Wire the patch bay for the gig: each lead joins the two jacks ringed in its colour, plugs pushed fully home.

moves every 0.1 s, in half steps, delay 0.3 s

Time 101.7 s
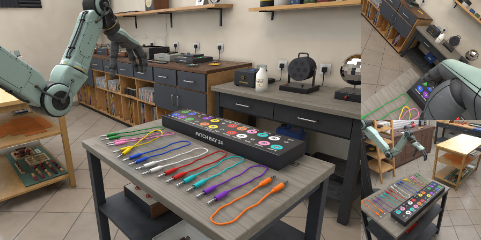C518 R446541529500600500557500582115t519487648i527625649m505626650r484626645e403549455

hold
B502500497
B506500489
B512500477
R504502501 B519499467
R506502501 B524499458
R506502499 B528499451
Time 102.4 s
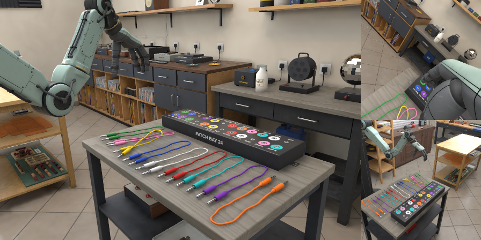C518 R449540528500600500558500581115t519487648i527625649m505626650r484626645e405549455

B531498445
B534498440
B535498440
B534498440
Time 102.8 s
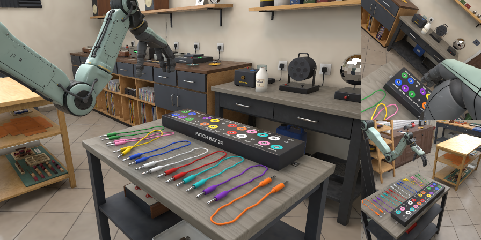C518 R473541524500600500567500574115t519487648i527625649m505626650r484626645e420549456

B533498441
B531498446
B527499453
B522499462
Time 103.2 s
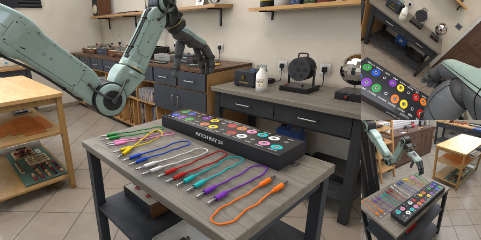C518 R512541508500600500581500558115t519487648i527625649m505626650r484626645e444549453

B517499470
R496498501 B511499479
B505500490
R496498501
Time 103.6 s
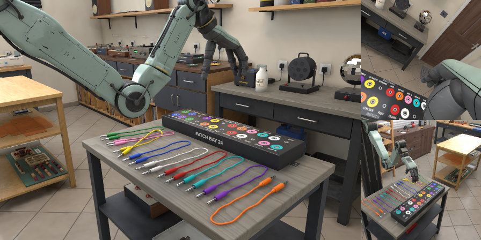C518 R536541494500600500588500547115t519487648i527625649m505626650r484626645e462549448

hold
hold
hold
hold
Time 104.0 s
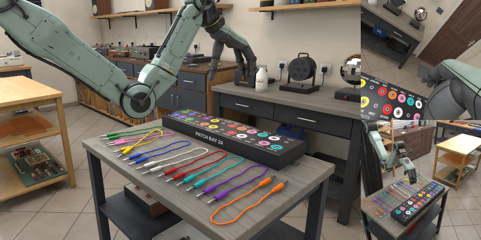C518 R540541491500600500590500544115t519487648i527625649m505626650r484626645e466549447

Ri499500500m500496500
Ri497500500m500472496r500482501
Ri494500500m501440475r500449490
Ri494500499m502440453r502427457
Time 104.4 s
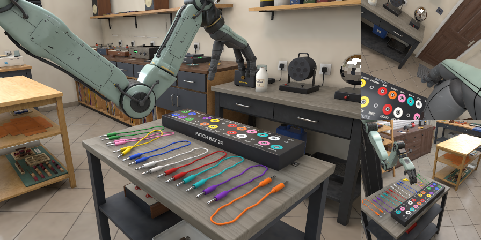C518 R539541491500600500590500544115t519487648i527625649m505626650r484626645e466549447

Rm502463450r503446438
Rm502486471r502478449
Rm501496490r501498476
Rm500498493
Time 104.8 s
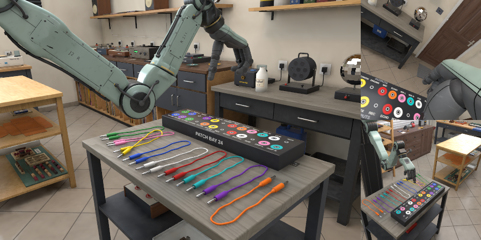C518 R539541491500600500590500544089t519487648i522623649m506566624r484570632e466549447

Rm500499495r500500498
hold
Re497498497
R500502500e491494496
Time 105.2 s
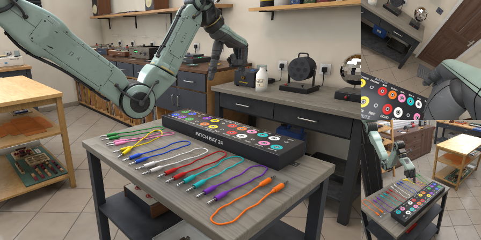C518 R539541491500600500590500544080t520487647i520620650m508553593r486548581e466549447

Re487490493
Re485488493
Re485486493
Re484484490
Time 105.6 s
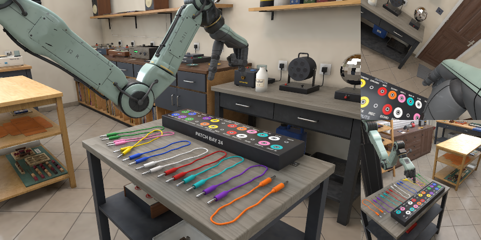C518 R539541491500600500590500544080t520487647i520620650m508552590r486548580e465548446

Re480482489
Re480478489
Re480478489
Re480478489
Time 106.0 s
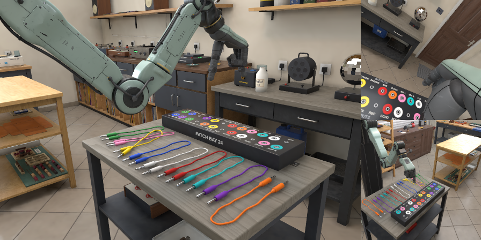C518 R539541491500600500590500544080t520487647i520620650m508552590r486548580e462545445

Re480478489
Re482478490
Re484480490
R500498500e487482493
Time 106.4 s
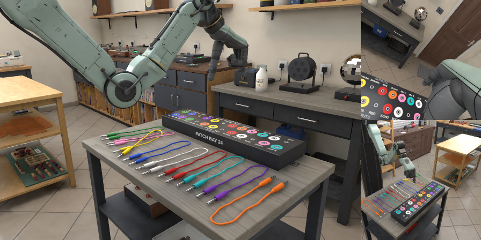C518 R539541491500600500590500544080t520487647i520620650m508552590r486548580e458540442

Re489484494
Re491488496
hold
hold
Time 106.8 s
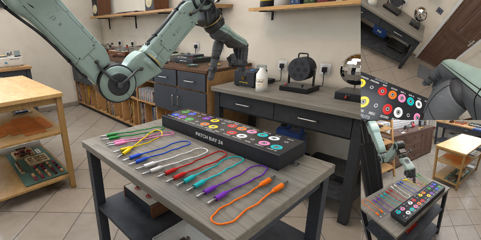C518 R539541491500600500590500544080t520487647i520620650m508552590r486548580e454535440

hold
hold
hold
R488492479500490502500t500503501i499499500
R477490456501478506500t500506501i499495500
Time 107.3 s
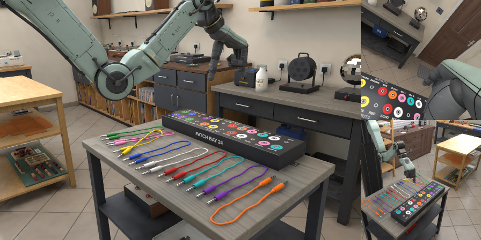C518 R539541491500600500590500544080t520487647i520620650m508552590r486548580e453534440

R468500438500472508500t500509501i500493500
R462516428500468510500t500510501i500495499
R460530428499464512500t500510500i500497498
R463538433497464512500t500510500i500496499
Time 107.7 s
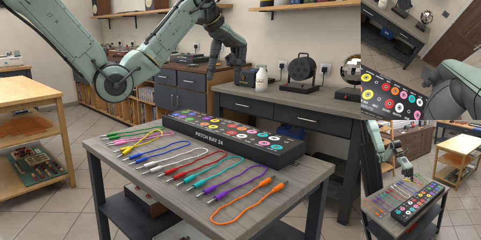C518 R537540487498600500586501551074t520490648i520615651m508552590r486548580e454535437

R467546436497464512500t500510500i500493500
R468554440499464512500t500508498i500490496
R469560444499466512500t500509492i500489490
R473564447500466510500t501510486i501490485
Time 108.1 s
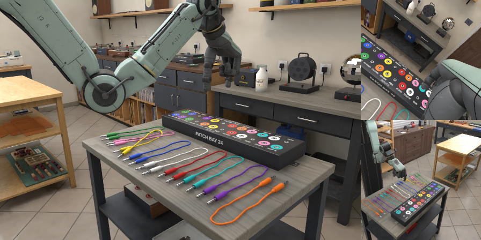C518 R528546470491600497567508573056t520505649i520608650m508552590r486548580e451538427

R475568454500466510500t502510482i502492485
R476572458498466510500i502492490
R480574461498466510500t501506494i502491496
R483576466500466510500t500508498i501491499
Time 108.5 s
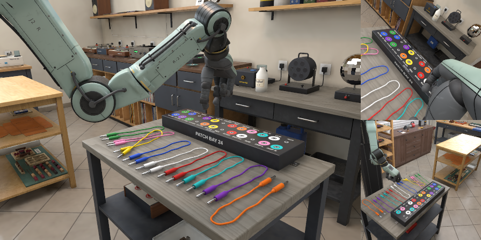C518 R521560457484599494545512589035t521518638i521592637m508552590r486548580e447541420

R484580470498466510500t500510499i501495500
R485580474498464510500t500499500i500498499m500500499
R488580479498466510500t501506498i502491497m500500497r500500497
R491578484498468508500t500499500i500499500m500501500r501500500
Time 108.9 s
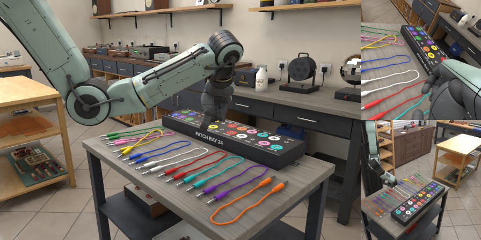C518 R516577449479597489519515597020t522527629i523581630m508552590r486548580e446542416

R492568488501472506500t500503500m500500501r500500501
R495556493501476506500t500501500i500500501m500500501r500500501
R499530496t500502501i500502501
R500508500t500501500
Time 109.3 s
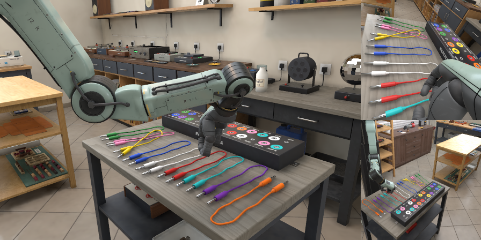C518 R513594444476595482492516598014t522531628i524577629m508553589r487548579e449541416

hold
hold
hold
R500500500
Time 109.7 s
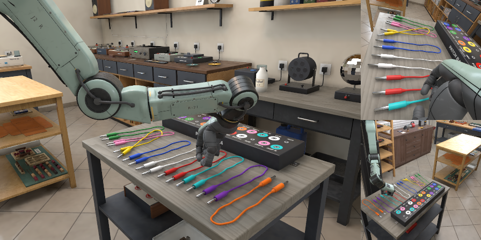C518 R513600443475595480484516597014t522533629i524580631m508552589r487548579e452539417

R491508496500498500500
R474522486502498500500
R465534480506500501500
R465540480506500501500
R472538486504500501500
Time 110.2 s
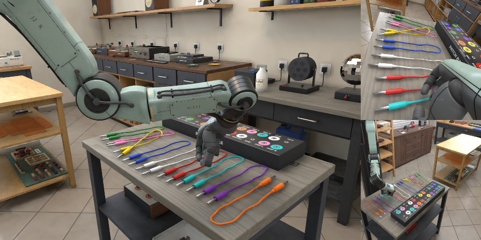C518 R512601443475595480483516597014t522533628i524580631m508552589r487548579e451539417

R485532493
R495522497500492500500
R498508500500478500500
R498504502500468500500
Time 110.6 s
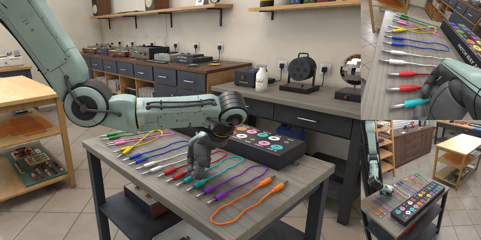C518 R505609440475595484483512598014t522533628i524580631m508552589r487548579e445543414

R497504503500464500500i500499500
R498502502498472500500t499499501i499499500
hold
R498504500
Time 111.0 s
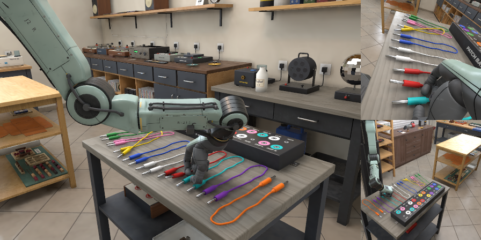C518 R505611439477596481470511595014t523533628i523580631m508552589r487548579e447541416

R498504500500498502500
Rt499503500i500497500
Rt500505500i501495500
hold
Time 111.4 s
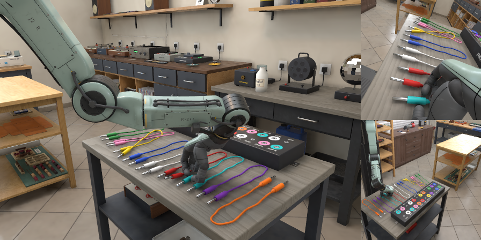C518 R505611440480596478459512590014t523533629i523579630m508552589r487548579e449540417

Ri500495500
Rt499502500i500495500
Ri500495500
Rt499502500i500495500m500500501
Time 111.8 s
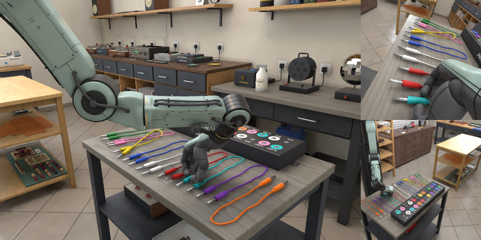C518 R505611440480595478458512590008t523537629i524576630m508552589r487548579e450540417

Rt500503500i501495500
Rt500503500i501495500
Rt500504500i501495500
Rt500503498i500497498m500500499
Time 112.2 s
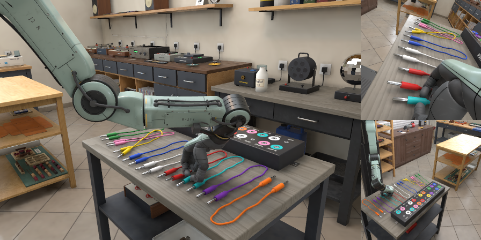C518 R504611440480595478458511590004t523539629i524572631m508552589r487548579e450540417

Rt500508496i501492496m500500497r500500497
Rt501513493i502488493m500499496r500500496
Rt501513494i503487493m500500496
Rm500500496r500500497
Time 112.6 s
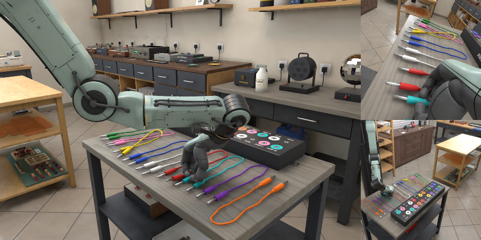C518 R505611440479595478458511590001t523541629i525569631m508552590r487548579e450540417

Rm500500496r500500497
Rm500500496r500500497
Ri500487493m500500496r500501497
R498502500
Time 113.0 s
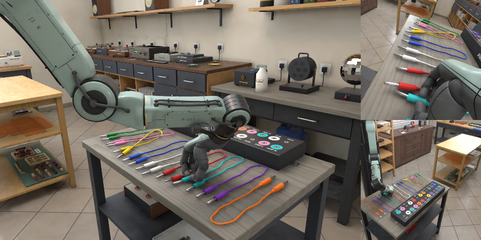C518 R505611440480595478458512590000t523542629i527568631m508552585r487548575e450540417

Rm500500496r500501497
hold
Rm500501498r500501497
R502490500498502498500
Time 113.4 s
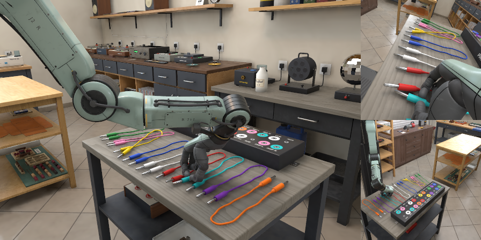C518 R504611439479595478458512590000t523542629i525568631m508552580r487549571e450540417

R502474500499504496500t500513494m500502499r500502499
R500464500499510487500
R498460500496518479500t500509496i502491495m500501499r500501499
R498458500497522475500t500507497i501493496
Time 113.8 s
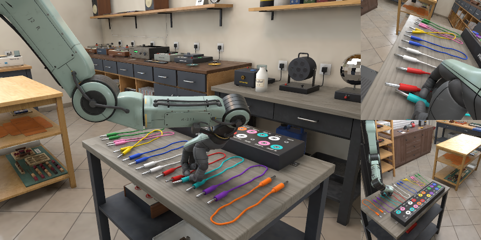C518 R504610439480595478458512590000t523542629i525568631m508553577r487550568e449541417

R500456500498524473500t500508496i501491495
R502458500496524472500t501509496i502490495
R502460502496524472500t501511495i502489494
R505452503498524473500t501512494i503488493
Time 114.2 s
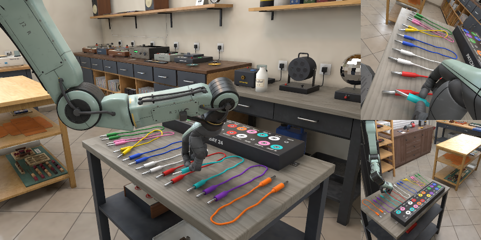C518 R505603439489597478469518593000t523542629i525568631m508554576r486552567e439545416

R509438504500524473500t501513493i503487492
R513424507500526473500
R520412511499528475500
R524404511501528476500
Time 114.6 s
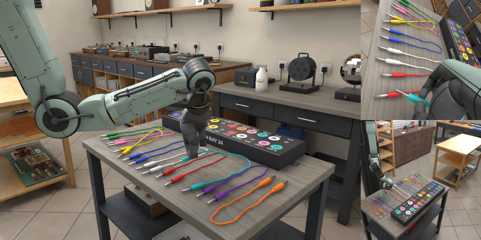C518 R506592440508597476494524597000t523542629i525568631m508554576r487552567e426549415

R526402512502528474500
R526402512500528473500
R526402514499526475500
R526402514497526475500
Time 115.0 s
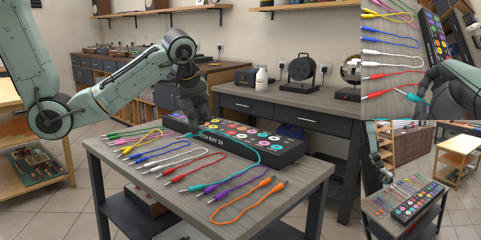C518 R511573441521594473519523596000t522542629i529567632m508554576r487552567e423550415

R526400514497528475500
R526398514497530477500t503513494i498487492
R526398514494530478500
R525398516493530478500
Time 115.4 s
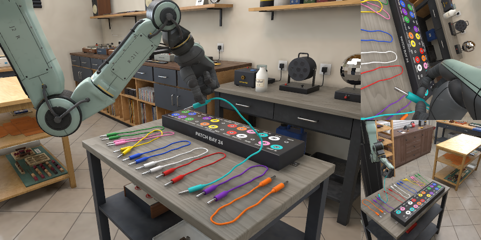C518 R517551444533589467542517589000t522542629i529567632m508554576r487552567e427549418

R525398516493528478500
R521398517491528476500
R513398517491528476500
R498400520489526477500
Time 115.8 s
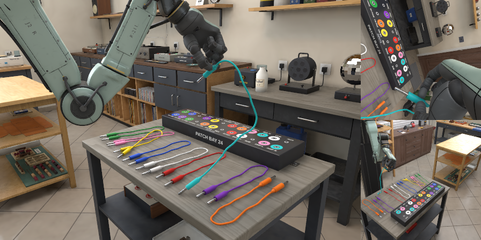C518 R523528446539581456564510576000t522542629i527568631m508554576r487552567e438544427

R481408522487524477500
R460426524489522477500t504513493
R438448523492518480500
R426474521499512485500
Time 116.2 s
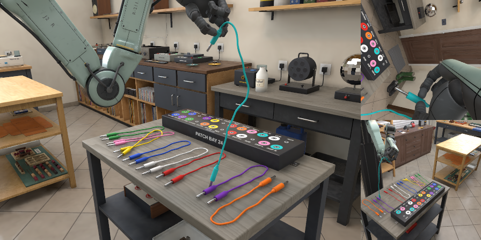C518 R526507449542572445578503562000t522542629i527568631m508554576r487552567e448537441

R427496517507506487500
R444518512510504490500
R471536512510502492500
R502552511510502490500
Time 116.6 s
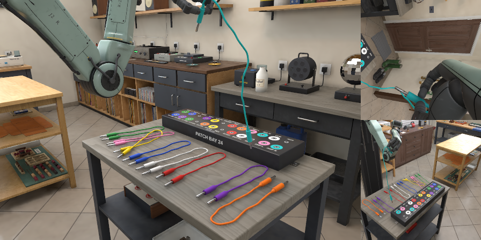C518 R514492454543562435587492549000t523542629i527567631m508554576r487552567e442535452

R529564508511502486500
R550574507508502483500t503510495i500491495
R564580506502498480500t503511494i500490494
R570582507496496481500t503513494i501488494
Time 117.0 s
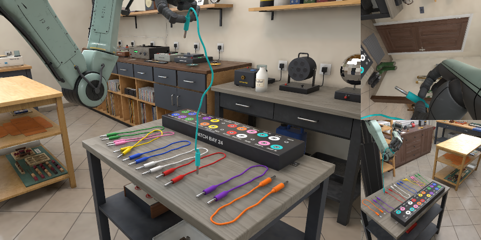C518 R507499457547564439586480546000t523542629i527567631m508554576r487552567e431542446

R572584507494496480500t503514493i502487493
R572584507492496480500t502514493
R572584507492496482500i500487492
R572584507488492487500
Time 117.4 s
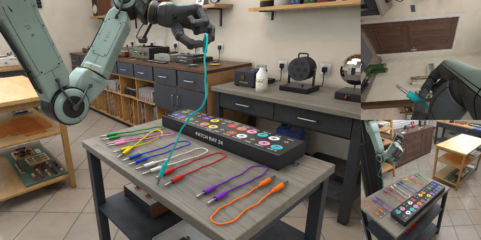C518 R520515459555558440583468545000t524542629i525567631m508554575r487552567e421548432

R574584506480484498500
R574584506474478505500i502488493
R572582506474478505500
R572582506475476503500
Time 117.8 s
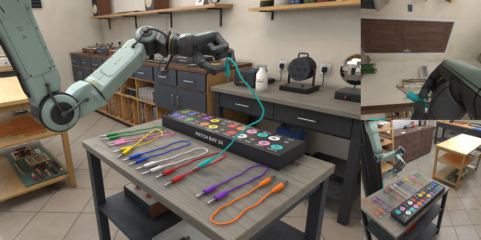C518 R536533460563547438578461550000t524542629i524567631m508554575r487552567e418550426

R574582508475476503500
R572582507473476502500
R571582505475474503500
R567578504477476501500
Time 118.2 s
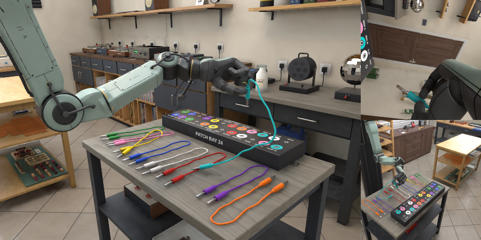C518 R551548462570538439571473565000t524542629i524567631m508554575r487552567e422549426

R559570503480478500500
R547558502484482501500
R536546502490488500500
R524532501494492499500
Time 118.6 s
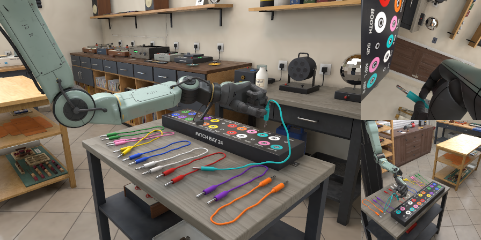C518 R569568464580527447557490581000t524542629i524567631m508554575r487552567e431547428

R510516500
Rt502512493i502490494
R500500500t501509495i501493496
Rt501507496i501495497
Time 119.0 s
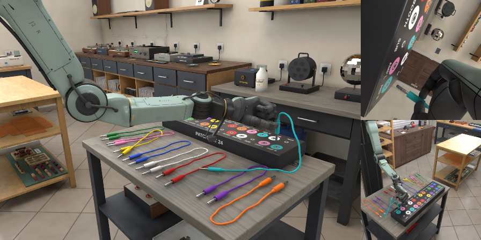C518 R577578465585521452549498587000t524542629i524567631m508554575r487552567e438544429

hold
Ri501494497
hold
hold
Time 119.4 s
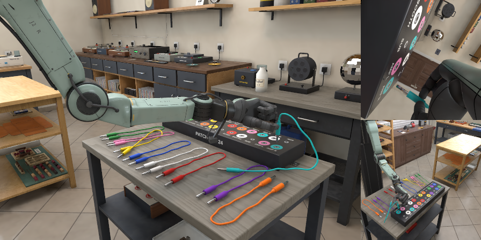C518 R577578465586521453549498587000t524542629i524568631m508554575r487552567e438544429

hold
hold
hold
hold
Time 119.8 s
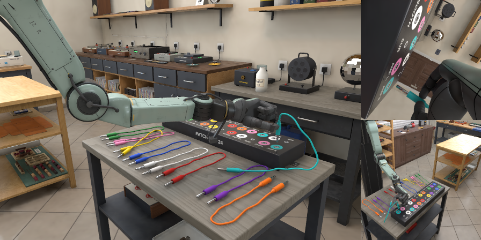C518 R577578465586521453549498587000t524542629i524568631m508554575r487552567e438544429

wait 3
R498504498493500503500
R499508496489500504500
R499510496
R498512498
R500512500498500500500
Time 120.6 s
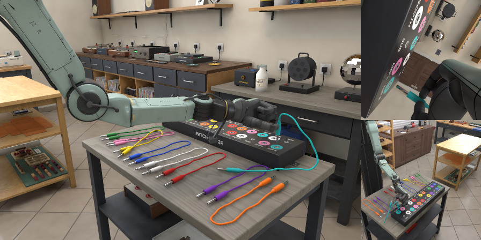C518 R577579464585521452549500587000t524542629i524568631m508554575r487552567e438544429

R500508500
R500508500
R500512500
hold
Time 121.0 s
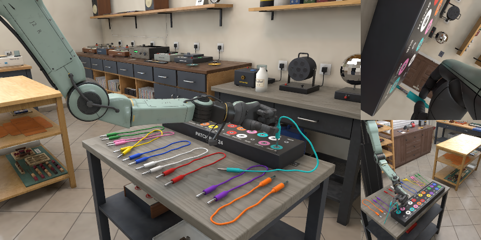C518 R577581464585520452549503587000t524542629i524568631m508554575r487552567e439544429

Rt500507496
hold
hold
R500504500505500507500t500510495i502491496m500500501r500500501
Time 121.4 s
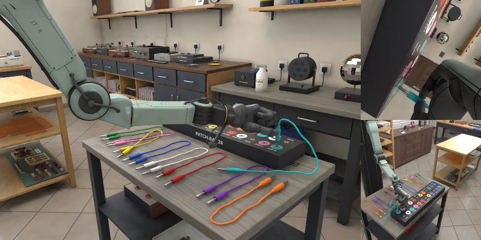C518 R577583464585520452549503587000t524542629i524568631m508554575r487552567e439543429

R502510502507502514500t500512494i502489495
R501512504507502514500i502489494
R501516504507500514500t501514493i502488493
R500518502506500510500t501513493m500500499
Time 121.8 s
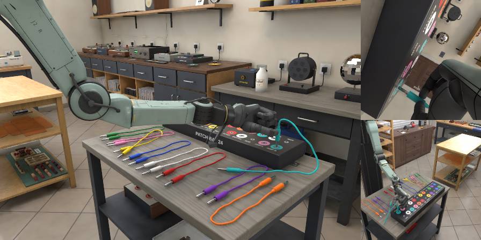C518 R577584464585522452549503587000t524542629i524568631m508554576r487552567e439543429

R498520500t502515492i503487492
R498522498t502517491i503484491
R497528497t503519489i503482489
R495536495t505521488i503480487
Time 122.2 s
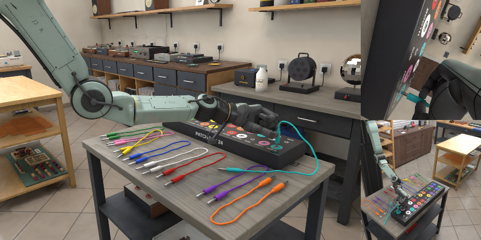C518 R577586465582532453549503587000t522542629i524568632m508554576r486552568e441543430

R495540495t507523486i503478484
R497536495t508523486i504477484
hold
Rt506523487i505477484
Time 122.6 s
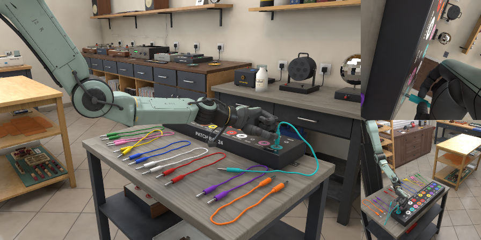C518 R577589465582532453549502587000t519543628i526568632m508554575r486552568e442542430

hold
R498512498t505518490i504482488
R498506500t501506497i501493496
R500500500t500499500i499500500
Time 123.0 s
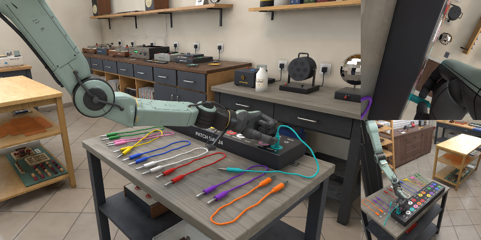C518 R577592465582533453549502587000t519543628i524568632m508554575r486552568e443542430

R500498502i500501500
R498496502t500499500
R496494501t500499500i500501500
R491492504t500497500i499503500
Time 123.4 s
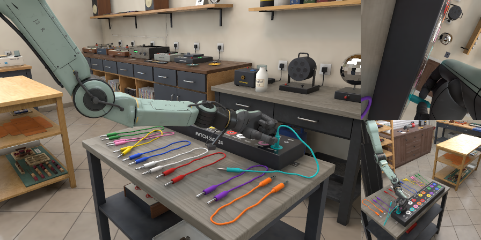C518 R577592465582533453549502587000t519542628i524568632m508554575r486552568e442542430

R481486510t501494500i499508499m500499504r500499503
R474478515t502492501i499510499m500498508r500499506
R472464516t502495500i499507499m500498509r500499506
R472460516t502498500m500499508r500499506
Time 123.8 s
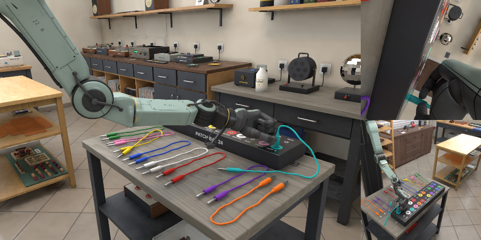C518 R576591465582533453549503587002t519541628i524569632m508554575r486552568e441543430

R481472510m500500506r500498505
Ri500499500r500498505
hold
hold
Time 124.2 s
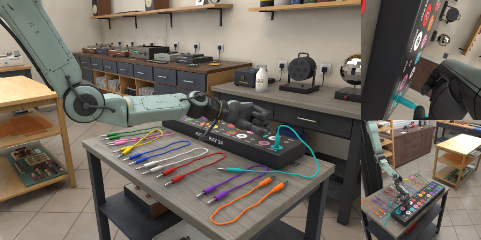C518 R570584469582533453549503587013t521533629i523579631m508552585r487550575e435545429

Rm500500501
hold
R494490501499498504500t500501500
R485476503500498508500
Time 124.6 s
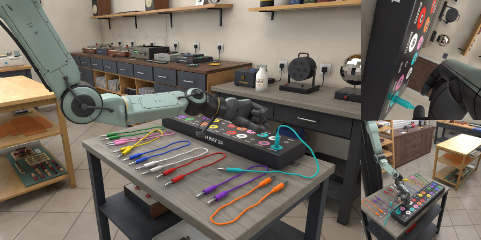C518 R569583469582533453549503587013t522533629i523579631m508552589r487548579e434546429

R476466505501498513500
R462466506502496519500
R448470503503494525500
R440472501504494529500
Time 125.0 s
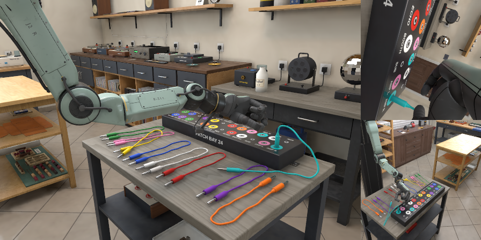C518 R567579470581536454548505588012t522534629i523579631m508552589r487548580e433546428

R431478499503492533500
R425484496505492536500
R421492495505492536500
R422496493502492537500
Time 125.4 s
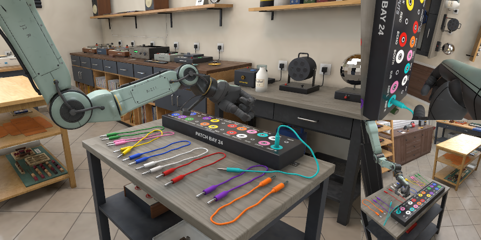C518 R555573471574552459542511590012t522534629i523579631m508552589r487548580e428548426

R424500494502494537500
R424504494504494538500
R424508492504494538500
R426512492504494538500
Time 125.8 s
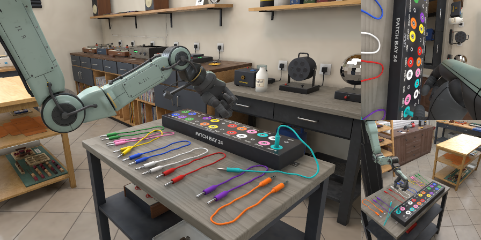C518 R539572471563569465532518593012t522534629i523579631m508552589r487548580e424549424

R426514492502494537500
R426518492502492539500
R428522493504494540500
R430526491504494538500
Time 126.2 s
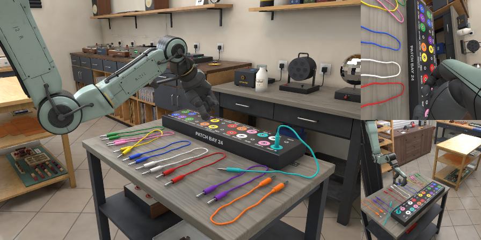C518 R521574470544585471520522595012t522534629i523579631m508552589r487548580e423550422

R430530491502494537500
R430536493502494539500
R434540494502494539500
R440546493502492537500
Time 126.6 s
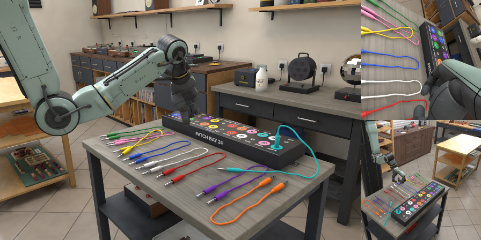C518 R502579469519595476506523597012t522534629i523579631m508552589r487548580e422550421

R446554494504492538500
R454558494503494535500
R470556496502494529500
R482546498503496523500
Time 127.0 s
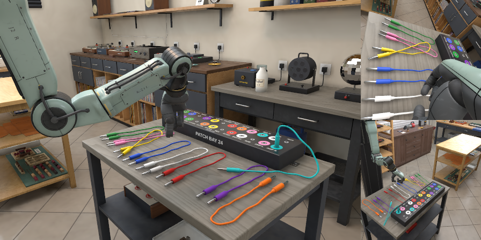C518 R486589468494598479493521598012t522534629i523579631m508552589r487548580e421550420

R492524500
R498506500
R500500500500500500500
hold
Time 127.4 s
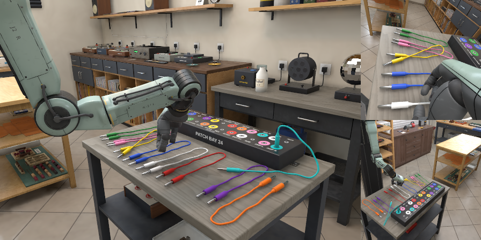C518 R479600467475595480485516598012t522534629i523579631m508552589r487548580e423550420

hold
R485516493
R470532485
R467538485
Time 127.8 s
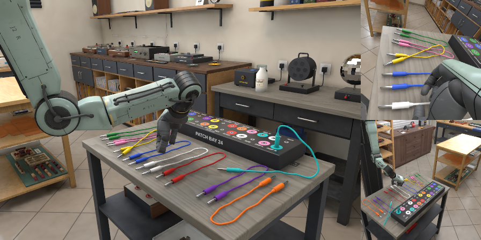C518 R479600467474595480485516598012t522534629i523579631m508552589r487548580e423550420

R472536488
R483534492500498500500
R495526497500496500500
R500512502500484500500
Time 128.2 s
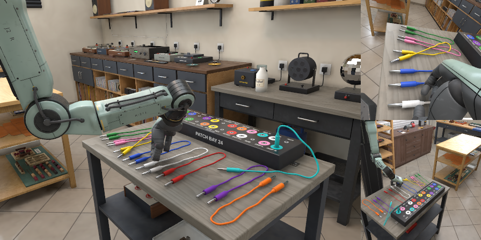C518 R474606465474595480485516598012t522534629i523579631m508552589r487548580e418551418

R499504504500470500500
R497500503500464500500
R498500502500466500500
R498500500500480500500
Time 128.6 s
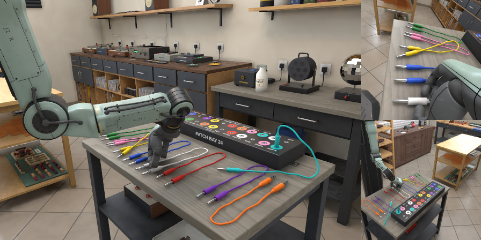C518 R472611464476595478477516596012t522534629i523579631m508552589r487548580e417551418

hold
hold
Rt500501500i500498500
Rt500504500i501495500
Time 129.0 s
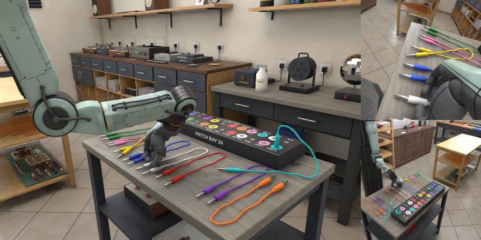C518 R472611464481595474459516590012t522534629i523578631m508552589r487548580e421550420

Rt500504500i501495500
Rt500504500i501495500
Ri500495500
Ri500495500
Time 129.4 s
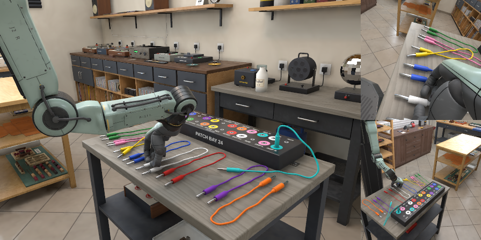C518 R472611464481595474459516590008t522536629i524575631m508552589r487548580e421550420

Rt500502500i500495500
Rt500503500i501495500
Rt500504500i501494500
Rt500504498i501496497m500500499r500500499
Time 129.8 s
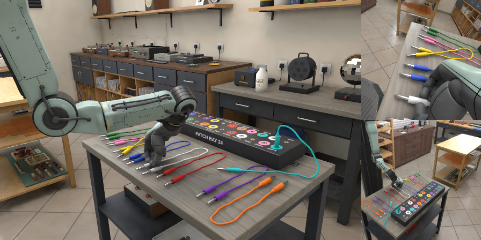C518 R472611464481595474459516590002t522539629i524570631m508552589r487548580e421550420

Rt501509495i501492494m500500496r500500497
Rt501513493i502489492r500500496
Rt501512494m500500496
Rt501513494i503486493m500500496r500500497
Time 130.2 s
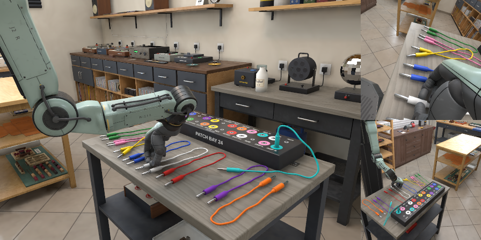C518 R472611464481595474459516590000t522540629i525567632m508552589r487548579e421550420

Rm500500496r500500497
Ri502487492m500500496r500500497
Rm500500496r500501497
hold
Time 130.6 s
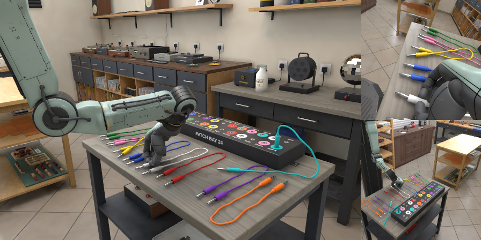C518 R472611464481595474459516590000t523541629i527567632m508552583r487548575e421550420

Ri498487492m500500497r500501497
hold
Rt503513493m500501498r500501497
Rt503511494
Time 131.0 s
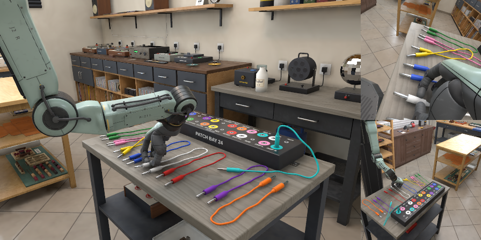C518 R472611464481595474459516590000t522541629i529566632m508552579r487549571e421550420

R500500500503500503500t501505498i498494497r500501500
R500500500509500506500t499500500i500501500m500499501r500499502
R502500498t500499500
R502502498
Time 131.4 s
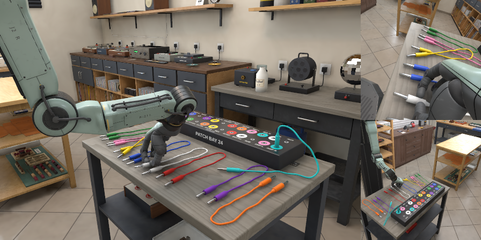C518 R472611464481595474459516590000t522541629i530566632m508553576r487550568e421550420

R500502498t500498500i500501500
Rt500498500i500504500m500500503r500500502
Rt501505499i496500499m500500512r500499510
Rt501508499i495499499
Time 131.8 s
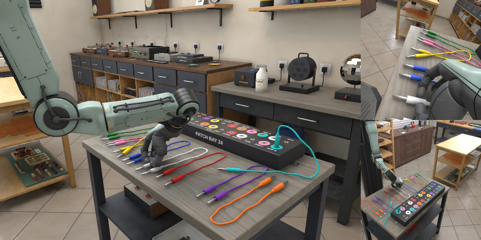C518 R472611464478595478458512590001t522540629i530567632m508552577r487549570e422550420

Ri496499499
Rt500502499i499497498
R500502500t500505497i501492496m500500498r500500498
Rt501510494i502487493m500500496r500500496
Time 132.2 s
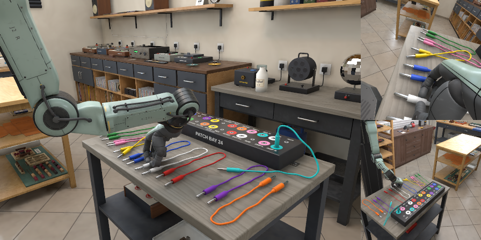C518 R472611464479595478458512590000t522543629i525569632m508552588r487548579e422550420

Rt501512493i502487492
Ri503487493m500500496r500500496
Rt501512494m500500496r500500497
Rt500508496i502491495m500500496r500500497
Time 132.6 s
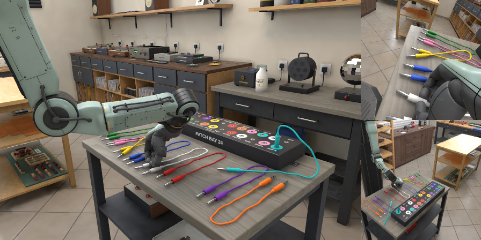C518 R472611464479595478458512590000t522543629i524569631m508552586r487548577e422550420

Rt500505497i500493496m500500496r500501497
Rm500500496r500501497
Rm500500496r500501497
Rt500506498m500501497r500501497
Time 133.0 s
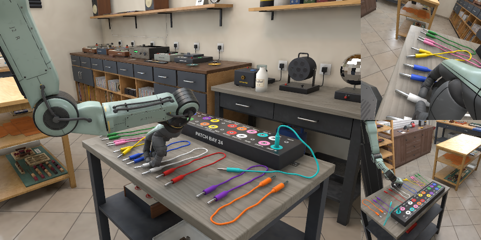C518 R472611464479595478458512590000t522543629i526569631m508552582r487548573e422550420

hold
hold
Rt499506497m500501499r500502499
hold
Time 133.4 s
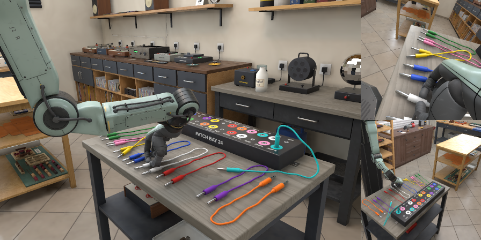C518 R472611464479595478458512590000t522542629i525568631m508553577r487550569e422550420

R500496500
R500482500500502498500t499507497i501493496
R500464500499506494500t499506497
R500452500497514485500
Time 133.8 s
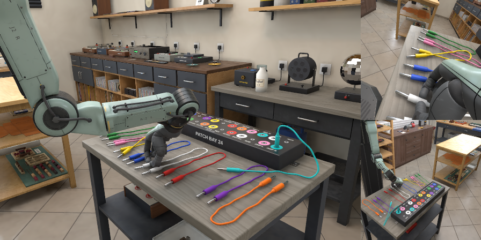C518 R472611464479595478458512590000t522542629i525569631m508554576r487552567e422550420

R500446500494522478500t501506497
R502444500493526474500t502508497i502491496
R503442503494526472500t502509496i502490495
R507440504495526474500t501510496i502489494
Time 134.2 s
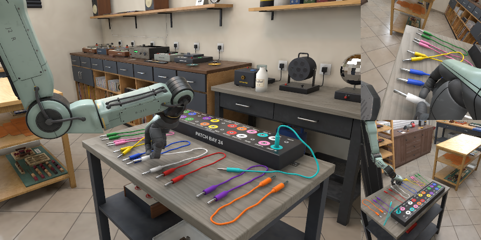C518 R473603464485596478467516593000t520542629i524568631m508554576r487552567e418551418

R511438505495526474500t501512495i502488493
R515434507493526474500t502513494i503487492
R517432508493528474500
R518432510495528474500i501487492
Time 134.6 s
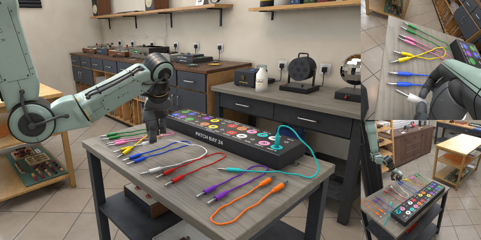C518 R475589464500597475491525596000t520542629i525568631m508554576r487552567e409552415

R518432510495526474500i498488493
R518430510493524474500
R518430510492524472500
R520432511492524472500i502487491
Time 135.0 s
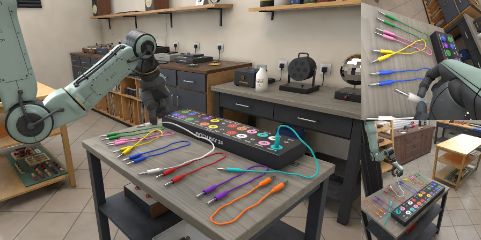C518 R479574466513594470516528595000t520543629i527568631m508554576r487552567e407552415

R520430511494524472500
R520428511494524472500
R520422512496522471500
R524412513500522471500
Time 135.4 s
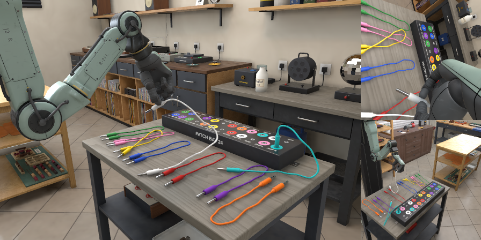C518 R484558468526588461540527588000t520543629i524568632m508554576r487552567e410552418

R528402514506522471500
R530398515508520471500
R528398512506520471500
R528398512506522473500
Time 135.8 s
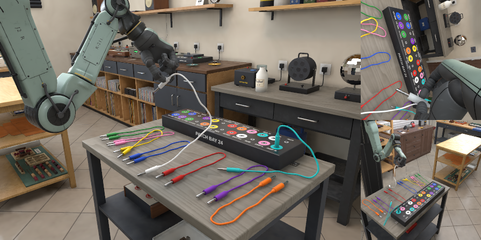C518 R488542470536582455557518580000t520543629i524568632m508554576r487552567e415550426

R528398514506522473500
R528398514504522472500
R524404511504520474500
R519418506502514482500
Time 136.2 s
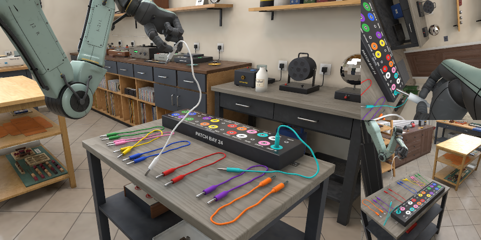C518 R496517473546575453573497568000t520543629i524568632m508554576r487552567e423546440

R514434501500508490500
R509462496501504494500
R508490492503500497500t502510495i503488492
R520518492507498497500t501506497i502492495
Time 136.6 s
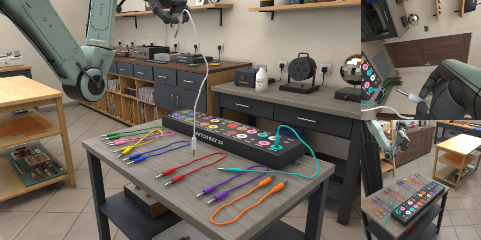C518 R501497475551569449580484558000t520543629i524568632m508554576r487552567e430539454

R536540495510496494500t501505498i502493496
R551560501508494490500i501492495
R562572505507492487500t501507497i501491495
R568578509501490486500t501509496i501490494
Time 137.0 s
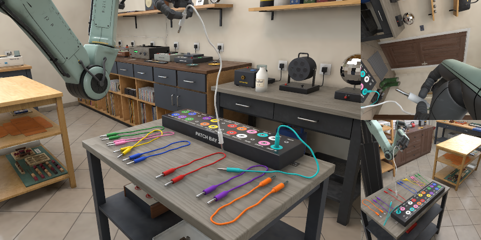C518 R505496474553570452579479557000t520543629i525568631m508554576r487552567e432537455

R572582509496488483500t502510495i502489493
R574584510494488480500t502511495i502488492
R574586510492488480500t502512494i502487491
R571584511492488480500
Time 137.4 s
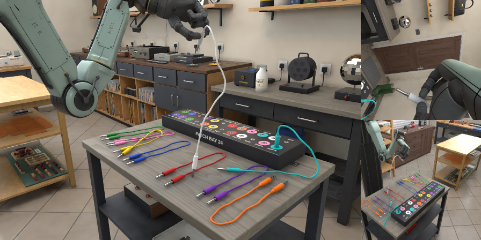C518 R519512475562565456574471561000t520542629i525568631m508554576r487552567e427545440

R571584511492490482500
R574584510486490487500
R575586512479490491500
R575584512477490495500
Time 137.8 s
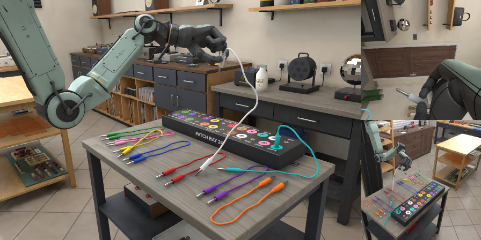C518 R536529477573553458565465568000t520542629i524568631m508554576r487552567e421549429

R575584512474492498500
R575582512474492498500
R573582512476490499500
R569578511478490499500
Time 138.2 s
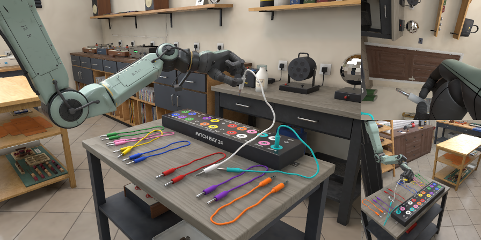C518 R553547479578543454559474576000t520542629i524568631m508554576r487552567e424548429

R563572510478490497500
R557568510480490498500
R551566509482492500500
R543556507486492499500
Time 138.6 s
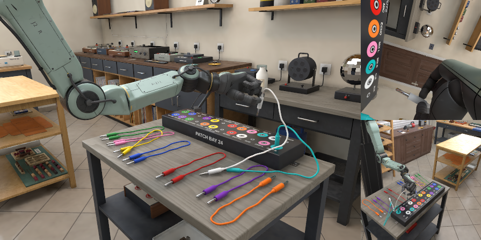C518 R568564482581533452554488583000t520542629i524568631m508554576r487552567e434544434

R534546505490494500500
R520530502
hold
Rt501510496i502488493
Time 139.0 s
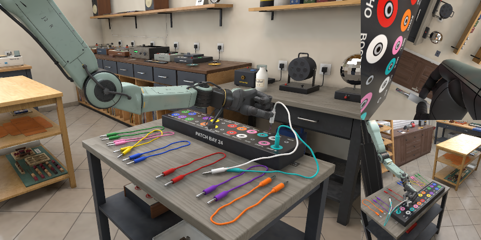C518 R578575483584526452550497586000t520542629i524568631m508554576r487552567e445539439

Rt501506497i502492495
Rt501505498i501493496
R502502500
R504504499499500496500
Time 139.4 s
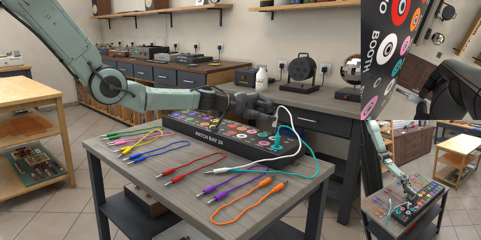C518 R581579483584525453549499587000t520542629i524568631m508554576r487552567e448537440

R504506499498500491500
R504508501500500492500
R502512502
R500512502500498498500
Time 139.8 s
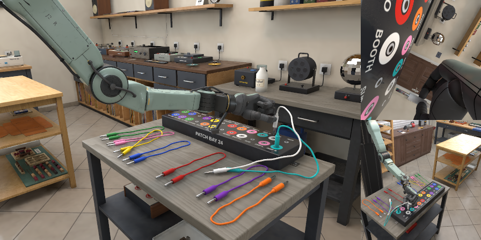C518 R581580483585523452549499587000t520542629i524568631m508554576r487552567e449536441

R500510500
R500510498
R500510500
R500510500
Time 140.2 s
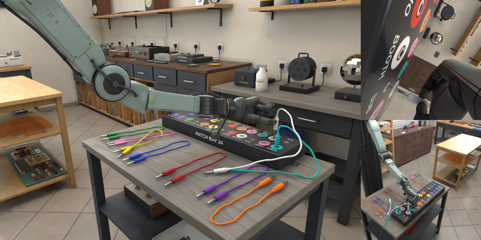C518 R582582484586520453548497587000t520542629i524568631m508554576r487552567e450535442

hold
hold
hold
R498504500503502507500t502507497i502492495
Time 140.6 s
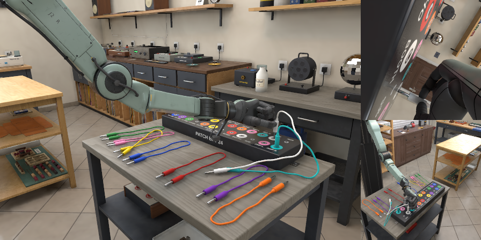C518 R582584483586520453548497587000t520542629i524568631m508554576r487552567e451534442

R498510500506500511500t502511496i503489493m500500501r500499500
R498514502507500514500t502511495i503488492
R496516499507500514500
R496518499506498510500t503513494i501486491
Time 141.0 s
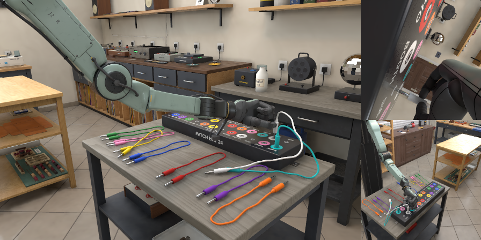C518 R582585483585523453549497587000t520542629i524568631m508554576r487552567e451534442

R497524497t504516493i501484490m500500499
R498526498500500502500t504518491i501482488
R497530495t505521488i501481487r500501500
R497536495t507523487i503479485
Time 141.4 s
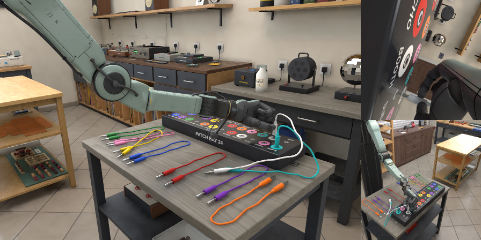C518 R581587484583532455549497587000t519543629i527568631m508554576r487551568e451535441

R499538496t508524486i504477483e518480510
R500530498t508523487e514482509
Rt509524486i504478484
hold
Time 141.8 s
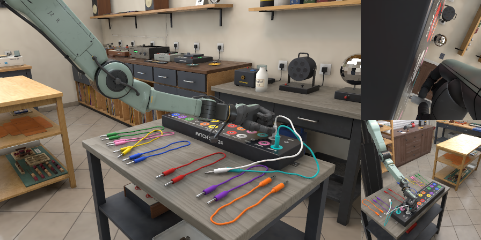C518 R581592483583532455549496587000t516543628i525568632m508554576r487552567e453533442

hold
R500508498t507518491i503482489
R502502500t503506498i501493497
R502500500t500499500i499500500
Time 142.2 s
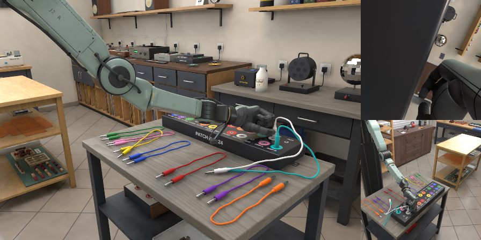C518 R581592483583532455549496587000t516543628i525568631m508554576r487552567e455531443

R500498502i500501500
R495496503t500499500i500502500
R491492504i500502500
R482486508t500497500i500504500
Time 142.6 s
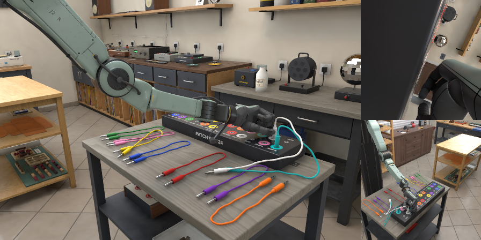C518 R581592484583533455548497587000t516542628i525568632m508554576r487552567e454532442

R474476515t502494500i499507499m500499504r500498503
R470466516t504492500i499509499m500499507r500497507
R472458514t505495500i499506499m500500507r500497508
R482474508i499503500m500500507r500499507
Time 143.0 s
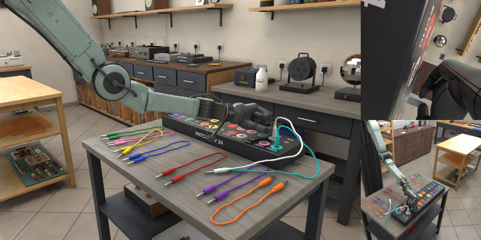C518 R579591485583533455549497587003t516540628i525571632m508554576r487552567e450534442

R493492503m500500506r500500505
Rm500499505r500500503
Rt501500500m500500503r500500502
R498498500t501498501i500502500
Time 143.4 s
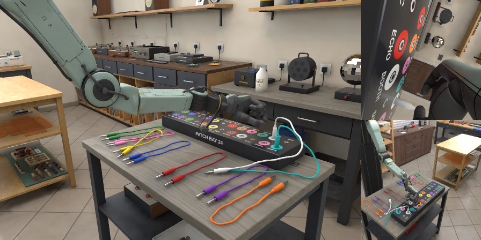C518 R573584488583533455549497587013t521533628i523579631m508553585r487549577e443539440

R489486504499498504500t501497500i500503499
R480476506496494507500t500497500i500503500
R476474509496494509500
R471476510495492511500
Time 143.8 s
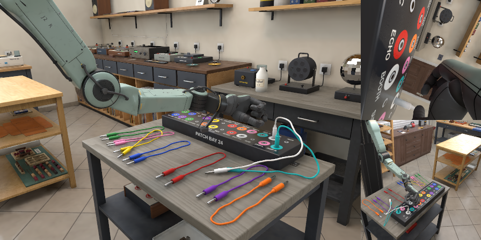C518 R572583488583533455548497587015t522532629i523580631m508553589r487549579e443539440

R463480510495490513500
R459482511495488515500
R456484513493488515500
R445484517491484521500
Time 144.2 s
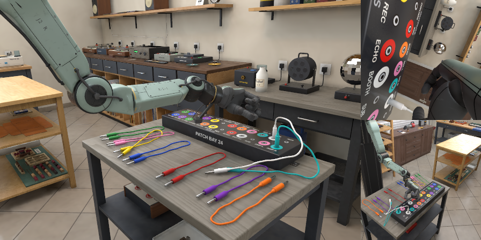C518 R566578490583538459543504590018t522530629i523582631m508553589r487549579e439541437

R428486519490480527500
R422486522490478528500
R420492521487478530500
R419494523487478530500
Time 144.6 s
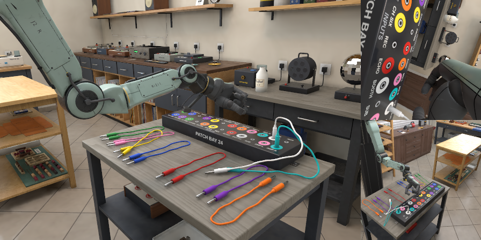C518 R555575494581548466531514594018t522530629i523582631m508553589r487549579e433544434

R422498522489478530500
R422500522489478530500
R420500521487478530500
R422500522487480530500
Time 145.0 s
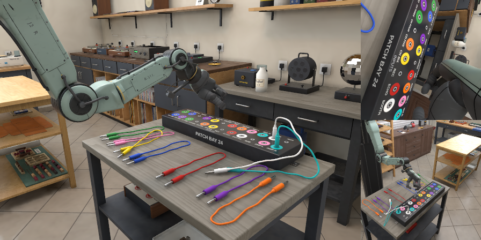C518 R536573499575562475509527596018t522530629i523582631m508553589r487549579e429546433

R422504522487480532500
R422506522487480532500
R424506522489480530500
R424508522489480530500
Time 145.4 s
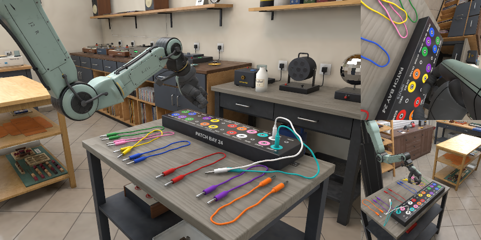C518 R518574505564575481486535593018t522530629i523582631m508553589r487549579e429545435

R424512522487480532500
R424512522487478532500
R424514522487478530500
R424518522487480530500
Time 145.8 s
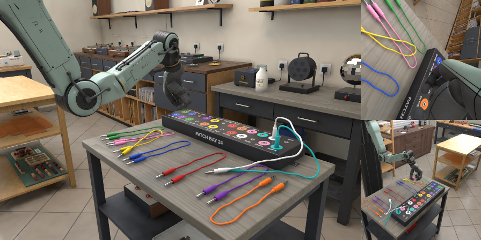C518 R500576510549586484463537585018t522530629i523582631m508553589r487549579e430544439

R425518523487480532500
R425520523487480532500
R427522525487480530500
R425526525487478530500
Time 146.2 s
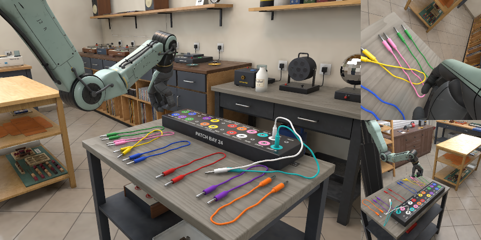C518 R482579515532593483441534573018t522530629i523582631m508553589r487549579e431542444

R427528523489478530500
R427532523489480530500
R429534524489480530500
R437538519490480528500
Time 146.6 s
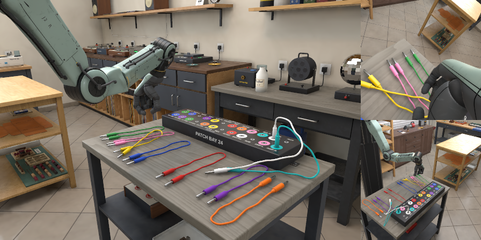C518 R464585520514597478423524559018t522530629i523582631m508553589r487549579e432539451

R445542519491480525500
R456540515491484521500
R471536510494488517500
R482534506497490516500
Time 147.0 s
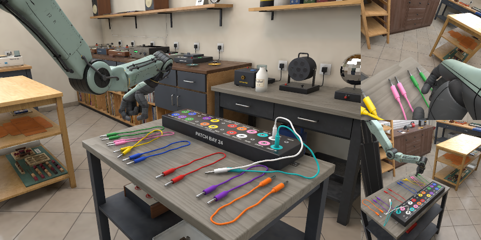C518 R449593525497596470411511544018t522530629i523582631m508553589r487549579e433534459

R489528504497492512500
hold
hold
R500500500
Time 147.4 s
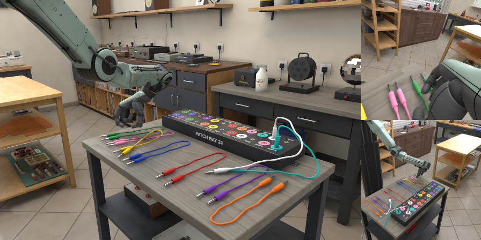C518 R442601526488593465406501534018t522530629i523582631m508553589r487549579e437527469

hold
R500500500
R498506491499496496500t500497500i499503500
R491518476498486489500
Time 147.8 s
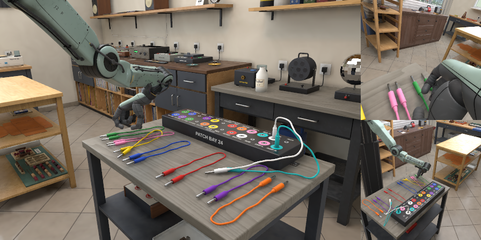C518 R442602527487593465406500534018t522530629i523582631m508553589r487549579e438525471

R485528464497478487500
R485532464495474485500
R488532473497480487500
R493528484499490494500
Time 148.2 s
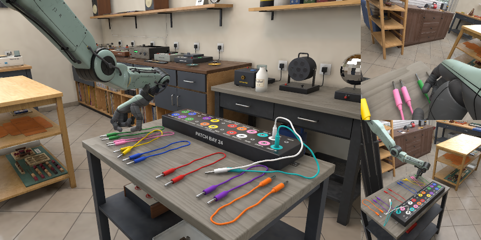C518 R441604523494593463404505527022t522528629i522585631m508553589r487549579e435527469

R498522491500504498500
R498510498500522500500
R498508498498536500500m500500501
R498506498498540500500
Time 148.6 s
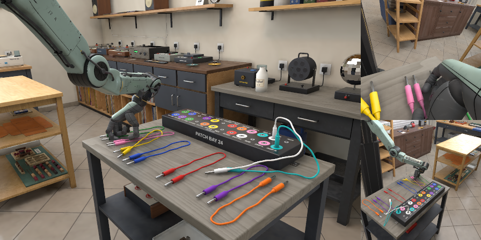C518 R439611518505592462402512516022t522527629i522585631m508553589r487549579e430531467

R498504498498538500500
R498504498498538500500r500499500
R497504497498540500500t500499500i500501500
R497504495500540498500
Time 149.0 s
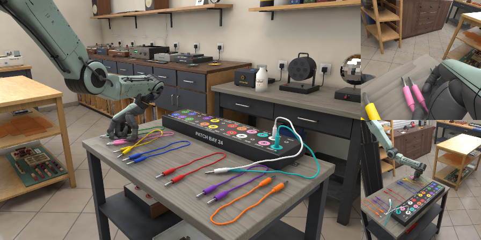C518 R439611517497592462407512536022t522527629i522585631m508553589r487549580e430535461

R497504495500538498500
R497502497498538500500i499502501
R498502498498532500500t500503500i500498501
R500504498500518500500t500502500i500499500
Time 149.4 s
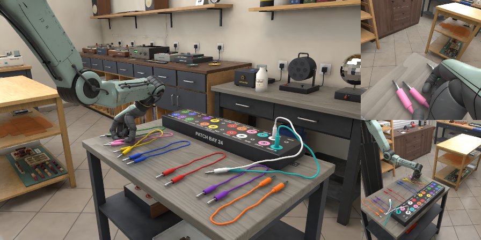C518 R437611517485592465423512563023t522527628i523585630m508553590r487548580e427540452

R500506500t501505499i501495499m500500497r500501498
Rt501509497i501491497m500499496r500500496
Rt501512497i501489497m500500496
Rm500500496r500500496
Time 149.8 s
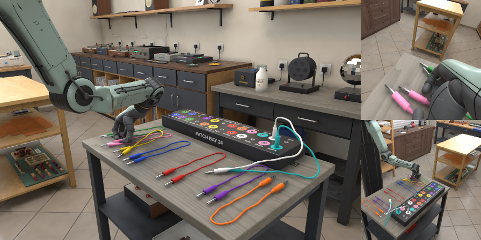C518 R437611516479592468436512576020t522528628i523584630m508553590r487548580e424544445

Ri500496500m500500496r500500497
Rt500505499i501495499m500500496r500500497
Rt500506499i501494499m500500496r500501497
Rt500507499i501493499m500500496r500501497
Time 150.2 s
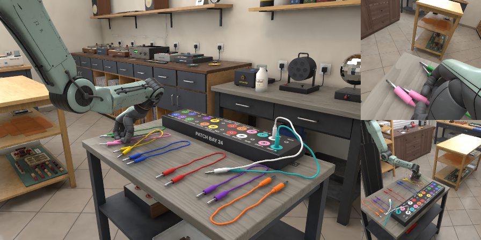C518 R437612516479592468436512576004t523539626i524573627m508552585r487548575e424544445

Rt500508498i501492498m500500496r500501497
Rt500509497i501491497m500501497r500501497
Rt501510496i502491496
Rt501511496i502490496m500501499r500501498
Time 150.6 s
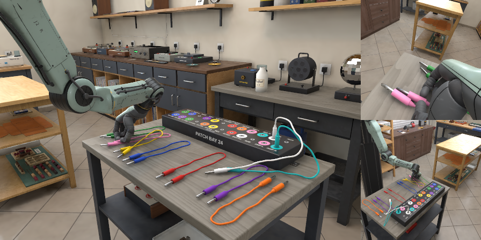C518 R437612516479592468436512576000t523542627i525570628m508552579r487549571e424544445

Rr500502499
hold
hold
hold
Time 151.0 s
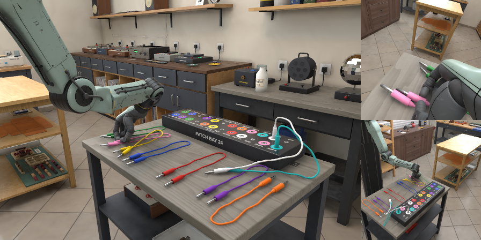C518 R437612516479592468436512576000t523543627i525570629m508554576r487551568e424544445

R500486500
R500468500500502498500t501511495i502489495
R502450500504510491500
R500440498507516485500
R502432498512520482500
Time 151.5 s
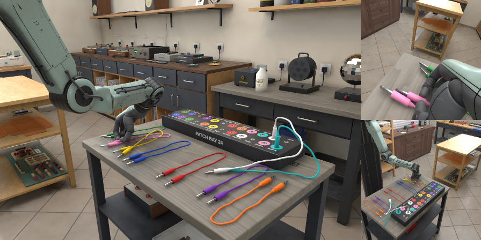C518 R437610516479592468436512576000t523543628i525570630m508554576r487552567e424544444

R505424503513524478500
R508418508513526476500
R512416511513524476500
R516416512513524476500
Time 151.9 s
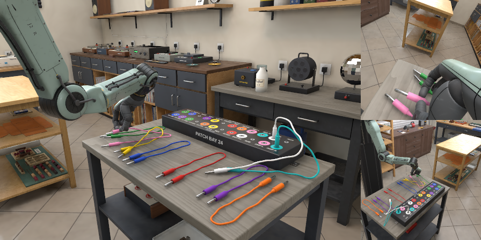C518 R437598517486596475446514583000t523544628i526570631m508554576r487552567e419547437

R517416514513524476500
R517416514513524476500
R517416514513524476500
R517416514513522476500
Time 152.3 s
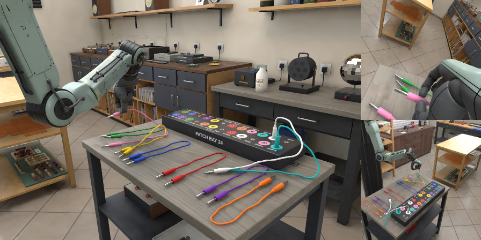C518 R441579519500599487466512593000t523544628i526570631m508554576r487552567e414549432

R517416514514522474500
R517416516516522475500
R517416516517522477500
R519412516515526479500
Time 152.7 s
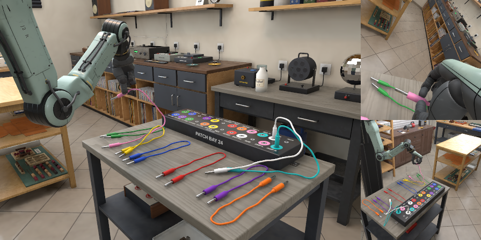C518 R445563522514599495483507598000t523544628i526570631m508554576r487552567e413549432

R521408517511530480500
R521404517508530481500
R520404519508532483500
R523404515505534485500
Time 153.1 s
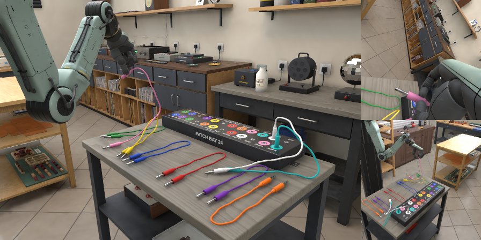C518 R450541526533594503504495600000t523544628i526570631m508554576r487552567e412548438

R527402508503532484500
R533404497504532482500
R540410484504532482500
R548422466504532482500
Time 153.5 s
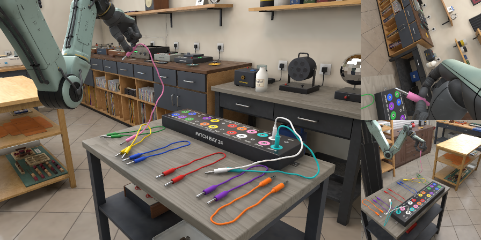C518 R456520530545589499527487595000t523544628i526570631m508554576r487552567e413542454

R555436446504532480500
R558454433502532480500
R560472423500532480500
R559486417502532480500
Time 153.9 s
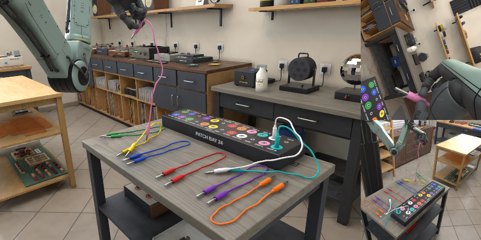C518 R463502527553584491545480587000t523544628i526570631m508554576r487552567e415534468

R556496412506530483500
R558504412509528488500
R562512413510528490500
R568524421508524493500
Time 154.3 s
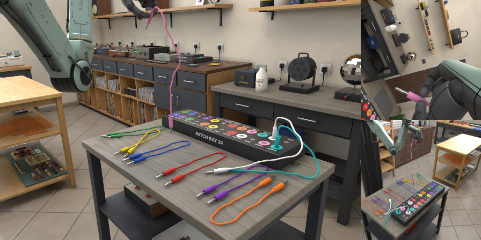C518 R478492509562576479563469571000t523544628i526570631m508554576r487552567e417535466

R573536430506516499500
R575548445503510505500
R576562459500504510500
R575572473492500510500
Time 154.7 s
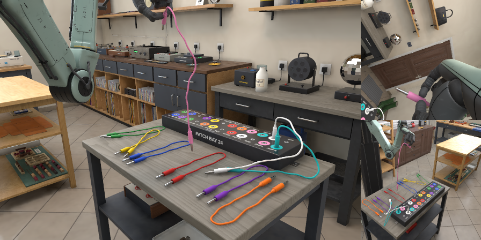C518 R491495490562573472573459555000t523544628i526570631m508554576r487552567e421541454

R573578485482498508500
R571582493477494509500
R570584497476492509500
R571584495476490505500
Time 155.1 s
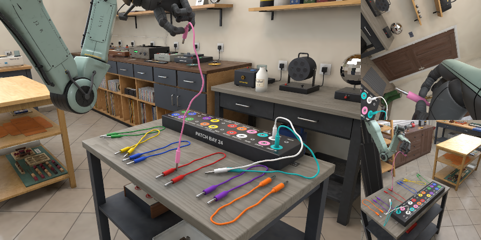C518 R507507480555577468578465551000t523544628i526570631m508554576r487552567e425544443

R571584495476486497500
R569586494477484491500
R567586494478482489500
R567586494476480487500
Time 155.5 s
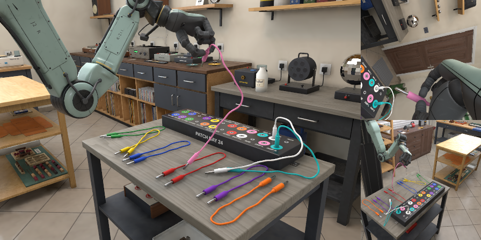C518 R521523478552574458578478558000t523544628i526570631m508554576r487552567e427545437

R569586494476480487500
R569586494476482487500
R569586493479482485500
R567588494479482485500
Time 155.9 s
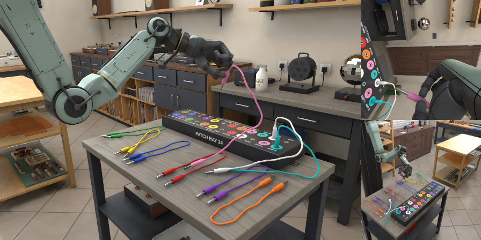C518 R539542476563561452569486571000t523544628i526570631m508554576r487552567e425547431

R565586494477482485500
R560580495479484485500
R552574495482486488500
R542562497488488491500
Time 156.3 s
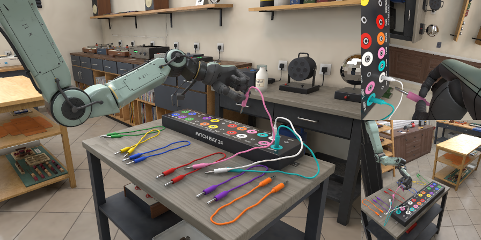C518 R553558475572548450560492580000t523544628i526570631m508554576r487552567e427547429

R531550497491490494500
R519534498495494497500
hold
R500504502
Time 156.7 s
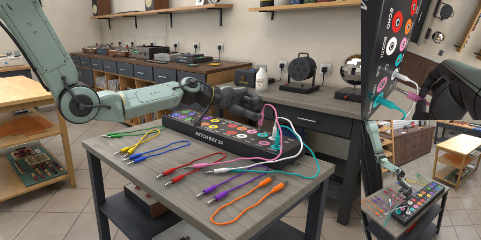C518 R567575473582532452551499586000t523544628i526570631m508554576r487552567e432545430

hold
hold
hold
hold
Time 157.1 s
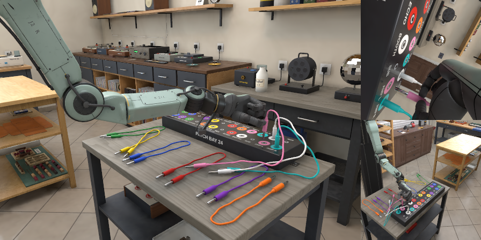C518 R570579473584529453549501587000t523544628i526570631m508554576r487552567e434545430

hold
hold
hold
hold
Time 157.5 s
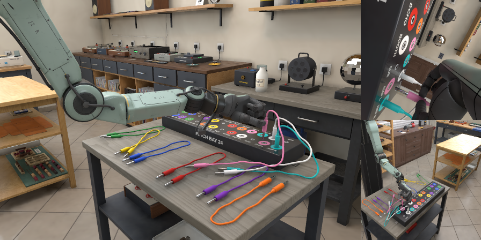C518 R569579473584529454548501587000t523544628i526570631m508554576r487552567e434545430

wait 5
R504502499499500496500
R506508499500500492500
R502510498
R500510500
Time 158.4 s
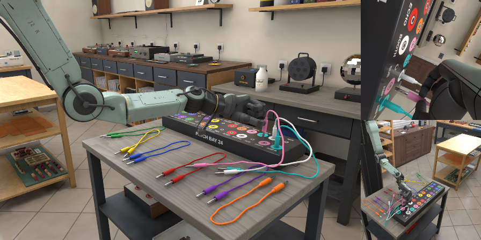C518 R569579473584529454548501588000t523544628i526570631m508554576r487552567e434545430

R500508500
R500508500
R500510500
R500510500
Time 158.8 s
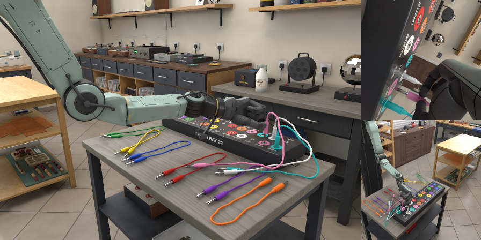C518 R570581473585526454548499587000t523544628i526570631m508554576r487552567e435544431

R500506500
hold
hold
hold
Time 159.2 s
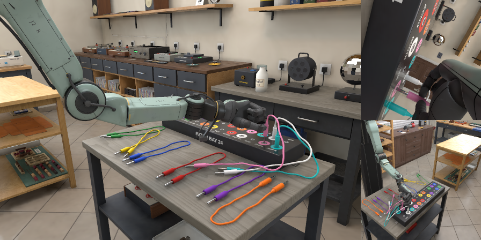C518 R570583473585526454548499587000t523544628i526570631m508554576r487552567e436544431

R498506500502500502500t502514494i502486492
R496512501503500507500t503521489i503480487
R496514501504500509500t503521488i502479486
R496516499504500509500t503522487i502477485
R497518497
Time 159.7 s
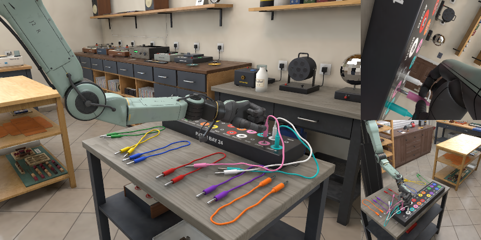C518 R570584473584527454548499587000t523544628i527570631m508554576r487552567e436544431

R498522498
R498522500
R497526497
R497534495
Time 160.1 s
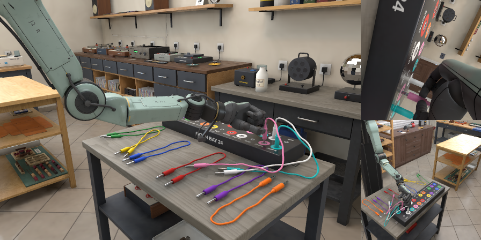C518 R569587473583532454548499587000t521545628i524570631m508554576r487552567e436544431

R499538496
R498530498
Rt504517490i504482489
R498520498t502506497i501493497
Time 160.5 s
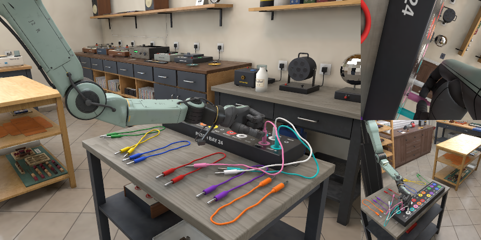C518 R569589473583532455548499587000t521545628i524570631m508554576r487552567e437544431

R500514500t501500500i500499500
R500508500t502499500i500501500
R498500498t502499500
R496492501t501499500i500502500
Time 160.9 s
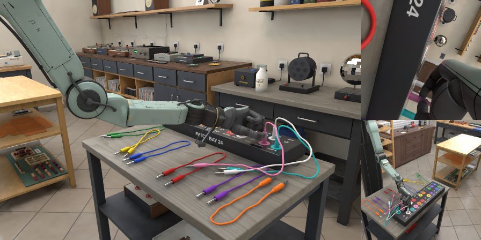C518 R569591473583532455548498587000t519545628i524570631m508554576r487552567e437543432

R491488504t500497500i499503500
R481482510t500493500i499507499m500499504r500498503
R474474515t501492501i499507499m500499508r500497507
R470464516m500498509r500497508
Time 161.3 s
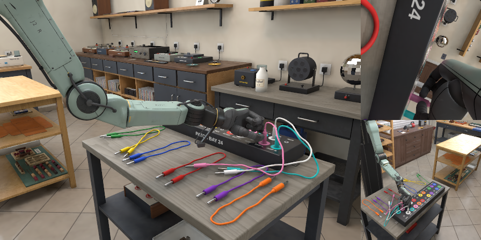C518 R569592473583533454548499587001t521543628i524571632m508554576r487552567e436544431

R472460514m500500507r500499507
R482474508t501499500m500500505r500500505
R493490503m500501504
Rr500500502
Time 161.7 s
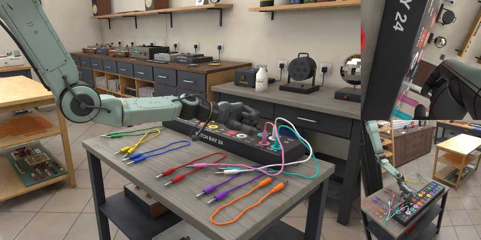C518 R564586476583533455548499588011t521535629i523579631m508552584r487549574e431546430

hold
R500498500i500499500
R496486499503500507500
R490474500505498513500
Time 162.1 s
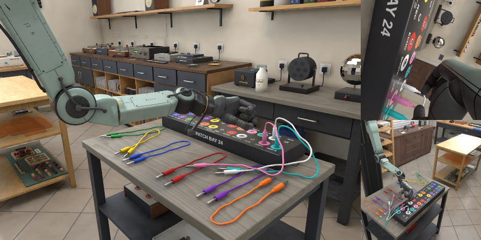C518 R561582477583533454548499588013t522534629i523579631m508553589r487549579e429546430

R487466501507496516500
R485468495508496518500
R484472488507498522500
R485474482509496524500
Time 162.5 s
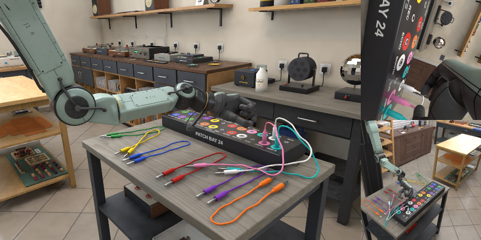C518 R560579477581538456548500588013t522534629i523579631m508553589r487549579e428547429

R486478472512494529500
R484486460513494534500
R485496454513496536500
R488506450512496537500
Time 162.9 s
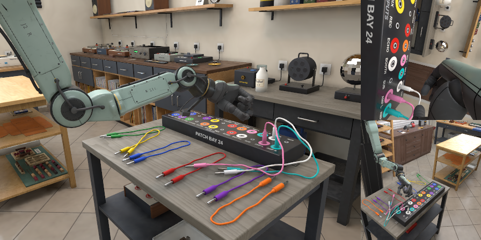C518 R556573475576553461545502589012t522534629i523579631m508553589r487549579e428547427

R490514453514494538500
R491520455514494538500
R495526456512496537500
R497530458513496536500
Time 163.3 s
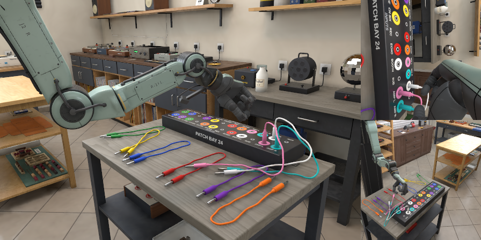C518 R552573467561574470540504592012t522534629i523579631m508553589r487549579e431547424

R496534462513494536500
R497536465512494537500
R501538469512496537500
R500542473513496536500
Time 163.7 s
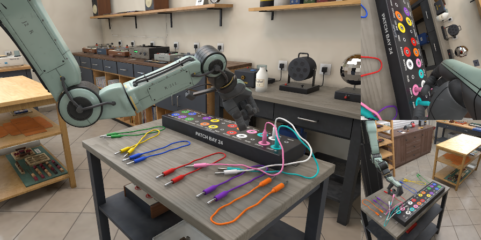C518 R549579458540590482534504594012t522534629i523579631m508553589r487549579e439544420

R500542480513494534500
R501542484513494534500
R503536486510496529500
R502532490509496523500
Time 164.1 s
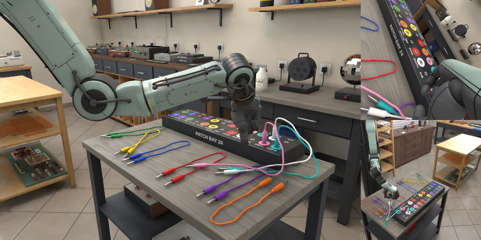C518 R548587452517598491529504596012t522534629i523579631m508553589r487549579e451539417

R501530494508496520500
R501522496505498515500
R502508498502500509500
R500502500
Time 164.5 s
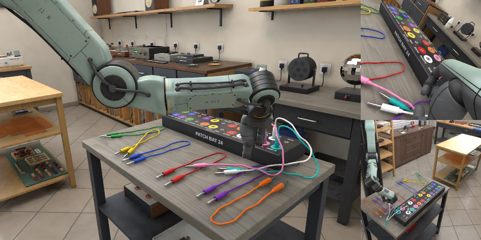C518 R547597449492600501524501597012t522534629i523579631m508553589r487549579e464531414

hold
hold
R480502506502510498500i500499500
R461504510505518497500t500503499i500497499m500500499r500500499
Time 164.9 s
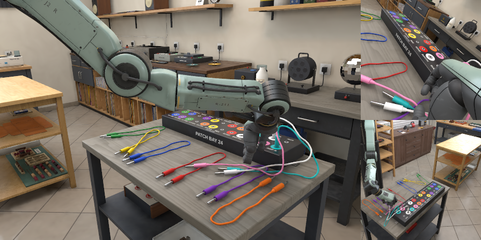C518 R547600449484599504523500597012t522534629i523579631m508553589r487549579e470525414

R448506511507524497500t500501500i500498500m499500500r500499500
R442508514507530497500t500502499i500498499
R437516515509534498500t500499500i500500501m500500501r500500501
R439522515509536498500t500500501i500501500
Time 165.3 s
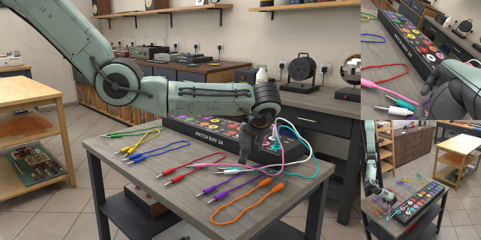C518 R543600450486599506530498595011t522535629i523578631m508553589r487549579e462532413

R444526512509534498500t500500501
R453530510509530498500
R465532509507522497500
R478530506i500499500
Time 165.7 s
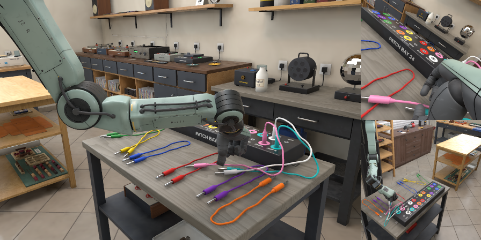C518 R531603453490598515552492585010t522535628i523577631m508552590r487548580e439545413

R492524507
R509512514
R518504522
R523500527
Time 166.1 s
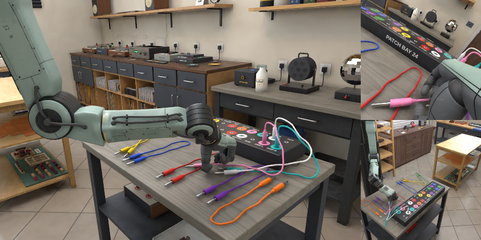C518 R523609455495598520565488575010t522536629i523577630m508553590r487548580e425549413

R524500532
R527498535
R527498535
R526500532
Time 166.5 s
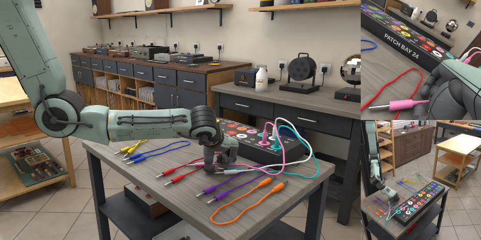C518 R526611460495598520565488575010t522536629i524577630m508553590r487548580e429548414

R520494521500498500500
R507480504498494500500
R499474487496486501500
R496476479494476501500
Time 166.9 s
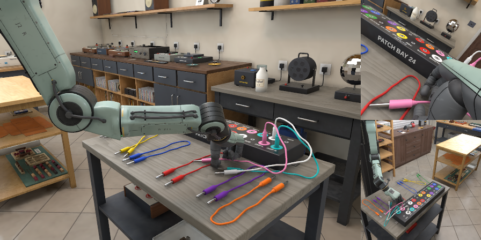C518 R531611466494598520565488575010t522536629i524577630m508553590r487548580e435546417

R497480475491468502500
R496486471491466504500
R497488467491466504500
R494492464491466504500
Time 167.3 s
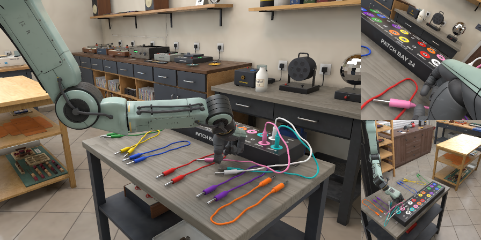C518 R533607466493598517559490580010t522536629i524577630m508553590r487548580e440544417

R494496464491466504500
R495498464491466502500
R495502464489466502500
R495506466489466504500
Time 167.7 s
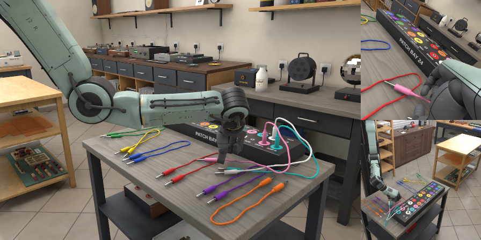C518 R531604458487599507533498594010t522536629i524577630m508553590r487548580e448541416

R496510471491470504500
R496518471493476503500
R495522474496484501500
R498524483
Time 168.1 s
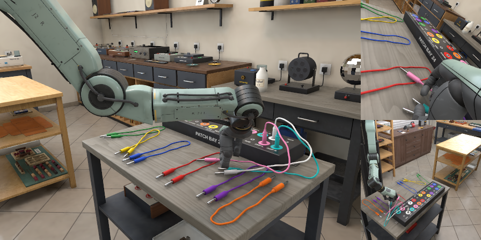C518 R530605450485599496508505600010t522536629i524577630m508553590r487548580e456536415

R500520490498498500500
R501510488
R501502486
R503504484
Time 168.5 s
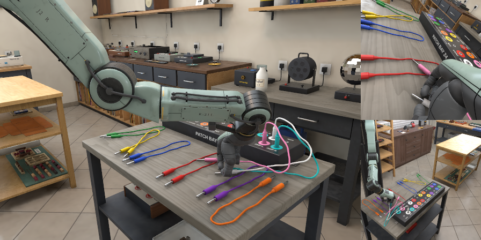C518 R529609444485598491495508600010t522536629i524577630m508553590r487548580e461533415

R506506481
R507506477
R509504475
R512500474
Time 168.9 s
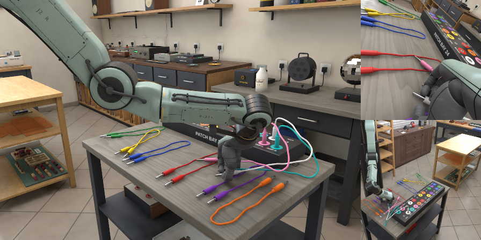C518 R529610442485598491494509599010t522536629i524577630m508553590r487548580e462532414

R512492480
R509480496
R514470513502506500500
R525466528506516501500
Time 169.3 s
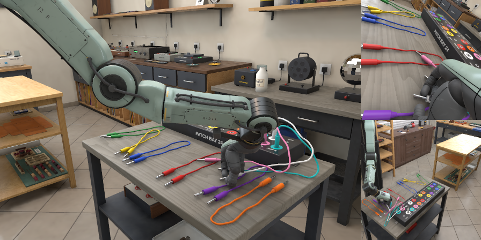C518 R532611436485598491495509599009t522536629i524577630m508553590r487548580e464531411

R537466539508522502500
R548472545508524502500
R548478545508522500500
R542484540508518500500
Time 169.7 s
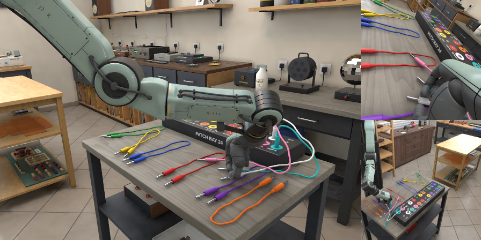C518 R535606438484598494500507600009t522536629i524577630m508553590r487548580e466529411

R531490529506512499500
R515494514502506500500
hold
hold
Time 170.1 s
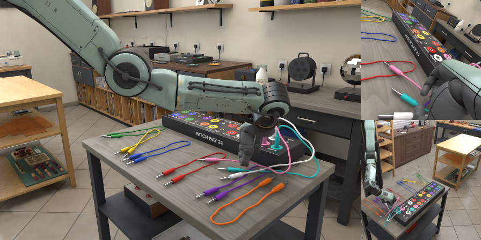C518 R544601447483598501515502599009t522536629i524577630m508553590r487548580e472524414

R498502500500500498500
hold
hold
R485516501492500508500t500498500i500502500
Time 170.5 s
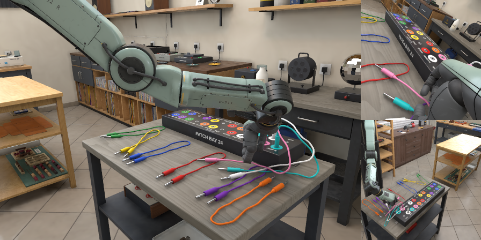C518 R547600450482598503519500598009t522536629i524577630m508553590r487548580e473523414

R472532504484502515500
R470540508480502516500
R474540507482502515500
R485534503490500510500
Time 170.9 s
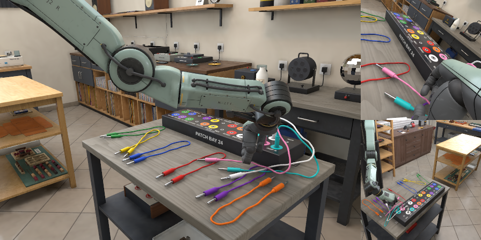C518 R546600450482598502519501598009t522536629i524577630m508553590r487548580e473523415

R494526501
R498514500
hold
hold
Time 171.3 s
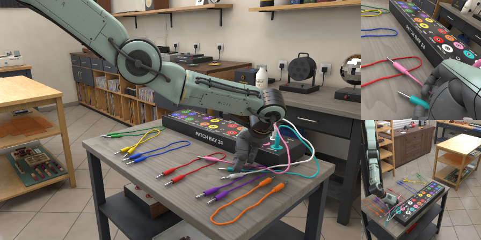C518 R540610450470595490519516597012t522534629i524579630m508553590r487548580e477518418

Rt500502500i500499500
Rt500505500i500496501
hold
Ri500495500
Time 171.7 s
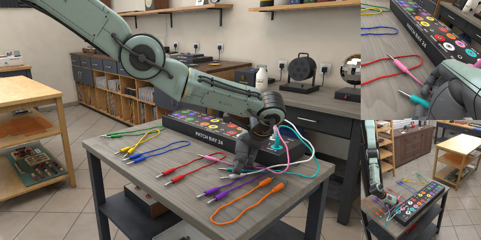C518 R540611450470595490519516597012t522534629i524578630m508553590r487548580e479517419

Ri501495500
Rt500501500i501495500
Rt500501500i501495500
R497504497t500502500i500495500
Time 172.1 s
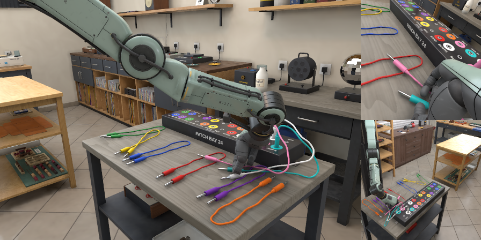C518 R540611451470595490519516597006t523539629i524575631m508553590r487548580e478517419

Rt500503500i500495500
Rt500504500i500495500
Rt500502499i500498499
Rt500504497i501495497m500500497r500500498
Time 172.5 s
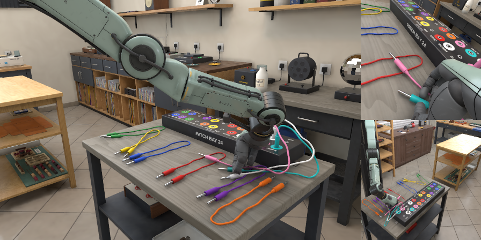C518 R540611451470595490519516597002t523540629i525570631m508553590r487548580e478517419

Rt500505497i501494497m500499496r500500496
Rt500506497i501493497
Rm500500496r500500496
Rt501507497i502492496
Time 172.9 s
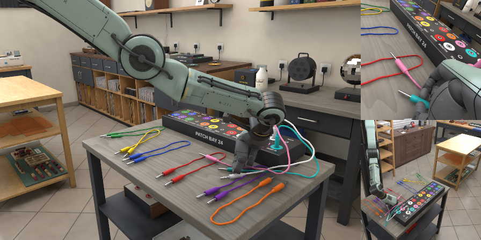C518 R540611451470595490519516597000t522542629i524568631m508553589r487548580e478517419

Rt501508497m500500497r500501497
R498502498i502491496m500500497
R496486499498500500500t501509496i501491495r500501498
R496470501494502499500t501510496i501490495m500501497r500501498
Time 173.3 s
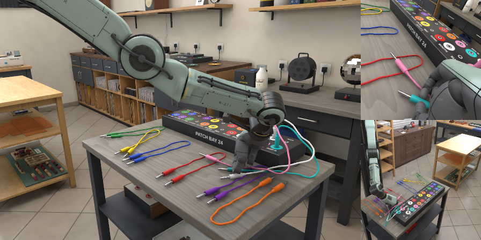C518 R540611451470595490519516597000t522541629i524568631m508552584r487549574e478517419

R495462505486502497500
R494460507480502496500t501511495i502489494m500501498r500501498
R492460508477504495500
R487458514475506493500t501512494i502488493m500500498r500501498
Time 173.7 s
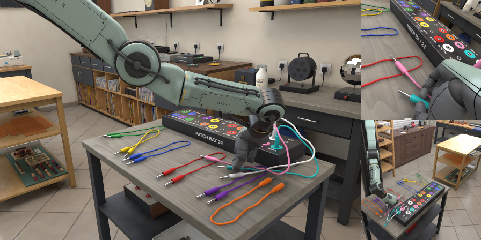C518 R539609450470595489519517597000t523542629i525568631m508552581r487550572e474521419

R482454519475506491500
R479448520477508485500t501513493i503487492m500500498r500500498
R481440522478510481500
R481436520476512476500
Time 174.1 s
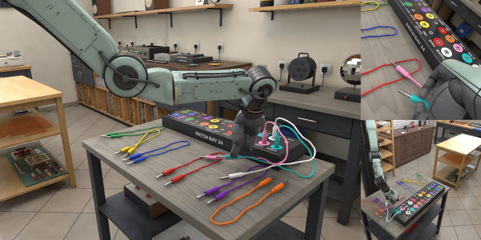C518 R538599452474593474524532592000t523542629i524568631m508554578r487551570e465529423

R486434519476512476500
R490432516476512476500
R495430515475512476500
R499426514477510475500
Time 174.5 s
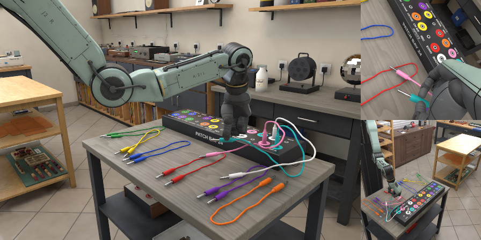C518 R534588455484591461534542584000t523542629i526568632m508554577r487551568e455535428

R502416511484506470500
R504406509491504467500
R505402507495502466500
R507400508495502464500
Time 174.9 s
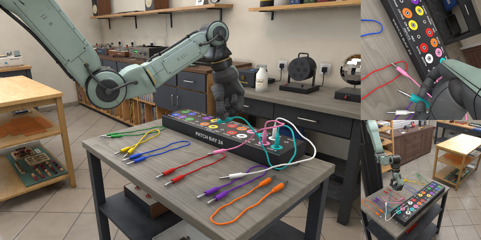C518 R533570458498584445552548571000t522542629i526568632m508554576r487551568e450537433

R508400508496504462500
R512400509495504464500
R514402511495504464500
R517412514495502466500
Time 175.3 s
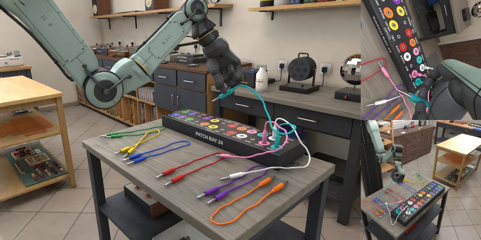C518 R535548460518579441565535567000t522542629i526568632m508554576r487551568e446538436

R523432517494498472500t502513494i501486492m500501499r500501500
R531458525493496476500
R538490531493496476500
R542524534493496474500
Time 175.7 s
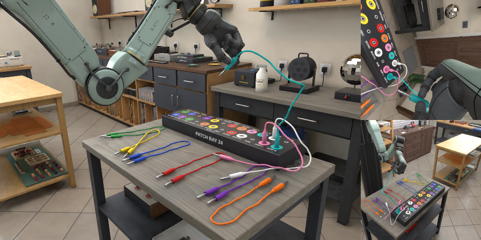C518 R538527462537570439574517565000t522542629i526568632m508554576r487551568e446537441

R544554534492496470500
R544574534493494466500
R540584533494494462500
R538590533493492466500
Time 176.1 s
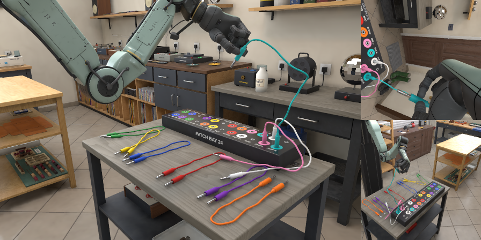C518 R546522467548561437575508566000t523542629i528567632m508555576r487552568e444537443

R539594535491488474500
R540594533489482483500
R542596534487476493500t503513493
R540596531486472497500
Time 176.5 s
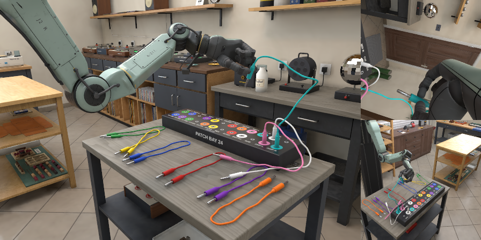C518 R557539475565541435573491568000t523542629i528567632m508555576r487552568e436542439

R538596531486470499500
R532592530488470499500
R522582529490472498500
R513572525494478499500
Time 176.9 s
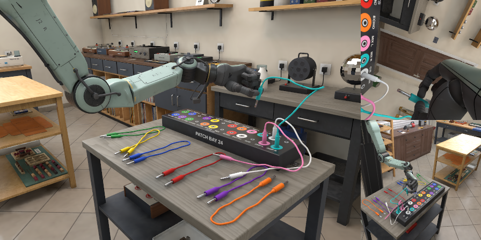C518 R567558483577529443561493579000t524542629i528567632m508555576r487552568e437542439

R506560520496484501500
R503542515498490502500
R501522506t502512494i499488493
Rt502511494i498489493r500500499
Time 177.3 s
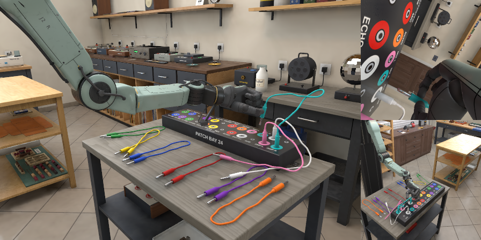C518 R572575491587523456545499589000t524542629i528567632m508555576r487552568e441540439

Rt501507497i498493496
Ri501494497
hold
hold
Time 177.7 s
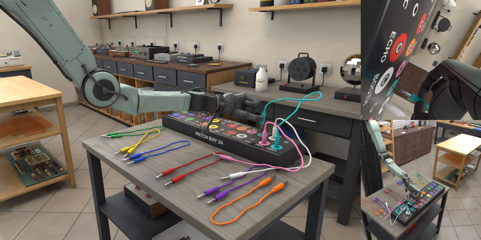C518 R573581493589523460541500591000t524542629i525567631m508555576r487552568e443539440

hold
hold
hold
hold
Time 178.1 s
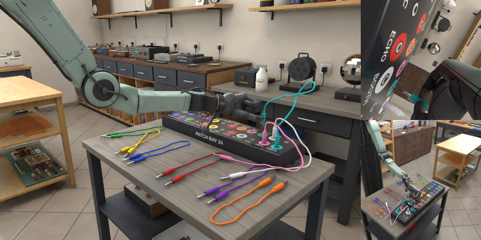C518 R573581493589523460541500591000t524541629i525567631m508555576r487552567e443539440

hold
hold
hold
hold
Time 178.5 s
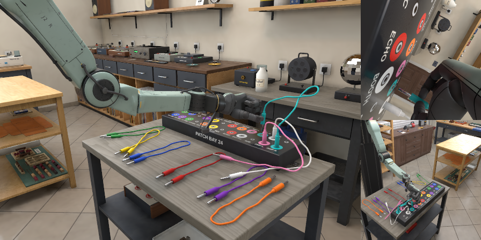C518 R573581493589523460541500591000t524541629i525567631m508555576r487552567e443539440

hold
hold
hold
hold
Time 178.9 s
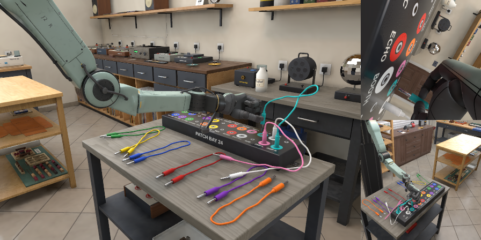C518 R573581493589523460541500591000t524541629i525567632m508555576r487552567e443539440

R503504497
R505508495
R505508497498498500500
R502508498
R500508500
R500508500
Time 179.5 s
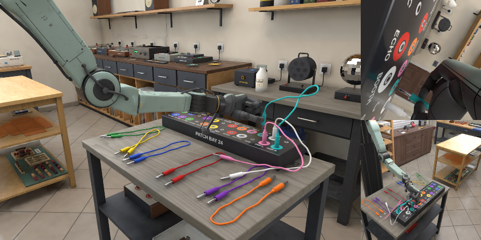C518 R573582492589523460541500591000t524541629i525567632m508555576r487552567e443538440

R500510500
R500510500
R500506500
hold
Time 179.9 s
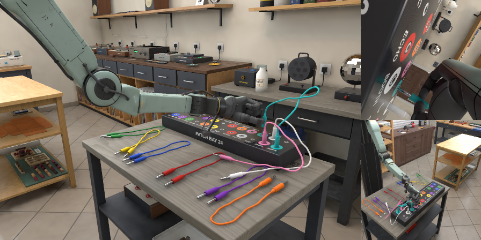C518 R574583492589523460541501591000t524541629i525567632m508555576r487552567e444538441

hold
hold
R500506500503502505500t500510495i501491495m500499501r500500501
R498512502504502509500t501512494i502489494
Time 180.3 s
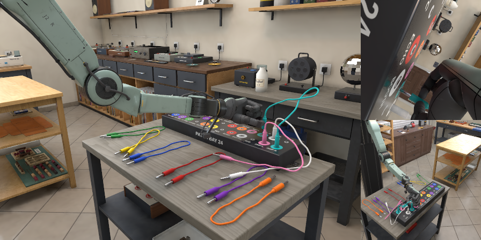C518 R574585492589523460541501591000t524541629i525567632m508555576r487552567e445538441

R497514503506500511500
R497514503506500511500
R498516500504500509500t502513493i501488492m500500499
R498520498t502516492i501485491
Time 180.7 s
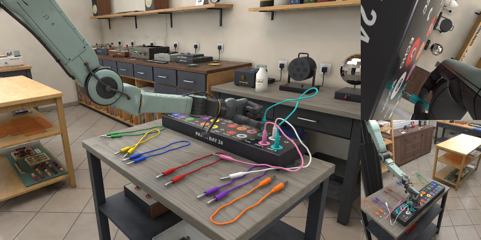C518 R573587492587528460541501591000t524542629i525567632m508554576r487552568e445537441

R498522498t503518490i503483489
R497526497t503520488i502481487
R497532495t505522487i501478484
R499534496t506524485i505477483
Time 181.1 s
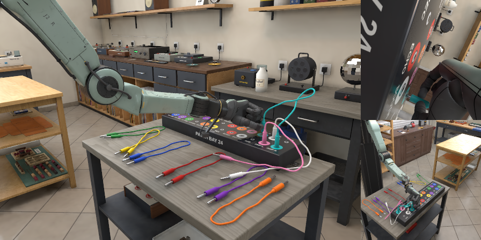C518 R573589493586533461541500591000t522542629i529568632m508554576r487552568e446537441

R501526496i505477484
Rt505519490i504482489
R498512498t502507497i502493497
R500506500t500499500i501500500
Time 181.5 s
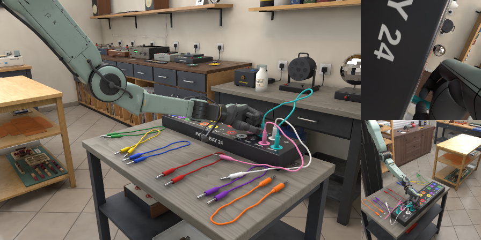C518 R573593492586533461541500591000t521542629i524568632m508554576r487552568e448536443

R500502500i500501500
R498498500t501499500
R496492501t501499500i499502500
R489486504t501497500i500504500
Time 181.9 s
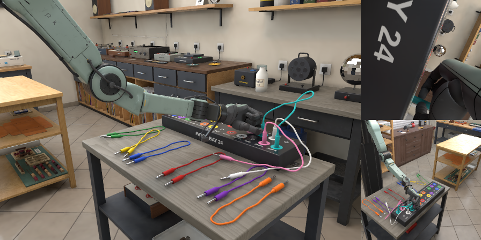C518 R573594493586533461541500591000t521541629i525568632m508554576r487552568e448536443

R482480508t500494500i499508499m500499504r500499503
R475474511t501492500i499509499m500498508r500499506
R468464514t501495500m500499510r500499506
R468458514m500500508r500499506
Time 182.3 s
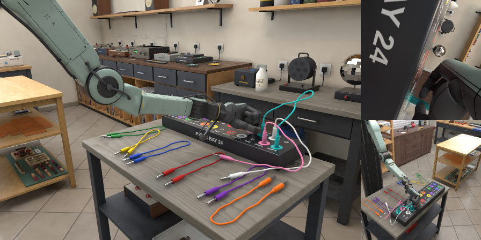C518 R571592493586533461541500591004t522539629i524572632m508554576r487552568e446537442

R480472508m500501506r500498505
Rt500501500r500498505
R502500500
Ri500499500
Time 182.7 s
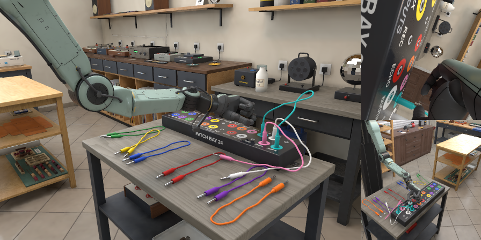C518 R566585496586533461541500591013t522533629i523579631m508552586r487550575e439541439

hold
hold
R494484499503500505500
R488470499508500510500
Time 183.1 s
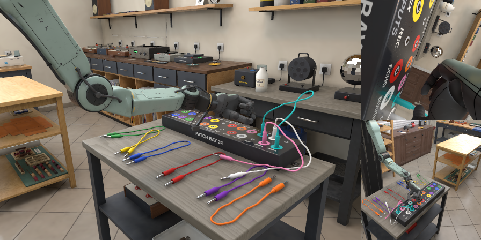C518 R565584496586533461541500591013t523534629i523579631m508553589r487548580e438541439

R484466499511500515500
R481470492513500517500
R480470488514500519500
R478474481516500522500
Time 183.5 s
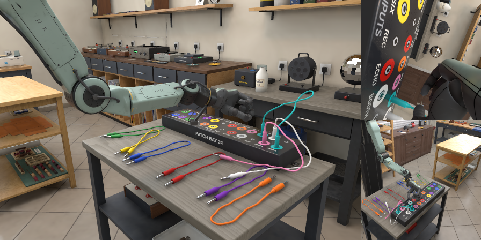C518 R564581496585537462541499591012t523534629i523579631m508553589r487548580e436542438

R476480470519502527500
R474486460522502529500
R473494453522500529500
R476502452522500531500
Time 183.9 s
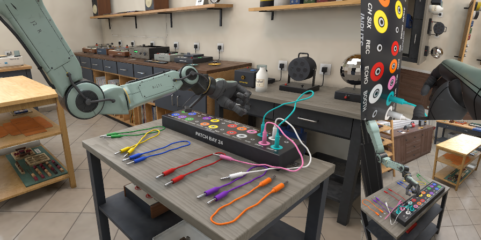C518 R558575493577555468541495591012t523534629i523579631m508553589r487548580e433544434

R478510452522502531500
R480516453524502532500
R482522453524502532500
R484526453522500531500
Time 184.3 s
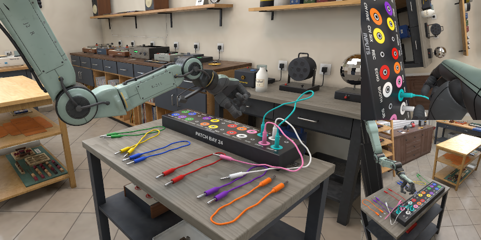C518 R551574483562576479543489590012t523534629i523579631m508553589r487548580e431546428

R485530458522500531500
R486534460522502531500
R488538463522502531500
R489542467522500531500
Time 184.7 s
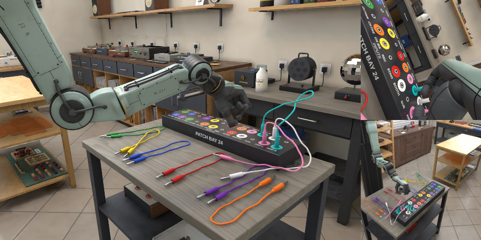C518 R547579475545589492546484588012t523534629i523579631m508553589r487548580e431547422

R492546472522500531500
R497548477522500531500
R500550482522500531500
R501546486521500527500
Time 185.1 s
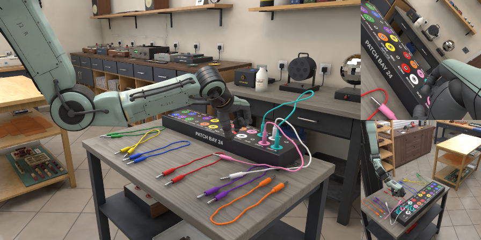C518 R543588468523597508550481584012t523534629i523579631m508553589r487548580e435546418

R499526494511502515500
R498508498503502505500
hold
hold
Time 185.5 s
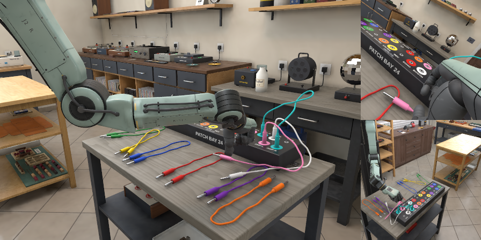C518 R541599464499597526555479581012t523534629i523579631m508553589r487548580e443543415

R494516511503500505500
R487534522506500511500
R485542523508500512500
R486540517508502510500
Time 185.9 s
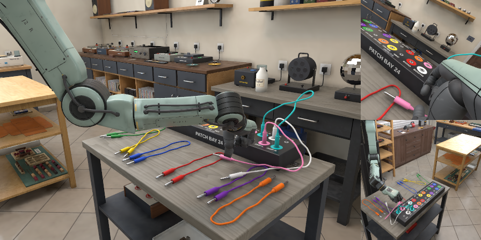C518 R541599465499596527556479580012t523534629i523579631m508553589r487548580e444543415

R490532510
R495522503502500502500
R500512500
R500508500
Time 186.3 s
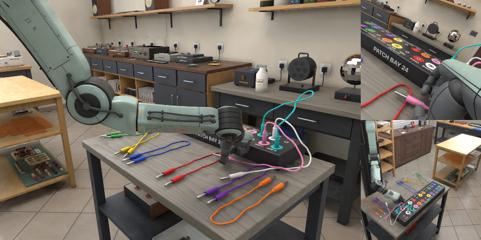C518 R537608469490594532558479579012t523534629i523579631m508553589r487548580e446542416

hold
Rt500501500i500498500
Rt500504500i501495500
Ri501495500
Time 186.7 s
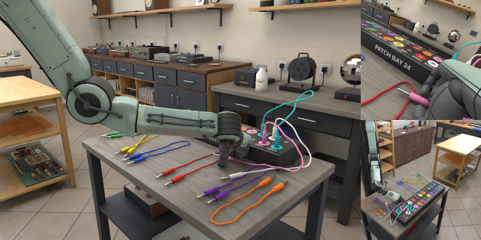C518 R537610469491594533558478579012t523534629i523578631m508553589r487548580e447541416

Rt500504500i501495500
Ri500495500
Rt499502500i500495500
Rt499502500i500495500
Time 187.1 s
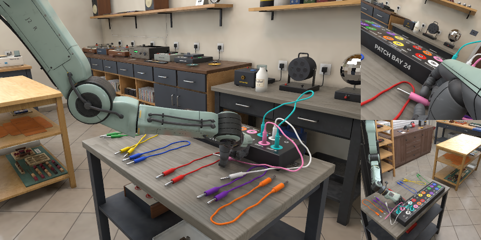C518 R537611470490594532558479579006t523537629i524573631m508553589r487548580e447541416

Rt500504500i500499500
Rt501502498i501497498
Rt501506496i501493496m500500497r500500497
Rt501510494i502489493m500500496r500500496
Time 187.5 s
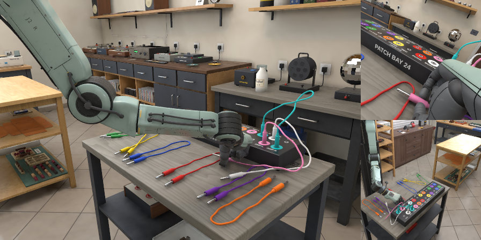C518 R537611469490594532558479579002t522539629i524568631m508553589r487548580e447541416

Rt501511495i502489494
Rt501512495i502488494m500500496r500500497
Rm500500496r500500497
Rm500500496r500500497
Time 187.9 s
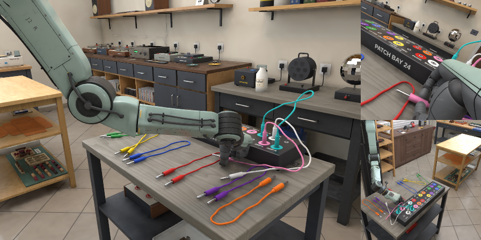C518 R537611469490594532558479579000t522541628i525567630m508553586r487548576e447541416

Rm500500496r500501497
Rm500500496r500501497
R500498500
R498484500m500501497r500501497
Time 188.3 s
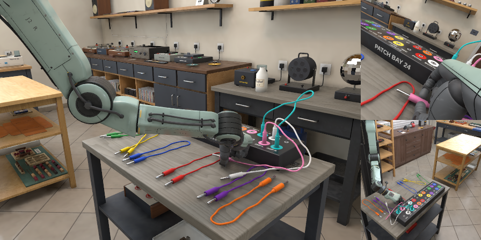C518 R537611469490594532558479579000t522541628i525567631m508553581r487548573e447541416

R497466497
R497448497498500498500
R492438498497500495500r500502499
R491440502489500485500
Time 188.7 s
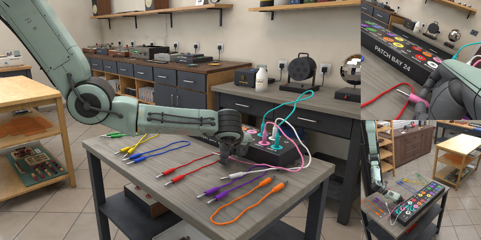C518 R537608469490594532558479579000t522541628i525567631m508553577r487550569e446541416

R494448509483500476500
R497452516480500471500
R500456518478500471500
R504460521480500471500
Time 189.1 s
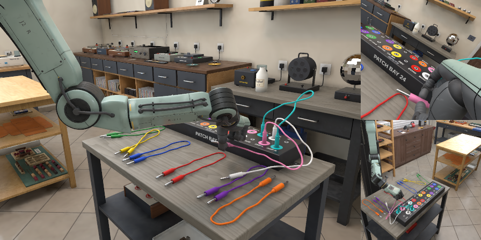C518 R536597469496596528557479579000t522541628i525567631m508554576r487552568e440544416

R507462526480500469500
R508466530480500469500
R511468535478500471500
R512474537478500471500
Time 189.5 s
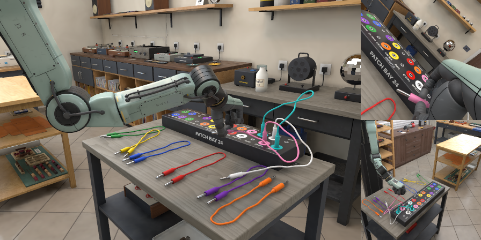C518 R537586473520597511552480583000t522541628i525567631m508554576r487552568e432547418

R514478538480500469500
R516484538480500469500
R518486541478500469500
R520488541478500469500
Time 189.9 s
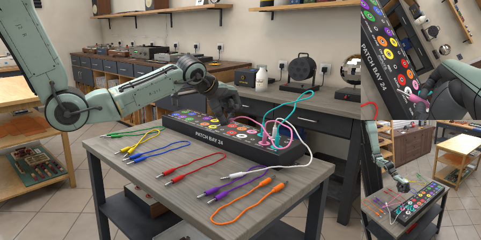C518 R541579480542591495548483586000t522541628i525567631m508554576r487552568e428548422

R520492541480500471500
R522496542480500471500
R524498540478500469500
R524500538478500469500
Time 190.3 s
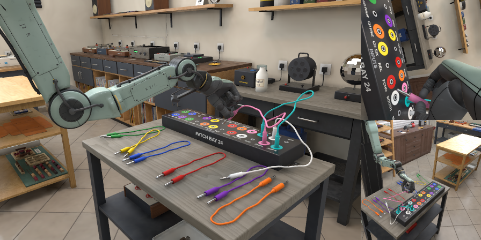C518 R546576488561576481545487588000t522541628i525567631m508554576r487552568e427547426

R525504536480500469500
R528506533482500471500i503488492
R527510526483500476500
R524510520484500478500
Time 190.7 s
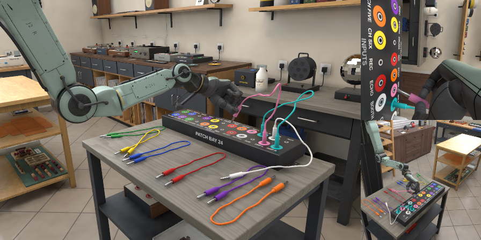C518 R552574496577556469543491590000t522541628i525567631m508554576r487552568e429546432

R524512513486500481500
R523510509488498481500
R523512505487500483500
R524516501489500483500
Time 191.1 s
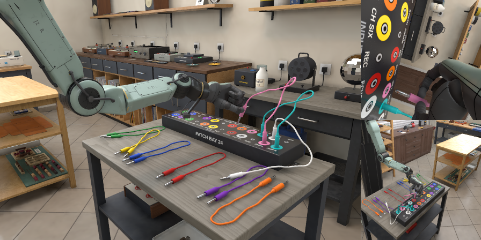C518 R558576501585537463542495591000t522541628i528567631m508554576r487552568e433543438

R525516497489500485500
R522514494490500488500t502511495i499488493
R511506496
R502502498
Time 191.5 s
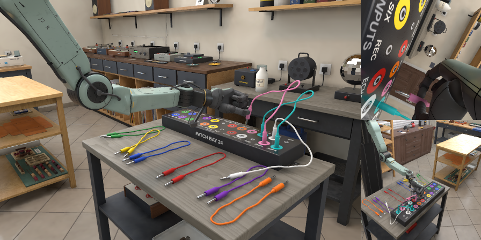C518 R564578502589523460541498591000t522541628i528567631m508554576r487552568e437541442

hold
hold
hold
hold
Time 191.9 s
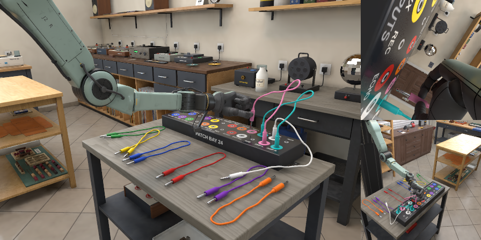C518 R566579501590518460541499591000t523541628i526567631m508554576r487552568e440539444

hold
hold
hold
hold
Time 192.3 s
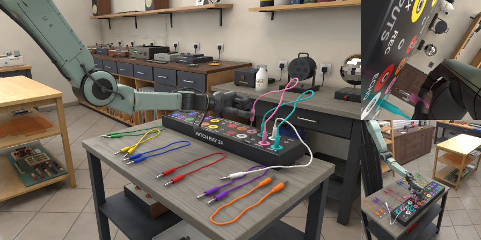C518 R566579501590518460541499591000t523541628i526567631m508554576r487552568e440539444

hold
hold
hold
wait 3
Rt503512495
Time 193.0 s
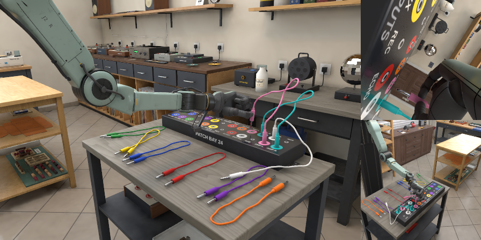C518 R566579501590518460541499591000t523541628i526567631m508554576r487552568e440539444

hold
R504504501
R508508500502498502500
R506512499
R502514500
R500512502
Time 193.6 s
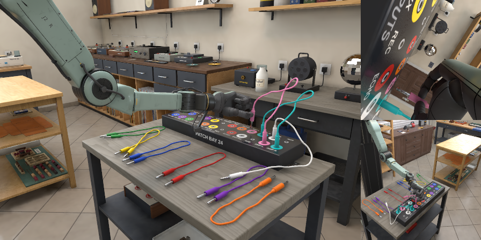C518 R566580501590518460541499591000t524541629i526567631m508554576r487552568e440538444

R500510500
R500512500
R500510500
R500506500
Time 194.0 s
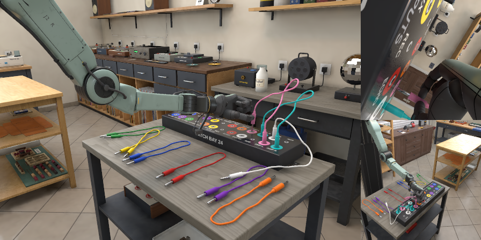C518 R567582502590519460540499591000t524541629i526567631m508554576r487552568e442538445

hold
hold
R500500500502502502500
R498504500503502507500t503518491i503482488r500499500
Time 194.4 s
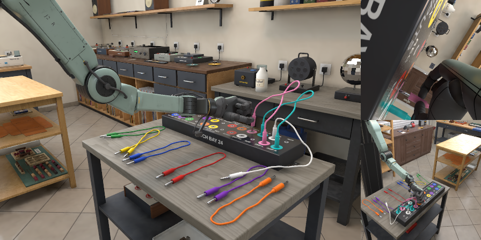C518 R567585501590519461540499591000t524541629i526567631m508554576r487552568e443537445

R498508500505500513500t503522488i503479485
R496512499507500516500t504524487i505477484
R496514501507500516500i505477484
R496520499506500511500r500501500
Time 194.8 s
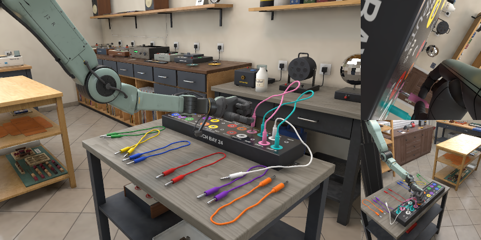C518 R567585501589521460541499591000t523541629i525567631m508554576r487552568e443537445

R496524499
R496528499
R497532497
R497538495
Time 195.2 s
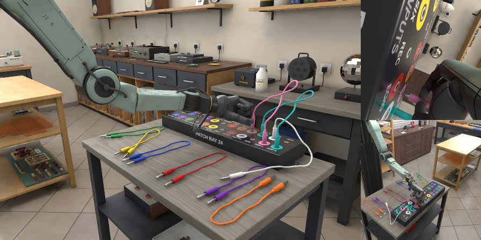C518 R566587501587532461541499591000t523542629i525567631m508554576r487551568e442537444

R497546495t504523486
R498538498
Rt504518491i504482489
R498520498t502507498i501493497
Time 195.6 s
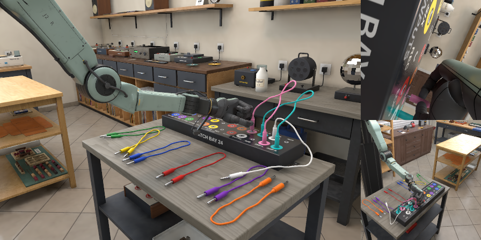C518 R566590501586532462541498591000t521542628i525567631m508554576r487552568e444537445

R500514500t501500500i500500501
R500510500t502499500i500501500
R500502498
R496492499t501499500i500502500
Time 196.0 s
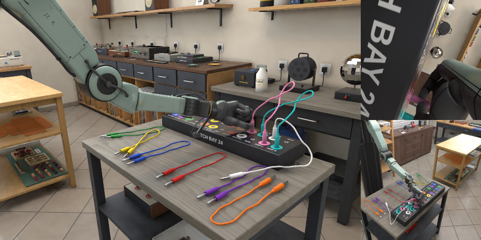C518 R566592501586533462541498591000t520542628i524567632m508554576r487552568e444536446

R489488502t501497500i500504500
R482482508t500494500i499509499m500499504r500498503
R473476512t501492501i499510499m500499508r500497507
R468464514t501495500i499507499m500498509r500497508
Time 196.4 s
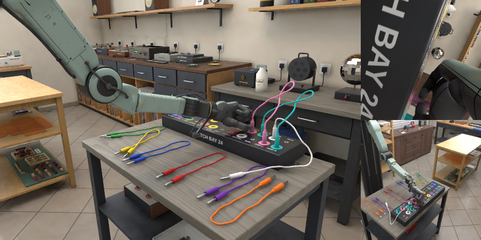C518 R565593502586533461541499591002t521540628i524569632m508554576r487552568e443537445

R470460514t501499500m500500507r500499507
R482474506m500500505r500500505
R494492501r500500503
R500500500i500499500m500500502
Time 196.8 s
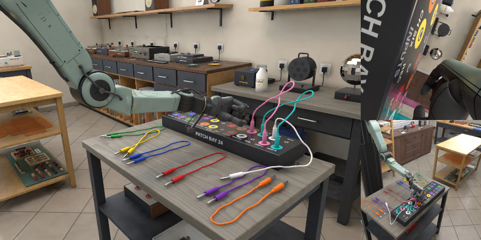C518 R561588503586533461541499591013t522533629i524578631m508553582r487549573e438540443

hold
hold
hold
R500498500r500500501
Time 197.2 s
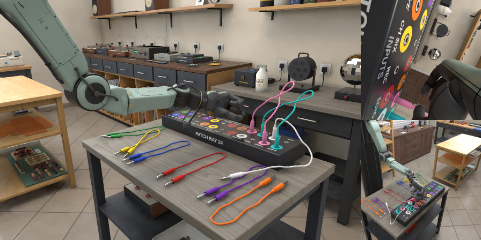C518 R558584505586533461541499591013t522534629i523579631m508552589r487549579e435541442

hold
hold
R511502496
R523504491
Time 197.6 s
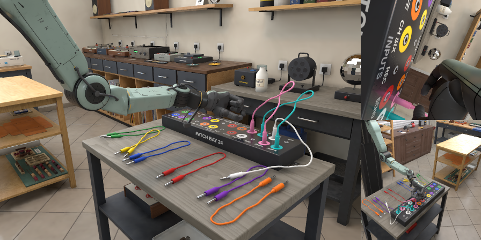C518 R558583505586533461541499591012t522534629i523579630m508552589r487549580e435541442

R527506488
R527506488
R527506488
R527506489
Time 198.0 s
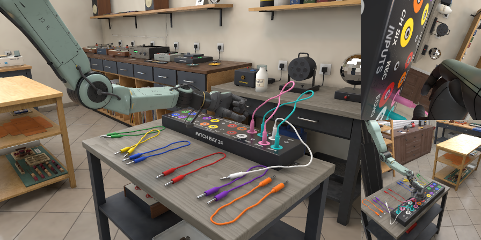C518 R561584504586533461541499591012t522534629i523579630m508552589r487549580e437540443

R516504493
hold
hold
Rt500502500i500498500
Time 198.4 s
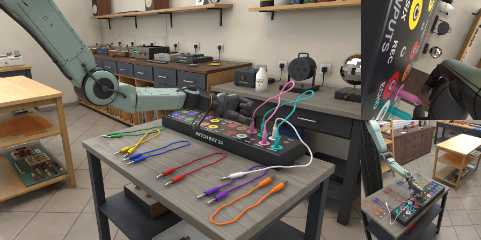C518 R566585501586533461541499591012t522534629i523579630m508552589r487549580e441538443

Rt500505500i501495500
hold
Ri501495500
R500500500i500495500
Rt500501500i500495500
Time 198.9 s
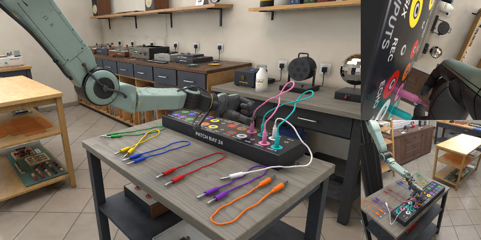C518 R567585501586533461541499591010t522536629i524576631m508552589r487549580e442538444

Rt500502500i501495500
Rt500503500i501495500
Rt500504500i501495500
Rt500504500i500495500
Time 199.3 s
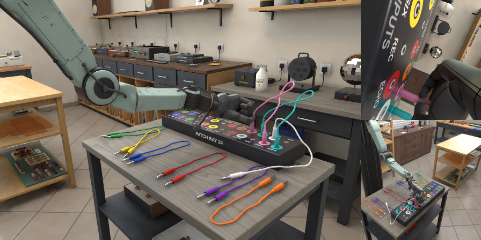C518 R567585501586533461541499591002t522539629i524569631m508552589r487549580e442538444

Rt500501500i499500500
Rt501509496i502492495m500500499r500500498
Rt502518490i504483489m500500496r500500496
Rt503524486i505478485
R500502500m500500496r500500496
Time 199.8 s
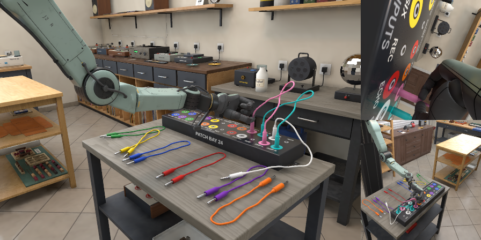C518 R567585501586533461541499591000t522542629i525565631m508552589r487549580e442538444

R500506500m500500496r500500497
R498512498i505479485m500500496r500500497
R498520498m500500496r500500497
R498528498m500500496r500501497
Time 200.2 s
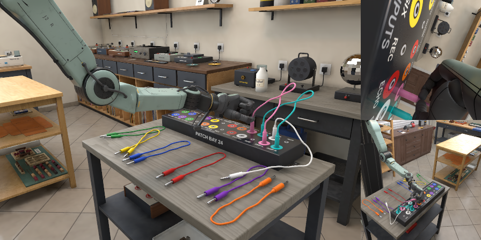C518 R567585501586533461541499591000t522545628i525563630m508552585r487549576e442538444

R497536495
R497544495m500501497r500501497
R497546493
R497544495i505479486r500501498
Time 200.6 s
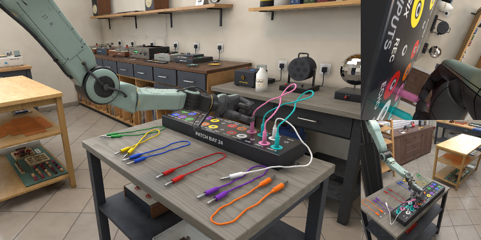C518 R567585501587532462541498591000t522545628i525563630m509552580r487549572e443537444

R498534498t503515491i503487491m500500502r500500501
R498524500t501501498i500503498m500497505r500499506
R498518500t500490502i498514500m500499506
R495512503t501488503i498516501m499500510r500499507
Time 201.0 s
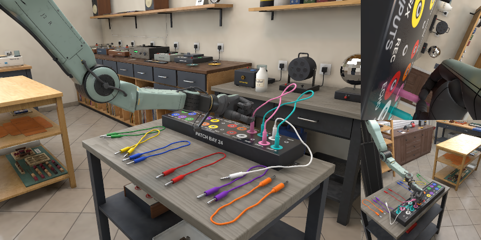C518 R567585501587532462541497591000t522545628i525563630m509553577r487550569e443537445

R493496505t501489503i498514502r500499506
R487482503t500495500i499505501
R474482505t500500498i500500501
R469484512t500502499i500498500m500500501
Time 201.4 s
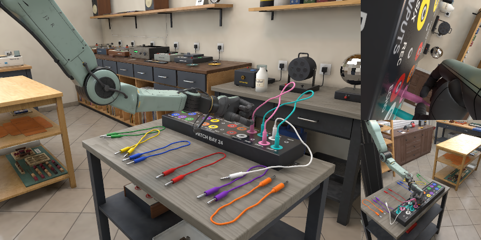C518 R567588501586534462541499591003t521539628i524572629m509552582r487549574e442538444

R466486517
R466482517t500501500
R477488509
R491496502
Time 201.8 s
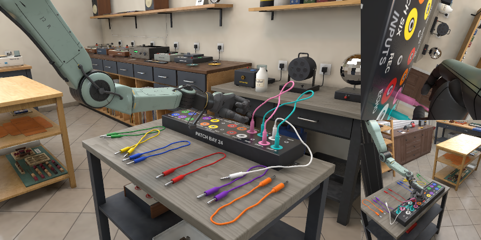C518 R562584503586533462541499591014t522533629i523580631m508552589r487548579e438540443

hold
hold
hold
hold
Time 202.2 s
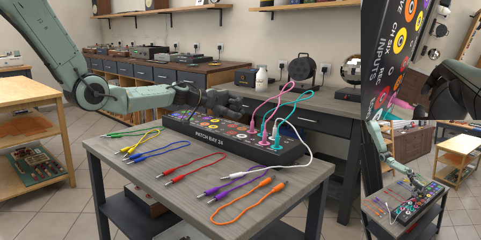C518 R557582506586533461541499591013t522534629i523579631m508552589r487548579e435541442

R493482496501498504500
R487466493502498511500
R484464490503498515500
R486470481504496517500
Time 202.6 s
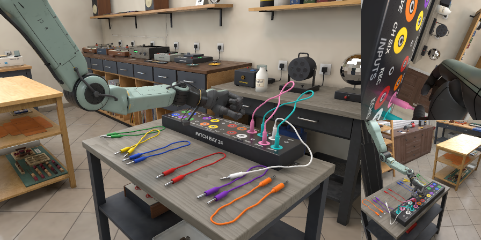C518 R557582506586533461541499591013t522534629i523579631m508552589r487548579e435541442

R488476469506496520500
R490478461506496522500
R494482454505494524500
R494488443506494528500
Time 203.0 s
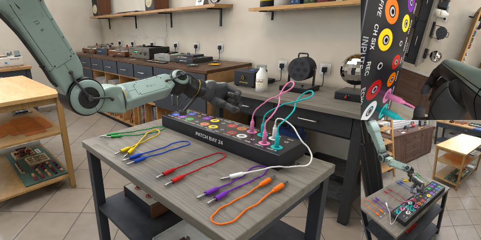C518 R554575503583542464539501592013t522534629i523579631m508552590r487548579e432544438

R495494438508494530500
R496498432509494533500
R497504428509494535500
R498508426506494536500
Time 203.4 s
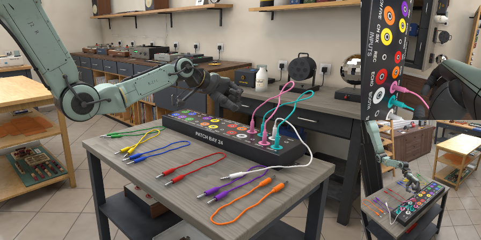C518 R551572493575559470534504594013t522534629i523579631m508552590r487548579e431545432

R499512428506494536500
R501514429508494537500
R501518429508496537500
R501524429506496536500
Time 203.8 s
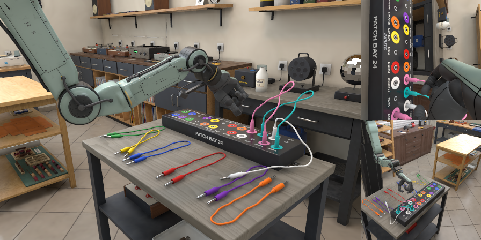C518 R549573478560577479527505596013t522534629i523579631m508552590r487548579e435545427

R502528433506494536500
R504532435508494537500
R503536437508494537500
R503540441508494537500
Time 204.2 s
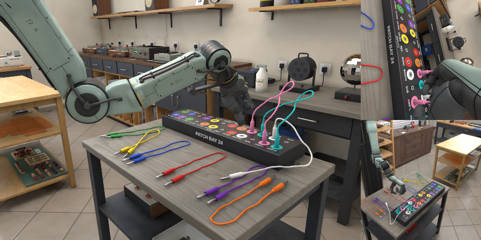C518 R548577464539591486521506598013t522534629i523579631m508552590r487548579e443542422

R503542449507494532500
R503542460506494528500
R501540466505494526500
R501536476504496521500
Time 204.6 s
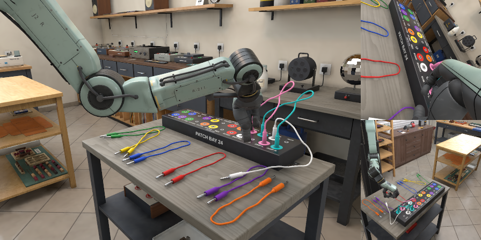C518 R548586450513599495514504599013t522534629i523579631m508552590r487548579e456536416

R503532486502498517500
R504530491503498515500
R502526492503498513500
R499514494503498507500
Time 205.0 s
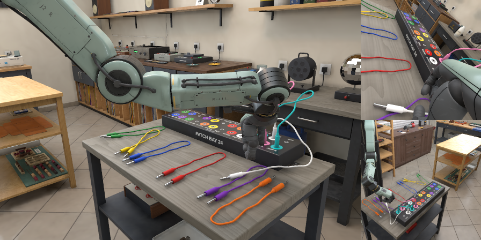C518 R547595443494600499509501600013t522534629i523579631m508552590r487548579e468528412

R498504498
hold
hold
R489518504498492500500
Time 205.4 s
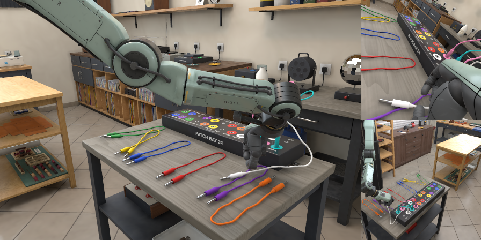C518 R547600441484599502508500600013t522534629i523579631m508552590r487548579e477519411

R479536504498484498500
R477542503500482498500
R483540502500486498500
R491532502500492498500
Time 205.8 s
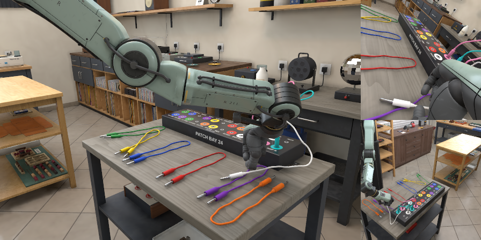C518 R547600441485599501507500600013t522534629i523579631m508552590r487548579e477519411

R494524501
hold
R500502500
hold
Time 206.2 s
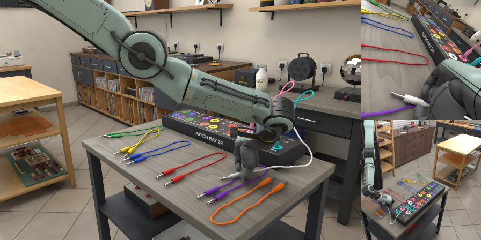C518 R542610442486599499495500600013t522534629i523579631m508552590r487548579e481514412

Rt500501500i500498500
Rt500504500i501495500
Ri501495500
Rt500503500i501495500
Rt500502500i500495500
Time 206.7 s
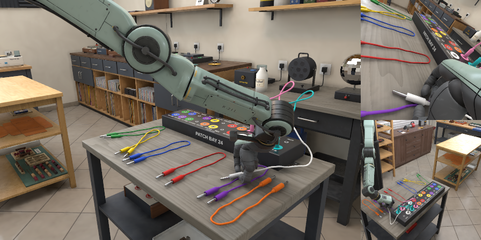C518 R542611442486599499495500600012t522534629i523579631m508552590r487548579e483512412

Rt500502500i500495500
Rt500502500i500495500
Rt500502500i501494500
Rt500501499i500498499
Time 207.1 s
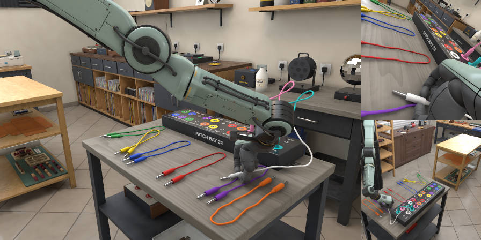C518 R542611442486599499495500600006t522538629i524573631m508552590r487548579e482512412

Rt501507497i502492496m500500497r500500498
Rt501512494i502488493m500500496r500500496
Rt501514494i502487493
Rm500500496r500500496
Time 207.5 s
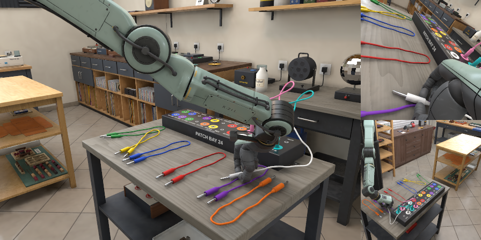C518 R542611442486599500495500600002t522539629i524569632m508552590r487548579e482512412

R500500500m500500496r500500497
Rm500500496r500500497
Rt502513494m500500496r500501497
hold
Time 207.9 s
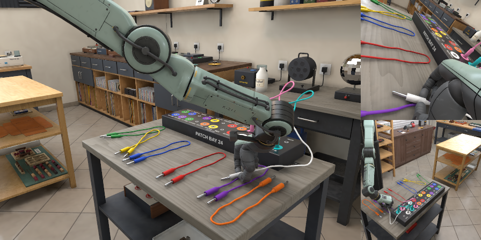C518 R542611442486599499495500600000t522541628i525567631m508552585r487548575e482512412

R500498500m500500496r500501497
R502492500498500500500
R500482500m500501497r500501497
R498478502498500500500
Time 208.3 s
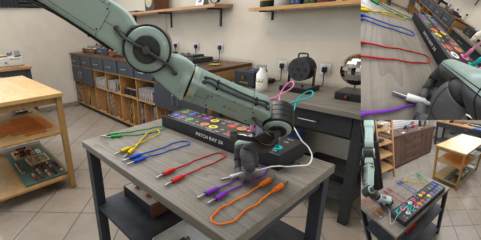C518 R542611442486599499495500600000t522541628i525567631m508552580r487549571e483512412

R498478502497502497500
R499476504491504494500m500501499r500502499
R497474505489506494500
R497474505488506491500
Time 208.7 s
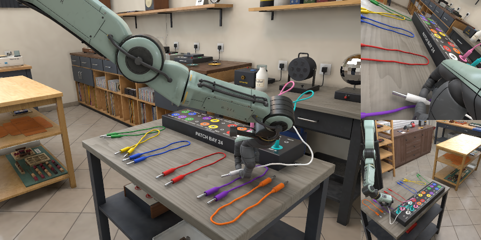C518 R542608442487599498495501600000t522541628i525567631m508553576r487550568e478518412

R499476506488506491500
R498472508488508491500
R499466512485508486500
R499462516481510482500
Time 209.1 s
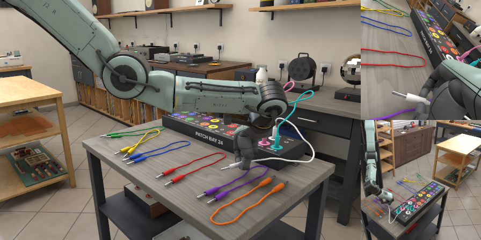C518 R542603443492599491499509600001t522541628i525567631m508554575r487552567e468528414

R497458524480512477500
R495456532481514473500
R496458536482514469500
R498462538485512466500
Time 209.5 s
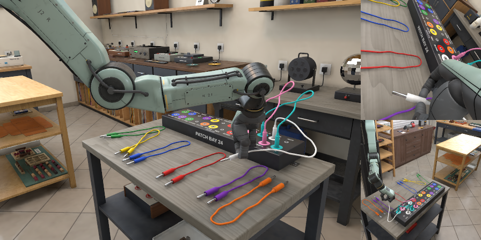C518 R542595445502598480507520598001t522541628i525567631m508554575r487552567e459534417

R497466540487512466500
R497470542489512465500
R498474547492510463500
R500476549494508464500
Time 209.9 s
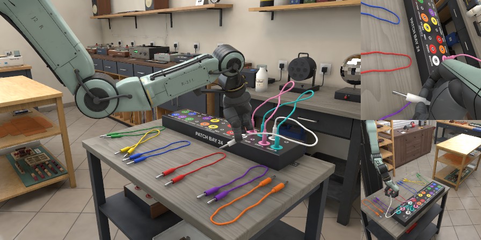C518 R542586452521592466523529593001t522541628i525567631m508554575r487552567e447541422

R500480549494506464500
R500484549496506462500
R499486551498504461500
R501488551500502461500
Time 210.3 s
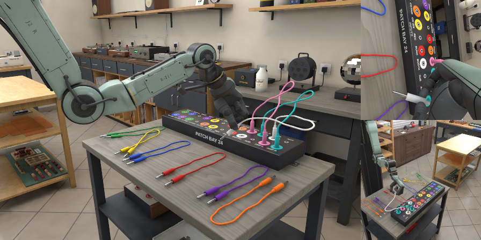C518 R543579461541581458538527588001t522541628i525567631m508554575r487552567e436545426

R503492552502500462500
R505494554505498460500
R504500556505496460500
R508504555504496462500
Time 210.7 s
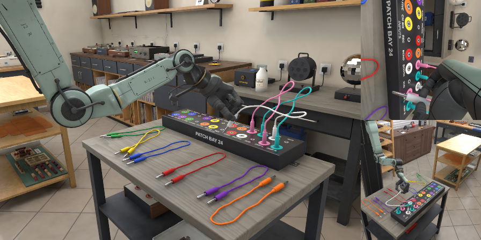C518 R544575472560566454548516586001t522541628i525567631m508554575r487552567e427547427

R515508546505494466500
R517512536506492473500
R520514529505492477500
R525514518504494480500
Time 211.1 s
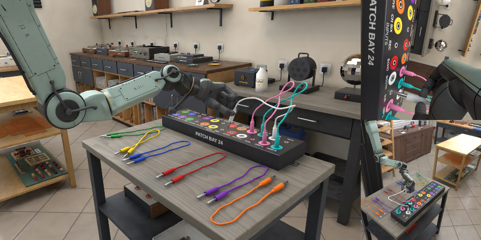C518 R546573483575549456550501587001t522541628i525567631m508554575r487552567e422548428

R527518506503494484500
R527520498503494486500
R517514498502496492500
R506504499501498496500
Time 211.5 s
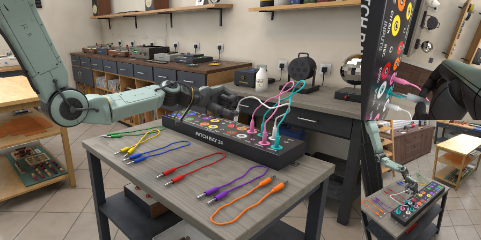C518 R551575491586533462544487589001t522541628i525567631m508554575r487552567e424548430

hold
hold
R503504497
R507508495
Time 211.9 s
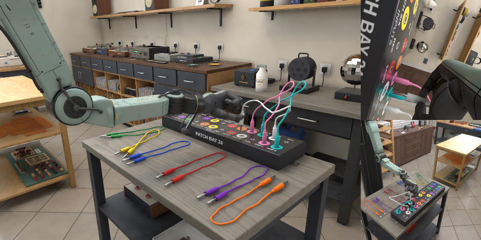C518 R555578491590528465540483590001t522541628i525567631m508554575r487552567e426547431

R507510495
R502512498
R498512500
R498510500
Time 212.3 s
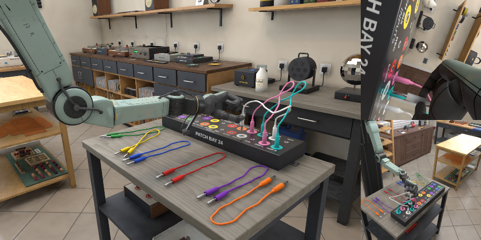C518 R556579491590528465540483590001t522541628i525567631m508554575r487552567e427547431

R500510500
R500510500
hold
R500502500
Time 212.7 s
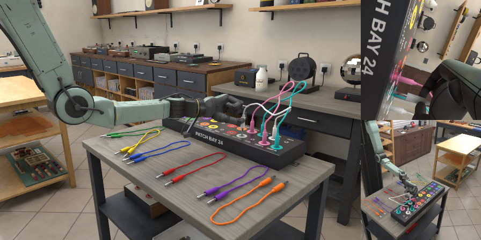C518 R556582491590528465540483590001t522541628i525567631m508554575r487552567e427547431

hold
R500500500
R500502500t502515493i503485492m500500501r500499501
R498508502500500502500t503522488i505479486
R496512501501498504500t503523487i505478485
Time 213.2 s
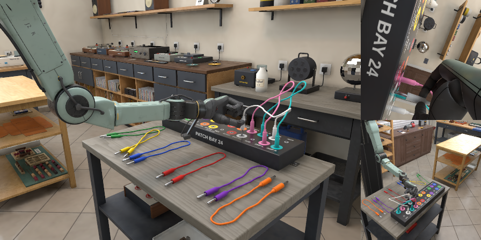C518 R556583491590528465540483590001t522541628i525567631m508554575r487552567e427547431

R496514501503498507500t503524487
R496516499503500507500
R498518498
R498520498
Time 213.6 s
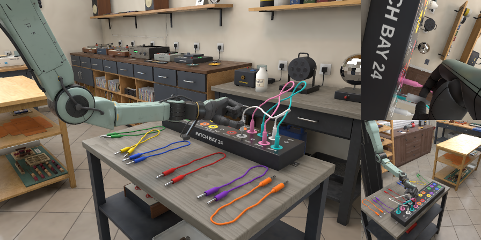C518 R556584491589529466540483590000t522541628i525567630m508554576r487551568e427547431

R498522498
R497528497
R497534495
R499536496
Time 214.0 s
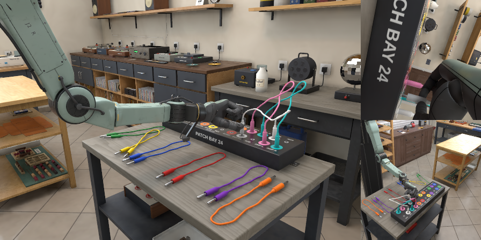C518 R555587491589532466540483590000t521542628i525567631m508554576r487551568e428546432

R499528496
R497524495t505517492i504482490
R498518498t503506498i501493497
R498512498t501499500i500499500
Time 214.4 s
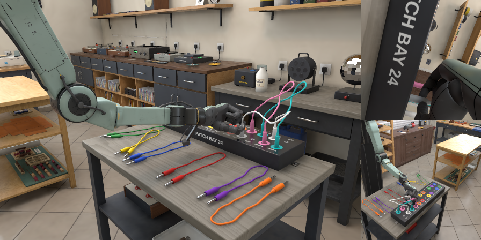C518 R555591491589532467540482590000t518543627i525567631m508554576r487551568e429546432

R498508498i500500499
R498504498t502499500i500500499
R494494501t501499500
R487490503t501497500i500501499
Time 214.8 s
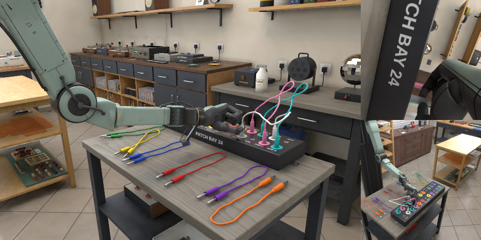C518 R555591491588532467540483590001t518541628i524569632m508554576r487551568e429546432

R480482506t501493500i499507499m500499504r500499503
R474474509t502492501i499511499m500500507r500499506
R469464512t502495501i499508500m500500507r500499506
R469458512t502499501i500503500m500500507r500499507
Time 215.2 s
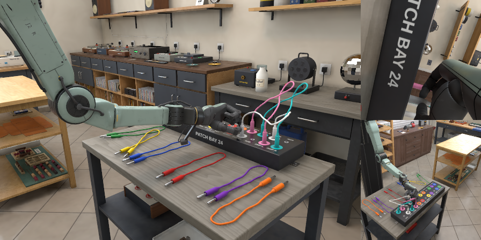C518 R553590491588532466540483590004t519539627i524571631m508554576r487551568e427546432

R480472508m500499506r500499506
Ri500499500m500499505r500499504
Rr500499502
hold
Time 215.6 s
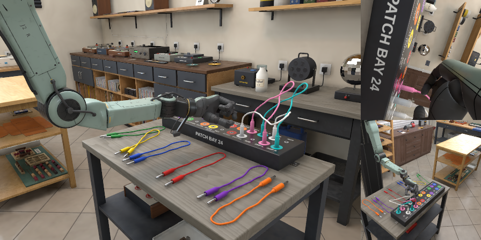C518 R547583494588532466540483590014t522533629i523580630m508553586r487549576e422548429

hold
hold
R493476494507506504500
R488456489517512508500
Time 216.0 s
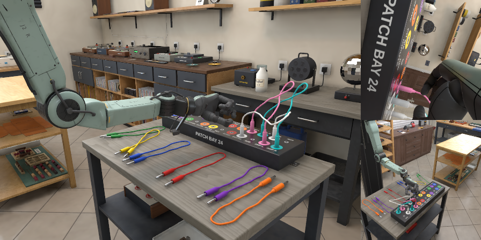C518 R547582494588532466540483590013t522533629i523579630m508552589r487548579e421548429

R489456473524516511500
R497466456526520514500
R506474446528522514500
R510484443528522514500
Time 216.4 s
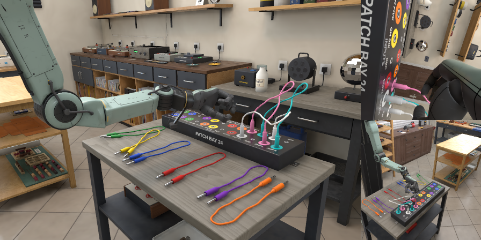C518 R545576492585539464546478586013t522533629i523579630m508553589r487548579e420549428

R512490443528522514500
R515492442528522514500
R515496440528522514500
R515498442528522514500
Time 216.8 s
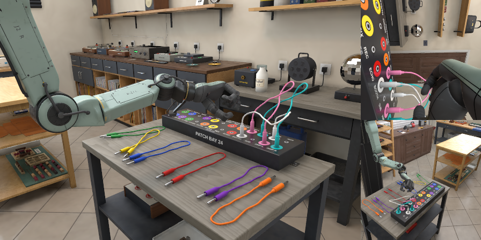C518 R546572480574556462562467571013t522533629i523579630m508553589r487548579e418550425

R515500442526522514500
R515502442528522514500
R515506442528520514500
R517506440528520514500
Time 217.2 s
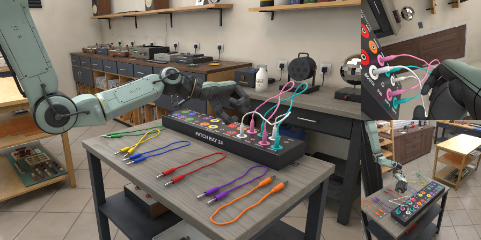C518 R548572467560571465576461552013t522533629i523579630m508553589r487548579e419550423

R517508440528522514500
R515510442528522514500
R515512442526522514500
R515514442526522514500
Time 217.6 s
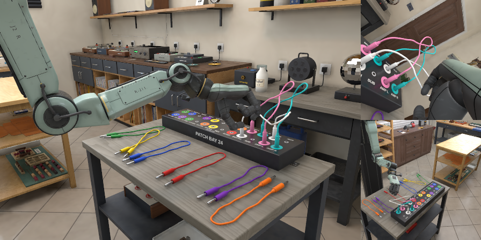C518 R551574454547584473587461530013t522533629i523579630m508553589r487548579e421549421

R515516442528522514500
R515518442528520514500
R515522442528520514500
R514524444527522516500
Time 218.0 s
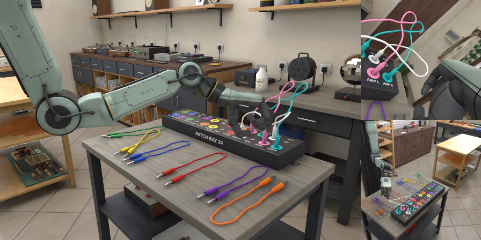C518 R554578442534593486594467507013t522533629i523579630m508553589r487548579e425549419

R514526446527522516500
R514528446528522514500
R513534448528522514500
R513536450526520514500
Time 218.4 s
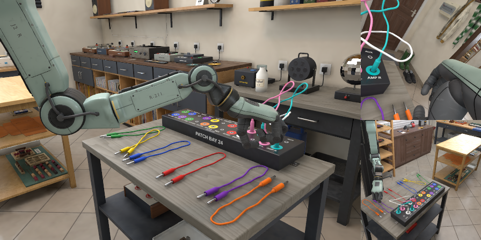C518 R556582431523597500597477488013t522533629i523579630m508553589r487548579e430548416

R510540453526520514500
R509544459528522514500
R507548469528522514500
R505546477524518511500
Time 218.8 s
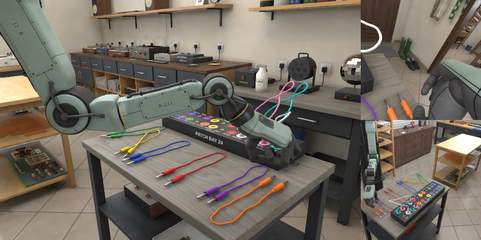C518 R559591419512597521594495468013t522533629i523579630m508553589r487548579e435546413

R503530486513512507500
hold
hold
hold
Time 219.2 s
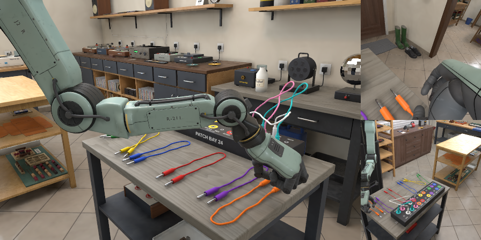C518 R560601414507592538588512455013t522533629i523579630m508553589r487548579e441544409

R504514517500500500500
R511530535502500498500
R512536539
R511536533
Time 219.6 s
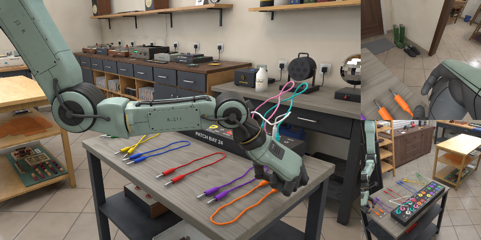C518 R560601414507592538588512454013t522533629i523579630m508553589r487548579e441544409

R506530520
R502524509
hold
R500504500
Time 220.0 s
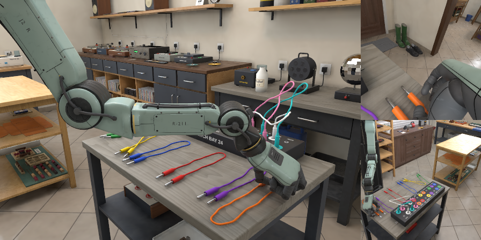C518 R563609422507592539588512454013t522533629i523579630m508553589r487548579e444543411

hold
Rt500501500i500499500
Rt500505500i500496501
hold
Ri500495500
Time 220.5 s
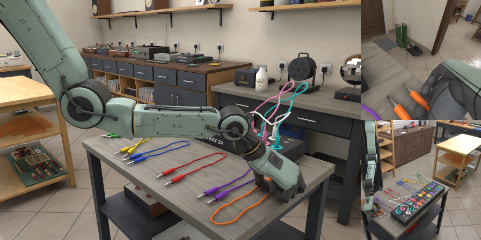C518 R563611422508592539588512454013t522533629i523579630m508553589r487548579e445542411

R498500500502500500500t500502500i501495500
Ri501495500
R500500500t500502500i501495500
Rt500502500i500495500
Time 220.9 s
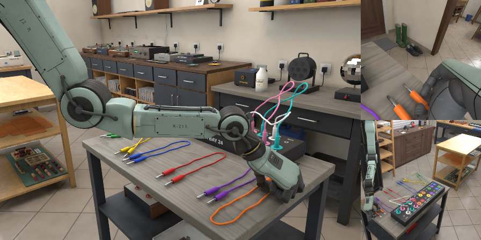C518 R563611422508592539588512454006t522538629i524574631m508553589r487548579e445542411

Rt500500499i500498499
Rt501505497i501494496m500500497r500501498
Rt501510495i502491494m500500496r500500496
Rt502510495i502491495
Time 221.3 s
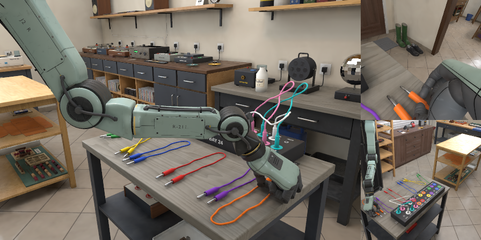C518 R563611422508592540588512454002t522539629i524569632m508553589r487548579e445542411

Rt502512495i502489495m500500496r500500497
Rt501510496i501491496m500500496r500500497
Rt501506498i501494498m500500496r500500497
Rt501504498i501495498m500500496r500500497
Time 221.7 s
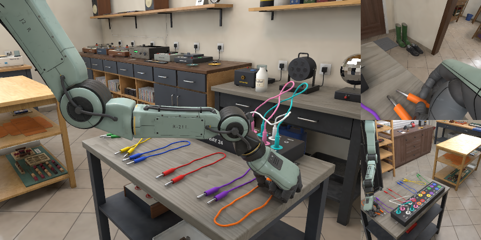C518 R563611422508592540588512454000t522541628i525568630m508553585r487548576e445542411

Rm500500496r500501497
Rm500500497r500501497
Rm500501497r500501497
hold
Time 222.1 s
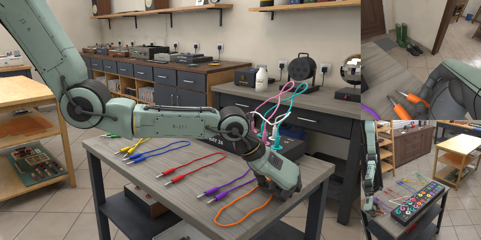C518 R563611422508592540588512454000t522541628i525567631m508553580r487549572e445542411

R502502500m500501498r500501498
hold
Rr499502499
hold
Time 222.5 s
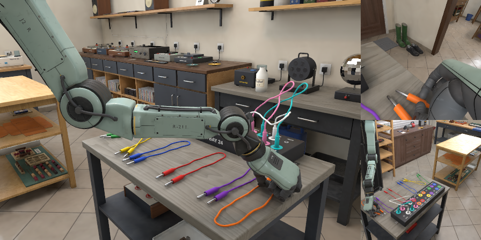C518 R563611422508592540588512454001t523541628i525567631m508554576r487550568e445542411

hold
R500484502
R500464502498500500500
R502442500494498499500
R500426500490494498500
R502408500488490497500t500505498i501495497
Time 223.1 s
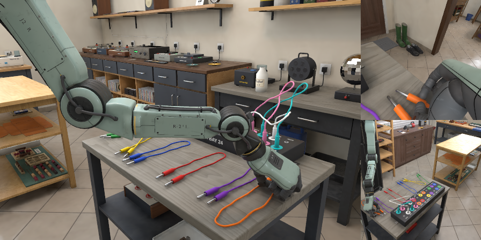C518 R563610422508592540588512454001t523540628i525567631m508554576r486552567e445542411

R502398502486488497500t500507497i501494496
R502392502483484492500t501508497i502493496
R502392502480478489500t501509496i501491495
R502392502480476489500t502510496i502490494
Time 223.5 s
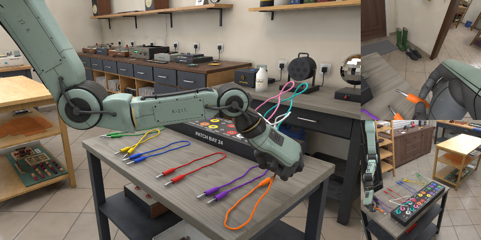C518 R563594422508594534590508457001t522540628i525567631m508554576r486552567e443543412

R502392502480476489500t502511495i502489493
R502392502480476489500
R502392502480476489500
R502392502480476489500
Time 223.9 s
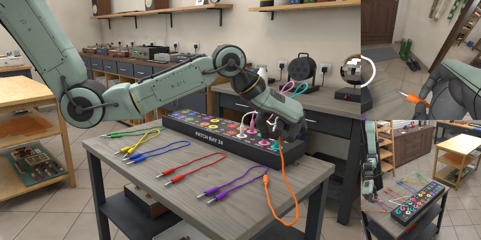C518 R563571422511597521595496470001t522541628i525567631m508554576r486552567e444542413

R502392502478478489500
R502392502473488490500
R499394504470498489500
R496394507465502490500
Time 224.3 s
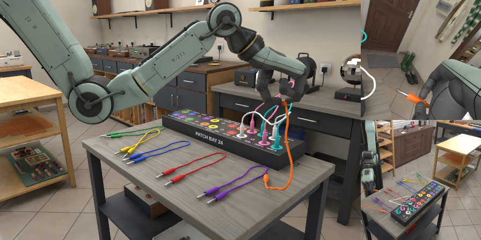C518 R564550422516598510598485487001t522541628i525567631m508554576r486552567e450540413

R492394508463504492500
R481396512464506494500
R468402518464506496500
R448414523462504498500
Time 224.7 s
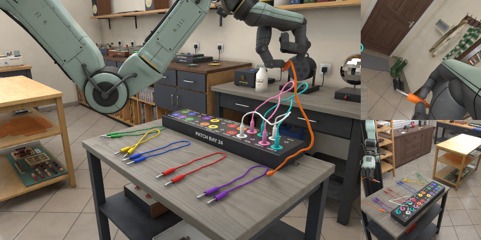C518 R564524422525596487597474499001t522541628i525567631m508554576r486552567e458535418

R432428530461504500500
R419444536461504500500
R410462538461506502500
R404482538462506504500
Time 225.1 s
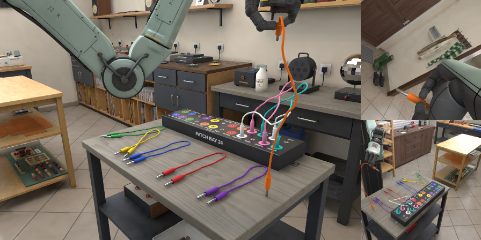C518 R557502424528588461596471503001t523541628i525567630m508554576r486552567e464529429

R401494540466504505500
R399500540478492507500
R401504540494480509500
R411516544502474509500
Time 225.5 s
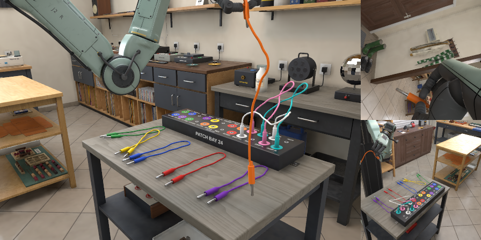C518 R537492431526573437596472508001t523541628i525567630m508554576r486552567e456531441

R428528550504474509500
R457544556503476507500
R484558562503476505500
R511568562503476505500
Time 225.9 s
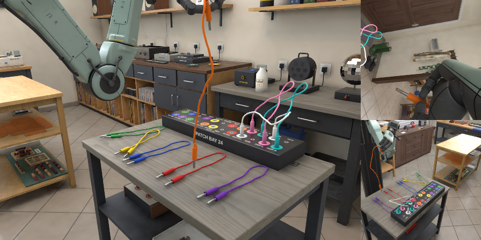C518 R516493440532569435595477522001t523541628i525567630m508554576r486552567e444536446

R532574560501476504500
R544578561498478502500
R548580560498478502500
R548580562498478500500
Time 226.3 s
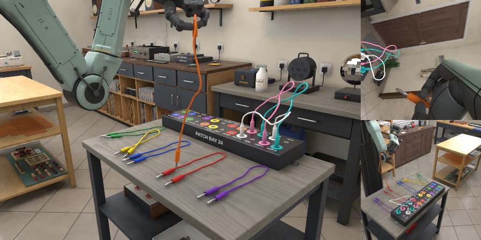C518 R512505453541571443590480539001t523541628i525567630m508554576r486552567e433542442

R546578559497478497500
R546578559491476496500
R546580559485476493500
R548582560484476490500
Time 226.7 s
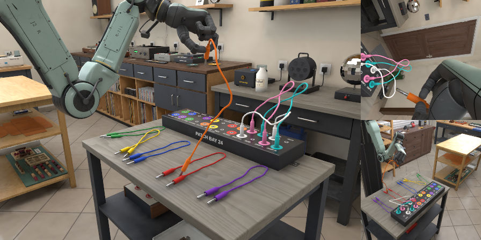C518 R521519465547571447584482552001t523541628i525567630m508554576r486552567e428545437

R548582562482476490500
R546580561480476489500
R546580561482476490500
R546580561482476488500
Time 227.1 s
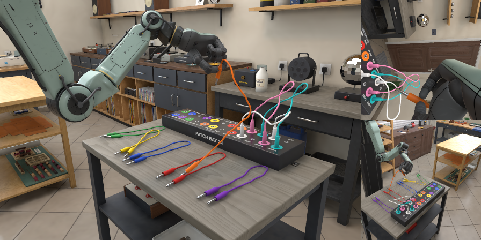C518 R533538480559563449572486568001t523541628i525567630m508554576r486552567e426546435

R546582561480476488500
R545580557482478488500
R541576554484480488500
R536574549484480488500
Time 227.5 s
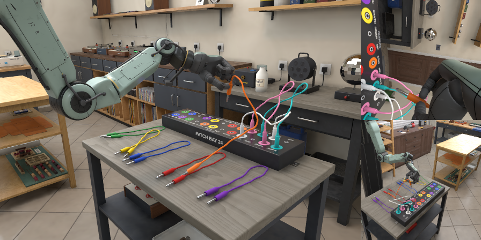C518 R544554493572550451560492580001t523541628i525567630m508554576r486552567e427545437

R532568542486482489500
R526558532490486492500
R519546525495490495500
R510528512
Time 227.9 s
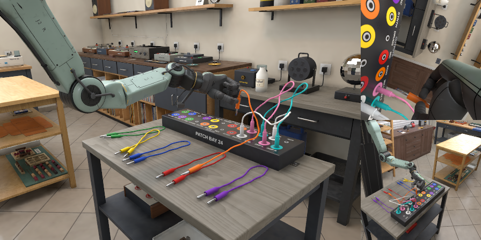C518 R554570505582536456548500588001t523541628i525567630m508554576r486552567e433542442

R503510505
R500502500500498502500
hold
hold
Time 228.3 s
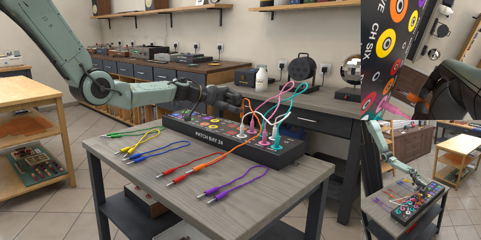C518 R558578510587529459542502591001t523541628i525567630m508554576r486552567e437539447

hold
hold
hold
R503504497
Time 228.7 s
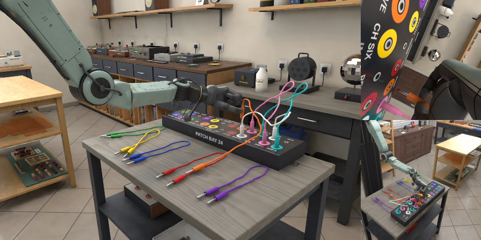C518 R558579511587530460541503591001t523541628i525567630m508554576r486552567e437539447

R503508495
R503510497
R500512500
R500510500
R500508500
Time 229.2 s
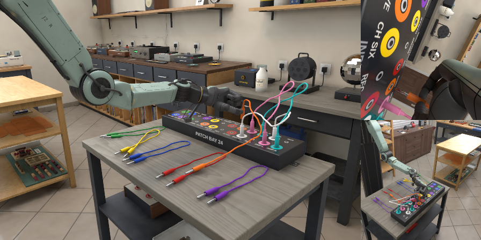C518 R559580510587530460541503591001t523541628i525567630m508554576r486552567e438539446

R500508500
R500510500
hold
R500502500
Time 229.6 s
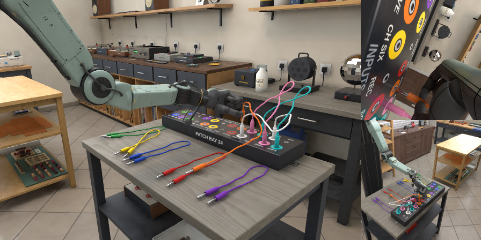C518 R559582510587530460541503591001t523541628i525567630m508554576r486552567e438538447

hold
R500500500
hold
R500502500t501516492i504484490m500500501
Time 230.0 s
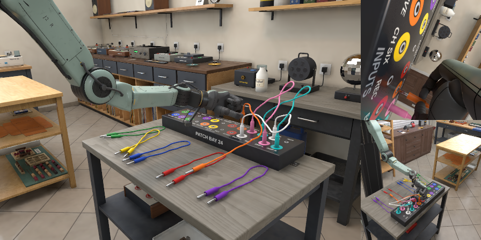C518 R559584510587530460541503591001t523541628i525567630m508554576r486552567e438538447

R498508502502500502500t502521489i505480486
R498514502t502522488
R498514502502500502500t501520490i504481488m500500499
R496518501501500504500t501516493i503484491m500501498r500500499
R496522499t502516492i504483489
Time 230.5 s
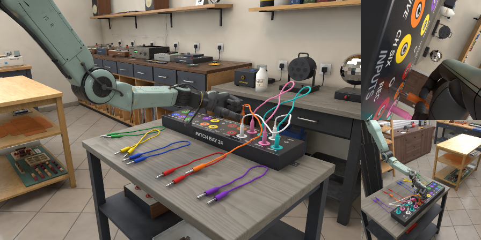C518 R559585510586531460541502591000t523541628i525567630m508554576r486552567e439538447

R498526498t503518491i504481487
R498526498t503520489i504479485m500499501r500500501
R497534495t504523487i505477483
R499540496
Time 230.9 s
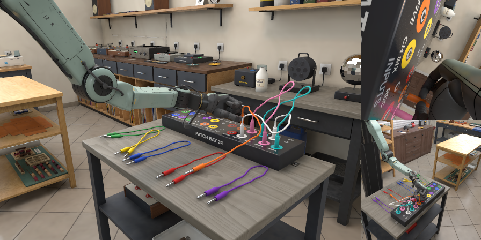C518 R558587510586532461541502591000t522542629i525567631m508555575r486552566e439537448

R499542496i505477484
R499534496
R498520498t504513494i502487493
R500512498t501502500i501499500
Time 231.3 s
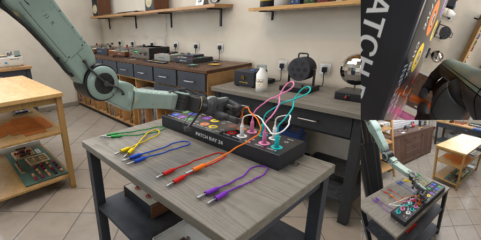C518 R558590510586532461541502591000t518543628i525568631m508554576r486552567e441536449

R500508500t501500500i500501500
R500504500t500499500
R500498500i500501500
R494492501t500499500i500502500
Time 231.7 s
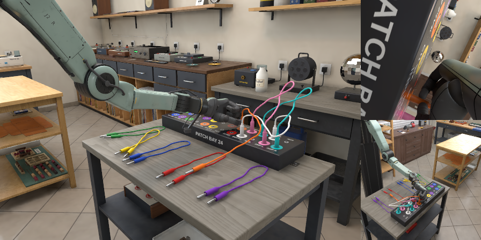C518 R558592510586533461541502591000t518541628i524568632m508554576r486552567e441536449

R487486505t501496500i500505500
R477480509t502492500i499510499m500499506r500498505
R473472512t503493500m500499507r501497508
R468462514t503497500m500500507r501497508
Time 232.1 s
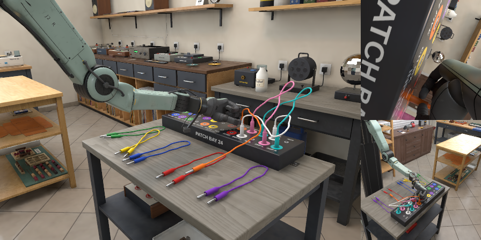C518 R557591511586533461541503591002t518540628i525570631m508554576r486552567e440537449

R473462512t502500501m500500507r500499506
Rm500500506r500500504
R498496502m500500505r500500503
hold
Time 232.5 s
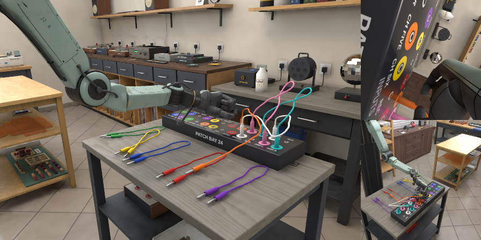C518 R552585513586533461541503591013t521533628i524579631m508553582r487549575e435540447

Rm500500501
R495492497500500502500
R484472497500496508500
R475462493499494514500
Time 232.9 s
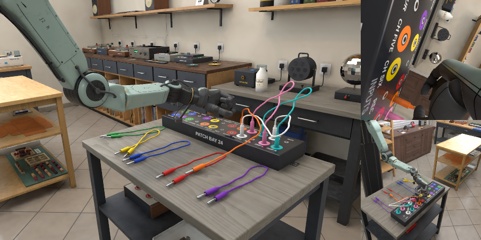C518 R550583514586533461541503591013t522534629i524579631m508553589r487548579e433540446

R469464483500494518500
R467474474500492520500
R466476468499492522500
R460480457498490528500
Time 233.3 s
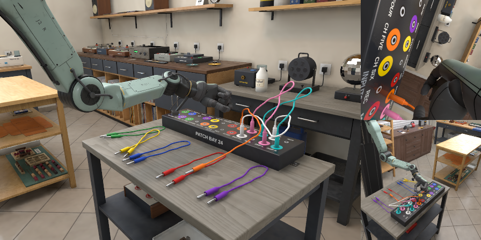C518 R546577513584539463538506592013t522534629i524579631m508553589r487548579e431542443

R454486449497488532500
R453492443497488532500
R454496441499488534500
R454502439499488534500
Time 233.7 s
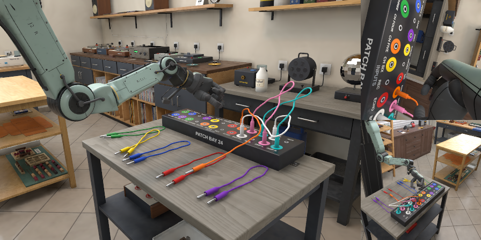C518 R537573505578555470528513595013t522534629i524579631m508553589r487548579e426546436

R456506439497488534500
R458508440497488534500
R458510440497488534500
R458514440496490536500
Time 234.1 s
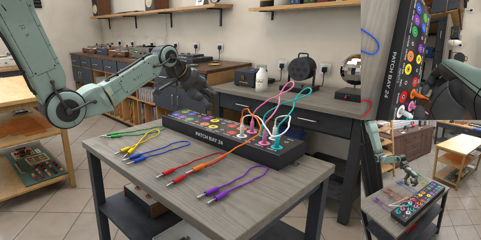C518 R527573495567570476515518597013t522534629i524579631m508553589r487548579e422548428

R460518440496490536500
R462522441496490536500
R461524442496490536500
R463528443497488534500
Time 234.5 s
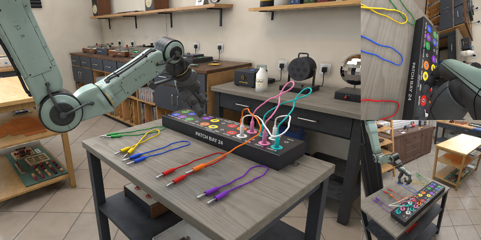C518 R515576481548586482498522598013t522534629i524579631m508553589r487548579e422549424

R465534443497488534500
R465540445496488536500
R468544450496488536500
R471550455496490536500
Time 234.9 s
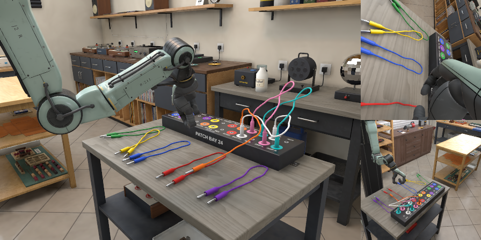C518 R505582469528595485482521596013t522534629i524579631m508553589r487548579e424549421

R476554460495490534500
R484554472496490530500
R491548484497490524500
R495528493499494514500
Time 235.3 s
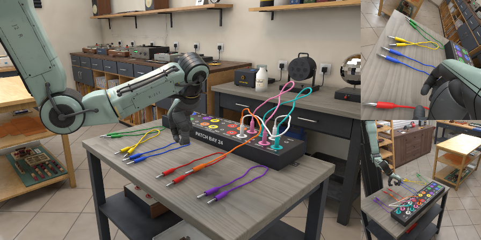C518 R497592458504599485468516594013t522534629i524579631m508553589r487548579e428548419

R498508498
hold
hold
hold
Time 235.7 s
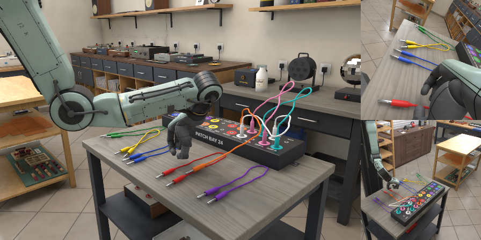C518 R494600455490598483461512591013t522534629i524579631m508553589r487548579e433546419

R498504498
R490518490505504505500
R481532484510506510500
R478542479512506513500
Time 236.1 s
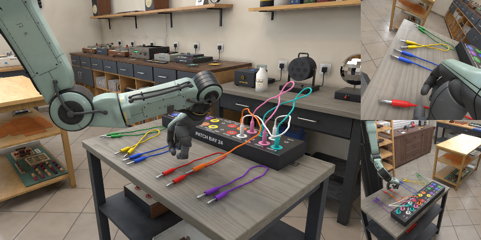C518 R494600455490598483461512591013t522534629i524579631m508553589r487548579e433546419

R481542482512506511500
R488534489
R495526495502500502500
R498514500
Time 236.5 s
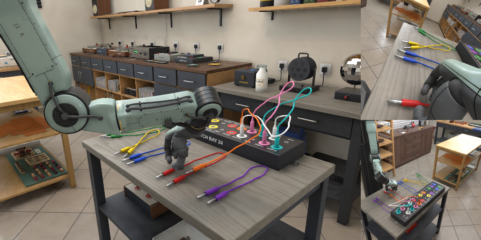C518 R490607452482598491464502593013t522534629i524579631m508553589r487548579e432547417

Rt500501500i500498500
Rt500504500i500495500
Ri500495500
Ri501495500
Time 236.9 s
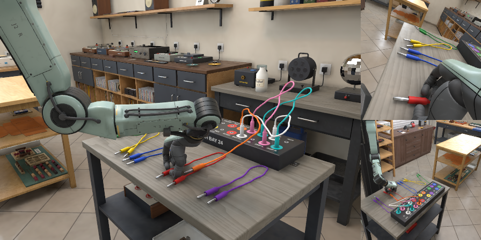C518 R489612451481598492465500594012t522535629i524579631m508553589r487548579e431547416

Ri501495500
R500500500t500501500i501495500
Rt500502500i500495500
Rt500498500i500499500
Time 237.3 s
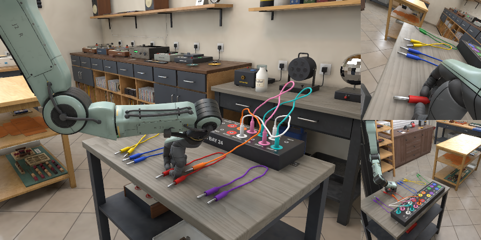C518 R489612451480598493465500594005t523539629i524573631m508553589r487548579e431547416

Rt500503498i500496497m500500499r500500499
Rt501508496i502492495m500500496r500500496
Rt501512494i502489494
Ri502491495m500500496r500500496
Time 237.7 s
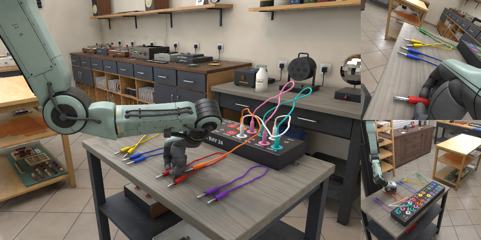C518 R489612451480598493465500594004t522538629i524570631m508553589r487548579e431547416

Rt500510496i501491497m500500496r500500497
Rt500506498i501495499m500500496r500500497
Rt500504499i501496499m500500496r500501497
R500496500m500500496r500501497
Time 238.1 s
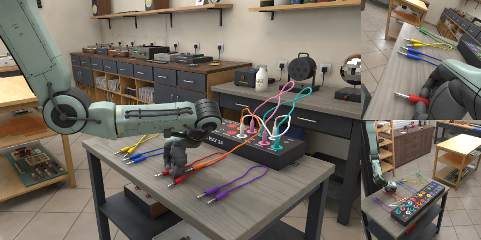C518 R489612451480598493465500594001t523540628i525568629m508553584r487549575e431547416

R500482500500502498500t500505498r500501497
R500466500499506496500m500500497r500501497
R500448500498516489500
R500436502498526483500m500501498r500501498
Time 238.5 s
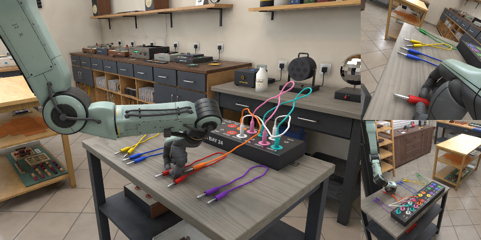C518 R489611451481598493465500594001t522540629i525568630m508553579r487550571e431547416

R502432502496530481500i500495497r500501499
R505430503494530478500t501507497i501494497
R510424508494530478500t501508496i501493496
R516420512494532480500t501510496i502492496
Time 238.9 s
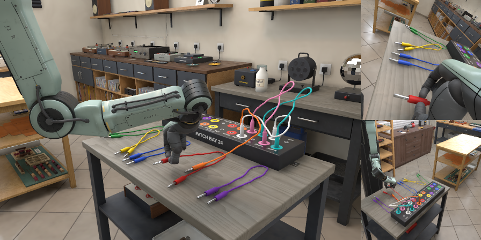C518 R490599451489599493479504598001t522540628i525568630m508554576r487551568e424549415

R519418514492532480500t501511495i502491495
R521416515492530480500t501512494i502489494
R521416515493528478500
R521416517493528478500t501512494i501488494
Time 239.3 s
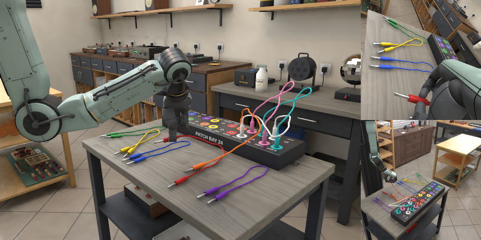C518 R493582453503599489504511599001t523541628i525568630m508554576r487551568e416551414

R519416516493528476500i502488494
R519416516491528476500
R521414517493528476500
R523408517497528475500
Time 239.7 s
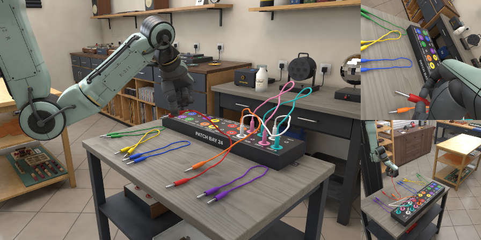C518 R498563456517597481528514595000t523541628i525567630m508554576r487551568e416551416

R523404517500526473500
R524402520502526474500
R524400520504526474500
R524400520502526474500
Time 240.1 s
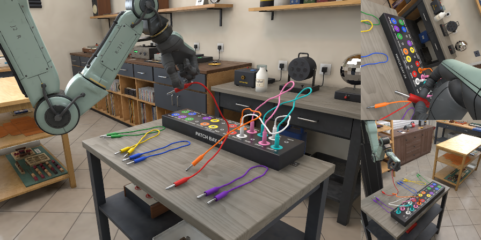C518 R503543459530592473550510586000t523541628i525567631m508554576r487551568e422549421

R520400521502526474500
R515400526502528472500
R505402532500528471500
R494406538500526473500
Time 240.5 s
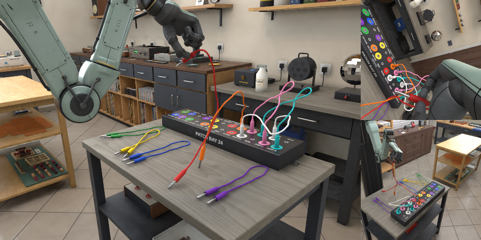C518 R509521463541585467567496574000t523541628i525567631m508554576r487551568e432545431

R476420544502522474500
R459440548506520475500
R444468549509516477500
R438492548509514477500
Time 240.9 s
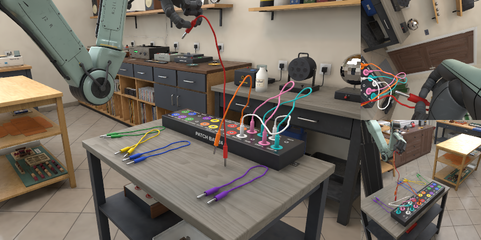C518 R510499470550577460578480559000t523541628i525567631m508554576r487551568e437539447

R453518545511512480500
R475542540510510482500
R505566532508508483500
R529582525503504484500
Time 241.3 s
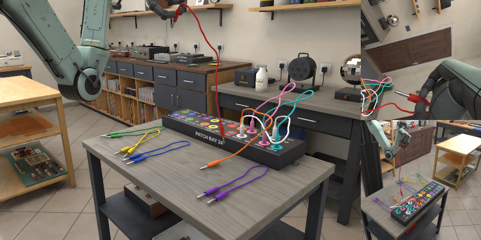C518 R498493481558570458580462547000t523541628i525567631m508554576r487551568e427539455

R545590520496494489500
R551594517490484492500
R556594514488482491500
R559594513486482491500
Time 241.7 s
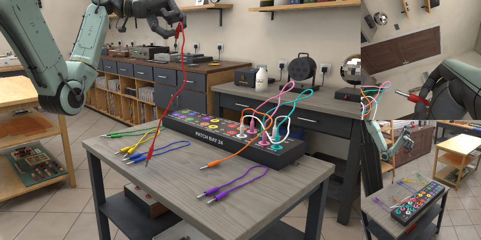C518 R501508488564564458576451542000t523541628i525567631m508554576r487551568e417545444

R559594513482484490500
R558596515478486489500
R558596515476490489500
R558596515474490488500
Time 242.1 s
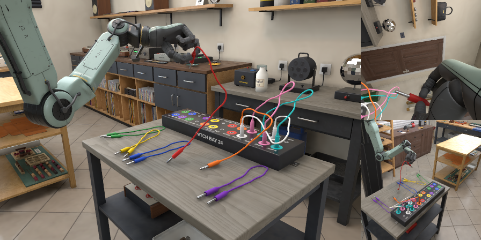C518 R512526491572557460569451554000t523541628i525567631m508554576r487551568e413549431

R560596515472490488500
R561594513472492488500
R557588512474492488500
R552584513476492489500
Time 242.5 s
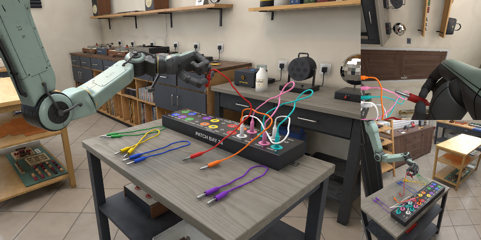C518 R526549495580540456559458569000t523541628i525567631m508554576r487551568e413550428

R551578511477492491500
R549570511479494491500
R543558507483496492500
R534546505489496495500
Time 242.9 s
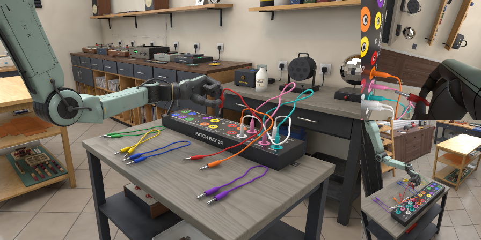C518 R537565498585526454552467578000t523541628i525567631m508554576r487551568e418548432

R522528503
hold
Rt500512495
Rt500508497i501492496m500500499r500501499
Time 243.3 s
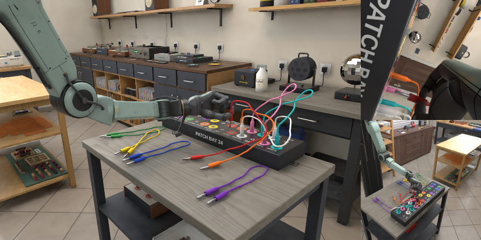C518 R547579500588514455547475584000t523541628i525567631m508554576r487551568e426545439

R500500500t500505498i501494497
R503504497499498504500
R506506491500498508500
R506508489501498506500
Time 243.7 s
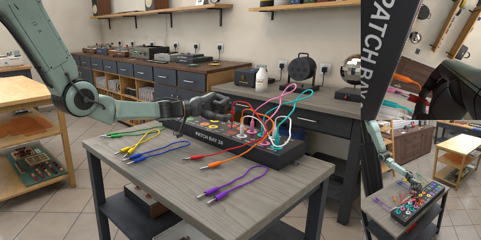C518 R547579500588515455547475584001t523541628i525567631m508554576r487552567e427544440

R503508495
R500510500
R500508502
R500508502
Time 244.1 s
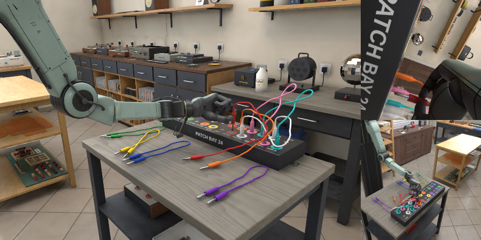C518 R548581499588518456547476585001t523540629i525567631m508554575r487552567e427545438

R500510500
R500508498
R500508498t501507497i501493496r500500501
Rt501508497i501492496m500500501
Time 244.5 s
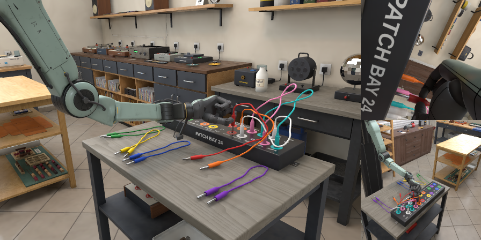C518 R548583499588518456547476585001t522541629i525567631m508554575r487552567e428545439

Rt502509496i502491495
Rt502511495i502489494
R500500498t503512495i503488493
R500494498
R500492500i502488493
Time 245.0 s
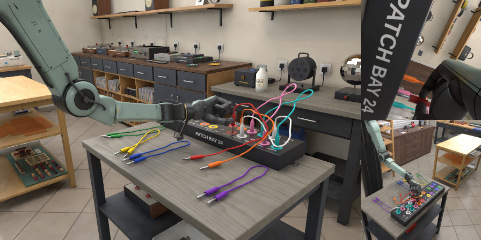C518 R548583499588518456547476585001t521541628i525567631m508554576r487552567e428544439

Rt501510495i499490494m500500499
Rt501506497i499494496r500500499
Rt501505498i500495497
hold
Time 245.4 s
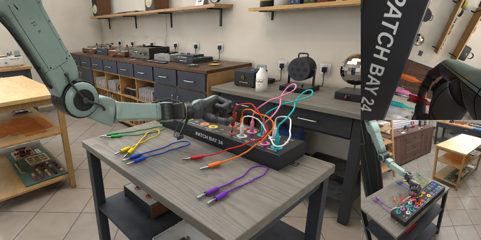C518 R548582499588519456547476585000t522541629i527567631m508554576r487552568e428545438

hold
Ri501494497r500500501
R498498500498500502500
R491496502495500503500
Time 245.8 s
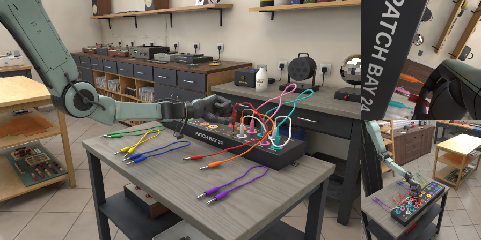C518 R548582499588518456547476585001t523541629i525567631m508554575r487552567e428545438

R489496504495498503500
R496500501
R500504498
R502506498
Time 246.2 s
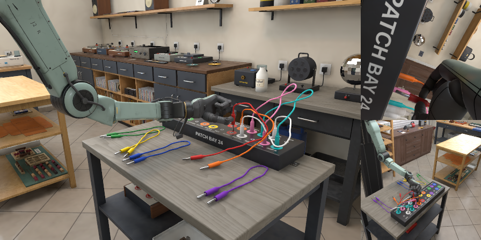C518 R547582499588519456547478585001t523541629i525567631m508554575r487552568e427545438

R500508500
R500510500
R500510500
R500504500
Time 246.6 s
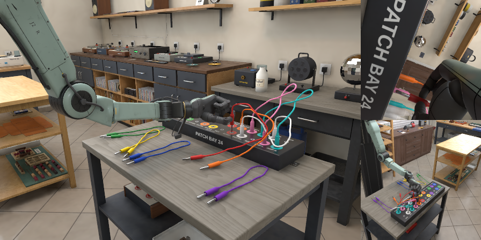C518 R547582499588519457547480586001t523541629i525567631m508554575r487552568e427545438

hold
hold
hold
R502506502503500507500t501508496i502492495m500500501r500499500
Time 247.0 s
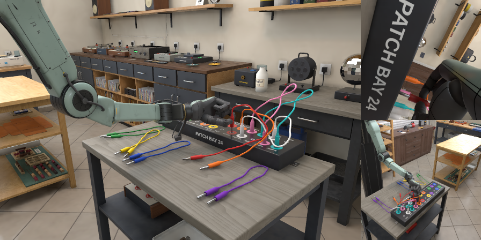C518 R547584499588519457547480586001t523541629i525567631m508554575r487552568e427545438

R503510503507498514500t501511495i502490494
R503512503509496516500i502489494
R501514504509496514500t501513495i502488494
R500518502506498510500t503515493i503486492
R498522500t504517491i503483490
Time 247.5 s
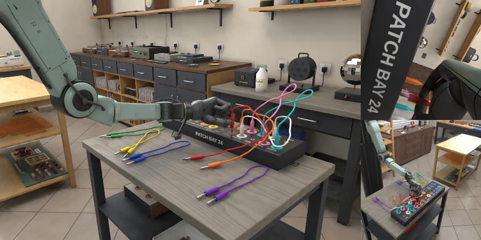C518 R547585499588522457547480586001t523541629i525567630m508554576r487552568e427545438

R498522500t504519489i504482488
R498526498t505521488i504480487
R498534498t507523487i504478485
R497540497
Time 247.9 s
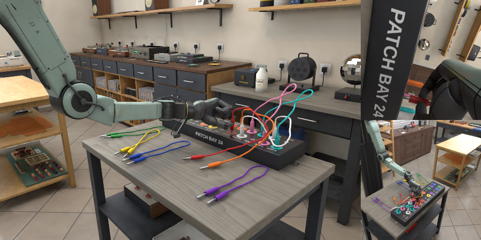C518 R547588500586532460547479586000t521542629i525567631m508554576r487551568e427545437

R500528498
R498522498t506518491i504483490
R500516498t502506497i501494497
R500512500t500499500i500499500
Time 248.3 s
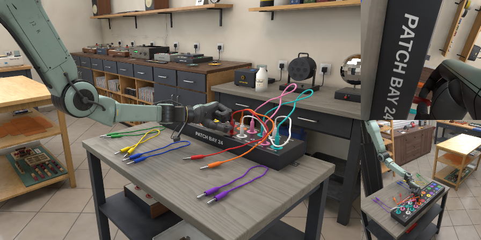C518 R547592500586531460547479586000t519542628i525567631m508554576r487551568e428544439

R500508500i500501500
R500500498498500500500t502499500
R496494499t502499500i500502500
R489490502t501497500i499503500
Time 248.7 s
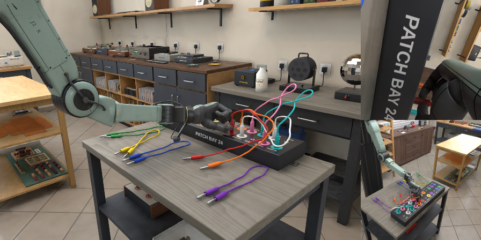C518 R547592500586532461547479586000t517541628i525567631m508554576r487551568e428545439

R482482508t501494500i499509499m500499504r500499503
R473474512t502493500i499510499m500500507r500498507
R468464516i499507500m500500507r500497508
R470460514t502499500m500500507r500499507
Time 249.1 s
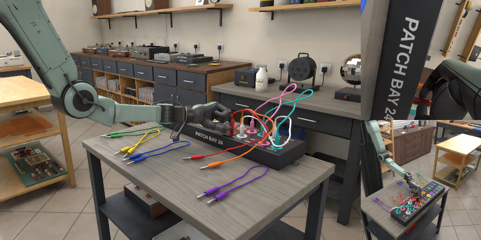C518 R546592500586532460547480586003t519539628i524570631m508554576r487551568e427545438

R482472508m500499506r500500505
Rt501501501m500499505r500500503
hold
Rr500500501
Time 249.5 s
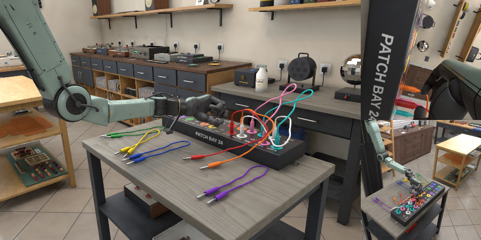C518 R540585503586532460547480586014t521533628i523579630m508553583r487548575e422547436

R500498500
R494484501502498509500
R485468501502494517500
R484464499504492519500
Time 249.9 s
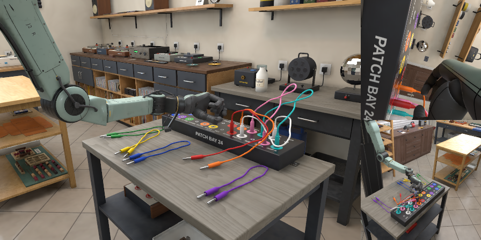C518 R539583504586532460547480586013t522534629i523579631m508552589r487548579e422547435

R485472493504494521500
R488476489504494521500
R486478487504492521500
R484482480503492525500
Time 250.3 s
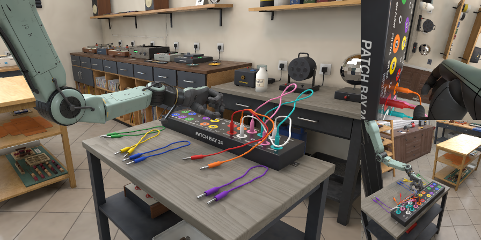C518 R536578504584541464546483587013t522534629i523579631m508552589r487549580e420548432

R485484474504492528500
R484490468504490529500
R483498464505488532500
R484502462505488534500
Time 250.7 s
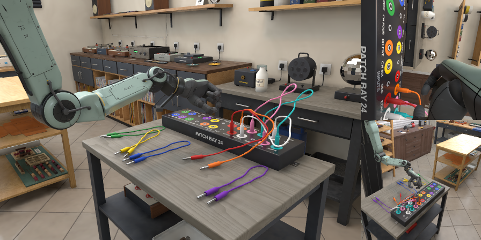C518 R533574501577556470543488589013t522534629i523579631m508552589r487549580e418549428

R486506460505488536500
R490512463505488536500
R492516463506490536500
R492520463505490536500
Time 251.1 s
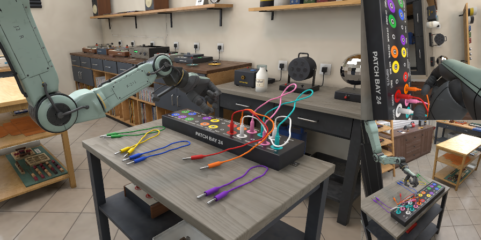C518 R529573495567571477538494592013t522534629i523579631m508552589r487549580e418550425

R491524465505490536500
R493526468505488536500
R494528470505488536500
R498532473505490536500
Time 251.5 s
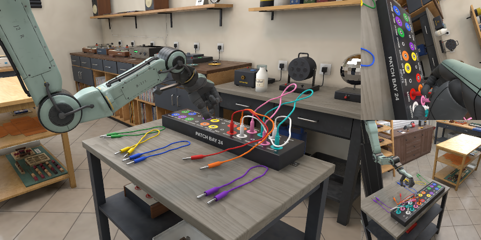C518 R525577486545588487529500596013t522534629i523579631m508552589r487549580e423549423

R497534475505490536500
R499536477505488536500
R500538480505488534500
R499540484505490534500
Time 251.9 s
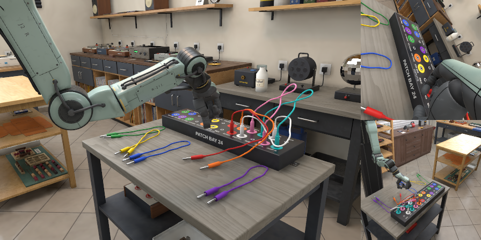C518 R522584480521598494520502598013t522534629i523579631m508552589r487549580e431547423

R501540486505490534500
R502536490503490531500
R503534495504490528500
R503528497504492521500
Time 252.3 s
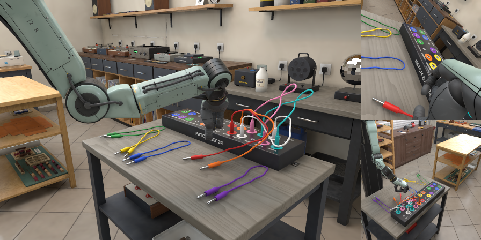C518 R521593475495600498510502599013t522534629i523579631m508552589r487549580e443542423

R502514498502496511500
hold
hold
R498500500
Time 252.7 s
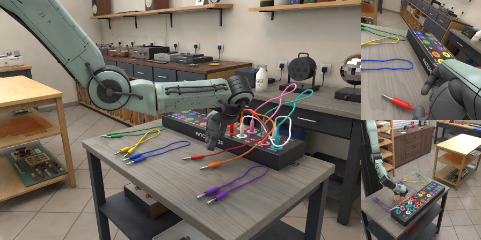C518 R521600474474597501502500600013t522534629i523579631m508552589r487549580e457535424

hold
hold
R488510499
R472524498
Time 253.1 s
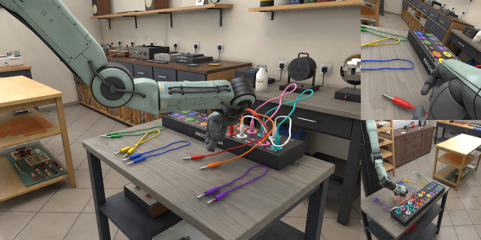C518 R520600474473596501502500600013t522534629i523579631m508552589r487549580e458534424

R466534499500498500500
R469538501
R479534502500498500500
R490528500
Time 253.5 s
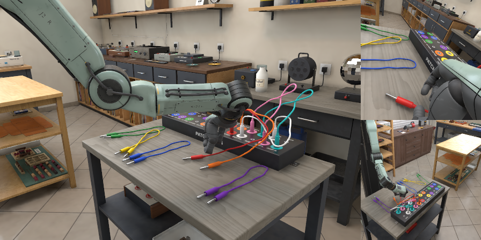C518 R519602474473596500502500600013t522534629i523579631m508552589r487549580e455536424

R496516499
hold
hold
Rt500502500i500497500
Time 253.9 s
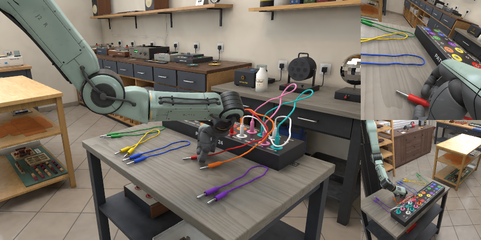C518 R513611474473596500501500600013t522534629i523579631m508552589r487549580e452538424

Rt500505500i500495500
Ri501495500
Ri501495500
Ri501495500
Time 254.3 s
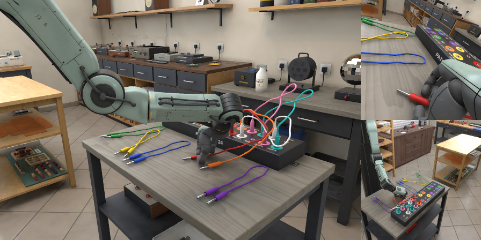C518 R513611474473596500501500600012t522534629i523579631m508552589r487549580e452538424

Ri500495500
Rt500502500i500495500
Rt500503500i500495500
Rt501502498i501497498
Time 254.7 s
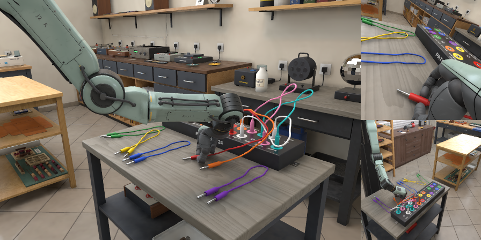C518 R513611474473596500501500600005t522539629i524573631m508552589r487549580e452538424

Rt501507496i501494496m500500497r500500497
Rt501511493i502490493m500500496
Rt501511494i502490494r500500496
Rt502512495i502489494m500500496r500500497
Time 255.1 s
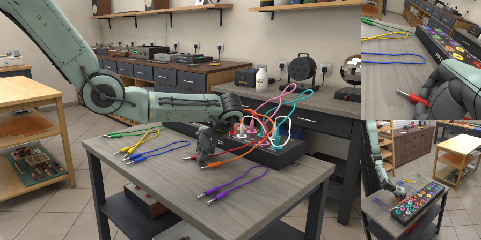C518 R513611474473596500501500600002t522539630i524568631m508552589r487549580e452538424

Rm500500496r500500497
Rm500500496r500500497
Rm500500496r500501497
hold
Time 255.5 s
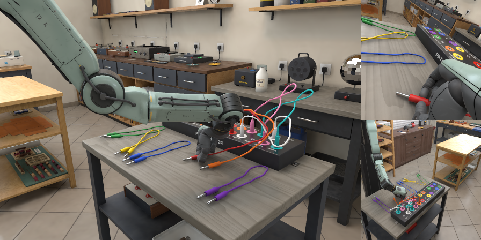C518 R513611474473596500501500600000t522541627i525568630m508552585r487549575e452538424

R500494500m500500496r500501497
R500480500498500498500
R500466502499502494500m500501498r500501497
R499456504499504485500
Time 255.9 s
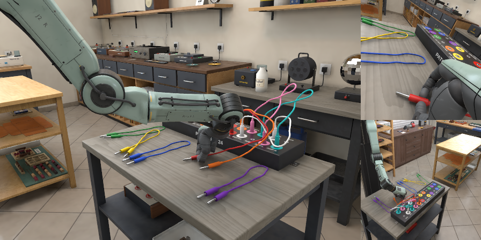C518 R513611474473596500501500600000t522541628i525568630m508552580r487549572e452538424

R499452506497504477500
R500448510496506472500
R502442517497508469500
R509442526497508465500
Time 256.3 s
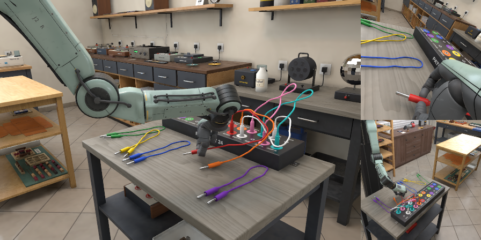C518 R513604474479598500502501600000t522541628i525568630m508553577r487551568e447541423

R513446534495508464500
R516452540495508464500
R519458545495508464500
R522464550495508464500
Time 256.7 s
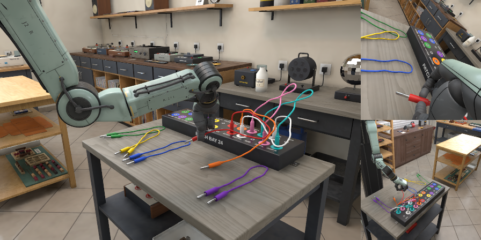C518 R515592478503600497508502600000t522541628i525568630m508553577r487551568e435546422

R523470552495508464500
R525476553497508465500
R529482553498508463500
R531486556496508462500
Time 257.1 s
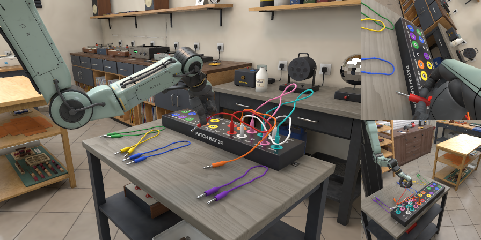C518 R520582487529595492515503599000t522541628i525568630m508553577r487551568e429547425

R530490558496508462500
R531492556496506462500
R533496554496506462500
R535502555495508464500
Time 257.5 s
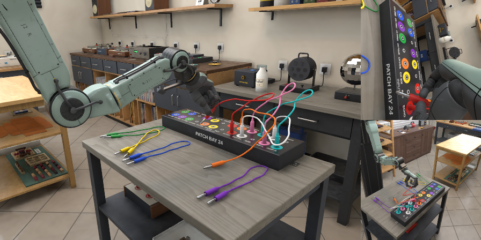C518 R528577499553584487522501597000t522542628i525567630m508553577r487551568e426547429

R536506551495508464500
R538510543497506467500
R534514532498504473500
R532514521497504477500
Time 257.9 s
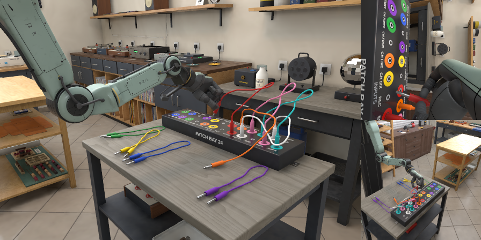C518 R536575511573566480528498596000t522542628i525567630m508553577r487551568e426546434

R532516515498504479500
R535520510498504481500
R534524501498504483500
R525516499498502489500
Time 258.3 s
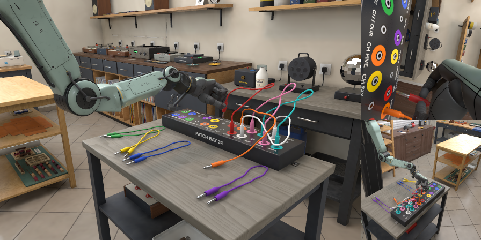C518 R544577518584548475532494595000t522542628i525567630m508553577r487551568e429544441

R511508498499500496500
hold
R498500498
hold
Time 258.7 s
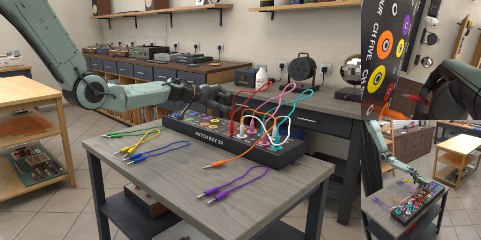C518 R551580519588538472533491594000t522542628i525567630m508553577r487551568e433541445

hold
R501506496
R501512494
R501514496
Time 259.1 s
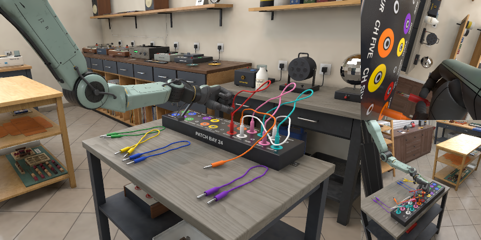C518 R551580519589537472533491594000t522542628i525567630m508553577r487551568e434541445

R500512500
R500512500
R500514500
R500508500
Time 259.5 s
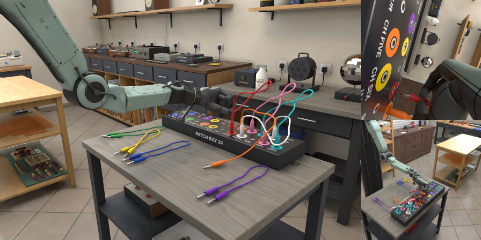C518 R551582518589537472533491594000t522542628i525567630m508553577r487551568e434541445

hold
hold
R498506502
R498512502t503516492i504483490r500501500
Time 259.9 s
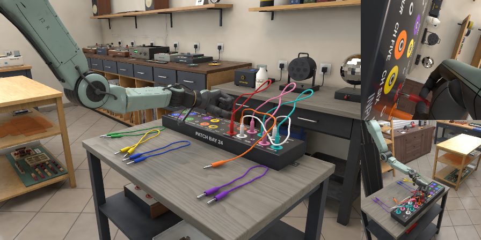C518 R552585518589537472533491594000t522542628i525567630m508553577r487551568e434541445

R497514503t503521489i504480487
R497516503t504522488i505479486m500501499
R498520502
R498522498i505478486r500500499
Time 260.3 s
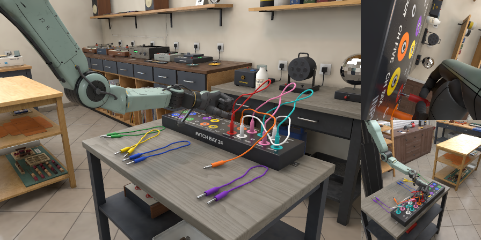C518 R551586519589537472533491594000t522542628i525567630m508553577r487551568e434540445

R498522498
R498530498
R499538496
R499540496
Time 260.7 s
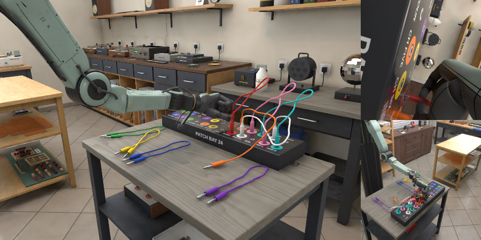C518 R551588519589537472533491594000t521542628i525567630m508554576r487552568e435540446

R499530496
R499526496t504517491i504483490
R499522496t502506498i501494497
R500516498t501499500i500499500
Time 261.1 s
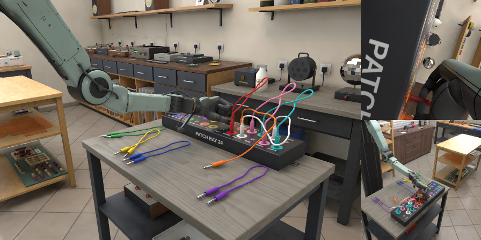C518 R551591519589536472533490594000t520542628i525567630m508554576r487552567e436539448

R500510498i500500499
R500500498t502499500i500501500
R495492497t501499500i500501500
R490488500t501497500i500503500
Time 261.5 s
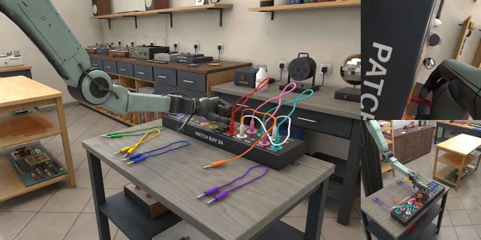C518 R551593519589537473533491594000t519541628i525567631m508554576r487552567e436539448

R481482504t501493500i499509499m500499504r500499504
R472474508t501493501i498511499m500498508r500498506
R467464511t501496501i499507500m500498509r500499506
R469460510t501500501m500499508r500499507
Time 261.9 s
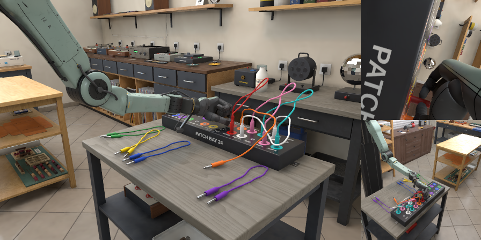C518 R550592519589537472533491594004t520539628i524570631m508554576r487552567e435540447

R481474504m500500506r500499506
R494492501r500499505
hold
hold
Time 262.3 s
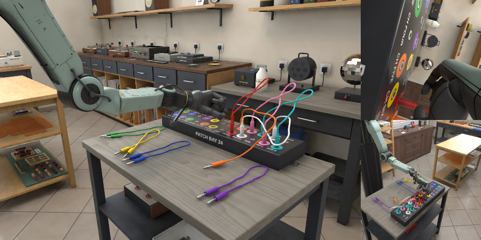C518 R543585521589537472533491594013t522533629i523579630m508552585r487550574e429543444

R490486500499496504500i500499500
R480470500498492510500t500502499i500498499
R474466498499492514500t500499500i500500501
R472472496499490516500t501500500i500500501
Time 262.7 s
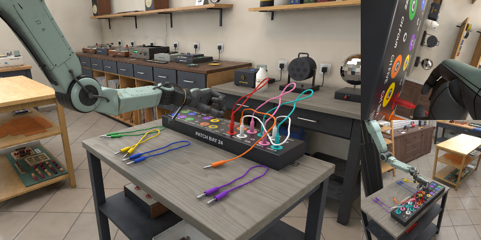C518 R542584521589537472533491594012t522534629i523579630m508552589r487549579e429543444

R468480495496488518500t500499500
R466482495496486518500
R459482489495484521500
R450482485494484525500
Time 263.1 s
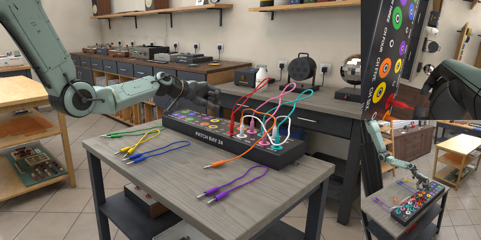C518 R537578521586545478527495596012t522534629i523579631m508552589r487549579e425545439

R444486484496482528500
R442492483496480530500
R443496481493480531500
R443498481493480531500
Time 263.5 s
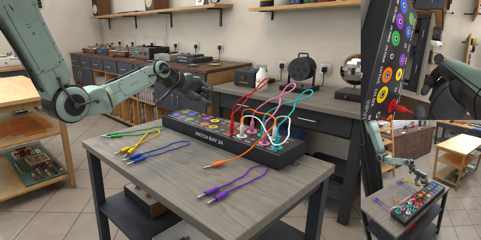C518 R527574520580558486516502599012t522534628i523579631m508552589r487549579e422547434

R443500481495480532500
R443504479493480531500
R443506479493480531500
R443508479493480531500
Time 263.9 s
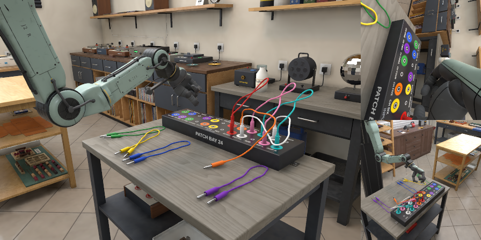C518 R513573516567574496499507600012t522534628i523579631m508552589r487549579e420548430

R445512480493480533500
R447514480493480533500
R447516480493480533500
R447518482493482531500
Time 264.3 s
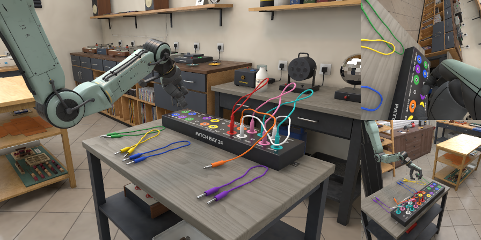C518 R501574513552585501483509598012t522534628i523579631m508552589r487549579e421548429

R449520483493482531500
R449524483493480531500
R449528483491480533500
R450530483491480533500
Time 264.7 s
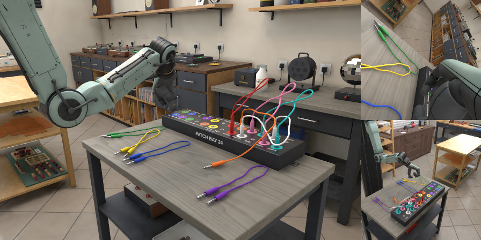C518 R486578509528596505463506593012t522534628i523579631m508552589r487549579e423548429

R452534484493480531500
R454538484493480531500
R458542487493480531500
R463546490493480531500
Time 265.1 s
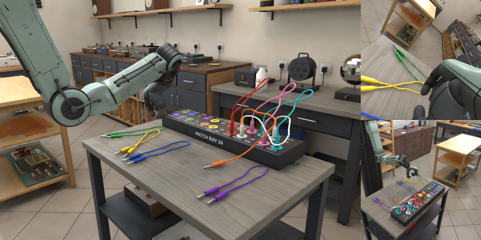C518 R474583505505600502448501585012t522534628i523579631m508552589r487549579e425547430

R471552492494480529500
R481552494494482525500
R491536496496488518500
R498514500
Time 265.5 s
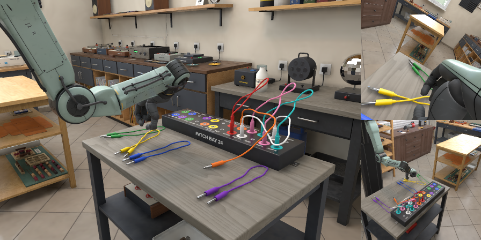C518 R463592502482598497436490576012t522534628i523579631m508552589r487549579e429546432

hold
R498500498500500500500
hold
R500500500i500499499
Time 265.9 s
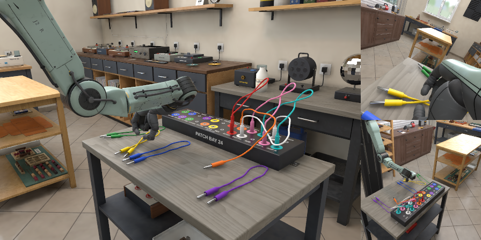C518 R460600501469595492431483570012t522534628i523579631m508552589r487549579e434543436

R487500493500498498500t500501500i500498499
R467502483499496496500t501503499i501496498m500500499r500500499
R449504472500494492500t500502500i500499500m499500501r500499500
R438508464501490488500t500502500i500499500m499500500
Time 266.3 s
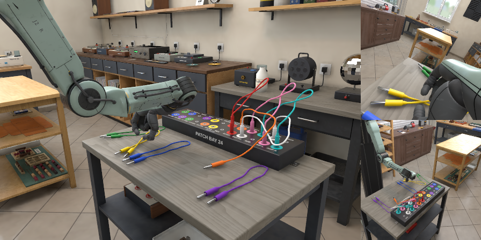C518 R460600501469595492431483570012t522534628i523578631m508552589r487549579e434543436

R436514464499486485500t500499501i500502501m500500501r500500501
R440522466498484483500t500500501i500501501
R452530475498484483500
R468534485499484485500
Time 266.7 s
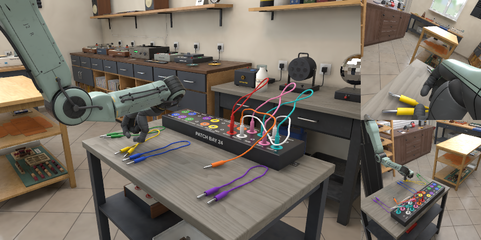C518 R452601496474596491427487568009t522536628i524576630m508552589r487548579e424548430

R483532492500490492500
R495526497
R496516501
R492504507500500500500
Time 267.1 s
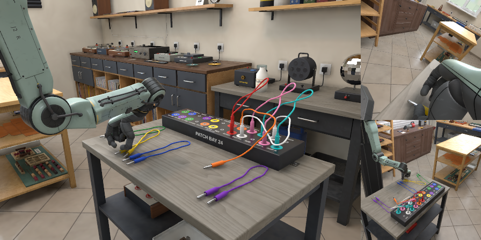C518 R440607490490599487418499557010t522536629i524577631m508552590r487548580e413550423

R487500512t500500499
R487502514
R486502515
R486502519
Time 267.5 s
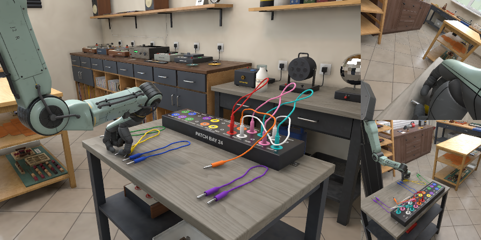C518 R439611490491599487417500556010t522536629i524577631m508552590r487549580e412551423

R483504521t499500500
R486502519
R497490514
R513474507
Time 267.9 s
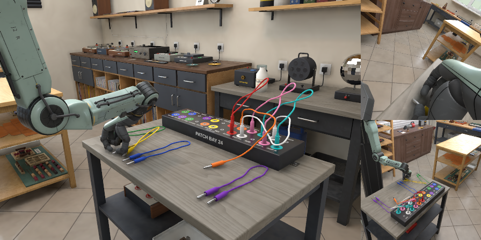C518 R435611493492599487417500556010t523536628i524577631m508552590r487549580e412550424

R538466504500506508500
R561464509502516517500
R579468513502520521500
R587474515500520520500
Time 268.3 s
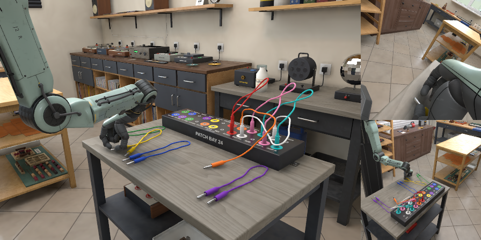C518 R435609496491599487417500556010t522536628i524577631m508552590r487549580e413550425

R581482515500516518500
R569486513501512513500
R543492509501506506500
R516496503
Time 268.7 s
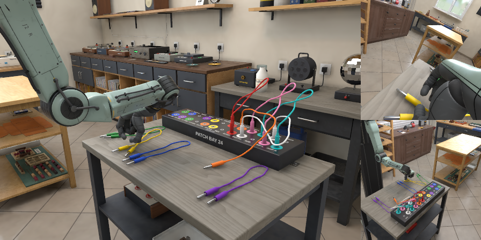C518 R448603498478597490425490565010t522536628i524577631m508552590r487549580e425547432

hold
hold
hold
hold
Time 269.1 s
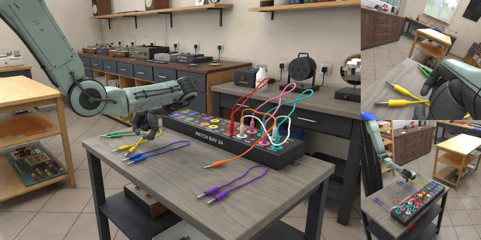C518 R460600501468595492431483570010t522536628i524577631m508552590r487549580e434543436

R488514491503488497500i500499499
R477524483508476493500t500501500
R472528480510472492500i500499500
R475524482510472492500
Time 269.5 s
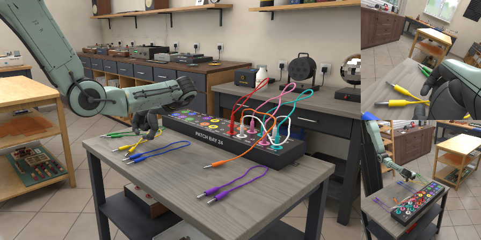C518 R460600501469595492431483570010t522536628i524577631m508552590r487549580e434543436

R479526483510476494500
R483528486507480495500
R490526492
R495522497
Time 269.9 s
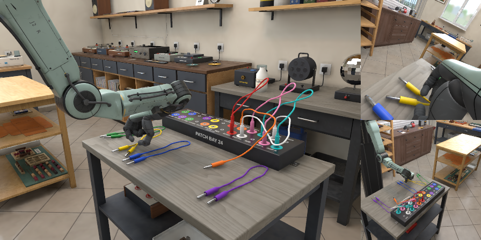C518 R455605497476597493418483554009t522536628i524576631m508552590r487549580e430545435

R498512500500500500500
hold
Rt500502500i500497500
Rt500503500i500495500
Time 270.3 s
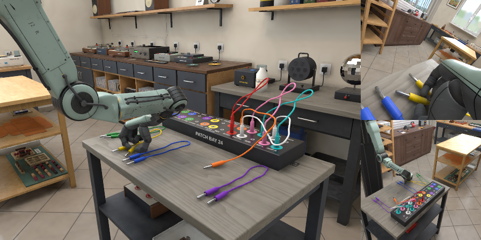C518 R452611495478597494413483546008t522536628i524576631m508552590r487549580e429545435

Rt500503500
Rt500503500i500495500
Ri500496500
Rt500502500i500495500
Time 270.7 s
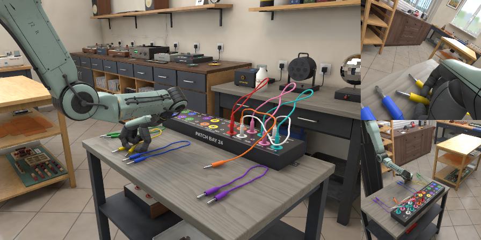C518 R452611495478597495413483546006t522538628i524574630m508552590r487549580e429545435

Rt500503500i500501500
Rt501503498i501497498m500500499r500500499
Rt501507496i502493496m500500496r500500496
Rt501510495i502488494
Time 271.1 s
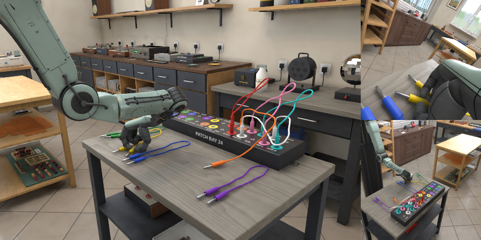C518 R452611495478597495413483546001t522541629i524569631m508552590r487549580e429545435

Rm500500496r500500496
Rt501511495i502488494m500500496r500500497
Rm500500496r500500497
Ri502489494m500500496r500500497
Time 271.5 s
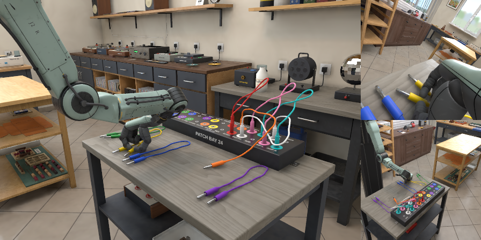C518 R452611495478597495413483546000t523542628i525569630m508552586r487549577e429545435

Rt500511495m500500496r500501497
hold
Rm500500497r500501497
hold
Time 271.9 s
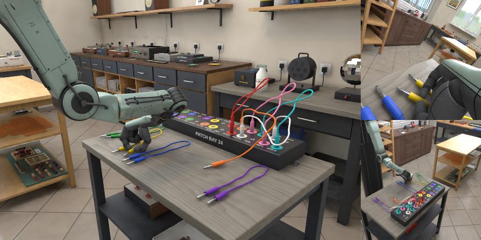C518 R452611495478597494413483546000t523542628i525568630m508552581r487549573e429545435

R500488500500502498500m500501498r500501497
R500472500501504496500
R500462500504514493500t500508496i502491495m500502498r500502499
R500458500505524485500t499504498i501494497
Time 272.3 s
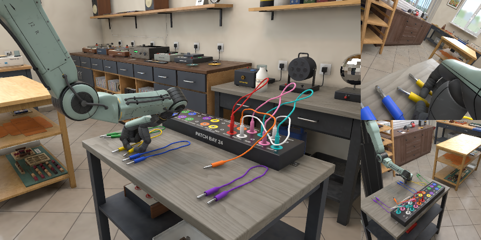C518 R452611495479598494413483546000t523542628i524568630m508552578r487550570e429545435

R500458498506530481500t499505498
R500458500508532481500t500506497i501492496
R500460502508530481500t501508496i502491495
R501460504508530481500t501509496i502490494
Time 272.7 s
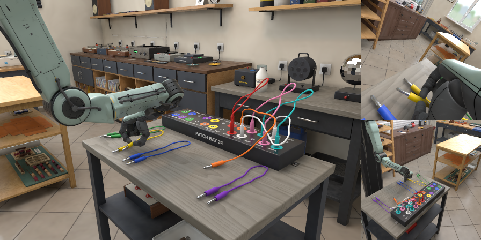C518 R452604496485599498417488554000t523542628i525568630m508554575r487552567e423548429

R503456507508532481500t500510495i502489493
R503450507508532481500t500511495
R506438511506530481500t501511495
R509430516504530482500
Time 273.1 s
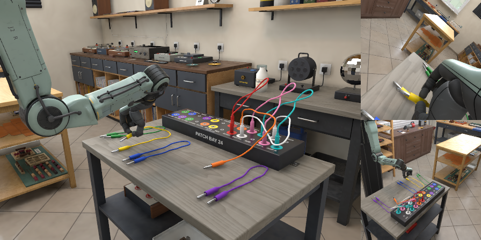C518 R453595496500600506431496572000t523542628i525568631m508555575r487552568e412551420

R508426520504532482500
R509426523506532481500
R510426521506530481500
R510426521504530480500
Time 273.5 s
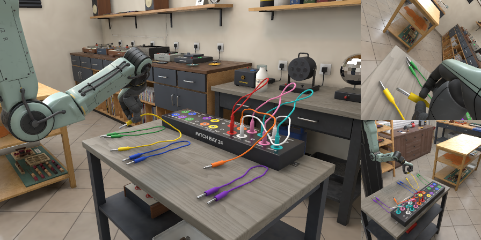C518 R455581499516598508450501587000t523542628i524568631m508555575r487552568e406552415

R510424521504530480500
R509424523504530480500
R509424523504532480500
R511418523506532481500
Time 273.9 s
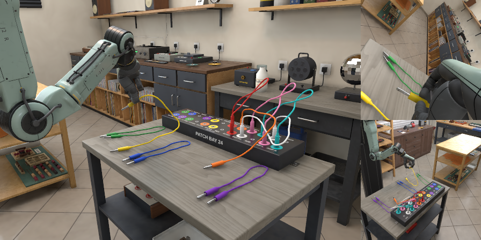C518 R458567503530595507470503595000t523542628i524568631m508555575r487552568e405552416

R513410525506530481500
R512406527506532483500
R512404529504532482500
R514402530504532482500
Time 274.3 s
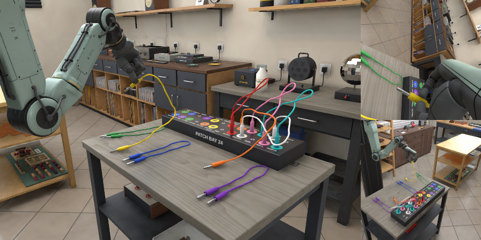C518 R461547508546589500497502600000t523542628i524568631m508555575r487552568e408551423

R515402526504532482500
R514402521504532480500
R516402510502532480500
R519402496502532480500
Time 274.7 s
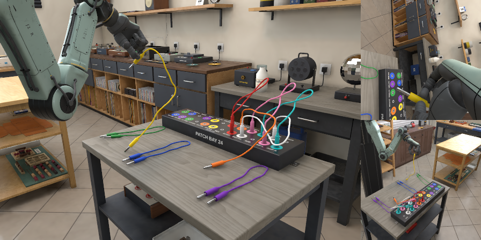C518 R465525514556582491521496598000t523542628i524568631m508555575r487552568e413547442

R522416476502530482500
R523434458502528482500
R523456440506528481500
R519476430510528482500
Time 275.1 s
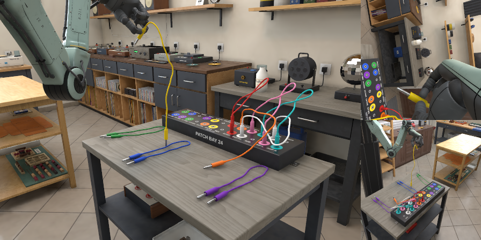C518 R468503515563574479544489589000t523542628i524568631m508555575r487552568e414538462

R520496429512530482500
R525514432514530485500
R534536448511522488500
R544554467508514493500
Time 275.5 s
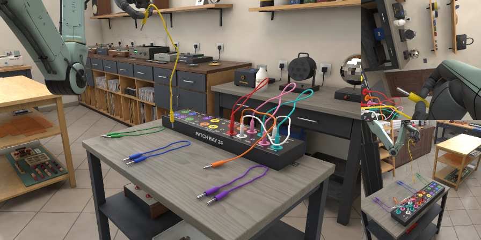C518 R473493505566568470558479579000t523542628i524568631m508555575r487552568e413537464

R552570489t500510496
R556582508496502499500t500507497i502491495
R554590524488498497500t500509496i502490494
R552592532484496497500t500510495i503489493
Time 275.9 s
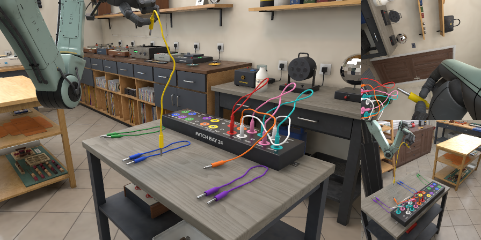C518 R480499491566566463569466563000t523542628i524568631m508555575r487552568e412544450

R552592534482494496500i503488493
R554590534483494494500i502488493
R554590534481492492500
R552592534477488491500
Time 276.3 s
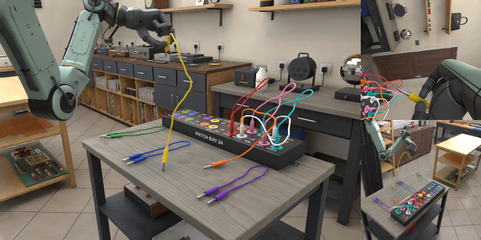C518 R492518495567562458569469565000t523542628i525568631m508555575r487552568e412548439

R552592534473488490500
R552592536474488488500
R554592534474488488500
R554592534474488488500
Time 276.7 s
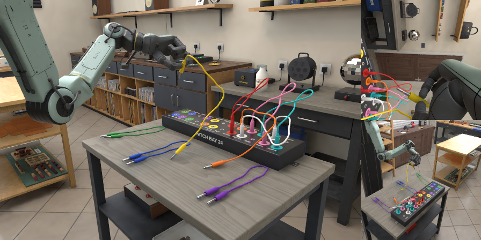C518 R504537502572551453565476573000t522542628i525568631m508555575r487552568e412549435

R550588533474488488500
R547586531475488491500
R545578530477488491500
R541572527481490492500
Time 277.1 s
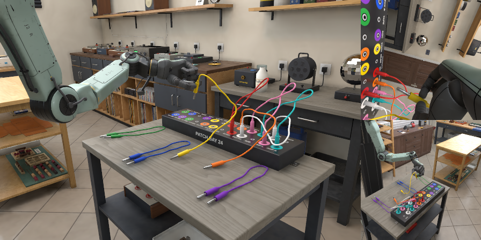C518 R515553508578537449559486580000t522542628i525568631m508555575r487552568e415548437

R534560522485492493500
R529548517489494495500
R518530512494496499500
R507512506
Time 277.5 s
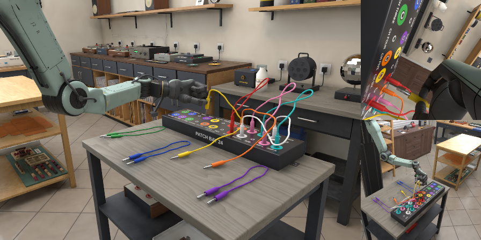C518 R527572515584519450552497586000t522542628i525568631m508555575r487552568e421545444

Rt501509497i501490494
Rt501505498i501493496
Rt500503499i501495497
R500500500500498500500
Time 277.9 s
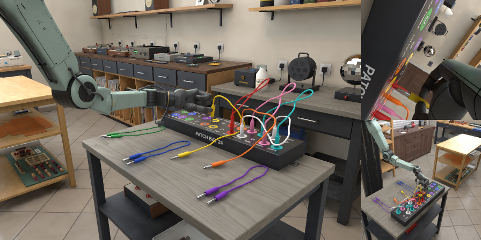C518 R531579518586514451549501587000t522542628i525568631m508555575r487552568e424542449

hold
Rt500504498
hold
hold
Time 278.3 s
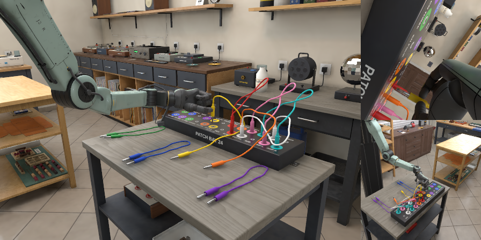C518 R531579518586515452549500587001t523542629i525568631m508555575r487552568e424542448

R506504499503500505500
R512508501504500509500
R510510500
R504510501
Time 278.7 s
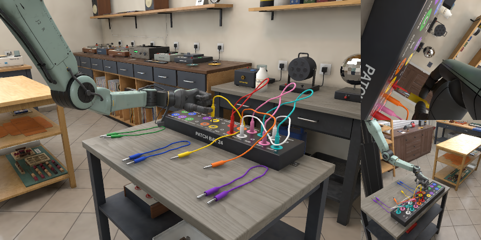C518 R531579518587515452548500588001t523541628i525568631m508555575r487552568e424542448

R500510500
R498510500
R500510500
R500510500
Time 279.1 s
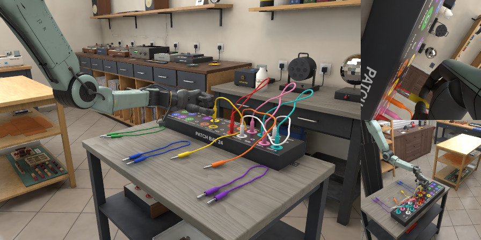C518 R533581518586519452548501588001t523541628i525568631m508555575r487552568e425542449

hold
R500502500
hold
hold
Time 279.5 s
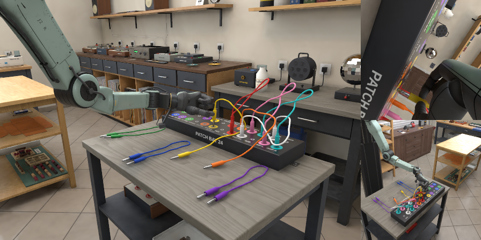C518 R532584518586519452548501588001t523541628i525568631m508555575r487552568e426541450

R498504498505502507500t500507497i501492495m500499501
R497510497509502514500t501509496i502490494
R496514499509500516500t501511496i502489494
R496514499507500514500
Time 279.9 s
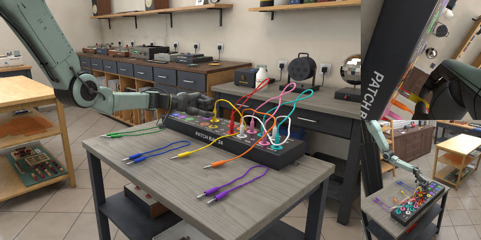C518 R532584518586520452548501587001t523541628i525568631m508555575r487552568e426541450

R497518497504500509500
R498520498t502513494i503486492
R498522498t502515493i503484490
R497526497t503517491i504482488
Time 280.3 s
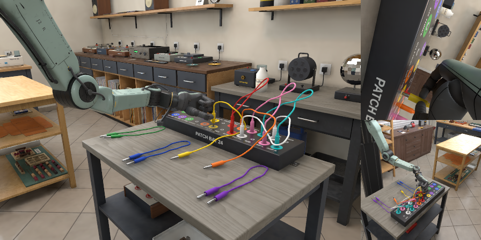C518 R532587518583531453549500587000t522542629i524568631m508554576r487552568e425542448

R497534495500500502500t504519489i502480486
R499536496t506521488i503478484
Rt507522488i505477484
Rt506517492i504482489
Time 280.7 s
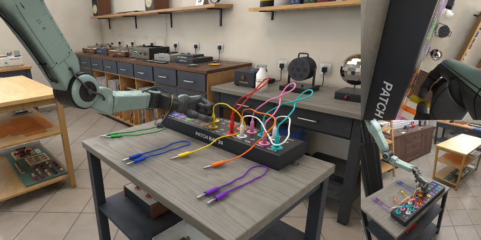C518 R531590518583532454549500587000t520542629i526568631m508554576r487552568e426542449

R500514498t502506498i501493497
R502508498t501500500i501500500
R502504498t500499500i500501500
R500500500t501499500i500501500
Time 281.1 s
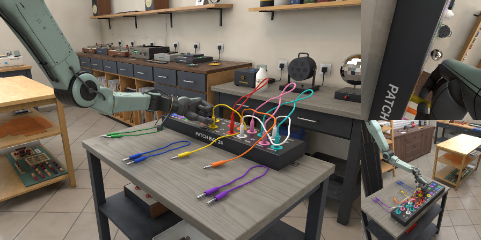C518 R531592518582533454549500587000t518543628i524568631m508554576r487552568e426541449

R498494502t501499500i500502500
R491490504t501497500i500504500
R481482510t501493500i499508499m500499504r500498503
R474476515t502492500i499508499m500499508r500497507
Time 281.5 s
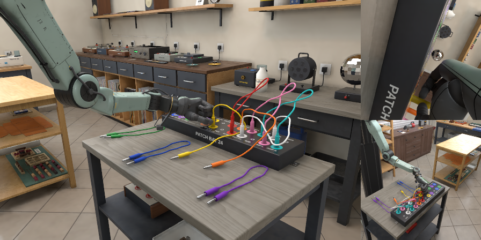C518 R531592518582533454549501587001t518541628i525569631m508554576r487552568e426542449

R472464516t502496500m500498509r500497508
R472460516t502499500i499502500m500500507r500499507
R482472508m500500505r500500505
Rm500501504r500500503
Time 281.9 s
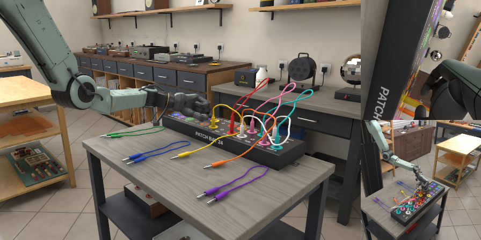C518 R527588521582533454549501587012t520534628i524578630m508552582r487549573e424542449

Rr500500502
hold
R500496500
R492478500502496509500
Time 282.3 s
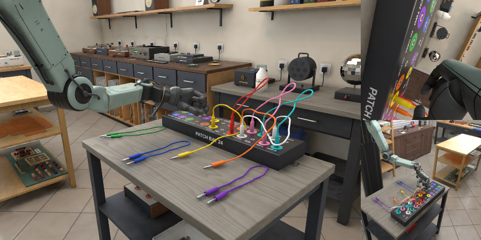C518 R523583522582533454549501587012t522534628i523579630m508552589r487549579e422543448

R484462499502492519500
R482458490503490525500
R481464482502488529500
R484474470503486531500
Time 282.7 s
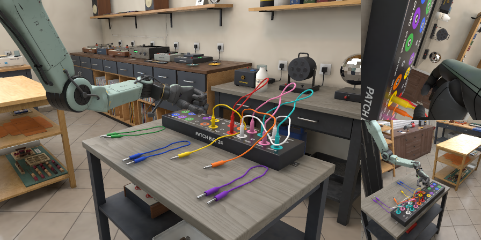C518 R523581522582535455548501588013t522534628i523579630m508553589r487549579e421544447

R486480460503486533500
R487488454503486535500
R488494452503486535500
R490500451503486535500
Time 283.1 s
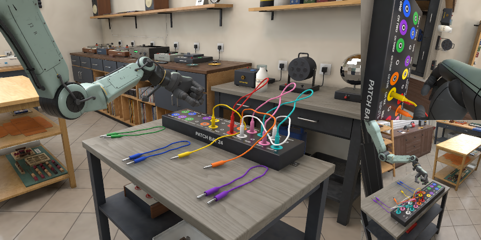C518 R518574518575556465536510593013t522534628i523579630m508553589r487549579e420546439

R492506451503488535500
R494512452502488537500
R496516452502486537500
R498518454503486535500
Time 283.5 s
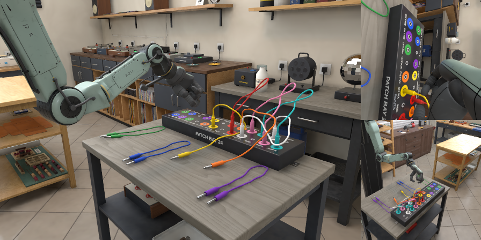C518 R514573508562574475522515596013t522534628i523579630m508553589r487549579e420548433

R497520456503488535500
R497524456502488537500
R499528459502486537500
R498532461502486537500
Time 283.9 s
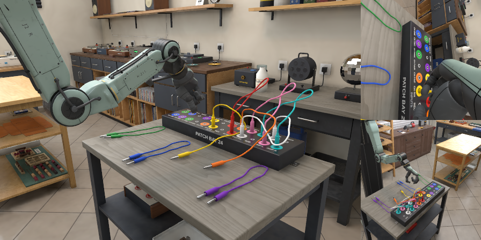C518 R512577499543589483506516598013t522534628i523579630m508553589r487549579e425547430

R499534465503486535500
R501536469503486535500
R502538472503486535500
R501540476501486535500
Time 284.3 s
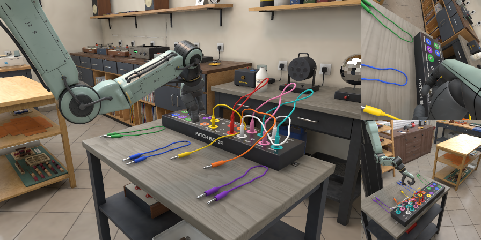C518 R511583491522597488493514599013t522534628i523579630m508553589r487549579e433545429

R500542480501488533500
R503538484502488529500
R502534490503490525500
R503530495503492523500
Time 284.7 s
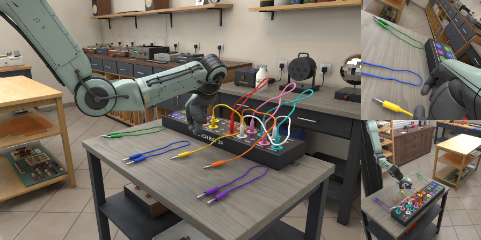C518 R509593484494599491477508597013t522534628i523579630m508553589r487549579e444541429

R503524497501494516500
R502510498500496508500
hold
hold
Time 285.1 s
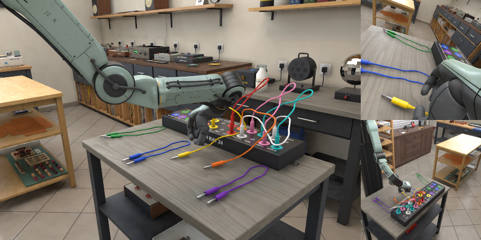C518 R509599483477597492470501595013t522534628i523579630m508553589r487549579e456534431

R498500500
hold
hold
R498500500
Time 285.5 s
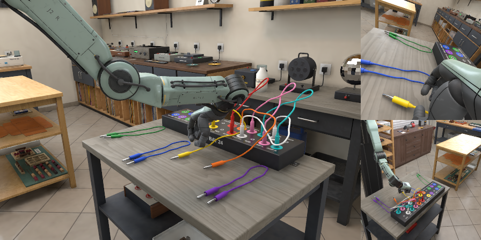C518 R509601482473596491468499595013t522534628i523579630m508553589r487549579e459532432

R498500500
hold
hold
R485514495500498498500
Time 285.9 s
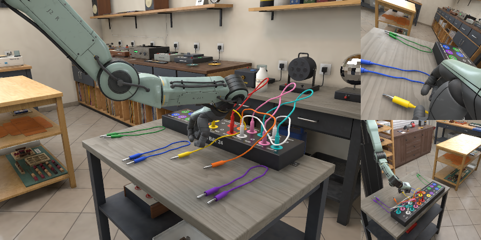C518 R509601482474596491468500595013t522534628i523579630m508553589r487549579e459532432

R470530489
R464536486500496498500
R472536490
R483532494500498500500
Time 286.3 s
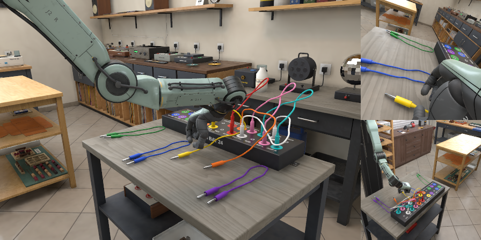C518 R507603481474596491467500594013t522534628i523579630m508553589r487549579e458533431

R493524496
R500512500
hold
hold
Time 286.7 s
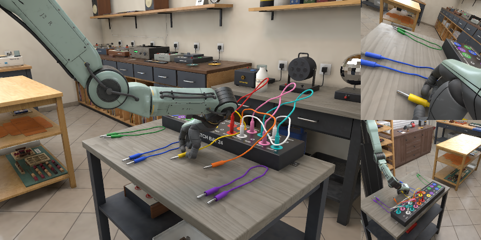C518 R501610480475596491465500594013t522534628i523579630m508553589r487549579e452536430

Rt500501500i500498500
Rt500504500i500495500
hold
Rt500504500i500495500
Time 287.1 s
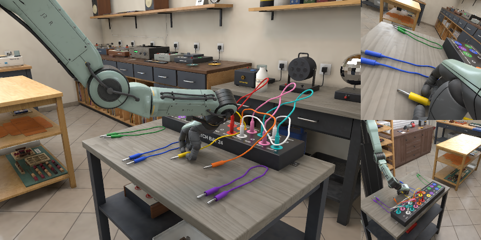C518 R501611480475596491465500594013t522534628i523579630m508553589r487549579e453536430

Ri500495500
Ri500495500
Rt500502500i500495500
Rt500502500i500498500
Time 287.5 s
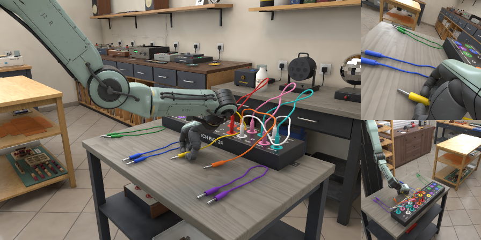C518 R501611480475596491465500594005t522538628i524573631m508553589r487549579e453536430

Rt501501499i501498498
Rt501506497i501494496m500500497r500500497
Rt501510495i502489494m500499496
Rt501511495r500500496
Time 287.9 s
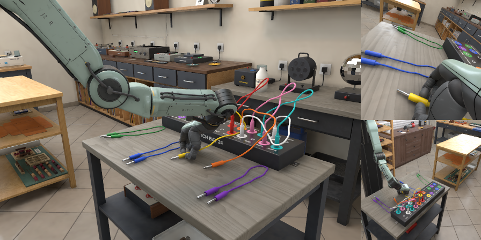C518 R501611480475596491465500594002t522539629i524569631m508553589r487549579e453536430

Rt501512495i502489495m500500496r500500497
Rt502512495m500500496r500500497
Rm500500496r500500497
Rm500500496r500501497
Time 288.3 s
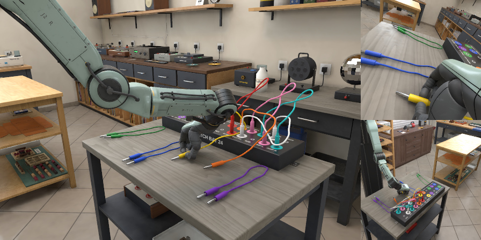C518 R501611480475596491465500594000t522540628i525567629m508552586r487549576e453536430

Rm500500496r500501497
hold
Rm500501497r500501497
hold
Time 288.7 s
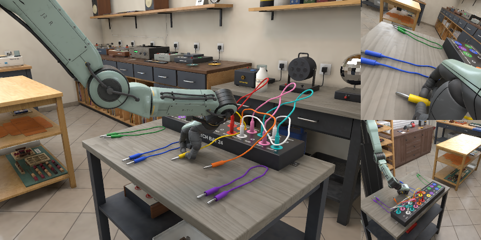C518 R501611480475596491465500594000t521541628i525567630m508552580r487549572e453536430

hold
Rm500501499r500501499
hold
R500498500
hold
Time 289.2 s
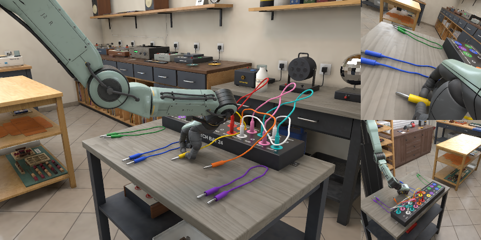C518 R501611480475596491465500594000t521541628i525567630m508553577r487551569e453536430

R500492500
R500478500500500498500
R502464502502502492500
R499456504501506484500
R497454503500508480500
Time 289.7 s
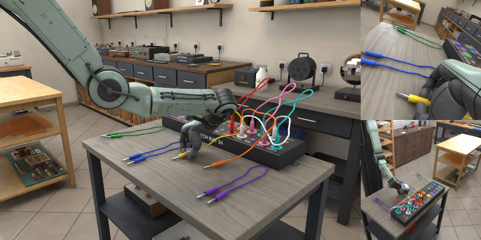C518 R501611480475596491465500594001t521541628i525567630m508554576r487552568e452536430

R498450510501510476500
R502444521504512470500
R505444532505512468500
R508448539503512468500
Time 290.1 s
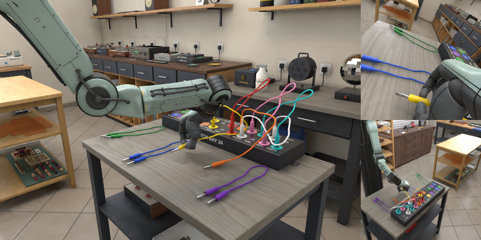C518 R502603480483598492468502595001t521541628i525567630m508554576r487552568e444541427

R511454545503512466500
R514460548503512466500
R515466552503512468500
R517472555505512466500
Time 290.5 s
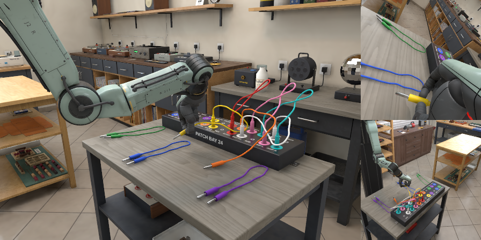C518 R504589487508600495479506598001t521541628i525567630m508554576r487552568e434546426

R518476557505512466500
R520480560503512466500
R520484560503512466500
R520488560503512466500
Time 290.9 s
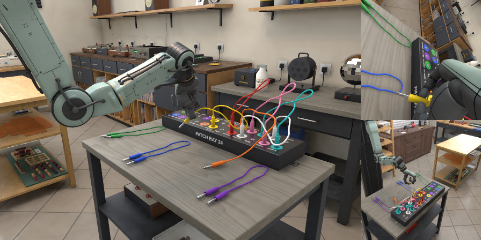C518 R509581498533594496490508599001t521541628i525567630m508554576r487552568e427547428

R522492560503512466500
R523494562504512464500
R525498563504510464500
R528500561505510466500
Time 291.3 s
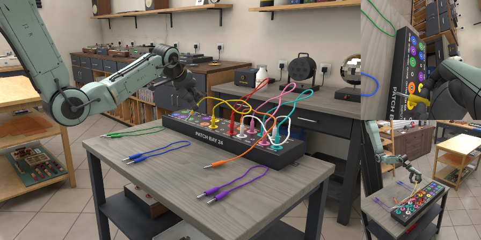C518 R514577511555584493502507600001t522541628i525567630m508554576r487552568e424547431

R528504557505512466500
R530508551503512468500t504512494i502490495
R529510545502508472500
R529514535503506476500
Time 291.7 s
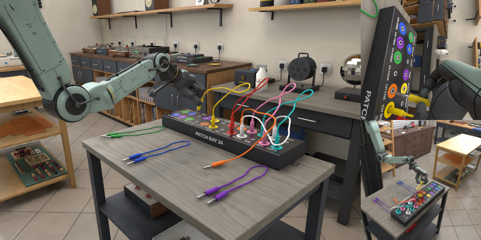C518 R521575524573567489512502599001t522541628i525567630m508554576r487552568e423546436

R529516527503508478500
R531518519503508478500
R534520512502506482500
R532522505501504486500t501511496i502489494
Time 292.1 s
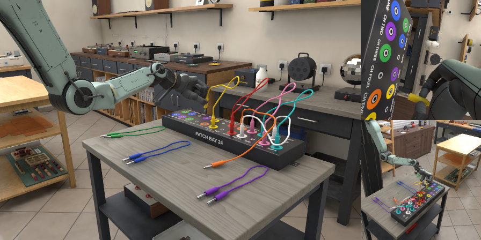C518 R528576534585551484520497598001t523541627i525567630m508554576r487552568e425544443

R518514500
R506504499
hold
hold
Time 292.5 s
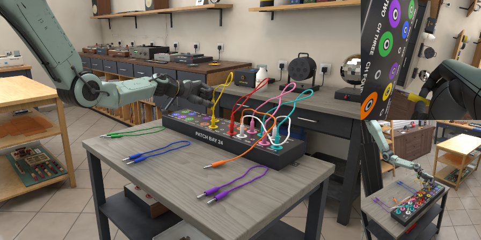C518 R535579537590539480524492597000t524541627i525568631m508554576r487552568e429541449

hold
hold
hold
R501504494498500500500
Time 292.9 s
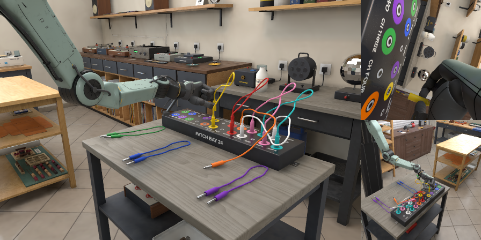C518 R536580537590538481524492597000t523542627i524568631m508554576r487552568e429541450

R502508490496500499500
R501512494
R500512498
R500510500
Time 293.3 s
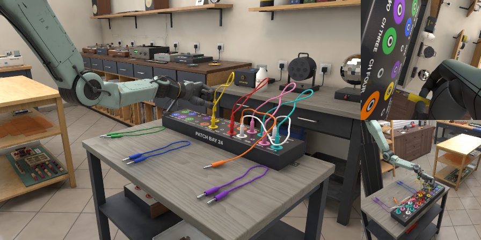C518 R536580537590538480524493597000t523542627i524568631m508554576r487552568e429541449

R500508500
R500508500
R500510500
Rt500510496i502488493
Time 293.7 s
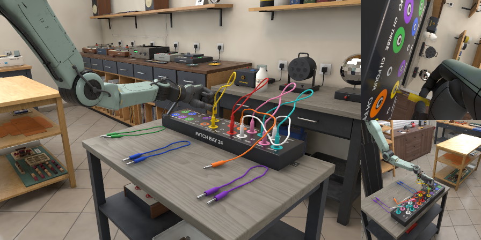C518 R536583536590538480524494597000t523542627i524568631m508554576r487552568e429541449

R500502500
hold
hold
R500506500t501513494i503486491
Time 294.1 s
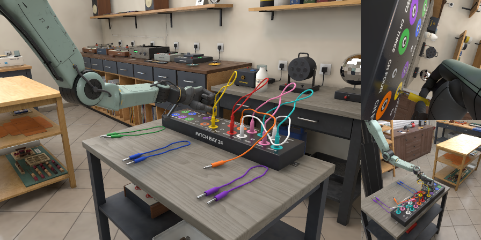C518 R536585536590538480524494597000t523542627i524568631m508554576r487552568e429540450

R500512502t503520490i505479486
R499516504t503521489i505479485
R499516504t502522489i505477485
R500520502
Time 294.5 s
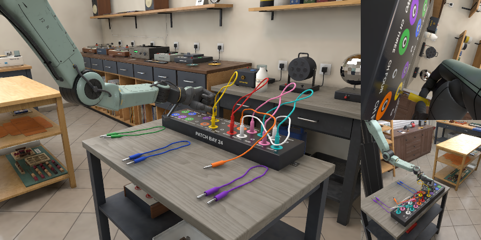C518 R536585536590538480524493597000t523542627i524568631m508554576r487552568e430540450

R500524498
R500524498
R499530494
R497538493
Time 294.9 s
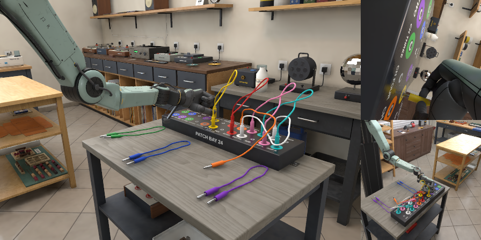C518 R536587537590538480524493597000t522542627i525567631m508554576r487552568e431539452

R500546492
R501534496
R499524494t505517492i504483490
R501518496t502506498i501494497
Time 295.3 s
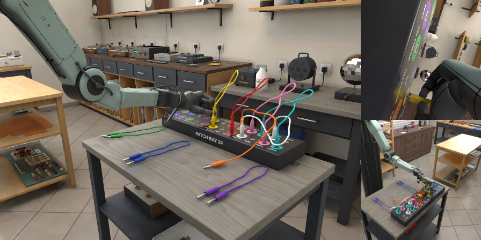C518 R536591537591538480524493597000t520543627i524568631m508554576r487552568e431538453

R500514498t501500500i500500501
R500510498t501499500
R500504498i500501500
R497494497t501499500
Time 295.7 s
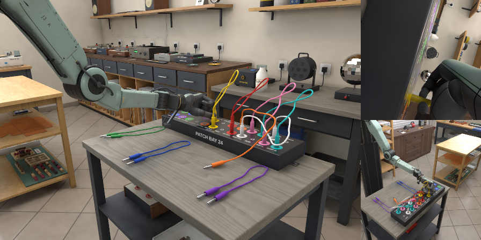C518 R536592537590538480524492597000t519542627i524568631m508554576r487552568e432538453

R490490500t501498500i500502499
R479482504t501493501i499508499m500499504r500499503
R470474506t502492502i499510499m500500507r500498507
R466464507t502495501i499507500m500500507r500497508
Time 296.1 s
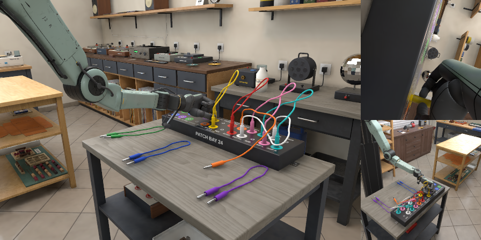C518 R535593537590538480524494597002t519540627i524570632m508554576r487552568e431539452

R468458507t502499500m499500507r500499506
R481474504m499499506r500499505
Ri500499500m500499505
R500500500m500500502
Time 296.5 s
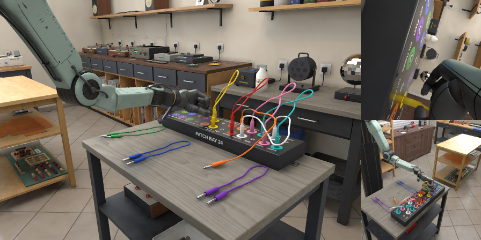C518 R531588538590538480524494597013t521534629i523579630m508553581r487550573e427541450

Rm500500502r500500501
R498498500m500500501
R493482492499498506500
R488464489499496512500
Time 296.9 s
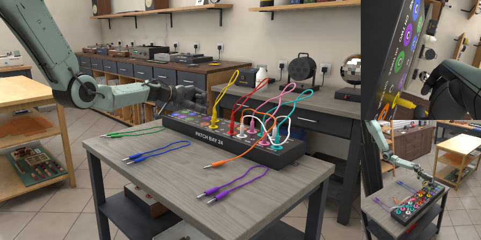C518 R527584539590538480524494597013t522534628i523579631m508552589r487548579e425542449

R490460481499494516500
R495470468498494518500
R499478459500494520500
R502482455500494520500
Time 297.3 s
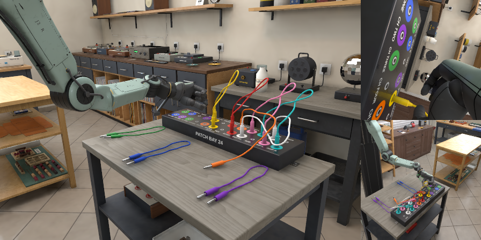C518 R525580537589542481523495597013t522534628i523579631m508552589r487548580e424543446

R505484448499492522500
R507490438498492526500
R511492433498490530500
R514498425497490532500
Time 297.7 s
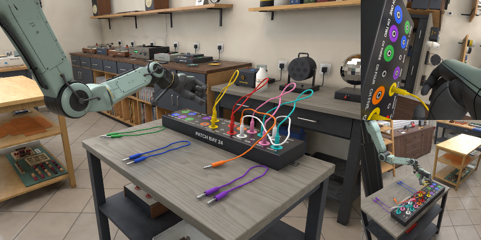C518 R524575529583554485518499598013t522534628i523579631m508552589r487548580e422546439

R517502420497490534500
R519506420496488536500
R519508420498488536500
R519512420498490536500
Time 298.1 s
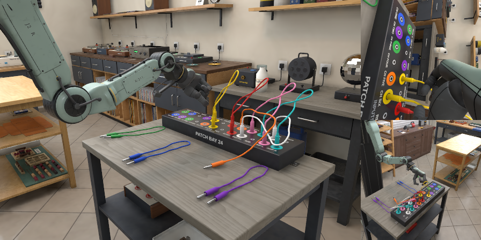C518 R526573515570570491510503599013t522534628i523579631m508552589r487548580e424547433

R521516421496490536500
R521522423496490536500
R520526425496490536500
R520528425496490536500
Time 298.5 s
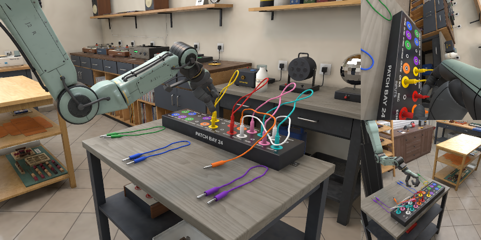C518 R528575500553585496500505600013t522534628i523579631m508552589r487548580e432545429

R520532427496490536500
R521538431496488536500
R517540440497488534500
R514538454496492528500
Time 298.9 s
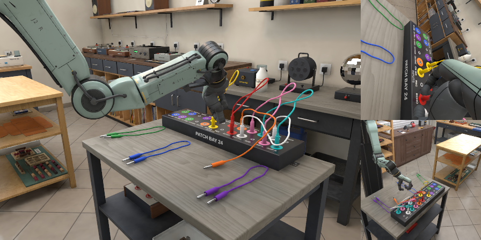C518 R532581481527596498489505599013t522534628i523579631m508552589r487548580e445541426

R510536461497494524500
R508534471498494520500
R506530481499494516500
R505528489497494512500
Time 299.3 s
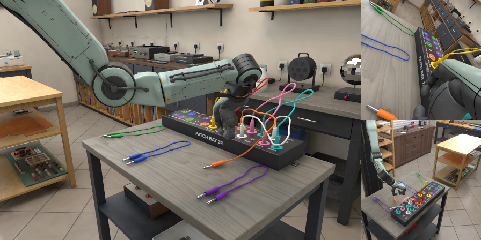C518 R534590468502600497479503598013t522534628i523579631m508552589r487548580e460533424

R506528491497496512500
R503518495498498508500
R500506498
R498502500500500500500
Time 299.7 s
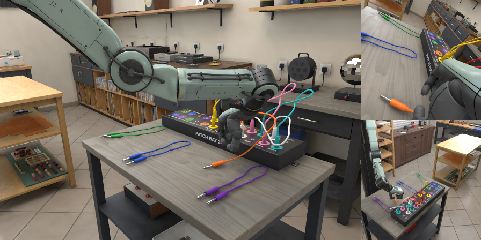C518 R535597463489599496474501597013t522534628i523579631m508552589r487548580e471524423

R498500500
hold
R490512498493500503500
R479528493486500507500
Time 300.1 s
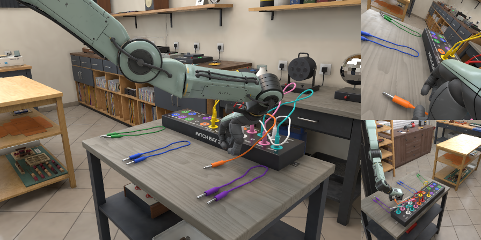C518 R535600463485599495473501596013t522534628i523579631m508552589r487548580e476519424

R473540492482500508500
R477540495482500506500
R484534497487500503500
R494526499
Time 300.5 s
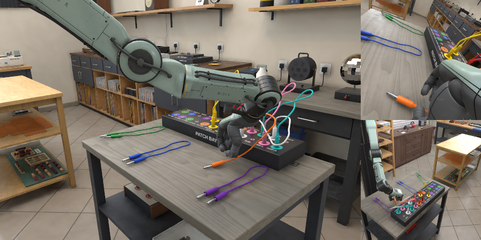C518 R534601462484598492473503596013t522534628i523579631m508552589r487548580e475519425

R498516500
hold
R500500500500500500500
Ri500499500
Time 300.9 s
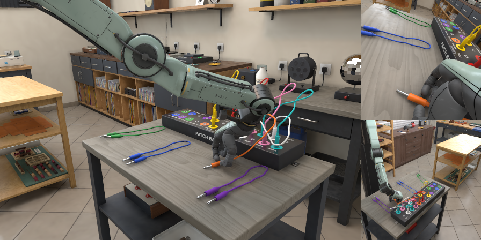C518 R529610460480596481473513595013t522534628i523579631m508552589r487548580e478516427

Rt500504500i500496500
Ri501495500
Rt500504500i501495500
Ri501495500
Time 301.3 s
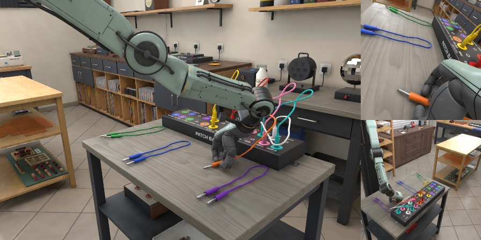C518 R529611460479596481473513595013t522534628i523579631m508552589r487548580e478515427

Rt500502500i500495500
Rt500502500i500495500
Rt500502500i500495500
Rt500499500i500499499
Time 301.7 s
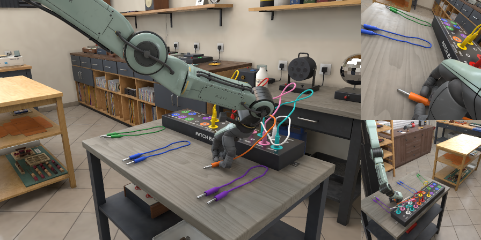C518 R529611460479596481473513595005t522538628i524573631m508552589r487548580e478515427

Rt500504498i501495497m500500498r500500498
Rt501509496i502492495m500500496r500500496
Rt501512494i502490494
Rm500500496r500500496
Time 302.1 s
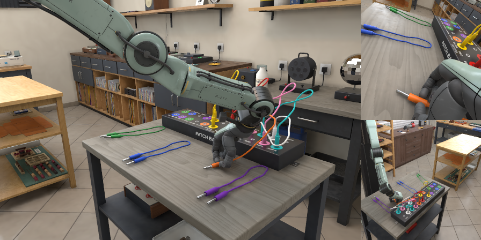C518 R529611460479596481473513595002t522539629i524569631m508552589r487548580e478515427

Rt502512495i502489495m500500496r500500497
Rm500500496r500500497
Rm500500496r500501497
Rm500500496r500501497
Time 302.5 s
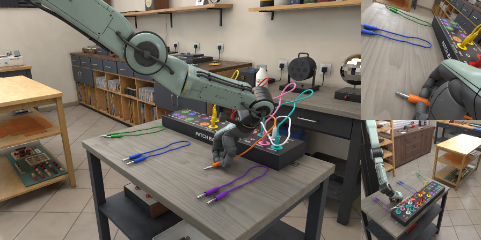C518 R529611460479596481473513595000t522541627i525567629m508552585r487548575e478516427

hold
R502490500m500501497r500501497
R500474502500500498500
R500468502501502496500
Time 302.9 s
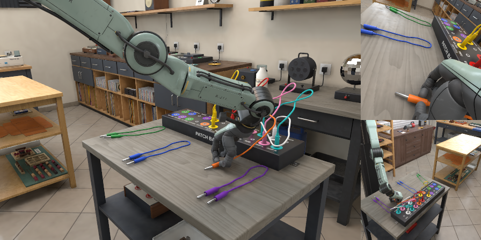C518 R529611460479596481473513595000t522541628i526567630m508553580r487549571e478516427

R496472501502504492500m500501499r500502499
R495474503501504488500
R493476503501504488500
R495474505501504488500
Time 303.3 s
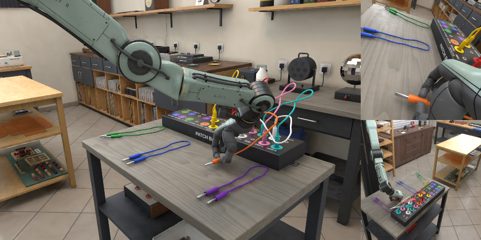C518 R529607460481596482473513595000t522541628i526567630m508554577r487550568e473521426

R496472509501504486500
R493466515502506482500
R492460519503508478500
R488456528502508474500
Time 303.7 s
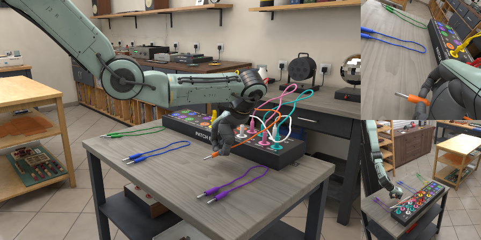C518 R529601461489598483478514596000t522541628i526567630m508554576r487552568e463531425

R485454540502508470500
R484458548503510468500
R484464554503510468500
R483468558503510468500
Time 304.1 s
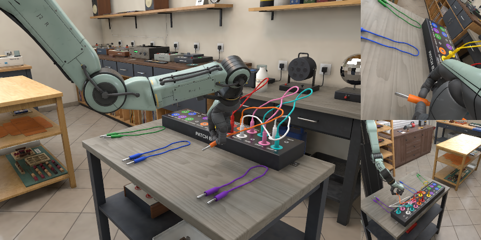C518 R528592466506599485486516598000t522541628i526567630m508554576r487552568e451538424

R482472562503510466500
R482476564503510466500
R482480564503510466500
R482484566503510466500
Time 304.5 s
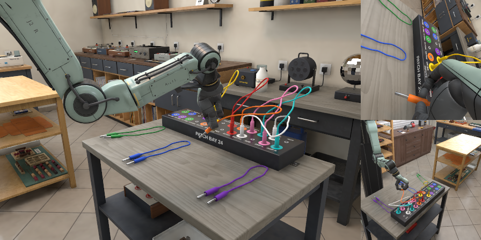C518 R526584476526595485496516599000t522541628i526567630m508554576r487552568e437544426

R482488566503510466500
R484490566504510464500
R486492566504510464500
R485498568503510466500t503512494
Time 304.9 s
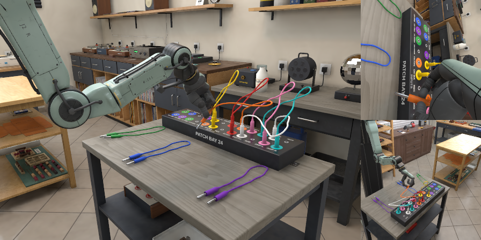C518 R522578491550585484510513599000t522541628i526567630m508554576r487552568e425548427

R487500569503510466500
R489502567503508466500
R492504564505508468500
R496508556504508472500
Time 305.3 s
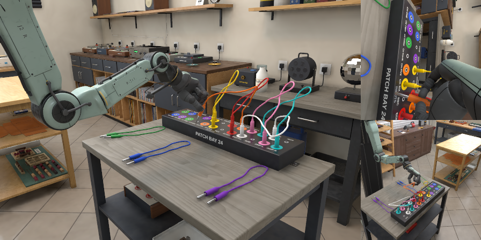C518 R520576504567571481520508598000t522541628i526567630m508554576r487552568e418549428

R503512550502508474500
R510516547502506474500
R517518536503506478500
R527522518502504482500
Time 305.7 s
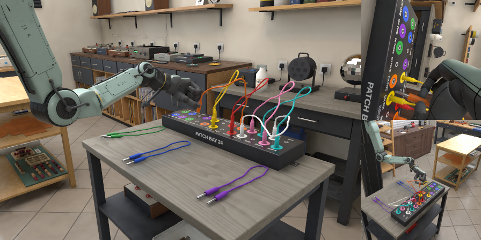C518 R519575520582552476529499596000t523541628i526567631m508554576r487552568e417548433

R525518506501502488500
R513510499
R503502497500500498500
hold
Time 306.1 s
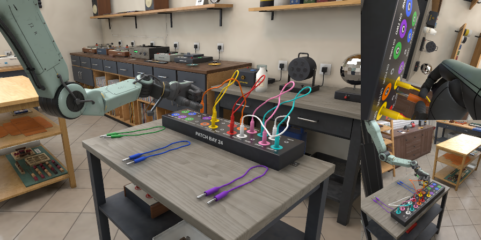C518 R523579527588538473533492594000t523541628i526567631m508554576r487552568e419546441

hold
R500500500
R500502498
R499506494
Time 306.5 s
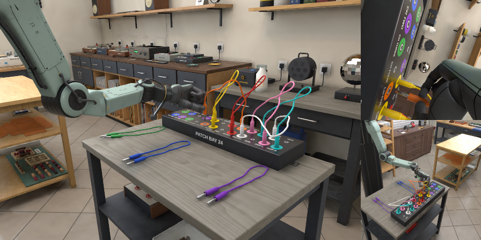C518 R524580527589536472533491594000t523541628i526567631m508554576r487552568e420546441

R499508494
R501508496
R500508500
R500508500
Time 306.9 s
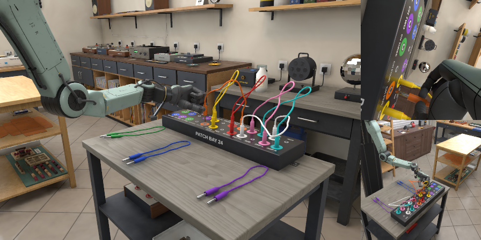C518 R524581527589536472533491594000t523541628i526567631m508554576r487552568e420546441

R500510500
R500510500
R500508500
hold
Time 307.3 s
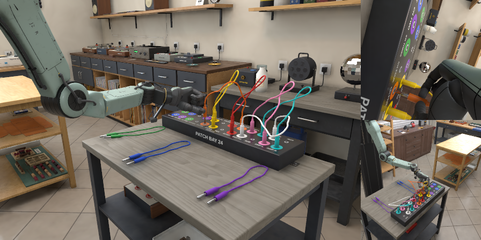C518 R524582526589536472533491594000t523541628i526567631m508554576r487552568e420546441

hold
hold
hold
R500506502t503514494i502487492
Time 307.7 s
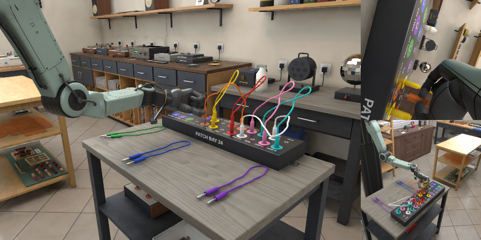C518 R524584526589536472533491594000t523541628i526567631m508554576r487552568e420546441

R499512504t503521489i503480487
R499514504t503522488i502479486
R500516502t503523487i502477484
R500518502i504478485
R500518500
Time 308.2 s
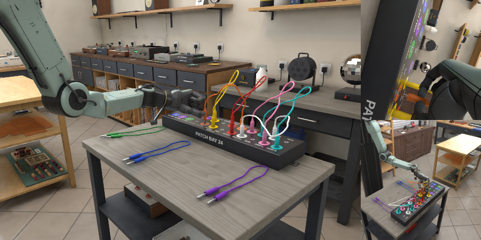C518 R524585527589535472533491594000t524542628i528567631m508554576r487552568e420545442

R500520500
R500526498
R500534498
R500536498
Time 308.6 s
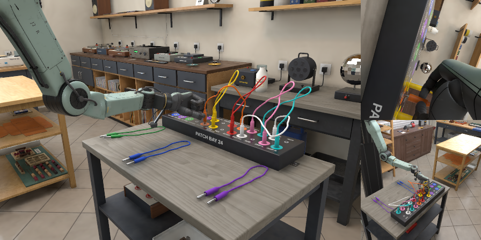C518 R524588527589535472533491594000t522542628i525567631m508554576r487552568e421545443

R499528496
R499524496t504518491i504482490
R500520498t501506498i501493497
R500514498t501499500i500499500
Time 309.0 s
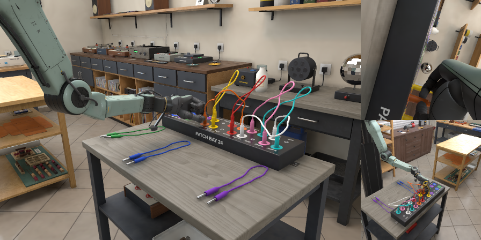C518 R524591527589535472533491594000t520542628i525567631m508554576r487552568e422544444

R502508498i500501500
R500502498t502499500
R496492499t501499500i500501500
R490488500t501497500i500503500
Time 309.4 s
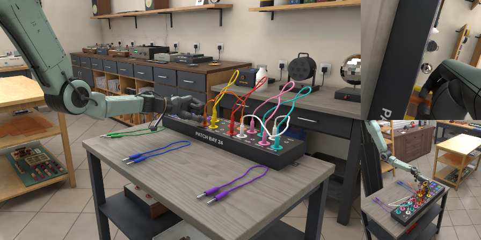C518 R524592527589536473533491594000t518542628i525567631m508554576r487552568e422545444

R481482504t501493500i499509499m500499504r500498503
R474474509t501492502i498511499m500498508r500499506
R469464512t501496501i499507500m500498509r500499506
R469460510t501500500m500500507r500499507
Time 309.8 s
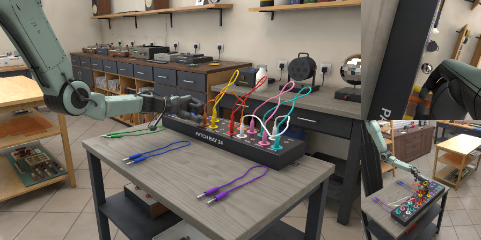C518 R523591527589536472533491594003t521539628i524570631m508554576r487552568e421545443

R480474506m500500505r500498505
R493490503r500498505
Rm500500502
hold
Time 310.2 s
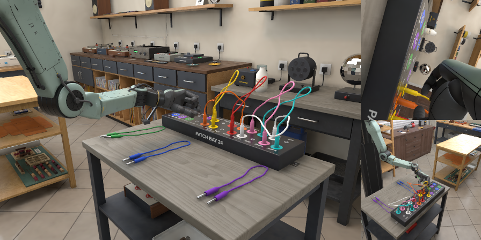C518 R516584529589536472533491594013t522533629i523579631m508552586r487550575e417546441

R500496498500502500500t500501500i500498500m500500501
R495480497495508503500t501500500i500499499
R488464491488514508500t501505499i501495498m500500499r500501499
R489462475481520512500t500501500i500498500m500500501r500501500
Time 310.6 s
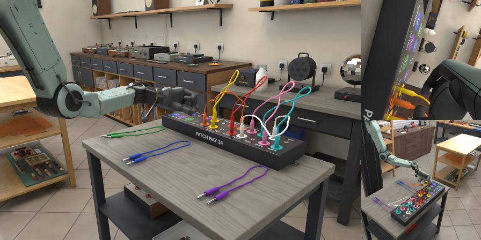C518 R516583530589536472533491594013t522534628i523579631m508552589r487548580e417546441

R493468456478522516500i500500501m500500501
R501476431477516520500t500505498i501495498m500500498r500500499
R505482409477508522500t500499500i500499500m500501500r500499500
R508490397480500518500t499500500i500499500
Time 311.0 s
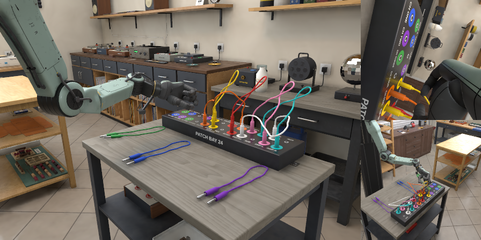C518 R514577526584537461542501591008t523537628i524576630m508552589r487549579e417546443

R511496394484494515500t499499501i499502501m500500501
R512502396486498519500t500500501
R515504405484504525500
R515506413481506531500
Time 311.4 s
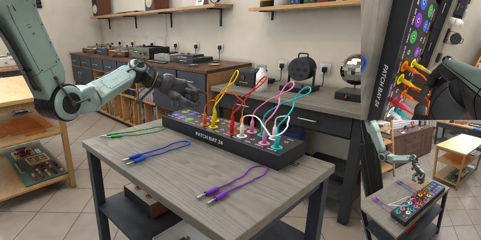C518 R514573508576542450545522587008t522537628i524575630m508553589r487548579e416548436

R516508417483506533500
R515508423486506534500
R514508427488506534500
R515508432490504537500
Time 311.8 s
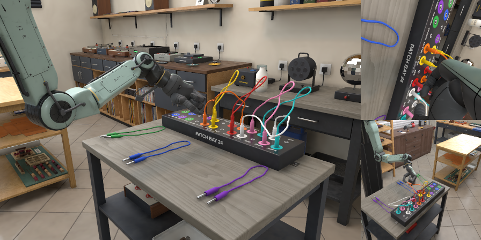C518 R516574486568549445539540583008t522537629i524575630m508553589r487548579e415549428

R514510436492502537500
R513512439494498536500
R513512441496498536500
R512514443498496536500
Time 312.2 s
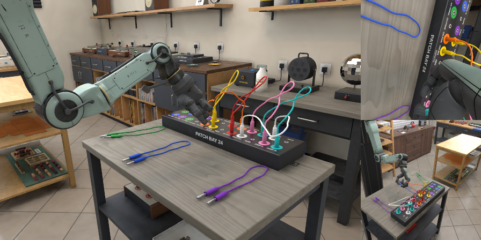C518 R518576471554558439530554579008t522537629i524575630m508552589r487548579e422548429

R512514445500494537500
R511516447502494537500
R511516447505492536500
R511518449507490534500
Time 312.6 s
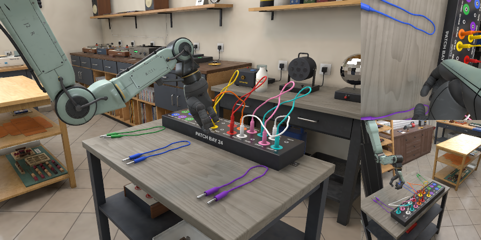C518 R520580456536570438509563577008t522537629i524575630m508552589r487548579e431546429

R510518453509490533500
R510520455511488533500
R510522455514488532500
R509524457516488530500
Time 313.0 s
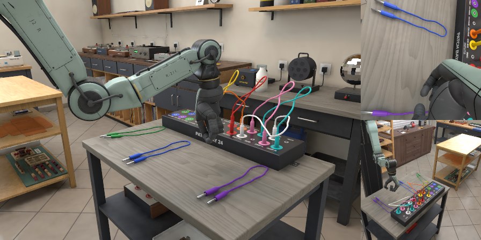C518 R522584445519580443487560579008t522537629i524575630m508552589r487548579e442542427

R509526459516486530500
R508528463518484529500
R507530469519486525500
R505530477520486521500
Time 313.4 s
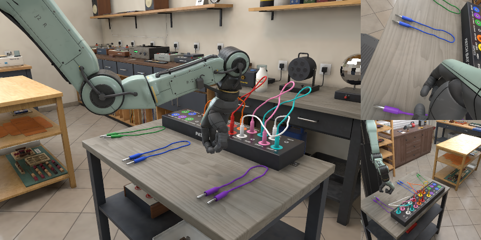C518 R523590436504588452466546582008t522537629i524575630m508552589r487548579e453537422

R506530483520486519500
R505522489514492513500
R501510494505496507500
hold
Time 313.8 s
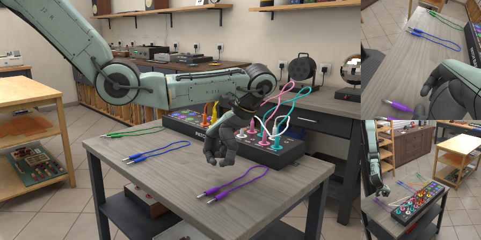C518 R524596429491593465449525582008t522537629i524575630m508552589r487548579e464530418

R500500502500500498500
hold
hold
R490516488497500505500
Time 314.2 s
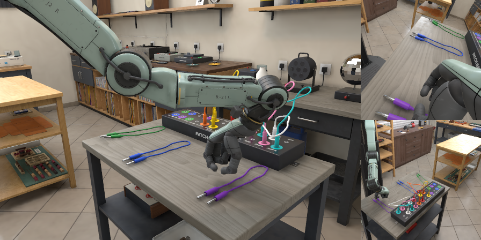C518 R524600428485595471444516581008t522537629i524575630m508552589r487548579e470525416

R480532477494498511500
R479538475491498512500
R484536480492500508500
R488532487495500505500
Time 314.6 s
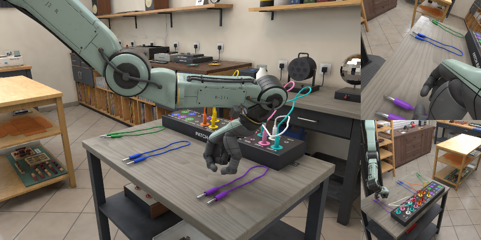C518 R524600428486595471444517581008t522537629i524575630m508552589r487548579e470525416

R495524495
R498512500
R500504502
R496502507
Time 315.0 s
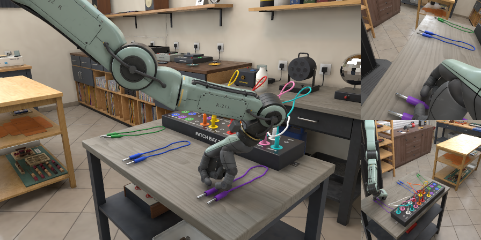C518 R520609422478591465442517580008t522537629i524575630m508552589r487548579e474521416

R492504510
R494504507
R500504502
hold
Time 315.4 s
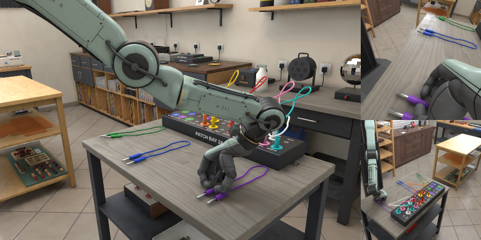C518 R519611423478591465442517580008t522537629i524575630m508552589r487548579e475521416

hold
Rt500501500i500500501
Rt499500500i500497501
Ri501496501
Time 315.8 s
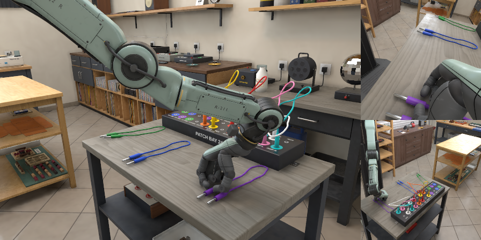C518 R518611424478591465442517580008t523537629i524575630m508552589r487548579e474521417

Ri501495500
Ri500495500
Ri500495500
Ri500495500
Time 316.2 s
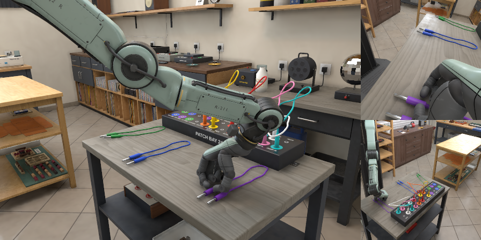C518 R518611424478591465442517580007t522537629i524573631m508552589r487548579e474521417

Ri500495500
Rt500502499i500499499
Rt501505499i501498498m500500499r500501498
Rm500500497r500501497
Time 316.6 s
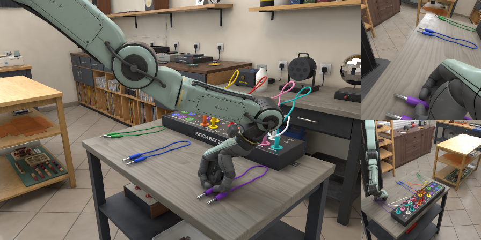C518 R519611424479591465442517580004t522537629i525567631m508552589r487548579e474521417

Rt501504499i501496498m500500496r500500497
Rt500505498i500495498m500500496r500500497
Rt500506498m500500496r500500497
Ri501494497m500500496r500500497
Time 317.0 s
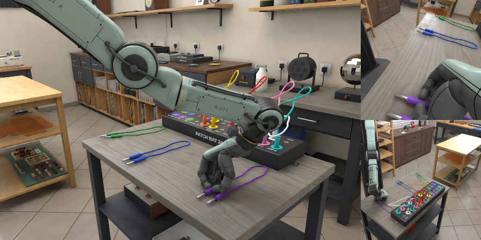C518 R519611424479591465442517580001t522538628i525566630m508552588r487549578e474521417

Rm500500496r500500497
R500502498503500503500t500503499i501497498m500500499r500500499
R500502498507500506500t500500499i499500500m500500503r500500502
R500500498507500506500t500499500i500501500m500500503
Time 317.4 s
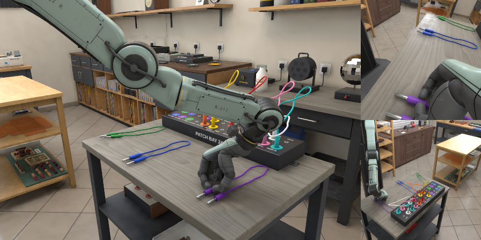C518 R518611424478591465442517580001t522539628i525566631m508553582r487549574e474521417

R503502495i500501500
Rt500498501i500501500
Rt500497501i500502500
Rt499493501i499505500
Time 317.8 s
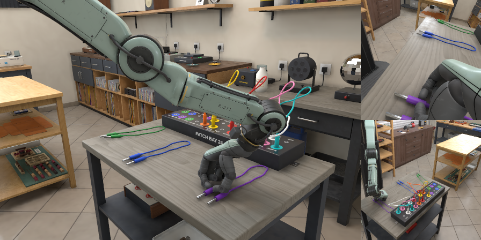C518 R519611424476592468442512580002t523538628i525566631m508552583r487549574e479517416

Rt499505501i500496500m500500506r500500505
R497504497t499504501
Rt499503501
Rt499498500i501498499
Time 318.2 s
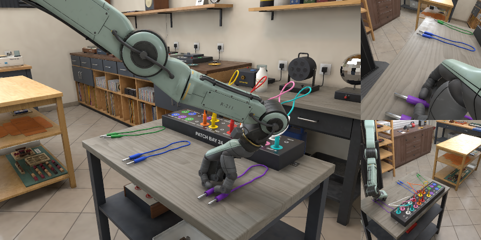C518 R519611423476592468442512580005t523536628i525569631m508553584r487549575e480515416

Rt499502497i501495496m500500499r500500499
Rt500508496i502491494m500500496r500500496
Rt501512495i502489493
Rm500500496r500500496
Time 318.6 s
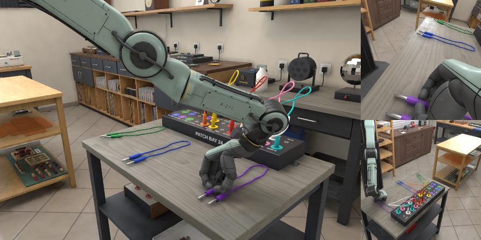C518 R519611423476592468442512580001t523538629i525565632m508552589r487549580e480515416

Rt501513495i503487493m500500496r500500497
Rt500513495m500500496r500500497
Rm500500496r500500497
Ri503487492m500500496r500501497
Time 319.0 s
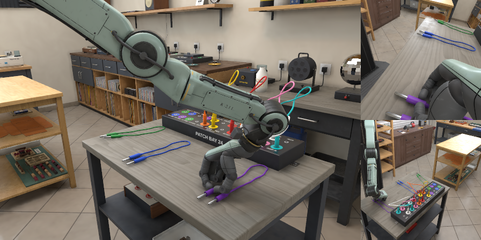C518 R519611423476592468442512580001t524539628i525565631m508553585r487549575e480515415

hold
R495500503m500500497r500501497
R492496508
R489494514504500501500m500501498r500501498
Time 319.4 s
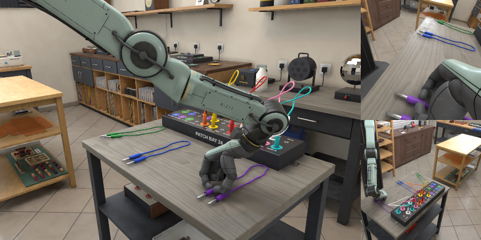C518 R519611423476592468442512580001t523539629i525565631m508553580r487549571e480515415

R486494517505498503500t500511495i502488493r500501498
R486498519507496504500t500510495i502489494m500501499r499502499
R488502516508496502500t500506497i502493496m500501499
R492502508506498501500t500503499i501496498r500501500
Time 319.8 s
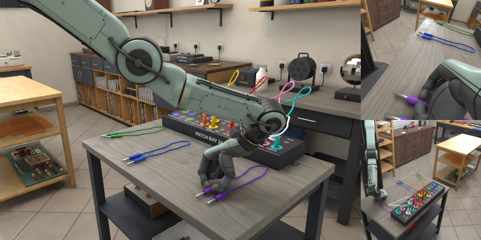C518 R518611425476592470441511580001t523539629i525565631m509553577r487550568e476519416

R495500503t500501500i500500499m500499501r501499500
Rt500499500i499501500m500499501
hold
Rt500498500i500501500
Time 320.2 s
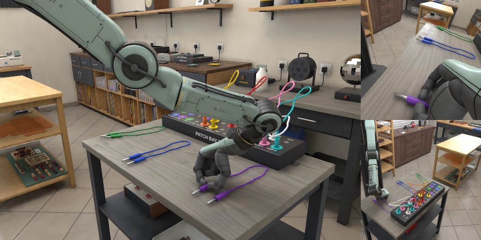C518 R515611428475593473439506579002t523539629i525565632m508554575r486552567e474521417

Ri500502500
Rt500495500i499505500r500499501
Rt500493500i499511499m500499506r500498506
Rt500495500i499510499m500500507
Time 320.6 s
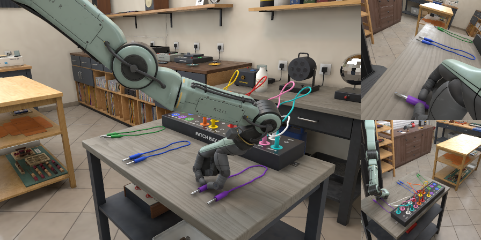C518 R515611428475593474439506579003t523538629i525566632m509553576r487551567e474522416

Rt499499500m500500507r500499507
Rt499502500m499500507r500499506
Rt499503500m499499506r500499505
R500502498r500500503
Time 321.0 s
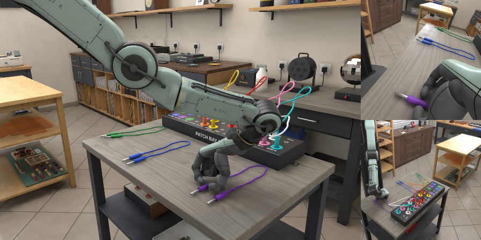C518 R515611428475593474439506579012t523532629i524574631m509553580r487549571e474522416

R503508495m500500502
R503508495t500503500i500496500r500500501
R503502497t500505500i500495500
Ri500495500
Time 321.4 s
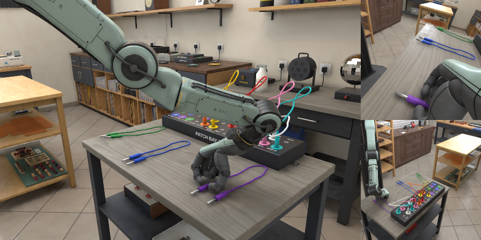C518 R515611428475593474439506579012t522534629i523578631m508552589r487548579e474521416

Ri501495500
Ri501495500
Rt500502500i501495500
Ri500495500
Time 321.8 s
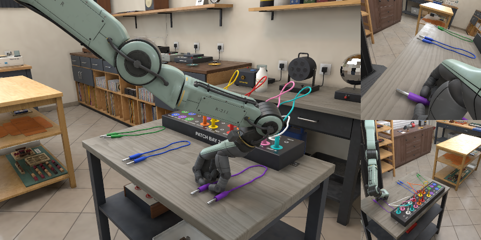C518 R516612427475593474439506579006t522538629i524574631m508552589r487548579e476519416

Rt500499500i500499500
Rt501504497i501496497m500500499r500500499
Rt501509495i501492495m500500496r500500497
Rt501513494i502489494r500500496
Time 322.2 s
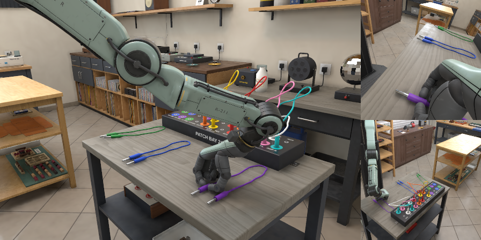C518 R515612427475593474439506579002t522539629i525569631m508552589r487548579e476519416

Rt501511495i502490495m500500496r500500496
Rt502512495i502489495m500500496r500500497
Rm500500496r500500497
Rm500500496r500500497
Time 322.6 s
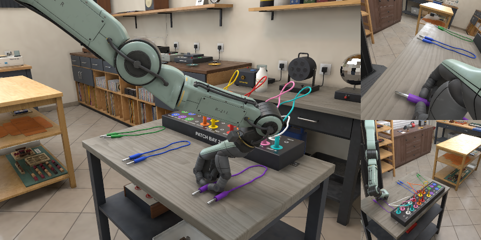C518 R515612427475593474439506579000t522541628i525567630m508552586r487548577e476519416

Ri502489494m500500496r500501497
Rm500500496r500501497
R500492500
R500480500500504498500m500501497r499501498
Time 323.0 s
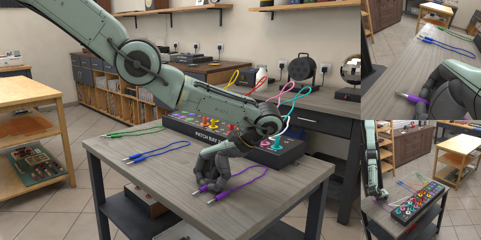C518 R515612427475593474439506579000t522541628i525567630m508552581r487548573e476519416

R500472500501508496500
R498474500502514492500
R500478500501518488500m500501500r500502498
R500480498501520486500
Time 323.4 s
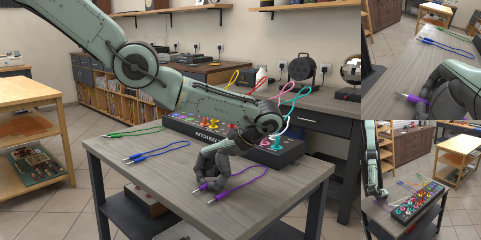C518 R516611427475593474440506580000t522541628i525567630m508552577r487549570e474522416

R500476498501524484500
R498472498502530482500
R500468500502530480500
R500468500502530480500
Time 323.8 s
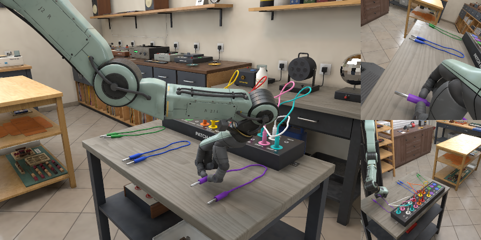C518 R516605427479595477450509586000t522541628i525567630m508554576r486551568e463532413

R502470500502532480500
R502472502502532480500
R502472502502530480500
R503468503502530480500
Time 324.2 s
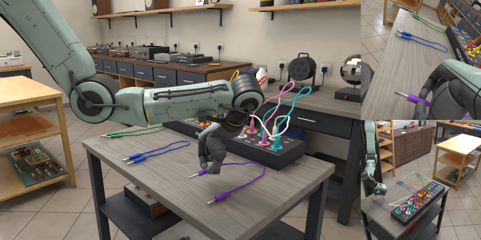C518 R516598427490598483474514596000t522541628i525567630m508554576r486552567e449540411

R505460503501530478500
R507448506497530477500
R512428513493528478500
R518408520491528477500
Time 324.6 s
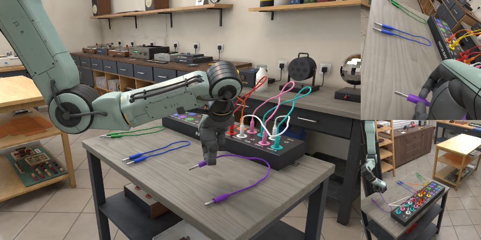C518 R518591428502599486500514599000t522541628i525567630m508554576r486552567e437545410

R522400521489526477500
R520400521487526477500
R520400521487524475500
R520400521488522473500
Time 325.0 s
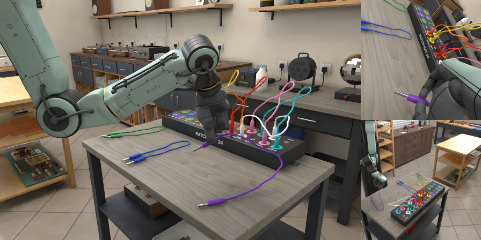C518 R521575430515597479525517595000t522541628i525567630m508554576r486552567e431548412

R520402521488522473500
R520402521489522473500
R522400519493522474500
R520398519498524473500
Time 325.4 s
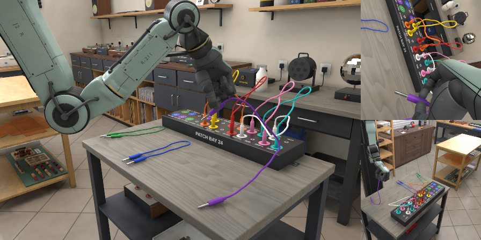C518 R526552434528590466545518587000t522541628i525567630m508554576r486552567e434547416

R520398521500524473500
R515398524502524474500
R506398528502524474500
R494402536500524473500
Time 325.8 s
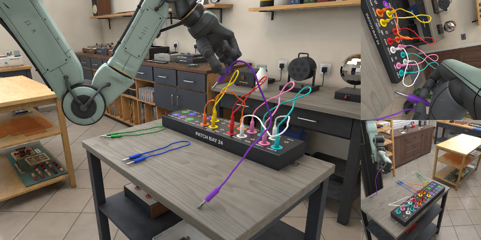C518 R531530438538581456564511576000t522541628i525567630m508554576r486552567e441543423

R474410544498522473500
R453422549498522473500
R436444550497522475500
R428462550497522477500
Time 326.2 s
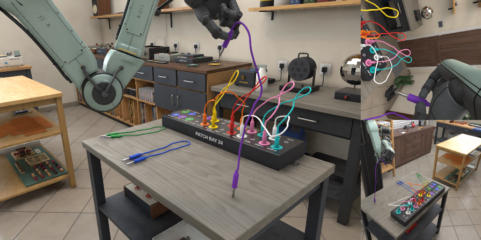C518 R533510443544575450576498565000t522541628i525567630m508554576r486552567e448538433

R420478550494518482500
R411490552494512490500
R407498551500506498500
R405500551509500504500
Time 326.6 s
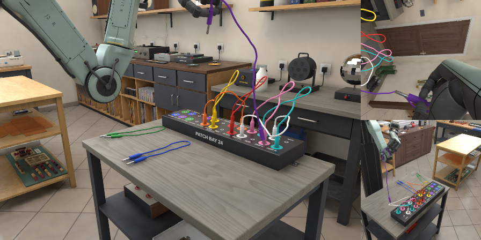C518 R520493454549564441585481550000t522541628i525567630m508554576r486552567e441537447

R410508554515496505500
R418518558518494504500
R439534564516496503500
R465548568516496503500
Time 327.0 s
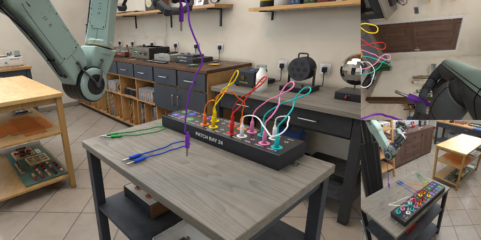C518 R500492466549563440586477545000t522541628i525567630m508554576r486552567e429538455

R493564570511494505500
R518574569507490504500
R533578566502488500500
R542580562498486500500
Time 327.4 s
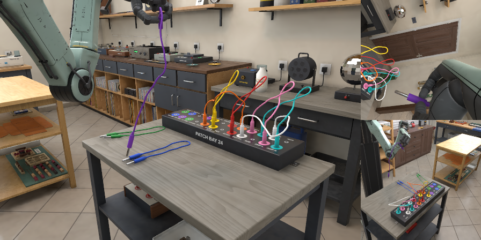C518 R486498480550571450585472545000t522541628i525567630m508554576r486552567e419540456

R544580561496484499500
R544580561494484499500
R544582563491482496500
R544582563485480493500
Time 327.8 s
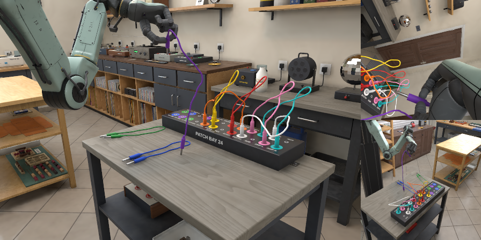C518 R491513493552572455582472549000t522541628i525567630m508554576r486552567e417543449

R542582562483478492500
R542582562481478492500
R544582563479480491500
R544582563480480489500
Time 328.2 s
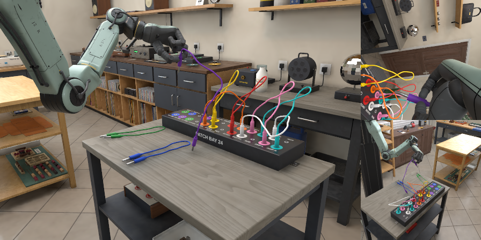C518 R502532509560566456574474562000t522541628i525567630m508554576r486552567e417544446

R544582563480478489500
R542584560482478490500
R541578558482480490500
R540574554482482490500
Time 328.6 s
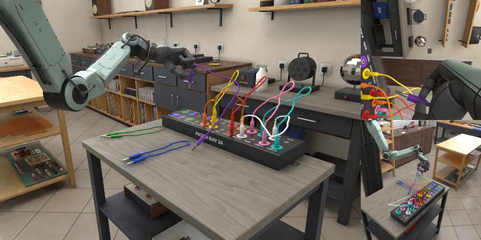C518 R512548523571555455563480575000t522541628i525567630m508554576r486552567e419543449

R536570549486482491500
R530566541488484491500
R525560536487486493500
R522550529491490494500
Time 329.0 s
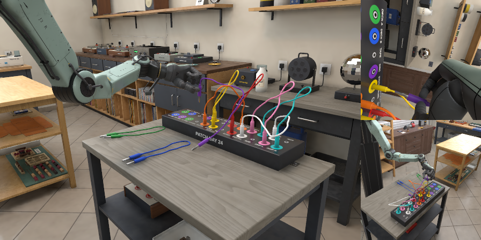C518 R521565536580542458551488585000t522541628i525567630m508554576r486552567e423539456

R516538520495494497500t501511495i502488493
R508522508
hold
hold
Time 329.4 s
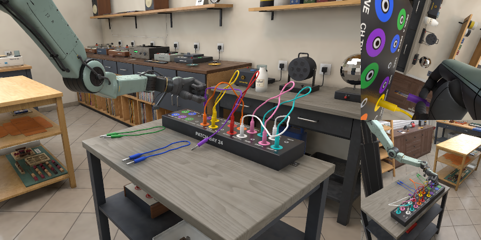C518 R527577545586533462543493590000t522541628i525567630m508554576r486552567e428533464

hold
hold
R502500500
R502498500e499514496
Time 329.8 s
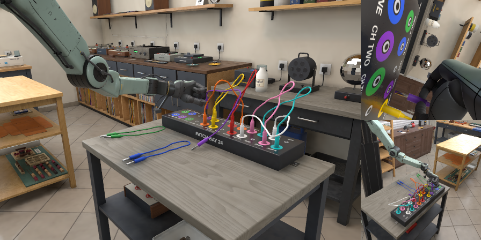C518 R528580546587532463541494591000t522541628i525567630m508554576r486552567e430532466

Re496528491
Re494538490
Re496540491
Re496540491
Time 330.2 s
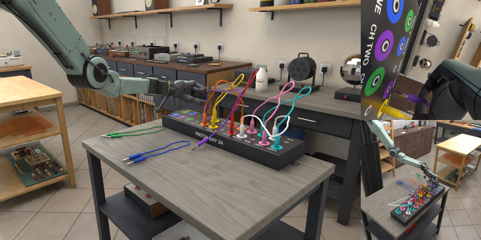C518 R528579546587532463541494591000t522541628i525567630m508554576r486552567e430533466

Re497538493
R500500500e497532495
Re498522498
hold
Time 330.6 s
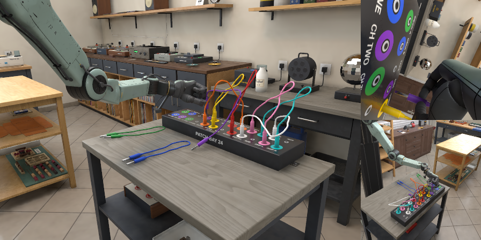C518 R528579546587533463541494591000t522541628i525567630m508554576r486552567e428541464

hold
hold
hold
hold
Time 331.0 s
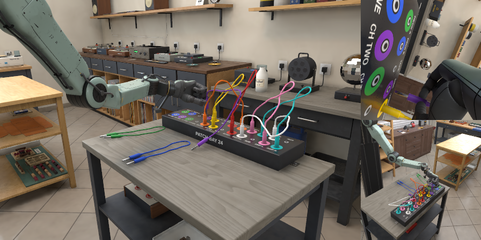C518 R528579546587532463541494591000t522541628i525567630m508554576r486552567e428546463

R500500500500498498500
hold
R500500498500500500500
R500500500
hold
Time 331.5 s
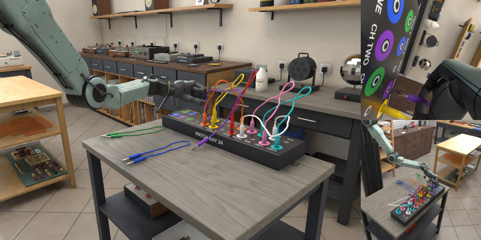C518 R528580546587532464540493591000t522541628i525567630m508554576r486552567e428546463

hold
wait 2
R500506498
R500514498
R500514500
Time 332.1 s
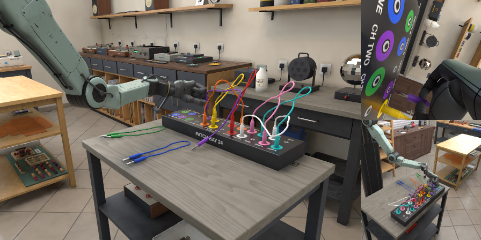C518 R528580546587532463541493591000t522541628i525567630m508554576r486552567e428546463

R500512500
R498512500
R498512500
R500508500
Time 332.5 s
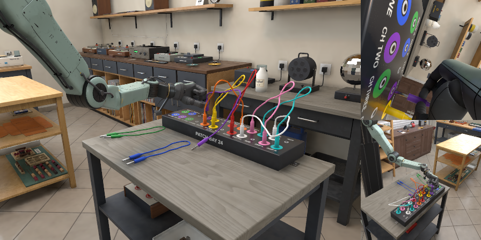C518 R528582546587532463541493591000t522541628i525567630m508554576r486552567e428546463

hold
hold
hold
R500506500t503517492i504483489r500500501
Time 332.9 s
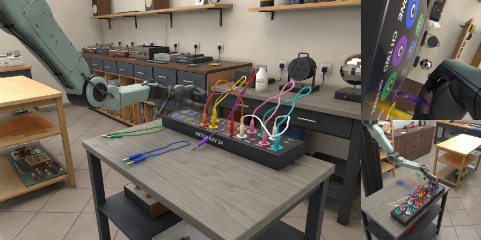C518 R528584546587532463541493591000t522541628i525567630m508554576r486552567e428546463

R500512500t503522489i505479485
R500514500t503523488i505478484
R500514502t503519491i504481487m500500499r500500499
R498518500i504482488
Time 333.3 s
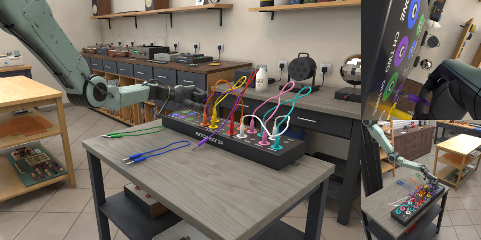C518 R528585546587532463541493591000t522541628i525566630m508554576r486552567e428546464

R498520500t503521490i504480486
R498522498t504523488i505478484
R499528496
R499534496500500502500
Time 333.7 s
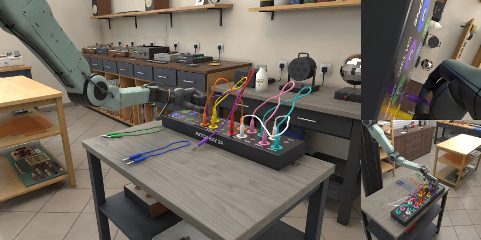C518 R528588546587532463541493591000t522542628i525567630m508554575r486552567e429545464

R498536498
R498528498
Rt504518491i504483490
R500520498t502506498i501493497
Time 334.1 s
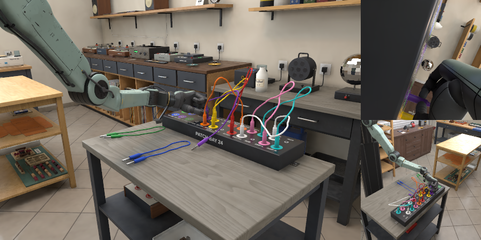C518 R528591546587532463541493591000t521542628i525567631m508554575r486552567e429544465

R500514500t501499500i500499500
R500510500t502499500i500501500
R500504498t502499500
R496494499i500501500
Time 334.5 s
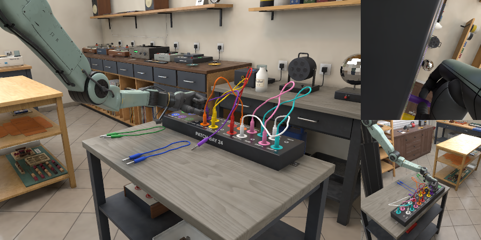C518 R527591546587533464541493591000t518542628i525567631m508554575r486552567e430544466

R489488502t501497500i500503500
R482482508t501494500i499509499m500499504r500498504
R473474512t501492501i498511499m500498508r500497507
R468464514t501496500i499507499m500499510r500498509
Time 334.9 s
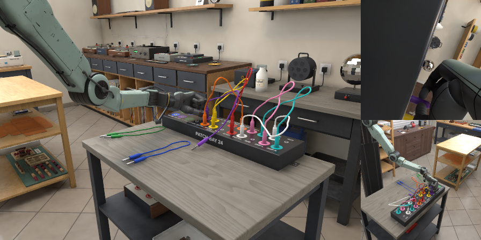C518 R527591546587533463541494591002t520540628i524569631m508554575r486552567e429545465

R471460512t501499500i500503500m500499508r500499507
R482474506m500500506r500499505
R493492503r500500503
Rr500500502
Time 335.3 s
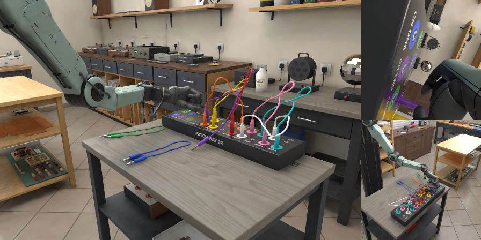C518 R521585549587533464541493591013t522533629i523579630m508552584r486549575e426546464

Rm500500501
R498496500500500502500
R484478501498496508500t500502499i500498499m500501500
R467460503495490515500t500501500i500499500m500500501
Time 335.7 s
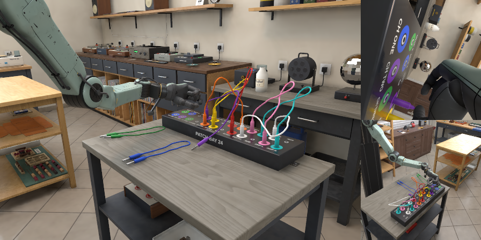C518 R519583549587533463541494591013t522534629i523579630m508552589r486549579e425546464

R453458502491486525500
R443466500489484530500
R437474499489482530500
R435482498489482530500
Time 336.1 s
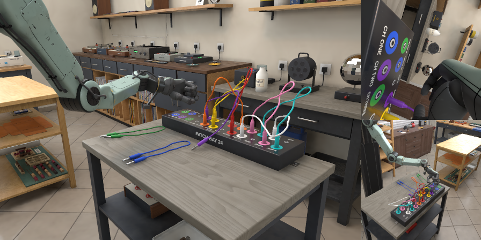C518 R514577550586539467536500593011t522535628i523578630m508552589r486549579e423548462

R433488498487484532500
R434494494487484532500
R434496494489484532500
R436500494488484534500
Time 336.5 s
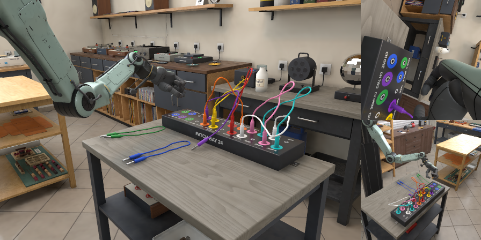C518 R500573550579556475521514597011t522534629i523578630m508552590r486549579e420551457

R436502494486484534500
R436504494487484532500
R436506494487484532500
R436510494486484534500
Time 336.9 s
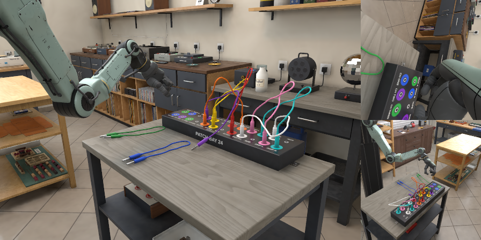C518 R485573549567571479503526597011t522534629i523578630m508552590r486549579e420551457

R438512495488484534500
R440514495488484534500
R440516493486484534500
R440520493486484534500
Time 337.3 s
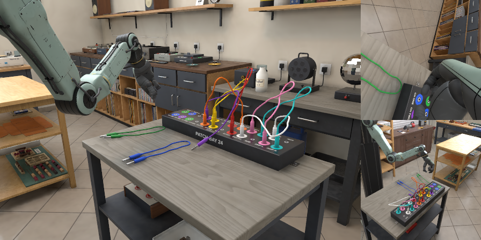C518 R471574548554582480485532593011t522534629i523578630m508552590r486549579e420550460

R440522495487484532500
R442524495487486532500
R442528495486484534500
R444532496488484534500
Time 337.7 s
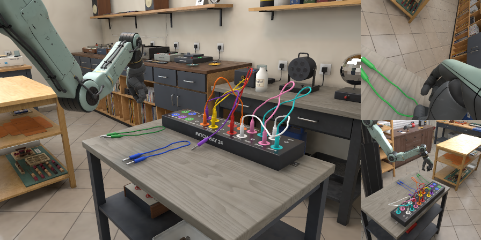C518 R455579547534592478462534586011t522534629i523578630m508552590r486549579e422549462

R447536497489484532500
R450540495487484532500
R454546496486484534500
R458550497489484532500
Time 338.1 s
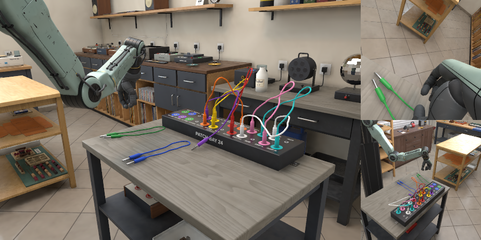C518 R441585546515595473444530577011t522534629i523578630m508552590r486549579e423547464

R470552498490486528500
R482550500491488525500
R492534500494492517500
hold
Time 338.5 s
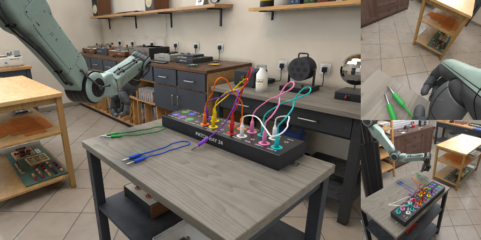C518 R430595545496594465428522566011t522534629i523578630m508552590r486549579e425544468

R500502500
hold
hold
R494508490
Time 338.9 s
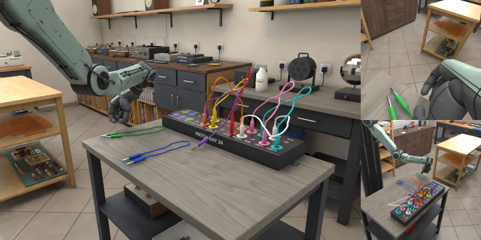C518 R428601545489591461423516561011t522534629i523578630m508552590r486549579e428539473

R485520474500498500500
R481530465500496500500
R483534466502494500500
R487534477
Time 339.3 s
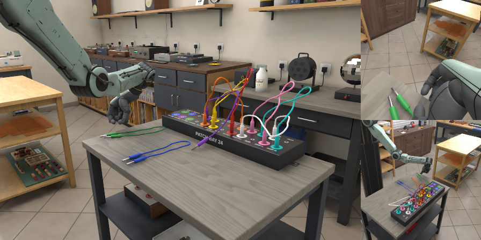C518 R427602543489592461423517561011t522534629i523578630m508552590r486549579e428540472

R494528489
R498518500500506500500
R496506507500514500500
R495500513502522502500
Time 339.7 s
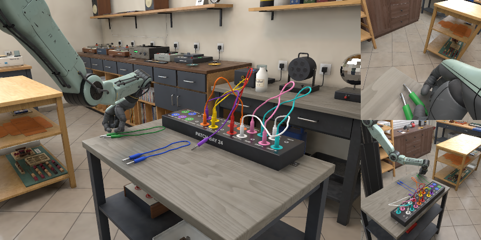C518 R424609537490592462421516559011t522534629i523578630m508552590r486549579e425545466

R495500513503528505500
R495500513503528505500
R497500514503524503500
R499504506502516502500
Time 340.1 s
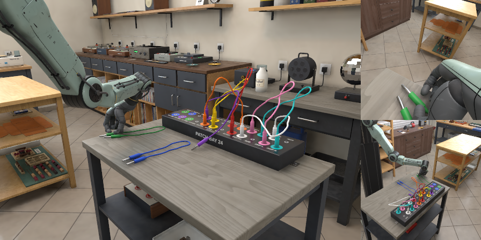C518 R423611539484592464429515569011t522534629i523578630m508552590r486549579e424547464

R501504496
R504504493
hold
hold
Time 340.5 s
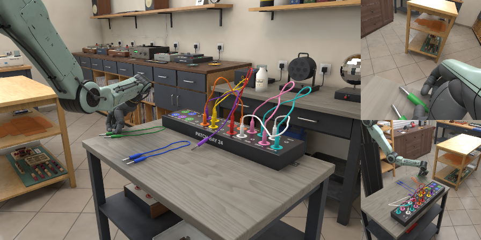C518 R422611541477592468440512579011t522534629i524578630m508552590r486549579e423549460

Rt500501500i500499500
Rt500504500i500496500
hold
Rt500504500i500496501
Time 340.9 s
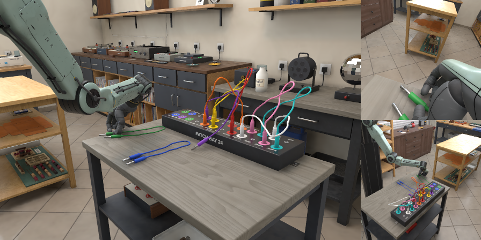C518 R423611541477592468440512579011t522534629i524578630m508552590r486549579e423550459

Rt500497500i500496501
Ri500496500
Ri501495500
Rt500499500i501495500
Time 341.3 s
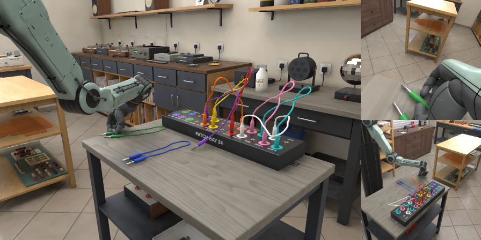C518 R423611541477592468440512579005t522538629i524574630m508552590r486549579e423550459

Ri500496500
Ri500495500
Ri500495500
Rt500503499i500498499m500500499
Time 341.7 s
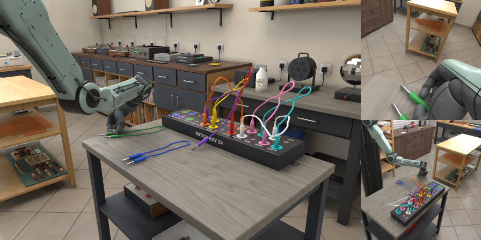C518 R423612540477592468440512579006t522535628i525568630m508552590r486549579e423550459

Rt501508497i501496496m500500497r500500497
Rt501512495i502492494m500499496
Rt501511496i502491494m500500496r500500496
Rt501511496i502488494m500500496r500500497
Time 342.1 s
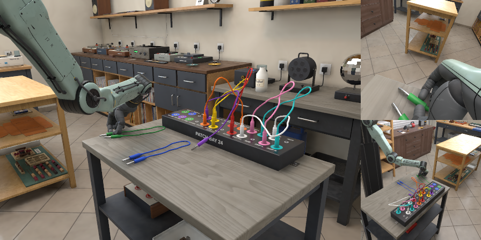C518 R423612540477592468439512579004t522535629i525565631m508552590r486549579e423550459

Rt501509497i502490495m500500496r500500497
Rt501505499i501493497m500500496r500501497
Rt501504499i501494497m500500496r500501497
Rm500500496r500501497
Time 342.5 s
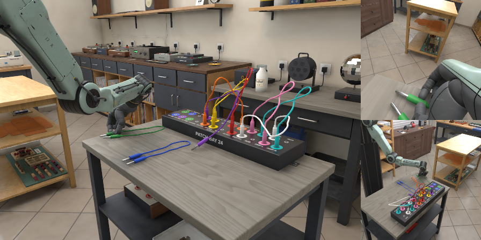C518 R423612540477592468439512579000t522539628i525565630m508552584r486549575e423550459

R498500502m500500496r500501497
R495498505m500501497r500501497
R494496509t501503499i501496498m500501499
Rt500501499i500499499m500500501r500500501
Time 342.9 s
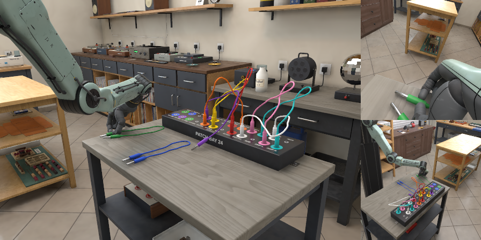C518 R423612540477592468439512579001t522539628i525565631m508552579r486550571e423550459

Rt500499500i500501500m500499502r500499502
hold
Rt500499500i500501500
R500500500t500499500
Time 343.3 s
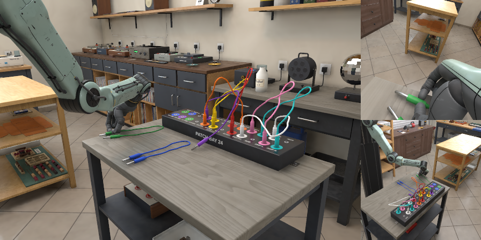C518 R422611542477592468439512579001t522538628i525565631m508552578r486550569e423549460

Rt500496500i499503500
Rt500494500i499508499m500500504r500499503
Rt500496500i499509499m500500507r500499506
Rt500500501m500500508r500499507
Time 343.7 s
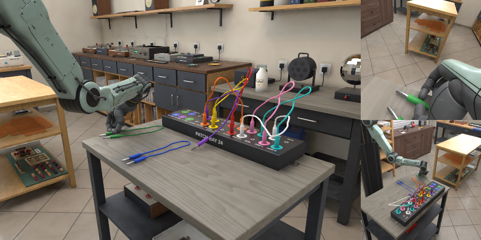C518 R422611542477592468439512579003t522537628i525567631m508552579r486550570e423549460

Rt500502500m500501506r500500505
R503502497t500503500m500501504r500500503
R503504495i500498500r500500502
R503502495t500504500i500495500
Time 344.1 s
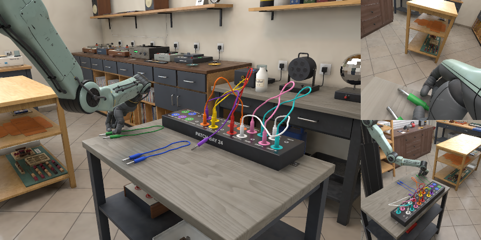C518 R422611542477592468439512579012t522532628i524575630m508551585r486548576e423549460

Rt500505500
Ri500496500
Rt500503500i500496500
Rt500502500i500496500
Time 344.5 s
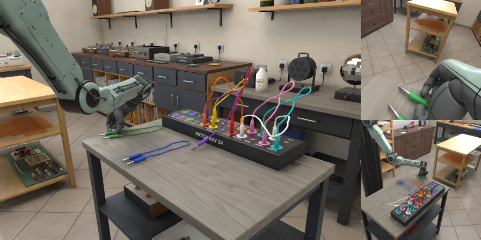C518 R422611541477592468439512579007t522536629i524573630m508552589r486548579e423549460

Rt500499500i500500501
Rt500502498i500498498m500500499r500500499
Rt501506496i501494496m500500496r500500496
Rt501510495i502491495
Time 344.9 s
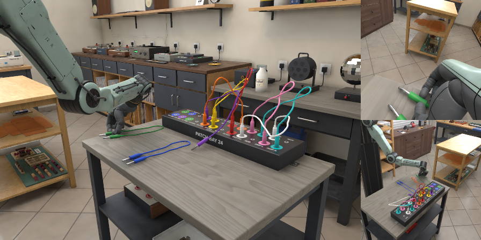C518 R422612541477592468439512579002t522540629i524569631m508552589r486548580e423549460

Rm500500496r500500496
Rt502510497i502491496m500500496r500500497
Rt501506499i501494498m500500496r500500497
Rt501503500i500496499m500500496r500501497
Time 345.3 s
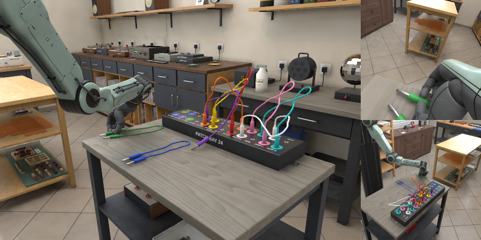C518 R422612541477592468439512579000t522541627i525568629m508552585r486548576e423549460

Rm500500496r500501497
R500496500m500500496r500501497
R500482500500502498500t501505498i501494497r500501497
R500464500501504496500m500501498
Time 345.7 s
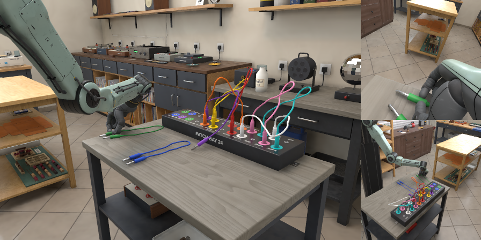C518 R422612541477592468439512579000t522542628i525568630m508553581r486549572e423549460

R500444500504510491500t501506498i501493497r500501498
R502432500508518483500t501508497i501492496m500501499r500502499
R504422501509522479500t501509496i502491495
R507412504509524477500t502511495i502489494
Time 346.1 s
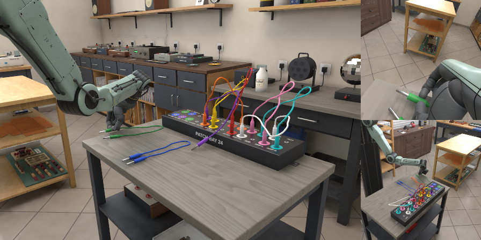C518 R422608541478592469441512580000t522541628i525568630m508553577r486550569e422550458

R510406508511524478500t502512495i502488493
R514406511511524478500
R518406512511524476500
R517404514511524476500
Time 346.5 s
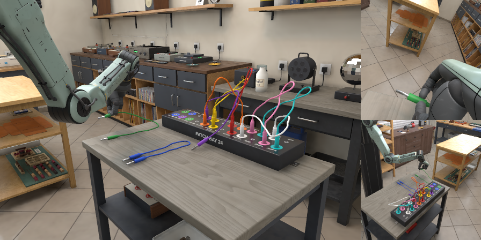C518 R424591542488597478456514589000t522542628i525567631m508554576r486552568e418554452

R517404514511526476500
R517404514513526476500
R518404512513524476500
R518404512513524476500
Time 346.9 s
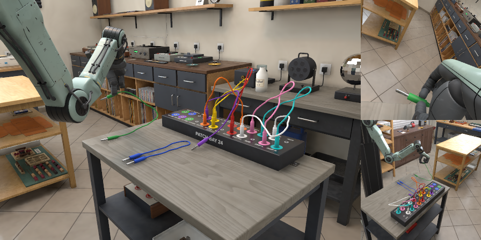C518 R428570545502599489476511597000t522542628i524567631m508554576r486552568e416554454

R517402514513526476500
R517400516511526476500
R517400516511526476500
R517400514511526476500
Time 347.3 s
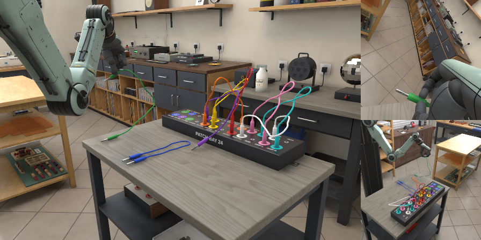C518 R433546548520598499500502600000t522542628i524567631m508554576r486552568e414551460

R518398512512524474500
R516398510512524474500
R511400505513526476500
R507402495513526476500
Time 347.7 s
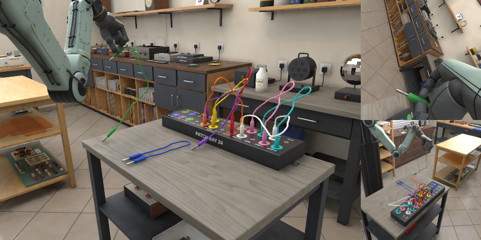C518 R438523551537593502519490598000t522542628i524567631m508554576r486552568e410544472

R500414482513522476500
R491432467511518478500
R483456455510518482500
R479484446511520486500
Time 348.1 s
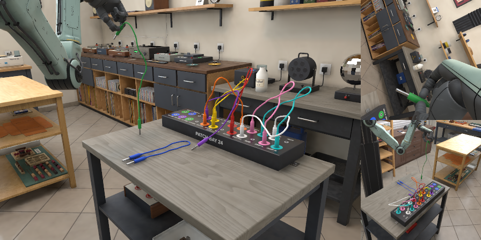C518 R441501551553585503535476590000t522542628i524567631m508554576r486552568e404535483

R488512450511520488500
R507534460511520488500
R530556476509520488500
R548570488507520487500
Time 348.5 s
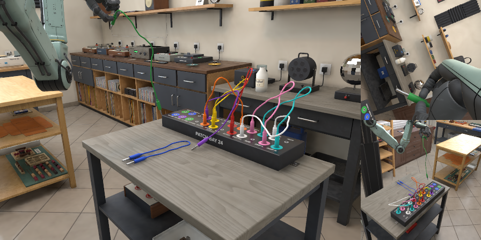C518 R438493542562579502543464583000t522542628i524567631m508554576r486552568e396536482

R559578501497514487500
R566582508484506488500
R569584511480502489500
R569584513480500489500
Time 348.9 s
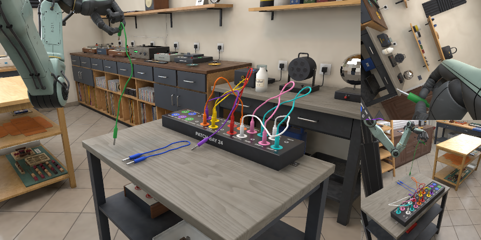C518 R446505536569572497551454572000t522542628i525567631m508554576r486552568e396547468

R569582513478500489500
R571582511478500489500
R571584513478500489500
R569584513478500489500
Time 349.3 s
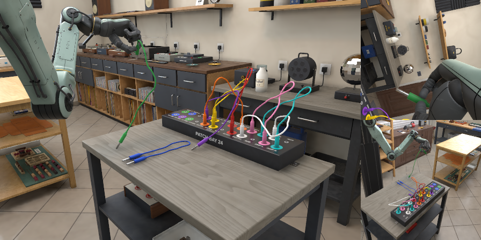C518 R461523538575565485550461577000t522542628i525567631m508554576r486552568e402553458

R569582513476502489500
R571584513473502490500
R571584513475502491500
R571584513475502491500
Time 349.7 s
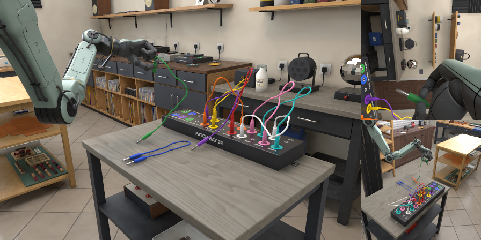C518 R477541540580554473548471583000t522542628i525567631m508554576r486552568e407555453

R569582513475500493500
R569582513475500493500
R561576513477500493500
R553568511479500495500
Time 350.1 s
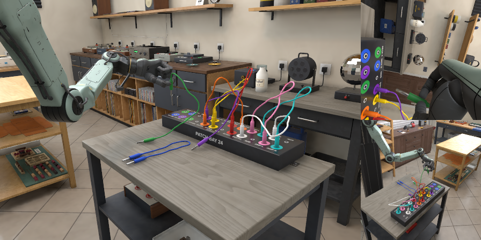C518 R492559542582542461549484586000t522542628i525567631m508554576r486552568e412554455

R543554509484500497500
R532542505490500498500
R518524502t503511496i503487492
R506508501
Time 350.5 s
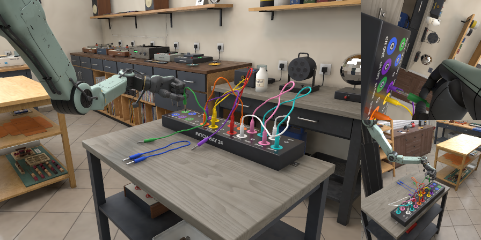C518 R505575544583530454549497587000t522542628i525567631m508554576r486552568e417550461

Rt502510496i502488492
Rt501507497i498491494m500500499r500500499
Rt501504499i498494496
hold
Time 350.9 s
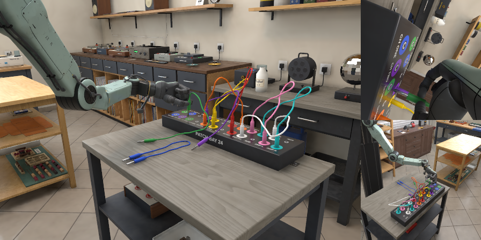C518 R509579545584528453549499587000t523542629i528567631m508554576r486552568e419548464

hold
Rt501505498
hold
hold
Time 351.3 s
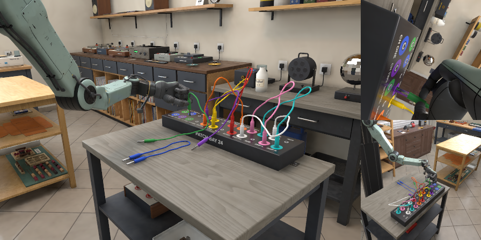C518 R508579545584528453549499587001t523541629i525567631m508554575r486552567e419548464

R500502498498500500500
R501506496
R499508496498500500500
R498510498
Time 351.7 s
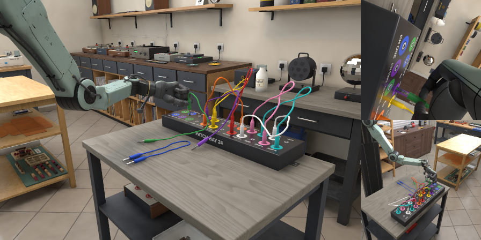C518 R508579545584528453549499587001t523541629i525567631m508554575r486552567e419548464

R500510500
R500508500
R500508500
R500510500
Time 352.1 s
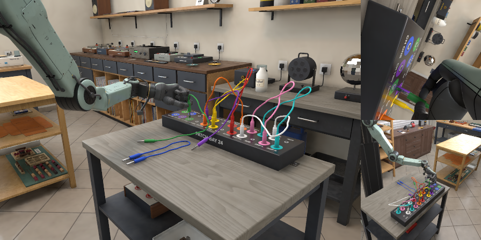C518 R508582544584528453549500587001t523541629i525567631m508554575r486552567e419548463

R500508500
hold
hold
R502504502502500502500
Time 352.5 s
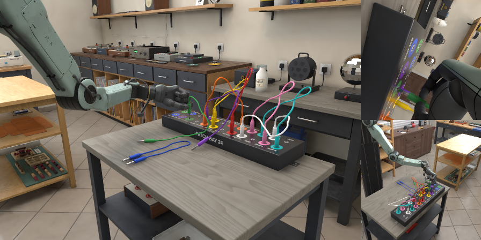C518 R508583544584528453549500587001t523541629i525567631m508554575r486552567e419548464

R501510504503500505500t501508497i502491495m500500501r500499501
R501514504503500507500t501511495i502489493
R501514504503500507500
R500516502t502512495i503488493
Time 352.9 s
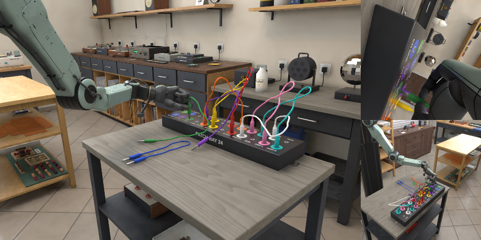C518 R508584544583529453549500587001t523541629i525567631m508554575r486552567e420548464

R500518500t502515494i503485491r500501500
R500522500t503517492i503483489
R498526498t504519490i502481487
R499532496t506521489i503479485
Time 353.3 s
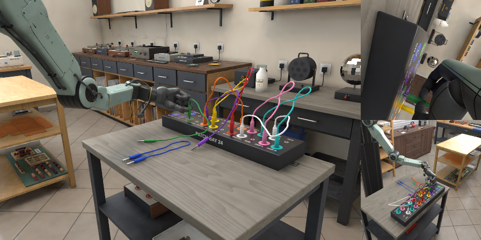C518 R508587545582532453549500587000t522541629i526567631m508554576r486551568e420547465

R499538496t507524487i504477483
R500526498i505477483
Rt505518491i504482488
R500516500t502506497i501493496
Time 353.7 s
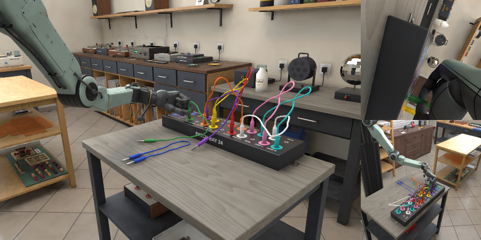C518 R508591545582532454549500587000t520542629i525567631m508554576r486552568e421546466

R502510500t501499500i500500499
R502504500t501499500i500501500
R500500500t501499500
R495494503t501499500i500502500
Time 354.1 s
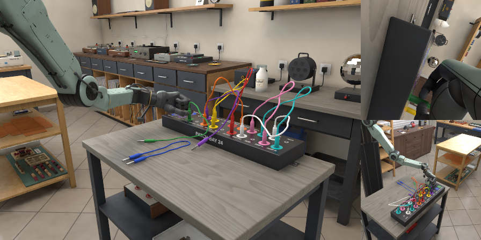C518 R508592545582533454549500587000t519541628i524567631m508554576r486552568e421546467

R491488504t501497500i500504500
R483480511t501494500i499508500m500499504r500498503
R475476513t501493500i498509500m500498508r500497507
R470464516t501496500m500498509r500497508
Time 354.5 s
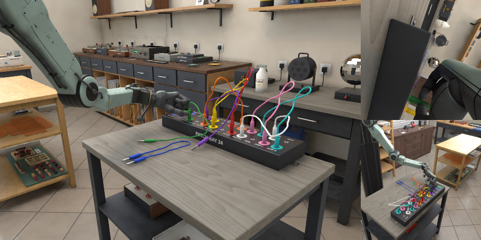C518 R507591546582533453549500587003t520539629i524569631m508554576r486552568e420546466

R470460516t501499500i500503499m500500507r500499507
R483472511t501501500m500501505r500500505
Rm500501504r500500503
hold
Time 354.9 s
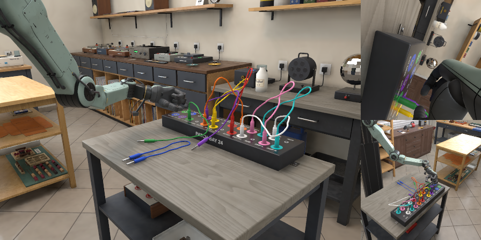C518 R502585549582533454549500587013t521533629i523578631m508551585r486549575e418546467

Rr500500501
R496496499t500501500i500499500
R486478497500496508500
R475460493501494516500t500505499i500496499m500500498r500500498
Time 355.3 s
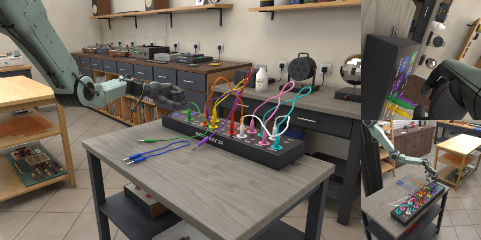C518 R501582550582533453549500587013t522534629i523579630m508553589r486549579e417546467

R468460477502492521500t500501500i499500500m499500500r500499500
R465468464501490523500t500503499i500497499m500500499r500500499
R465476455501490525500t500498501i500500501m500500501r500500501
R464482449500490529500t500501499i500497499m500500499r500500499
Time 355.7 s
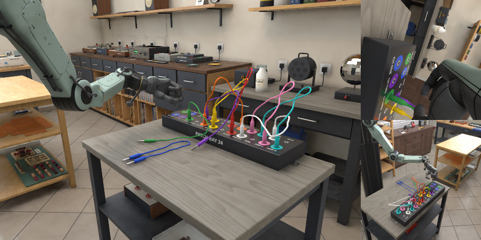C518 R497577549581539456546504589009t522537628i524576630m508553588r486549579e416548464

R464490441499490531500t500499501i500501501m500500501r500500501
R463494437499488533500
R463498433499488534500
R463502433501490535500t500499500
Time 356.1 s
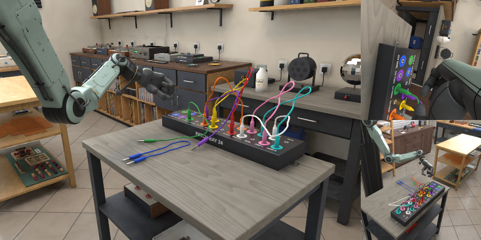C518 R489573540576553463538510592008t522536628i524576630m508553589r486548579e414555453

R465506433501490535500
R465510433499488534500
R467512434499488533500
R467514434499490533500
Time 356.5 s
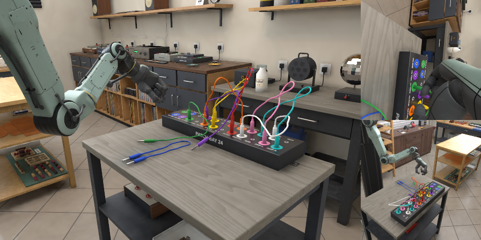C518 R479573525562573472523518596009t522536629i524577631m508552589r486548580e413559441

R467518436499490534500
R469522436500488537500
R471526436501488535500
R471528436499488534500
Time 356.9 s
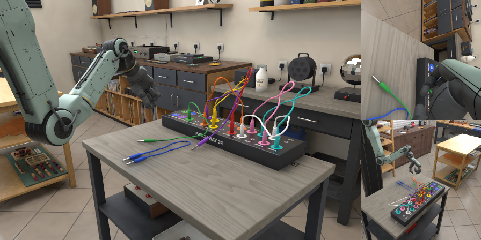C518 R470576511545586478508521597009t522536629i524577631m508552589r486548580e412562431

R472532439499488534500
R474536441499488534500
R473540443499490534500
R475546445499488534500
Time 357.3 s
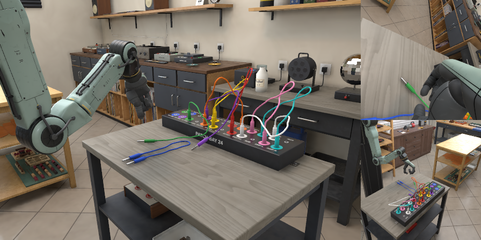C518 R462582497524595482492520598009t522536629i524577631m508552589r486548580e410563422

R479550448499488534500
R479554455499488534500
R483558464499488533500
R489556475500490529500
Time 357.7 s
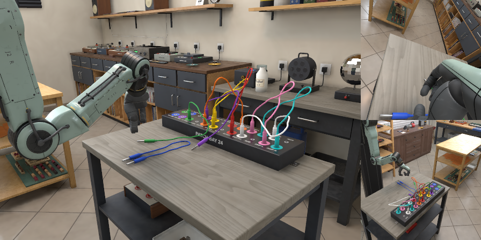C518 R456591485501599484478516596009t522536629i524577631m508552589r486548580e407564416

R495550485500492520500
R499544494500496510500
R500538498
R500528500
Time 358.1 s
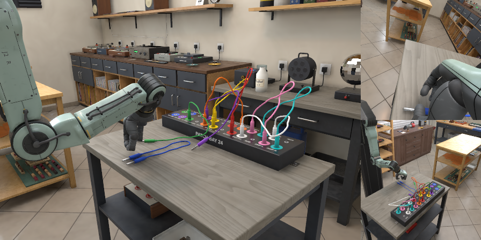C518 R451603478479596483466509594010t522536629i524577631m508552589r486548580e407564415

R498518502
R494508507
R492502510
R491498514
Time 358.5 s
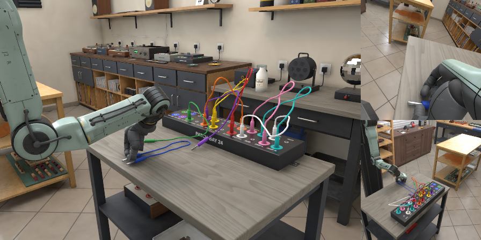C518 R451611477477596483465508593010t522536629i524577631m508552589r486548580e408564415

R490498518
R489500520
R491500525
R489500532
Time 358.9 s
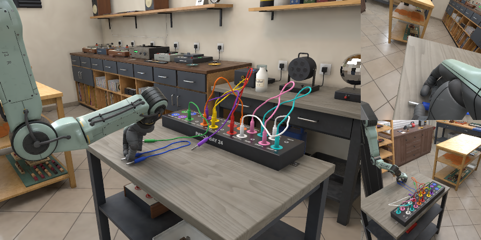C518 R449611480477596483465509593010t522536629i524577631m508552589r486548580e407564415

R494494529
R503480515
R520466504504500501500
R539458498508500500500
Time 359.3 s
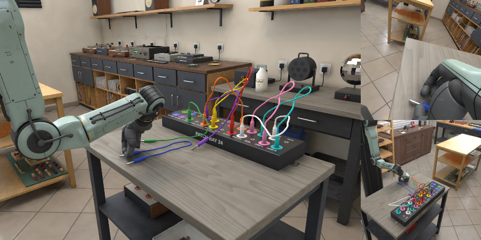C518 R447611485477596482465509593010t522536629i524577631m508552589r486548580e408564417

R555462500512502501500
R559472503512502501500
R549482502508502500500
R524492501
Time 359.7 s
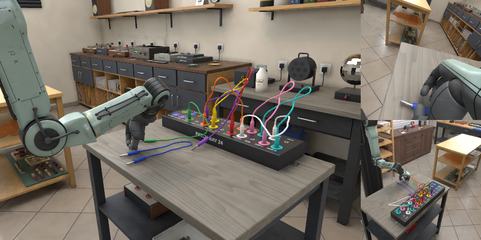C518 R453604487478597487465505594010t522536629i524577631m508553589r486548580e411563419

hold
hold
hold
R489516502496490507500t500498500i499502500
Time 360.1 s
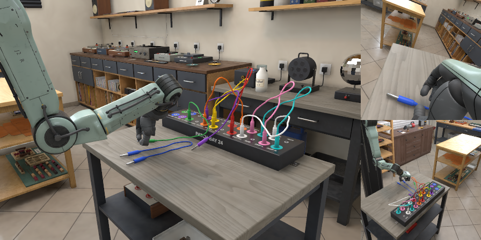C518 R461600488477597492467500594010t522536629i524577631m508553589r486548580e417562421

R479534504493482515500
R477540503492482517500i500502500
R481538504495484513500
R487532501498490508500
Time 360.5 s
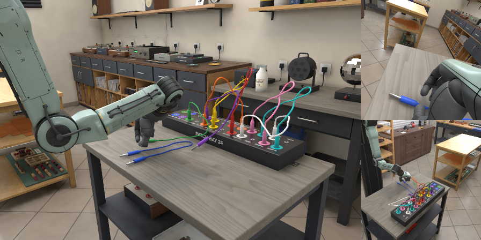C518 R459603488474596489462500592011t522535629i523578631m508553589r486548580e418562422

R494524499
R498512500500500500500
R500504500
hold
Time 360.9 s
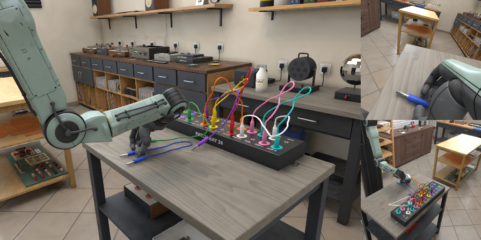C518 R456610488467593483453500588013t522534629i523579631m508553589r486548580e422561425

Rt500502500i500498500
Rt500505500i500495500
Ri500495500
Ri501495500
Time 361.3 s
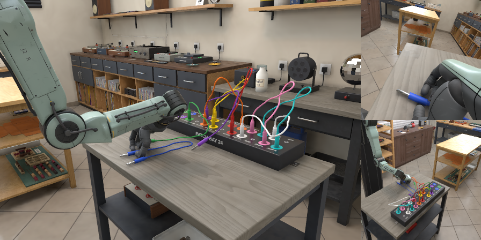C518 R455612488467593483453500588013t522534629i523579631m508553589r486548580e422561425

Ri501495500
Rt500501500i501495500
Rt500502500i500495500
Rt500503500i500495500
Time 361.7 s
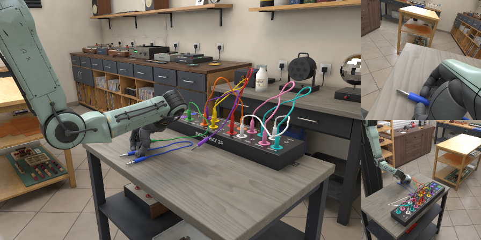C518 R455612488467593483453500588005t522539629i524573631m508553589r486548580e422561425

Rt500499499i500499499
Rt501504498i501496497m500500498r500500499
Rt501509496i502492495m500499496r500500496
Rt501512494i502489494
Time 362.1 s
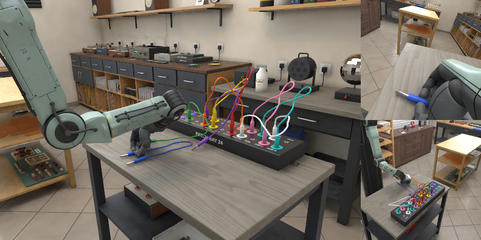C518 R455612488467593483453500588001t522540629i524568632m508553589r486548580e422561425

Rt501511495m500500496r500500496
Rt502512495i502489495m500500496r500500497
Rm500500496r500500497
Rm500500496r500501497
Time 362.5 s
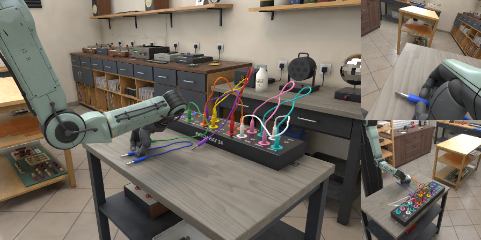C518 R455612488467593483453500588000t522541628i525567630m508552586r486549576e422561425

Ri502489494m500500496r500501497
Rt501509496i501491496m500500498r500500498
Rt500503499i500497499m500500501r500499501
Rt500499500i499500500m500500503r500499502
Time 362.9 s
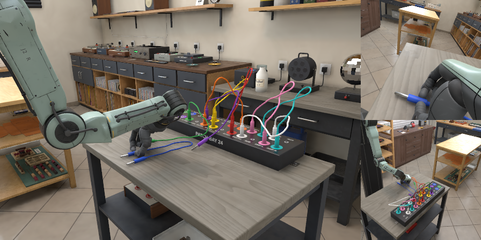C518 R455612488467593483453500588000t522541628i525567631m508552580r486549572e422561425

Ri500501500
Rm500500501
Rt500499499i500501499
Rt500497499i500503499
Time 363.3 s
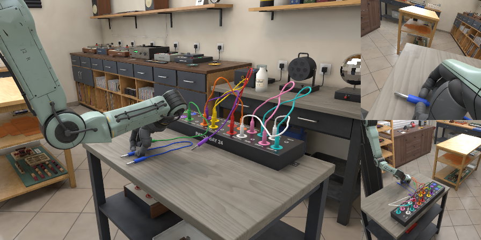C518 R455612488467593483453500588001t522540629i525568631m508552581r486548572e422561425

Rt500495500i499507499m500500502r500500502
Rm500500505r500500505
Rt500500501m500500506r500500505
Ri499501501m500500505r500500504
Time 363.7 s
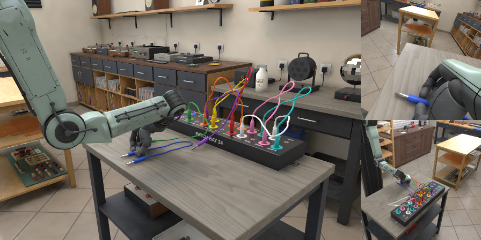C518 R455612488467593483453500588004t522538628i525570630m508552582r486548573e422561425

R500502498t500502500
Ri500499500m500501502r500500502
R500502498t500504500i500495500
hold
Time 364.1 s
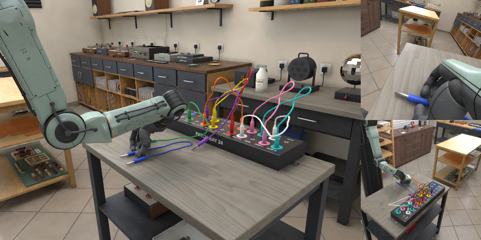C518 R455612488467593483453500588008t522536629i524576631m508552588r486548578e422561425

Ri501495500
Ri501495500
Rt500502500i500499500
R500502500t500500499i500498498r500500499
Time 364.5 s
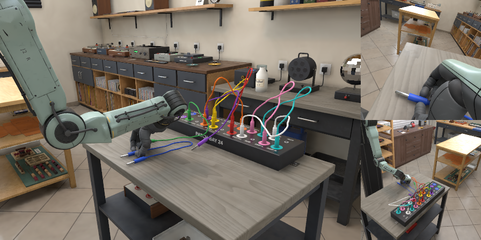C518 R456612488467593483453500588003t522540628i524572631m508553590r486548580e422561425

Rt501505497i501494496m500500497r500500497
Rt501509495i502489494m500499496r500500496
Rt501510496r500500496
Rt500508497i501493497m500500496r500500497
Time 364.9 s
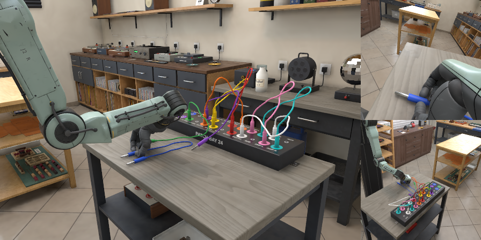C518 R456612488467593483453500588001t522541628i524570630m508553590r486548579e422561425

Rt500504499i500496499m500500496r500500497
Ri501496499m500500496r500501497
Rm500500496r500501497
Rt501505498i501495498m500500496r500501497
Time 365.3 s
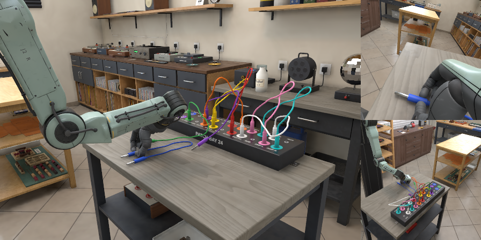C518 R456612488467593483453500588000t522541628i525568630m508552584r486548574e422561425

R500498500m500500496r500501497
R500484500500502498500m500501497r500501497
R500466500499506496500m500501498r500501498
R500454498499516487500m500501498r500502498
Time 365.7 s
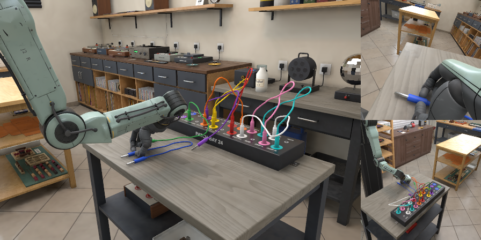C518 R456612488467593483453500588000t522541628i525568630m508552579r486550571e422561425

R498450498498524479500m500501499
R500448500499528477500t501507498i501494497
R502448502499530477500t501508497i501492496
R503448503499528475500t501509496
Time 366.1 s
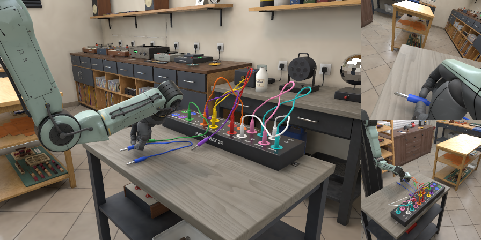C518 R456604488473595485461503592001t522541628i525568631m508553576r486552567e419562423

R507446504499528475500t501510495i502490494
R509442506497528475500t501511495i502489494
R510440508495526474500
R512438511495526474500t502512494i502488494
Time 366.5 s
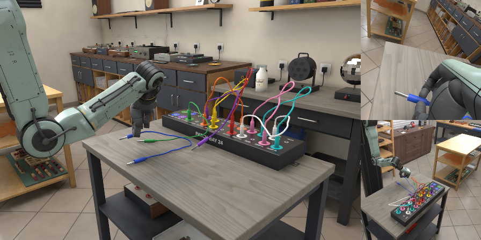C518 R457594488486598488481509598000t522541628i525568630m508554576r486552567e410563418

R514438511493526474500
R514438511494524472500
R514438511496524472500
R514438511496524471500
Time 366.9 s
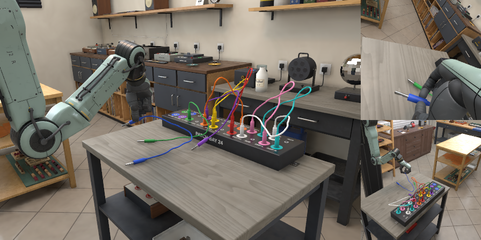C518 R461579490505599486507513599000t522541628i525567630m508554576r486552567e408564417

R514438511494524470500
R514440511494524470500
R514438511496522471500
R514434511498522471500
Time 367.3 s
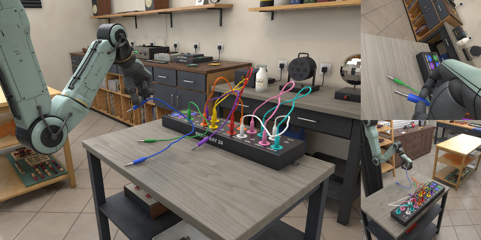C518 R465565492523595480528513595000t523541628i525567630m508554576r486552567e410563422

R517428514501522469500
R521416515506520473500
R525404516512520474500
R527398516516522475500
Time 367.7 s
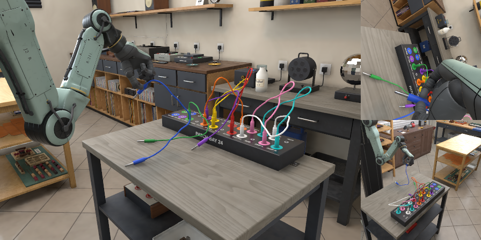C518 R468553494537589474545508589000t523541628i525567630m508554576r486552567e411562430

R525396518516522475500
R523396517515522477500
R521398517515522477500
R519398516515524477500
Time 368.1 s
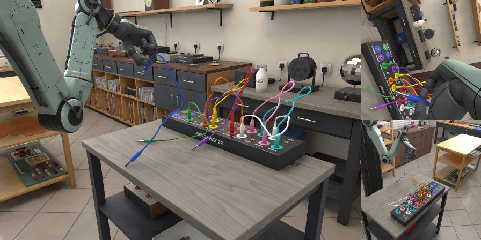C518 R475529498551582474560487579000t523541628i525567630m508554576r486552567e414558444

R512400513515522479500
R498412508511516486500
R485430501505508495500
R472458496504502499500
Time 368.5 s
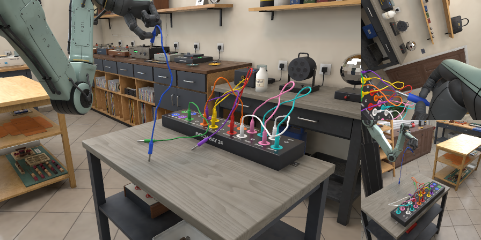C518 R479506501560576474569468564000t523541628i525567630m508554576r486552567e417550461

R466486495504500499500
R472514504504500499500
R488536518504500501500
R507556534506500499500
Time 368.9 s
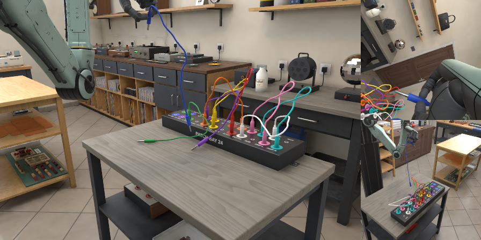C518 R475493502561575475571461559000t523541628i525567630m508554576r486552567e416542473

R523570546507500497500t501511495i502491495
R533578554497494493500t501510496i502492496
R536582559490486490500t501511495i502491495
R538584559488482487500t501512494i501490494
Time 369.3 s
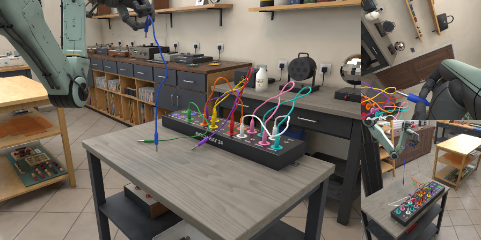C518 R473500506562575477571459557000t523541628i525567630m508554576r486552567e412547467

R540584560488482487500t501513494i501489494
R542584562488482487500
R542584562486482487500
R540584562483482486500
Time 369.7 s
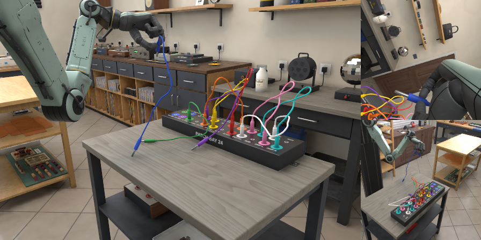C518 R481517518568570478564458564000t523542628i525567630m508554576r486552567e412554455

R540584562481480486500
R542584562478480487500
R542582562476480487500
R542582562476480487500
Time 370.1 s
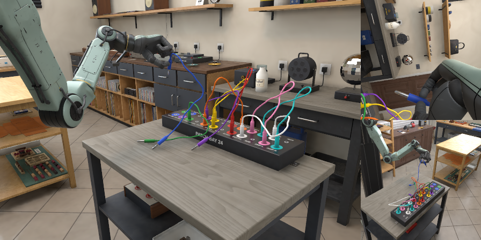C518 R492538534578559479550462578000t522542628i525567630m508554576r486552567e413556449

R540582560476480487500
R540582560478480487500
R538580559478480487500
R536576553480480489500
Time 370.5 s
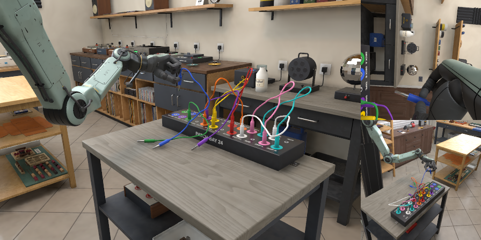C518 R501556547586547480535473590000t522542628i525567630m508554576r486552567e415555451

R529566545483482492500
R523552534487488493500
R519540525493492496500
R511522515
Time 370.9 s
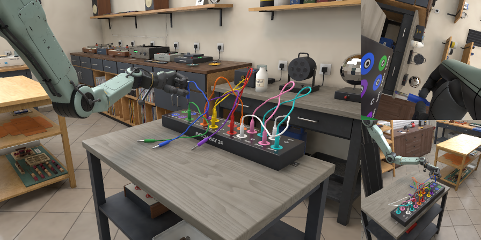C518 R508571558592537484523485596000t522542628i525567630m508554576r486552567e419552457

R503506505500496500500
R500498500500498500500t502511495i502491496
Rt501507497i501494498
Rt501506497i501495498
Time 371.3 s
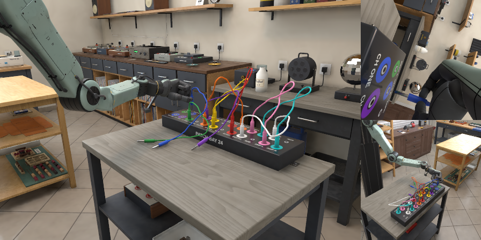C518 R512580564594533488516490598000t522542628i525567630m508554576r486552567e423548462

R500502500
R502506498
R503512497
R502512498
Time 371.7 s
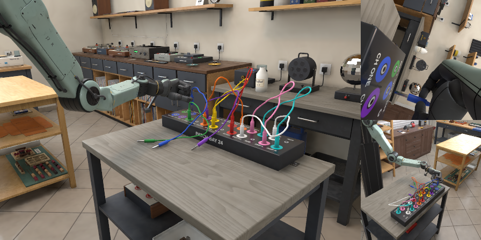C518 R512579564594533488516490598000t523541628i524568631m508554576r486552567e423548462

R500512500
R500512500
R500512500
R500508500
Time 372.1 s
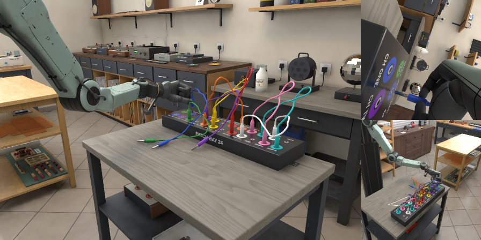C518 R513582564594533488516490598000t523542628i525568631m508554576r486552567e423548462

hold
hold
hold
R500504500t501509496i502492495r500499501
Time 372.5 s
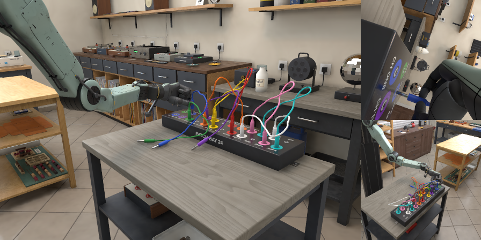C518 R513584564594533488516490598000t523541628i525568631m508554576r486552567e423548462

R498508500t501511495i502490494
R498512500t501512495i502489494
R498514500
R498516500r500501499
R498522498t503514493i502487493
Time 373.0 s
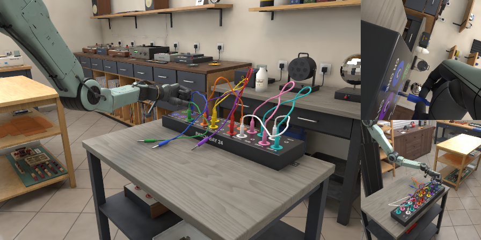C518 R513585564594533488516490598000t523542628i525568631m508554576r486551568e423548462

R501528496t504516492i503485491
R500526498t503518491i503483490
R501534496t504520489i504481488
R501540496t506522487i505479486
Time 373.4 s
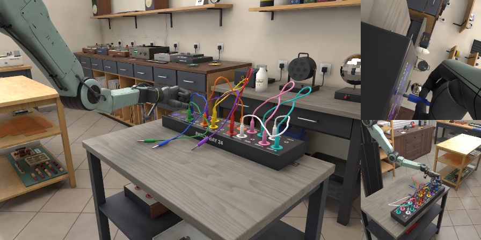C518 R512587564594533488516490598000t522542628i525568631m508554576r486552567e423548463

R501538496t506522487i505477485
R500520498t504517491i503482489
R500512498t502506497i502494497
R500508500t500499500i499500500
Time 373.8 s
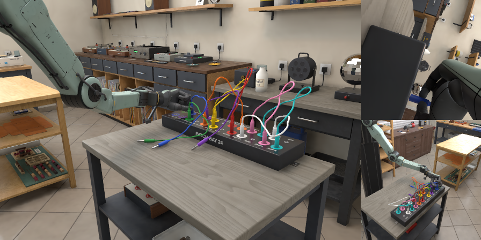C518 R512591564594532488516490598000t519543628i524568631m508554576r486552567e424547464

R500506500i499501500
R500500500i499501500
R496494499t501499500i500501500
R490488500t501497500i500503500
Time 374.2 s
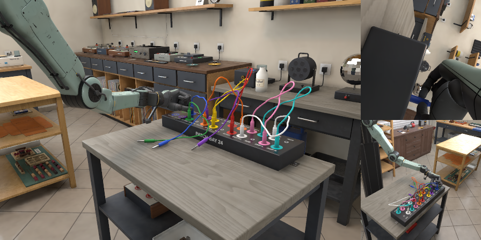C518 R512592564594533489516490598001t519541628i525568631m508554576r486552567e424547464

R479480502t501493500i499508499m500499504r500498503
R471474504t502492500i499510499m500499507r500497507
R467466503t502496501i499506500m500500507r500497509
R469460503m500500507r500498508
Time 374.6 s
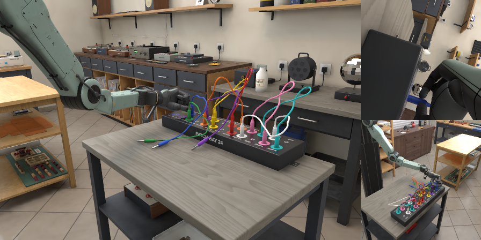C518 R511590564594533488516490598004t520539628i524571631m508554576r486552567e423547463

R481472502m500500506
R494492501m500499505r500500503
hold
hold
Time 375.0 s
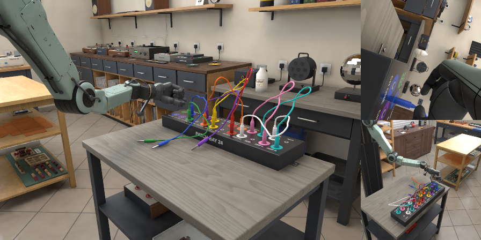C518 R504583565594533489515490598013t522534629i523579631m508553584r486548576e419550461

R490474492499498504500
R480450481498494510500
R479444467499492516500
R485450454498492518500
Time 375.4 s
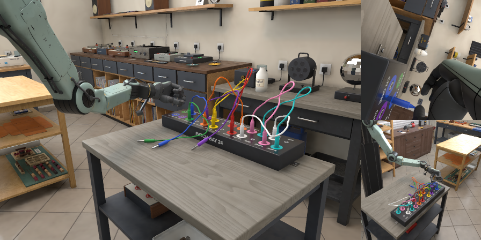C518 R503582565594533488516491598012t522534629i523579631m508552589r486548579e419550461

R491452447496492520500
R498458434495490521500
R502462423495490523500
R509466410494490525500
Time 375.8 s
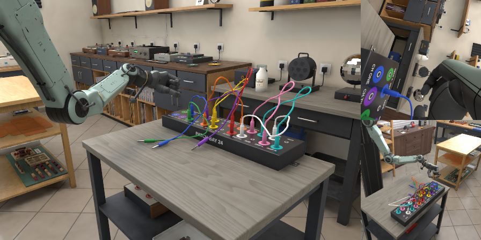C518 R499571557590544494510494599012t522534629i523579631m508552589r486548579e417555452

R517474401496488528500
R527486395496486530500
R536500393493486531500
R543512395493488531500
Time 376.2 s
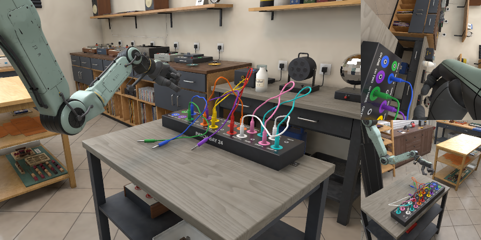C518 R499563540580559500501498600012t522534629i523579631m508552589r486548579e417558441

R548526400493488531500
R551542407493486531500
R553558415493486533500
R553568428493488531500
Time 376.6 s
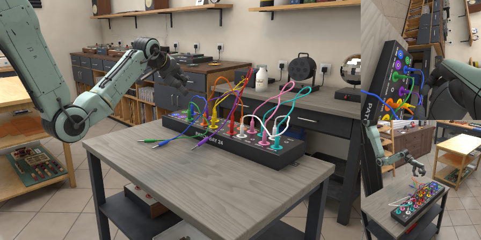C518 R505564517565576506490500599012t522534629i523579631m508552589r486548579e421560432

R548574447494488529500
R537574463494490525500
R523566478495492521500
R510550490497494516500
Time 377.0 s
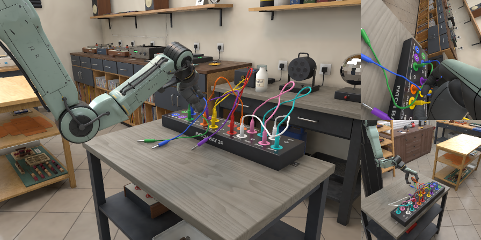C518 R514575502547588509479501598012t522534629i523579631m508552589r486548579e430558429

R505524497
hold
hold
hold
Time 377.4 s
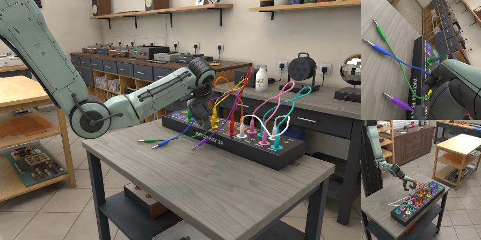C518 R519591497531595509472500596012t522534629i523579631m508552589r486548579e439555429

hold
R498522500500502502500
R494544499497504505500
R494554501497504505500
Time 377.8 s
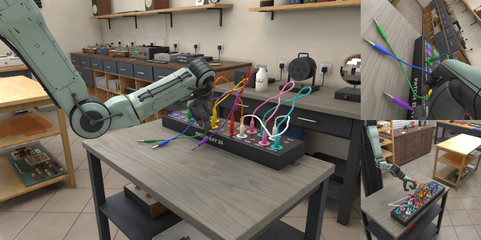C518 R519591497531595509472500596012t522534629i523579631m508552589r486548579e439555429

R500550502499504504500
R504540501
R508524502
R506512501500500500500
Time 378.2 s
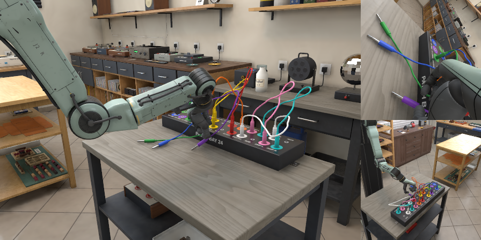C518 R518600497528596507475500597012t522534629i523579631m508552589r486548579e438556429

hold
Rr500500501
Rt500502500i500498500
Rt500505500i500495500
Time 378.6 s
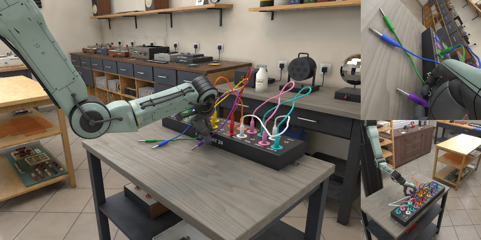C518 R520605497527596507475500597012t522534629i523579631m508552589r486548579e439556429

Ri500495500
Ri501495500
Ri501495500
Rt501501500i501495500
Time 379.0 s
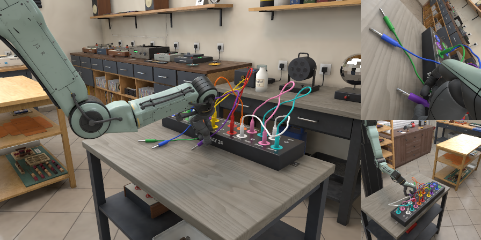C518 R519605497527596507475500597008t522537629i523576631m508552589r486548580e438556429

Rt500502500i500495500
Rt500503500i500495500
Rt500504500i501494500
Rt501503498i501497498r500500499
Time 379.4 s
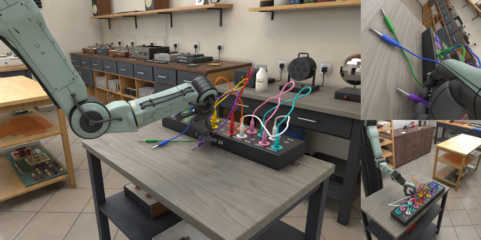C518 R519605497527596507475500597002t522539629i525570631m508552589r486548580e438556429

Rt501507496i501493496m500500498r500500497
Rt501507497m500500496r500500496
Rr500500496
Rt500507497i501493496m500500496r500500497
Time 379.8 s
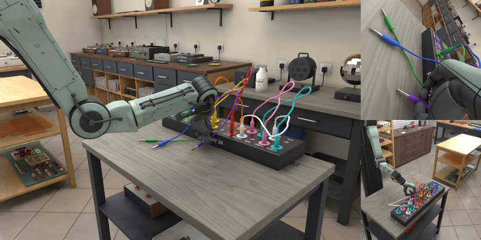C518 R519605497527596507475500597000t522541629i525567631m508552589r486548579e438556429

Rt501508497i502492496m500500497r500501497
hold
Rt501509496i502491495m500501497r500501498
hold
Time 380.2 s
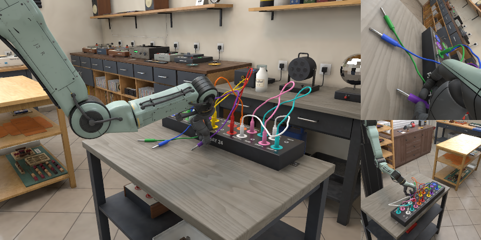C518 R519605497527596507475500597000t522541629i524567631m508552584r486548575e438556429

Rt501510495i501490494r500501498
Rt501507497i501494496m500499501r500500501
Rt500501498i500502498m500499506r500499505
Rt500497499i499507499m500498506r500498508
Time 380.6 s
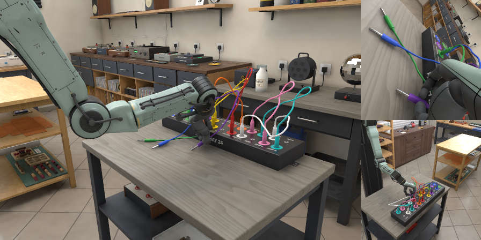C518 R519605497527596507475500597000t522541629i525567632m508553581r486550572e439556429

Rt500496500i499508499m499500507
Rt500496501i499506500
Ri500502500
hold
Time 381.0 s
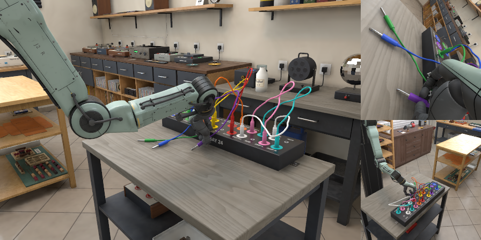C518 R519605497527596507475500597001t522541628i525570630m508552586r486549577e438556429

Rt500501500
R500500498
R500502498t500503500i500499501
R500502498t500505500i500496501
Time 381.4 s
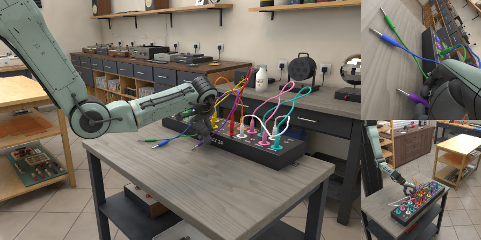C518 R519605497527596507475500597007t522537629i524575630m508552590r486548580e438556429

Rt500504500i500495500
Rt500503500i501494500
Rt500502500i501494500
Rt500501498i500497498
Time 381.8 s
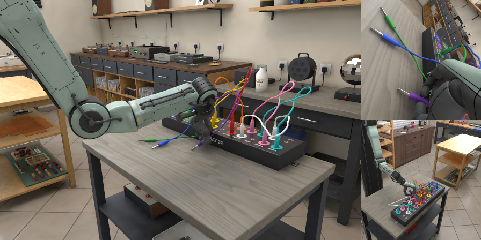C518 R520605496527596507475500597002t522541629i524573631m508552590r486548580e438556429

Rt501507496i501492495m500500497r500501497
Rt501513494i502488493m500500496r500500496
Rt501513494i502488494
Rm500500496r500500497
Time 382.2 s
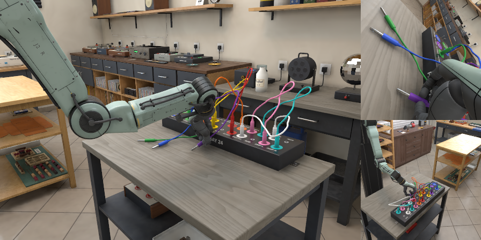C518 R520605496527596507475500597000t522542629i524569631m508552589r486548580e438556429

Rm500500496r500500497
Rr500500497
Rm500500496r500501497
R500496500r500501497
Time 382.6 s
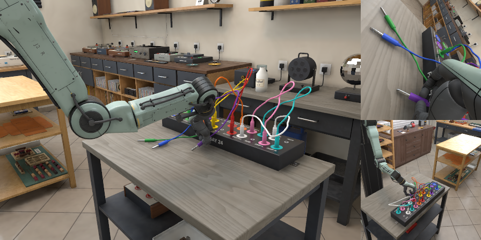C518 R520605496527596507475500597000t522543628i524569631m508552584r486548575e438556429

R500482500m501500496r500501497
R500466502501502496500
R494448507499508485500m500501497r500501497
R486434515499514475500
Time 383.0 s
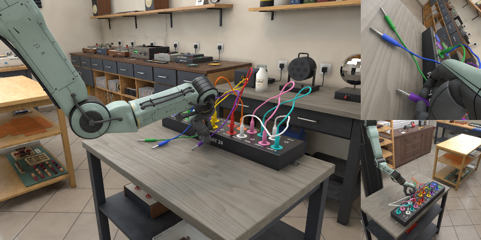C518 R520604496527596507475500597000t522543628i524569631m508552580r486549571e438556429

R479430530499516467500
R474436544497516465500m500501499r500501499
R469446557499516465500
R465458566499516467500
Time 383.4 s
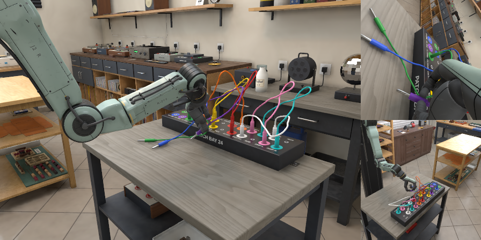C518 R518592499540591504483503598000t522543628i524569631m508553576r486550568e433558428

R462468572499516467500
R461474575499516465500
R462482574499516465500
R464488572499514467500
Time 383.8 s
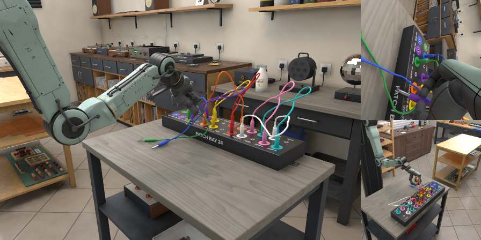C518 R513581510560580497495507600000t522543628i524569631m508554576r486551567e423560429

R466492570499514469500
R468496571501514469500
R468498571501514469500
R470500571498514471500
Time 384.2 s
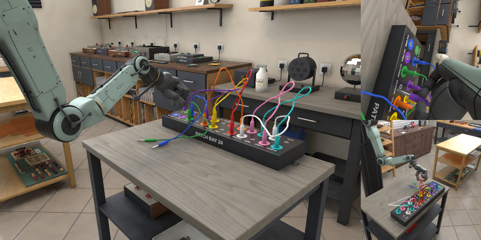C518 R505576527579560487511507599000t522543628i524569631m508554575r486551567e417560434

R475502570498512471500
R482508562500510473500
R490514555499510475500
R501516543500510480500
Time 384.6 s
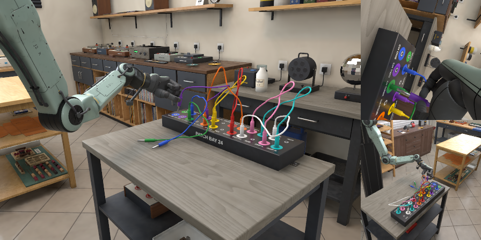C518 R499575541587544478522505597000t522543628i524569631m508554575r486551567e414558445

R519522525499508484500
R525522507500504490500
R515512499
R504500499500498498500
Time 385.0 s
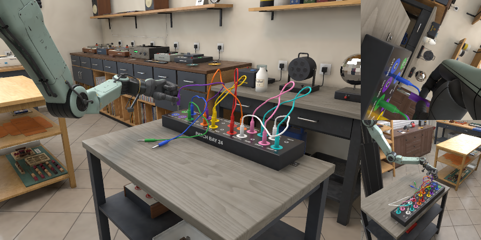C518 R498577554592525469532500595000t522543628i524569631m508554575r486551567e414552458

hold
hold
hold
hold
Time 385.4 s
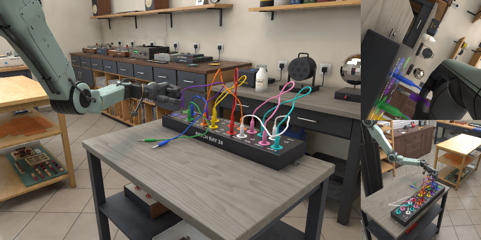C518 R501579554592522468533498594000t522543628i524569631m508554575r486551567e416550461

hold
hold
hold
hold
hold
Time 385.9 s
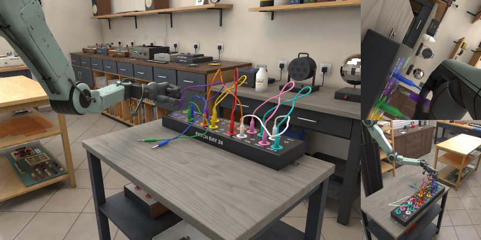C518 R501579554592522469532498595000t522543628i524569631m508554575r486551567e416550461

R500508498
R500514498
R500516500500502500500
R500516500
R500516500
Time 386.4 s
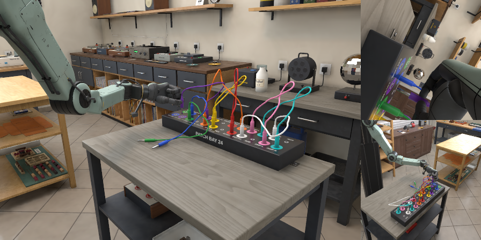C518 R501581554592522469532499595000t522543628i524569631m508554575r486551567e416550461

R500514500
hold
hold
hold
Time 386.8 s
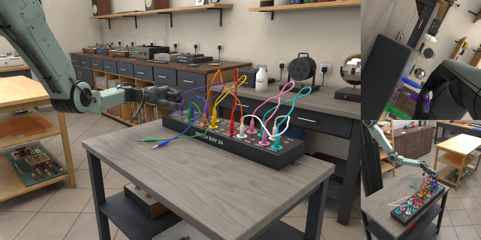C518 R501584554592522468533498594000t522543628i524569631m508554575r486551567e416550462

R498506498501500506500t503518490i504482489m500500501r500500501
R498512498503500513500t503522487i505478486
R498512500505500513500t503523487
R498514500505500513500i505478485
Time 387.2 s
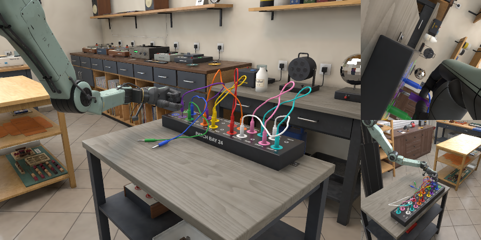C518 R501585554592522468533499594000t522543628i524569631m508554575r486551567e416549462

R498518498m500500499
R498520498r500500499
R498522500
R497528497
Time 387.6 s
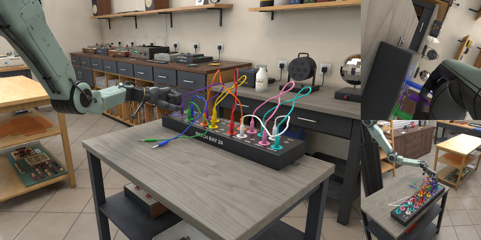C518 R501588553589532469533498594000t522544629i524569631m508554576r486551568e416550461

R497534495
R498534498498498502500
R497528495
R499526496t504517490i504482489
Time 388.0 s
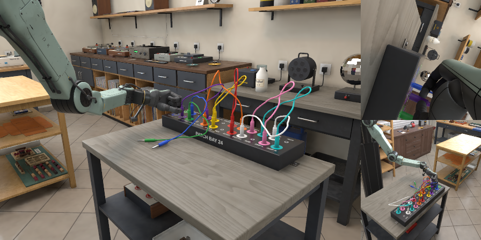C518 R501591553589532469533498594000t521544628i524569631m508554575r486551567e417550462

R498520498t502506497i501493496
R500514498t501499500i500499500
R500510498i500501500
R500500498t502499500
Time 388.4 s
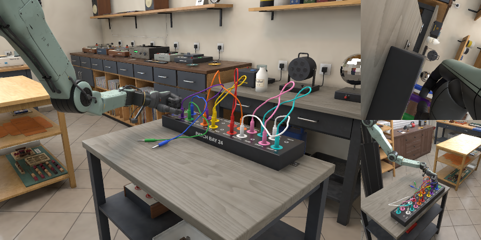C518 R501592553590533470533497594000t519544628i524569632m508554575r486551567e417549462

R496494499t501499500
R489488502t501497500i500503499
R480482506t500493500i499507499m500499504r500499504
R473474511t501492500i499509499m500498508r500499506
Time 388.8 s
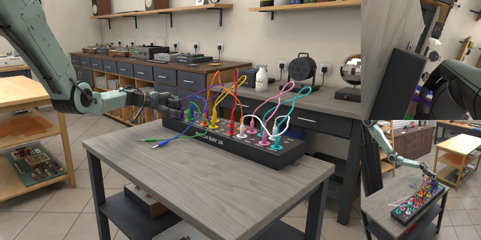C518 R500593554589533470533499595001t520543628i524571632m508554575r486551567e417550462

R469464512i499506499m500498509r500499506
R469460510i500502500m500499508r500499507
R480474506m500500506r500499506
R493490503r500499505
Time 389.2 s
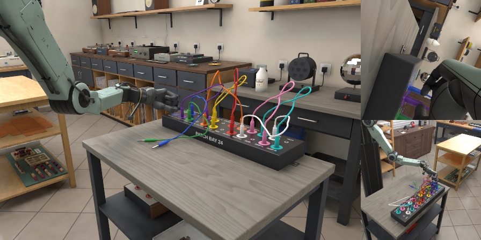C518 R495588555590533470532499595011t521535628i523579631m508552581r486550572e415550461

Rm500501502
hold
R498496500
R490478498502500511500
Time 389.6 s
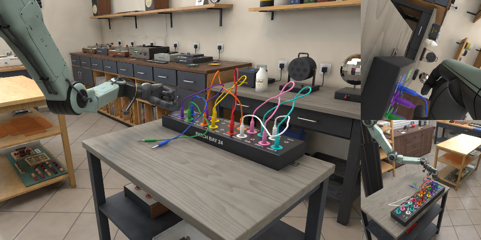C518 R492583556590533470532499595012t522534628i523579631m508552589r486549579e413550461

R482460496504498521500
R479454485506496530500
R477460473507494534500
R479472463506494536500
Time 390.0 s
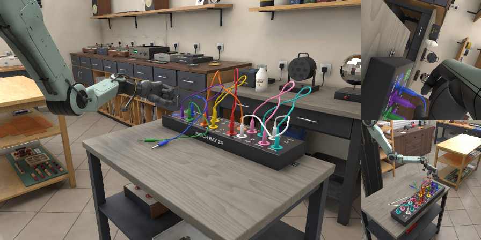C518 R490580556588538470532500595013t522534628i523579631m508553589r486549579e413551461

R482482453504494538500
R486492450504494538500
R488500450506494538500
R489506448506494538500
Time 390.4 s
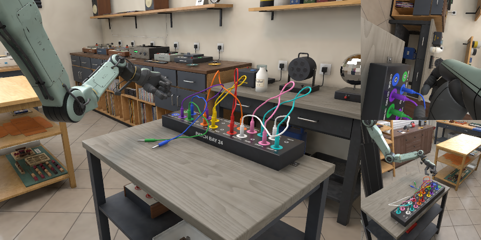C518 R485574550576560477527503596013t522534628i523579631m508553589r486549579e413554454

R491510449506496538500
R493516449504496538500
R492520451504494538500
R494524454506494538500
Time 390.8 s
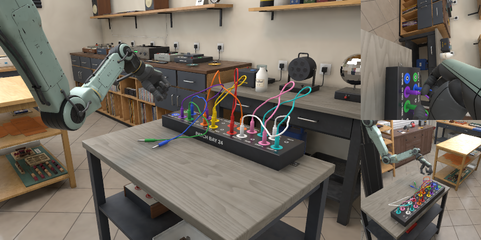C518 R481574539558580484520505598013t522534628i523579631m508553589r486549579e415557446

R495528456506496538500
R497532458504496538500
R496536460504494538500
R497540465506494538500
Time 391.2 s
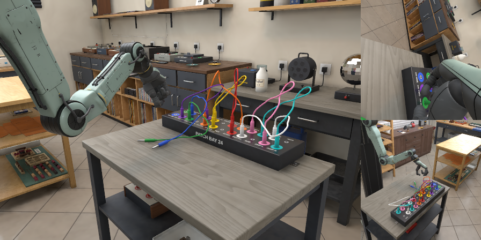C518 R478579529534594490514505599013t522534628i523579631m508553589r486549579e418559439

R499542467506494538500
R502544472506494538500
R503546478506494538500
R503550484506494536500
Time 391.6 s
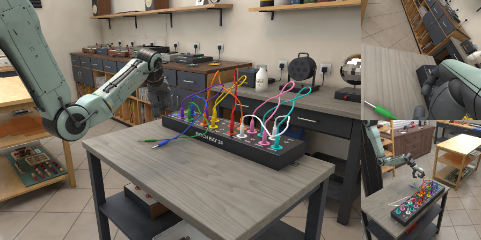C518 R476587522510599495509504600013t522534628i523579631m508553589r486549579e421560434

R505548489505494532500
R502530492502496521500
R500508498501500506500
hold
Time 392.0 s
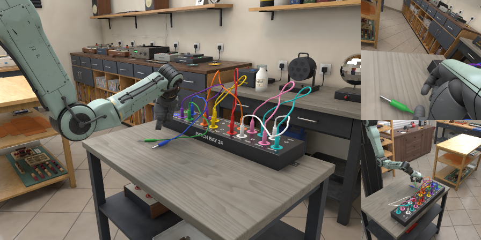C518 R475598517478598500502501600013t522534628i523579631m508553589r486549579e426559433

hold
R485516501499498506500
R471534500499498512500
R467542501501498515500
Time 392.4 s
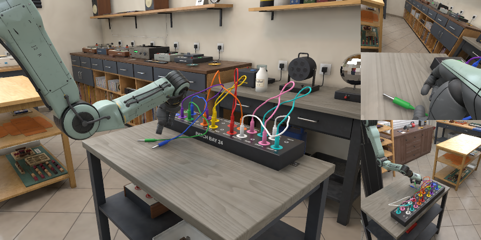C518 R475600517473596501501500600013t522534628i523579631m508553589r486549579e429558433

R471540502499498512500
R482532500500498508500
R492524498
R498514500
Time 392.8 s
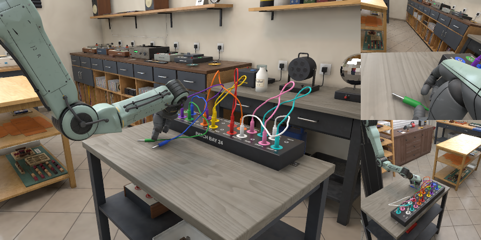C518 R469607517464593500500500600013t522534628i523579631m508553589r486549579e428558433

hold
hold
R500500500t501501501i500498500
Rt500505500i500495500
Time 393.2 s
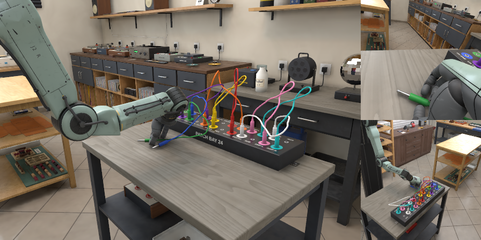C518 R467612517462593500499500600013t522534628i523579631m508553589r486549579e427558432

hold
Ri501495500
Ri500495500
Rt500501500i500495500
Rt500501500i500495500
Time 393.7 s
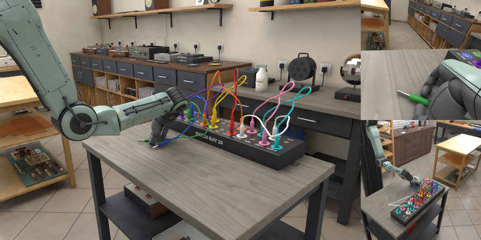C518 R467612517462593500499500600007t522537628i524575631m508553589r486549579e427558432

Rt501502501i501495500
Rt500499500i500499499
Rt501504498i501496497m500500499r500500499
Rt501509496i502492495m500500496r500500496
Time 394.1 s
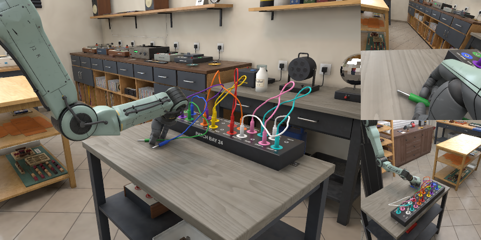C518 R467612517462593500499500600003t522539628i524570631m508553589r486549579e427558432

Rt501512494i502489494
Rm500500496r500500496
Rt502512495i502489495m500500496r500500497
Rm500500496r500500497
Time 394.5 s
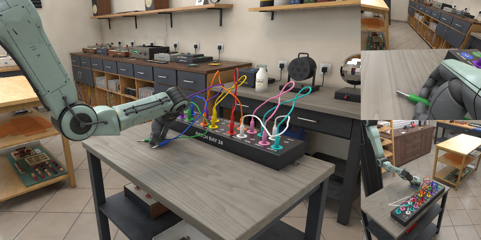C518 R467612517462593500499500600001t522540628i525568630m508553588r486549578e427558432

Rm500500496r500501497
Rm500500496r500501497
R500496500
R500482500500500498500m500500497r500501497
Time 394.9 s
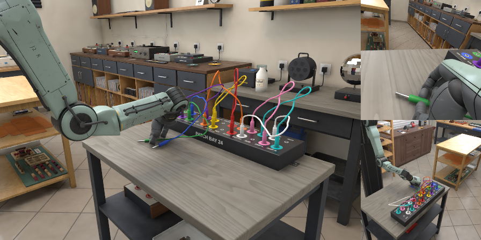C518 R467612517462593500499500600000t522541628i526567630m508553582r486549573e427558432

R498464502499500496500
R488444508501502488500m500501498r500501498
R477428513501502478500
R464414523502502472500
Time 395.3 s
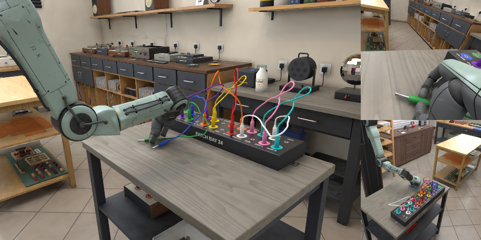C518 R467610517463593500499500600000t522541628i526567630m508553578r486550570e427559432

R461404530503504468500
R469400530503506468500
R480396528503506468500
R493394523503504468500
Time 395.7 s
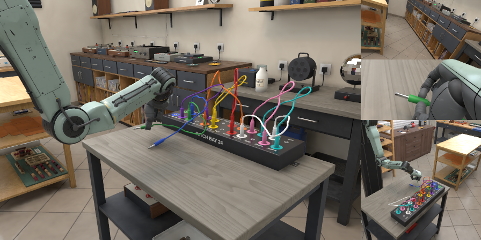C518 R463595520477597501501499600000t522541628i526567630m508554576r486551568e421560431

R502394519503504468500
R510394519502506470500
R515394516501504469500
R517394514499504469500
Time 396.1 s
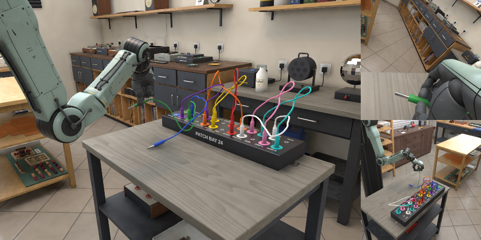C518 R459575525500600504504496600000t522541628i526567630m508554576r486551568e418560434

R517396516499504469500
R519396516499504469500
R520400519501506469500
R525412524501506469500
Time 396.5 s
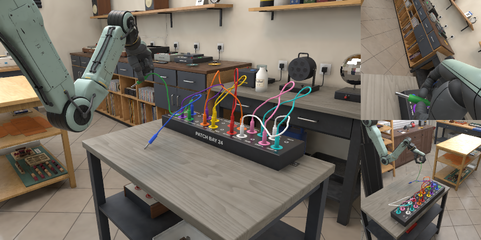C518 R464549529527596504507494600000t522541628i526567630m508554576r486551568e421556445

R532430532498504471500t504512494r500501499
R539460537498504473500
R544492544500504473500
R549530549501504469500
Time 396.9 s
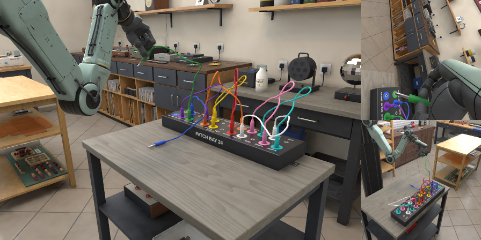C518 R469527534548587503510491599000t522541628i526567630m508554576r486551568e424549460

R548562551499504465500
R544582551500504463500
R543592548502502462500
R539594545503504466500
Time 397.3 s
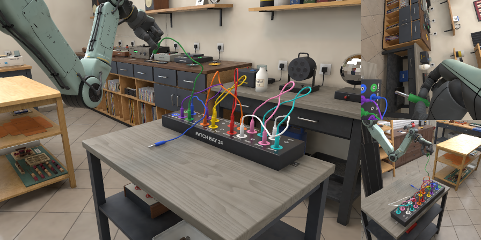C518 R480523543565576500511491599000t523541628i526567630m508554576r486552567e423547464

R540594543504508472500
R539594545503504478500
R539598545500496482500
R539596545498494483500
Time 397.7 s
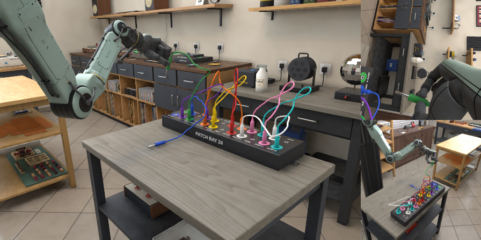C518 R490541554583556496513488598000t523541628i526567630m508554576r486552567e418552456

R536594543497494485500
R528588539497494487500
R519582533496494489500
R511568527495496493500
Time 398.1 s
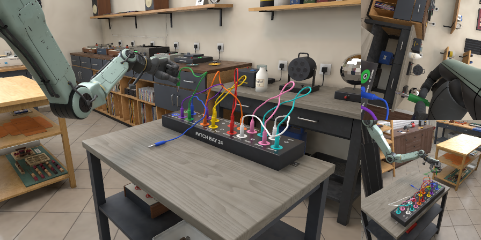C518 R500560564590543494512487598000t523541628i526567630m508554576r486552567e418552457

R504556519497496497500
R502532511
R502514502
hold
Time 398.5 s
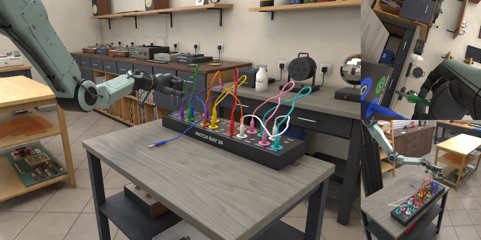C518 R505576572594534495509490599000t523541628i526567630m508554576r486552567e421548463

hold
R499504496500500500500
R500508492
R501510494
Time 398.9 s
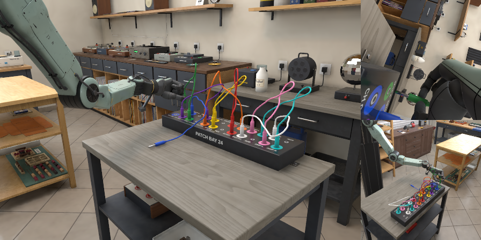C518 R505580573594534496507490599000t523541628i526567630m508554576r486552567e421547465

R500510498
R500510500
R500510500
R500510500
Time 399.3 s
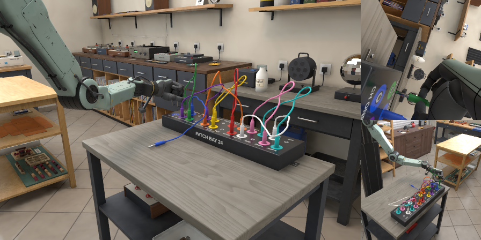C518 R505581572594534496507490599000t523541628i526567630m508554576r486552567e421547464

R500510500
R500506500
hold
hold
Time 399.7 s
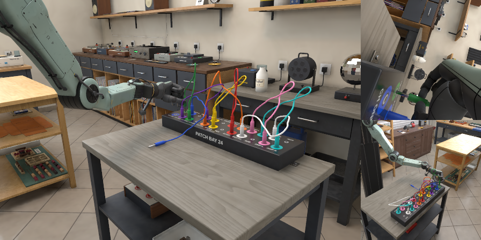C518 R505583572594534496507490599000t523541628i526567630m508554576r486552567e421547464

R500506502t502515492i501488493r500500501
R500512502t503522488i503481488
R502514502t503523487
R502514502t504524487i504479488
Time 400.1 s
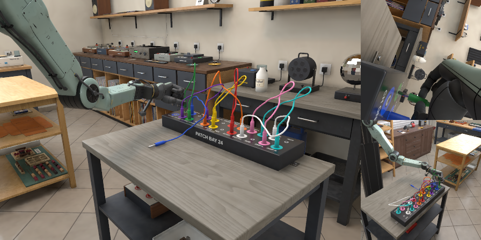C518 R505585572594534496507490599000t524541628i526567630m508554576r486552567e421547465

R500518500
R500520500i504479487
R500524498
R501528496
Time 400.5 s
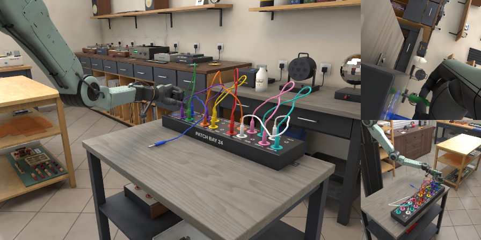C518 R505587573594534497507490599000t522542628i525567631m508554576r486552568e422546466

R501534494
R501536496
R501528496
Rt504517491i503483489
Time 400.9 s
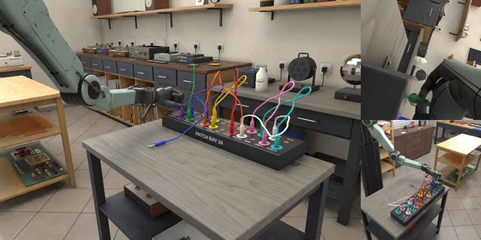C518 R505591573594534497507489599000t521542628i525567631m508554576r486552568e422545467

R503522497t501506498i501493497
R503516497t501500500i500499500
R503510497t501499500i500501500
R503504497
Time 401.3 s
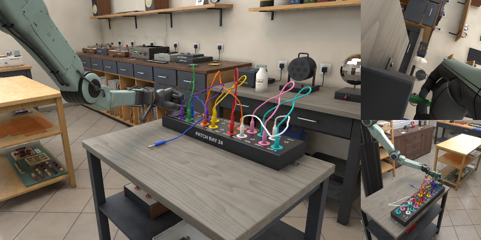C518 R505591573594534497507489599000t520542628i525567631m508554576r486552568e423544468

R498496498t501499500i500501500
R490490498t501497500i500503500
R480482500t501493500i499508499m500499504r500499503
R471474500t501492501i498511499m500498508r500499506
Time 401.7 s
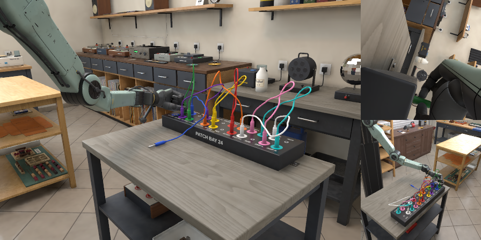C518 R505592573594534497507490599002t520540628i525569631m508554576r486552568e422545468

R465464501t502495500i499507499m500498509r500499506
R467460501t501499500m500500507r500499506
R480474500t501501500m500501505r500498505
Rr500498505
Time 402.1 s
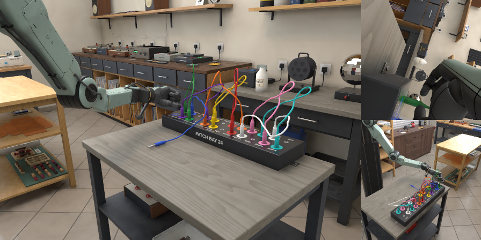C518 R500588573594534497507490599013t521533629i523578631m508552582r486551572e420547465

Rm500500502
hold
R500496500
R493480494498498508500
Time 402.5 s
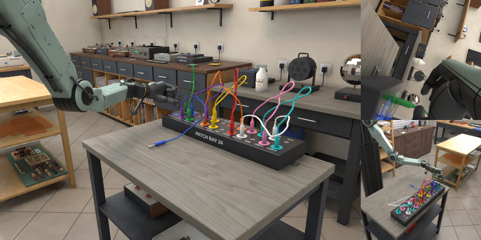C518 R496583573594534497507490599013t522533629i524579630m508553588r486549579e417549463

R484464490495496515500m500500501
R481462482494494519500
R485470474493492521500
R488474469493490521500
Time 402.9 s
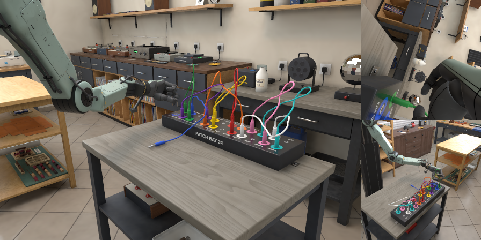C518 R495581572593538497507491599013t522533629i524579630m508552589r486548580e417549462

R490478459493490525500
R493484449490488528500
R492490443489488532500
R495494440488488534500
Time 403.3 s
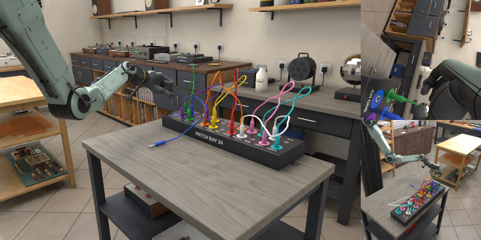C518 R491575567586552501500497600013t522534629i524579630m508552590r486548580e417553456

R497500440488488534500
R499504440488488534500
R499508438488488534500
R499510438488488534500
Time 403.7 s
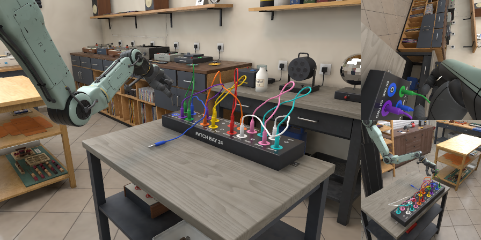C518 R489573556573568504491503600013t522534629i524579630m508552590r486548580e419555449

R501514441488488534500
R502518443488488534500
R502522443486488536500
R502526443486488536500
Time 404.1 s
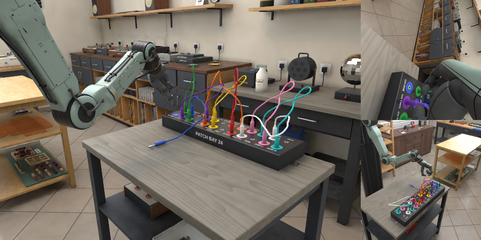C518 R487575543553585505479507598013t522534629i524579630m508552590r486548580e424556445

R504530446486488534500
R503532447486488534500
R502536451488488536500
R503540456488488536500
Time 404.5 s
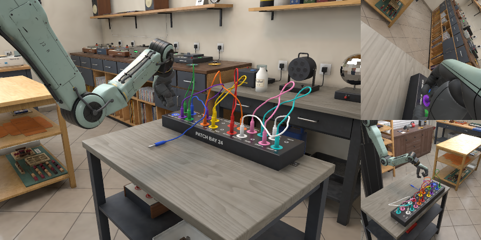C518 R485580529527596502466508594013t522534629i524579630m508552590r486548580e430555444

R505544460486488534500
R504548464487488532500
R504550474489488530500
R503548484490490528500
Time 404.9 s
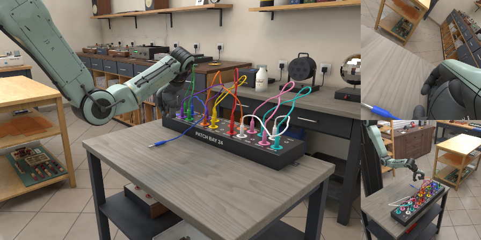C518 R485589519501600495454505589013t522534629i524579630m508552590r486548580e438552443

R502540490491492523500
R501520494495496511500
R500504498
hold
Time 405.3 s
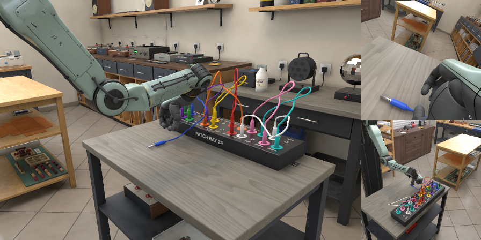C518 R484599513480597486446501584013t522534629i524579630m508552590r486548580e447547446

hold
R487516493497498503500
R475534484494496509500
R471542481493494513500
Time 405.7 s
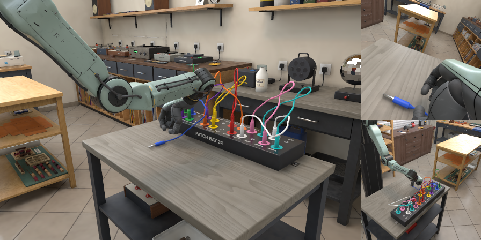C518 R484601513477596485445500584013t522534629i524579630m508552590r486548580e450545448

R477538483494494511500
R486532489
R493526496498500502500
R498514500
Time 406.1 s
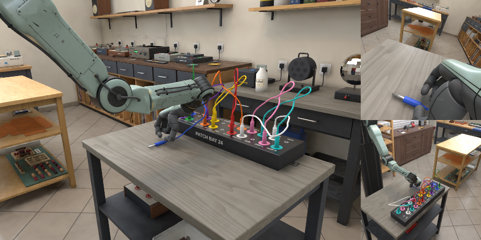C518 R479608510471594480442500582013t522534629i524579630m508552590r486548580e449545447

hold
hold
Rt500501500i500499500
Rt500505500i500496500
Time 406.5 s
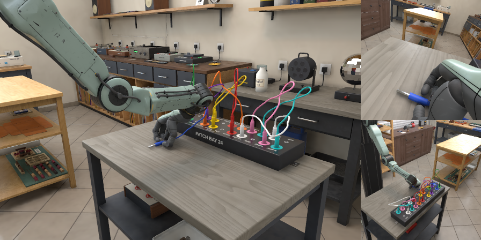C518 R478612509470593478442500581013t523534628i524579630m508552590r486548580e450544448

hold
Ri500496500
Ri500496500
Ri500496500
Rt499501500i500496500
Rt499502500i500496500
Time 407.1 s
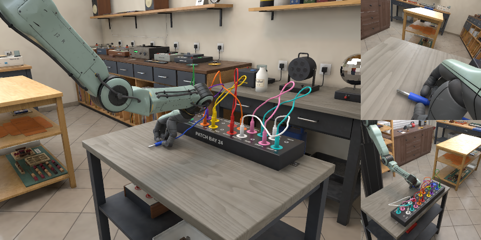C518 R478612509470593478442500581006t523538628i524575630m508552590r486548580e450544448

Rt499503500i500496500
Rt500504500i500500501
Rt500503498i500497498m500500499r500500499
Rt501507496i502492495m500500496r500500496
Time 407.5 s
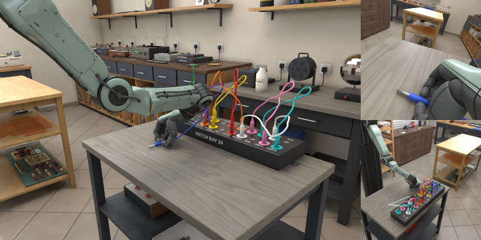C518 R478612509470593478442500581003t523539628i524570630m508552590r486548580e450544448

Rt501510495i502488493
Rt501506497i501493496m500500496r500500496
Rt501502499i501497499m500500496r500500497
Rm500500496r500500497
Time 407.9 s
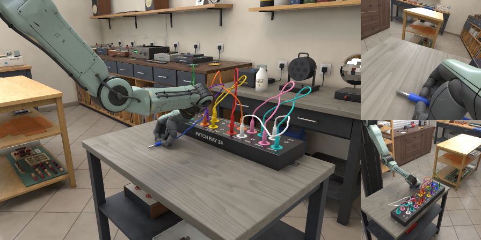C518 R478612509470593478442500581000t522541628i524569630m508552588r486548578e450544448

Rm500500496r500501497
R500496500t500505498i500495498m500500496r500501497
R500482500500500498500
R498468500501502494500m500500496r500501497
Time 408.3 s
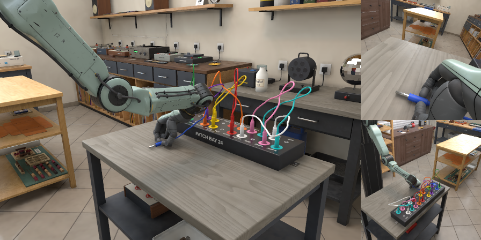C518 R478612509470593478442500581001t523541628i525568630m508552583r486548573e450544448

R498462502503506486500
R498460502504510480500t501506499i501495498m500501498r500501498
R495458503505510477500t501508498i501493497m500502499r500502498
R496452509506512473500t502509497i502492496
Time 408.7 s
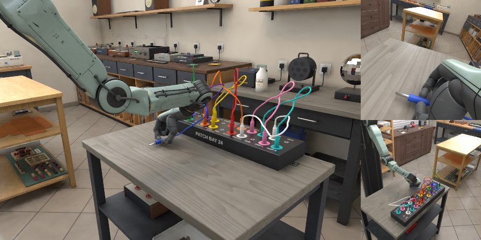C518 R478609509471593479442501582000t522541628i525568630m508552579r486550571e448546447

R497450516506514471500t502510496i502490495
R495450523509514469500t502511495i502489494
R496454528507514467500
R497458532507514467500i502489494
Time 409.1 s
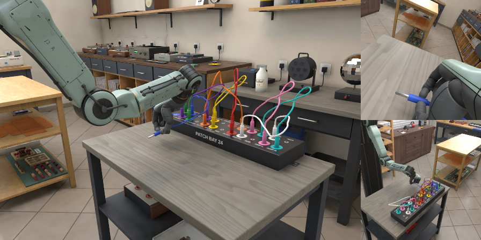C518 R478599510488598484450507586000t522542628i525568631m508554576r486552567e438552441

R498462536507514467500
R499466543507516469500
R500470545509516469500
R500474547509514467500t502510495i502490495
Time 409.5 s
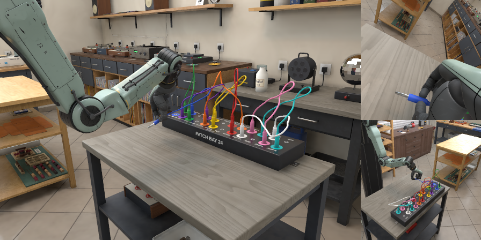C518 R478590515508599490461513591000t522542628i525568630m508554576r486552567e430556439

R500478547508514465500t502511495i502489494
R500480549508514465500
R501484551507514467500
R503488554507514467500
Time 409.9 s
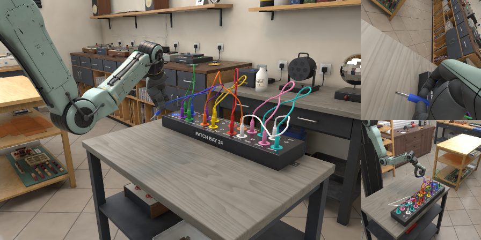C518 R479582526534594493478515596000t522542628i525568630m508554576r486552567e424557440

R503492554507514467500
R503494554510514465500
R505496554510514465500
R507498555507514467500
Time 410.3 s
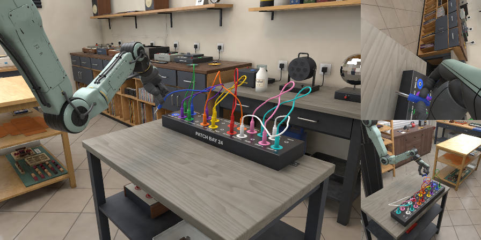C518 R480578536553585493491514599000t522542628i525568630m508554576r486552567e418558443

R510500555507514467500
R513506554508514465500
R518510551508514465500
R523516544507514467500
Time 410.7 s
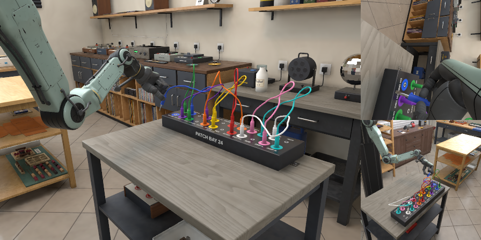C518 R482575548571569490505509599000t522542628i525568630m508554576r486552567e415556448

R529520537507512469500
R536526522506510475500
R535526508504508480500
R523516499503504488500
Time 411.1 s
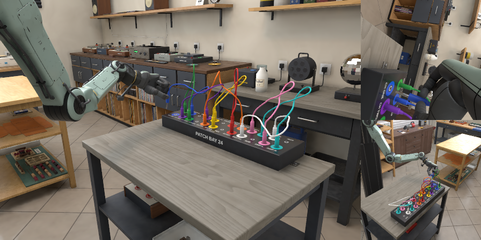C518 R487576560587547483520499598000t522542628i525568630m508554576r486552567e413553456

hold
Rt502510496i502491495
Rt501506498i501494497m500500499
Rt501505498i501495498
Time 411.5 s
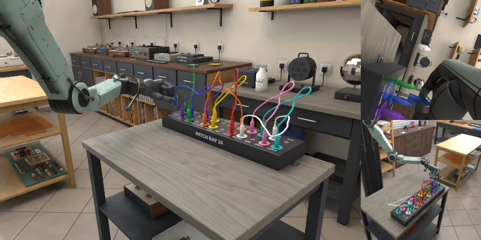C518 R494580563592534479525493597000t522542628i525568630m508554576r486552567e414550462

hold
R500504500i501495497
R498510500
R498514500
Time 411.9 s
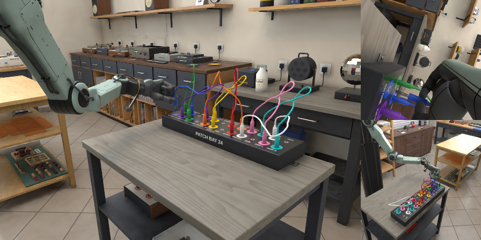C518 R494580563592534479525492597001t523541629i524568631m508554575r486552567e414550462

R500514500
R500514500
R500514500
R500510500
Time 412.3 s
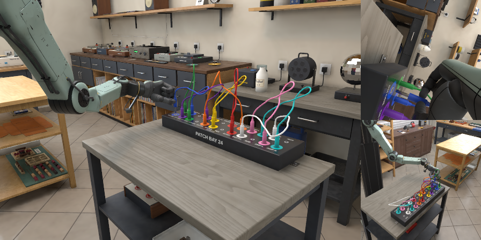C518 R494582563592534479525493597001t523541629i524568631m508554575r486552567e414550462

hold
hold
hold
R500506500t502508497i502492496m500500501r500499501
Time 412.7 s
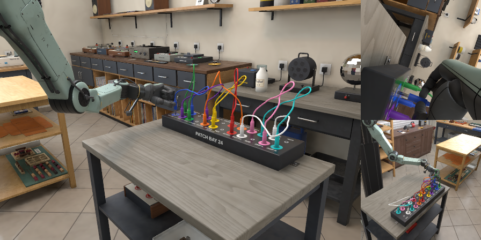C518 R494584563592534479525493597001t523541629i524568631m508554575r486552567e414550462

R498512500t502510495i502490494
R498514500t502511495i502489494
R500516500
R500518500t502512495i502488494r500501499
R500520500t503514493i503486492
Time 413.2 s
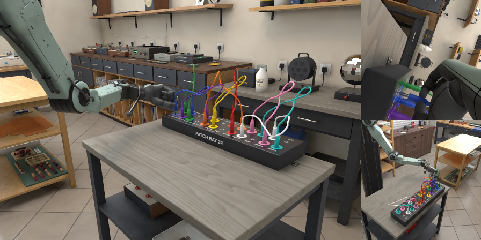C518 R494586563592534479525493597000t523542628i525568631m508554576r486551568e415550463

R498522498t503517492i503484491
R499528496t504519490i503482489
R499534496t504521489i501480487
R500534498t505522487i503478485
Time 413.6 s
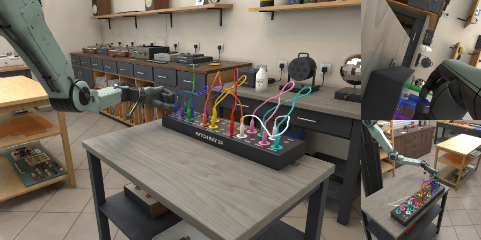C518 R493588563592534479525492597000t522542628i525568630m508554576r486552567e415549463

R498528498
Rt504517491i503483490
R500520498t502506498i501493497
R500514498t501499500i501500500
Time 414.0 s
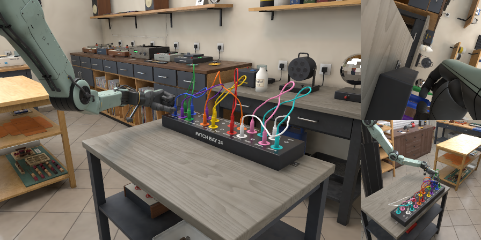C518 R493591563592534479525491596000t520543628i525568631m508554576r486552567e415548464

R502508498
R502502498t502499500i501501500
R496494499t501499500
R489490502t501497500i500503500
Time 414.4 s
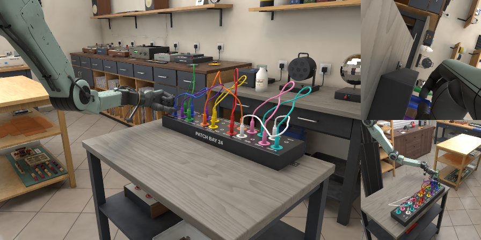C518 R493592563592535479525492597000t518542628i524568631m508554576r486552567e415549464

R481482504t501493500i498508499m500499504r500498504
R472474506t502492501i498510499m500498508r500497507
R468464507t501495501i498506500m500498509r500497508
R468458507t501499500m500500507r500499507
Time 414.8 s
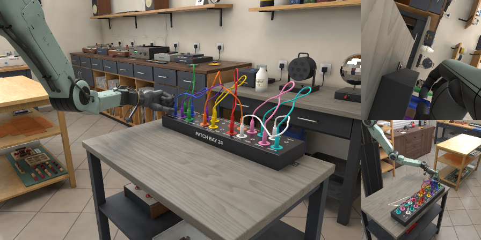C518 R492592563592534479525493597003t520541628i525570631m508554576r486552567e414549464

R479472504m500500505r500499505
Rt501500500m500500504r500500504
hold
hold
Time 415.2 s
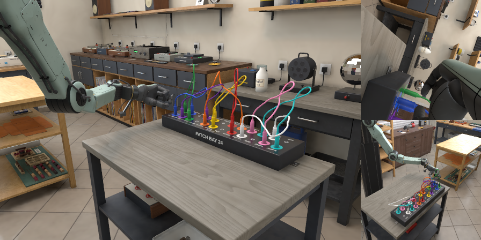C518 R486585564592534479525492597013t521533629i523579631m508552585r486549575e411550463

R487478501t500498500i500502499
R469456499t500495500i500505499
R454442494t500491502i499508500
R444436486t499490502i498509501
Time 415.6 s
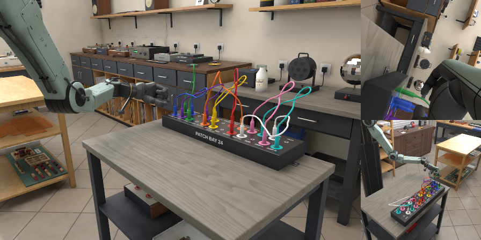C518 R485583565592534479525493597012t522534629i523579631m508552589r486549580e411550463

R434434482t499493501
R433436477
R438444476i500501500
R445454478
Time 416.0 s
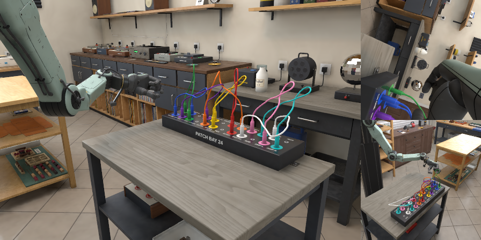C518 R475572563592534480524492597025t522525630i522587631m508552589r486549580e407552460

R457464482
R467474485
R482486490
hold
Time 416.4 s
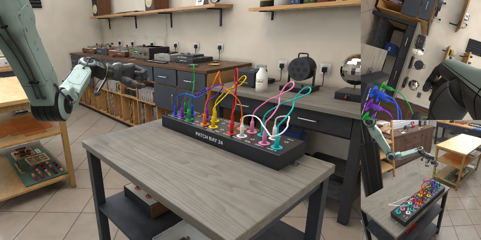C518 R461559559592535480524492597030t521522630i522590631m508552589r486549580e402554456

hold
hold
R500500500
hold
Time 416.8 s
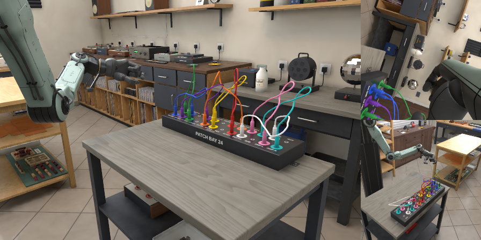C518 R457556556592534479525492597030t521522630i522590631m508552589r486549580e401554455

hold
hold
hold
hold
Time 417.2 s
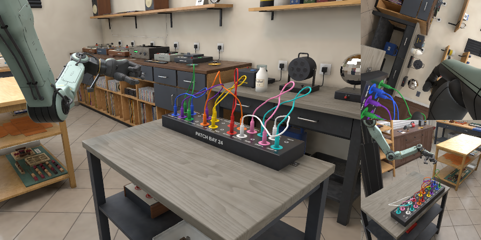C518 R457556556592534479525493597030t521522630i522590631m508552589r486549580e401554455

hold
hold
hold
hold
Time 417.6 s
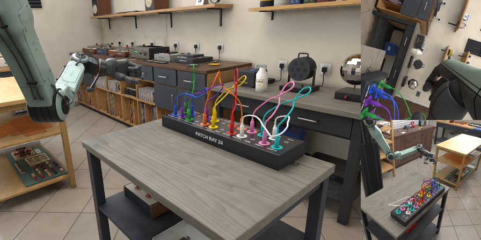C518 R457556556592534479525493597030t521522630i522590631m508552589r486549580e401554455

hold
hold
R500500500
done
